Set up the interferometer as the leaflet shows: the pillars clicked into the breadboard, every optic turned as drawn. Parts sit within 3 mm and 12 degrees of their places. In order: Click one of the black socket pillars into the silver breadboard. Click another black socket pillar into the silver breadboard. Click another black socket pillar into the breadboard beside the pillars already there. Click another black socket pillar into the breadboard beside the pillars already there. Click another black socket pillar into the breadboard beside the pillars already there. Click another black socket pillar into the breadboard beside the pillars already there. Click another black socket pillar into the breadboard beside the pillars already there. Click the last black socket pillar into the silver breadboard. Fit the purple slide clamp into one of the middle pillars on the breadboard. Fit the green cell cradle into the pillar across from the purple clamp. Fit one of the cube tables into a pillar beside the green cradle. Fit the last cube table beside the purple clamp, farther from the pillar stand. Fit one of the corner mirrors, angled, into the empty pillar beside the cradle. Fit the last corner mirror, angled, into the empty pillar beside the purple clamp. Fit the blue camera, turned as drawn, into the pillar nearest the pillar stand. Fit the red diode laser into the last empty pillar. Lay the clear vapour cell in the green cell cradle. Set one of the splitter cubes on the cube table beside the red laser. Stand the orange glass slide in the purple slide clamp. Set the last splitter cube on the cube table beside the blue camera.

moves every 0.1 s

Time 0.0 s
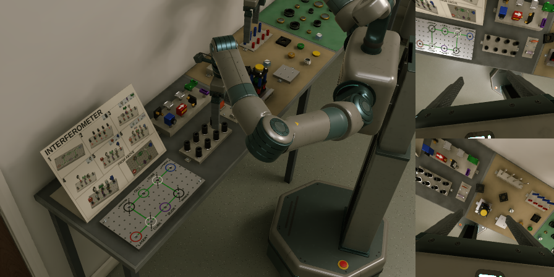C546 R547782668500600500531500595128e596732735 L516789557500600500530500595128e545736478

R501499500 L501499500
B500503501
B501509502
R501499499 B503518504
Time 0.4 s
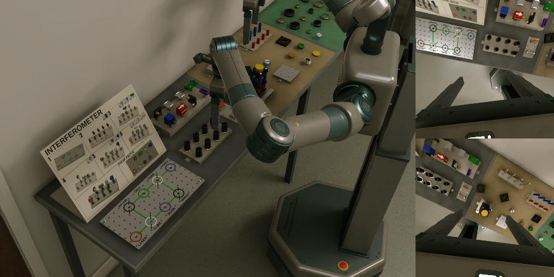C546 R546782667500600500531500595128e595732733 L515788556500600500530500595128e544736477

B505528507
B506538510
B507546512
L501500497 B508552513
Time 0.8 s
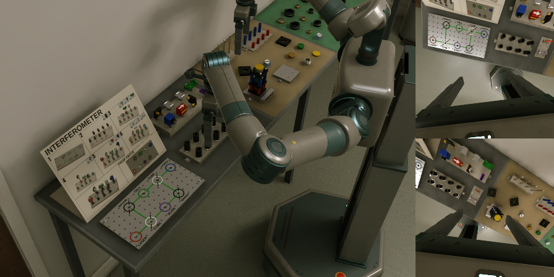C546 R535782646500600500527500596128e584732717 L508789534500600500527500596128e541736460

B509557514
B509561515
B509565516
B509568517
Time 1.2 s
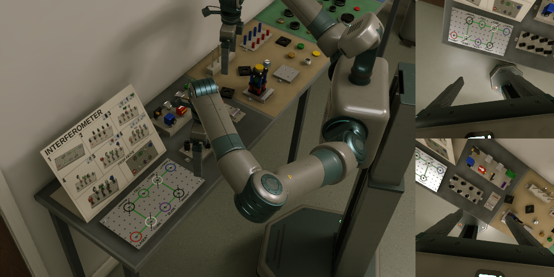C546 R522782616500600500523500597128e567732690 L499789503500600500522500597128e536736431

B510569518
B510568518
B510566517
B509562516
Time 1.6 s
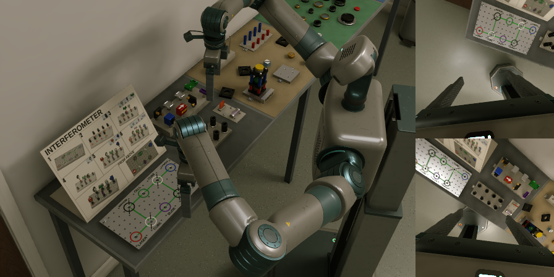C546 R508782581501600500518500598128e550732658 L492789467500600500517500598128e532736397

B509558515
B508552513
B507546511
B506538510
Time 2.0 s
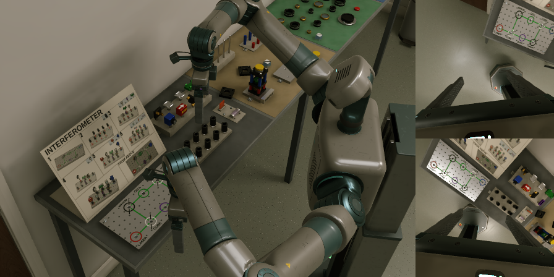C546 R499782556500600500514500599128e537732633 L487789441500600500514500599128e529736372

B505530508
B503521505
B501511503
hold
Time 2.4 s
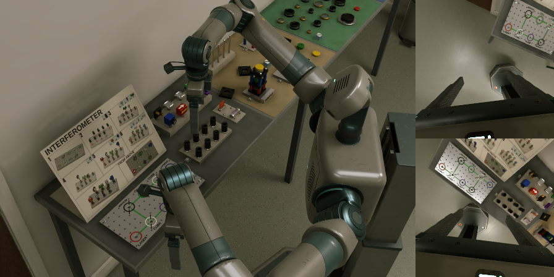C546 R496782547501600500513499599128e532732622 L486789432500600500512499599128e529736361

hold
hold
hold
hold
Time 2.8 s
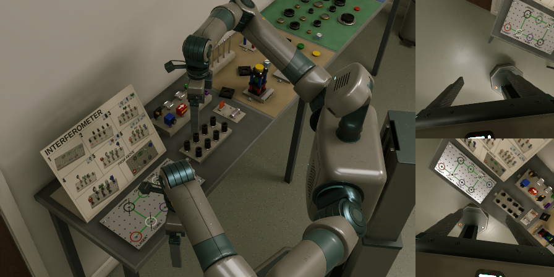C546 R496782548500600500513500599128e532732622 L486789433500600500512500599128e529736361

hold
hold
hold
R500494507500502500500
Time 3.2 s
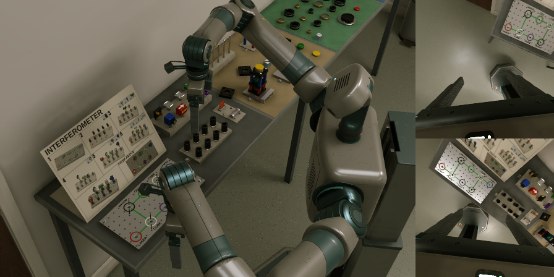C546 R496782547500600500513500599128e532732622 L486789432500600500512500599128e529736360

R497490513500504500500
R491494527500507500500
R486503540500509500460
R483517550500510500460
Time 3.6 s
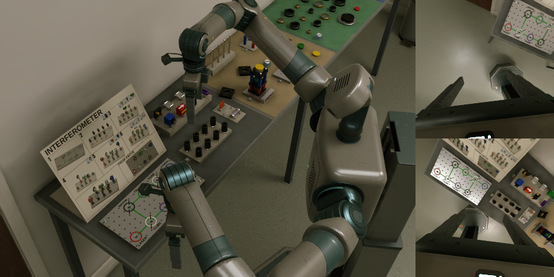C546 R493781556501600500520500598095e534733625 L486789432500600500512500599128e529736360

R482530552500511500460e516524529
R484544548500511500460
R487553541500512500460
R490560532500512500480
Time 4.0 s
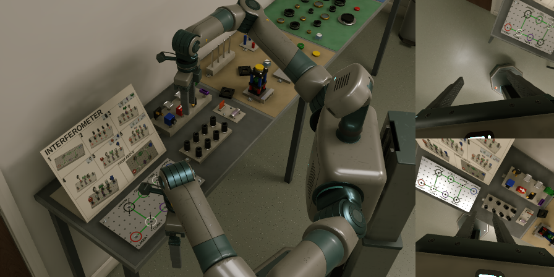C546 R488793569501600500531500595048e539742635 L486789432500600500512500599128e529736360

R492564525500512501500
R494567519500511501500e504533514
R496568515500511501500
R498568511500511500500
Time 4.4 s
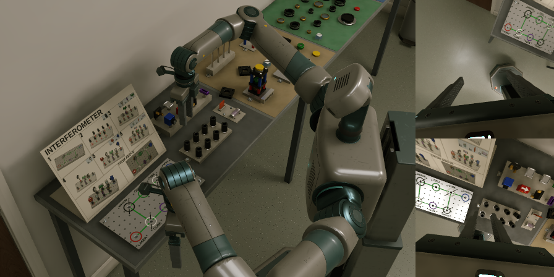C546 R485814576501600499543500590038e541753640 L486789432500600500512500599128e529736360

R499568508500512500500
R500563505500512500500
R501555503500511501500
R501543502500510501500e498518501
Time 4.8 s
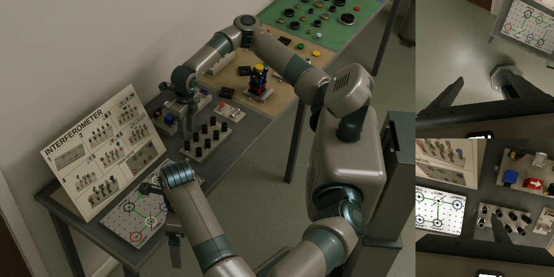C546 R484835578501600499554500584038e541763642 L486789432500600500512500599128e529736360

R501531501500508501500e498512500
R501518500e498506499
Re498505499
hold
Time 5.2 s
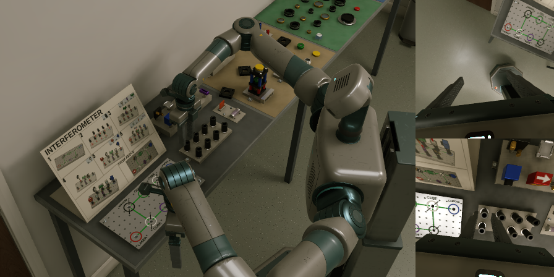C546 R484843579500600499560500580038e541766642 L486789432500600500512500599128e529736361

hold
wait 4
R502498500
hold
hold
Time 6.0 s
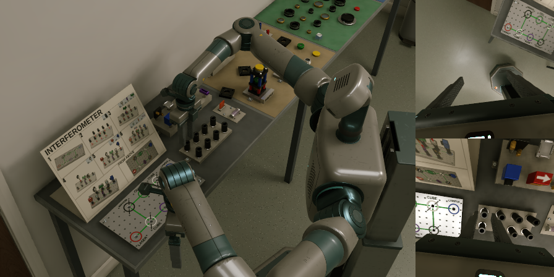C546 R485843579500600499560500580038e541766642 L486789432500600500512500599128e529736361

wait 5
R501503499
R502508499
R502517499
R501523500
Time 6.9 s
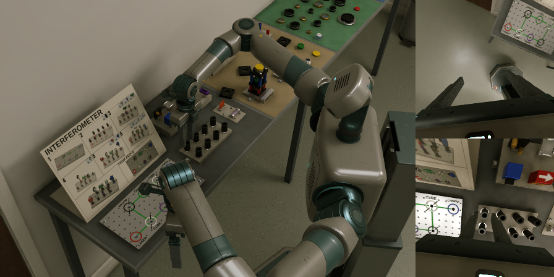C546 R485845578500600499560500580038e540767642 L486789432500600500512500599128e529736361

R501524500
R501520500
R501513500
hold
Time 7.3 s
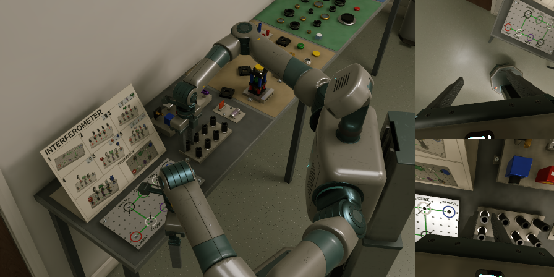C546 R485852578500600499560500580038e540771642 L486789432500600500512500599128e529736361

hold
hold
R501499500500500500462
hold
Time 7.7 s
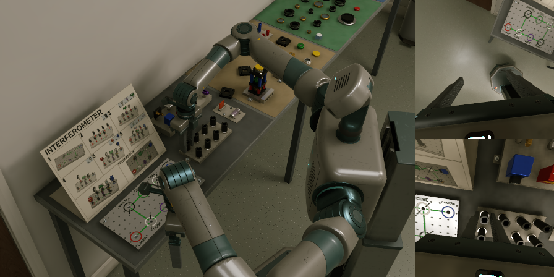C546 R485853578500600499560500580023e540772642 L486789432500600500512500599128e529736361

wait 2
R501498500
R501492500
R500484498
R497477489
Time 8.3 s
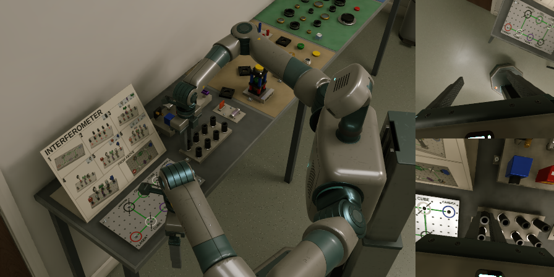C546 R485851578500600499560500580023e540771642 L486789432500600500512500599128e529736361

R492474477
R485477461e470487473
R480481448e460487461
R476486439e455490453
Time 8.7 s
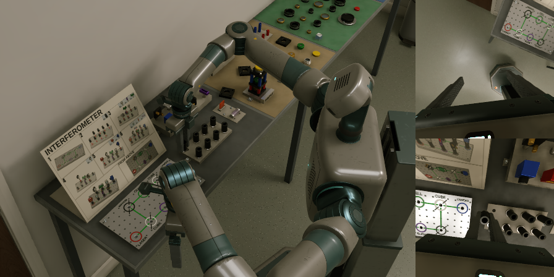C546 R481844568501600499560500580023e532767635 L486788432500600500512500599128e529736361

R475491435e455494449
R475494434e458497448
R475496435499500501500e460500445
R476498435e463500443
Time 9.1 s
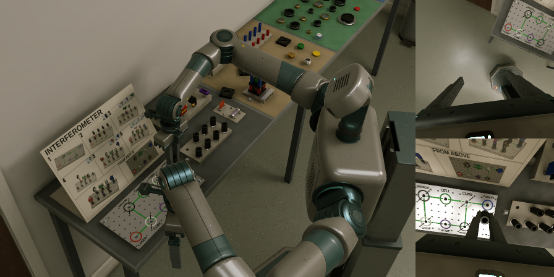C546 R472842548501600500560500580023e518765618 L486789432500600500512500599128e529736360

R476499434
R475499434
R475499434
R475498435
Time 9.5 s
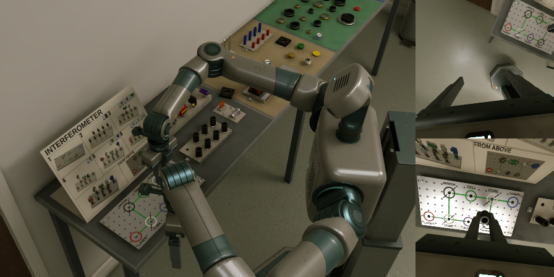C546 R464842526501600499560500580023e507765599 L486789432500600500512500599128e529736360

R475498435
R475499435
R475500436
R475501436
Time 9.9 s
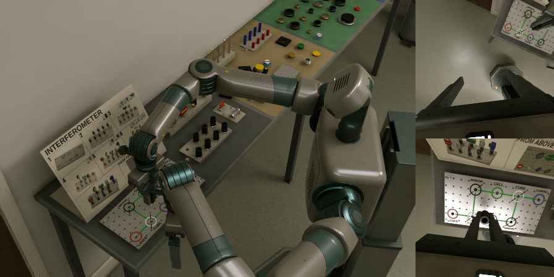C546 R455842505501600499560500580023e501767577 L486789432500600500512500599128e529736361

R476502438
R478504443
R481506451
R486508464
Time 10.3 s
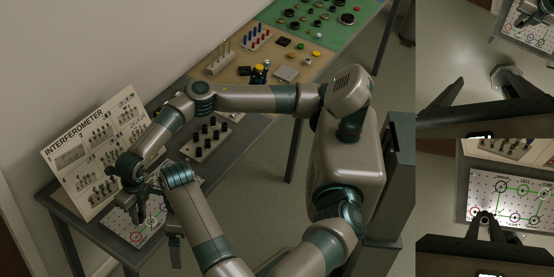C546 R447843486501600499560500580023e499770554 L486789432500600500512500599128e529736361

R491510476
R495507488
hold
hold
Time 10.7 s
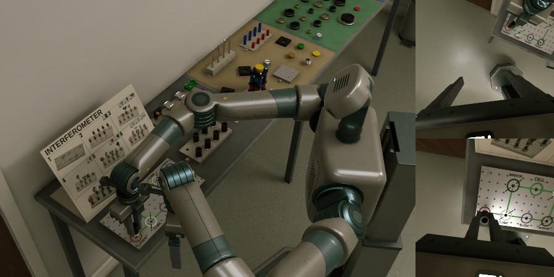C546 R445846480500600499560501580023e499772546 L486789432500600500512500599128e529736361

hold
hold
hold
hold
R502499501
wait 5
R502505502
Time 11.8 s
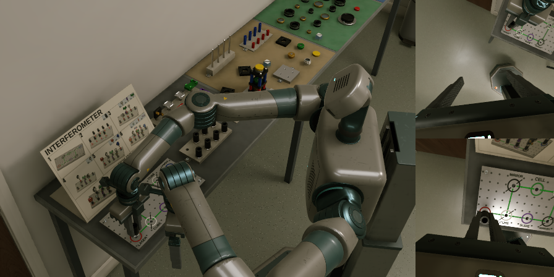C546 R445846480500600499560501580023e499772546 L486789432500600500512500599128e529736361

R502512502501501500500
R502514502
R502513502
R502513501
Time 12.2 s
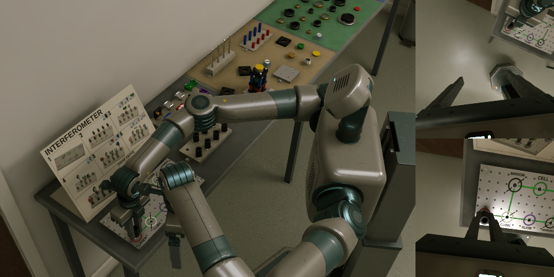C546 R445851480500600500561500580023e499774545 L486789432500600500512500599128e529736361

R502515501
R502518502
R501519502
R501520502
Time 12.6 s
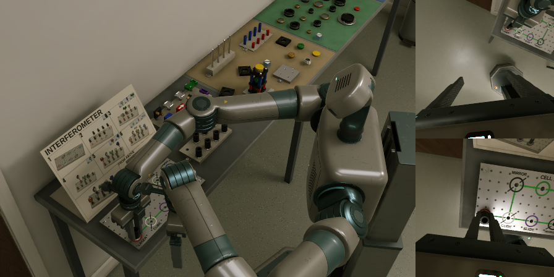C546 R445853480500600500561500579023e499776545 L487788432500600500512500599128e529736361

R502518502
R502509502
R502500502
R502498502
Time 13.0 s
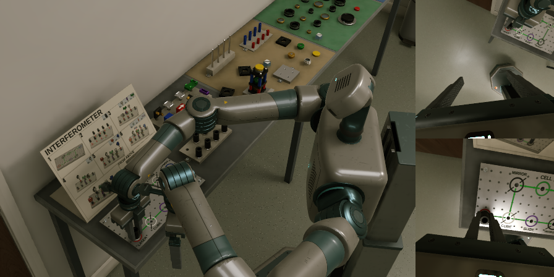C546 R445853480500600500561500579023e499776545 L486789432500600500512500599128e529736361

hold
hold
hold
hold
hold
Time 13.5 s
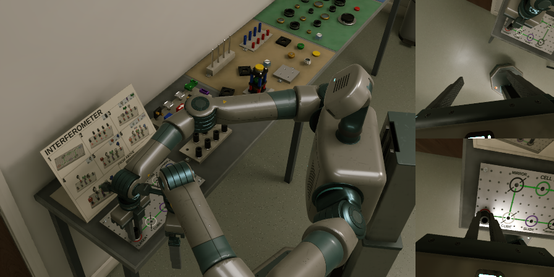C546 R445853480500600500561500579023e499776545 L486789432500600500512500599128e529736361

R502498502500499500511
hold
hold
R501494500500500500500
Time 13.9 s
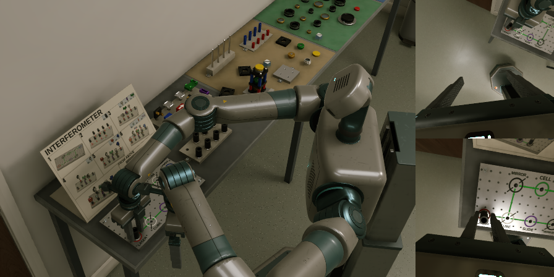C546 R445852480500600500560500580034e499776546 L486789432500600500512500599128e529736361

R501487500
R501479500
R503472503
R509470515
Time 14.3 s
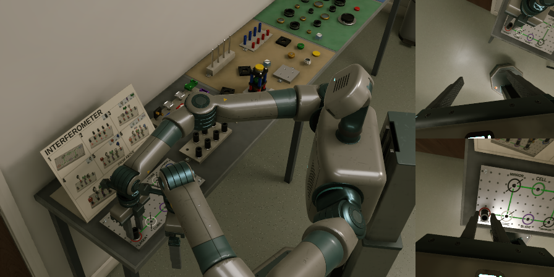C546 R445847480500600500560500580034e499773546 L486789432500600500512500599128e529736361

R517472529
R525478545
R533483556e503483571
R537490563e507487576
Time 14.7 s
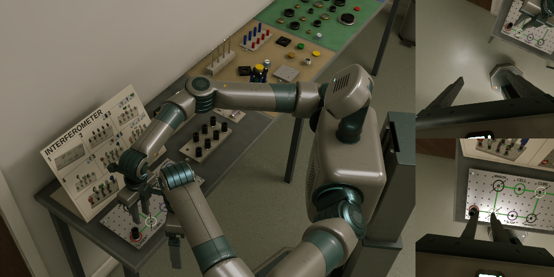C546 R451840491499600500560500580034e499766562 L486789432500600500512500599128e529736361

R539494566e511490576
R539497566e515494574
R539499567500500499504e519497573
R539500567e522498569
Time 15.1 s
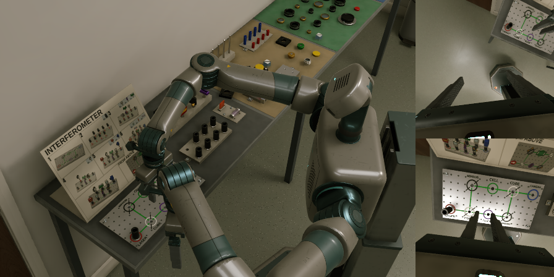C546 R463838512499600500560501580038e503763587 L486789432500600500512500599128e529736360

R540500568e526499568
R540500568e530500567
R540500567e533501564
R539500567e537499562
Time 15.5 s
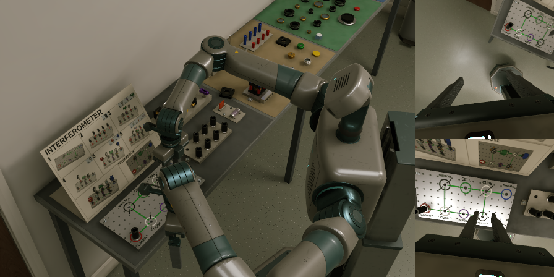C546 R473838530499600500560501580038e513762609 L486789432500600500512500599128e529736360

R539500567e540500559
R539501567
R539503566
R536505560
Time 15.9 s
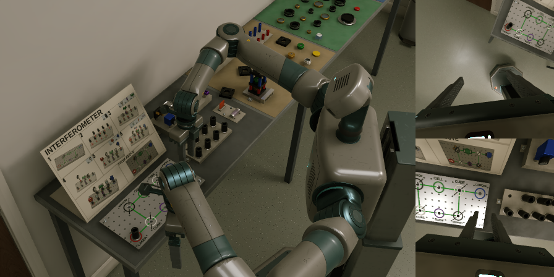C546 R487839554499600500560501580038e527763629 L486789432500600500512500599128e529736360

R531507553
R524510539
R517511527
R510509515
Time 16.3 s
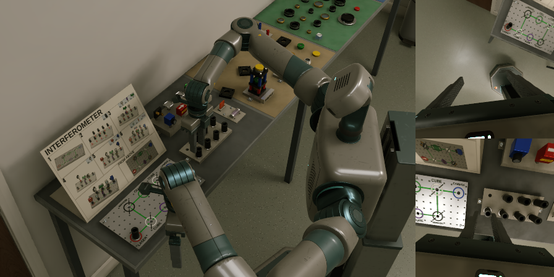C546 R495842568500600499560501580038e539766641 L486789432500600500512500599128e529736360

hold
hold
hold
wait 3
R500499499
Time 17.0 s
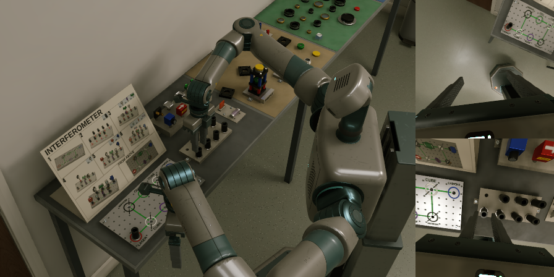C546 R496843570500600500560500580038e541766642 L486789432500600500512500599128e529736360

hold
hold
hold
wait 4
R501503500
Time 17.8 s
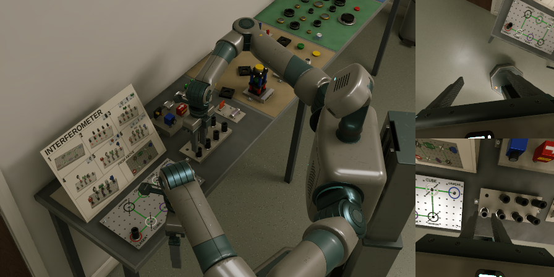C546 R496843570500600500560500580038e540766642 L486789432500600500512500599128e529736361

R500508500
R501517500
R501523500e495509496
R501524500e495510496
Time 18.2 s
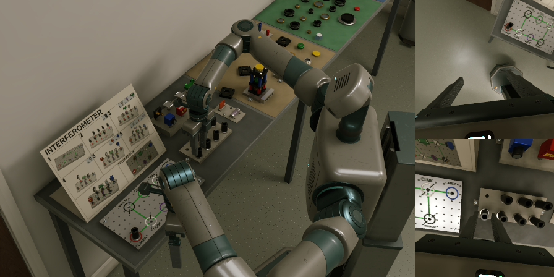C546 R496849570500600500560500580038e540769642 L486789432500600500512500599128e529736361

R501520500
R501513500500500500500
hold
hold
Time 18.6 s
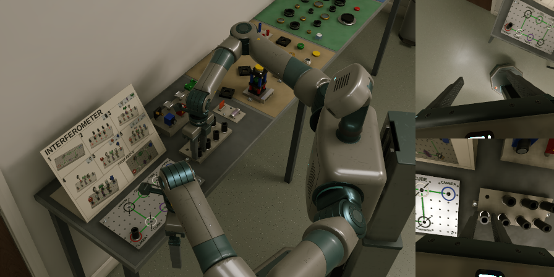C546 R496853570500600500560500580038e539771641 L486789432500600500512500599128e529736361

hold
R501500500500500500462
hold
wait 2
R501498500
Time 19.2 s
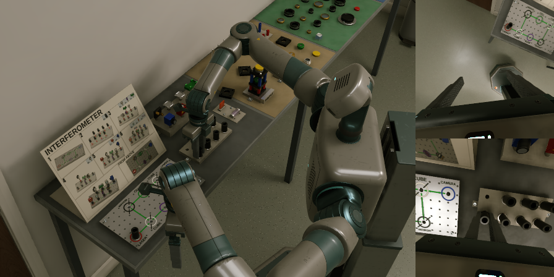C546 R496853570500600500560500580023e539771641 L486789432500600500512500599128e529736361

R501492500
R499484498
R492477491
R483474482
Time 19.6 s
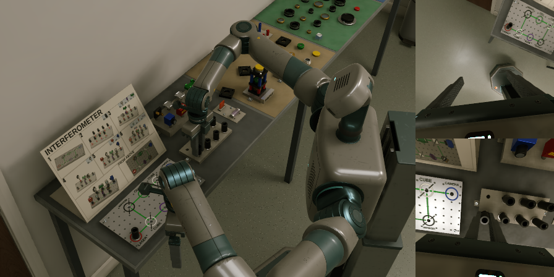C546 R495849569500600500560500580023e539769641 L486789432500600500512500599128e529736361

R471476469
R461481460
R455487453
R452491450e455493447
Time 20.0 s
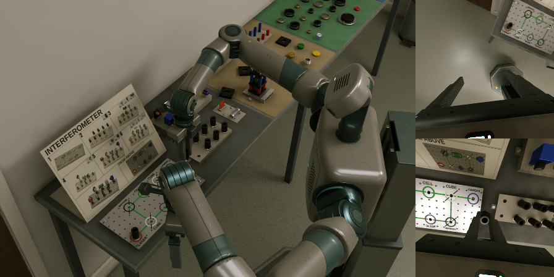C546 R482843556501600500560499580023e527766630 L486789432500600500512500599128e529736361

R452494449500500501500
R451496450
R451497450
R451499450
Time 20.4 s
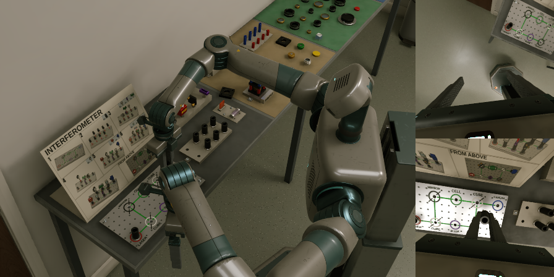C546 R466842540501600500560499580023e514765612 L486789432500600500512500599128e529736361

R451499449
R451500449
R451500450
R452502451
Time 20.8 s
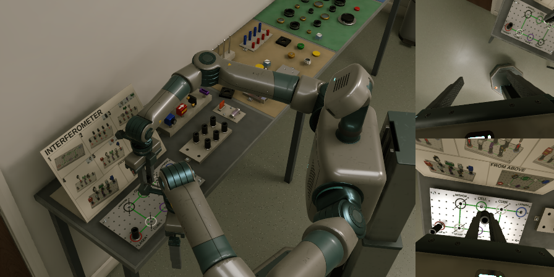C546 R452842526502600500560499580023e504767591 L486789432500600500512500599128e529736360

R456504456
R462507462
R472509473
R481510482
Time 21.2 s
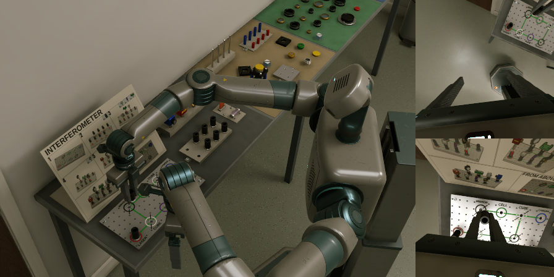C546 R438845511501600500560499580023e500770571 L486789432500600500512500599128e529736361

R490508491
hold
hold
hold
hold
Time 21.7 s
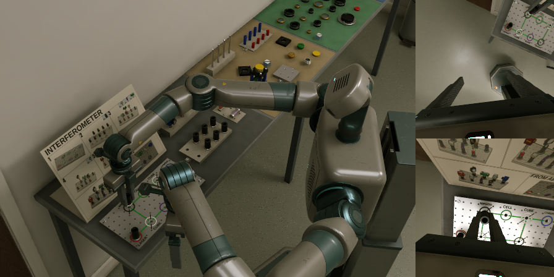C546 R436846510500600500560500580023e499772567 L486789432500600500512500599128e529736361

hold
hold
R502499502
hold
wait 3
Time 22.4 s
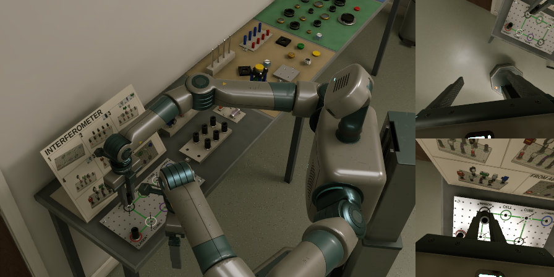C546 R436847510500600500560500580023e499772567 L486789432500600500512500599128e529736361

R501505501
R501511501
R502514501
R502513501
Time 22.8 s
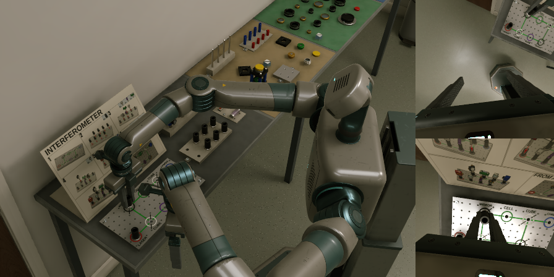C546 R436850510500600500560500580023e499773567 L486789432500600500512500599128e529736361

R502513501
R501514501
R501518501
R501519501
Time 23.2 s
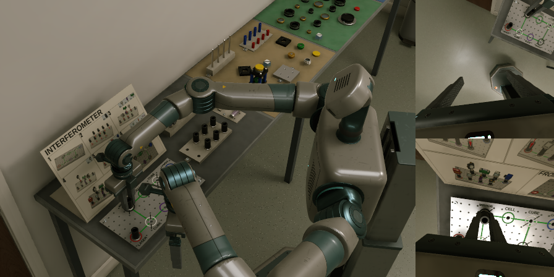C546 R436852510500600500560500580023e499775567 L486789432500600500512500599128e529736361

R501520501
R501518501
R502509501
R502499502
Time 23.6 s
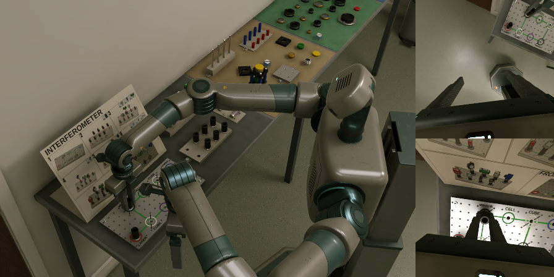C546 R436853510500600500560500580023e499776566 L486789432500600500512500599128e529736361

R502497502
hold
hold
hold
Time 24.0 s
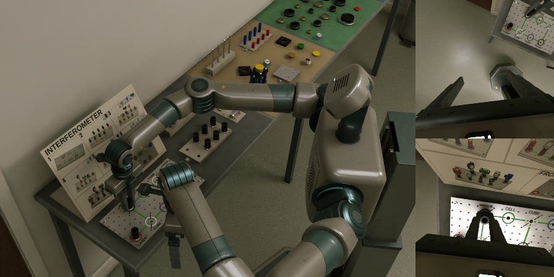C546 R436853510500600500560500580023e499775567 L486789432500600500512500599128e529736361

hold
hold
R502498501500500500511
hold
R502494501
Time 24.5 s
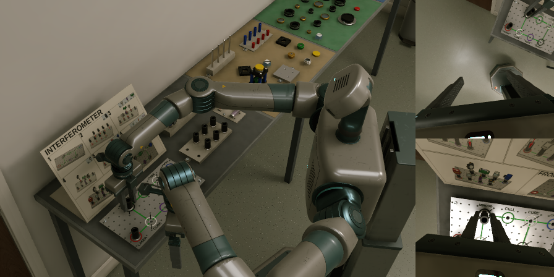C546 R436852510500600500560500580034e499775567 L486789432500600500512500599128e529736361

R501488501
R501479500
R502473502
R510470512
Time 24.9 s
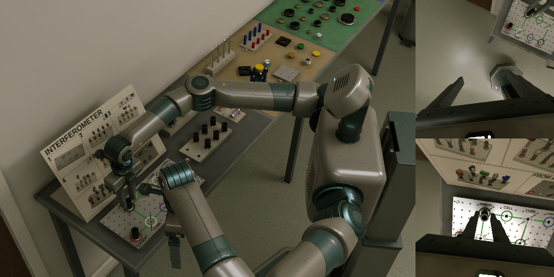C546 R436849510500600500560500580034e499772568 L486789432500600500512500599128e529736361

R519472525
R529478539
R536484550e514485562
R541490556
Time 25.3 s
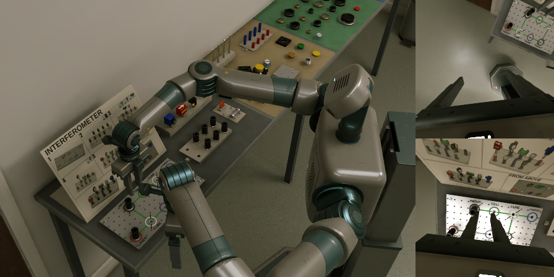C546 R442840518500600500560500580034e502767582 L486789432500600500512500599128e529736361

R543494559
R544497559
R544499559500500499504
R544499559
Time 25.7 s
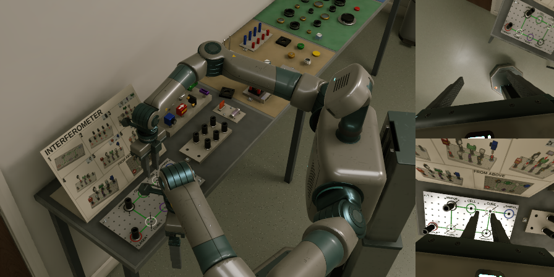C546 R456838538499600500560501580036e510764605 L486789432500600500512500599128e529736360

R544500560
R544500560e539499558
R544500560
R544500559
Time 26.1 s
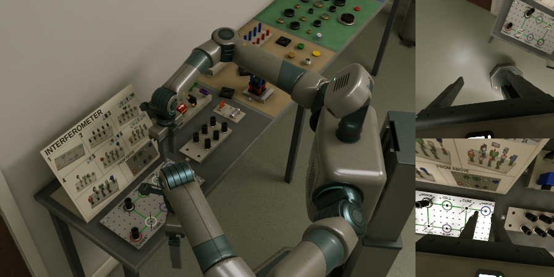C546 R470838557499600500560501580038e523764624 L486789432500600500512500599128e529736360

R544500559
R543501559
R542502558
R538505552e549504539
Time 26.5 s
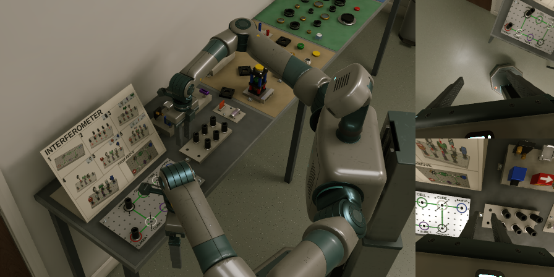C546 R482839574499600500560500580038e539765641 L486789432500600500512500599128e529736360

R534507545
R526509533
R518510523
R510508512
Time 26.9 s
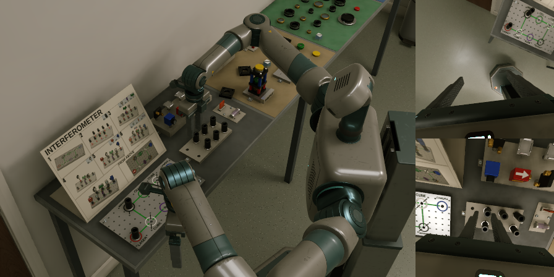C546 R492842588500600500560500580038e551767649 L486789432500600500512500599128e529736360

R505505506
hold
hold
hold
hold
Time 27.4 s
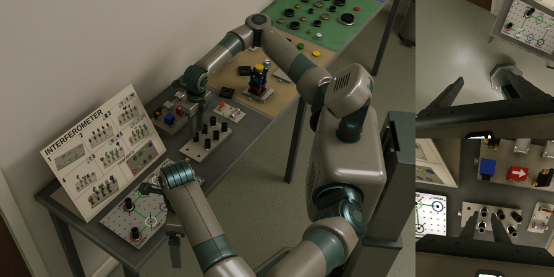C546 R494843590500600500560500580038e553768650 L486789432500600500512500599128e529736361

hold
R500499499
hold
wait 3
R501503499
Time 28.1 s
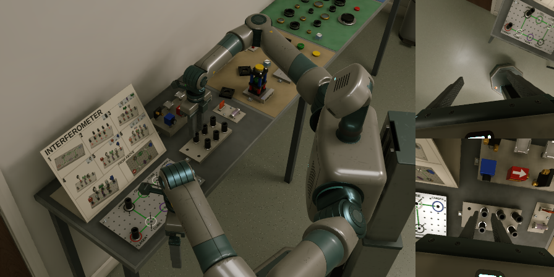C546 R493843590500600500560500580038e552768650 L486789432500600500512500599128e529736361

R500508499500499500500
R500517499
R500523500
R501524500
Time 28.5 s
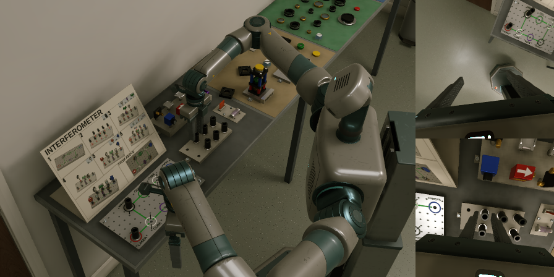C546 R493849589500600500560500580038e552770650 L486789432500600500512500599128e529736361

R501521500
hold
R501506500
hold
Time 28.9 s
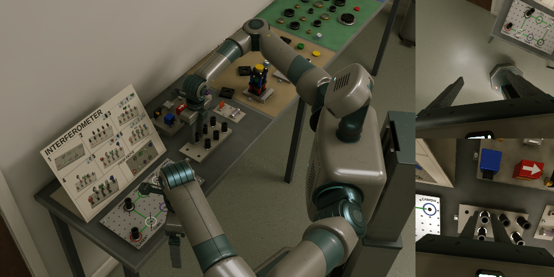C546 R493853589500600500560500580038e551772650 L486789432500600500512500599128e529736361

hold
R501500500499500500462
hold
hold
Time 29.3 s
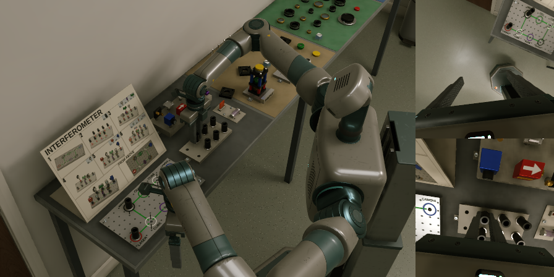C546 R493853589500600499560500580023e551772650 L486789432500600500512500599128e529736361

hold
R501498500
R501492500
R500484498
R496476487
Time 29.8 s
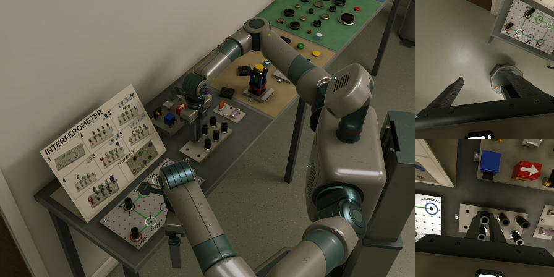C546 R493851589500600499560501580023e552772650 L486789432500600500512500599128e529736361

R491473474e478484485
R485476457501500500500
R479481444
R476487435
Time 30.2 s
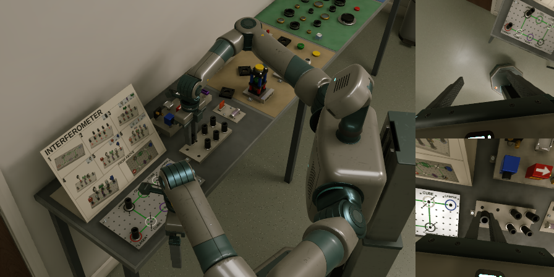C546 R488844576500600500560500580023e542767643 L486789432500600500512500599128e529736361

R475491431
R475494430
R475496430499500501500e451496446
R475498430e454497443
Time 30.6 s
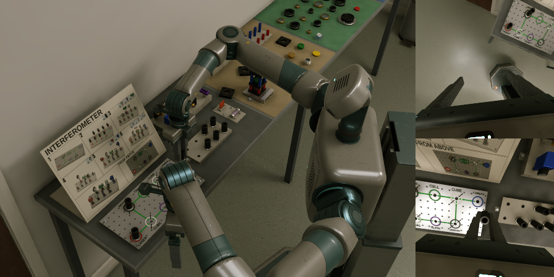C546 R480842556501600500560499580023e525766627 L486789432500600500512500599128e529736361

R475499430e457497440
R474499430
R474499430
R474499430
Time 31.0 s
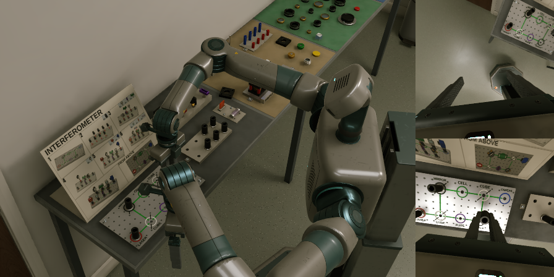C546 R470842531501600500560500580023e512765608 L486789432500600500512500599128e529736361

R475499430
R475500431
R475501432
R477504438
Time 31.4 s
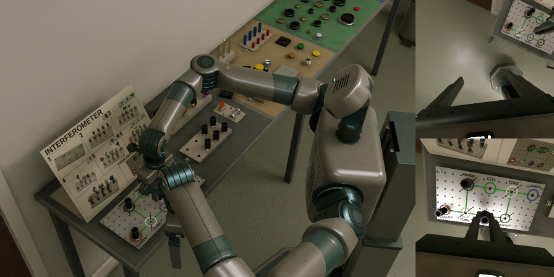C546 R462842509501600500560500580023e503766586 L486789432500600500512500599128e529736361

R480506446
R485509460
R490510473
R495508486
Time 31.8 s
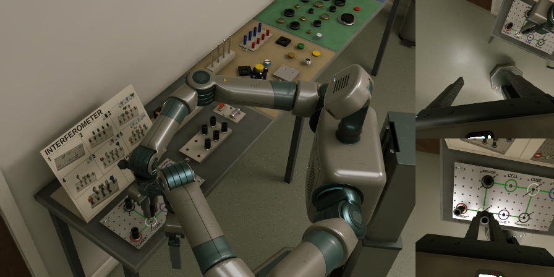C546 R456845495500600500560500580023e499769570 L486789432500600500512500599128e529736361

hold
hold
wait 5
R501498502
hold
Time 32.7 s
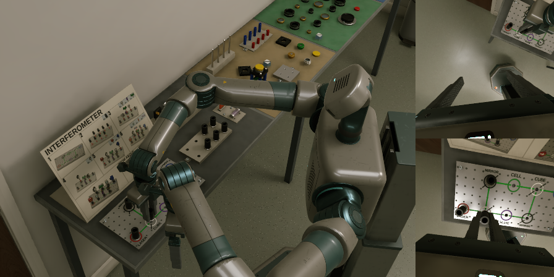C546 R456846494500600500560500580023e499770568 L486789432500600500512500599128e529736361

hold
hold
R502506501
R502513501501501500500
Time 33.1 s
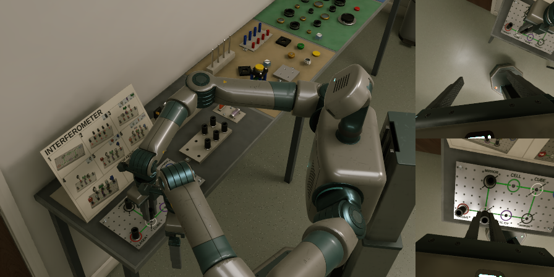C546 R456847495500600500560500580023e499770568 L486789432500600500512500599128e529736361

R502515501
R501513501
R501512501
R501515501
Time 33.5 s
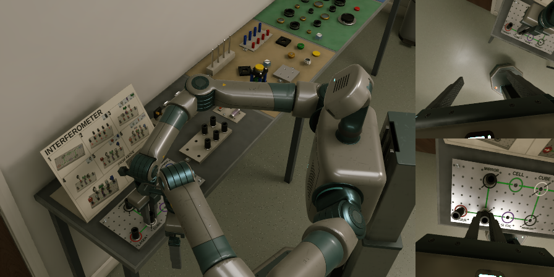C546 R456852495500600501560500580023e499773567 L486789432500600500512500599128e529736361

R501517501
R501519501
R501521501
R502518501
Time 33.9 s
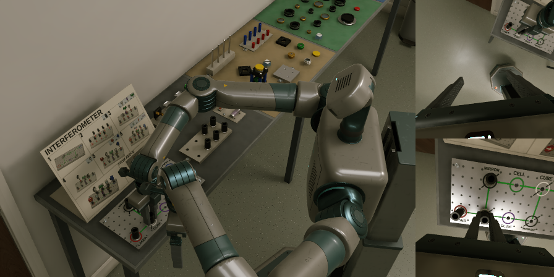C546 R456853495500600500560500580023e499774567 L487788432500600500512500599128e529736361

R502509501
R502500501
R502498501
hold
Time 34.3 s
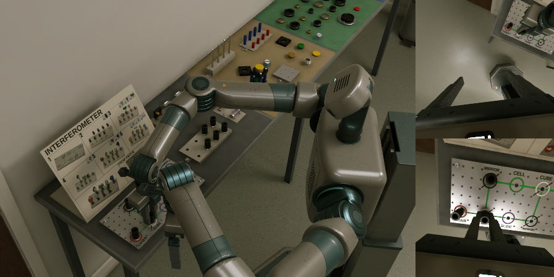C546 R456853495500600500560500580023e499774567 L486789432500600500512500599128e529736361

hold
hold
hold
hold
R502498501500500500511
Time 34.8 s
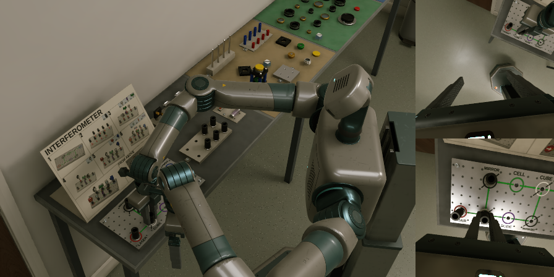C546 R456853495500600500560500580023e499774568 L486789432500600500512500599128e529736361

hold
R502494501
R501488501
R501479501
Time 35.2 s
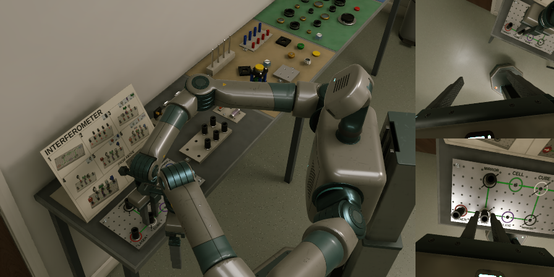C546 R456851495500600500560500580034e499773568 L486789432500600500512500599128e529736361

R502473503
R508471514e503481515
R515472527e505481529
R524478542e509482546
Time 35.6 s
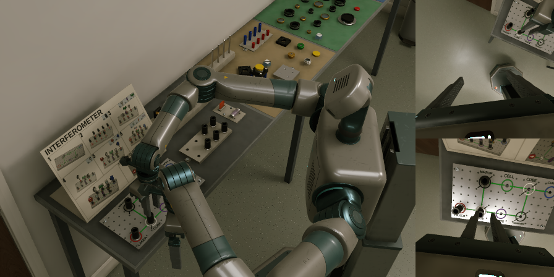C546 R459842499499600500560500580034e500767572 L486789432500600500512500599128e529736361

R530484554
R534491560
R536494563
R537497564
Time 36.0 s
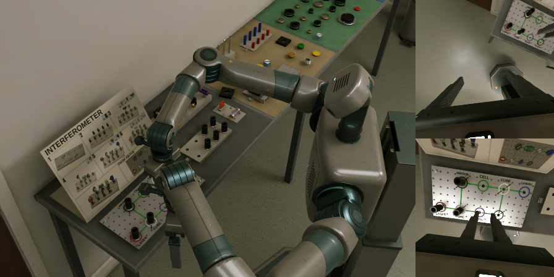C546 R467839515499600500560501580034e505763592 L486789432500600500512500599128e529736361

R538498564500500499504
R538499564
R537500564
R537500565e538500559
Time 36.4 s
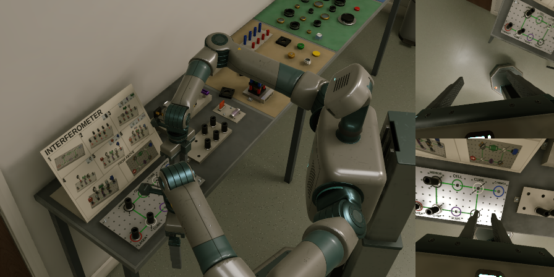C546 R479838536499600500560501580038e515763613 L486789432500600500512500599128e529736360

R537500565e542500558
R537500564e546500557
R537500564
R537501563
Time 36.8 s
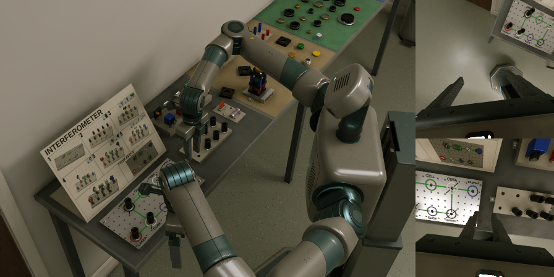C546 R492839559499600500560501580038e529763632 L486789432500600500512500599128e529736360

R536502562
R533505557
R529507549
R522510537e535507524
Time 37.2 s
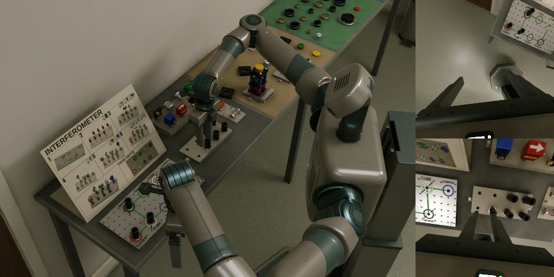C546 R501840575499600500560501580038e547766646 L486789432500600500512500599128e529736360

R515511525
R508508514
hold
hold
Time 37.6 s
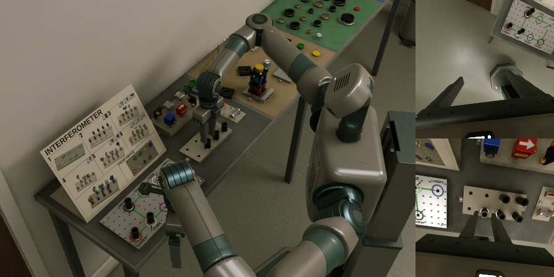C546 R504843581500600500560500580038e553767650 L486789432500600500512500599128e529736361

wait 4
R501499499
hold
hold
R501503499
R500508499
R500517499
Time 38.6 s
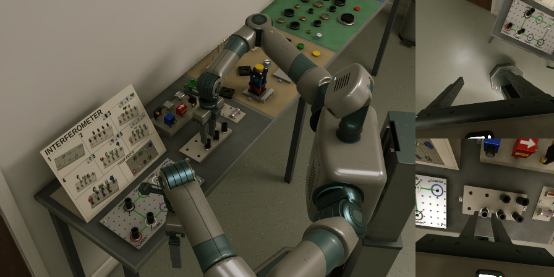C546 R505844581500600500560500580038e553768650 L486789432500600500512500599128e529736361

R500523499
R501524499
R501521500
R501513500
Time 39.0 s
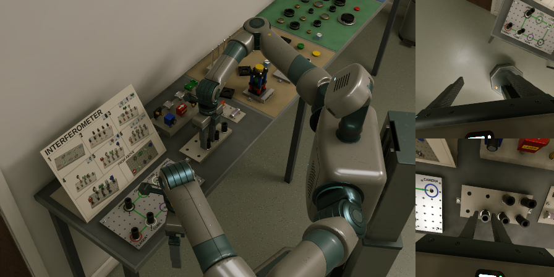C546 R504851581500600500560500580038e552772650 L486789432500600500512500599128e529736361

hold
hold
hold
R501500500500499500462
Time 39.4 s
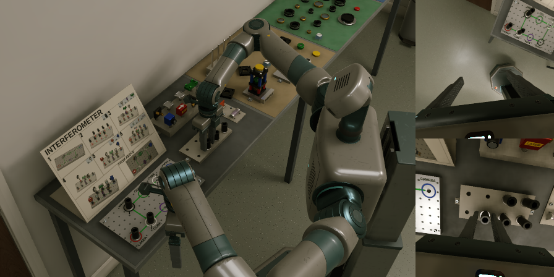C546 R504853581500600500560500580038e552772650 L486789432500600500512500599128e529736361

hold
hold
R501499500
R501498500
R501492500
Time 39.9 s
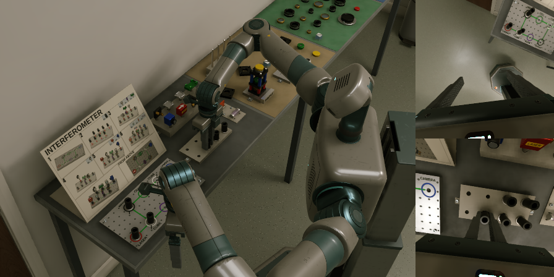C546 R504853581500600500560500580023e552773650 L486789432500600500512500599128e529736361

R500484498
R492476490
R481473480e475484483
R467476467e459484471
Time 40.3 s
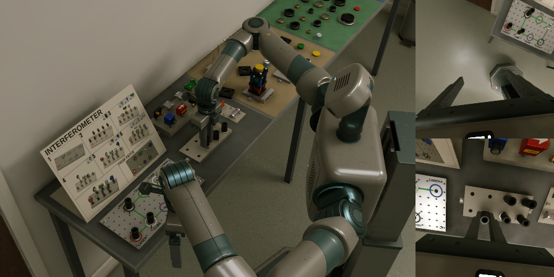C546 R502847578500600500560500580023e549770648 L486788433500600500512500599128e529736361

R456481456e447486459
R450487449e443491452
R448491446e444494448
R447494446e447497445
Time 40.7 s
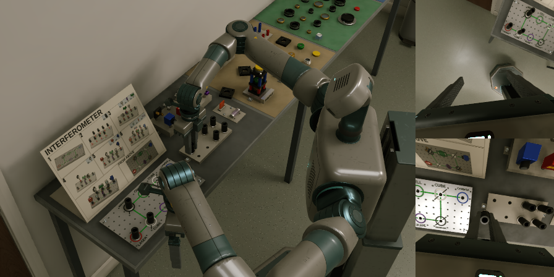C546 R487843564501600501560499580023e532766635 L486789432500600500512500599128e529736361

R447496446
R447498446
R447499446
R447501446
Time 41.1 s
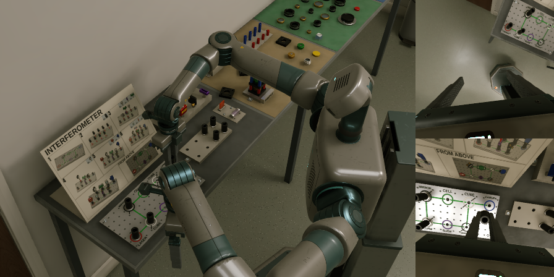C546 R472842549501600500560499580023e517766616 L486789432500600500512500599128e529736361

R448502447
R452504451
R458507457
R468510468
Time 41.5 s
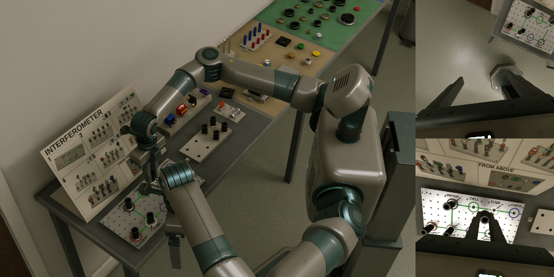C546 R453843530501600500560499580023e506768596 L486789432500600500512500599128e529736360

R478511479
R488508489
hold
hold
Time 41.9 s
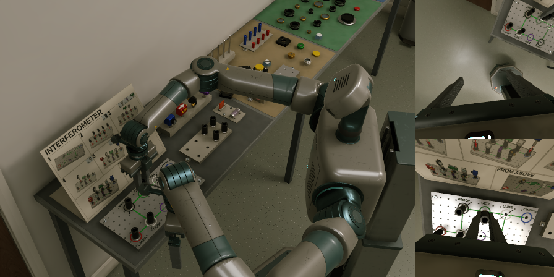C546 R448846524501600500560500580023e503770588 L486789432500600500512500599128e529736361

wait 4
R501499502
hold
hold
R502506502500501500500
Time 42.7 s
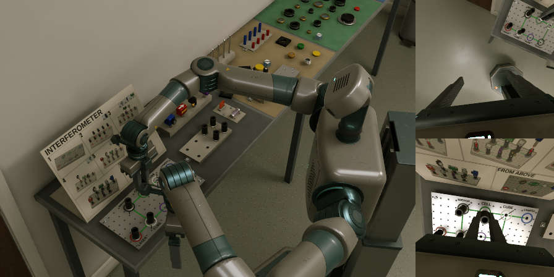C546 R447846524500600500560500580023e503770588 L486789432500600500512500599128e529736360

R502512503
R502515503
R501513502
R501513501
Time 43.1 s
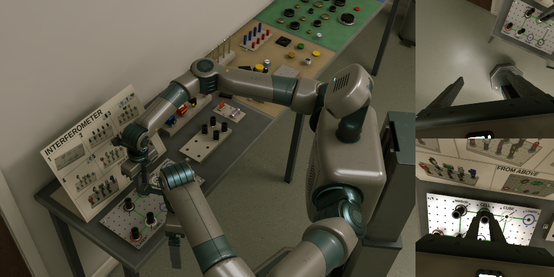C546 R447851525500600500560500580023e503773589 L486789432500600500512500599128e529736360

R502515500
R502520502
R502519502
R502520502
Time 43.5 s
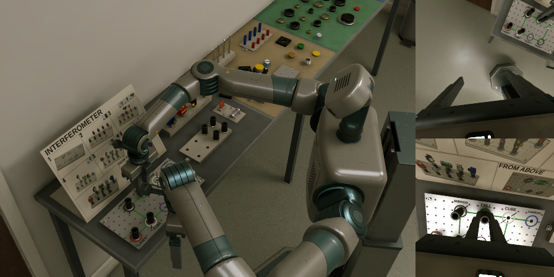C546 R447853525500600500560500580023e503774588 L486788432500600500512500599128e529736360

R502518502500500500500
R502509502e500502501
R502500502
R502498502
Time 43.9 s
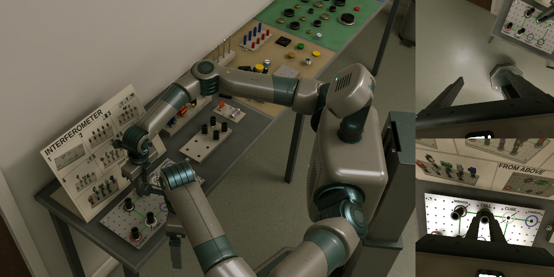C546 R447853525500600500560500580023e503774588 L486789432500600500512500599128e529736361

hold
hold
hold
hold
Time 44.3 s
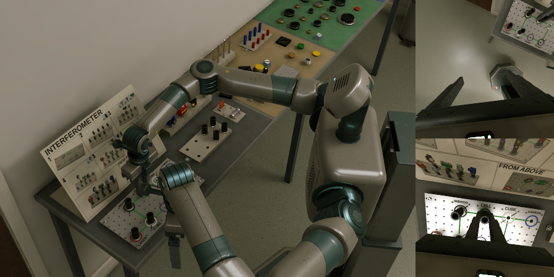C546 R447853525500600500560500580023e503773589 L486789432500600500512500599128e529736360

hold
R502498502500500500511
hold
R502494502
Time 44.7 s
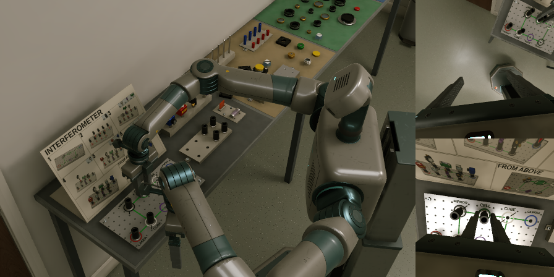C546 R448852525500600500560500580034e503773589 L486789432500600500512500599128e529735360

R501488501
R501479500
R503473502
R510470513
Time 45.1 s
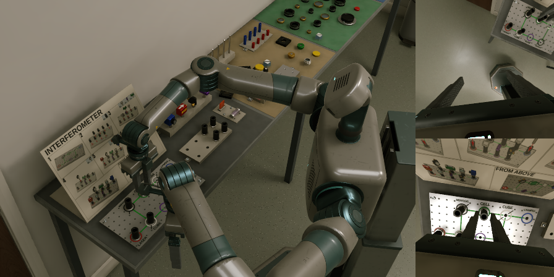C546 R448846525500600500560500580034e503770589 L486789432500600500512500599128e529736360

R519472527
R530478543
R539484554
R544490560
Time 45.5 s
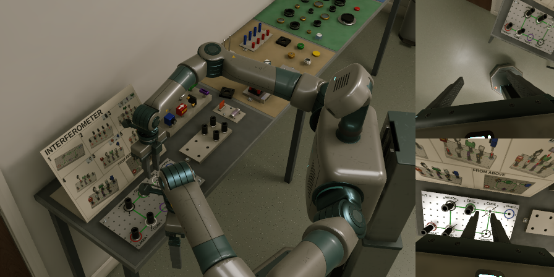C546 R457840538499600500560500580034e509766602 L486789432500600500512500599128e529735360

R545495562e536494562
R545497563
R546498563500500499504
R547499563
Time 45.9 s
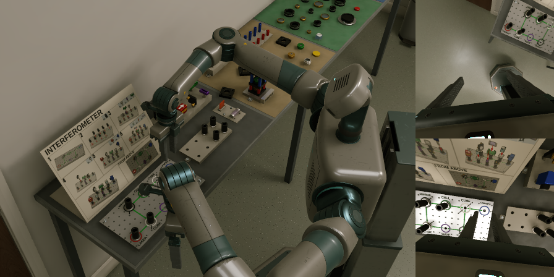C546 R471839558499600500560501580038e522764623 L486789432500600500512500599128e529736360

R547499563
R546500563
R545500563
R545501563e559503545
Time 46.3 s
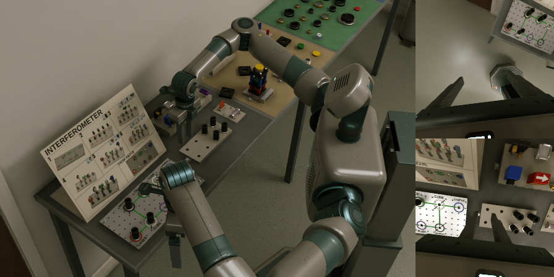C546 R485839578499600500560501580038e539765641 L486789432500600500512500599128e529736360

R545502561
R542504557
R538507550
R528510538
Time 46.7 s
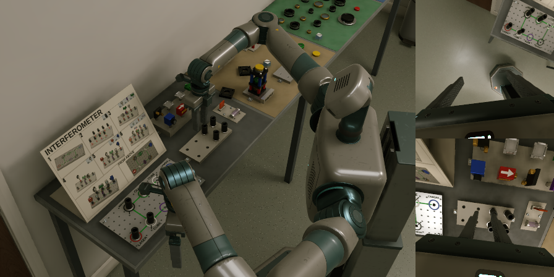C546 R498840596499600499560501580038e559767653 L486788432500600500512500599128e529736361

R520511526
R511509514
hold
hold
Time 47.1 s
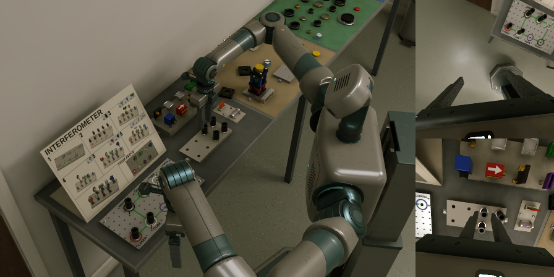C546 R502843601500600500560500580038e566770657 L486789433500600500512500599128e529736361

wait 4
R501499499
R501499498
hold
hold
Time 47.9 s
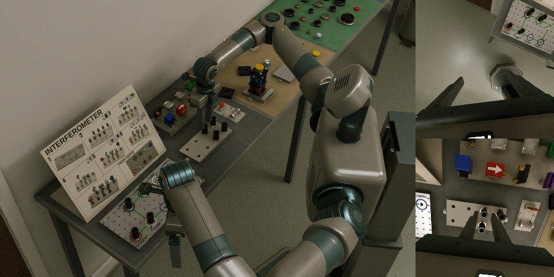C546 R502843601500600500560500580038e566770657 L486789432500600500512500599128e529736361

hold
R500502499
R500507499
R500516499
R500522499
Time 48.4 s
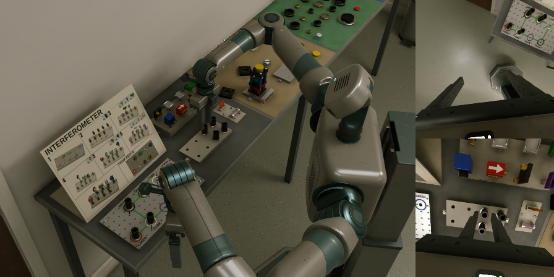C546 R502845601500600500560500580038e565770657 L486789432500600500512500599128e529736361

R500524500
R501521500
R501513500e496502498
hold
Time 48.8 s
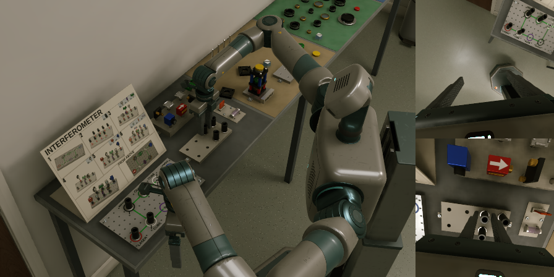C546 R501853601500600500560500580038e564773656 L486789432500600500512500599128e529736361

hold
hold
hold
R501499499500500501462
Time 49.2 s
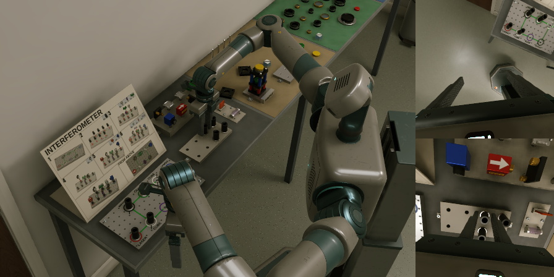C546 R501853601500600500560500580038e564773656 L486789432500600500512500599128e529736361

hold
hold
R501499500
R501498500
R501492500
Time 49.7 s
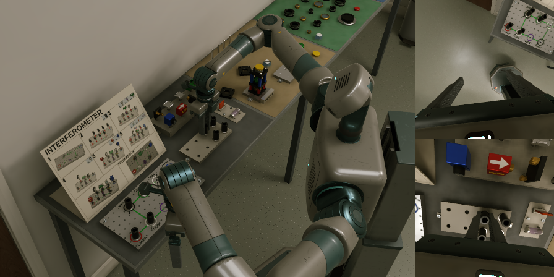C546 R502853600499600500560500580023e565773657 L486789432500600500512500599128e529736361

R500485498
R497477488
R492474476
R486476459
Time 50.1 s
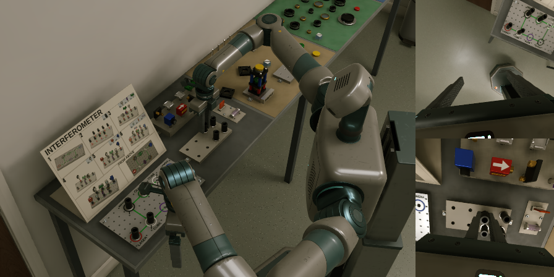C546 R501849599499600500560501580023e563771656 L486789433500600500512500599128e529736361

R480481446
R478487438e442489465
R476491434e441490461
R477494432e442491457
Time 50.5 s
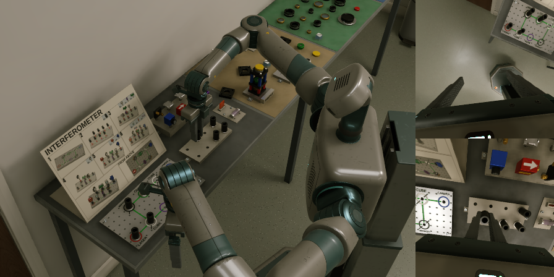C546 R493843580500600500560500580023e546767646 L486789432500600500512500599128e529736361

R477496432
R476497432
R476498432
R476499432
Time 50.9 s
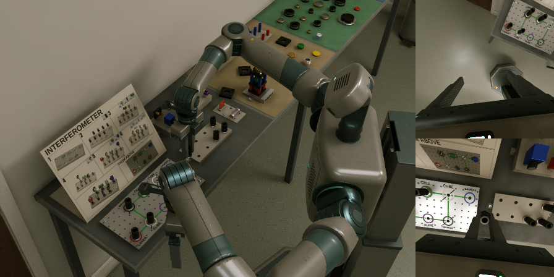C546 R486842561500600500560500580023e528766631 L486789432500600500512500599128e529736361

R476499433e455498442
R476499433
R477499433
R477500433
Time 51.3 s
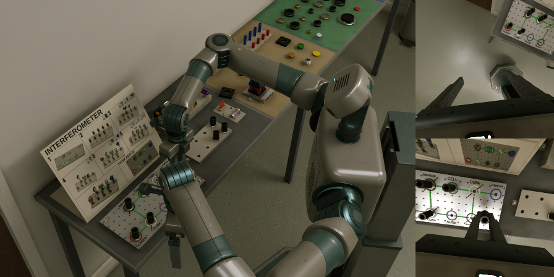C546 R477842536500600501560500580023e514765612 L486789432500600500512500599128e529736361

R477502434
R479504440
R482507448
R487509462
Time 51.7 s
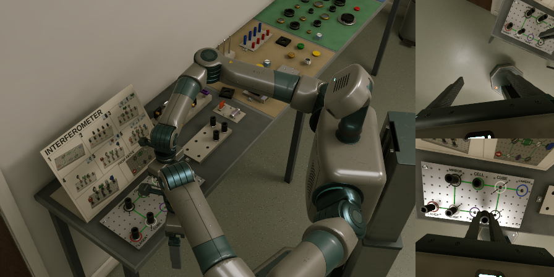C546 R470843516500600501560500580023e505767593 L486789432500600500512500599128e529736361

R491510475
R495507487
R499504494
hold
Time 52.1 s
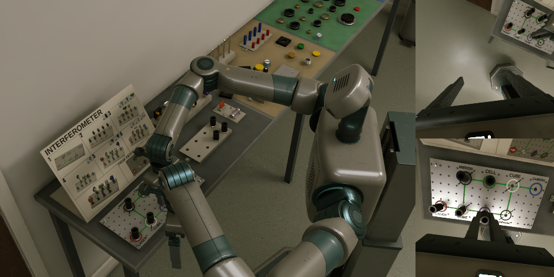C546 R467846510499600500560500580023e503769587 L486789432500600500512500599128e529736361

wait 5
R501499502
hold
hold
R501506502500500499500
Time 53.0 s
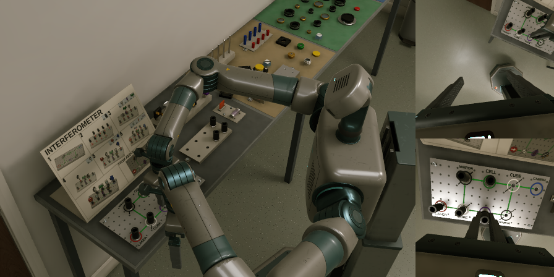C546 R467846510499600500560500580023e503769587 L486789432500600500512500599128e529736361

R502512502
R502514502
R502512502
R501512501
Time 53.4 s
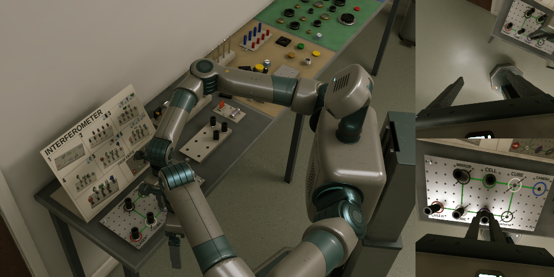C546 R467850510500600500560500580023e503772587 L486789432500600500512500599128e529736361

R501515501
R501519502e499510497
R501519502
R501521502
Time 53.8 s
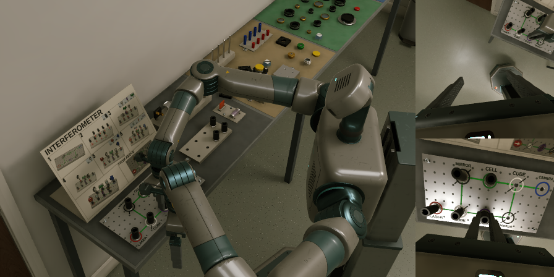C546 R467852510500600500560500580023e503772586 L487788432500600500512500599128e529736361

R501519502
R502509502
R502500502
R502497502
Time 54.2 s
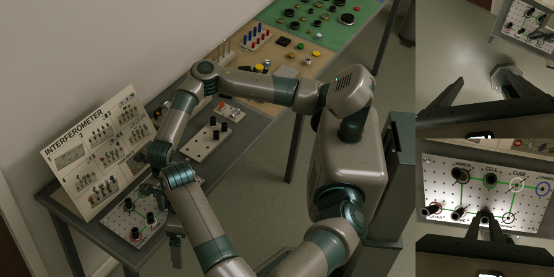C546 R467853510500600500560500580023e503773586 L486789432500600500512500599128e529736361

hold
hold
hold
hold
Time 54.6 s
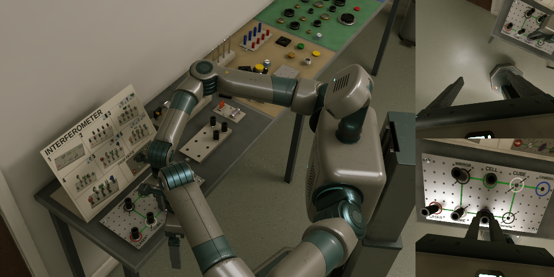C546 R467853510500600500560500580023e503772586 L486789432500600500512500599128e529736361

hold
R501498502500499499511
hold
R502494502
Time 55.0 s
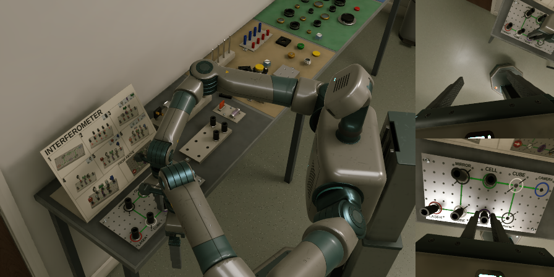C546 R467852510500600500560500580034e503772586 L486789432500600500512500599128e529736361

R501488501500500500500
R501479500
R502472502
R508470512
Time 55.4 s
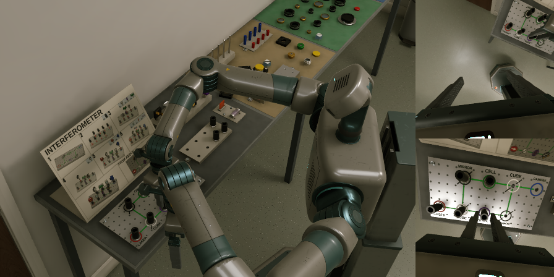C546 R467847510500600500560500580034e503769587 L486789432500600500512500599128e529736361

R515473525
R522479540
R529485551
R533490558e526492557
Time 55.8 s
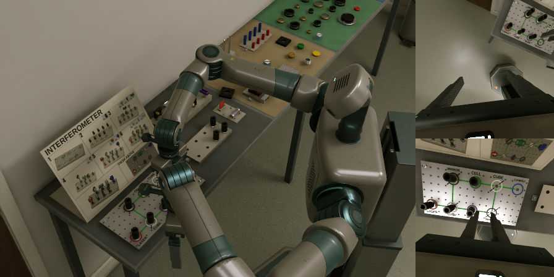C546 R474840523500600500560500580034e507765598 L486789432500600500512500599128e529736361

R534494561
R535496561
R535498561500500499504
R535499562
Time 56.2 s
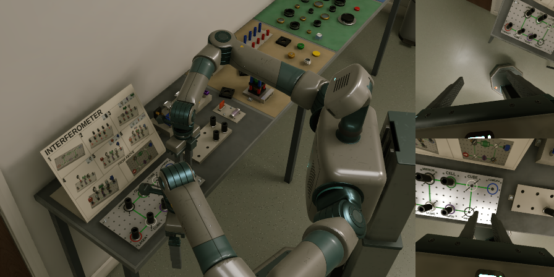C546 R485838542500600500560500580038e518763617 L486789432500600500512500599128e529736360

R535499562
R535499562e547501553
R535499561e549500549
R535500561
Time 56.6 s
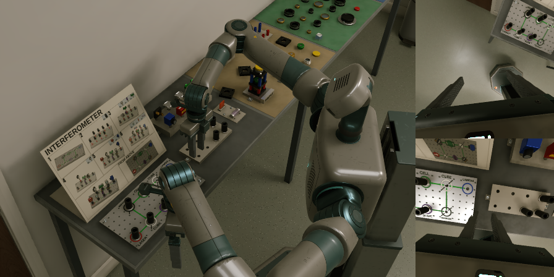C546 R496838562500600500560500580038e533764635 L486789432500600500512500599128e529736360

R535501561
R535502560
R534503559
R531505553
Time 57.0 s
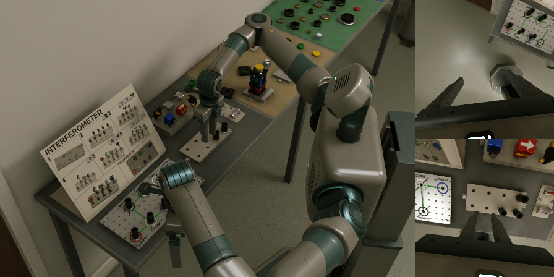C546 R506839581500600499560500580038e552766650 L486789432500600500512500599128e529736360

R527507546
R520509534e536506517
R513510523
R507507513
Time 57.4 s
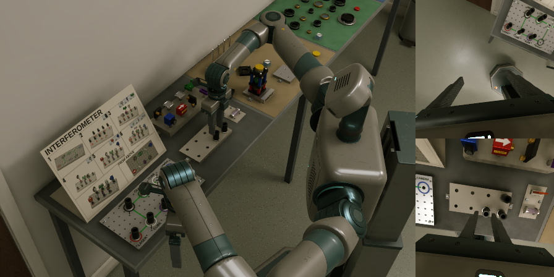C546 R512842592500600500560500580038e566769657 L486789433500600500512500599128e529736361

hold
hold
hold
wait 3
R501499498
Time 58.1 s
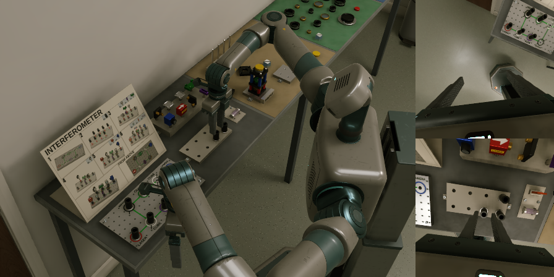C546 R513843593501600500560500580038e567769657 L486789432500600500512500599128e529736361

hold
hold
hold
hold
R500504499
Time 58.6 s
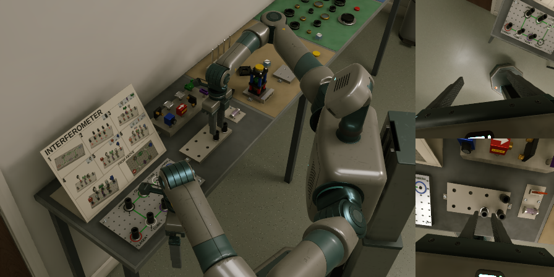C546 R513843592500600500560500580038e567769657 L486789432500600500512500599128e529736361

R500509499
R500517499
R500523499500501501500
R501524499
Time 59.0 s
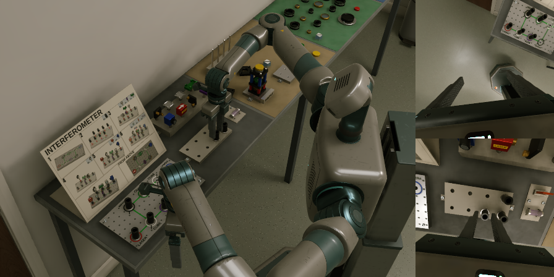C546 R513849592500600500560500580038e566771657 L486789432500600500512500599128e529736361

R501521500
R501513500
hold
hold
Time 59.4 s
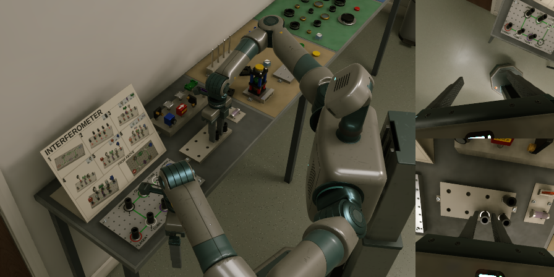C546 R513853592500600500561500580038e566774657 L486789432500600500512500599128e529736361

hold
R501500500500500500462
hold
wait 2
R501498500
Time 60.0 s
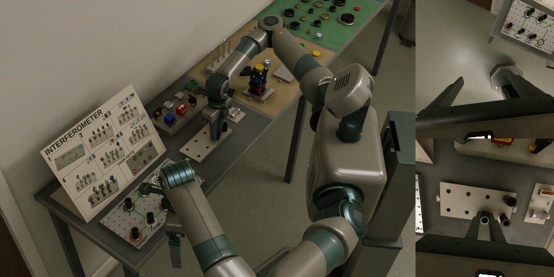C546 R513853592500600500561500580023e566774657 L486789432500600500512500599128e529736361

R501492500
R500484498
R492477491
R482474481e473484487
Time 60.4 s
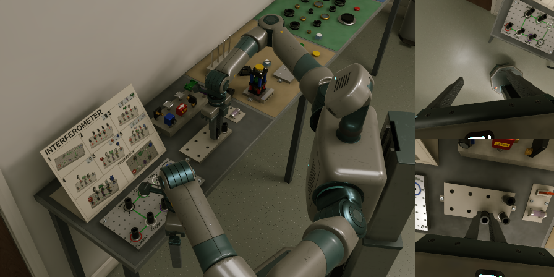C546 R511849591500600500561500580023e566772657 L486789433500600500512500599128e529736361

R469476469e455483477
R459481459
R453486452
R450491449
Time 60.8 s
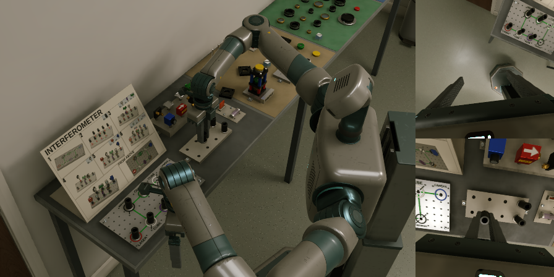C546 R498843578501600500561499580023e550768649 L486789432500600500512500599128e529736361

R449494448
R449496449
R449498449
R449499449e450499448
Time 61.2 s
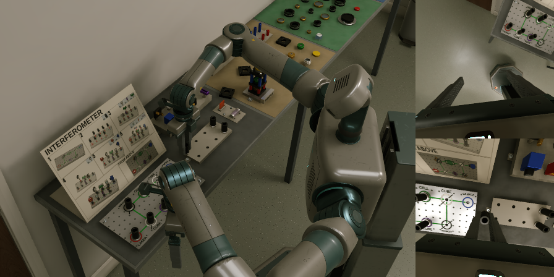C546 R481842562501600500561499580023e531767634 L486789432500600500512500599128e529736361

R449500448e452499444
R450502449
R454505454
R460507461
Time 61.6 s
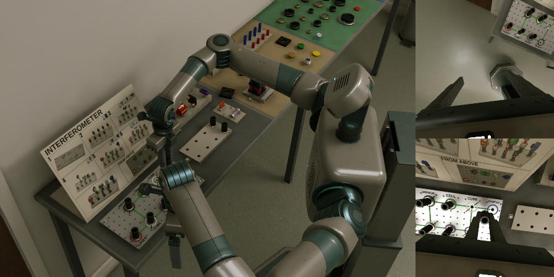C546 R465843546501600500561499580023e517767616 L486789432500600500512500599128e529736360

R470509471
R480510481
R490508490
R496504496
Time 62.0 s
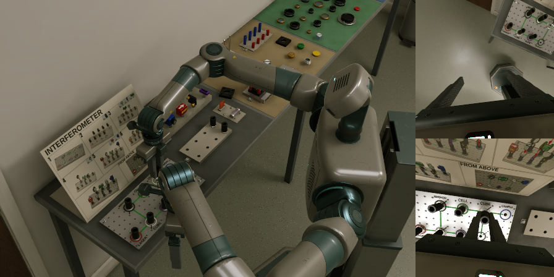C546 R459846540500600500561500580023e511769607 L486789432500600500512500599128e529736360

hold
hold
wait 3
R502499502
hold
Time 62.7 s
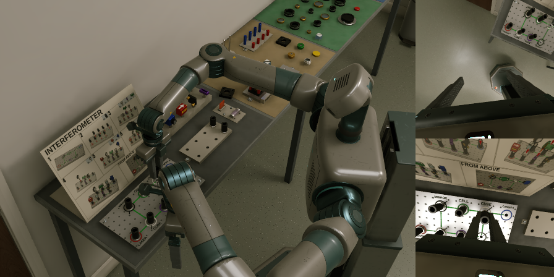C546 R458847540500600500561500580023e511769606 L486789432500600500512500599128e529736360

hold
hold
hold
R501505501500499500500
R501511501
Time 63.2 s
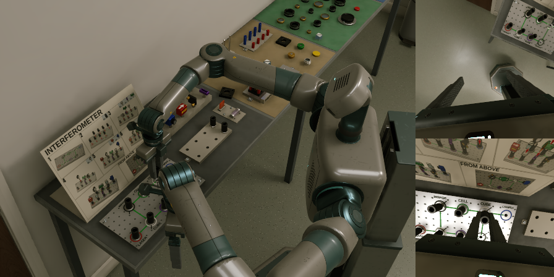C546 R459847540500600500560500580023e511770607 L486789432500600500512500599128e529736360

R501514501
R501513501
R501513501
R501515501
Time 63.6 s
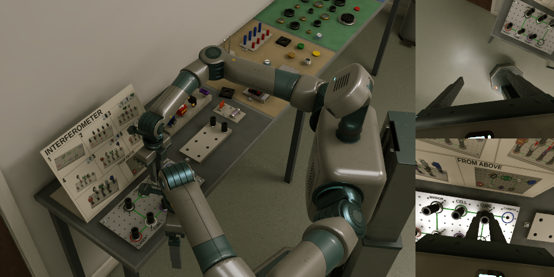C546 R458852540500600500560500580023e510772606 L486789432500600500512500599128e529736360

R502518501
R502519501
R502520501
R502518501
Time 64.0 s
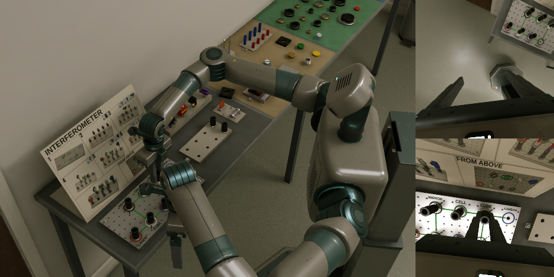C546 R458853540500600500560500580023e510774606 L487788432500600500512500599128e529736360

R502509501
R502500501
R502498501
R502497501
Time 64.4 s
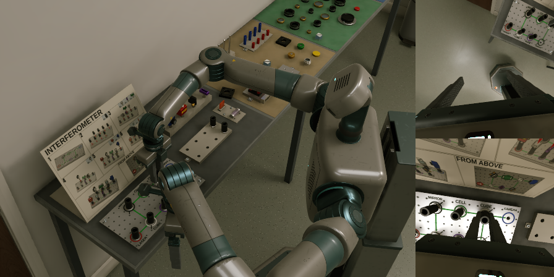C546 R458853540500600500560500580023e510773606 L486789432500600500512500599128e529736361

hold
hold
hold
hold
R502498501500500500511
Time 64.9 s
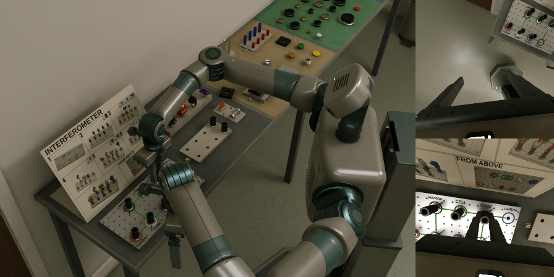C546 R458853540500600500560500580023e510773607 L486789432500600500512500599128e529736360

hold
R502494501
R501489501
R500480501
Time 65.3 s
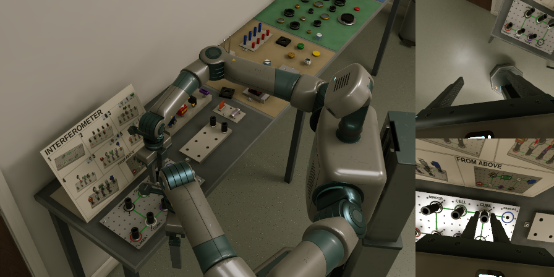C546 R459852540500600500560500580034e511772607 L486789432500600500512500599128e529736360

R502473502
R509470512e507482511
R519472525e515481524
R529479540
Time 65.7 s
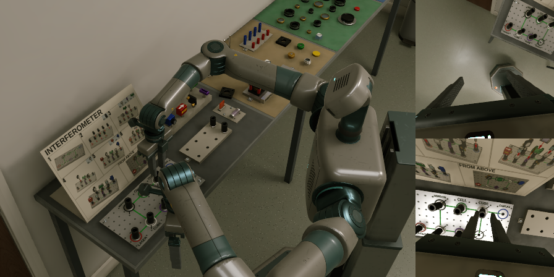C546 R461843543500600500560500580034e513767610 L486789432500600500512500599128e529736360

R537485551
R541490557
R543494560
R544497560
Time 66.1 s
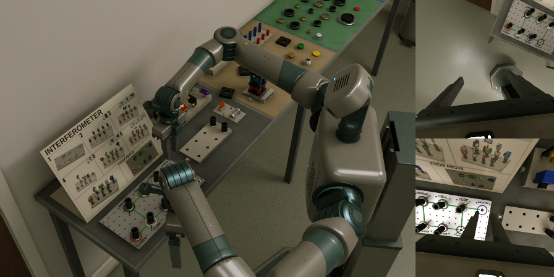C546 R472839559499600500560501580034e525765627 L486789432500600500512500599128e529736360

R544498560500500499504
R544499560e552503547
R544499560e555502544
R544500560e558502541
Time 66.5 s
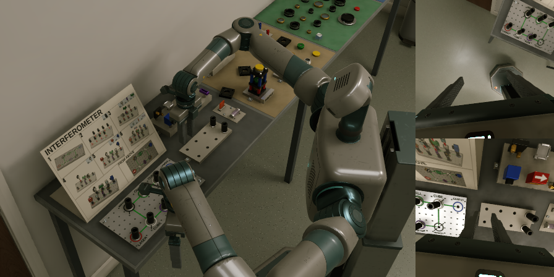C546 R486838579499600500560501580038e542766643 L486788432500600500512500599128e529736360

R544500559
R543501559
R543502558
R539505553
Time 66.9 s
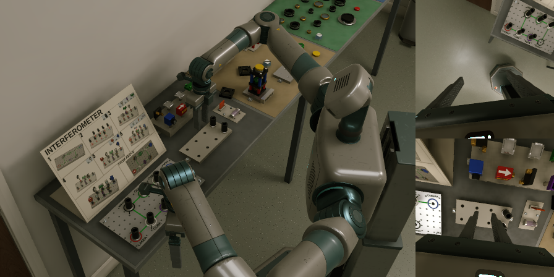C546 R500839598500600500560501580038e563768655 L486789432500600500512500599128e529736361

R535507546
R526509535
R518510524
R510508513
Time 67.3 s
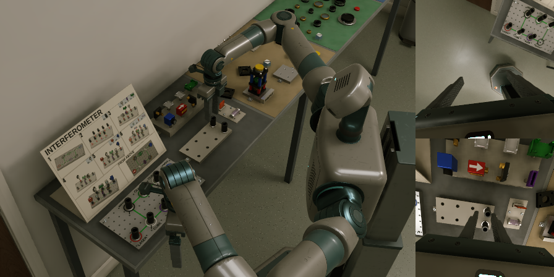C546 R509842611500600499560501580038e578771661 L486788433500600500512500599128e529736361

hold
hold
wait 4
R501499499
R501499498
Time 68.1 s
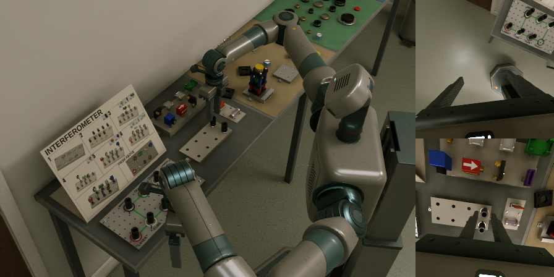C546 R510843612500600500560500580038e579772661 L486789433500600500512500599128e529736361

hold
hold
hold
R500503500
R500508500
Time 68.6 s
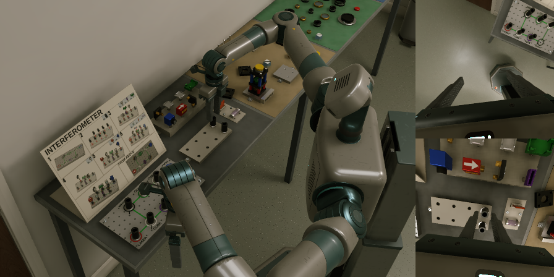C546 R510844612500600500560500580038e579772661 L486789432500600500512500599128e529736361

R500517500e496503499
R501523499e496503499
R501524499
R501520499
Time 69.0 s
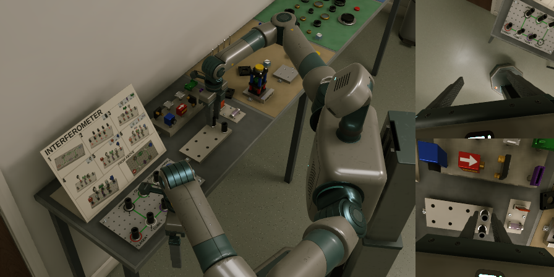C546 R510851612500600500560500580038e578773661 L486789433500600500512500599128e529736361

R501513500
hold
hold
hold
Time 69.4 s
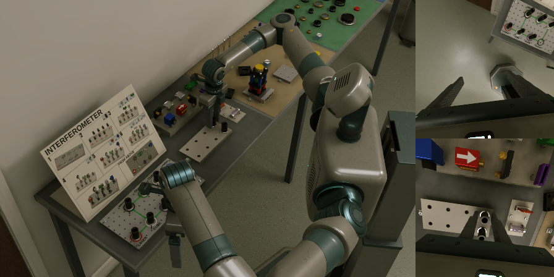C546 R510853612500600500560500580038e578774661 L486789433500600500512500599128e529736361

R501499499500500501462
hold
hold
hold
R501498500
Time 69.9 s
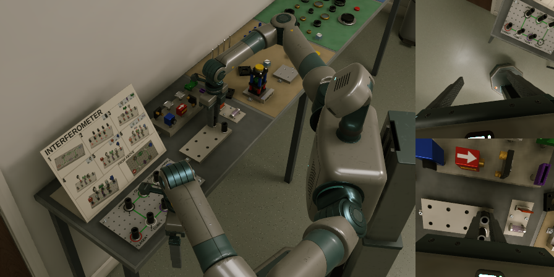C546 R510853612500600500560500580023e578774661 L486789433500600500512500599128e529736361

R501491500
R500484498
R496476487
R491473473
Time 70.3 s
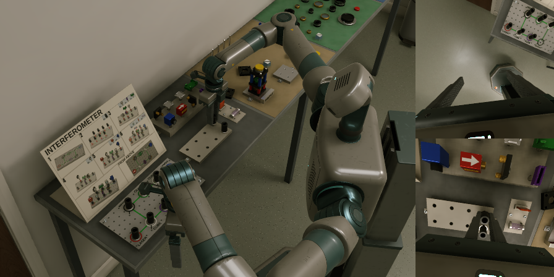C546 R509848610499600500560501580023e578773661 L486788433500600500512500599128e529736361

R485476454
R480481441e443487478
R477487432
R476491429
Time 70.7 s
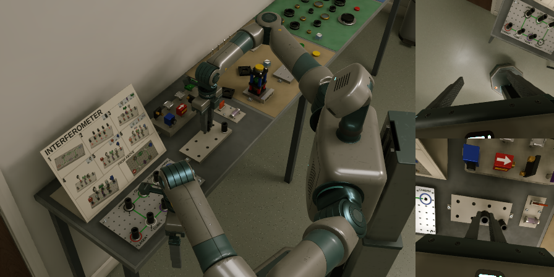C546 R503843592500600500560500580023e563769655 L486789432500600500512500599128e529736361

R476494427500500500500
R476496427e433493457
R476498427e435493452
R475499427
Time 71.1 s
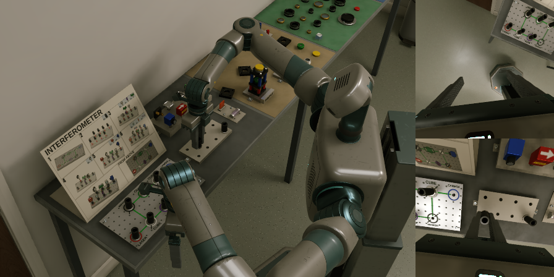C546 R494842569500600501560499580023e541766642 L486789432500600500512500599128e529736361

R475499427
R475499427
R476500427
R477502428e454500439
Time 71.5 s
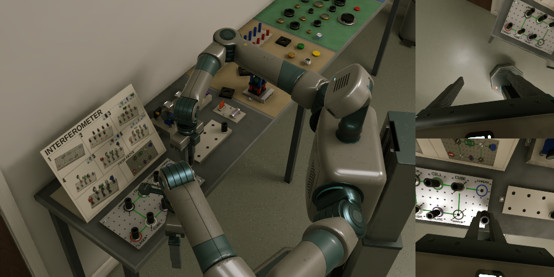C546 R486842545500600501560499580023e522766624 L486789432500600500512500599128e529736361

R478504434
R481506442
R486509457
R491510471
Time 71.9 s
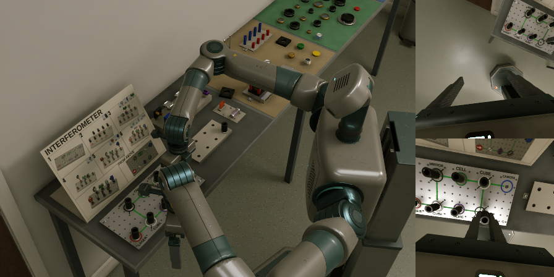C546 R480844529500600501560499580023e511767607 L486789432500600500512500599128e529736360

R495508484
hold
R500501498
hold
hold
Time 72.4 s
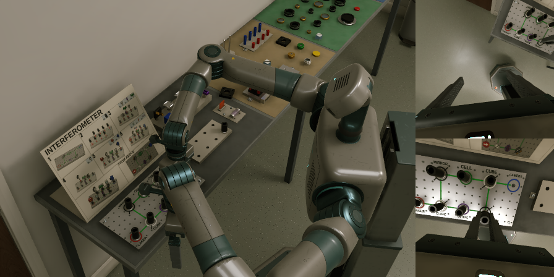C546 R478846524500600500560500580023e509768603 L486789432500600500512500599128e529736360

hold
hold
R501499502
hold
R501499502
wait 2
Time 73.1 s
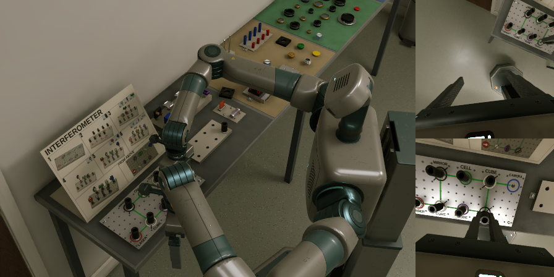C546 R478846525500600500560500580023e509768603 L486789432500600500512500599128e529736360

R502506501
R502512501
R502515501
R502513501499500500500
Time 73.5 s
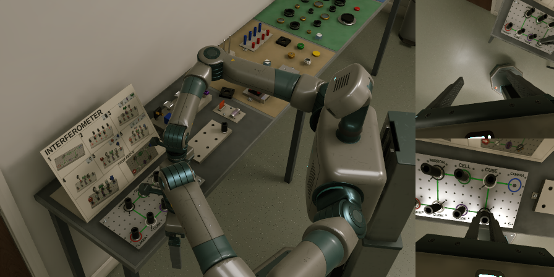C546 R479850525500600500560500580023e509770603 L486789432500600500512500599128e529736360

R501513501
R501515501
R502518501
R502519501
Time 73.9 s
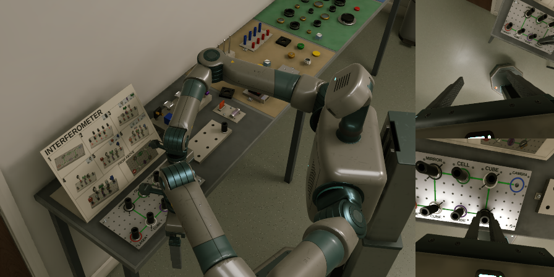C546 R478853525500600500560500580023e509773603 L486789432500600500512500599128e529736360

R502519501
R502518501
R502509502
R502500502
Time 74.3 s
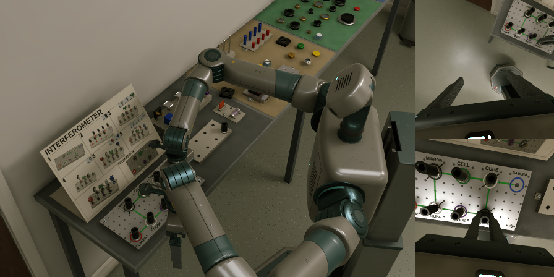C546 R478853525500600500560500580023e509773603 L486789432500600500512500599128e529736361

R502498502
hold
R502497501
hold
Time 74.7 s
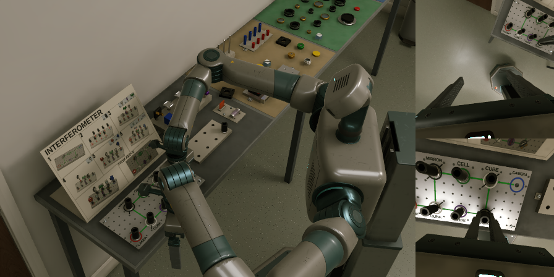C546 R478853525500600500560500580023e509773603 L486789432500600500512500599128e529736361

hold
hold
R502498501500500500511
hold
R502494501
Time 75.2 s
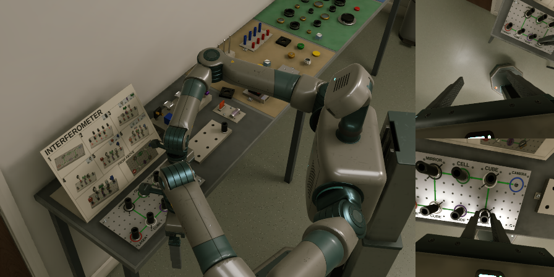C546 R479852525500600500560500580034e509772603 L486789432500600500512500599128e529736360

R501488501
R501480501e500485498
R502473503e502482502
R508470514
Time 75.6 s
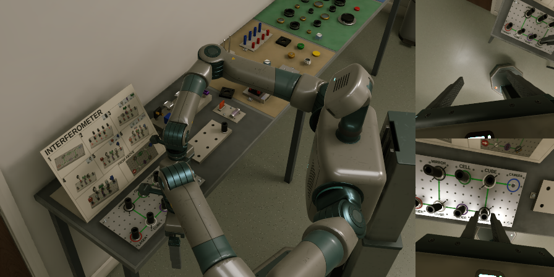C546 R479847525500600500560500580034e509769604 L486789432500600500512500599128e529736360

R516472527
R524478544
R530484556
R534491562
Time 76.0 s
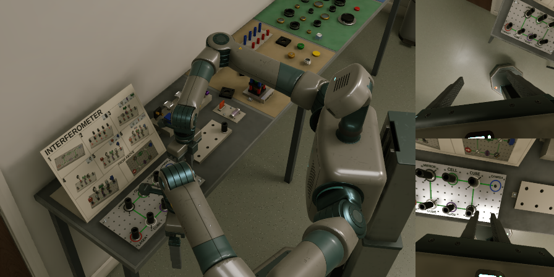C546 R485840536499600500560501580034e516764615 L486789432500600500512500599128e529736360

R536495564e544498557
R537497565
R537498565500500499504
R537499565
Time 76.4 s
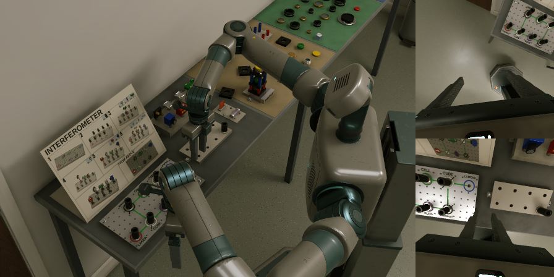C546 R497839559499600499560501580038e532764634 L486789432500600500512500599128e529736360

R536499565
R536500565e563505545
R536500565e567504542
R537501565
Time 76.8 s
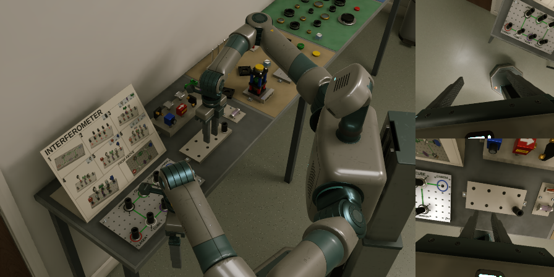C546 R509839580500600499560501580038e552766650 L486789432500600500512500599128e529736360

R536502564
R533505559
R529507551
R522509538
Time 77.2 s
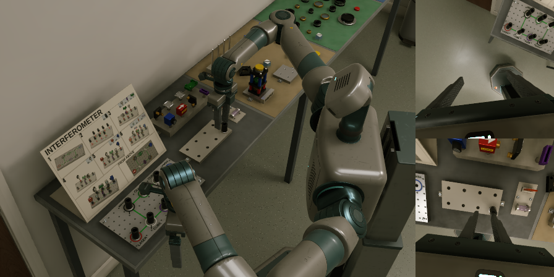C546 R518840597500600499560501580038e575770660 L486788433500600500512500599128e529736361

R515510526
R509508514
R504505506501500500500
hold
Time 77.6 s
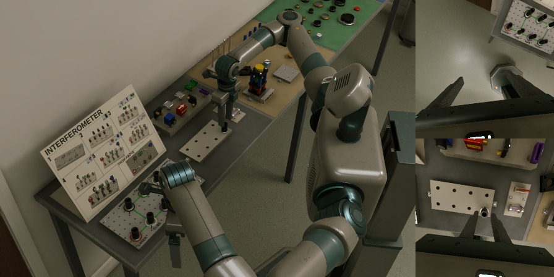C546 R521843604500600499560500580038e583772662 L486789433500600500512500599128e529736361

hold
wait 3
R501499499
R501499498
hold
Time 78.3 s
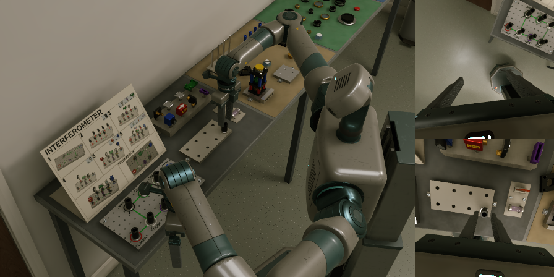C546 R521843604500600500560500580038e583772662 L486789433500600500512500599128e529736361

hold
hold
R500503499
R500508499
R500516499
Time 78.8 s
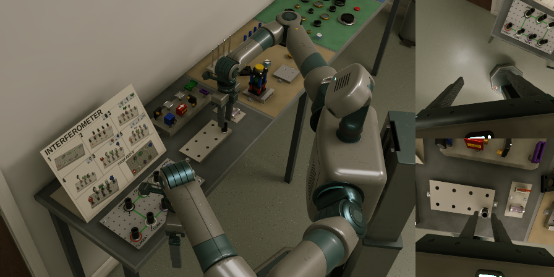C546 R521845603500600500560500580038e582772662 L486789432500600500512500599128e529736361

R501522499
R501524500
R501520500
R501513500
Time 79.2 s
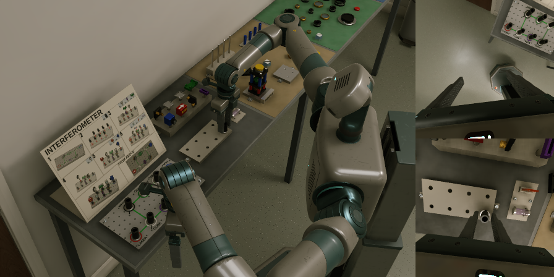C546 R521852603500600500560500580038e582775662 L486789433500600500512500599128e529736361

hold
hold
hold
hold
R501499500500500500462
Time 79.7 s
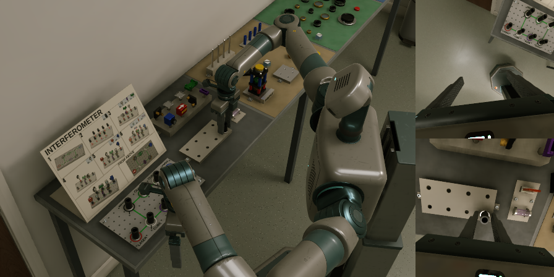C546 R521853603500600500560500580038e582775662 L486789432500600500512500599128e529736361

hold
hold
hold
R500495499e498495499
R500488499
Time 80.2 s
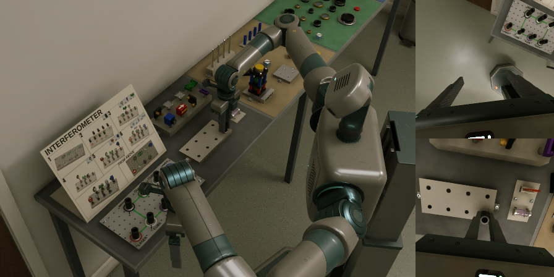C546 R521853603500600500560500580023e582775662 L486789432500600500512500599128e529736361

R496481495
R489475488
R477475477
R465478466
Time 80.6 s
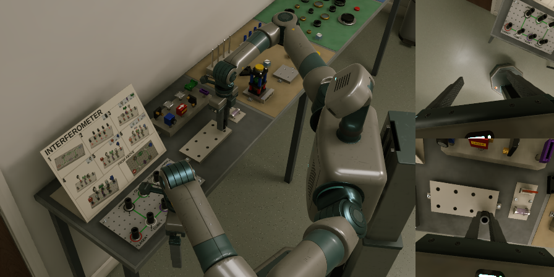C546 R518846600500600500560500580023e577772661 L486788433500600500512500599128e529736361

R457484458
R453489453e432487470
R452492452e433489466
R452495451
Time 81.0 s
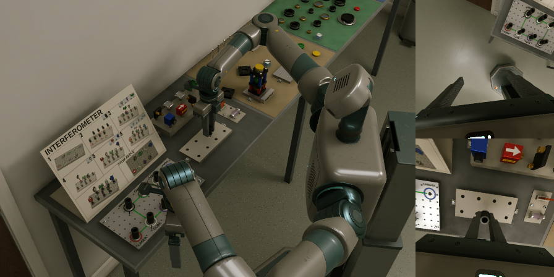C546 R503843587501600500560499580023e556768652 L486789432500600500512500599128e529736361

R451496451
R451498451
R451500452
R452502452
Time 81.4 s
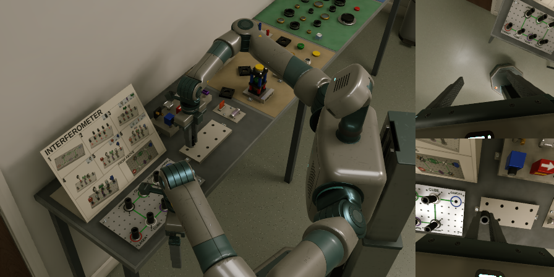C546 R487842571501600500560499580023e537767639 L486789432500600500512500599128e529736361

R455504455
R460505460
R468507468e470503466
R478510478
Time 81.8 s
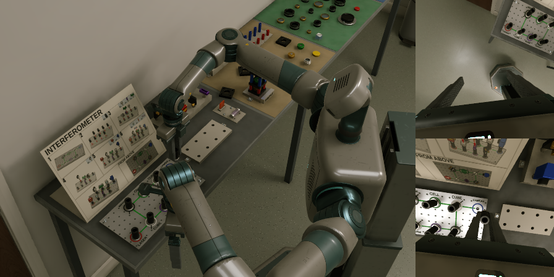C546 R473844558501600500560499580023e524768626 L486789432500600500512500599128e529736361

R487509487
R494506494500500501500
hold
hold
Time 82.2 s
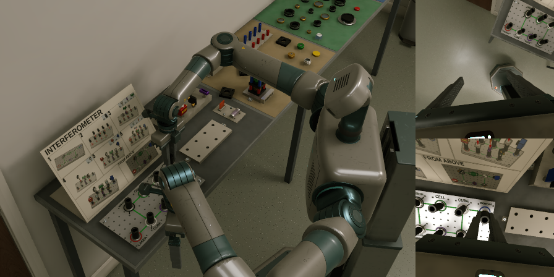C546 R470846555500600500560500580023e521769622 L486789432500600500512500599128e529736360

hold
R501506500
R501512500
R501514501
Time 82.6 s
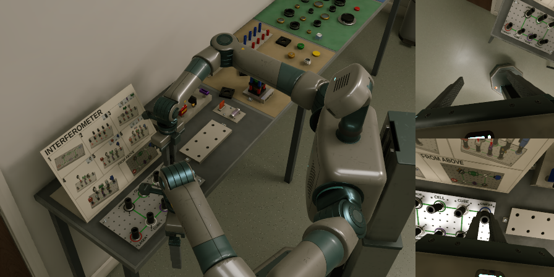C546 R470849554500600500560500580023e520770622 L486789432500600500512500599128e529736360

R501513501
R501513501
R501515500
R501519500
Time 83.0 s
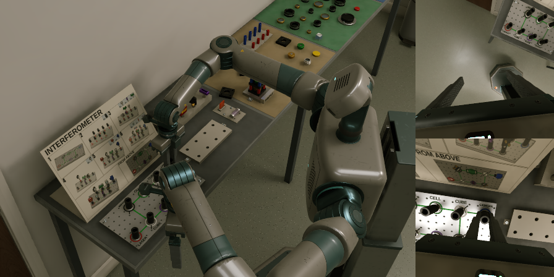C546 R470853555500600500560500580023e520773622 L486789432500600500512500599128e529736360

R501519500
R501520500
R501518500
R501509500
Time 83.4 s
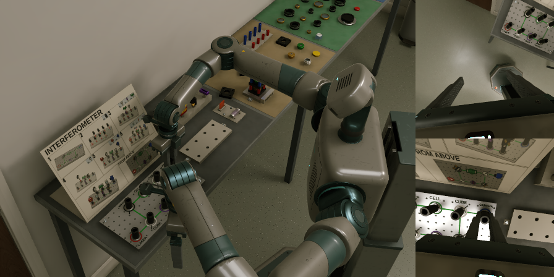C546 R470853555500600500560500580023e520773622 L487788432500600500512500599128e529736361

R501500500
R501498500
R501497500
hold
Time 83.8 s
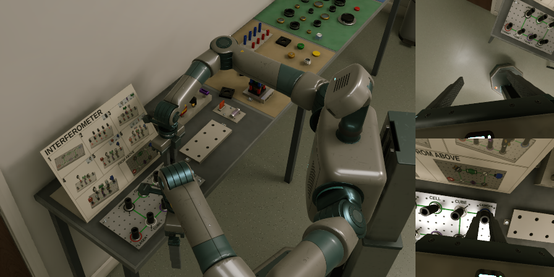C546 R470853555500600500560500580023e520773622 L486789432500600500512500599128e529736361

hold
hold
hold
R501498500500500500511
hold
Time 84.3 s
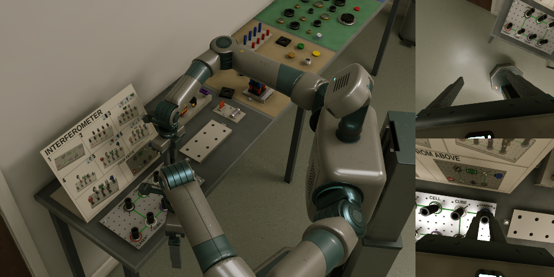C546 R470853555500600500560500580023e520773622 L486789432500600500512500599128e529736360

R501493500
R501488500
R501480500
R502473503
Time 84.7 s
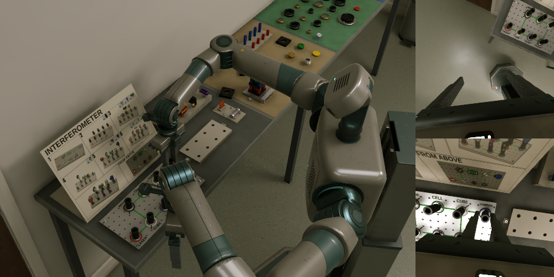C546 R470850554500600500560500580034e520771622 L486789432500600500512500599128e529736360

R505467513e509482510
R509465526e517480519
R515468544
R520475558
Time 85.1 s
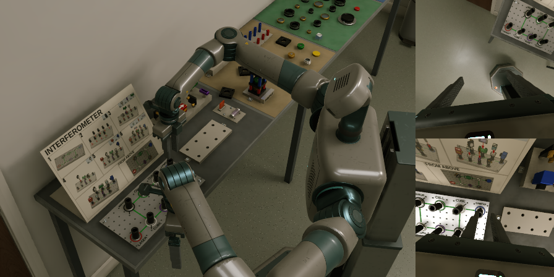C546 R472839561500600500560500580034e525765627 L486789432500600500512500599128e529736360

R523482568
R524488572
R525491573
R525494573500500500496e553501539
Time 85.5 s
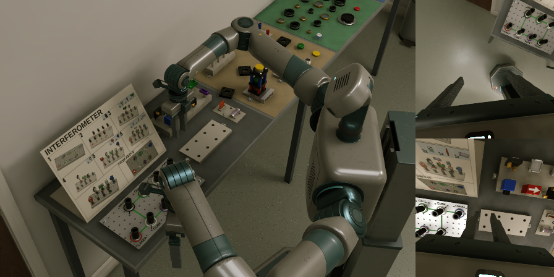C546 R479834583500600500560500580034e541765642 L486789432500600500512500599128e529736360

R525496573
R525497573
R525498573
R525499573
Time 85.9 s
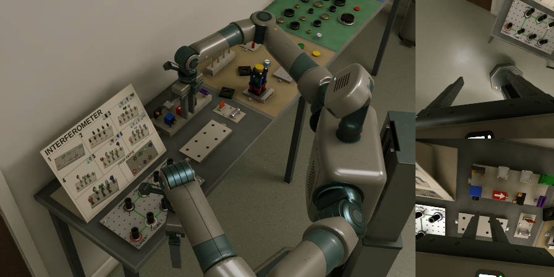C546 R487833606499600499560501580030e558766653 L486789432500600500512500599128e529736360

R525499573
R525500573e546506518
R525500573e544505515
R524501572e539505512
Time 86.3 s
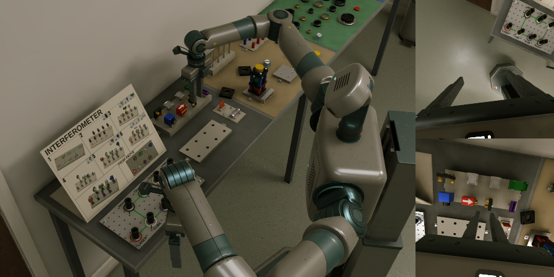C546 R493834627500600499560501580030e574768660 L486788433500600500512500599128e529736360

R523507565e533505509
R519513555e527508507
R514518537e516508504
R508520520e508507502
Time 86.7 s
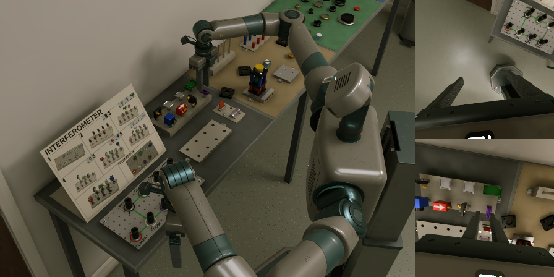C546 R501837649500600499560501580030e585771663 L486788433500600500512500599128e529736361

R503514508
hold
R501502500
hold
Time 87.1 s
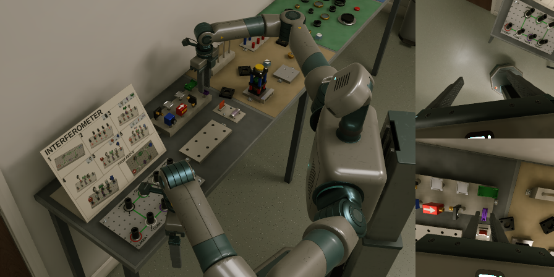C546 R501841651500600500560500580030e586772663 L486789433500600500512500599128e529736361

hold
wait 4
R501503498
R501507497
R501512498
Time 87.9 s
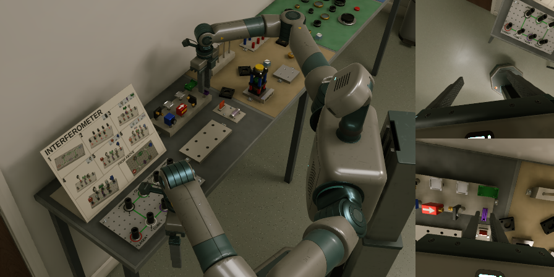C546 R501842651500600500560500580030e586772663 L486789433500600500512500599128e529736361

R500514498
R500513499
R501511499
hold
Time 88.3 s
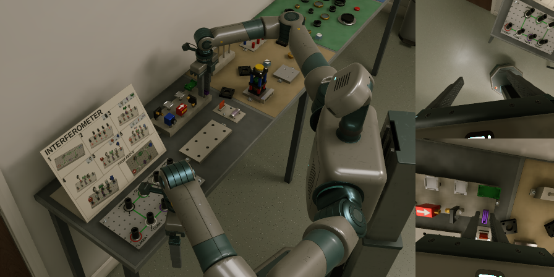C546 R501847650500600500560500580030e585773663 L486789433500600500512500599128e529736361

R501502499501500500500
hold
hold
hold
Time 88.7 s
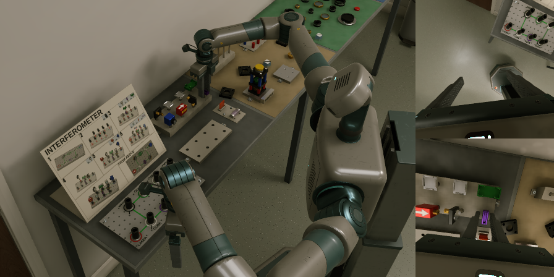C546 R501848650500600500560500580030e585773663 L486789433500600500512500599128e529736361

R501499500500500500470
hold
hold
hold
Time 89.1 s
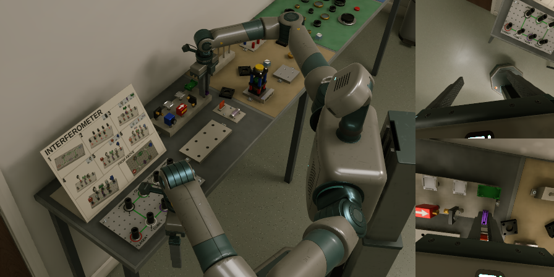C546 R501848651500600500560500580015e585773663 L486789433500600500512500599128e529736361

R501498499
R501494499
R501487499
R501479499
R501471499
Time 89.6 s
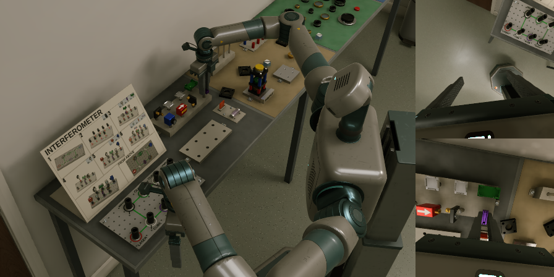C546 R501845651500600500560500580015e585773663 L486789433500600500512500599128e529736361

R500461498
R499453493
R495451477
R492456458e479482494
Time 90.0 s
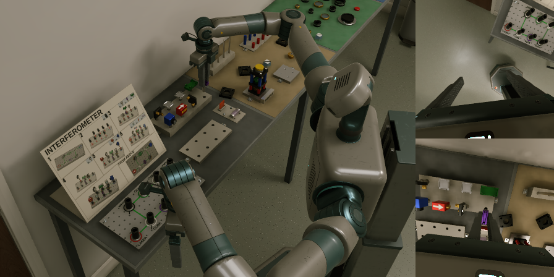C546 R500832649500600500560500580015e584770663 L486788433500600500512500599128e529736361

R488467442
R486479432
R484489427
R484495425
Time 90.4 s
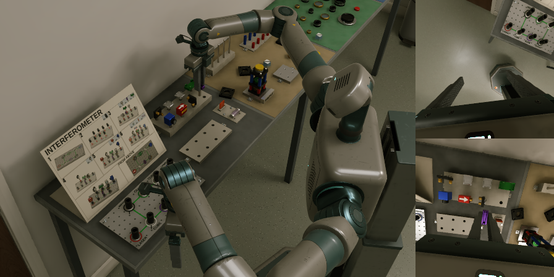C546 R496824632500600501560499580015e574765660 L486789433500600500512500599128e529736361

R484498424
R484499424499500500500e451490478
R484499424e450489475
R484499425e448489471
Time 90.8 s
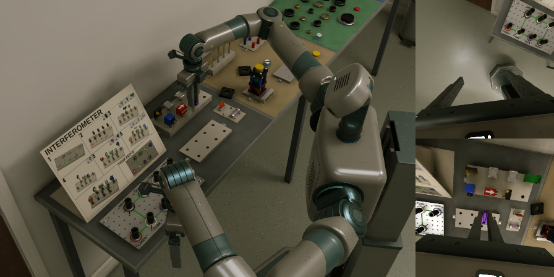C546 R490823605500600501560499580015e559762653 L486789433500600500512500599128e529736361

R484499425e447489467
R484499425
R484499424
R484499424
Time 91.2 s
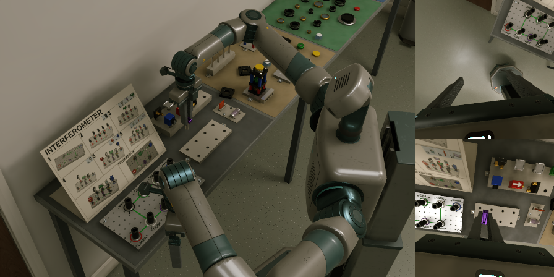C546 R484823581500600501560499580015e542759642 L486789432500600500512500599128e529736361

R484499425
R484499425e451493450
R484499425e453493446
R484499425e456493444
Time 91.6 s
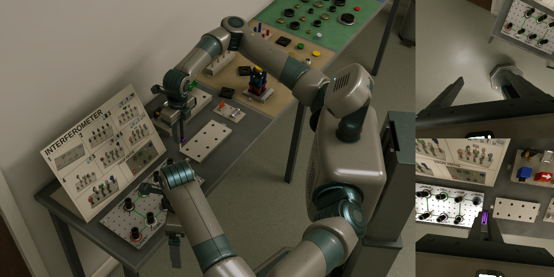C546 R479823560501600501560499580015e526756627 L486789432500600500512500599128e529736361

R484500425e458495440
R484501425
R484504426
R484506427
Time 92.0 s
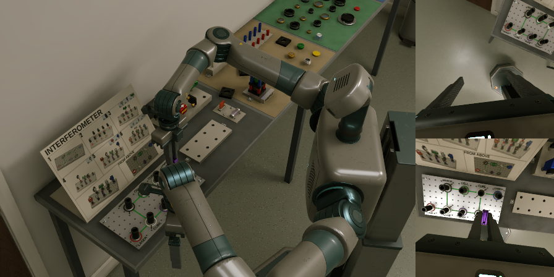C546 R473824533501600501560499580015e513755607 L486789432500600500512500599128e529736360

R486509433
R488512442
R491514457
R494515473
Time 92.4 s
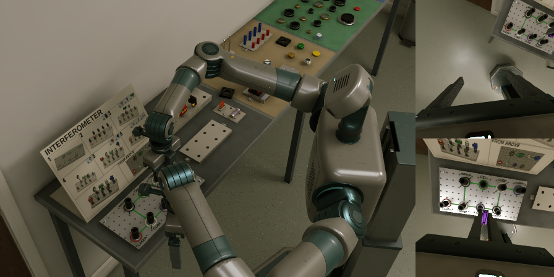C546 R468828513501600501560499580015e505757589 L486789432500600500512500599128e529736361

R497511487
R500506495
hold
hold
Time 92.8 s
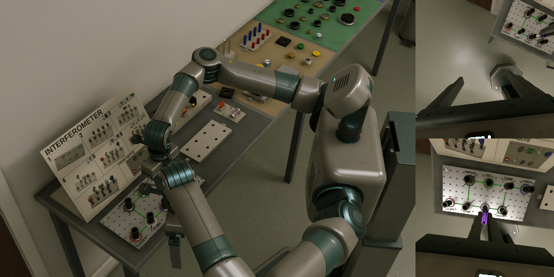C546 R467831509500600501560499580015e504759586 L486789432500600500512500599128e529736361

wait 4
R501499502
hold
R502499502
hold
hold
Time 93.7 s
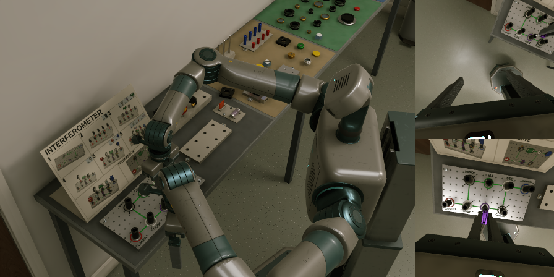C546 R467831510500600501560499580015e504759586 L486789432500600500512500599128e529736361

hold
R501505502
R501512502499500500500
R501514502
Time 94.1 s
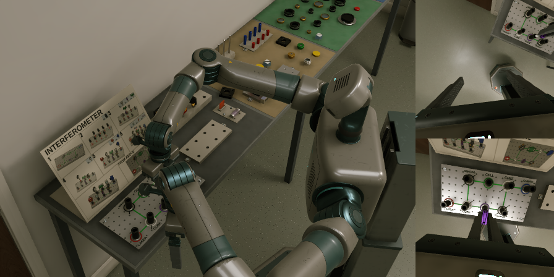C546 R467833510500600500560500580015e504760586 L486789432500600500512500599128e529736361

R501513502
R501511501
R502513501
R501516501
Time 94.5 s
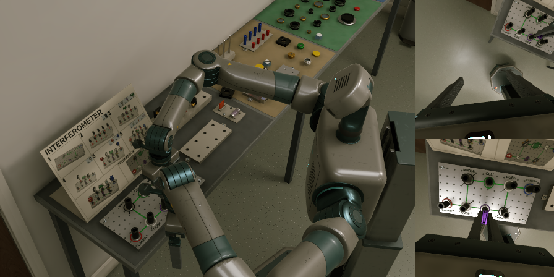C546 R467837510500600499560500580015e503763587 L486789432500600500512500599128e529736361

R501517502e499507499
R501515501e498507496
R501512501
hold
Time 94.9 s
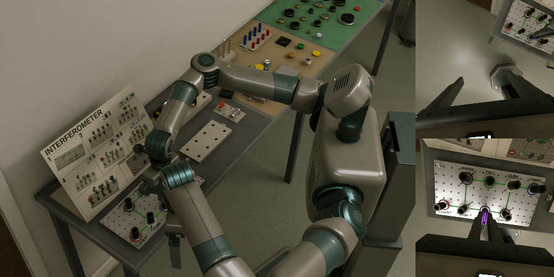C546 R467842510500600499560500580015e503765587 L486789432500600500512500599128e529736361

hold
hold
hold
R501499502500500501511
R501497502
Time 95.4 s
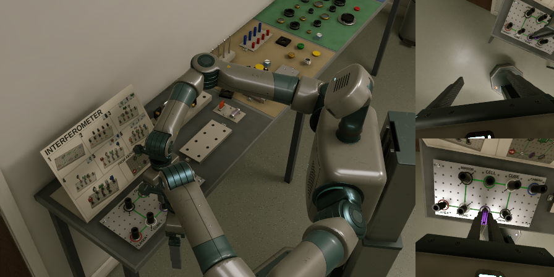C546 R467843510500600500560500580027e503766587 L486789432500600500512500599128e529736361

R501489502
R502481503
R504476516500503500500
R506476533500507500500
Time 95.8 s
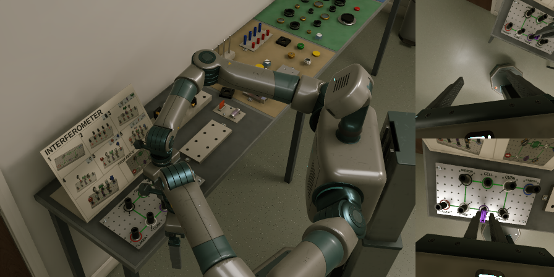C546 R468838512500600500561501579026e504763588 L486789432500600500512500599128e529736361

R507481552500513500500
R509487565500517500500
R510492572500520499500
R511496574500521499500e530497557
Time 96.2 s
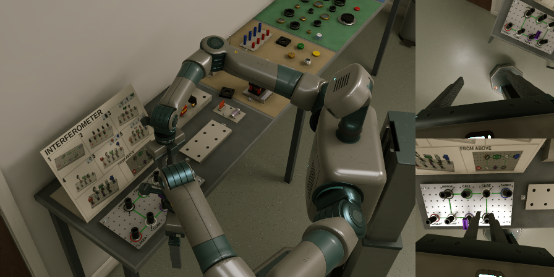C546 R470834529499600500573501569026e510760604 L486789432500600500512500599128e529736361

R512498575500522499500
R512499575500522500500
R512499576500522500500
R511499576500521500500
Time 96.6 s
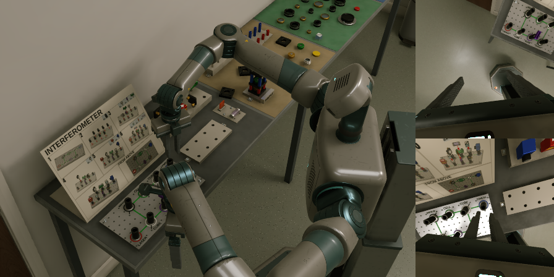C546 R473833556499600499589501546026e522760623 L486789432500600500512500599128e529736360

R511499576500521500500e541503546
R511499576501521500516e543501543
R511499576501522500500
R511499576501522499500
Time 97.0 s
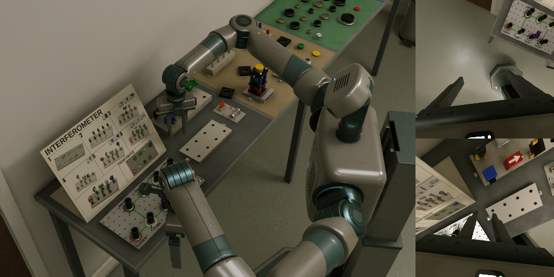C546 R477833580499600500597501524042e537761638 L486789432500600500512500599128e529736360

R511499576500522499500
R511499575500521500500
R511500575500521500500e541505527
R511500575501522500500e538504523
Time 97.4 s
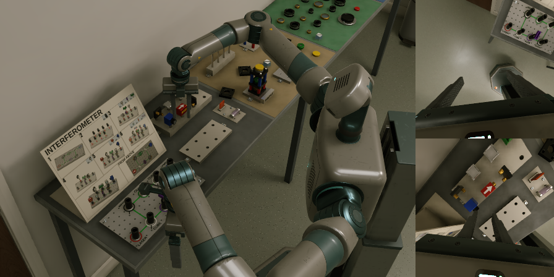C546 R480833605500600499600500500042e551763649 L486789432500600500512500599128e529736360

R511499575501522500500e536503520
R511499575501522500500
R511500575501521500500
R511500575501521500500
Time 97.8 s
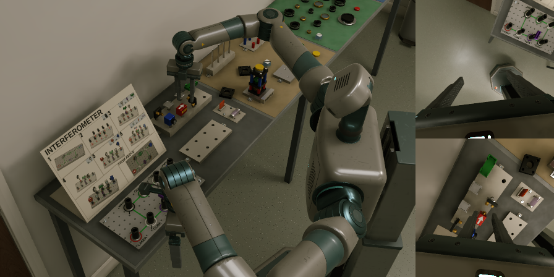C546 R483834629500600499597500476042e563765655 L486789432500600500512500599128e529736360

R511502575501522500500
R511504574501522500500
R511507568501522500500
R509509559501521500500e512503504
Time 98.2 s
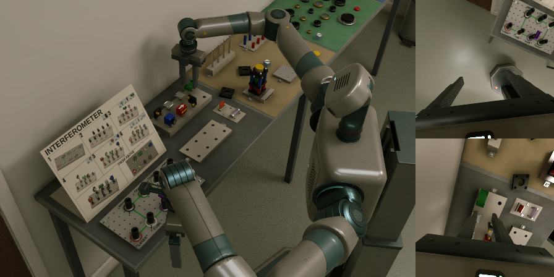C546 R486835649500600499590500456042e571767658 L486789433500600500512500599128e529736360

R507512544501518500500
R505513529501514500500
R503509515501509501500
hold
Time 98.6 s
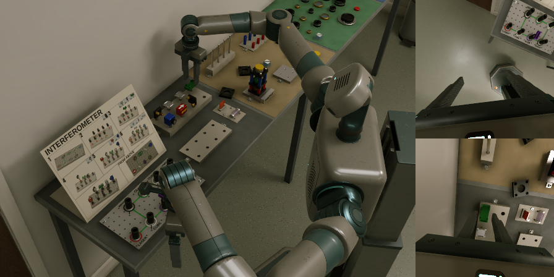C546 R487839661500600500580500441042e573768659 L486789433500600500512500599128e529736360

hold
hold
R501499499500500500500
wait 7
R500499498
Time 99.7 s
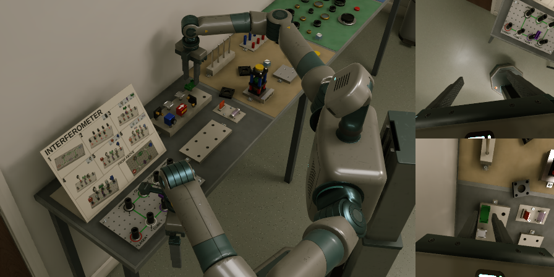C546 R488840662500600500580500440042e573769659 L486789433500600500512500599128e529736361

R500498497
hold
hold
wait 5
R501503500
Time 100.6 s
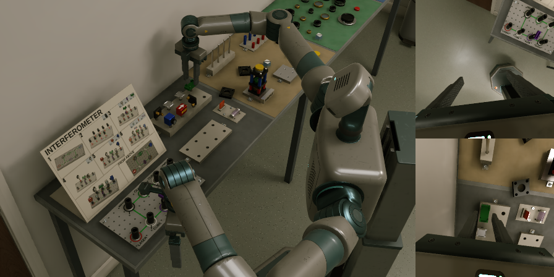C546 R487839661500600500580500440042e573768659 L486789433500600500512500599128e529736361

R501508500
R501515499
R500520499
R501519499
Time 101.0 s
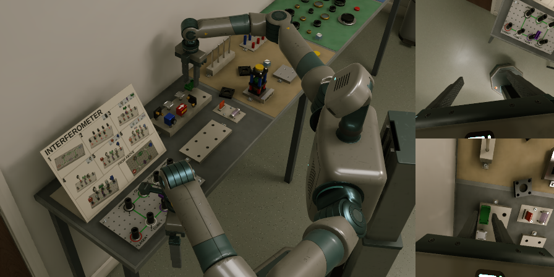C546 R487843661500600500580500440042e573770659 L486789433500600500512500599128e529736361

R501515499
R501509499500500500500
hold
hold
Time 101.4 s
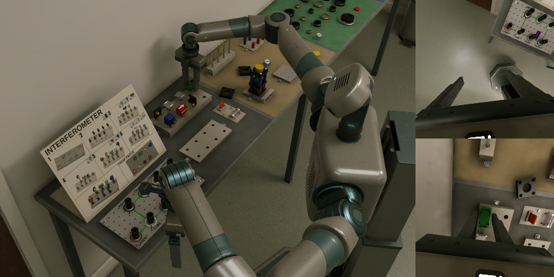C546 R487848661500600500580500440042e572771659 L486789433500600500512500599128e529736361

hold
R501499499500500500460
R501499499500500500460
R501499499500500500472
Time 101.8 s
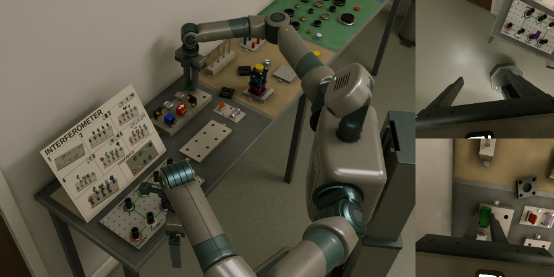C546 R487848661500600500580500440027e572771659 L486789433500600500512500599128e529736360

hold
R501498499
R501493499
R501487499
R501479500
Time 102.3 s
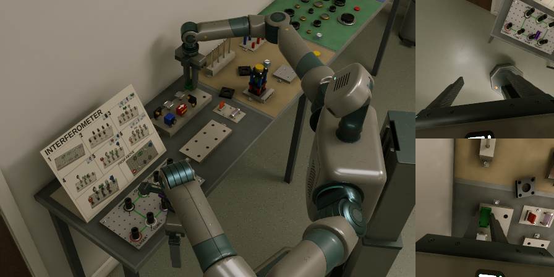C546 R487846661500600500580500440027e572771659 L486789433500600500512500599128e529736361

R501472498
R499463492
R496458482
R491458466e484482493
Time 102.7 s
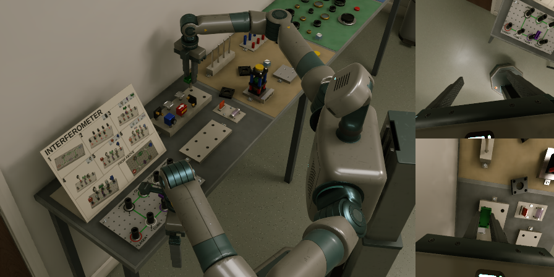C546 R487837659500600500580500440027e572768659 L486788433500600500512500599128e529736360

R487462451
R484469440
R482475434
R482480431
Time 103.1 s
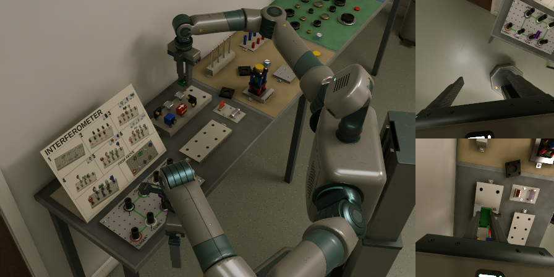C546 R482826643500600500580500440027e566763656 L486789433500600500512500599128e529736361

R481485429
R481488428
R481491428e459487476
R481492428
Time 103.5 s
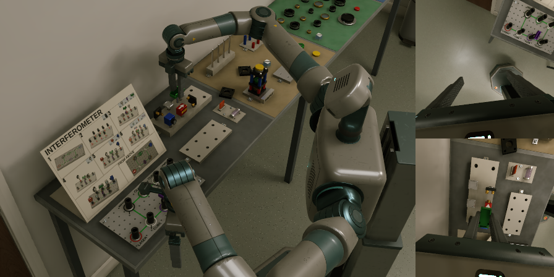C546 R474822617500600501580500440027e554760650 L486788433500600500512500599128e529736361

R481493428
R481495428
R481496428
R481496428
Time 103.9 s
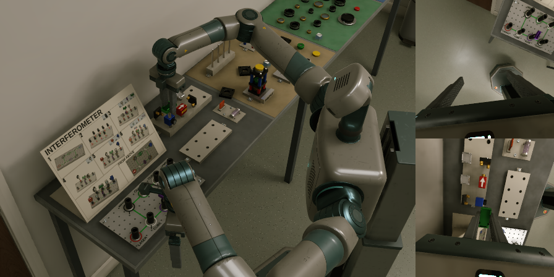C546 R467821594500600500580500440027e541756641 L486789432500600500512500599128e529736360

R481497428e457492459
R481498428e458491456
R481499428
R481500428
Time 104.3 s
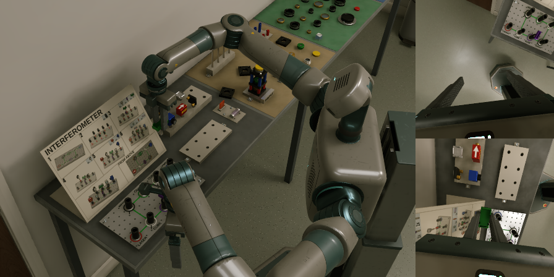C546 R461820571500600500580500440027e528753628 L486789432500600500512500599128e529736360

R481501429
R481503429
R481504429
R481507429
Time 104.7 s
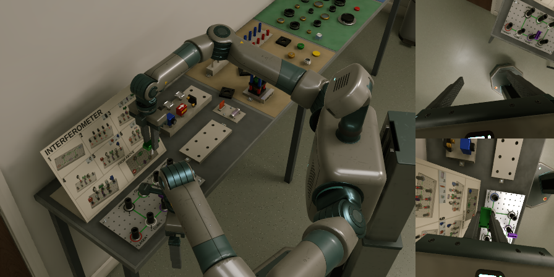C546 R455821551501600501580500440027e515753611 L486789432500600500512500599128e529736360

R481509431
R484514438
R486518448
R491520463
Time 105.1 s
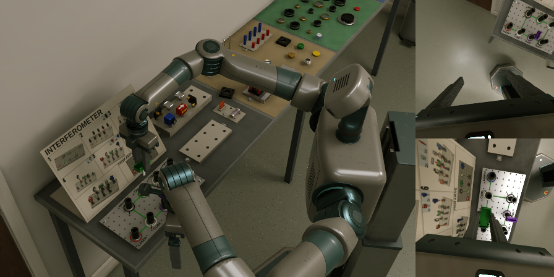C546 R448826529501600501580500440027e506756593 L486789432500600500512500599128e529736360

R495519478
R498514490
hold
hold
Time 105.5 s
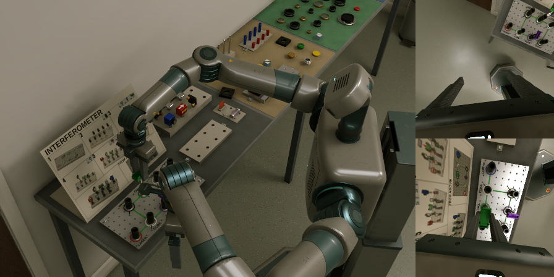C546 R447831525500600500580500440027e504759588 L486789432500600500512500599128e529736361

hold
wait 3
R502499502
Re500497498
R502499503
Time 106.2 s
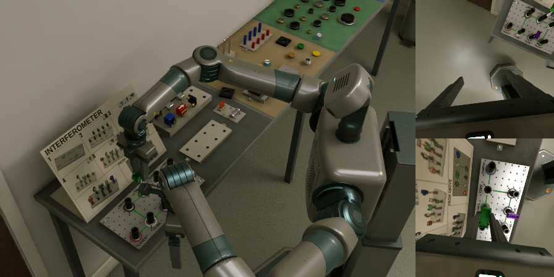C546 R447831525500600500580500440027e504759588 L486789432500600500512500599128e529736360

R502498502
hold
hold
hold
R501506500
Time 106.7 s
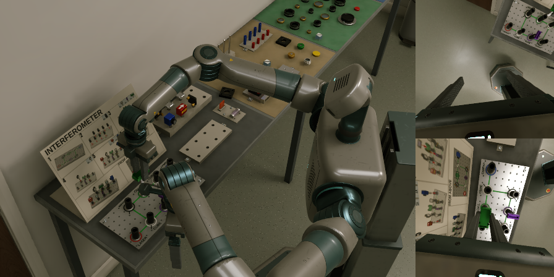C546 R447831525500600500580500440027e505758588 L486789432500600500512500599128e529736360

R501512500
R501514500
R501512500
R502511501
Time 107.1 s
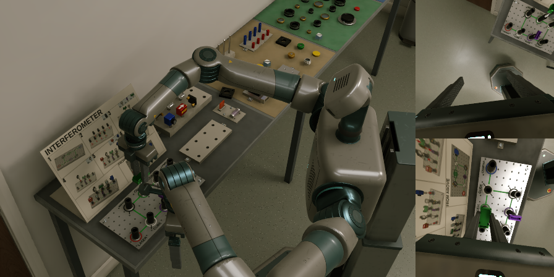C546 R447835525500600500580500440027e504760588 L486789432500600500512500599128e529736360

R502513501
R501516501
R501516501
R501514501
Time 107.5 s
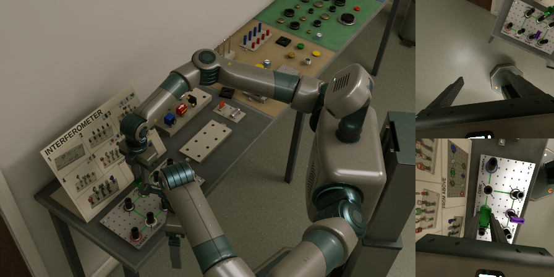C546 R447839525500600500580500440027e504763588 L486789432500600500512500599128e529736360

R501512501
hold
hold
hold
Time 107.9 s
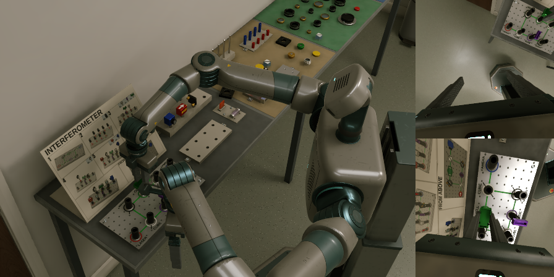C546 R447843525500600500580500440027e504765588 L486789432500600500512500599128e529736360

R501500501
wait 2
R501500501500500500511
R501498501
R501494500
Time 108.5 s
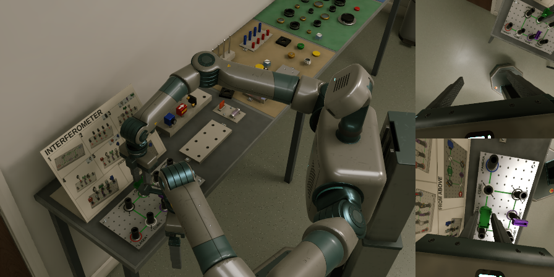C546 R447843525500600500580500440038e504765588 L486789432500600500512500599128e529736360

R502488500
R502482500
R502477503
R506473514
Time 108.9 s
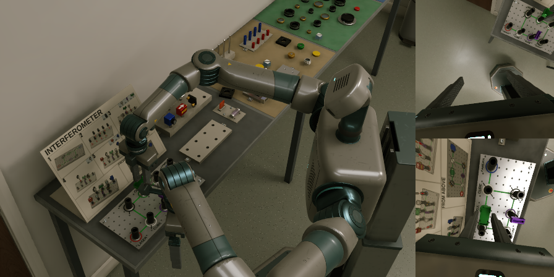C546 R447839525500600500580500440038e504762588 L486789432500600500512500599128e529736360

R511472528
R519475545
R526481557
R531487564
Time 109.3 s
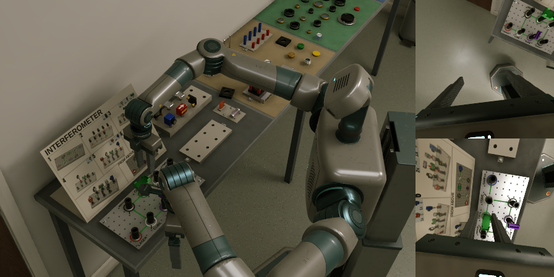C546 R452831536500600500580500440038e509758600 L486789432500600500512500599128e529736360

R534492566
R534495568
R533497568e539500557
R529498570e540501553
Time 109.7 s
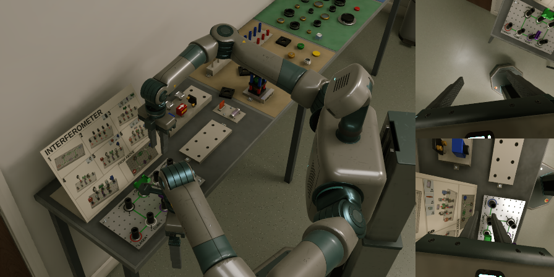C546 R461829555499600500580500440038e521757620 L486789432500600500512500599128e529736360

R525499571500500499510e541503549
R518500573e539505543
R512501574e537508538
R505502575e532508531
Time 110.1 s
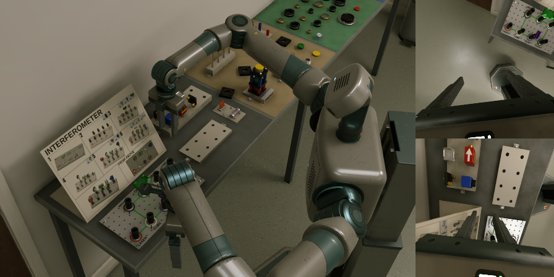C546 R468829578500600500580500440048e534758635 L486789432500600500512500599128e529736360

R500504575e529507526
R496505574
R493507574
R492510573
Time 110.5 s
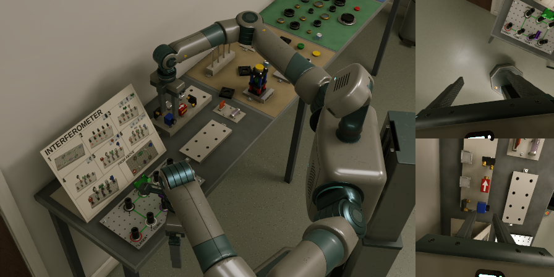C546 R467831604500600499580499440048e543761643 L486789432500600500512500599128e529736360

R492513571
R494518564
R496521554
R499523538
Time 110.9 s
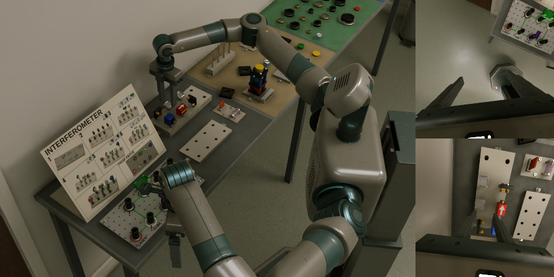C546 R465836626501600499580499440048e547765647 L486789433500600500512500599128e529736360

R500520523
R501514511
hold
hold
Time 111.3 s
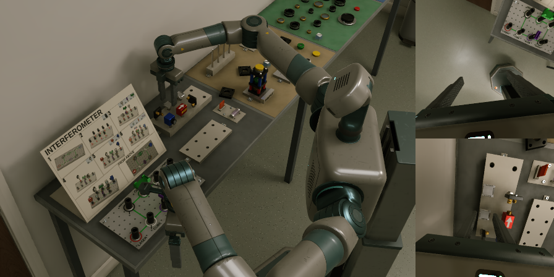C546 R465842632501600500580499440048e548768648 L486789433500600500512500599128e529736360

hold
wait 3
R501499498
hold
hold
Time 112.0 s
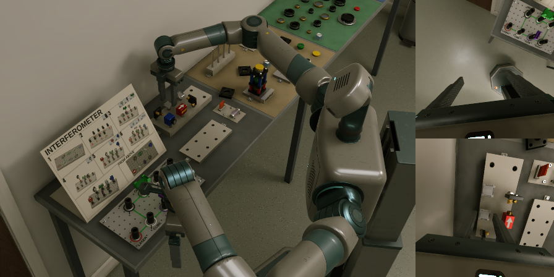C546 R465842631500600500580500440048e548768648 L486789432500600500512500599128e529736360

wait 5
R500502499
R500506499500501501500
R500510499
R500512500
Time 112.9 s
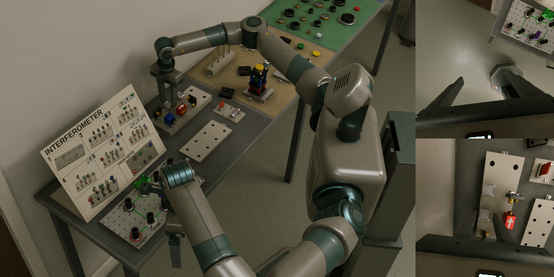C546 R465843631500600500580500440048e548769648 L486789432500600500512500599128e529736360

R501511500
R501508500
hold
R501502499
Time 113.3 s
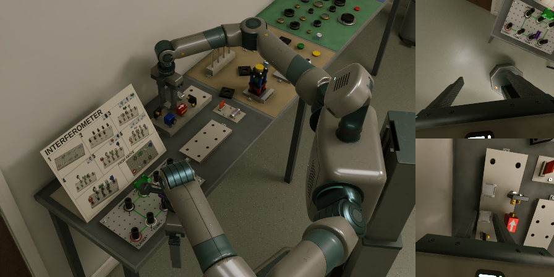C546 R465847631500600500579500439048e548770648 L486789433500600500512500599128e529736360

hold
R501500500500500500460
R501499500500500500460
R501499500500500500460
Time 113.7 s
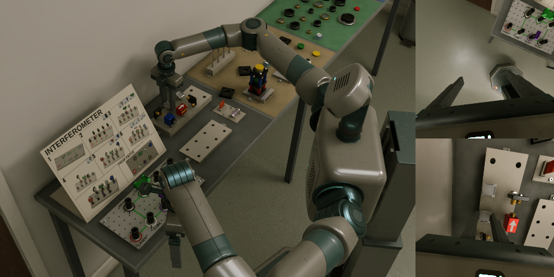C546 R465848631500600500579500439033e548770648 L486789432500600500512500599128e529736360

hold
R501498499
R501493499
R501487499
R501479500e498489498
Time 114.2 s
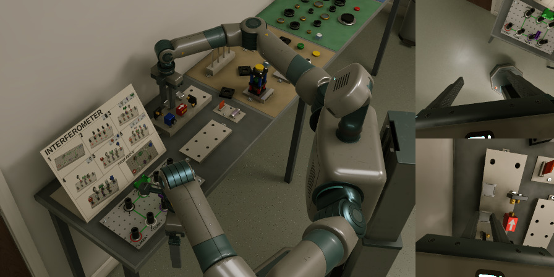C546 R465846631500600500579500439033e548770648 L486789433500600500512500599128e529736360

R501472499
R501463494
R501457486
R499455470
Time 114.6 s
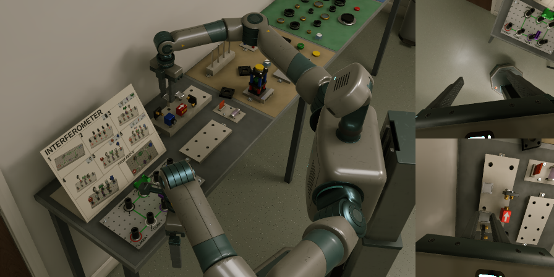C546 R465834629500600500579500439033e548765648 L486789433500600500512500599128e529736360

R498457454
R497464441
R497472433e474482478
R497480429
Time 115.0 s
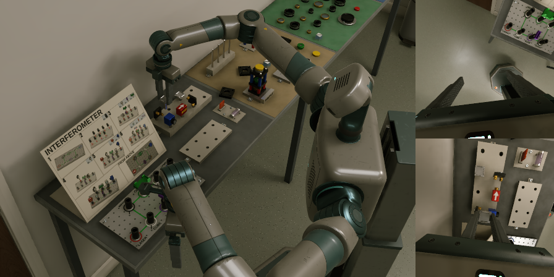C546 R463824611500600500579500439033e543759643 L486789432500600500512500599128e529736360

R497485427
R497489426
R497492426
R497495426e466492465
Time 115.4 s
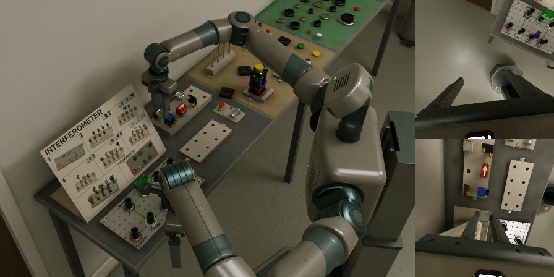C546 R461820587500600500579500439033e534755635 L486789432500600500512500599128e529736361

R497497426e466492462
R497499426e466494460
R497502426e466496457
R497505427
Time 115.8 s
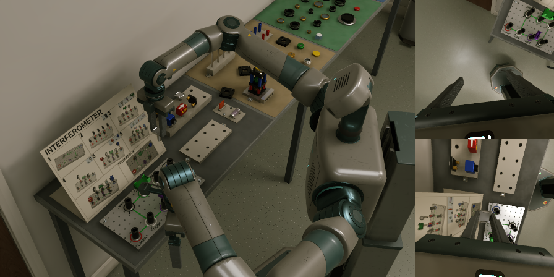C546 R460820563500600500579500439033e524753623 L486789432500600500512500599128e529736360

R497510429
R497516437
R498521447
R499523464
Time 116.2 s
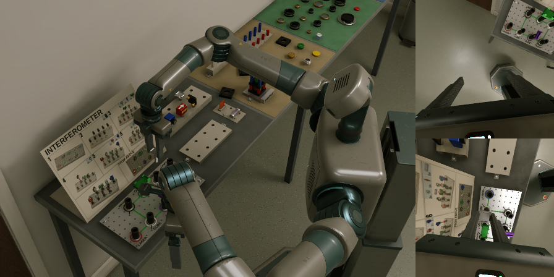C546 R458826543500600500579500439033e514754609 L486789432500600500512500599128e529736360

R500521479
R501514491
hold
hold
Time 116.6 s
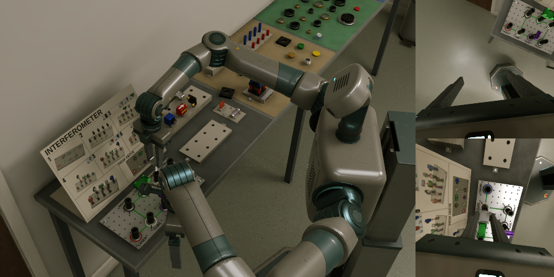C546 R458830540500600500579500439033e512757606 L486789432500600500512500599128e529736360

R501500500500499500500
hold
hold
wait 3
R502499502
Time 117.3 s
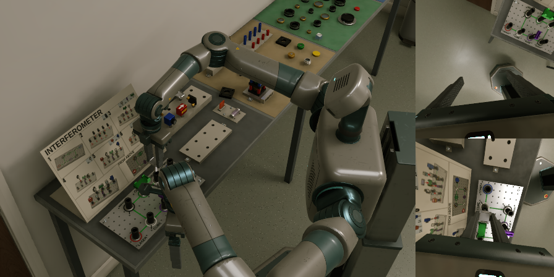C546 R458831539500600500580500440033e512757605 L486789432500600500512500599128e529736360

R502499503
hold
hold
hold
hold
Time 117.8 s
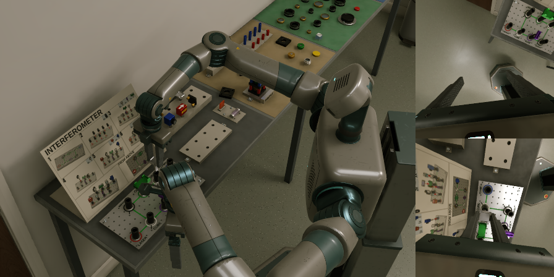C546 R458831540500600500580500440033e512757606 L486789432500600500512500599128e529736360

R501506500
R502513500
R502515501
R502513501
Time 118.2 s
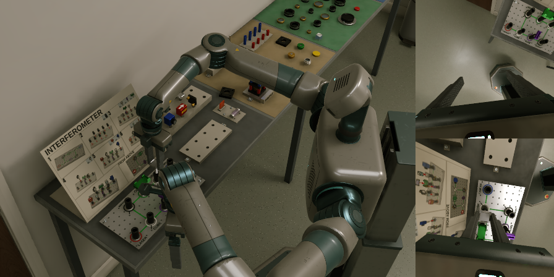C546 R458834540500600500580500440033e512759606 L486789432500600500512500599128e529736360

R501512501
R501513501
R501516501
R501516501
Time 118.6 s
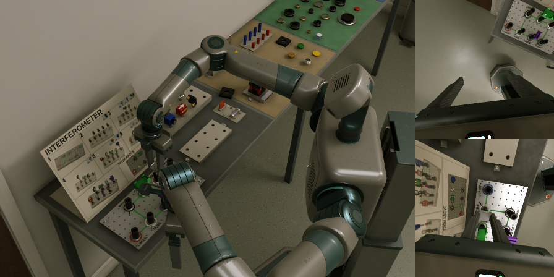C546 R458839540500600500580500440033e511761606 L486789432500600500512500599128e529736360

R501515501
R501512501e498504497
Re498503497
hold
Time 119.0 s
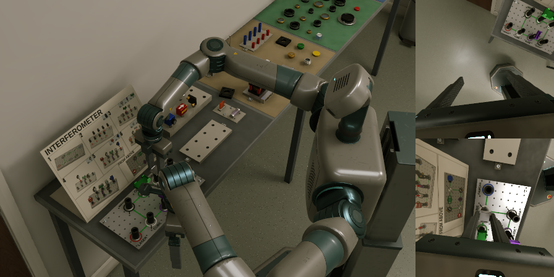C546 R458843540500600500580500440033e511763606 L486789432500600500512500599128e529736360

hold
R501500501500500500511
R501498501
R501492501
R502483503
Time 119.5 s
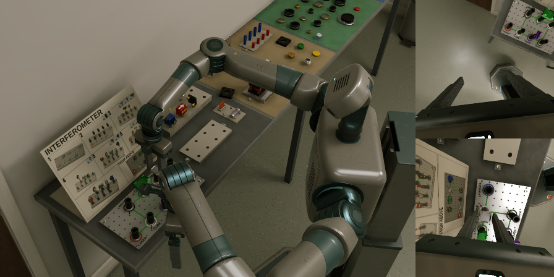C546 R458843540500600500580500440044e511763606 L486789432500600500512500599128e529736360

R504474513
R506468527
R509470545
R511475560
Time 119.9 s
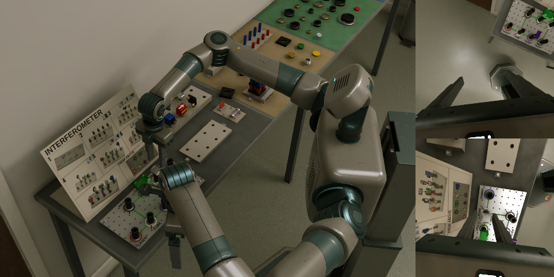C546 R460834546500600500580500440044e515759611 L486789432500600500512500599128e529736360

R512482569e533493546
R513488574
R513491575
R514494575
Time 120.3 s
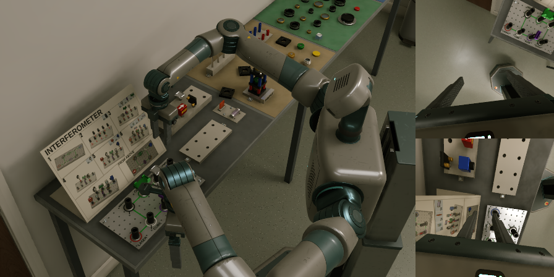C546 R463829569500600500580500440044e526757627 L486789432500600500512500599128e529736360

R514496576
R514497576500501500504
R513498576e537504533
R514499576
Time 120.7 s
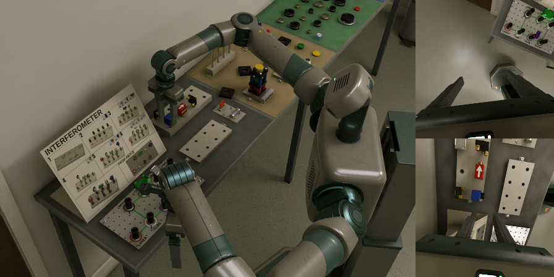C546 R467828593500600499580500440048e539759640 L486789432500600500512500599128e529736360

R514499575
R514499575
R513499575
R513500575
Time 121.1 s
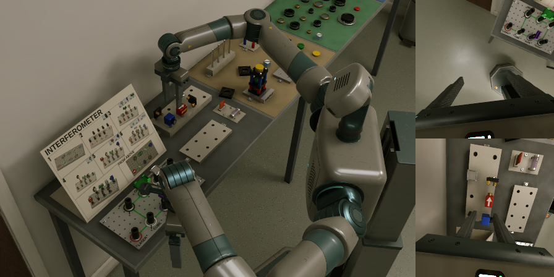C546 R471828617500600499580500439048e551761649 L486789432500600500512500599128e529736360

R513505575e525506515
R513511571
R511522559
R509531543
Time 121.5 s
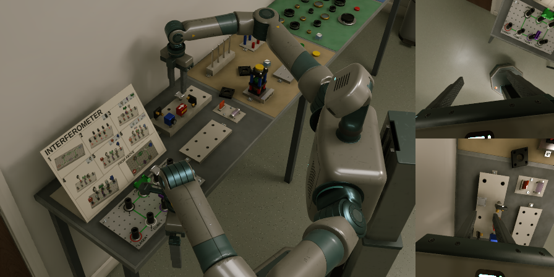C546 R475830638500600499580499439048e560764654 L486789433500600500512500599128e529736360

R506533525
R503529512
R501518504
R501509500501500500500
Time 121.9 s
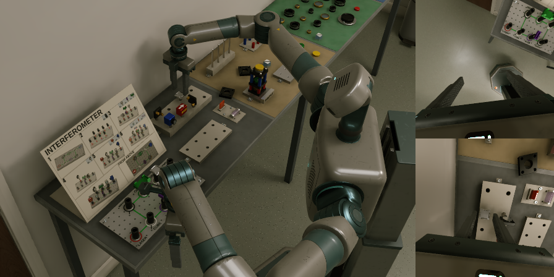C546 R476841647500600499580499439048e561768655 L486789433500600500512500599128e529736360

R501502499
hold
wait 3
R501499498
hold
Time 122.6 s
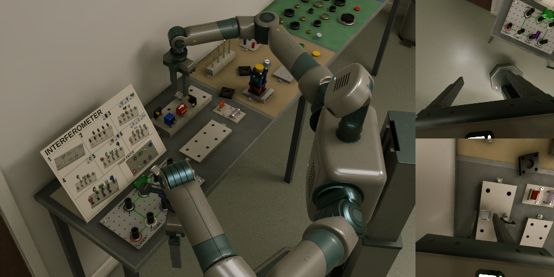C546 R476842647500600500580500439048e561768655 L486789433500600500512500599128e529736360

R500498498
hold
hold
R501499499
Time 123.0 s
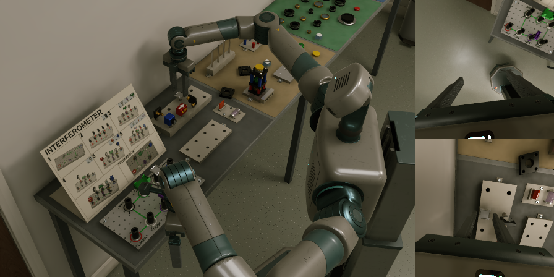C546 R476842646500600500580500439048e561768655 L486789433500600500512500599128e529736360

hold
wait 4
R501502500500499500500
R501506500
R501510500
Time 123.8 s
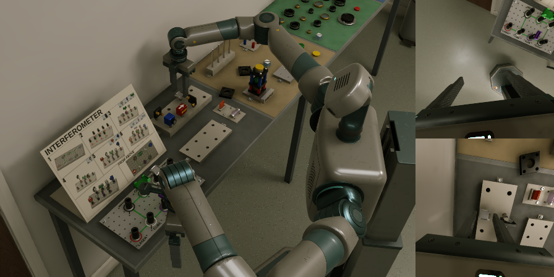C546 R476843646500600500580500440048e561768655 L486789433500600500512500599128e529736360

R501512500
R501511500
R501508500
R501505499
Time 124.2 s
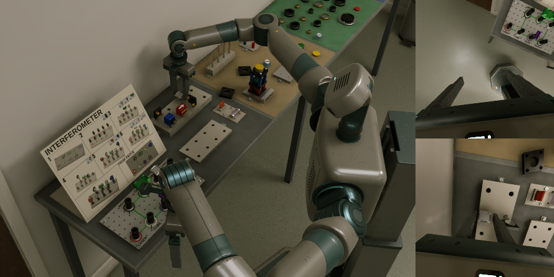C546 R476847646500600500580500440048e560770655 L486789433500600500512500599128e529736360

hold
R501500499
hold
R501498500500500501460
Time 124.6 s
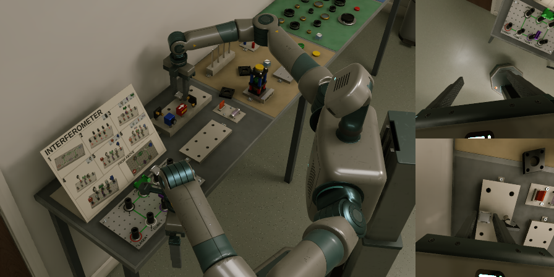C546 R476848646500600500580500440046e560770655 L486789433500600500512500599128e529736360

R501499500500500501460
R501499500500500500467
hold
R501496499
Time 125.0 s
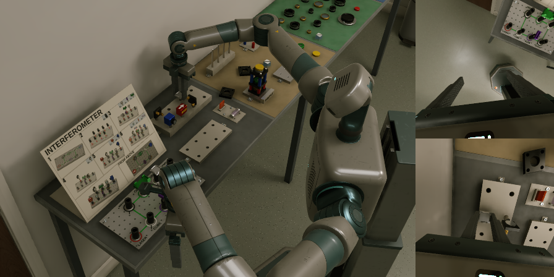C546 R476848646500600500580500440033e561770655 L486789433500600500512500599128e529736360

R501490499
R501483499
R501475499
R502466498
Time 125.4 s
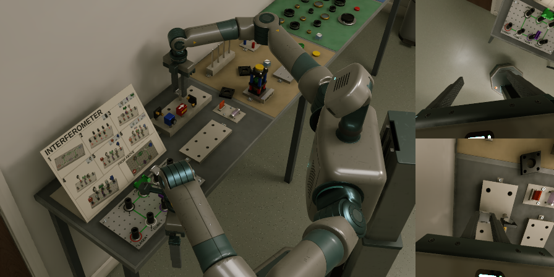C546 R476843646500600500580500440033e561769655 L486789433500600500512500599128e529736360

R501457497e497482497
R500452487
R497453469
R495461451
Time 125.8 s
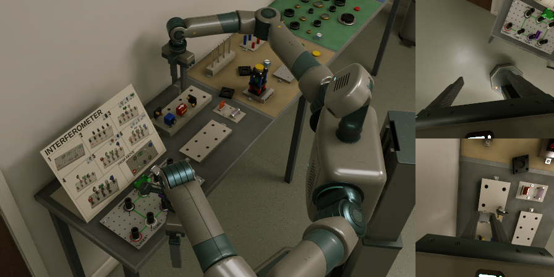C546 R475828641500600500580500440033e561763654 L486789433500600500512500599128e529736361

R493473437
R492484429
R492491426e471490482
R492496426e468489479
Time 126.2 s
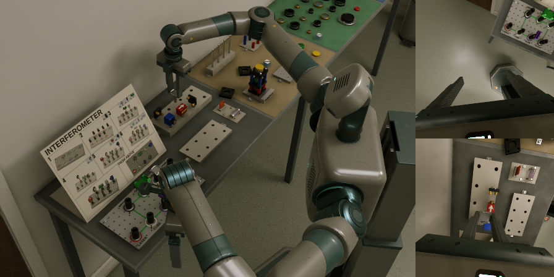C546 R472823619500600500580500440033e553760650 L486789432500600500512500599128e529736361

R492498425
R492499425
R492499424
R492499425
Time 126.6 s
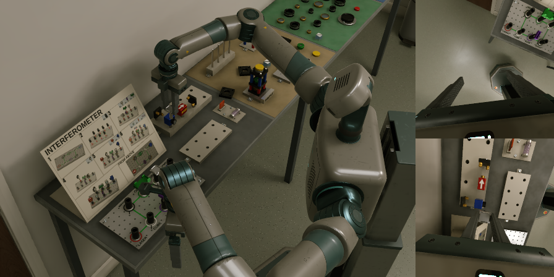C546 R469823595500600500580500440033e543757642 L486789432500600500512500599128e529736361

R492499425
R492499426e461493462
R492499425e461493459
R492499425e461493455
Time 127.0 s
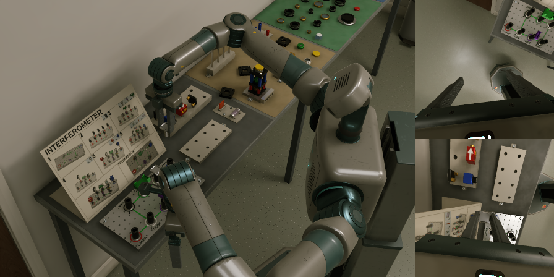C546 R466823571500600500580500440033e530754631 L486789432500600500512500599128e529736361

R492499425e462496453
R492499426e463495449
R492499426
R492499426
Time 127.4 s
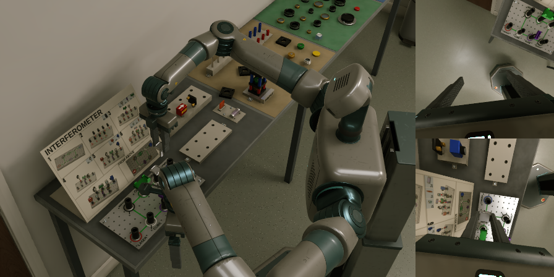C546 R463823547500600500580500440033e518752615 L486789432500600500512500599128e529736360

R492499426
R492500426
R492501426
R492502426
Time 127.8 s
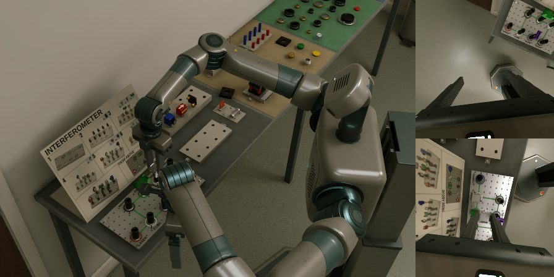C546 R460824523501600500580500440033e509752596 L486789432500600500512500599128e529736360

R492504427
R492507431
R493511438
R495514451
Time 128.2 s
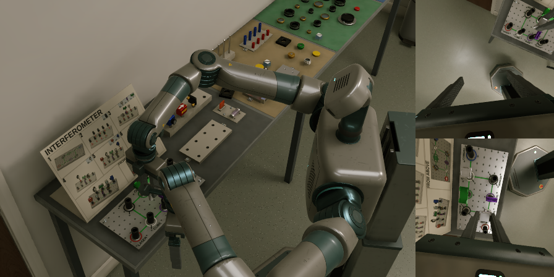C546 R457826501501600500580500440033e502754575 L486789432500600500512500599128e529736361

R497516466
R499513481
hold
R501503497
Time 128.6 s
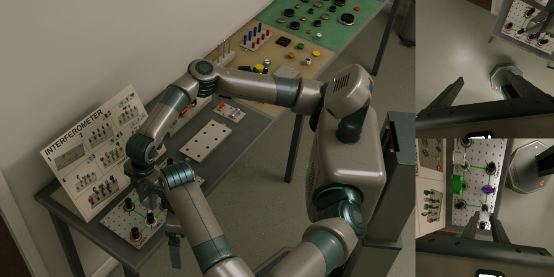C546 R456831495500600500580500440033e501757567 L486789432500600500512500599128e529736361

R501500500
hold
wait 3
R502499502
R502499503
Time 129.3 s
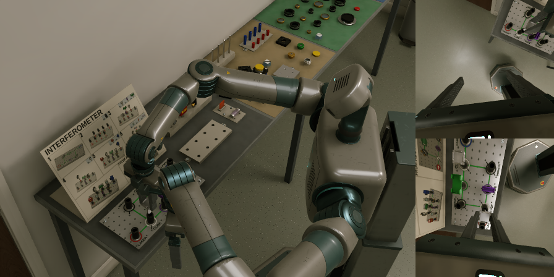C546 R456831494500600500580500440033e501757567 L486789432500600500512500599128e529736361

hold
hold
hold
R502505501
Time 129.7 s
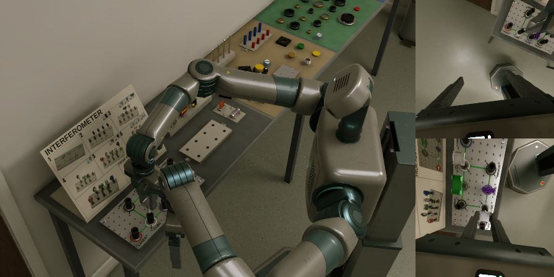C546 R456831495500600500580500440033e501757568 L486789432500600500512500599128e529736361

R502512501e499505498
R502514501
R502512501
R502512501
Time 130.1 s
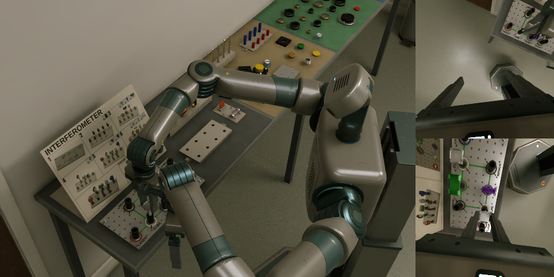C546 R456835495500600500580500440033e500759568 L486789432500600500512500599128e529736361

R501513501
R501516501
R501516501
R501515501
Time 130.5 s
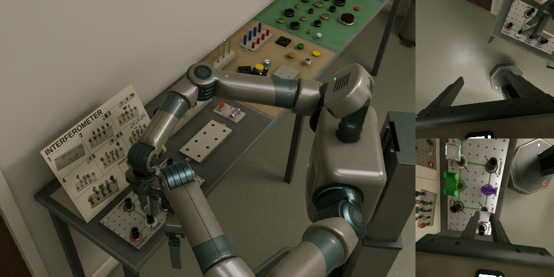C546 R456840495500600500580500440033e500761567 L486789432500600500512500599128e529736361

R501511501500500501500
R501507501
hold
hold
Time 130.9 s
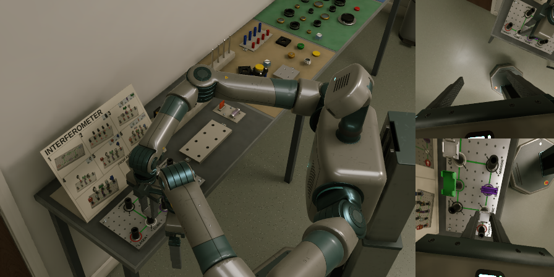C546 R456843495500600500580500440033e500763567 L486789432500600500512500599128e529736361

hold
R501500501
hold
R501500501500500500511
R501499501
R501494501
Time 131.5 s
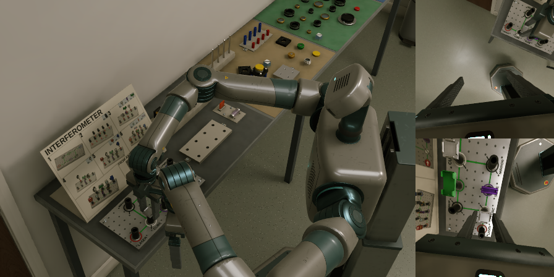C546 R456843495500600500580500440044e500763567 L486789432500600500512500599128e529736361

R502487501
R503479507
R506473519
R509472535
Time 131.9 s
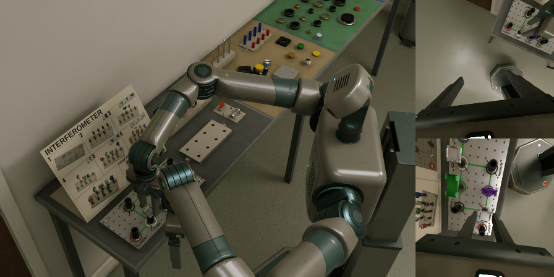C546 R456839496500600500580500440044e500760570 L486789432500600500512500599128e529736361

R513475551
R516482562
R517487568
R518492569
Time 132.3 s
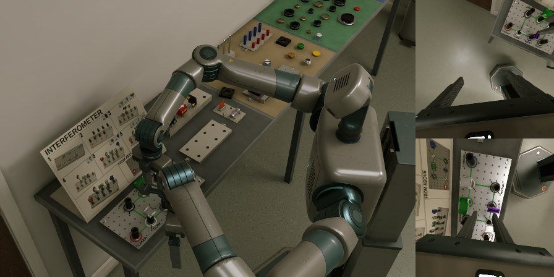C546 R460832511499600500580501440044e505756587 L486789432500600500512500599128e529736361

R518495570
R518496570501500499500e526498558
R518497571e528498555
R518498571e531499554
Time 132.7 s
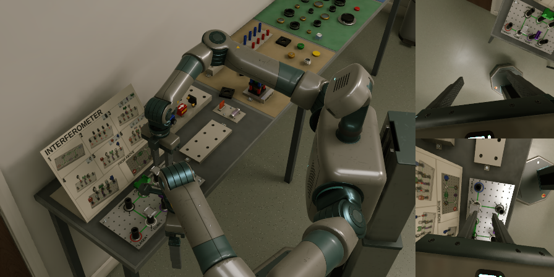C546 R466830536499600500580501440044e513755607 L486789432500600500512500599128e529736360

R518499571
R518500571501501499508
R518500571
R518499571
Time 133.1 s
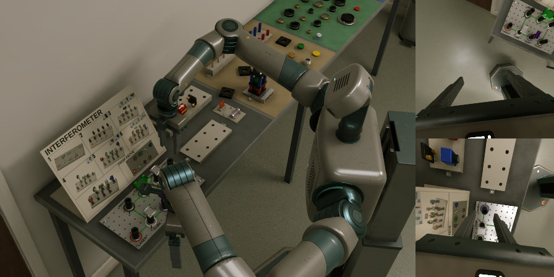C546 R471830556500600500580500440052e525756625 L486789432500600500512500599128e529736360

R517499571
R518499570e542503541
R518499570
R518499570
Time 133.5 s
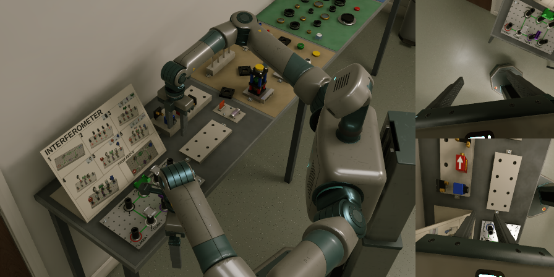C546 R477830582500600501580500440052e539757639 L486789432500600500512500599128e529736360

R518499570
R517500571
R517500570
R517500570501500499500
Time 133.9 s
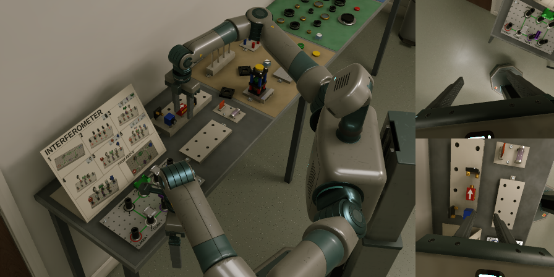C546 R482830604500600501580500440052e553760650 L486789432500600500512500599128e529736360

R518501570e537508520
R517503566e535505517
R516506559
R513508547501500500500
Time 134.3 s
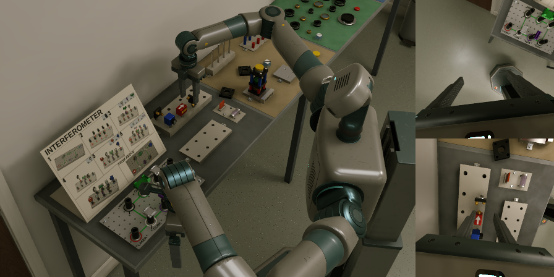C546 R487831626501600501580499440052e566763656 L486789433500600500512500599128e529736360

R509510534
R506509521
R503506510
hold
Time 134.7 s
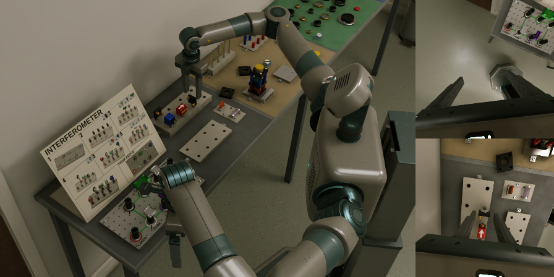C546 R489835635501600501580500440052e570765658 L486789433500600500512500599128e529736361

hold
hold
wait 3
R500499497
hold
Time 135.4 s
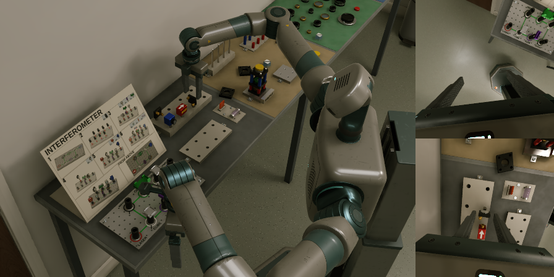C546 R489835635501600502580500440052e570765658 L486789433500600500512500599128e529736361

hold
hold
hold
R501502500501500500500
R500507500
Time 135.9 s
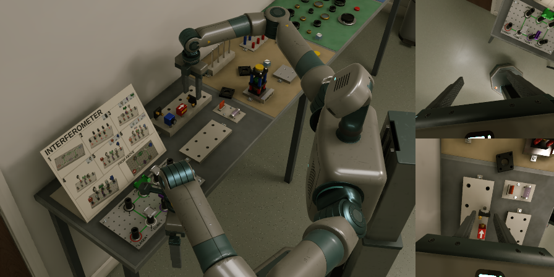C546 R489835634501600502580500440052e570765658 L486789433500600500512500599128e529736361

R500515500
R500522500
R501523500
R501520499
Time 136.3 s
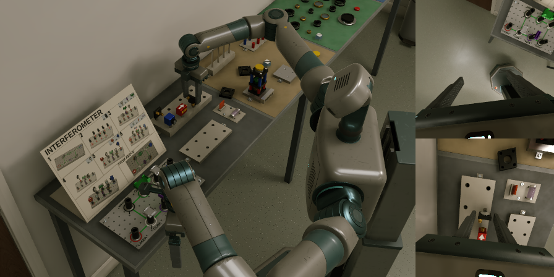C546 R489842634502600502580500440052e569767658 L486789433500600500512500599128e529736361

hold
R501506499
hold
hold
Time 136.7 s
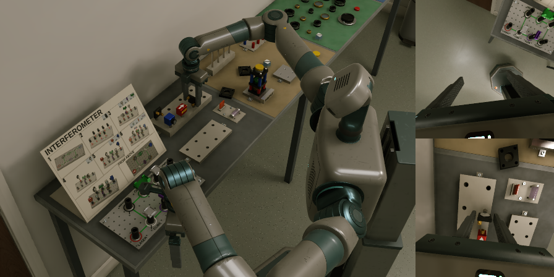C546 R489845634501600502580500440052e569768658 L486789433500600500512500599128e529736361

hold
R501499500500500500460
R501499500500500500460
R501499500500500500460
R501499499500500500490
R501496499500500500490
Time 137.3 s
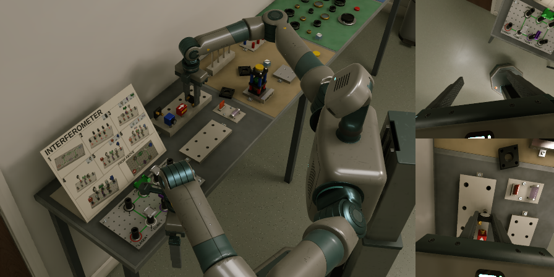C546 R489845634502600502580500440037e569768658 L486789432500600500512500599128e529736361

R501490499500500500490
R501482499
R501475499
R501466499
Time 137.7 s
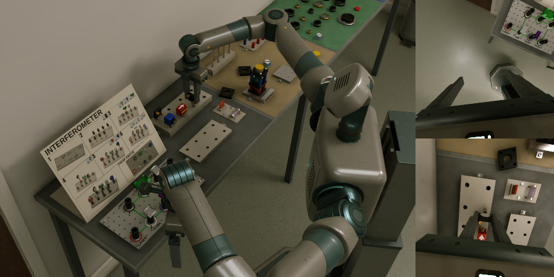C546 R489841634501600502580500440037e569767658 L486789433500600500512500599128e529736361

R501457499500502500500e499484498
R497450490500505500500e493480495
R491447476500508500500e483476490
R484453459500509500500
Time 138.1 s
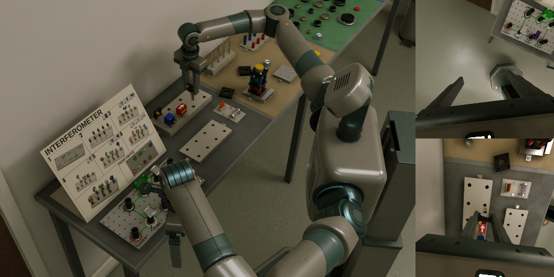C546 R488826632501600502577500436037e568761657 L486788433500600500512500599128e529736361

R478464446500510500500
R474477437500510500500
R472487432500511500500
R472494430500511500500e450485467
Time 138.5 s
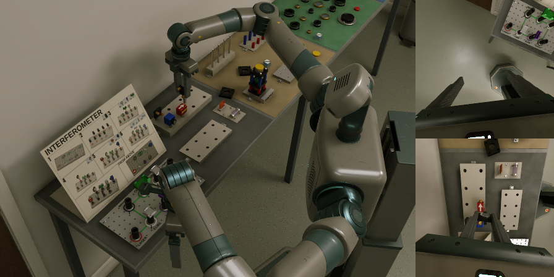C546 R481818616502600502570500429037e555755650 L486789432500600500512500599128e529736361

R472497430500511501500
R472498429499511501500
R472499430499511501500
R471499430499510501500
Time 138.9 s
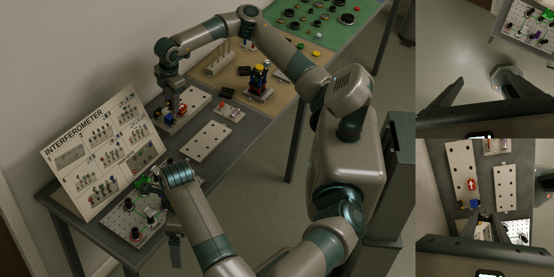C546 R470817591502600502560500420037e539751638 L486789432500600500512500599128e529736361

R471499430499510501500
R471499430500510501500e455493449
R472499430500511501500e457493446
R472499430500511501500e459495443
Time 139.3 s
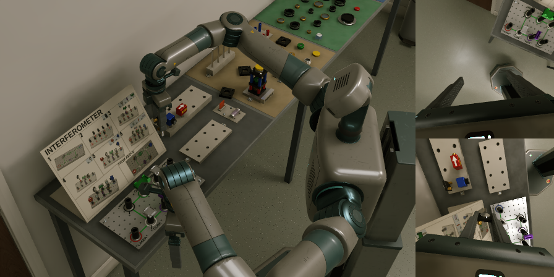C546 R462817572502600502552500414037e525749623 L486789432500600500512500599128e529736360

R472499430499511501500e461497440
R472499430499511501500
R471499431499511501500
R471499431500510501500
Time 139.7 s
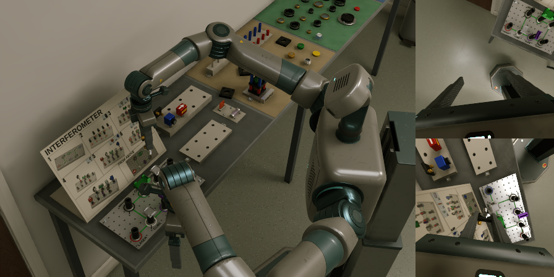C546 R451817547502600501539500408037e513748603 L486789432500600500512500599128e529736360

R471499431500510501500
R472500431500510501500
R472502431500511502500
R475509437500511502500
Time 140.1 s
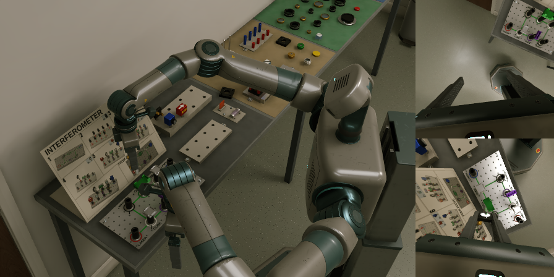C546 R441817524502600501528500404037e504750580 L486789432500600500512500599128e529736360

R479519448500511502500
R486526465499510502500
R492527481499508501500
R497521493499506501500
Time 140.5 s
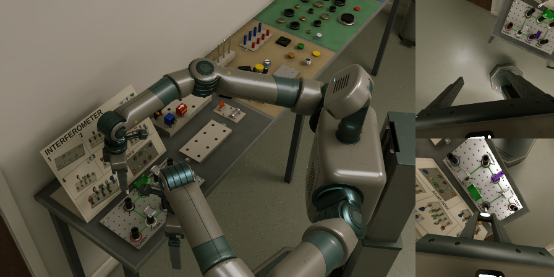C546 R435823510501600501518501402037e501755564 L486789432500600500512500599128e529736361

R500512499
hold
hold
hold
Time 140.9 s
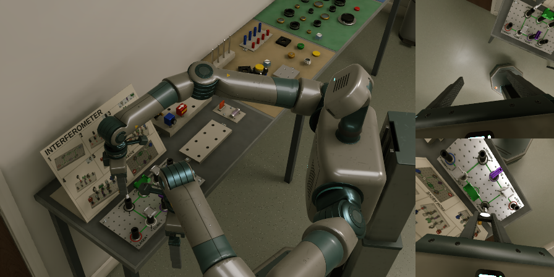C546 R435828509500600500514500401037e500757564 L486789432500600500512500599128e529736361

hold
hold
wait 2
R502498503
hold
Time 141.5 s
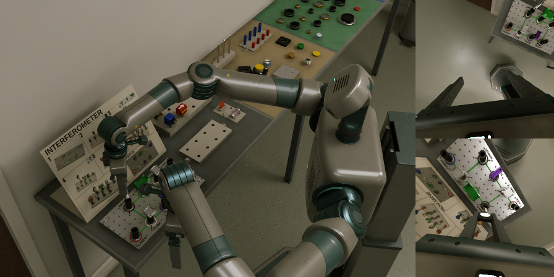C546 R435828510500600500514500401037e500757564 L486789432500600500512500599128e529736361

hold
hold
hold
R502506500
R502513500
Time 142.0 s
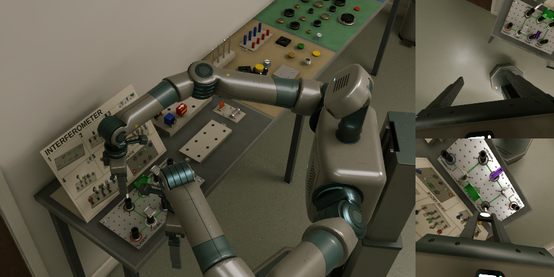C546 R435828510500600500514500401037e500757564 L486789432500600500512500599128e529736361

R502516500
R501513500
R501511501
R502512501
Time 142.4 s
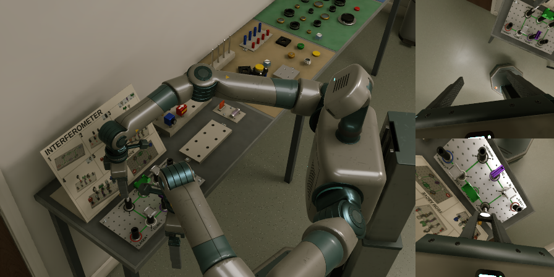C546 R435833510501600500514500401037e500760564 L486789432500600500512500599128e529736361

R501516501
R501517501
R501515501
R501511501
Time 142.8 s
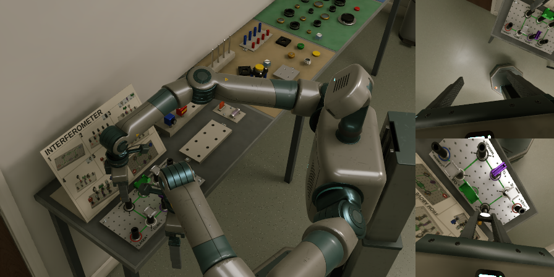C546 R435838509501600500514500401037e500763564 L486789432500600500512500599128e529736361

R501507501
hold
hold
hold
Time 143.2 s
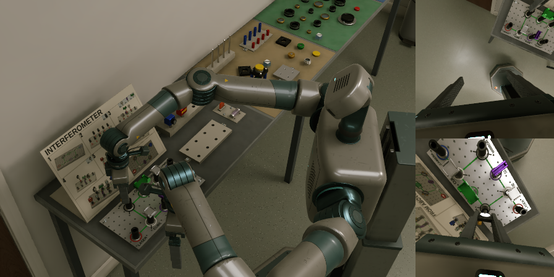C546 R435840510500600500514500401037e499764564 L486789432500600500512500599128e529736361

R501500501500500501511
R501498501
R501493501
R502486501
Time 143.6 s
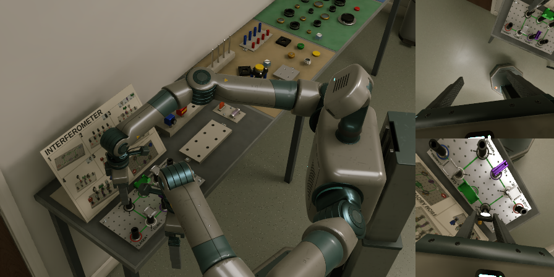C546 R434839510500600500514501401048e499764565 L486789432500600500512500599128e529736361

R502479501
R503473503
R508468511500502500500
R517465522500504500500
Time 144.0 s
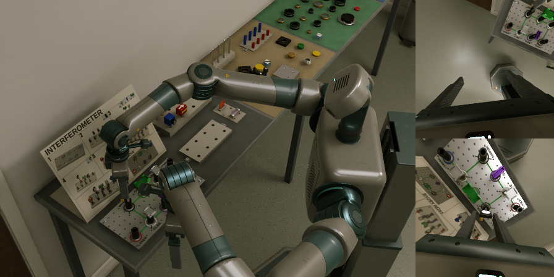C546 R436831511500600501513501401048e500759566 L486789432500600500512500599128e529736361

R531470534500507500500e511474547
R544475542499509500500e517473563
R554483546499511500500
R560488546499511500500
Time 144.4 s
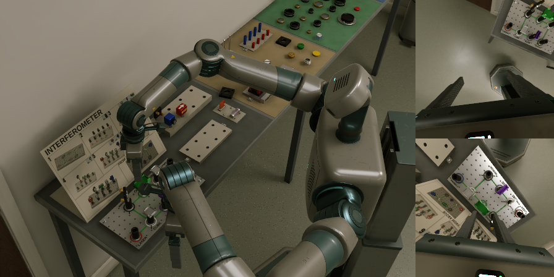C546 R449823524498600500503500400048e505750584 L486789432500600500512500599128e529736361

R562492546500512499500
R561494547500512499500
R559496550500512499500
R556496554500512499500
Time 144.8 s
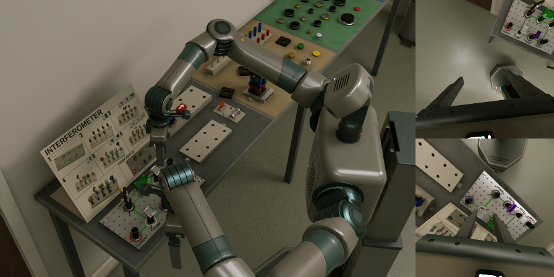C546 R465822536498600500492500400048e515745606 L486789432500600500512500599128e529736360

R548497559500512499500
R539498564500512499504e541499556
R523499569500512499500e540504551
R508500572500512499500e537506544
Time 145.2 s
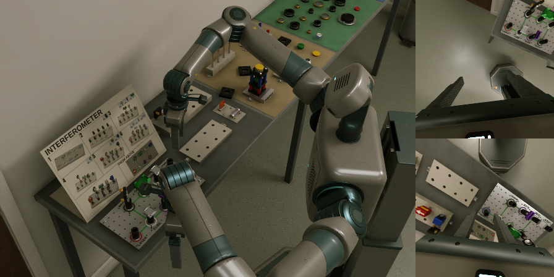C546 R478821559498600500477500403052e528744625 L486789432500600500512500599128e529736360

R492499573500512499500
R481500572501512500500
R472500569501512500500
R467500567501511500500
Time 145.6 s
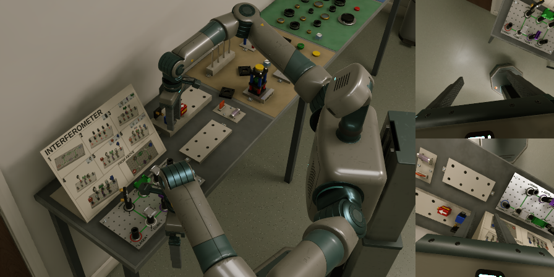C546 R472821581499600500465500406052e538748635 L486789432500600500512500599128e529736360

R464500566501511500500
R463501565501512501500
R464505565501512501500e496508499
R468511564501512501500
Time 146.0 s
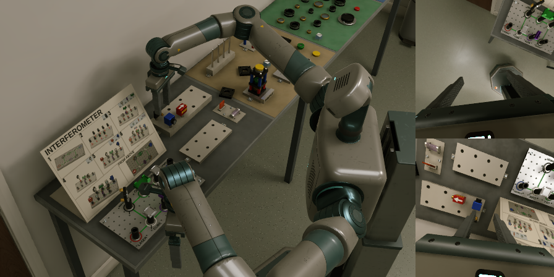C546 R460822602499600500453500412052e539751638 L486789432500600500512500599128e529736360

R477522554501512501500
R486530541501511501500
R494532524501510502500
R498528512501508501500
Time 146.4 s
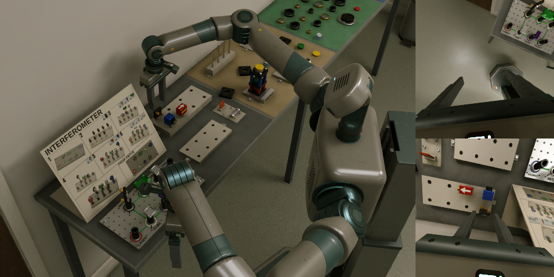C546 R455831615499600501442500418052e538756638 L486789433500600500512500599128e529736360

R500518504501505501500
hold
hold
hold
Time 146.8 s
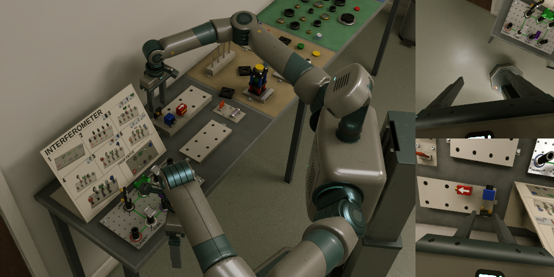C546 R455835616498600502440500420052e538758639 L486789432500600500512500599128e529736360

hold
hold
hold
R501499499
R501499498
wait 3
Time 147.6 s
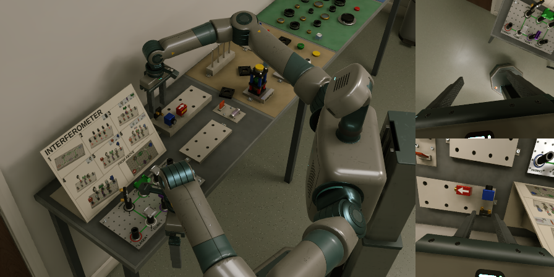C546 R455835615498600502440500420052e538758639 L486789432500600500512500599128e529736360

hold
R500503500
R499508500
R499516500
R500522500
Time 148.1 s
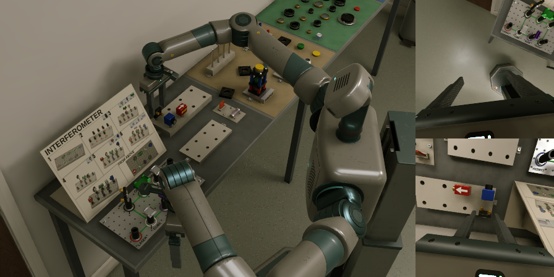C546 R455837615498600501440500420052e537759638 L486789432500600500512500599128e529736360

R501523500
R501519500
R502513500
hold
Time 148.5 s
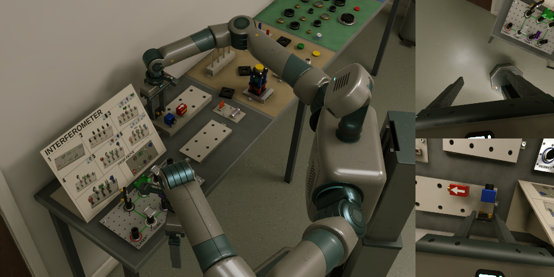C546 R455844615498600502440500420052e537762638 L486789432500600500512500599128e529736360

hold
hold
R501499500500499501460
R501499500500499501460
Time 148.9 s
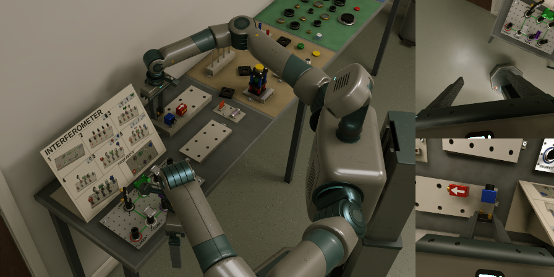C546 R455845615498600502440500420037e537763639 L486789432500600500512500599128e529736360

R501499500500500500463
R501499500500500500500
R501498500
R501493499
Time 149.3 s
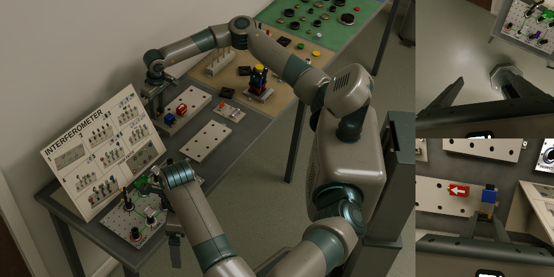C546 R455845615498600502440500420037e537763639 L486789432500600500512500599128e529736360

R501487499
R501478499
R501471500
R501461498500498500500e498481495
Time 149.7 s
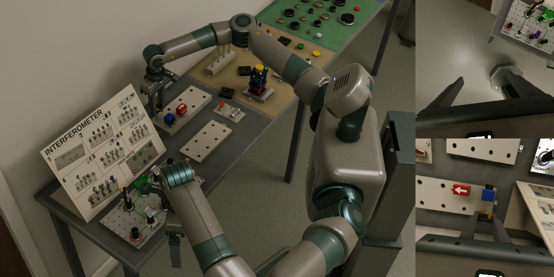C546 R455838615498600501440500420037e538760639 L486789432500600500512500599128e529736360

R503454494500495500500
R507451478500491500500
R513456460500488499500
R517467443500486499500
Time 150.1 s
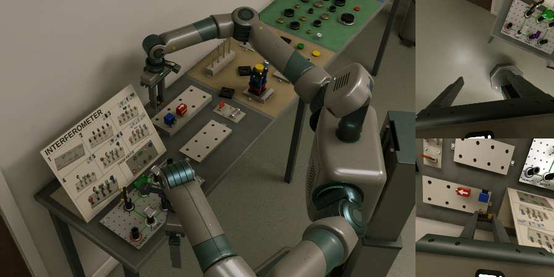C546 R457824607498600501449500414037e538753638 L486789433500600500512500599128e529736360

R520479433500485499500
R521489428500484499500
R522495426499484499500e484489481
R523498426499484499500
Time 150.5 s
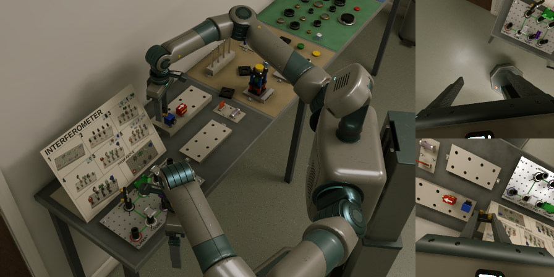C546 R463820585498600501464501407037e535749633 L486789432500600500512500599128e529736360

R523499425499485499500
R523499426499485499500
R523498426499485499500
R523499426499484499500
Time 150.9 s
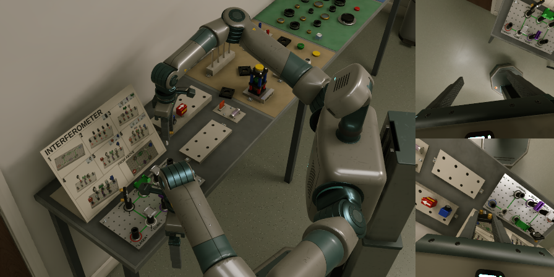C546 R470820561499600501481500402037e528746625 L486789432500600500512500599128e529736360

R523499426499484499500e473493461
R522500426499484500500
R522501428500485500500
R520506435500485500500
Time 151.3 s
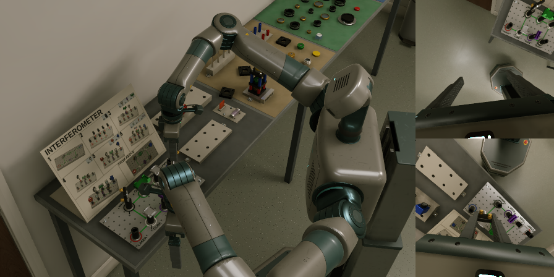C546 R476821537499600501498501400037e519743612 L486789432500600500512500599128e529736361

R518513445500485499500
R513519463499487499500
R508520480499489499500
R504514492
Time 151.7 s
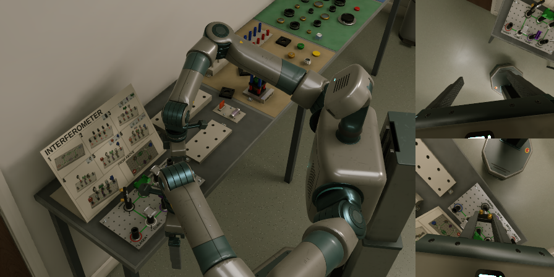C546 R480826525500600500512500401037e513746602 L486789432500600500512500599128e529736361

R502508498
hold
hold
R501499501
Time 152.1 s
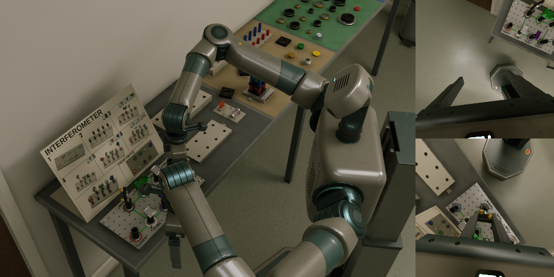C546 R480828525500600500514500401037e512747602 L486789432500600500512500599128e529736360

hold
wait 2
R501499502
R501499503
hold
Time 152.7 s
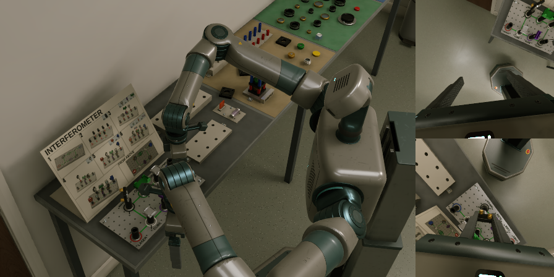C546 R480828525500600500514500401037e513747602 L486789432500600500512500599128e529736360

hold
hold
hold
R502505500500500501500
R502511499
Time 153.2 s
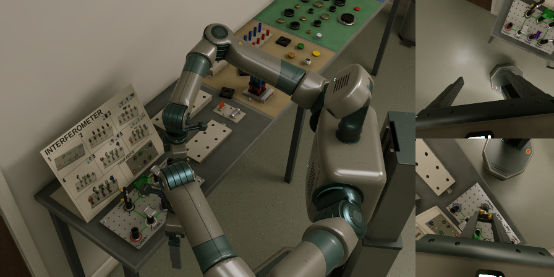C546 R480829525500600500514500401037e513747602 L486789432500600500512500599128e529736360

R502514500
R502513500
R502512501
R502513501
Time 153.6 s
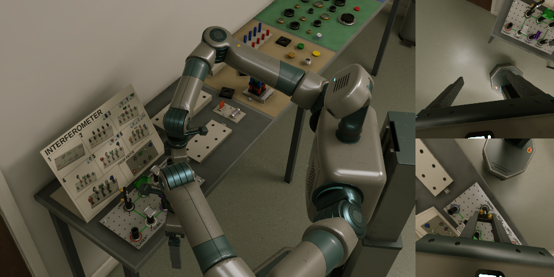C546 R480833525500600500514500401037e512750602 L486789432500600500512500599128e529736360

R501514501e497507498
R501516500
R501515500
R501513501
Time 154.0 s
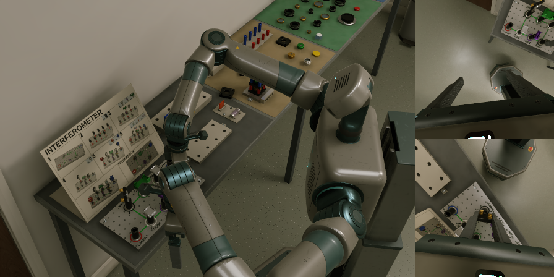C546 R480839525500600500514500401037e511752602 L486789432500600500512500599128e529736360

hold
hold
hold
hold
R501499500500500500511
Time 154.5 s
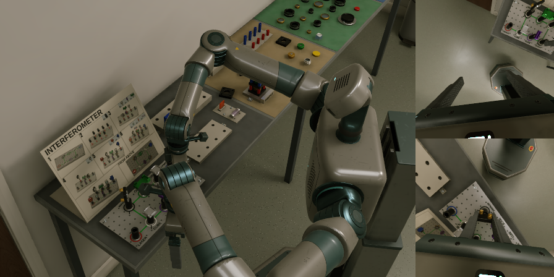C546 R480840525499600500514500401037e511753602 L486789432500600500512500599128e529736360

R501498500
R501493501
R502487501
R502479501
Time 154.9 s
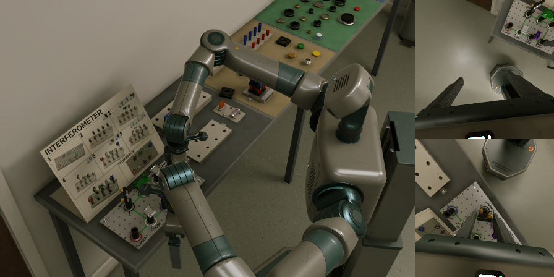C546 R480839525500600500514500401048e511752602 L486789432500600500512500599128e529736360

R501474503499499500500
R499473513500493500500
R497476525500484500500
R495482540500473500500
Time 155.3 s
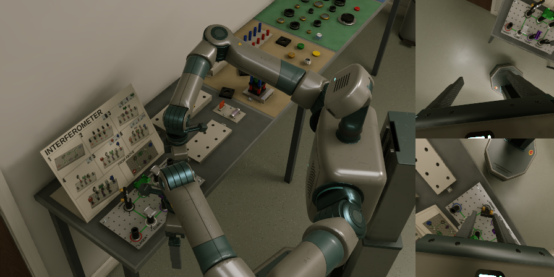C546 R479831528499600500520500402048e513749605 L486789432500600500512500599128e529736360

R493488552500463500500
R492493559500457500500e524508542
R492495562500454500500
R492497562500453500500
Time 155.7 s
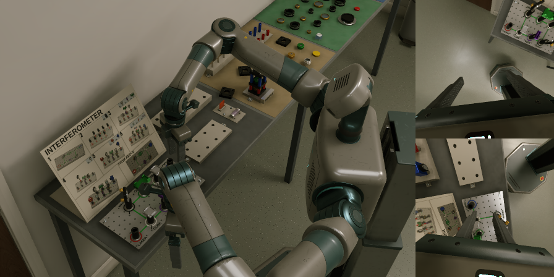C546 R477828545500600499560500420048e521751618 L486789432500600500512500599128e529736360

R492498562500453500500
R491499562500453500500
R491500563501453500500
R492501563501453500500e524511528
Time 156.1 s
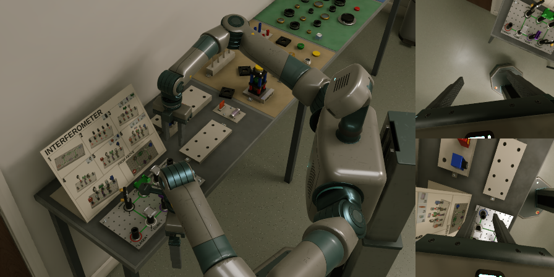C546 R474827562500600499589499454048e529755630 L486789432500600500512500599128e529736360

R492501562501453500500e524510526
R492502562500453500500e522510523
R491503562500452501500e521511521
R491506561500452501500e520510519
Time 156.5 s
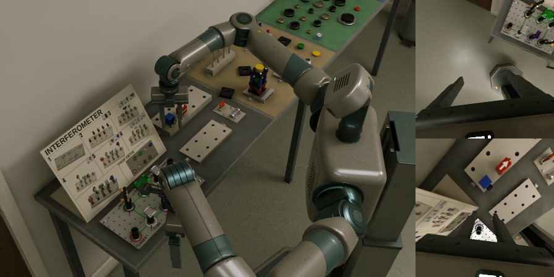C546 R471828582501600499600499504048e537759638 L486789432500600500512500599128e529736360

R492508558501452501500e517512516
R494511550501453500500e513511512
R495513541501454500500
R497514529501460500500
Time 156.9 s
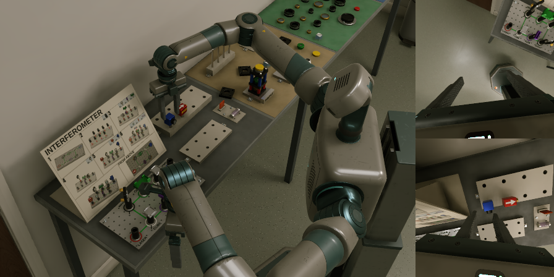C546 R468832602501600499581500559048e543762643 L486789432500600500512500599128e529736360

R498513518501468500500
R500510509501480500500
hold
R501501502500496501500
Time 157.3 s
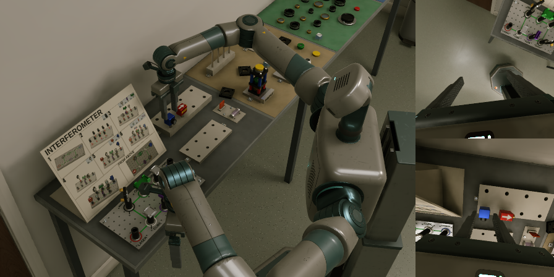C546 R468835606501600500561500579048e543764644 L486789432500600500512500599128e529736360

hold
R501499500
R501499500500500500500
R501500499
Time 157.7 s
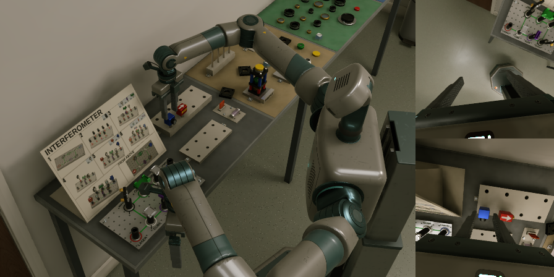C546 R468835606501600500560500580048e544765644 L486789432500600500512500599128e529736360

R500503499
R499508499
R499515499501500501500
R499520499
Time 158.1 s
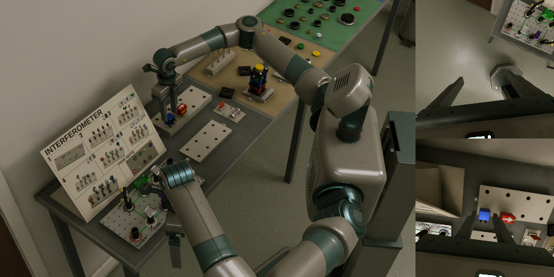C546 R467839606500600500560500580048e543766644 L486789432500600500512500599128e529736360

R500520499
R501516500500500500500
R501510500
R501505500500500500460
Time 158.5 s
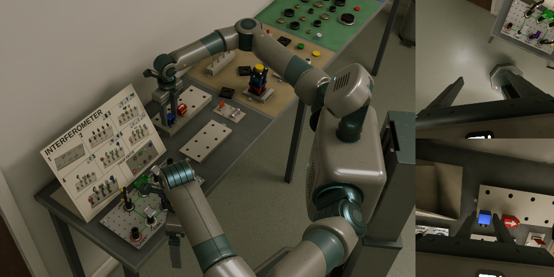C546 R467844606500600500560500580048e543768644 L486789432500600500512500599128e529736360

R501501499500500500460
R501499499500500500460
hold
R501498500
R501494500
R501487500
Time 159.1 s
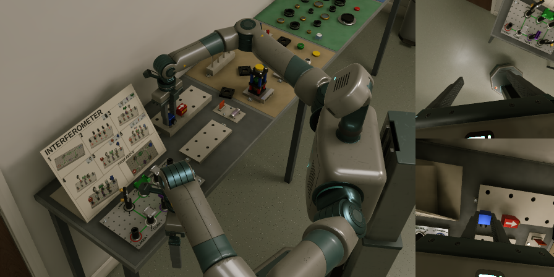C546 R467844606501600500560499580033e543768644 L486789432500600500512500599128e529736360

R501478500
R501472499500501500500
R502466494500507500500
R502463486500516500500
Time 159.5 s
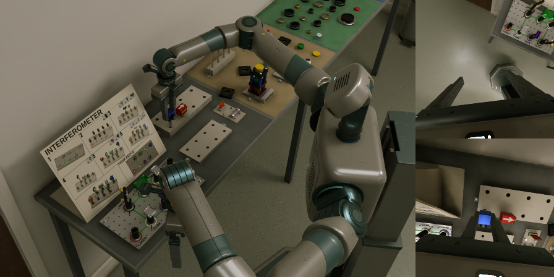C546 R467837606500600500562500579033e543765644 L486789432500600500512500599128e529736360

R503463471500527500500e491480490
R504468457500537500500e484479484
R505475446500543500500e480479480
R505482440500545500500e477483477
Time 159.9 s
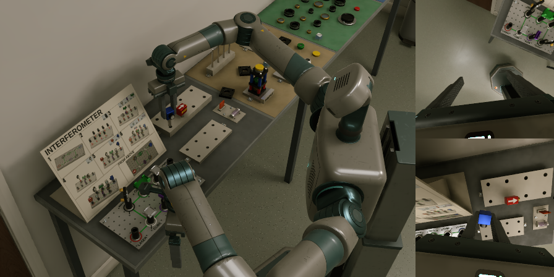C546 R467827597500600500582500558033e539759640 L486789433500600500512500599128e529736360

R506488437500546500500
R506492435499547500500
R506496436499547500500
R505499438499548500500
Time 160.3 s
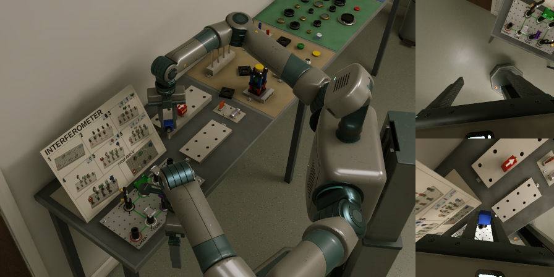C546 R469823574500600500600500504033e531755632 L486789432500600500512500599128e529736360

R505502444499548500500
R504505453500546500500e479493473
R504508466500540500500e484496479
R503510478500532501500e489497485
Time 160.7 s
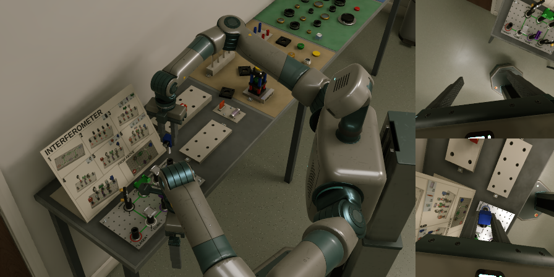C546 R470825558501600500589500455033e524752623 L486789432500600500512500599128e529736360

R502508489500521500500e494501493
hold
R501501499499504500500
hold
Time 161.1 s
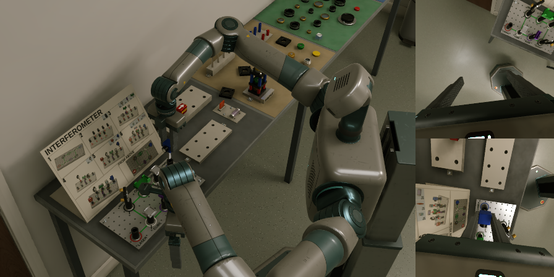C546 R470827555501600500580499440033e523752621 L486789432500600500512500599128e529736360

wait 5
R501498500
hold
hold
R502506500501500501500
R503512501
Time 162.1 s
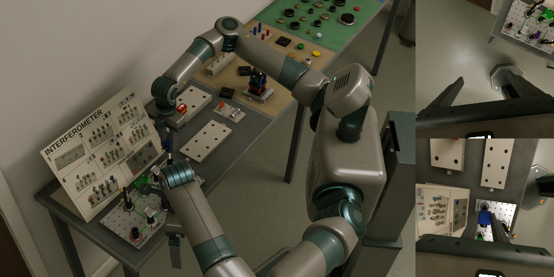C546 R470827555501600500580499440033e523753621 L486789432500600500512500599128e529736360

R503515501
R502512501
R501512501
R501513501
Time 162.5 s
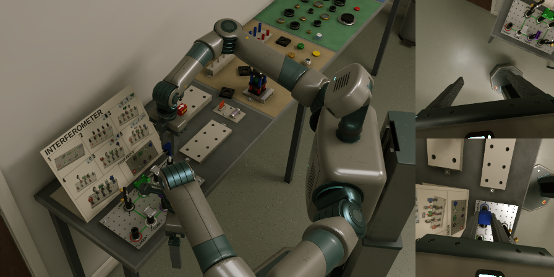C546 R470832555500600501580500440033e522755621 L486789432500600500512500599128e529736360

R501516500
R501516500
R501514500
R501512500
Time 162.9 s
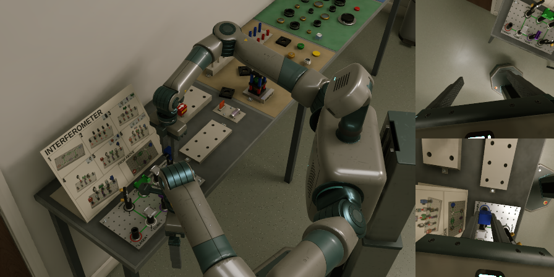C546 R470838555500600501580500440033e522758622 L486789432500600500512500599128e529736360

R501507500
hold
hold
hold
R501500500500500500511
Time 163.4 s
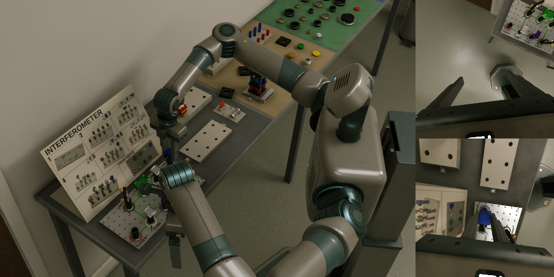C546 R470839555500600501580501440033e521759622 L486789432500600500512500599128e529736360

R501498500
R501494500
R501488501
R502482501
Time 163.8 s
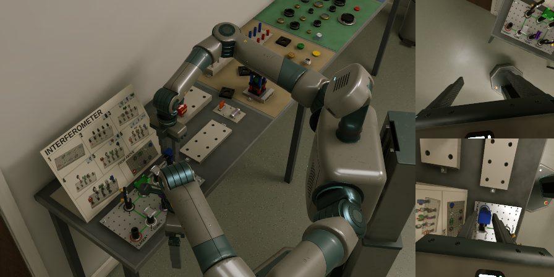C546 R470838555500600501580501440044e521758621 L486789432500600500512500599128e529736360

R502477503
R503475516
R505476532e519489520
R507482550e528495531
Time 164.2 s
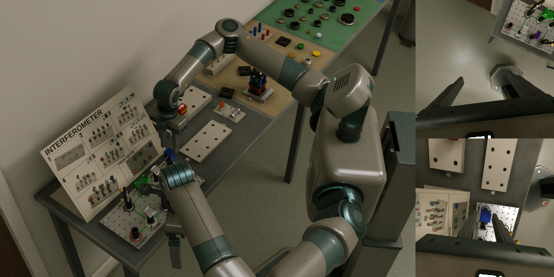C546 R471831559500600501580501440044e524755624 L486789432500600500512500599128e529736360

R509487563e535498537
R510493571e539504540
R511496574500500500496e541505539
R511499575
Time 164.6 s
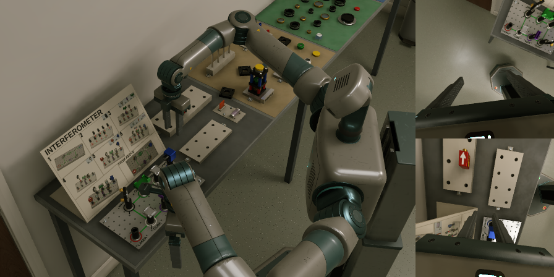C546 R473828577500600500580501440044e537755637 L486789432500600500512500599128e529736360

R511501575
R510504574
R510507573
R510511566
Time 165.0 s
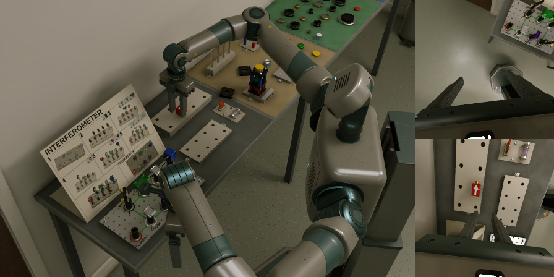C546 R476829603500600500580500440040e550759647 L486789432500600500512500599128e529736360

R509514557e524511516
R507516541e515509510
R504516526e509507506
R503512513
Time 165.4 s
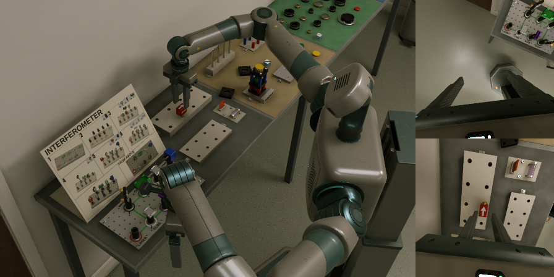C546 R478833618500600500580500440040e557762652 L486788433500600500512500599128e529736360

hold
hold
hold
hold
hold
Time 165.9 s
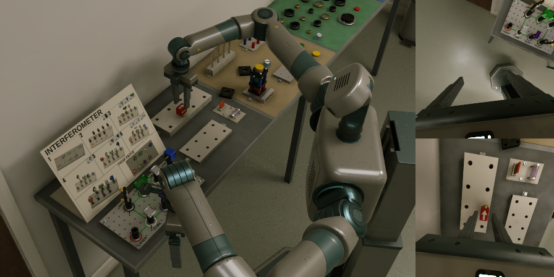C546 R479836620500600500580500440040e558763653 L486789432500600500512500599128e529736360

hold
R500498499
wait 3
R500503499
R500508500499500500500
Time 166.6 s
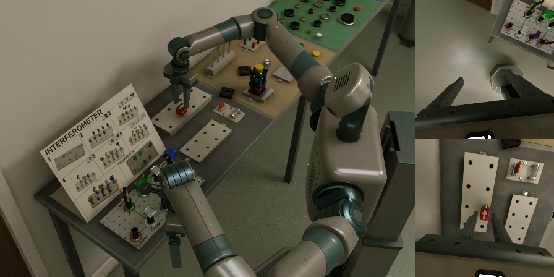C546 R478836620500600500580500440040e557762652 L486789432500600500512500599128e529736360

R500516500
R500520500
R501521500
R501517499
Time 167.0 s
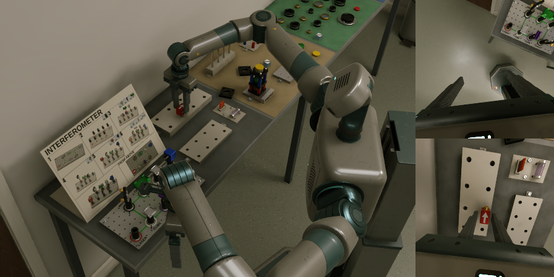C546 R478843620500600500580500440040e557765652 L486789433500600500512500599128e529736360

R501510499
hold
hold
hold
R501499500500500500460
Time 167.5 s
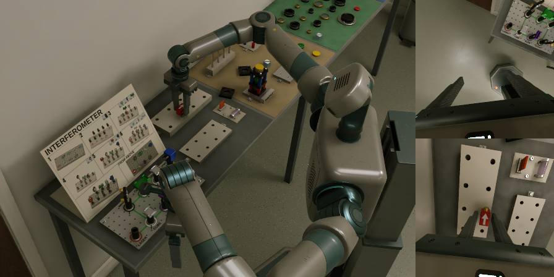C546 R478845620500600500580500440040e557766652 L486789432500600500512500599128e529736360

hold
hold
hold
R501496499
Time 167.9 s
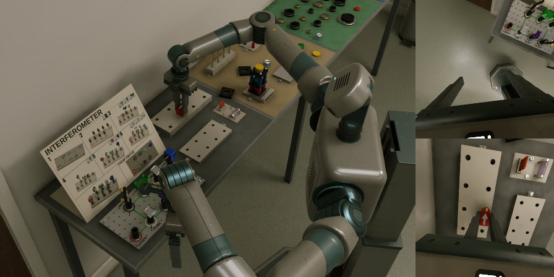C546 R478845620500600499580500440025e557766652 L486789432500600500512500599128e529736360

R501491499
R501483499
R501475500
R501467497
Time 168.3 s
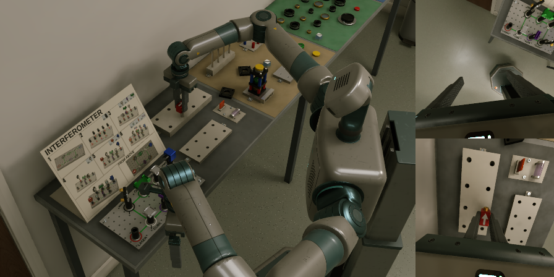C546 R478841620500600500580500440025e557765652 L486789433500600500512500599128e529736360

R499460491e495483495
R496456480e487480490
R493456465e478478484
R490459451e472476479
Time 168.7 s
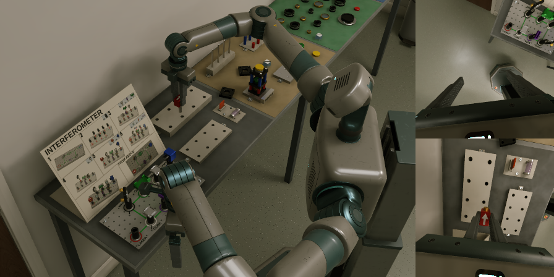C546 R476826613500600499580500440025e555759650 L486789433500600500512500599128e529736360

R488466441
R486472436
R486479433
R485483431500500500500
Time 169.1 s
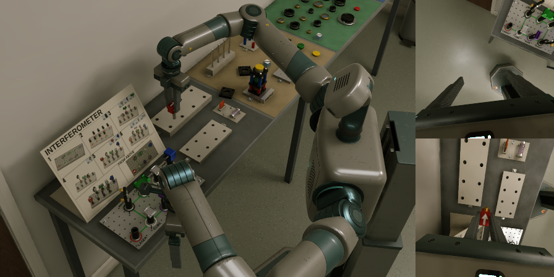C546 R472818593500600500580500440025e544753642 L486789432500600500512500599128e529736361

R485486430
R485489430e459487458
R485491430e460487455
R485492430
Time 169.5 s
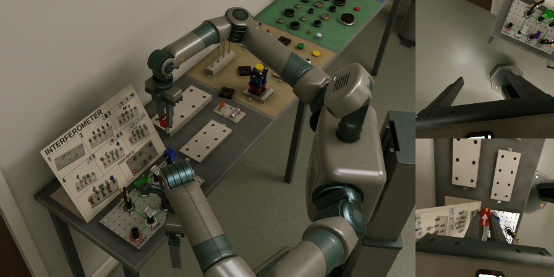C546 R466815571500600500580500440025e531748629 L486789432500600500512500599128e529736361

R485494430
R485495430
R485497430
R485497430
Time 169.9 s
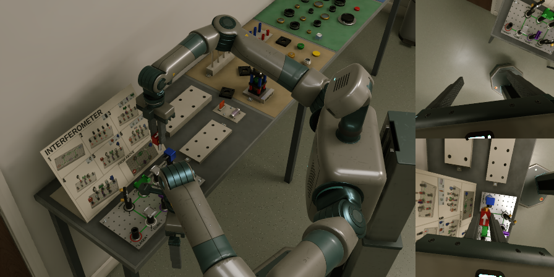C546 R461814548500600500580500440025e519746613 L486789432500600500512500599128e529736360

R485498430e469497440
R485499430e472497438
R485500430
R485501430
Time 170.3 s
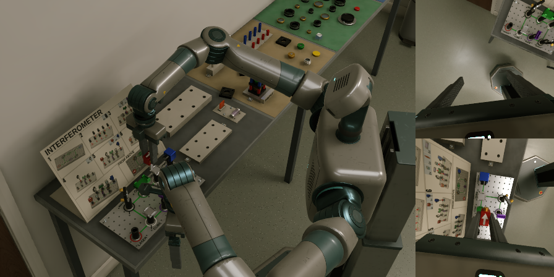C546 R455814526501600500580500440025e510745594 L486789432500600500512500599128e529736360

R485502430
R485504431
R485506431
R486509432
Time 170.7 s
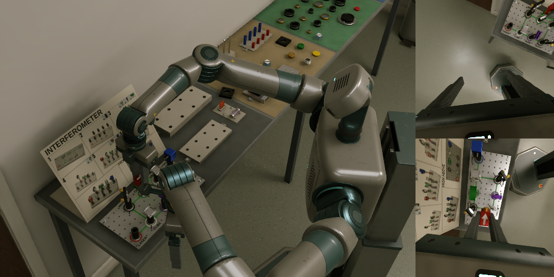C546 R450815506501600500580499440025e504747572 L486789432500600500512500599128e529736361

R486513433
R487518439
R489523448
R492526462
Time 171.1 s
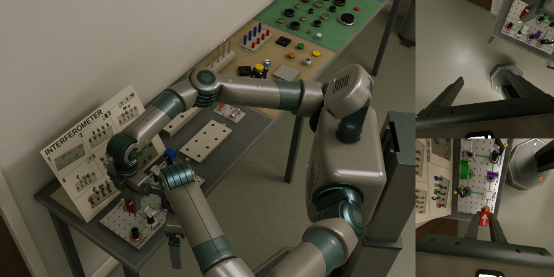C546 R446820485501600500580499440025e501752550 L486789432500600500512500599128e529736361

R495524477
R498519489
hold
hold
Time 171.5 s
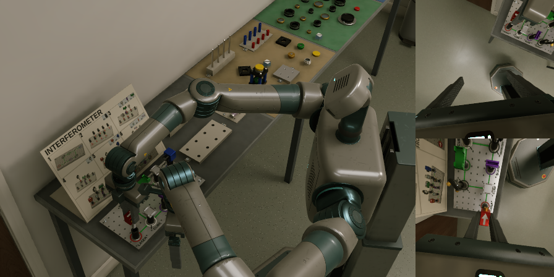C546 R444828479500600500580500440025e501757543 L486789432500600500512500599128e529736361

hold
hold
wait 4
R502499503
hold
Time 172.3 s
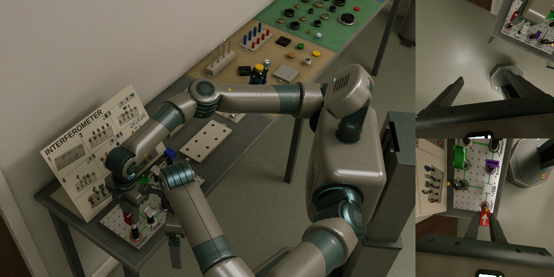C546 R444828479500600500580500440025e501757543 L486789432500600500512500599128e529736361

hold
R502498502
hold
hold
R502505501
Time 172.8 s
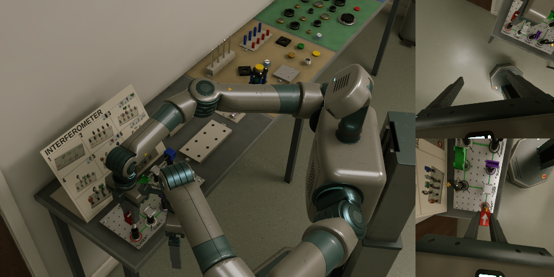C546 R444828479500600500580500440025e501757544 L486789432500600500512500599128e529736361

R502511501
R502514501
R502512501
R502511501
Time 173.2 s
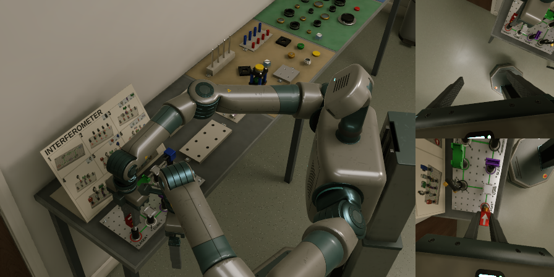C546 R444832479500600500580500440025e501760544 L486789432500600500512500599128e529736361

R502512501
R502515502
R502516502
R502515501
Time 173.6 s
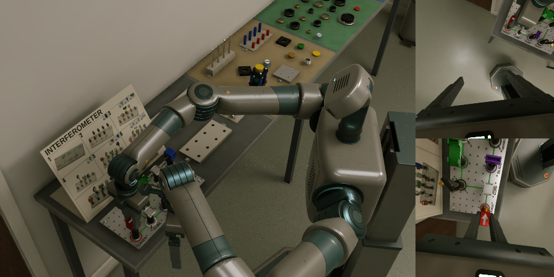C546 R445837479500600500580500440025e500762545 L486789432500600500512500599128e529736361

R502512501
hold
hold
hold
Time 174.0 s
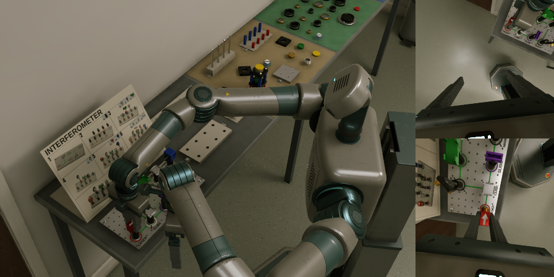C546 R445840479500600500580500440025e500764544 L486789432500600500512500599128e529736361

R502499502500500500511
R502498502
R501493501
R501488501
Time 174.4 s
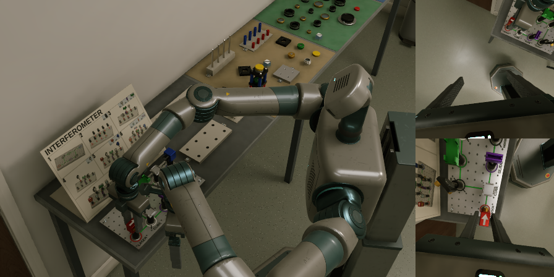C546 R445839480500600500580500440036e500764545 L486789432500600500512500599128e529736361

R501481500
R503477503
R510475515
R519476530
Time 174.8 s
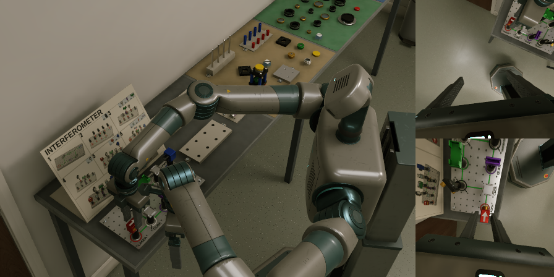C546 R445834480500600500580500440036e500760546 L486789432500600500512500599128e529736361

R528481547e501478559
R534486558
R539492564
R541496566
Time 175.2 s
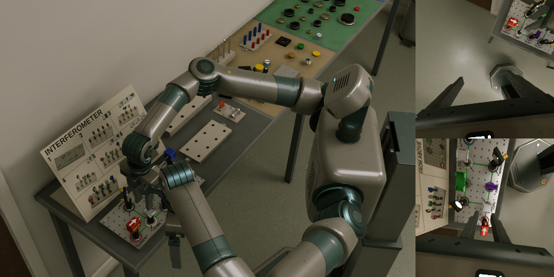C546 R454828496499600500580501440036e502753568 L486789432500600500512500599128e529736361

R542498567
R542499568
R541499568
R541500568e527496568
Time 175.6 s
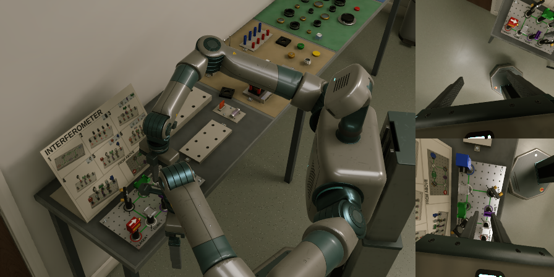C546 R467828517499600500580501440036e508750592 L486789432500600500512500599128e529736360

R541500568e531496566
R541500568
R542500568
R542500568501500499497
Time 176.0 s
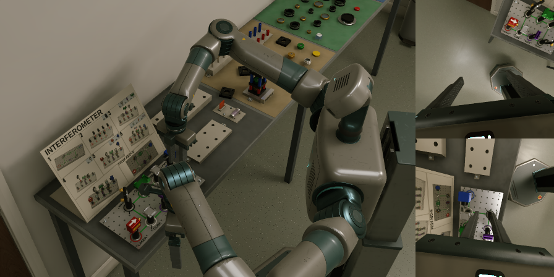C546 R480828539499600499580500440036e519749614 L486789432500600500512500599128e529736360

R541500568
R541500567e549505558
R541501567e553508556
R541502566500500499500e557509553
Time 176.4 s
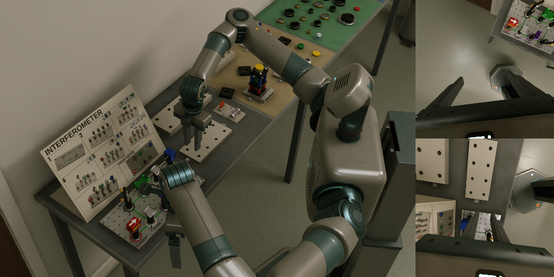C546 R492828560499600500580501440033e534750634 L486789432500600500512500599128e529736360

R541503567e561513551
R540504567e564515547
R540505566e567518544
R540506566e569520539
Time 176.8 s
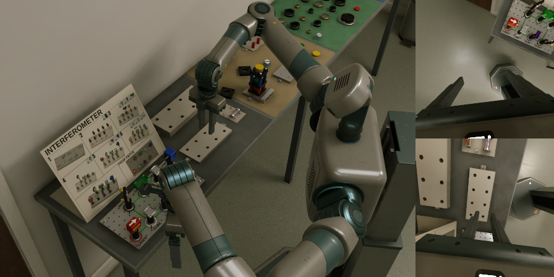C546 R505830581499600500580500440033e556755650 L486789432500600500512500599128e529736360

R540507565e571523535
R540509565e574525531
R540512564e575527526
R540515564
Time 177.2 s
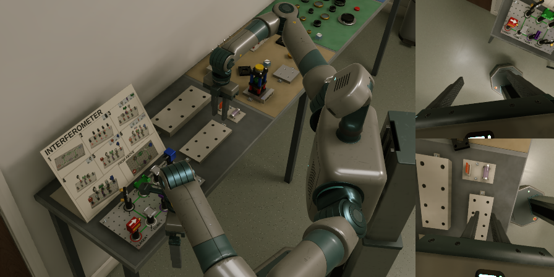C546 R517833602499600499580500440033e580763661 L486789432500600500512500599128e529736360

R539520563
R537525561
R532530552
R526534542
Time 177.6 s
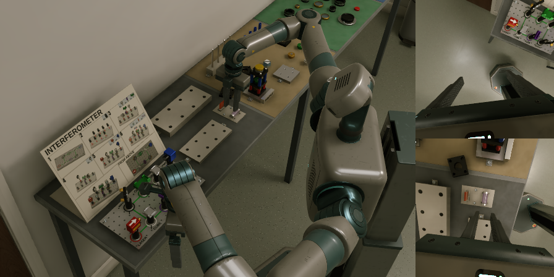C546 R529840622500600499580500440033e603772665 L486788433500600500512500599128e529736361

R518532528
R511527516
R506517507
hold
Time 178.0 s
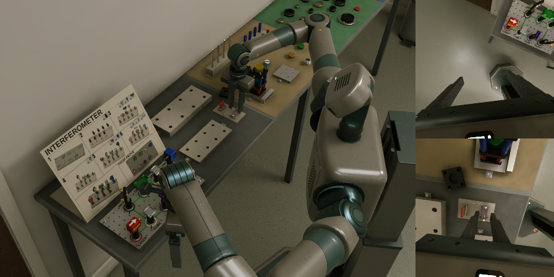C546 R534850629500600499580500440033e611776665 L486789433500600500512500599128e529736361

hold
hold
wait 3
R499499498
hold
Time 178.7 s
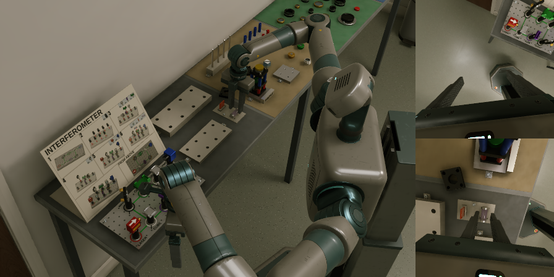C546 R534850629500600500580500440033e611776665 L486789433500600500512500599128e529736361

hold
hold
R501499499
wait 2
R500503499500499500500
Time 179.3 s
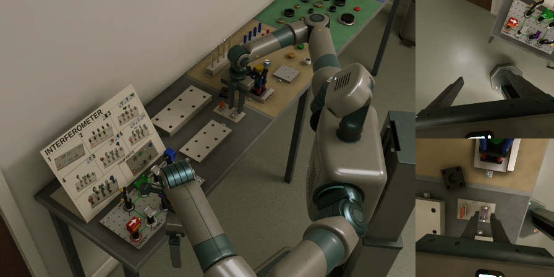C546 R533850629500600500580500440033e610776665 L486789433500600500512500599128e529736361

R500508499
R500512500
R500515500
R501514500
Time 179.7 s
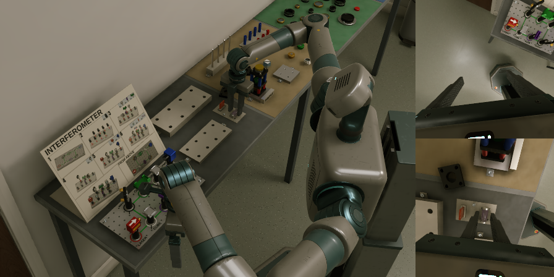C546 R533855629500600500580500441033e610776665 L486789433500600500512500599128e529736361

R501511499
R501506499
hold
hold
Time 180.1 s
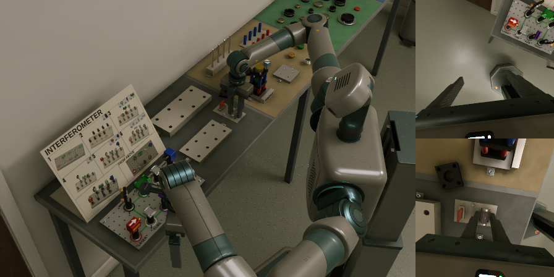C546 R533857629500600500580500441033e609776665 L486789433500600500512500599128e529736361

hold
R501499499500500500494
hold
hold
R501499500500500500494
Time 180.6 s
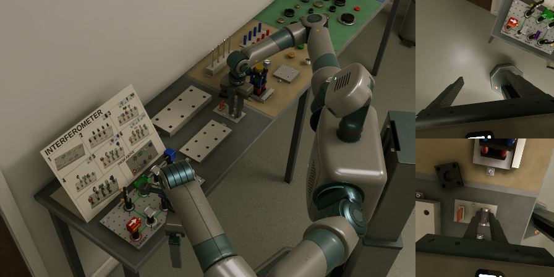C546 R533857629500600500580500441027e609776665 L486789433500600500512500599128e529736361

hold
R501499500501500501494
hold
hold
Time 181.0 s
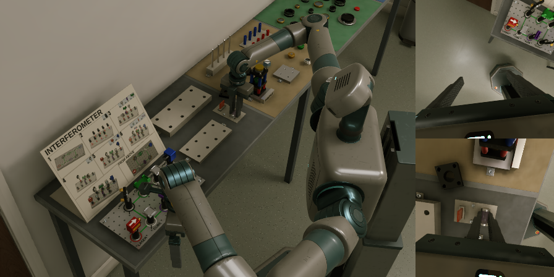C546 R533857629500600500580500441019e609776665 L486789433500600500512500599128e529736361

R501499499500500500500
R501499499500500500494
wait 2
R500493500
R500486499
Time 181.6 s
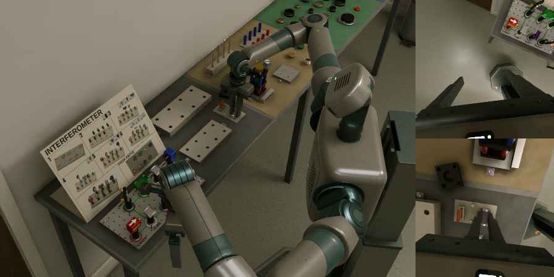C546 R533857629500600500580500441019e609776665 L486789433500600500512500599128e529736361

R496472495
R492461488
R481455475
R472455463e451477497
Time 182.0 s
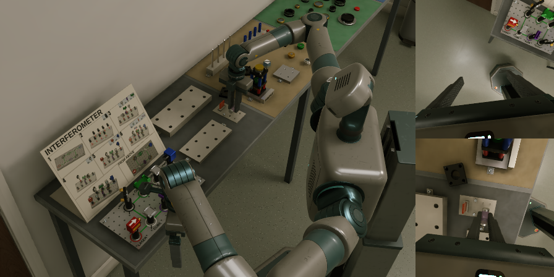C546 R531848627499600500580501440019e606775665 L486788433500600500512500599128e529736361

R464460453e436470494
R459466447
R456473444
R455479442
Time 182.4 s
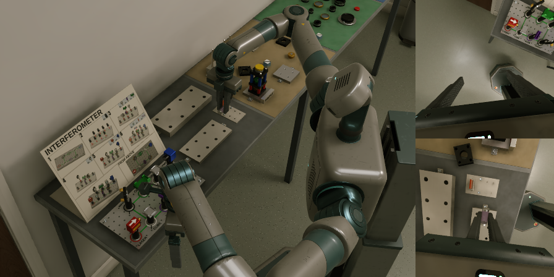C546 R518835611500600501580500441019e585765662 L486789433500600500512500599128e529736361

R454483441e424473473
R454486440e425475468
R453488440e427477463
R453490439e430481460
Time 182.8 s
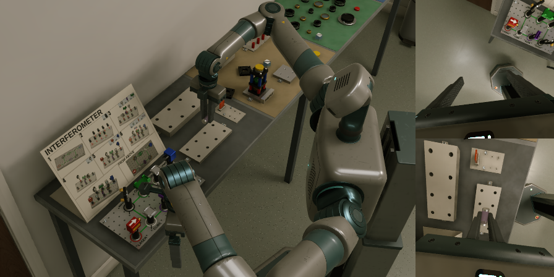C546 R504831594500600501580500441019e561757653 L486789433500600500512500599128e529736361

R453492439e433484456
R453493439e436488453
R453495440e439489449
R452496440
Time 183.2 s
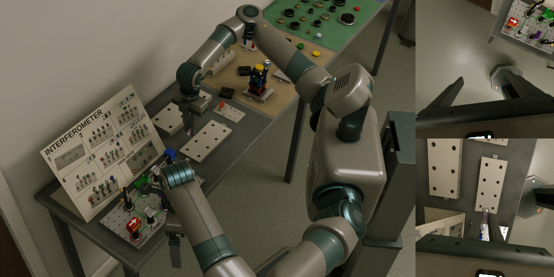C546 R487828573500600501580500441019e539752638 L486789432500600500512500599128e529736361

R452496440
R452497440
R453498440
R453499440
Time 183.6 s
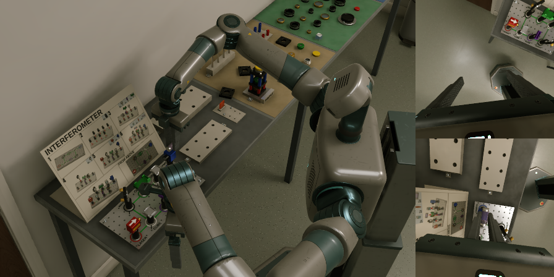C546 R473828556501600501580500441019e522750620 L486789432500600500512500599128e529736361

R453500440499501501500e459502434
R454501441
R457503446
R462506453
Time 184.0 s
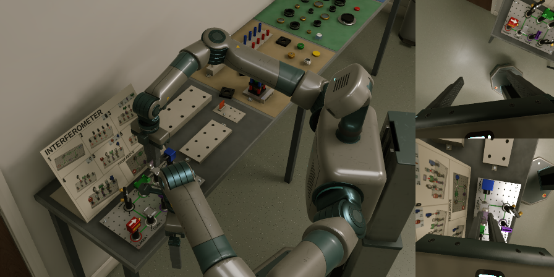C546 R456828534501600500580499440019e510751599 L486789432500600500512500599128e529736360

R471509465
R480511477
R490508489
R496505496
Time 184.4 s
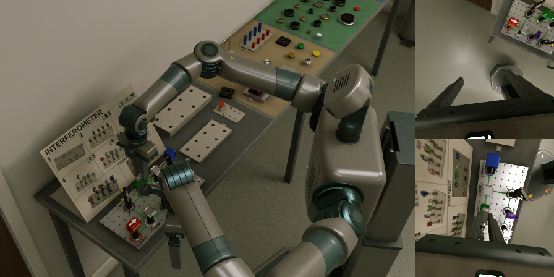C546 R448831525500600500580500440019e505755587 L486789432500600500512500599128e529736360

hold
hold
hold
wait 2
R502499502
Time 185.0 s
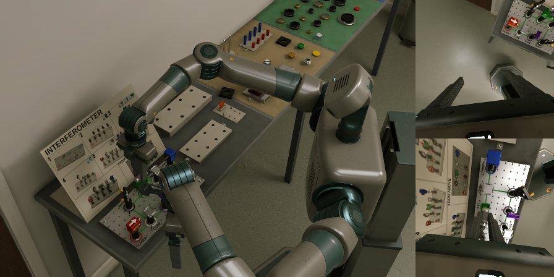C546 R447832524500600500580500440019e505755587 L486789432500600500512500599128e529736360

R502499503
hold
hold
hold
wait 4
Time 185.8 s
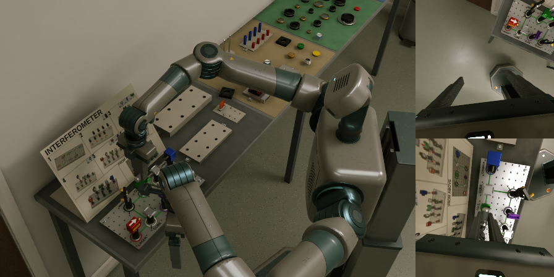C546 R447832525500600500580500440019e505755587 L486789432500600500512500599128e529736360

R502505501
R502511500
R502514500
R501512500
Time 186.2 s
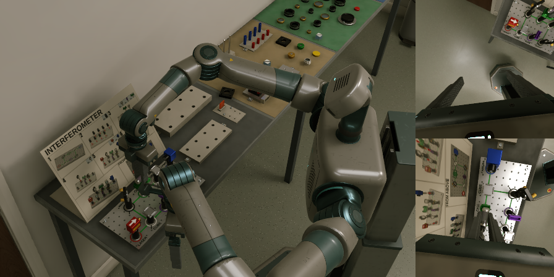C546 R447835525500600500580500440019e505757587 L486789432500600500512500599128e529736360

R502511501
R502510501
R502507501
hold
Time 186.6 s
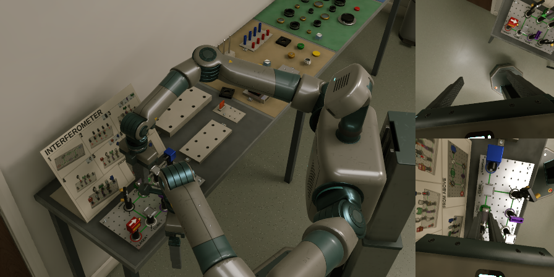C546 R448838525500600500580500440019e504759588 L486789432500600500512500599128e529736360

hold
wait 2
R501500501500500500511
hold
R501497501
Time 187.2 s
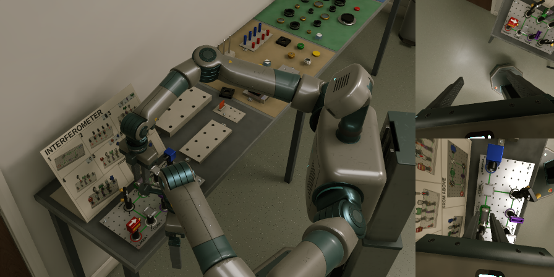C546 R448839525500600500580500440030e504759587 L486789432500600500512500599128e529736360

R501489501
R502479502
R507467508
R513460517
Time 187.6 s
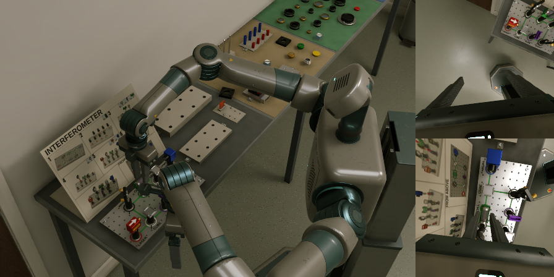C546 R448834525500600500580500440030e505756588 L486789432500600500512500599128e529736360

R523459532500501500500
R531462546
R538470555e530480555
R542476560500501499500
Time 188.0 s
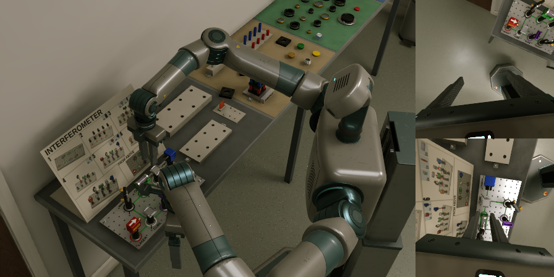C546 R456822537499600500579501439030e512748602 L486789432500600500512500599128e529736360

R544482562
R544486563500502499500
R545489564
R545491564e547499556
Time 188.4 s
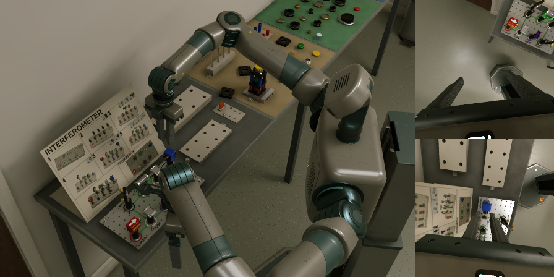C546 R468817554499600500579501438030e525746622 L486789432500600500512500599128e529736360

R545493564501501499500
R545495564
R545496564500502499500
R545497564
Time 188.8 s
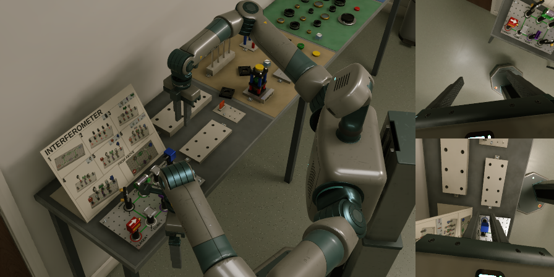C546 R484815577499600500578501437030e542747639 L486789432500600500512500599128e529736360

R545497564e560513543
R545498564501501500500e561513538
R545499563501501499500
R545499563501502499500
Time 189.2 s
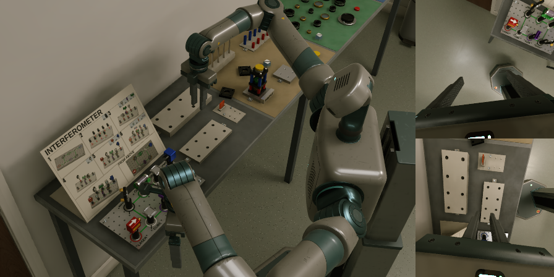C546 R498814598499600500577501436030e563751653 L486789432500600500512500599128e529736360

R545500563
R545500563500502500510
R545500563
R545499563
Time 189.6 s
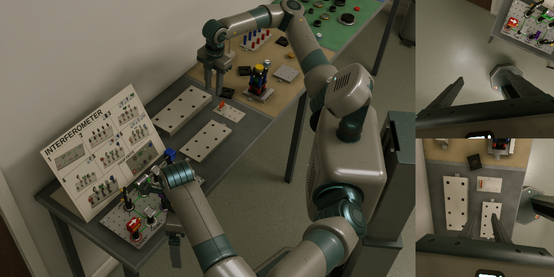C546 R512814618499600500576500435040e584760661 L486789433500600500512500599128e529736360

R545499563501501499500
R544499563
R544499563501501499500
R544499563
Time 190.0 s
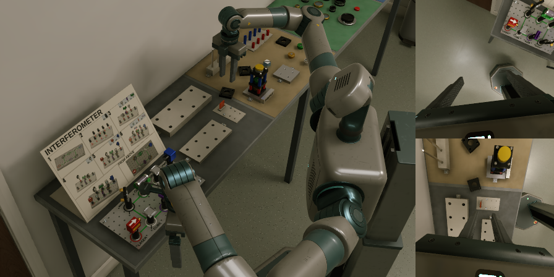C546 R526814639500600500575500434040e604769665 L486789433500600500512500599128e529736361

R545499563501502500500
R545499562
R545499563501502499500e539524495
R545499563e533523495
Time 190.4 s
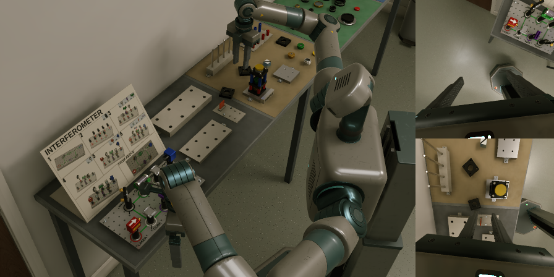C546 R538814656499600500574500433040e619777664 L486789433500600500512500599128e529736361

R544499563501501499500
R544500563501501500500
R544502562501502500500e527508494
R544505562e527499494
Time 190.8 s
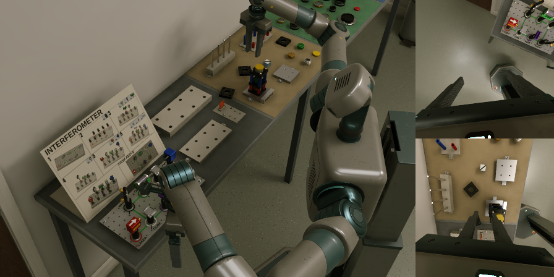C546 R554815679499600499573500432040e629783662 L486788433500600500512500599128e529736361

R544509562e526492494
R543515561501501499500e525486494
R540523559e523483494
R537533554502501499500
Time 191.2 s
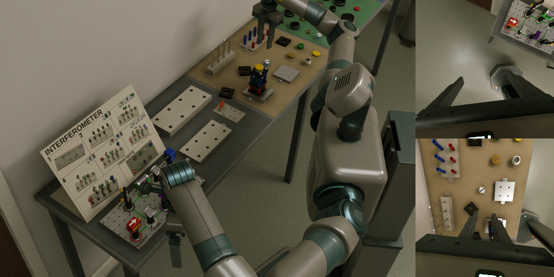C546 R568820699500600499572499431040e637780660 L486788433500600500512500599128e529736361

R530545545502502500500
R523556534
R515560521
R508558510502501500500e505505498
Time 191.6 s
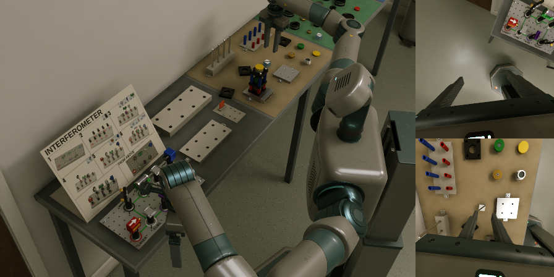C546 R576836711500600499571499430040e642778659 L486788433500600500512500599128e529736361

R503547504
R501534501501501500500
R500520499
R501509499
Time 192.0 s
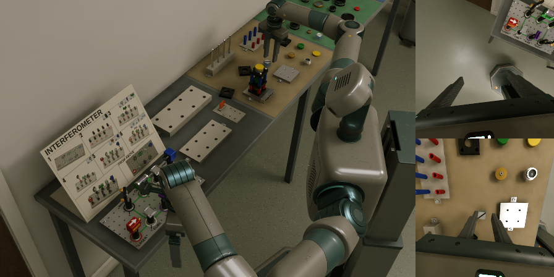C546 R577848712500600500570500429040e642780658 L486788433500600500512500599128e529736361

hold
hold
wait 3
R500498498
R499498497
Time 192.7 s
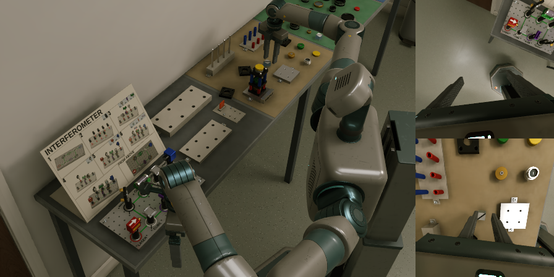C546 R577850712500600500570500429040e642780658 L486789433500600500512500599128e529736361

hold
hold
hold
hold
R496500500500499500500
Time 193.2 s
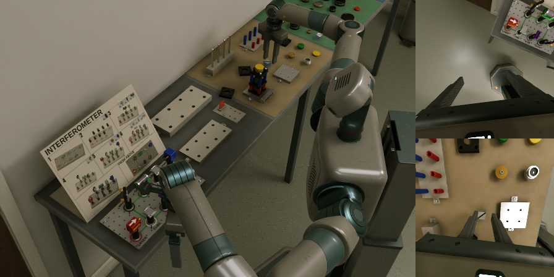C546 R576850712500600500570500429040e642780658 L486789433500600500512500599128e529736361

R491501501500498501500
R491504501
R495507501
R499511500500499500500
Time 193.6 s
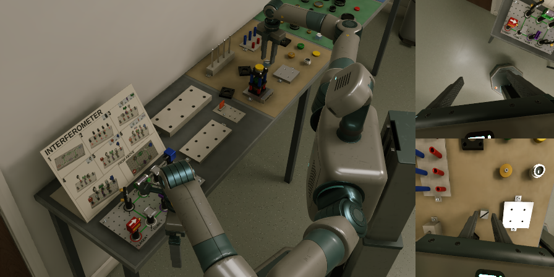C546 R574851712500600500571500430040e640779659 L486789433500600500512500599128e529736361

R500514499
R501513499
R500511499
hold
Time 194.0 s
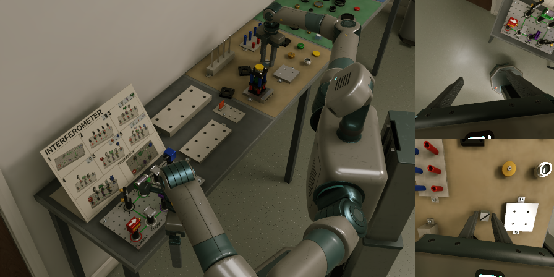C546 R574856712500600500572500430040e640779659 L486789433500600500512500599128e529736361

hold
hold
hold
R501499499500500500494
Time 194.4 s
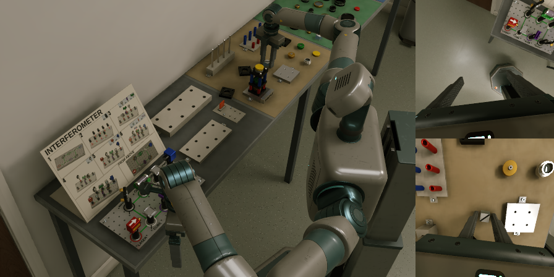C546 R573857712500600500572500430040e639779659 L486789433500600500512500599128e529736361

hold
R501499499500500500494
hold
R501498499500500500494
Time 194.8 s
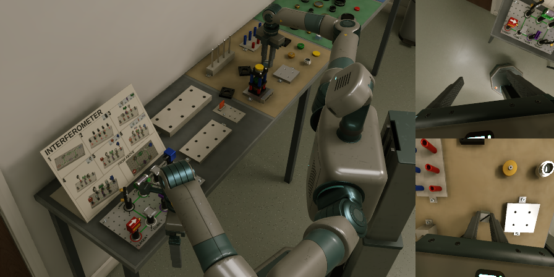C546 R574857712500600500572500430028e639779659 L486789433500600500512500599128e529736361

hold
R501498499500500500494
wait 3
R501493499
R501485499
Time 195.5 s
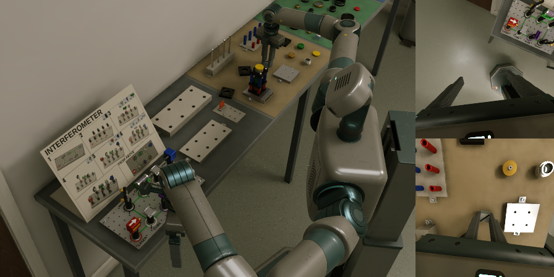C546 R574857712500600500572500430025e639779659 L486789433500600500512500599128e529736361

R501470499500502500500e502500499
R501456499500504500500e500501500
R499442496500507500500e499501500
R496433492500509500500
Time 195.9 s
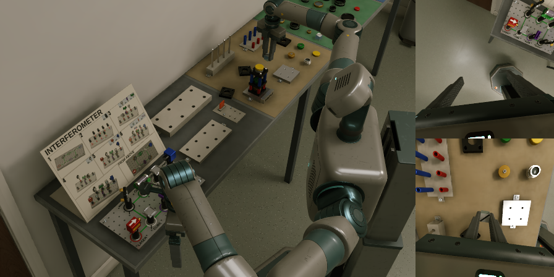C546 R573845712500600500569500428025e640779659 L486788433500600500512500599128e529736361

R491432481500510500500
R485435470500511500500
R479445457500511500500
R474455447500511500500
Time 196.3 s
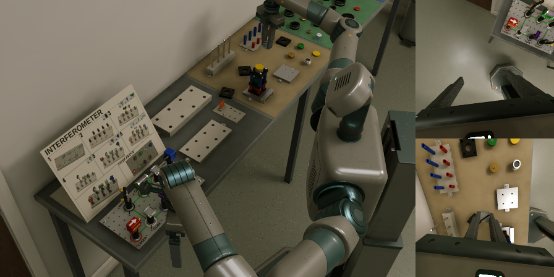C546 R569825705499600500560501420025e639778660 L486789433500600500512500599128e529736361

R470466440500511499500
R468475435499511500500
R466483433499511500500
R465489431499511500500
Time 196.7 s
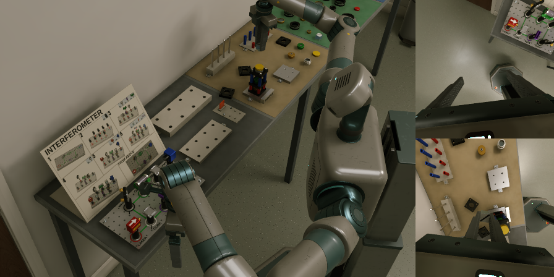C546 R559815686500600501550501413025e635776661 L486789433500600500512500599128e529736361

R465493430499511500500
R465496430499511500500e470497508
R465498430498512500500e466497507
R465499430498512500500e461497507
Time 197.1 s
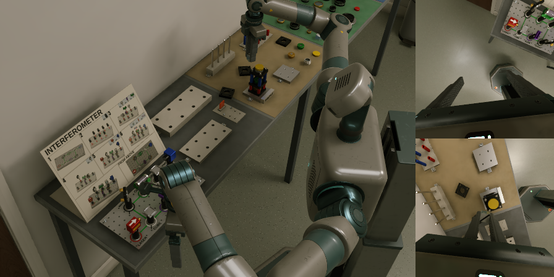C546 R547814664500600501539501408025e627775663 L486789433500600500512500599128e529736361

R464500429499511500500
R464500429499511500500
R465500429499511501500
R465499430499511501500
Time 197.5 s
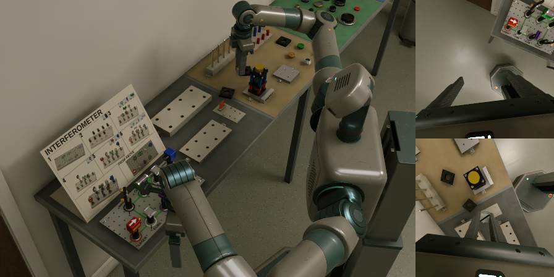C546 R535814642500600501527501404025e612773665 L486789433500600500512500599128e529736361

R465499430499511501500
R465499431499511500500e435490496
R465500430499511500500e431489492
R465499431499511500500e430487488
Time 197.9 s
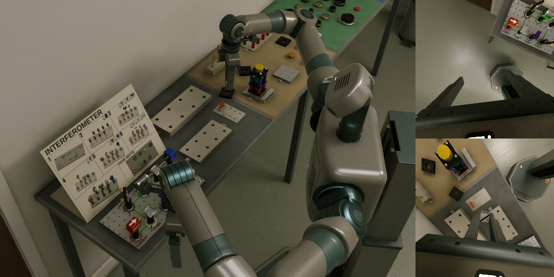C546 R524814621500600501515501401025e592770664 L486788433500600500512500599128e529736361

R465499431499512500500e428486483
R465499431499512501500e427488478
R466499431499511500500e427489474
R466499431500511501500e427490469
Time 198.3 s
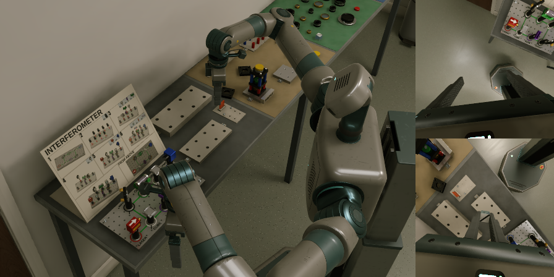C546 R512814599500600501502501400025e569766658 L486789433500600500512500599128e529736361

R466499431500511500500e428491465
R465499432500511501500e430489459
R465499432499511501500
R465500432499511501500
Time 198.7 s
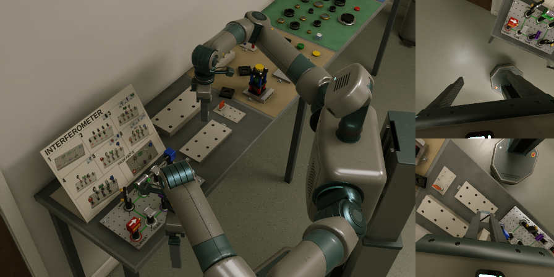C546 R500814577500600501490501401025e546762646 L486789432500600500512500599128e529736361

R466500432499511501500
R466500432500512500500
R466501432500512500500
R465502432500511501500
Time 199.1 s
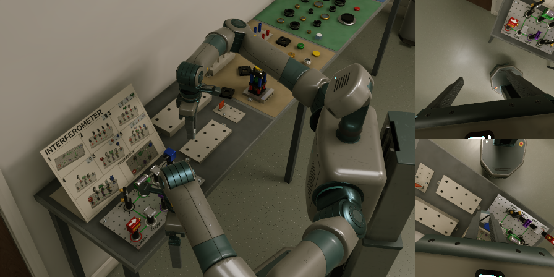C546 R489814555501600501477501403025e527760629 L486789432500600500512500599128e529736361

R465504432499511501500e455496439
R465504433499511501500e459496437
R466505433499511501500
R466507433500511501500
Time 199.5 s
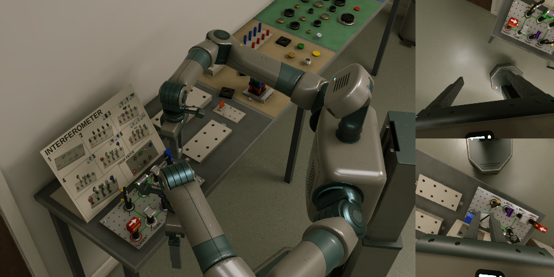C546 R477815533501600500465501406025e513759609 L486789432500600500512500599128e529736360

R466510434500511501500
R465512434500511501500
R466517436499511502500
R468521438499511502500
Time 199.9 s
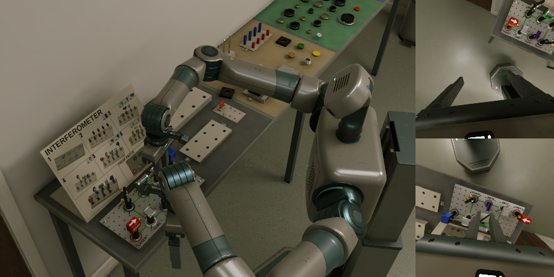C546 R466819512502600501454501411025e504760587 L486789432500600500512500599128e529736360

R472527447499511502500
R477530457500511501500
R484530471500510501500
R490526484500508501500
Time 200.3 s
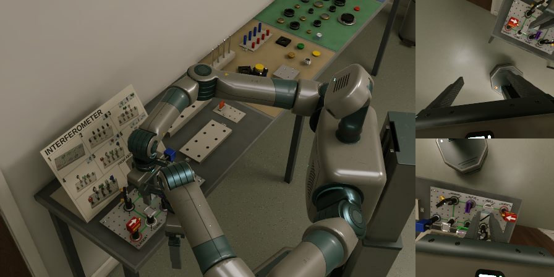C546 R457829496501600501443501418025e500765569 L486789432500600500512500599128e529736361

R496517493
hold
hold
hold
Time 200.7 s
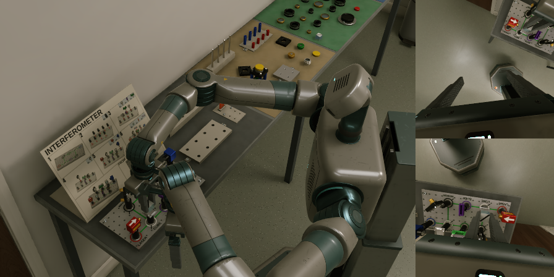C546 R456833494500600501440501420025e499767567 L486789432500600500512500599128e529736361

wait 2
R501499502
R502499503
R502499504
hold
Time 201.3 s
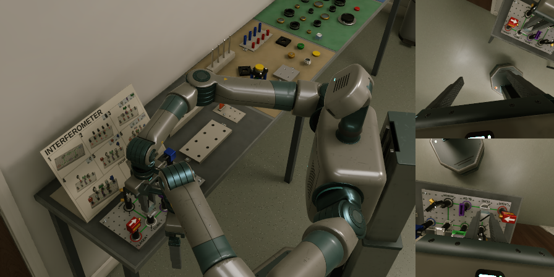C546 R456833495500600501440501420025e499767568 L486789432500600500512500599128e529736361

hold
hold
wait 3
R501506500
R501512500
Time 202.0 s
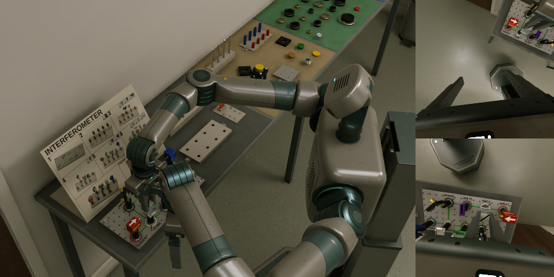C546 R456834495500600501440501420025e499768568 L486789432500600500512500599128e529736361

R501515500
R501513501
hold
hold
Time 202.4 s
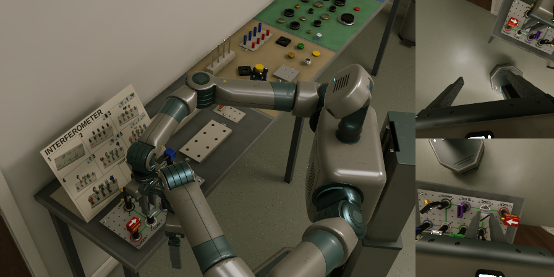C546 R456838495500600501440501420025e499770568 L486789432500600500512500599128e529736361

hold
hold
R501499501499500500511
hold
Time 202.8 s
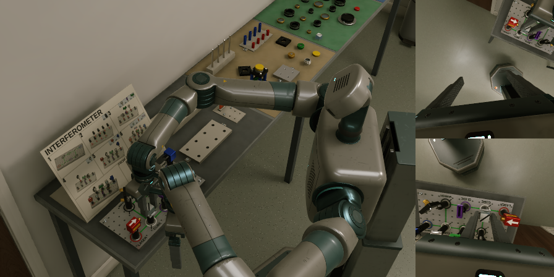C546 R456838495500600500440500420036e499770568 L486789432500600500512500599128e529736361

hold
hold
R502494500
R502484500
R505476508
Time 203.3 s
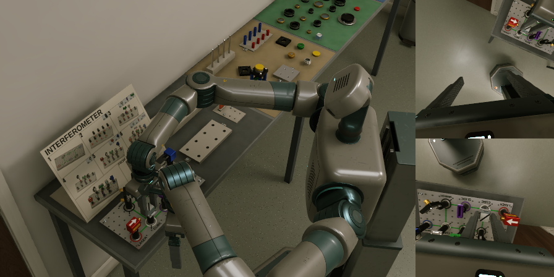C546 R456837495500600500440500420036e499770568 L486789432500600500512500599128e529736361

R511474522
R518478539
R524484554500500500500
R528490563
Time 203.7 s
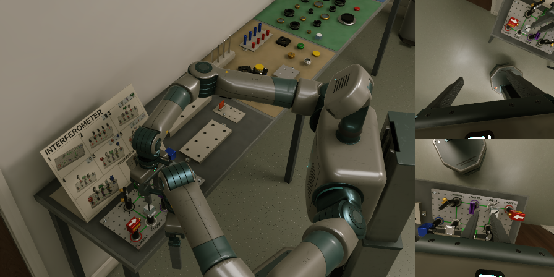C546 R459831502500600500440500420036e501766579 L486789432500600500512500599128e529736361

R531494567
R532497569
R532499569
R532500569
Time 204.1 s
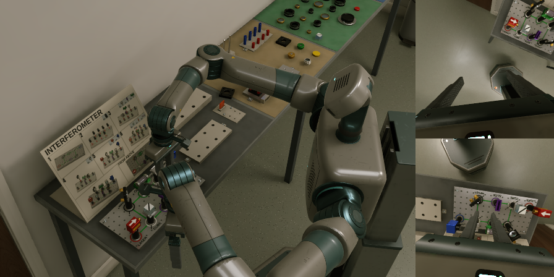C546 R470829526499600500440499420036e509765602 L486789432500600500512500599128e529736360

R532500569
R532500569e539501562
R532499569
R532499569
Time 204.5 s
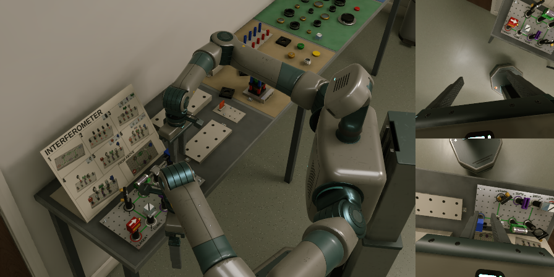C546 R479829547499600500440499420036e521766622 L486789432500600500512500599128e529736360

R532499569
R532500569501500499509
R531500569
R531501568
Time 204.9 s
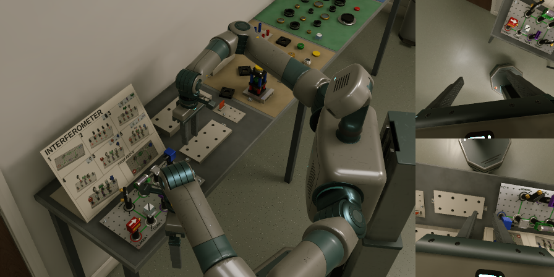C546 R488829567500600500440500420045e537767640 L486789432500600500512500599128e529736360

R531501568e559503542
R532502568500500500500
R532503568
R532504568
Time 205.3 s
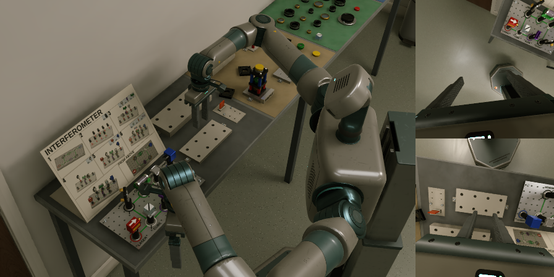C546 R498830589500600500440500420045e558769653 L486789432500600500512500599128e529736361

R531505568
R531507567
R531509567e561505518
R531513566
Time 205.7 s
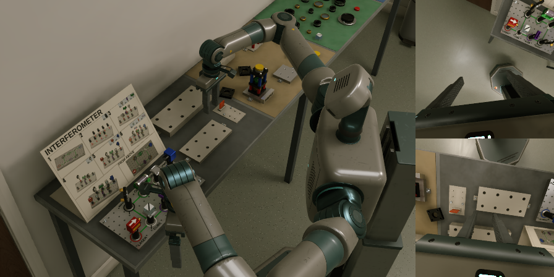C546 R509832613500600499440499420045e579772661 L486789433500600500512500599128e529736361

R530517565
R528522560
R524527551
R518528538
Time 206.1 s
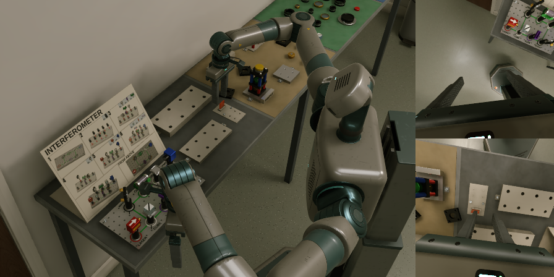C546 R518839633500600499440499420045e596774664 L486789433500600500512500599128e529736361

R512526524
R507519513
R503511505
hold
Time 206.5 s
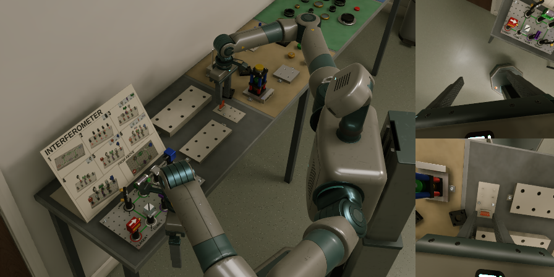C546 R520846639500600500440500420045e601776665 L486789433500600500512500599128e529736361

hold
hold
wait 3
R500498498
R500498497
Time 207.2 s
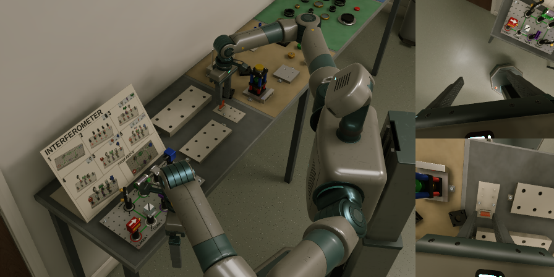C546 R520846639500600500440500420045e601776665 L486789433500600500512500599128e529736361

hold
R501499498
hold
hold
R500503500500501500500
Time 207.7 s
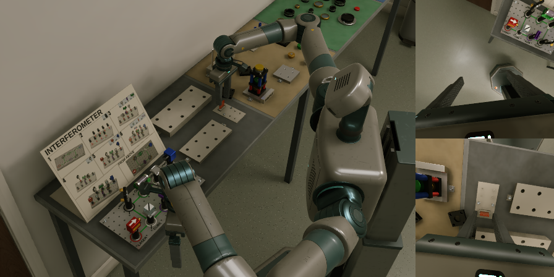C546 R520846639500600500440500420045e601776665 L486789433500600500512500599128e529736361

R499508500500502500500
R499514500
R499517500
R500517500
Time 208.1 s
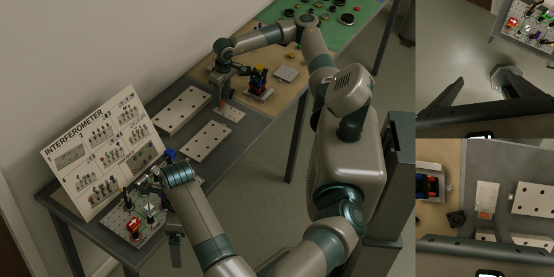C546 R520850639500600500439500421045e600776665 L486789433500600500512500599128e529736361

R501513500
R501508499
hold
hold
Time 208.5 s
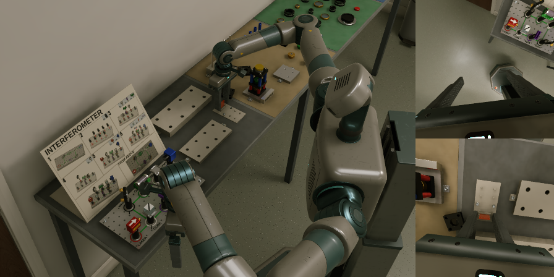C546 R520854639500600500439500421045e600777665 L486789433500600500512500599128e529736361

hold
R501499500501500500494
hold
R501499500500500500494
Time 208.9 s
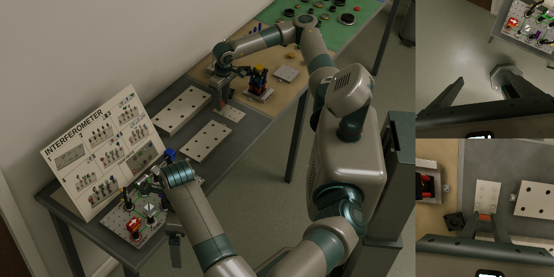C546 R520854639500600500439500421039e600777665 L486789433500600500512500599128e529736361

hold
R501499499500500500494
hold
R501499499500500501494
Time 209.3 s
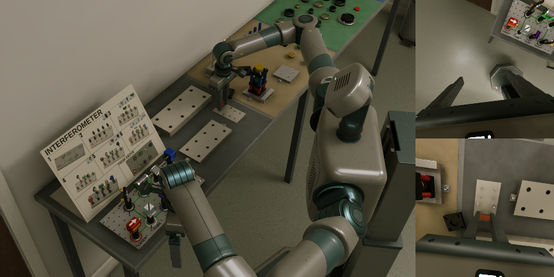C546 R520854639500600500439500421029e600777665 L486789433500600500512500599128e529736361

hold
R501497499
R501491499500500500500
R500482498
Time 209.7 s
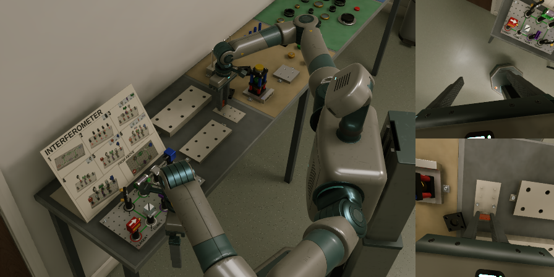C546 R520853639500600500439500421029e601777665 L486789433500600500512500599128e529736361

R498470494500497500500
R496460487500493500500
R491454474500487500500
R485454460500483500500
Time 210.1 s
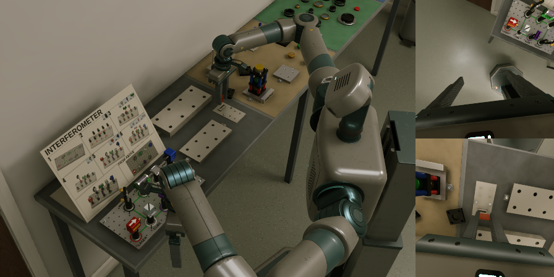C546 R518843636499600500444500417029e599776665 L486788433500600500512500599128e529736361

R480459448500480500500e454488494 Le499500501
R477466441500479499500e445487491
R476472436500478499500e441486488
R476478434500478500500e437488483
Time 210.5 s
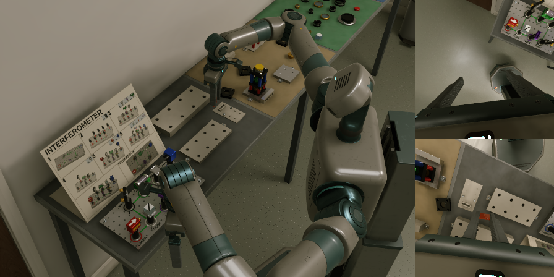C546 R511831618500600500464500407029e583772662 L486789433500600500512500599128e529736361

R475482432500478500500e437489481
R475485432500478500500e435488476
R474487431500478500500
R474490431499478500500
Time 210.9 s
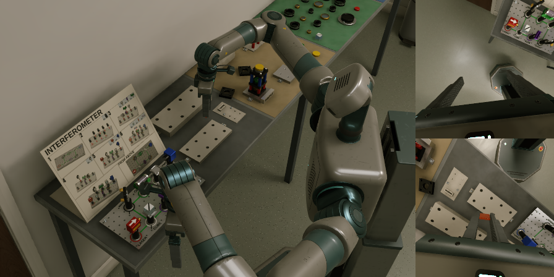C546 R502826597500600501488501401029e563768655 L486789433500600500512500599128e529736361

R474492430499478500500
R474493431499479501500
R474495431500478501500
R474496431500478501500e442493453
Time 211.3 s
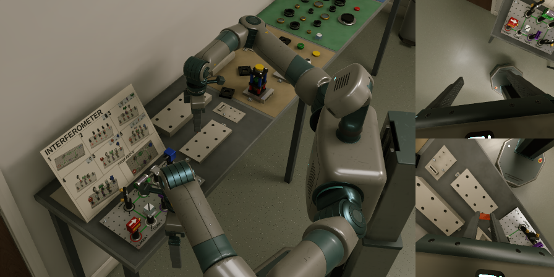C546 R494824575500600501512501401029e542766643 L486789432500600500512500599128e529736361

R474496431499478500500
R474497430499478500500
R474498431499478500500
R474499431500478501500
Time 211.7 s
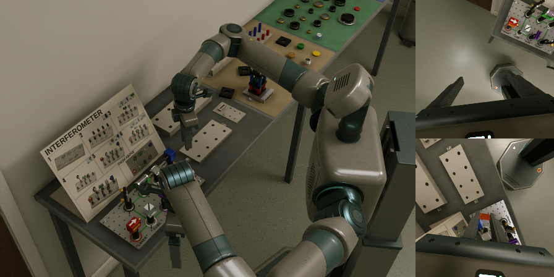C546 R485823553501600500536500407029e525764627 L486789432500600500512500599128e529736361

R474499431500479501500
R474500431500479501500
R474502432499478501500
R475505433499478501500
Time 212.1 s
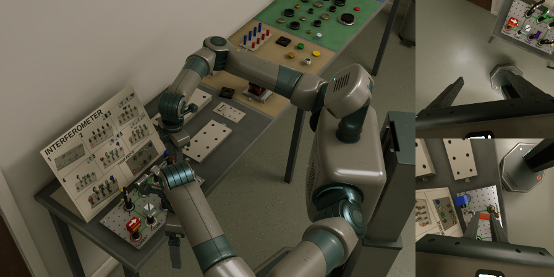C546 R476823530501600501557500418029e511764606 L486789432500600500512500599128e529736361

R477509439499478501500e475504442
R480513448499479501500
R486516463499482501500
R492517477499485501500
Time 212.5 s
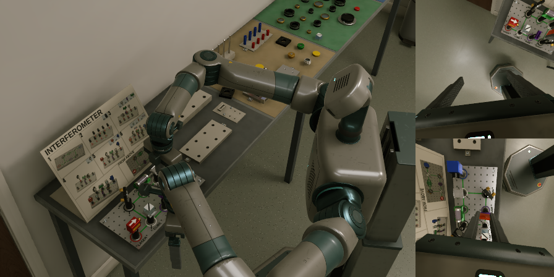C546 R468827512500600500575500433029e504766589 L486789432500600500512500599128e529736361

R496512489
hold
hold
hold
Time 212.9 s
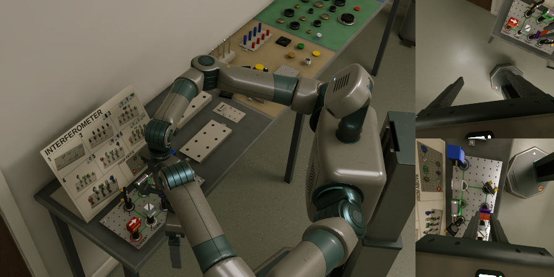C546 R467830510500600500580500439029e503768587 L486789432500600500512500599128e529736361

hold
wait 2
R502499502
hold
R502499502
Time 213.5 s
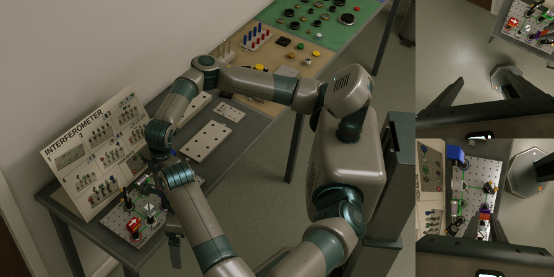C546 R467830510500600500580500440029e503768587 L486789432500600500512500599128e529736360

hold
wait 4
R501506502501500500500
R502512502
R502514502
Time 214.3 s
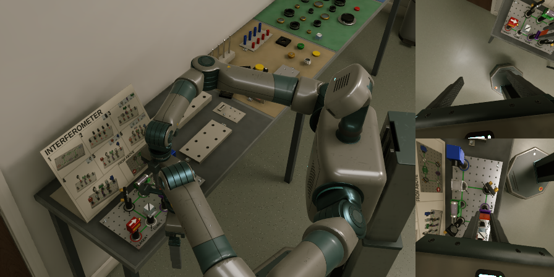C546 R467831510500600500580500440029e503768587 L486789432500600500512500599128e529736361

R502512501
R501510501
R501508501
R501506501
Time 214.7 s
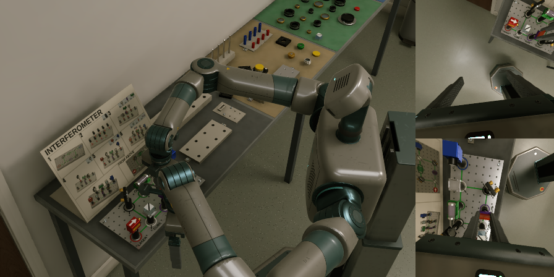C546 R467836510500600501580500440029e503771587 L486789432500600500512500599128e529736361

hold
hold
hold
R501499501500500500511
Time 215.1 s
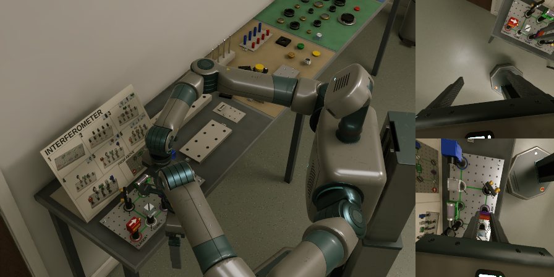C546 R467837510500600501580500440029e503771587 L486789432500600500512500599128e529736361

hold
hold
hold
hold
R502495501
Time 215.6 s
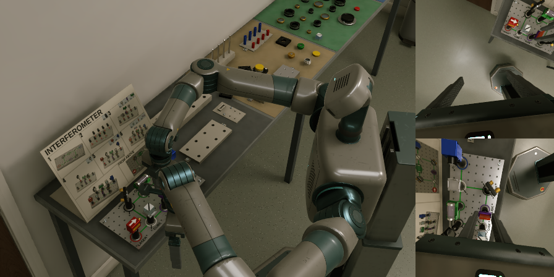C546 R467837510500600501580500440040e503771587 L486789432500600500512500599128e529736361

R502490501
R501484501
R501479501
R501475501
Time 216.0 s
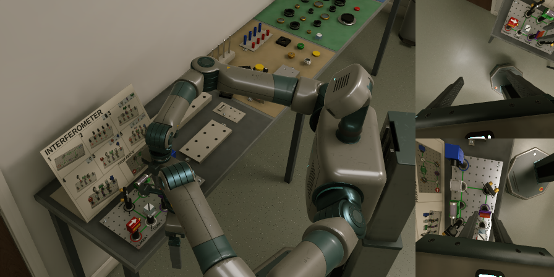C546 R467832510500600501580500440040e503769587 L486789432500600500512500599128e529736361

R501473500
R501475500
R501478501
R501485501
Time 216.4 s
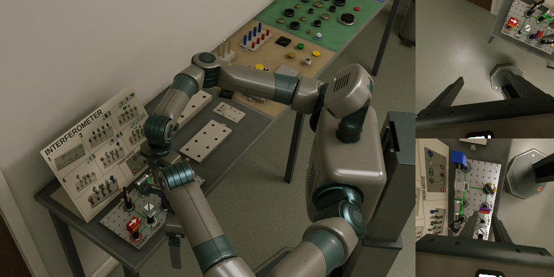C546 R467825510500600501580501440040e503764587 L486789432500600500512500599128e529736361

hold
hold
hold
hold
B498497500
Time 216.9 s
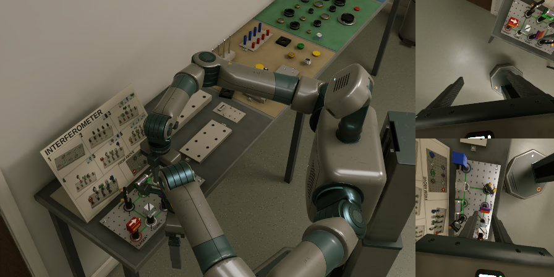C546 R467823510500600501580500440040e503763586 L486789432500600500512500599128e529736361

B493488500
B487475500
B480462500
B475453500
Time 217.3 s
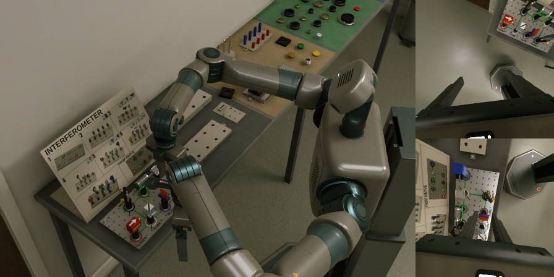C546 R473824518500600501580501440040e510763596 L492789440501600501512499599128e535735370

B473449500
B473449500
B475454499
B479462499
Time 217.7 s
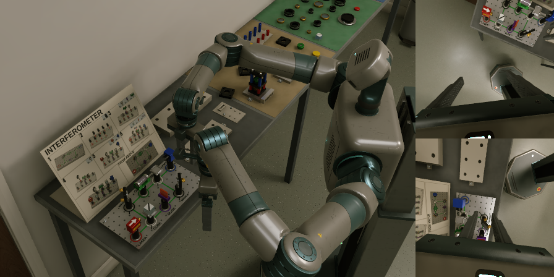C546 R488823540500600500580500439040e524763616 L507788462500600500512500599128e550736390

B485472500
B492484500
hold
hold
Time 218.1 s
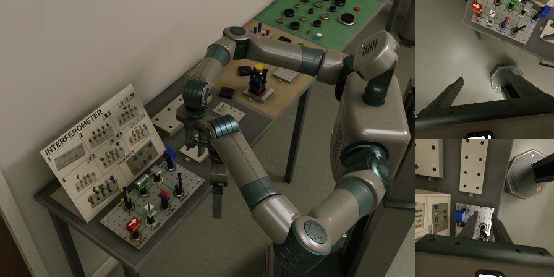C546 R494823548500600500580500439040e529764623 L512788470500600500512500599128e555736397

hold
hold
hold
hold
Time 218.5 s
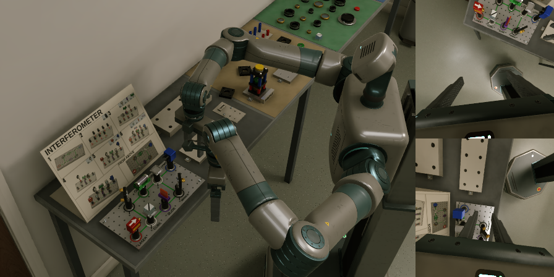C546 R493823546500600501580500439040e529763623 L511789468500600500512500599128e555736397

hold
hold
hold
hold
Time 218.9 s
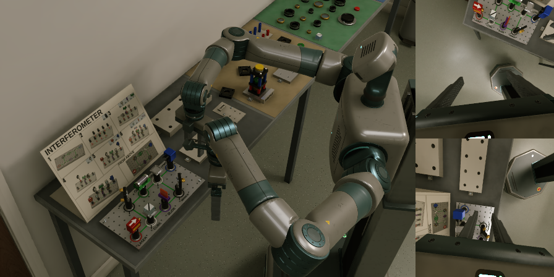C546 R493824547500600501580500439040e529763623 L511789469500600500512500599128e555736397

hold
hold
hold
R504492506500501500500
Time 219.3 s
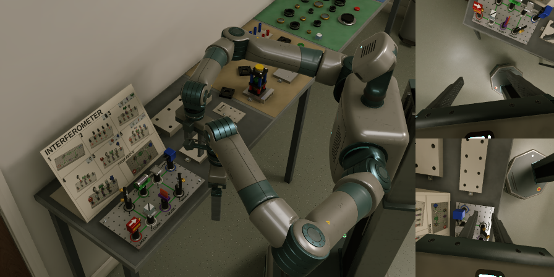C546 R493823547500600501580500439040e529763623 L511789469500600500512500599128e555736397

R509486512500503500500
R518482526500505500500
R528482539500506500500
R536485550500507500500
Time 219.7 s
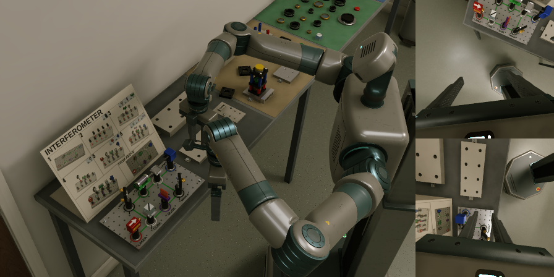C546 R496820551500600501577501437040e532761630 L511789469500600500512500599128e555736397

R540489557500507500500
R542493561500508500500
R543495562500508499500
R544497562500508499500
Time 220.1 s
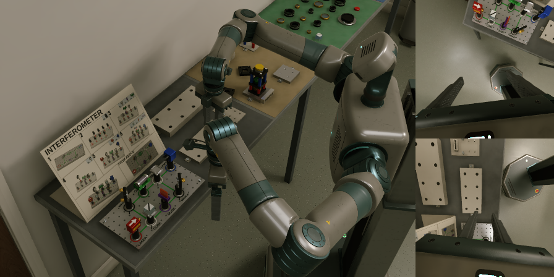C546 R510816571499600500571501430040e541760649 L511789469500600500512500599128e555736397

R544498563500508499500
R544499563500508499500e547502557
R544499563500508499500
R544499562500508499500
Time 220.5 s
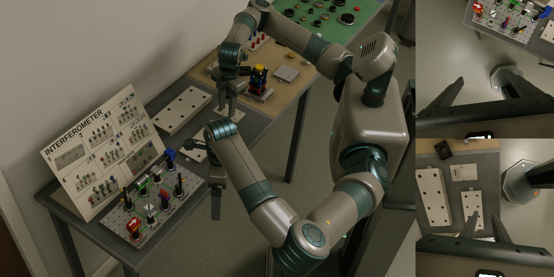C546 R522816589499600500566501425040e556761669 L511789469500600500512500599128e555736397

R544500562500508499500
R544500562500508499500
R544500562501508500500
R544499562501508500500
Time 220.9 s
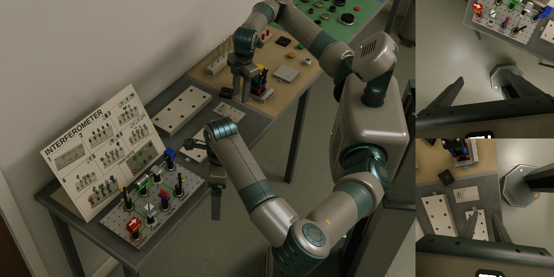C546 R537816611499600500558500418040e576763685 L511789469500600500512500599128e555736397

R544499562501507499500e575508538
R544499561500507499500e579508533
R543499561500508499500
R543500561501508500500
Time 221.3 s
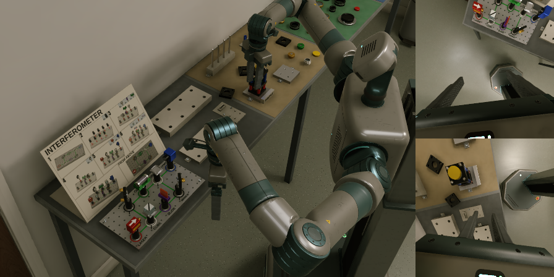C546 R551816631499600500551500414040e602766697 L512789469500600500512500599128e555736397

R543500561501508500500
R543500561501508500500
R544500561501508499500
R544500561500508499500
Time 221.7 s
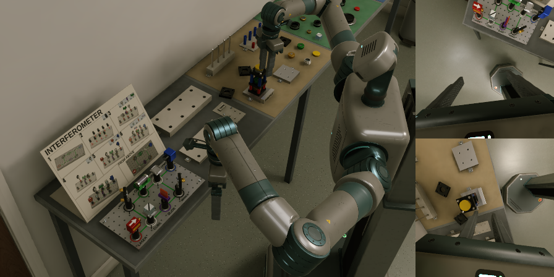C546 R564816651499600500543500410040e629771701 L512789469500600500512500599128e555736397

R543500561500508500500
R543500561501508500500
R544501561501507500500e566514488 Le499500501
R544502561501508500500e561511485
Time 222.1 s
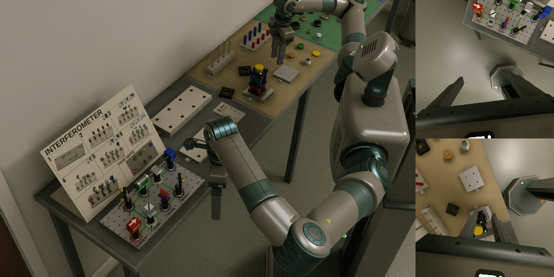C546 R578816670499600500535500406040e654775699 L512789469500600500512500599128e554736397

R543503561501508500500e560502483 Le499500501
R543504560501508500500e558488480 Le499500501
R544504561501508499500e555475478
R544503561501508500500e551466476
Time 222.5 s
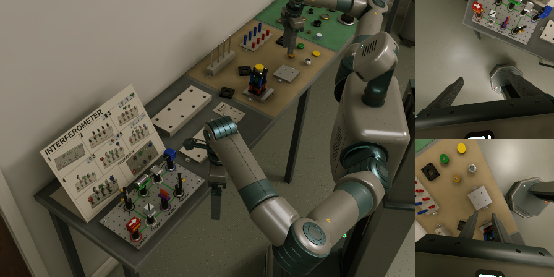C546 R590818687499600499528500404040e674774693 L512789469500600500512500599128e554736397

R543503561501508500500e543465477
R543504561502507500500e535477480
R543506561502507500500
R543508561501508500500
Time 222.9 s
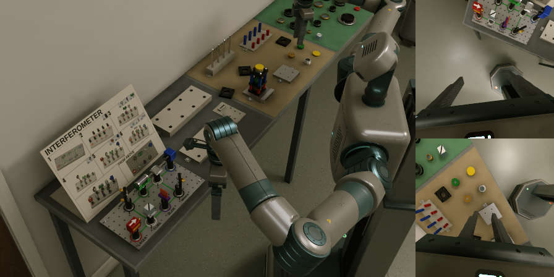C546 R605820709499600500519500402040e686766686 L512789469500600500512500599128e554736397

R542510561501508500500
R542511560501508500500e510502494
R543513560501508500500
R542515559501508500500
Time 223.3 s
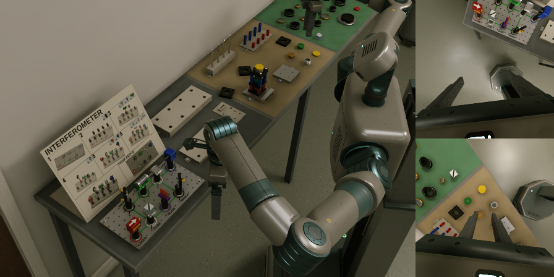C546 R619823729499600500510500400040e690765683 L512788469500600500512500599128e554736397

R542518559501508500500
R541521558501508500500e492507506
R539525557501508500500e489508507
R537531554501507499500e485511509
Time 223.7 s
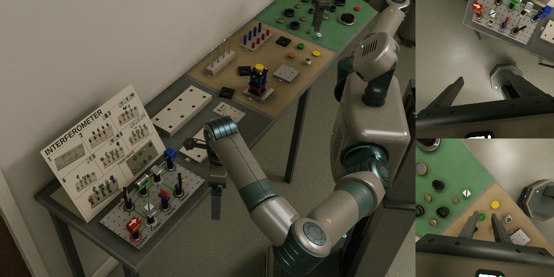C546 R632830748499600499501499400040e688766685 L512789469500600500512500599128e554736397

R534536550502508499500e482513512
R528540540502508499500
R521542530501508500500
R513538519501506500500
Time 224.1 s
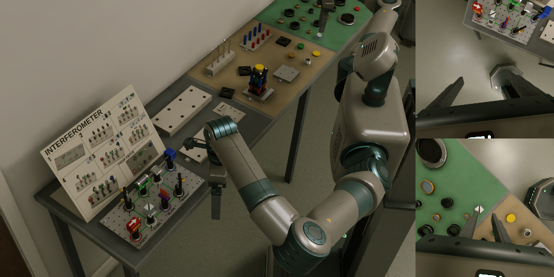C546 R641840761499600500493500400040e683770688 L511788469500600500512500599128e554736397

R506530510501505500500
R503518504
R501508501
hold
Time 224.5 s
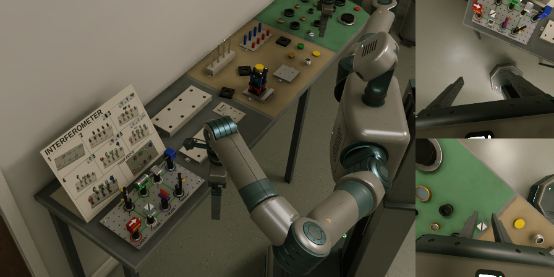C546 R644850765499600500488500401040e681773689 L511789469500600500512500599128e554736397

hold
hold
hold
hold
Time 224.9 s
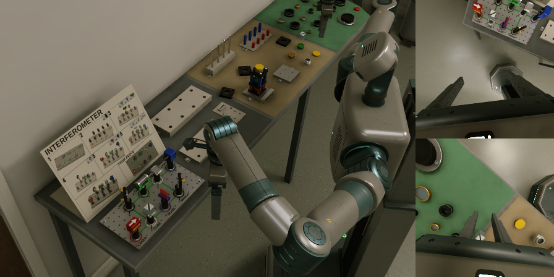C546 R644850765499600500488500401040e681773689 L512789469500600500512500599128e554736397

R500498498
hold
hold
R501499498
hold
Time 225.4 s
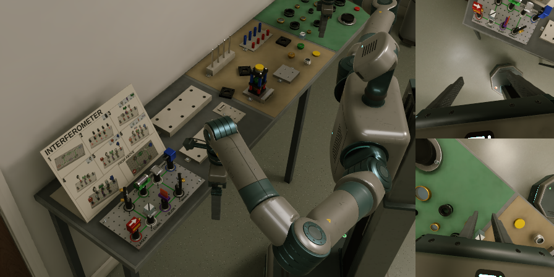C546 R643850765500600501488500401040e681772689 L512789469500600500512500599128e554736397

hold
hold
R493496500500505500500
R485493501500511500500
R472493504500519500500e480503510
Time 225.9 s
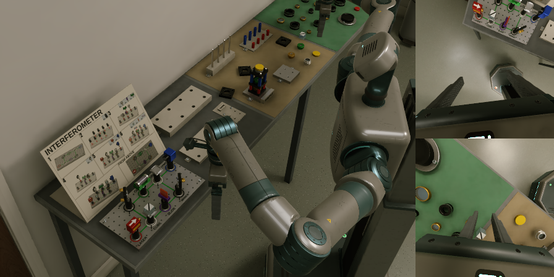C546 R642850765499600500483500401040e680772690 L512788469500600500512500599128e554736397

R462494505500525500500
R456497507500529500500
R457499506500530500500
R465503505500527500500
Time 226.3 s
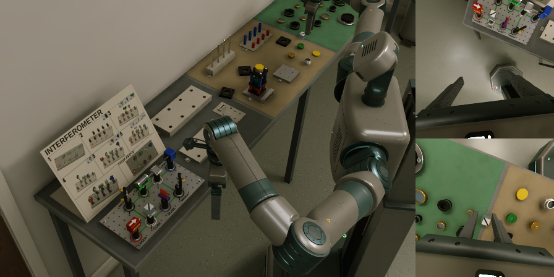C546 R629849767500600500455500411040e671773694 L511789469500600500512500599128e554736397

R475504503500522500500
R486503501
R494501500500507500500
hold
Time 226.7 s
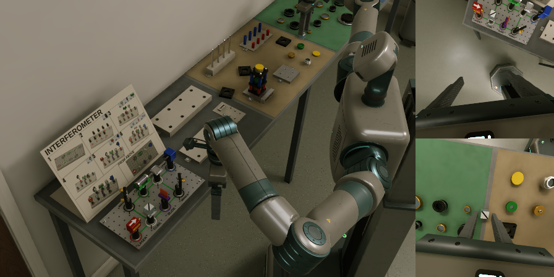C546 R622850768500600500439500421040e665773696 L511789469500600500512500599128e554736397

hold
hold
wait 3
R501503499501502501500
R501507499501504501500
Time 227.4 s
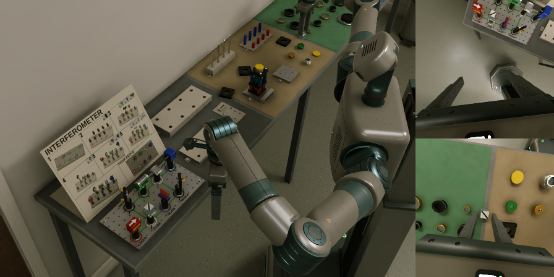C546 R622850768500600500438500421040e665773696 L512789469500600500512500599128e554736397

R501512499
R501514499
R501514499500501500500
R501511499
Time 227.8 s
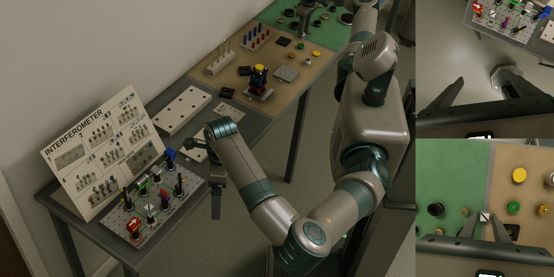C546 R622856769500600500436500423040e665774696 L512789469500600500512500599128e554736397

R501506499
hold
hold
hold
R501499499500500500494
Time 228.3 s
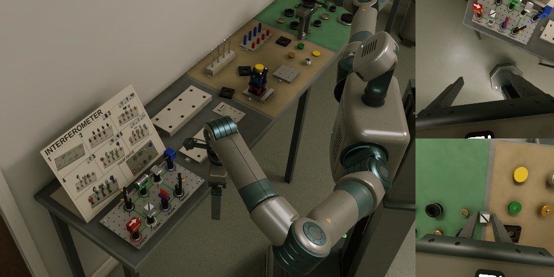C546 R622857768500600500436500423040e665774696 L512789469500600500512500599128e554736397

hold
hold
R500499499500500500494
hold
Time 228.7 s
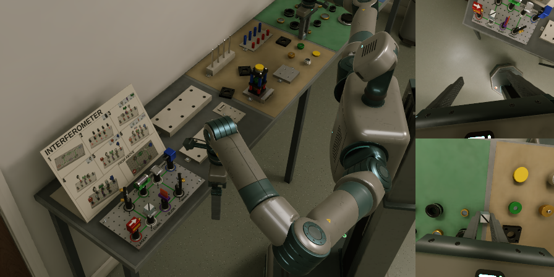C546 R622857769500600500436500424028e665774696 L512789469500600500512500599128e554736397

R500498499500500500494
hold
hold
hold
R500499498500500501494
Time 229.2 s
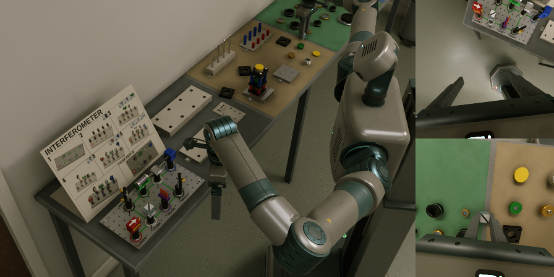C546 R623857769500600500436501423026e665774696 L512788469500600500512500599128e554736397

hold
hold
R499498498500500501504
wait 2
R499493497
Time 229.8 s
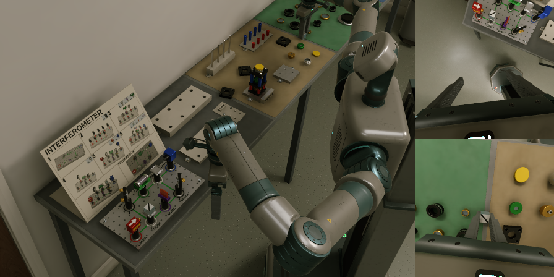C546 R623857769500600501436501423025e665774696 L512788469500600500512500599128e554736397

R498485497
R496472493499498500500e504498498
R493461488500496500500e508498498
R483456477500493500500
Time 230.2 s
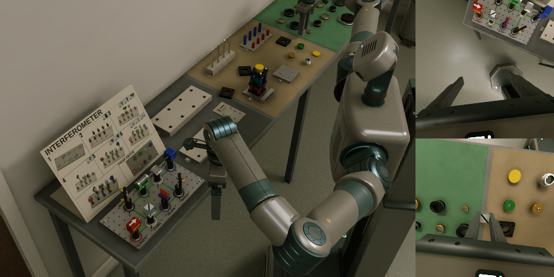C546 R620848766499600501438500422025e667773695 L511788469500600500512500599128e554736397

R474455465500491500500
R466460455500490500500
R460466449499489500500
R456472446499488500500
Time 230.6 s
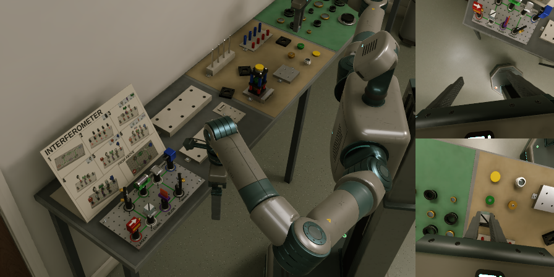C546 R609836753500600501447501415025e671771694 L512789469500600500512500599128e554735397

R454477445499488500500e493500503
R453482445499488500500e489502504
R452485444499489500500e484503506
R451487444499489500500e480502507
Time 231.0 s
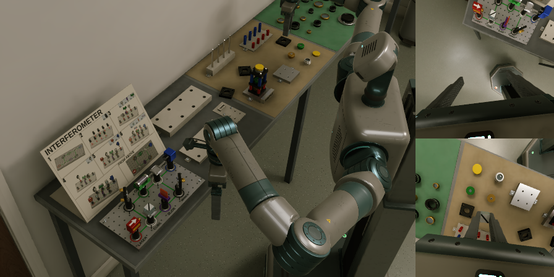C546 R594831736500600501458501409025e669771694 L511789469500600500512500599128e554736397

R450488443499488501500e477503508
R451490443499488500500e472504509
R451491444499488500500
R451493444499488500500
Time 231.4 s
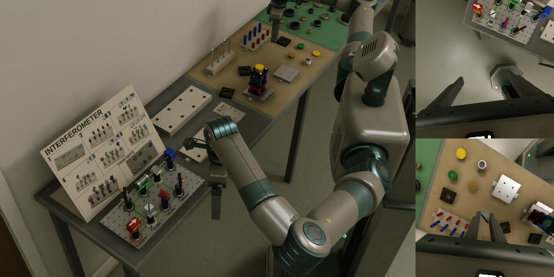C546 R580828721500600501469501405025e661772697 L512788469500600500512500599128e554736397

R451494444499488500500
R451495443500488501500
R452495442500489501500
R453495442500489501500
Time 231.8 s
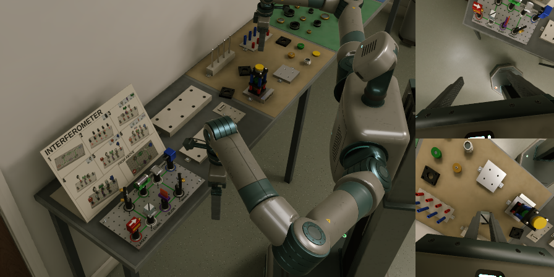C546 R562827701500600501483501401025e648773700 L511789469500600500512500599128e554736397

R453496442499489500500
R453497442499488500500
R453498441499488500500
R454498440500488500500
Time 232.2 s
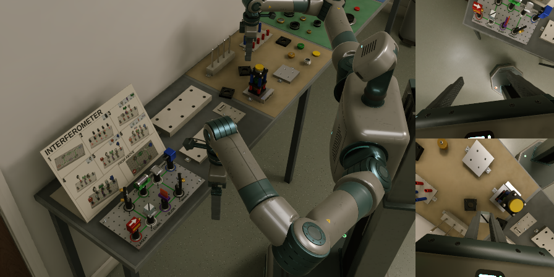C546 R548826685500600500494500400025e630775701 L511789469500600500512500599128e554736397

R456498440500488500500e436503495
R456498439500488501500e436502492
R457498439500489501500e436501488
R458498438500489501500
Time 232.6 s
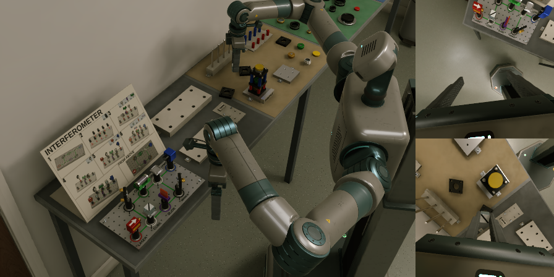C546 R532826663500600500509500400025e610776699 L511789469500600500512500599128e554736397

R459498438500489500500
R460498437499488500500
R460499437499488500500
R461499436500488501500
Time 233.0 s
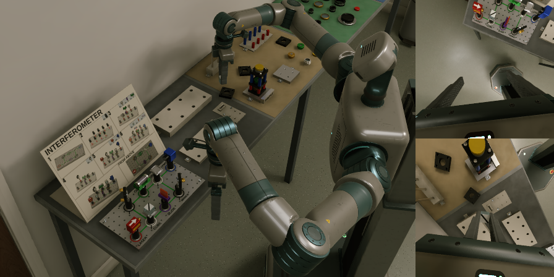C546 R518826644500600500522500402025e589777692 L511789469500600500512500599128e555736397

R462499436500488501500e437499466
R463499435500488501500
R464499435500488501500
R464498435500489501500
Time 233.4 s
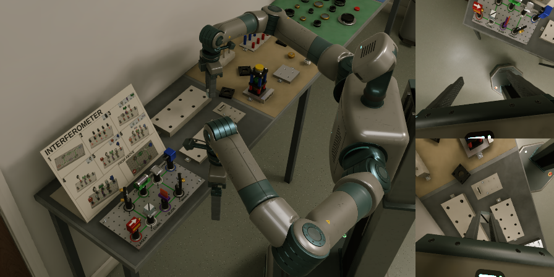C546 R506826623500600500535500406025e569777681 L511789469500600500512500599128e555736397

R465498435500489501500
R466499434499489500500e448496451
R466499434499488500500e452487449 Le498499501
R466499434499488501500e456485448
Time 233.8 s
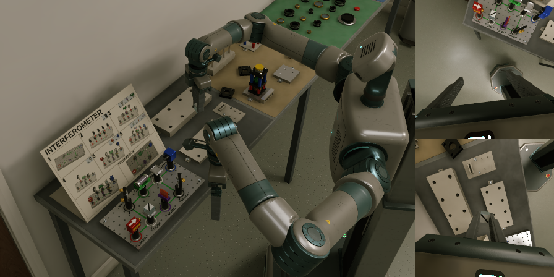C546 R496826605500600500545500411025e552775666 L511789469500600500512500599128e555736397

R466499434500488501500e457488443
R466499434500488501500e459493439
R466499434500488501500
R466499435500489501500
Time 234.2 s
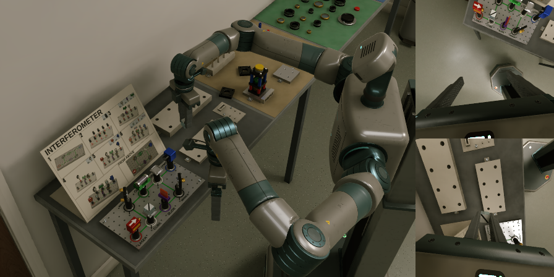C546 R483826581500600500558500418025e538772647 L511789469500600500512500599128e555736397

R467498435500489501500
R467499435500489501500
R466499435499488501500
R465500436499488501500
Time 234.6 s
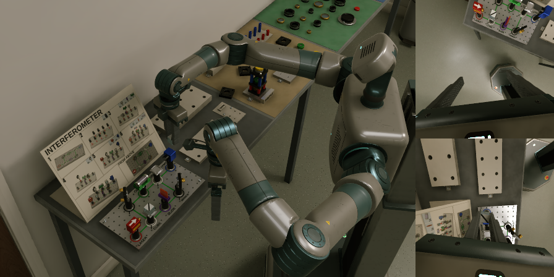C546 R473826562501600500566500425025e529770625 L511789469500600500512500599128e555736397

R464501439499488501500
R468506446500488502500
R473513455500489502500
R482518471500490502500
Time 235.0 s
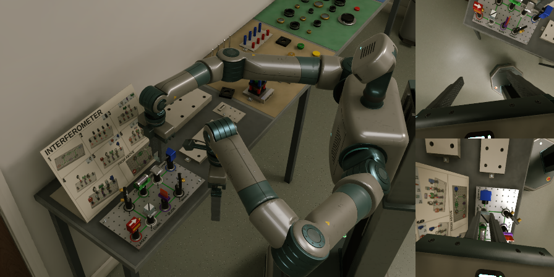C546 R461829542501600500577499436025e525770601 L511789469500600500512500599128e555736397

R490519485500493501500
R496514496500495501500
hold
hold
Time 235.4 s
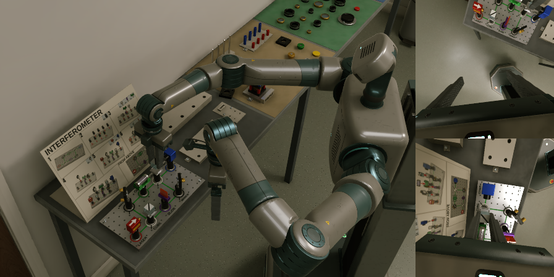C546 R459833540500600500580500440025e524772595 L511789469500600500512500599128e555736397

R502500501
hold
hold
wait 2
R502499502
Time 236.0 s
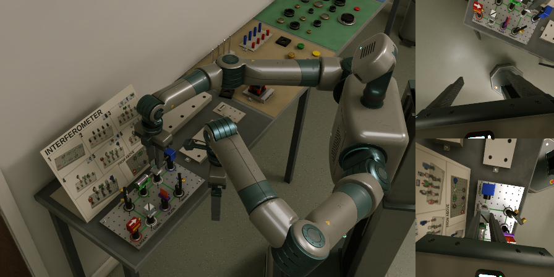C546 R459833540500600500580500440025e524772595 L511789469500600500512500599128e555736397

R503499503
hold
hold
hold
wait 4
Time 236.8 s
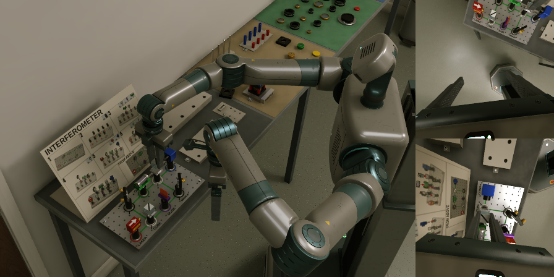C546 R459833540500600500580500440025e524773596 L511789469500600500512500599128e555736397

R500505500
R499511500
R500514500
R500512500
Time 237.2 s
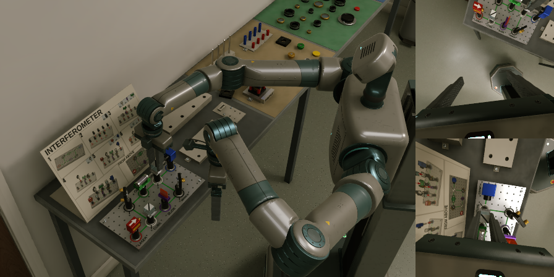C546 R459837540500600500580500440025e524774595 L511789469500600500512500599128e555736397

R501508500
hold
hold
R502499501
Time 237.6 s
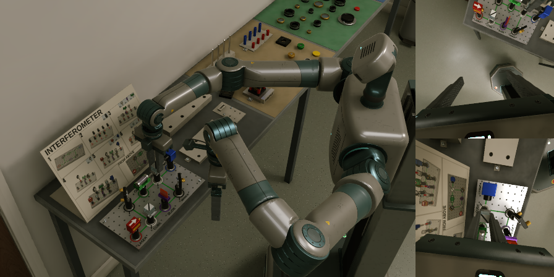C546 R459838540500600500580500440025e524775595 L511789469500600500512500599128e555736397

hold
hold
R501499501500500500511
hold
hold
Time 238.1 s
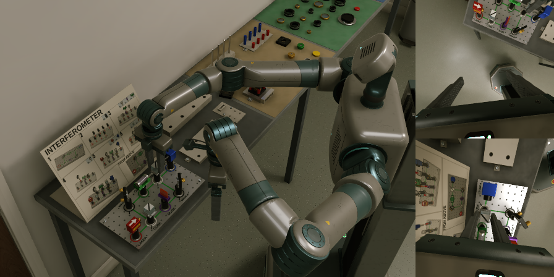C546 R459838540500600500580500440036e524775595 L511789469500600500512500599128e555736397

hold
R502493501
R502484501
R502472501500500500540
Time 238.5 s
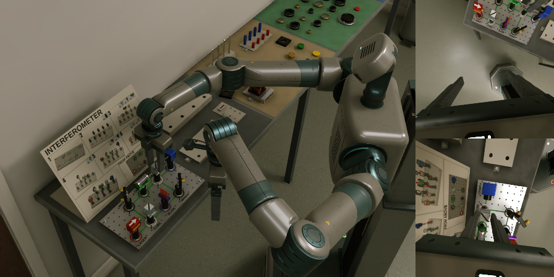C546 R459836540500600500580500440038e524774595 L511789469500600500512500599128e555736397

R502462501500500500540
R502455501500500500540
R502453501500500500540
R501456501500500500535
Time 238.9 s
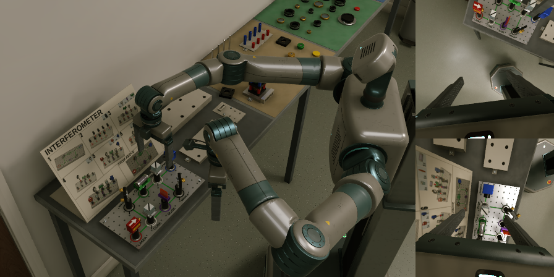C546 R459824540500600500580500440116e525767594 L511789469500600500512500599128e555736397

R501464501
R502474501
R502485501
hold
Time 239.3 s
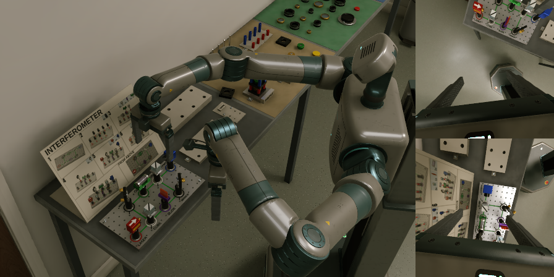C546 R459815540500600500580500440128e525761592 L511789469500600500512500599128e555736397

hold
hold
hold
hold
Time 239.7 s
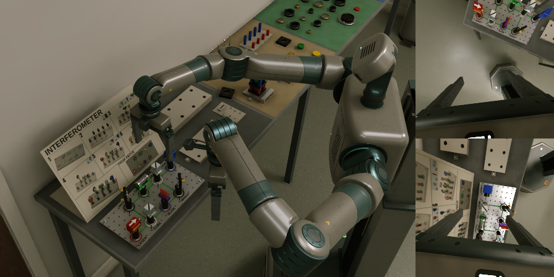C546 R459814540500600500580500440128e525761591 L511789469500600500512500599128e555736397

hold
hold
hold
hold
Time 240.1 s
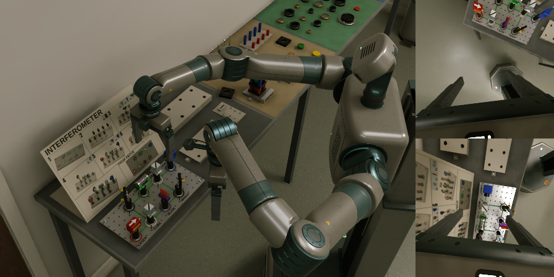C546 R459814540500600500580500440128e525761591 L511789469500600500512500599128e555736397

done
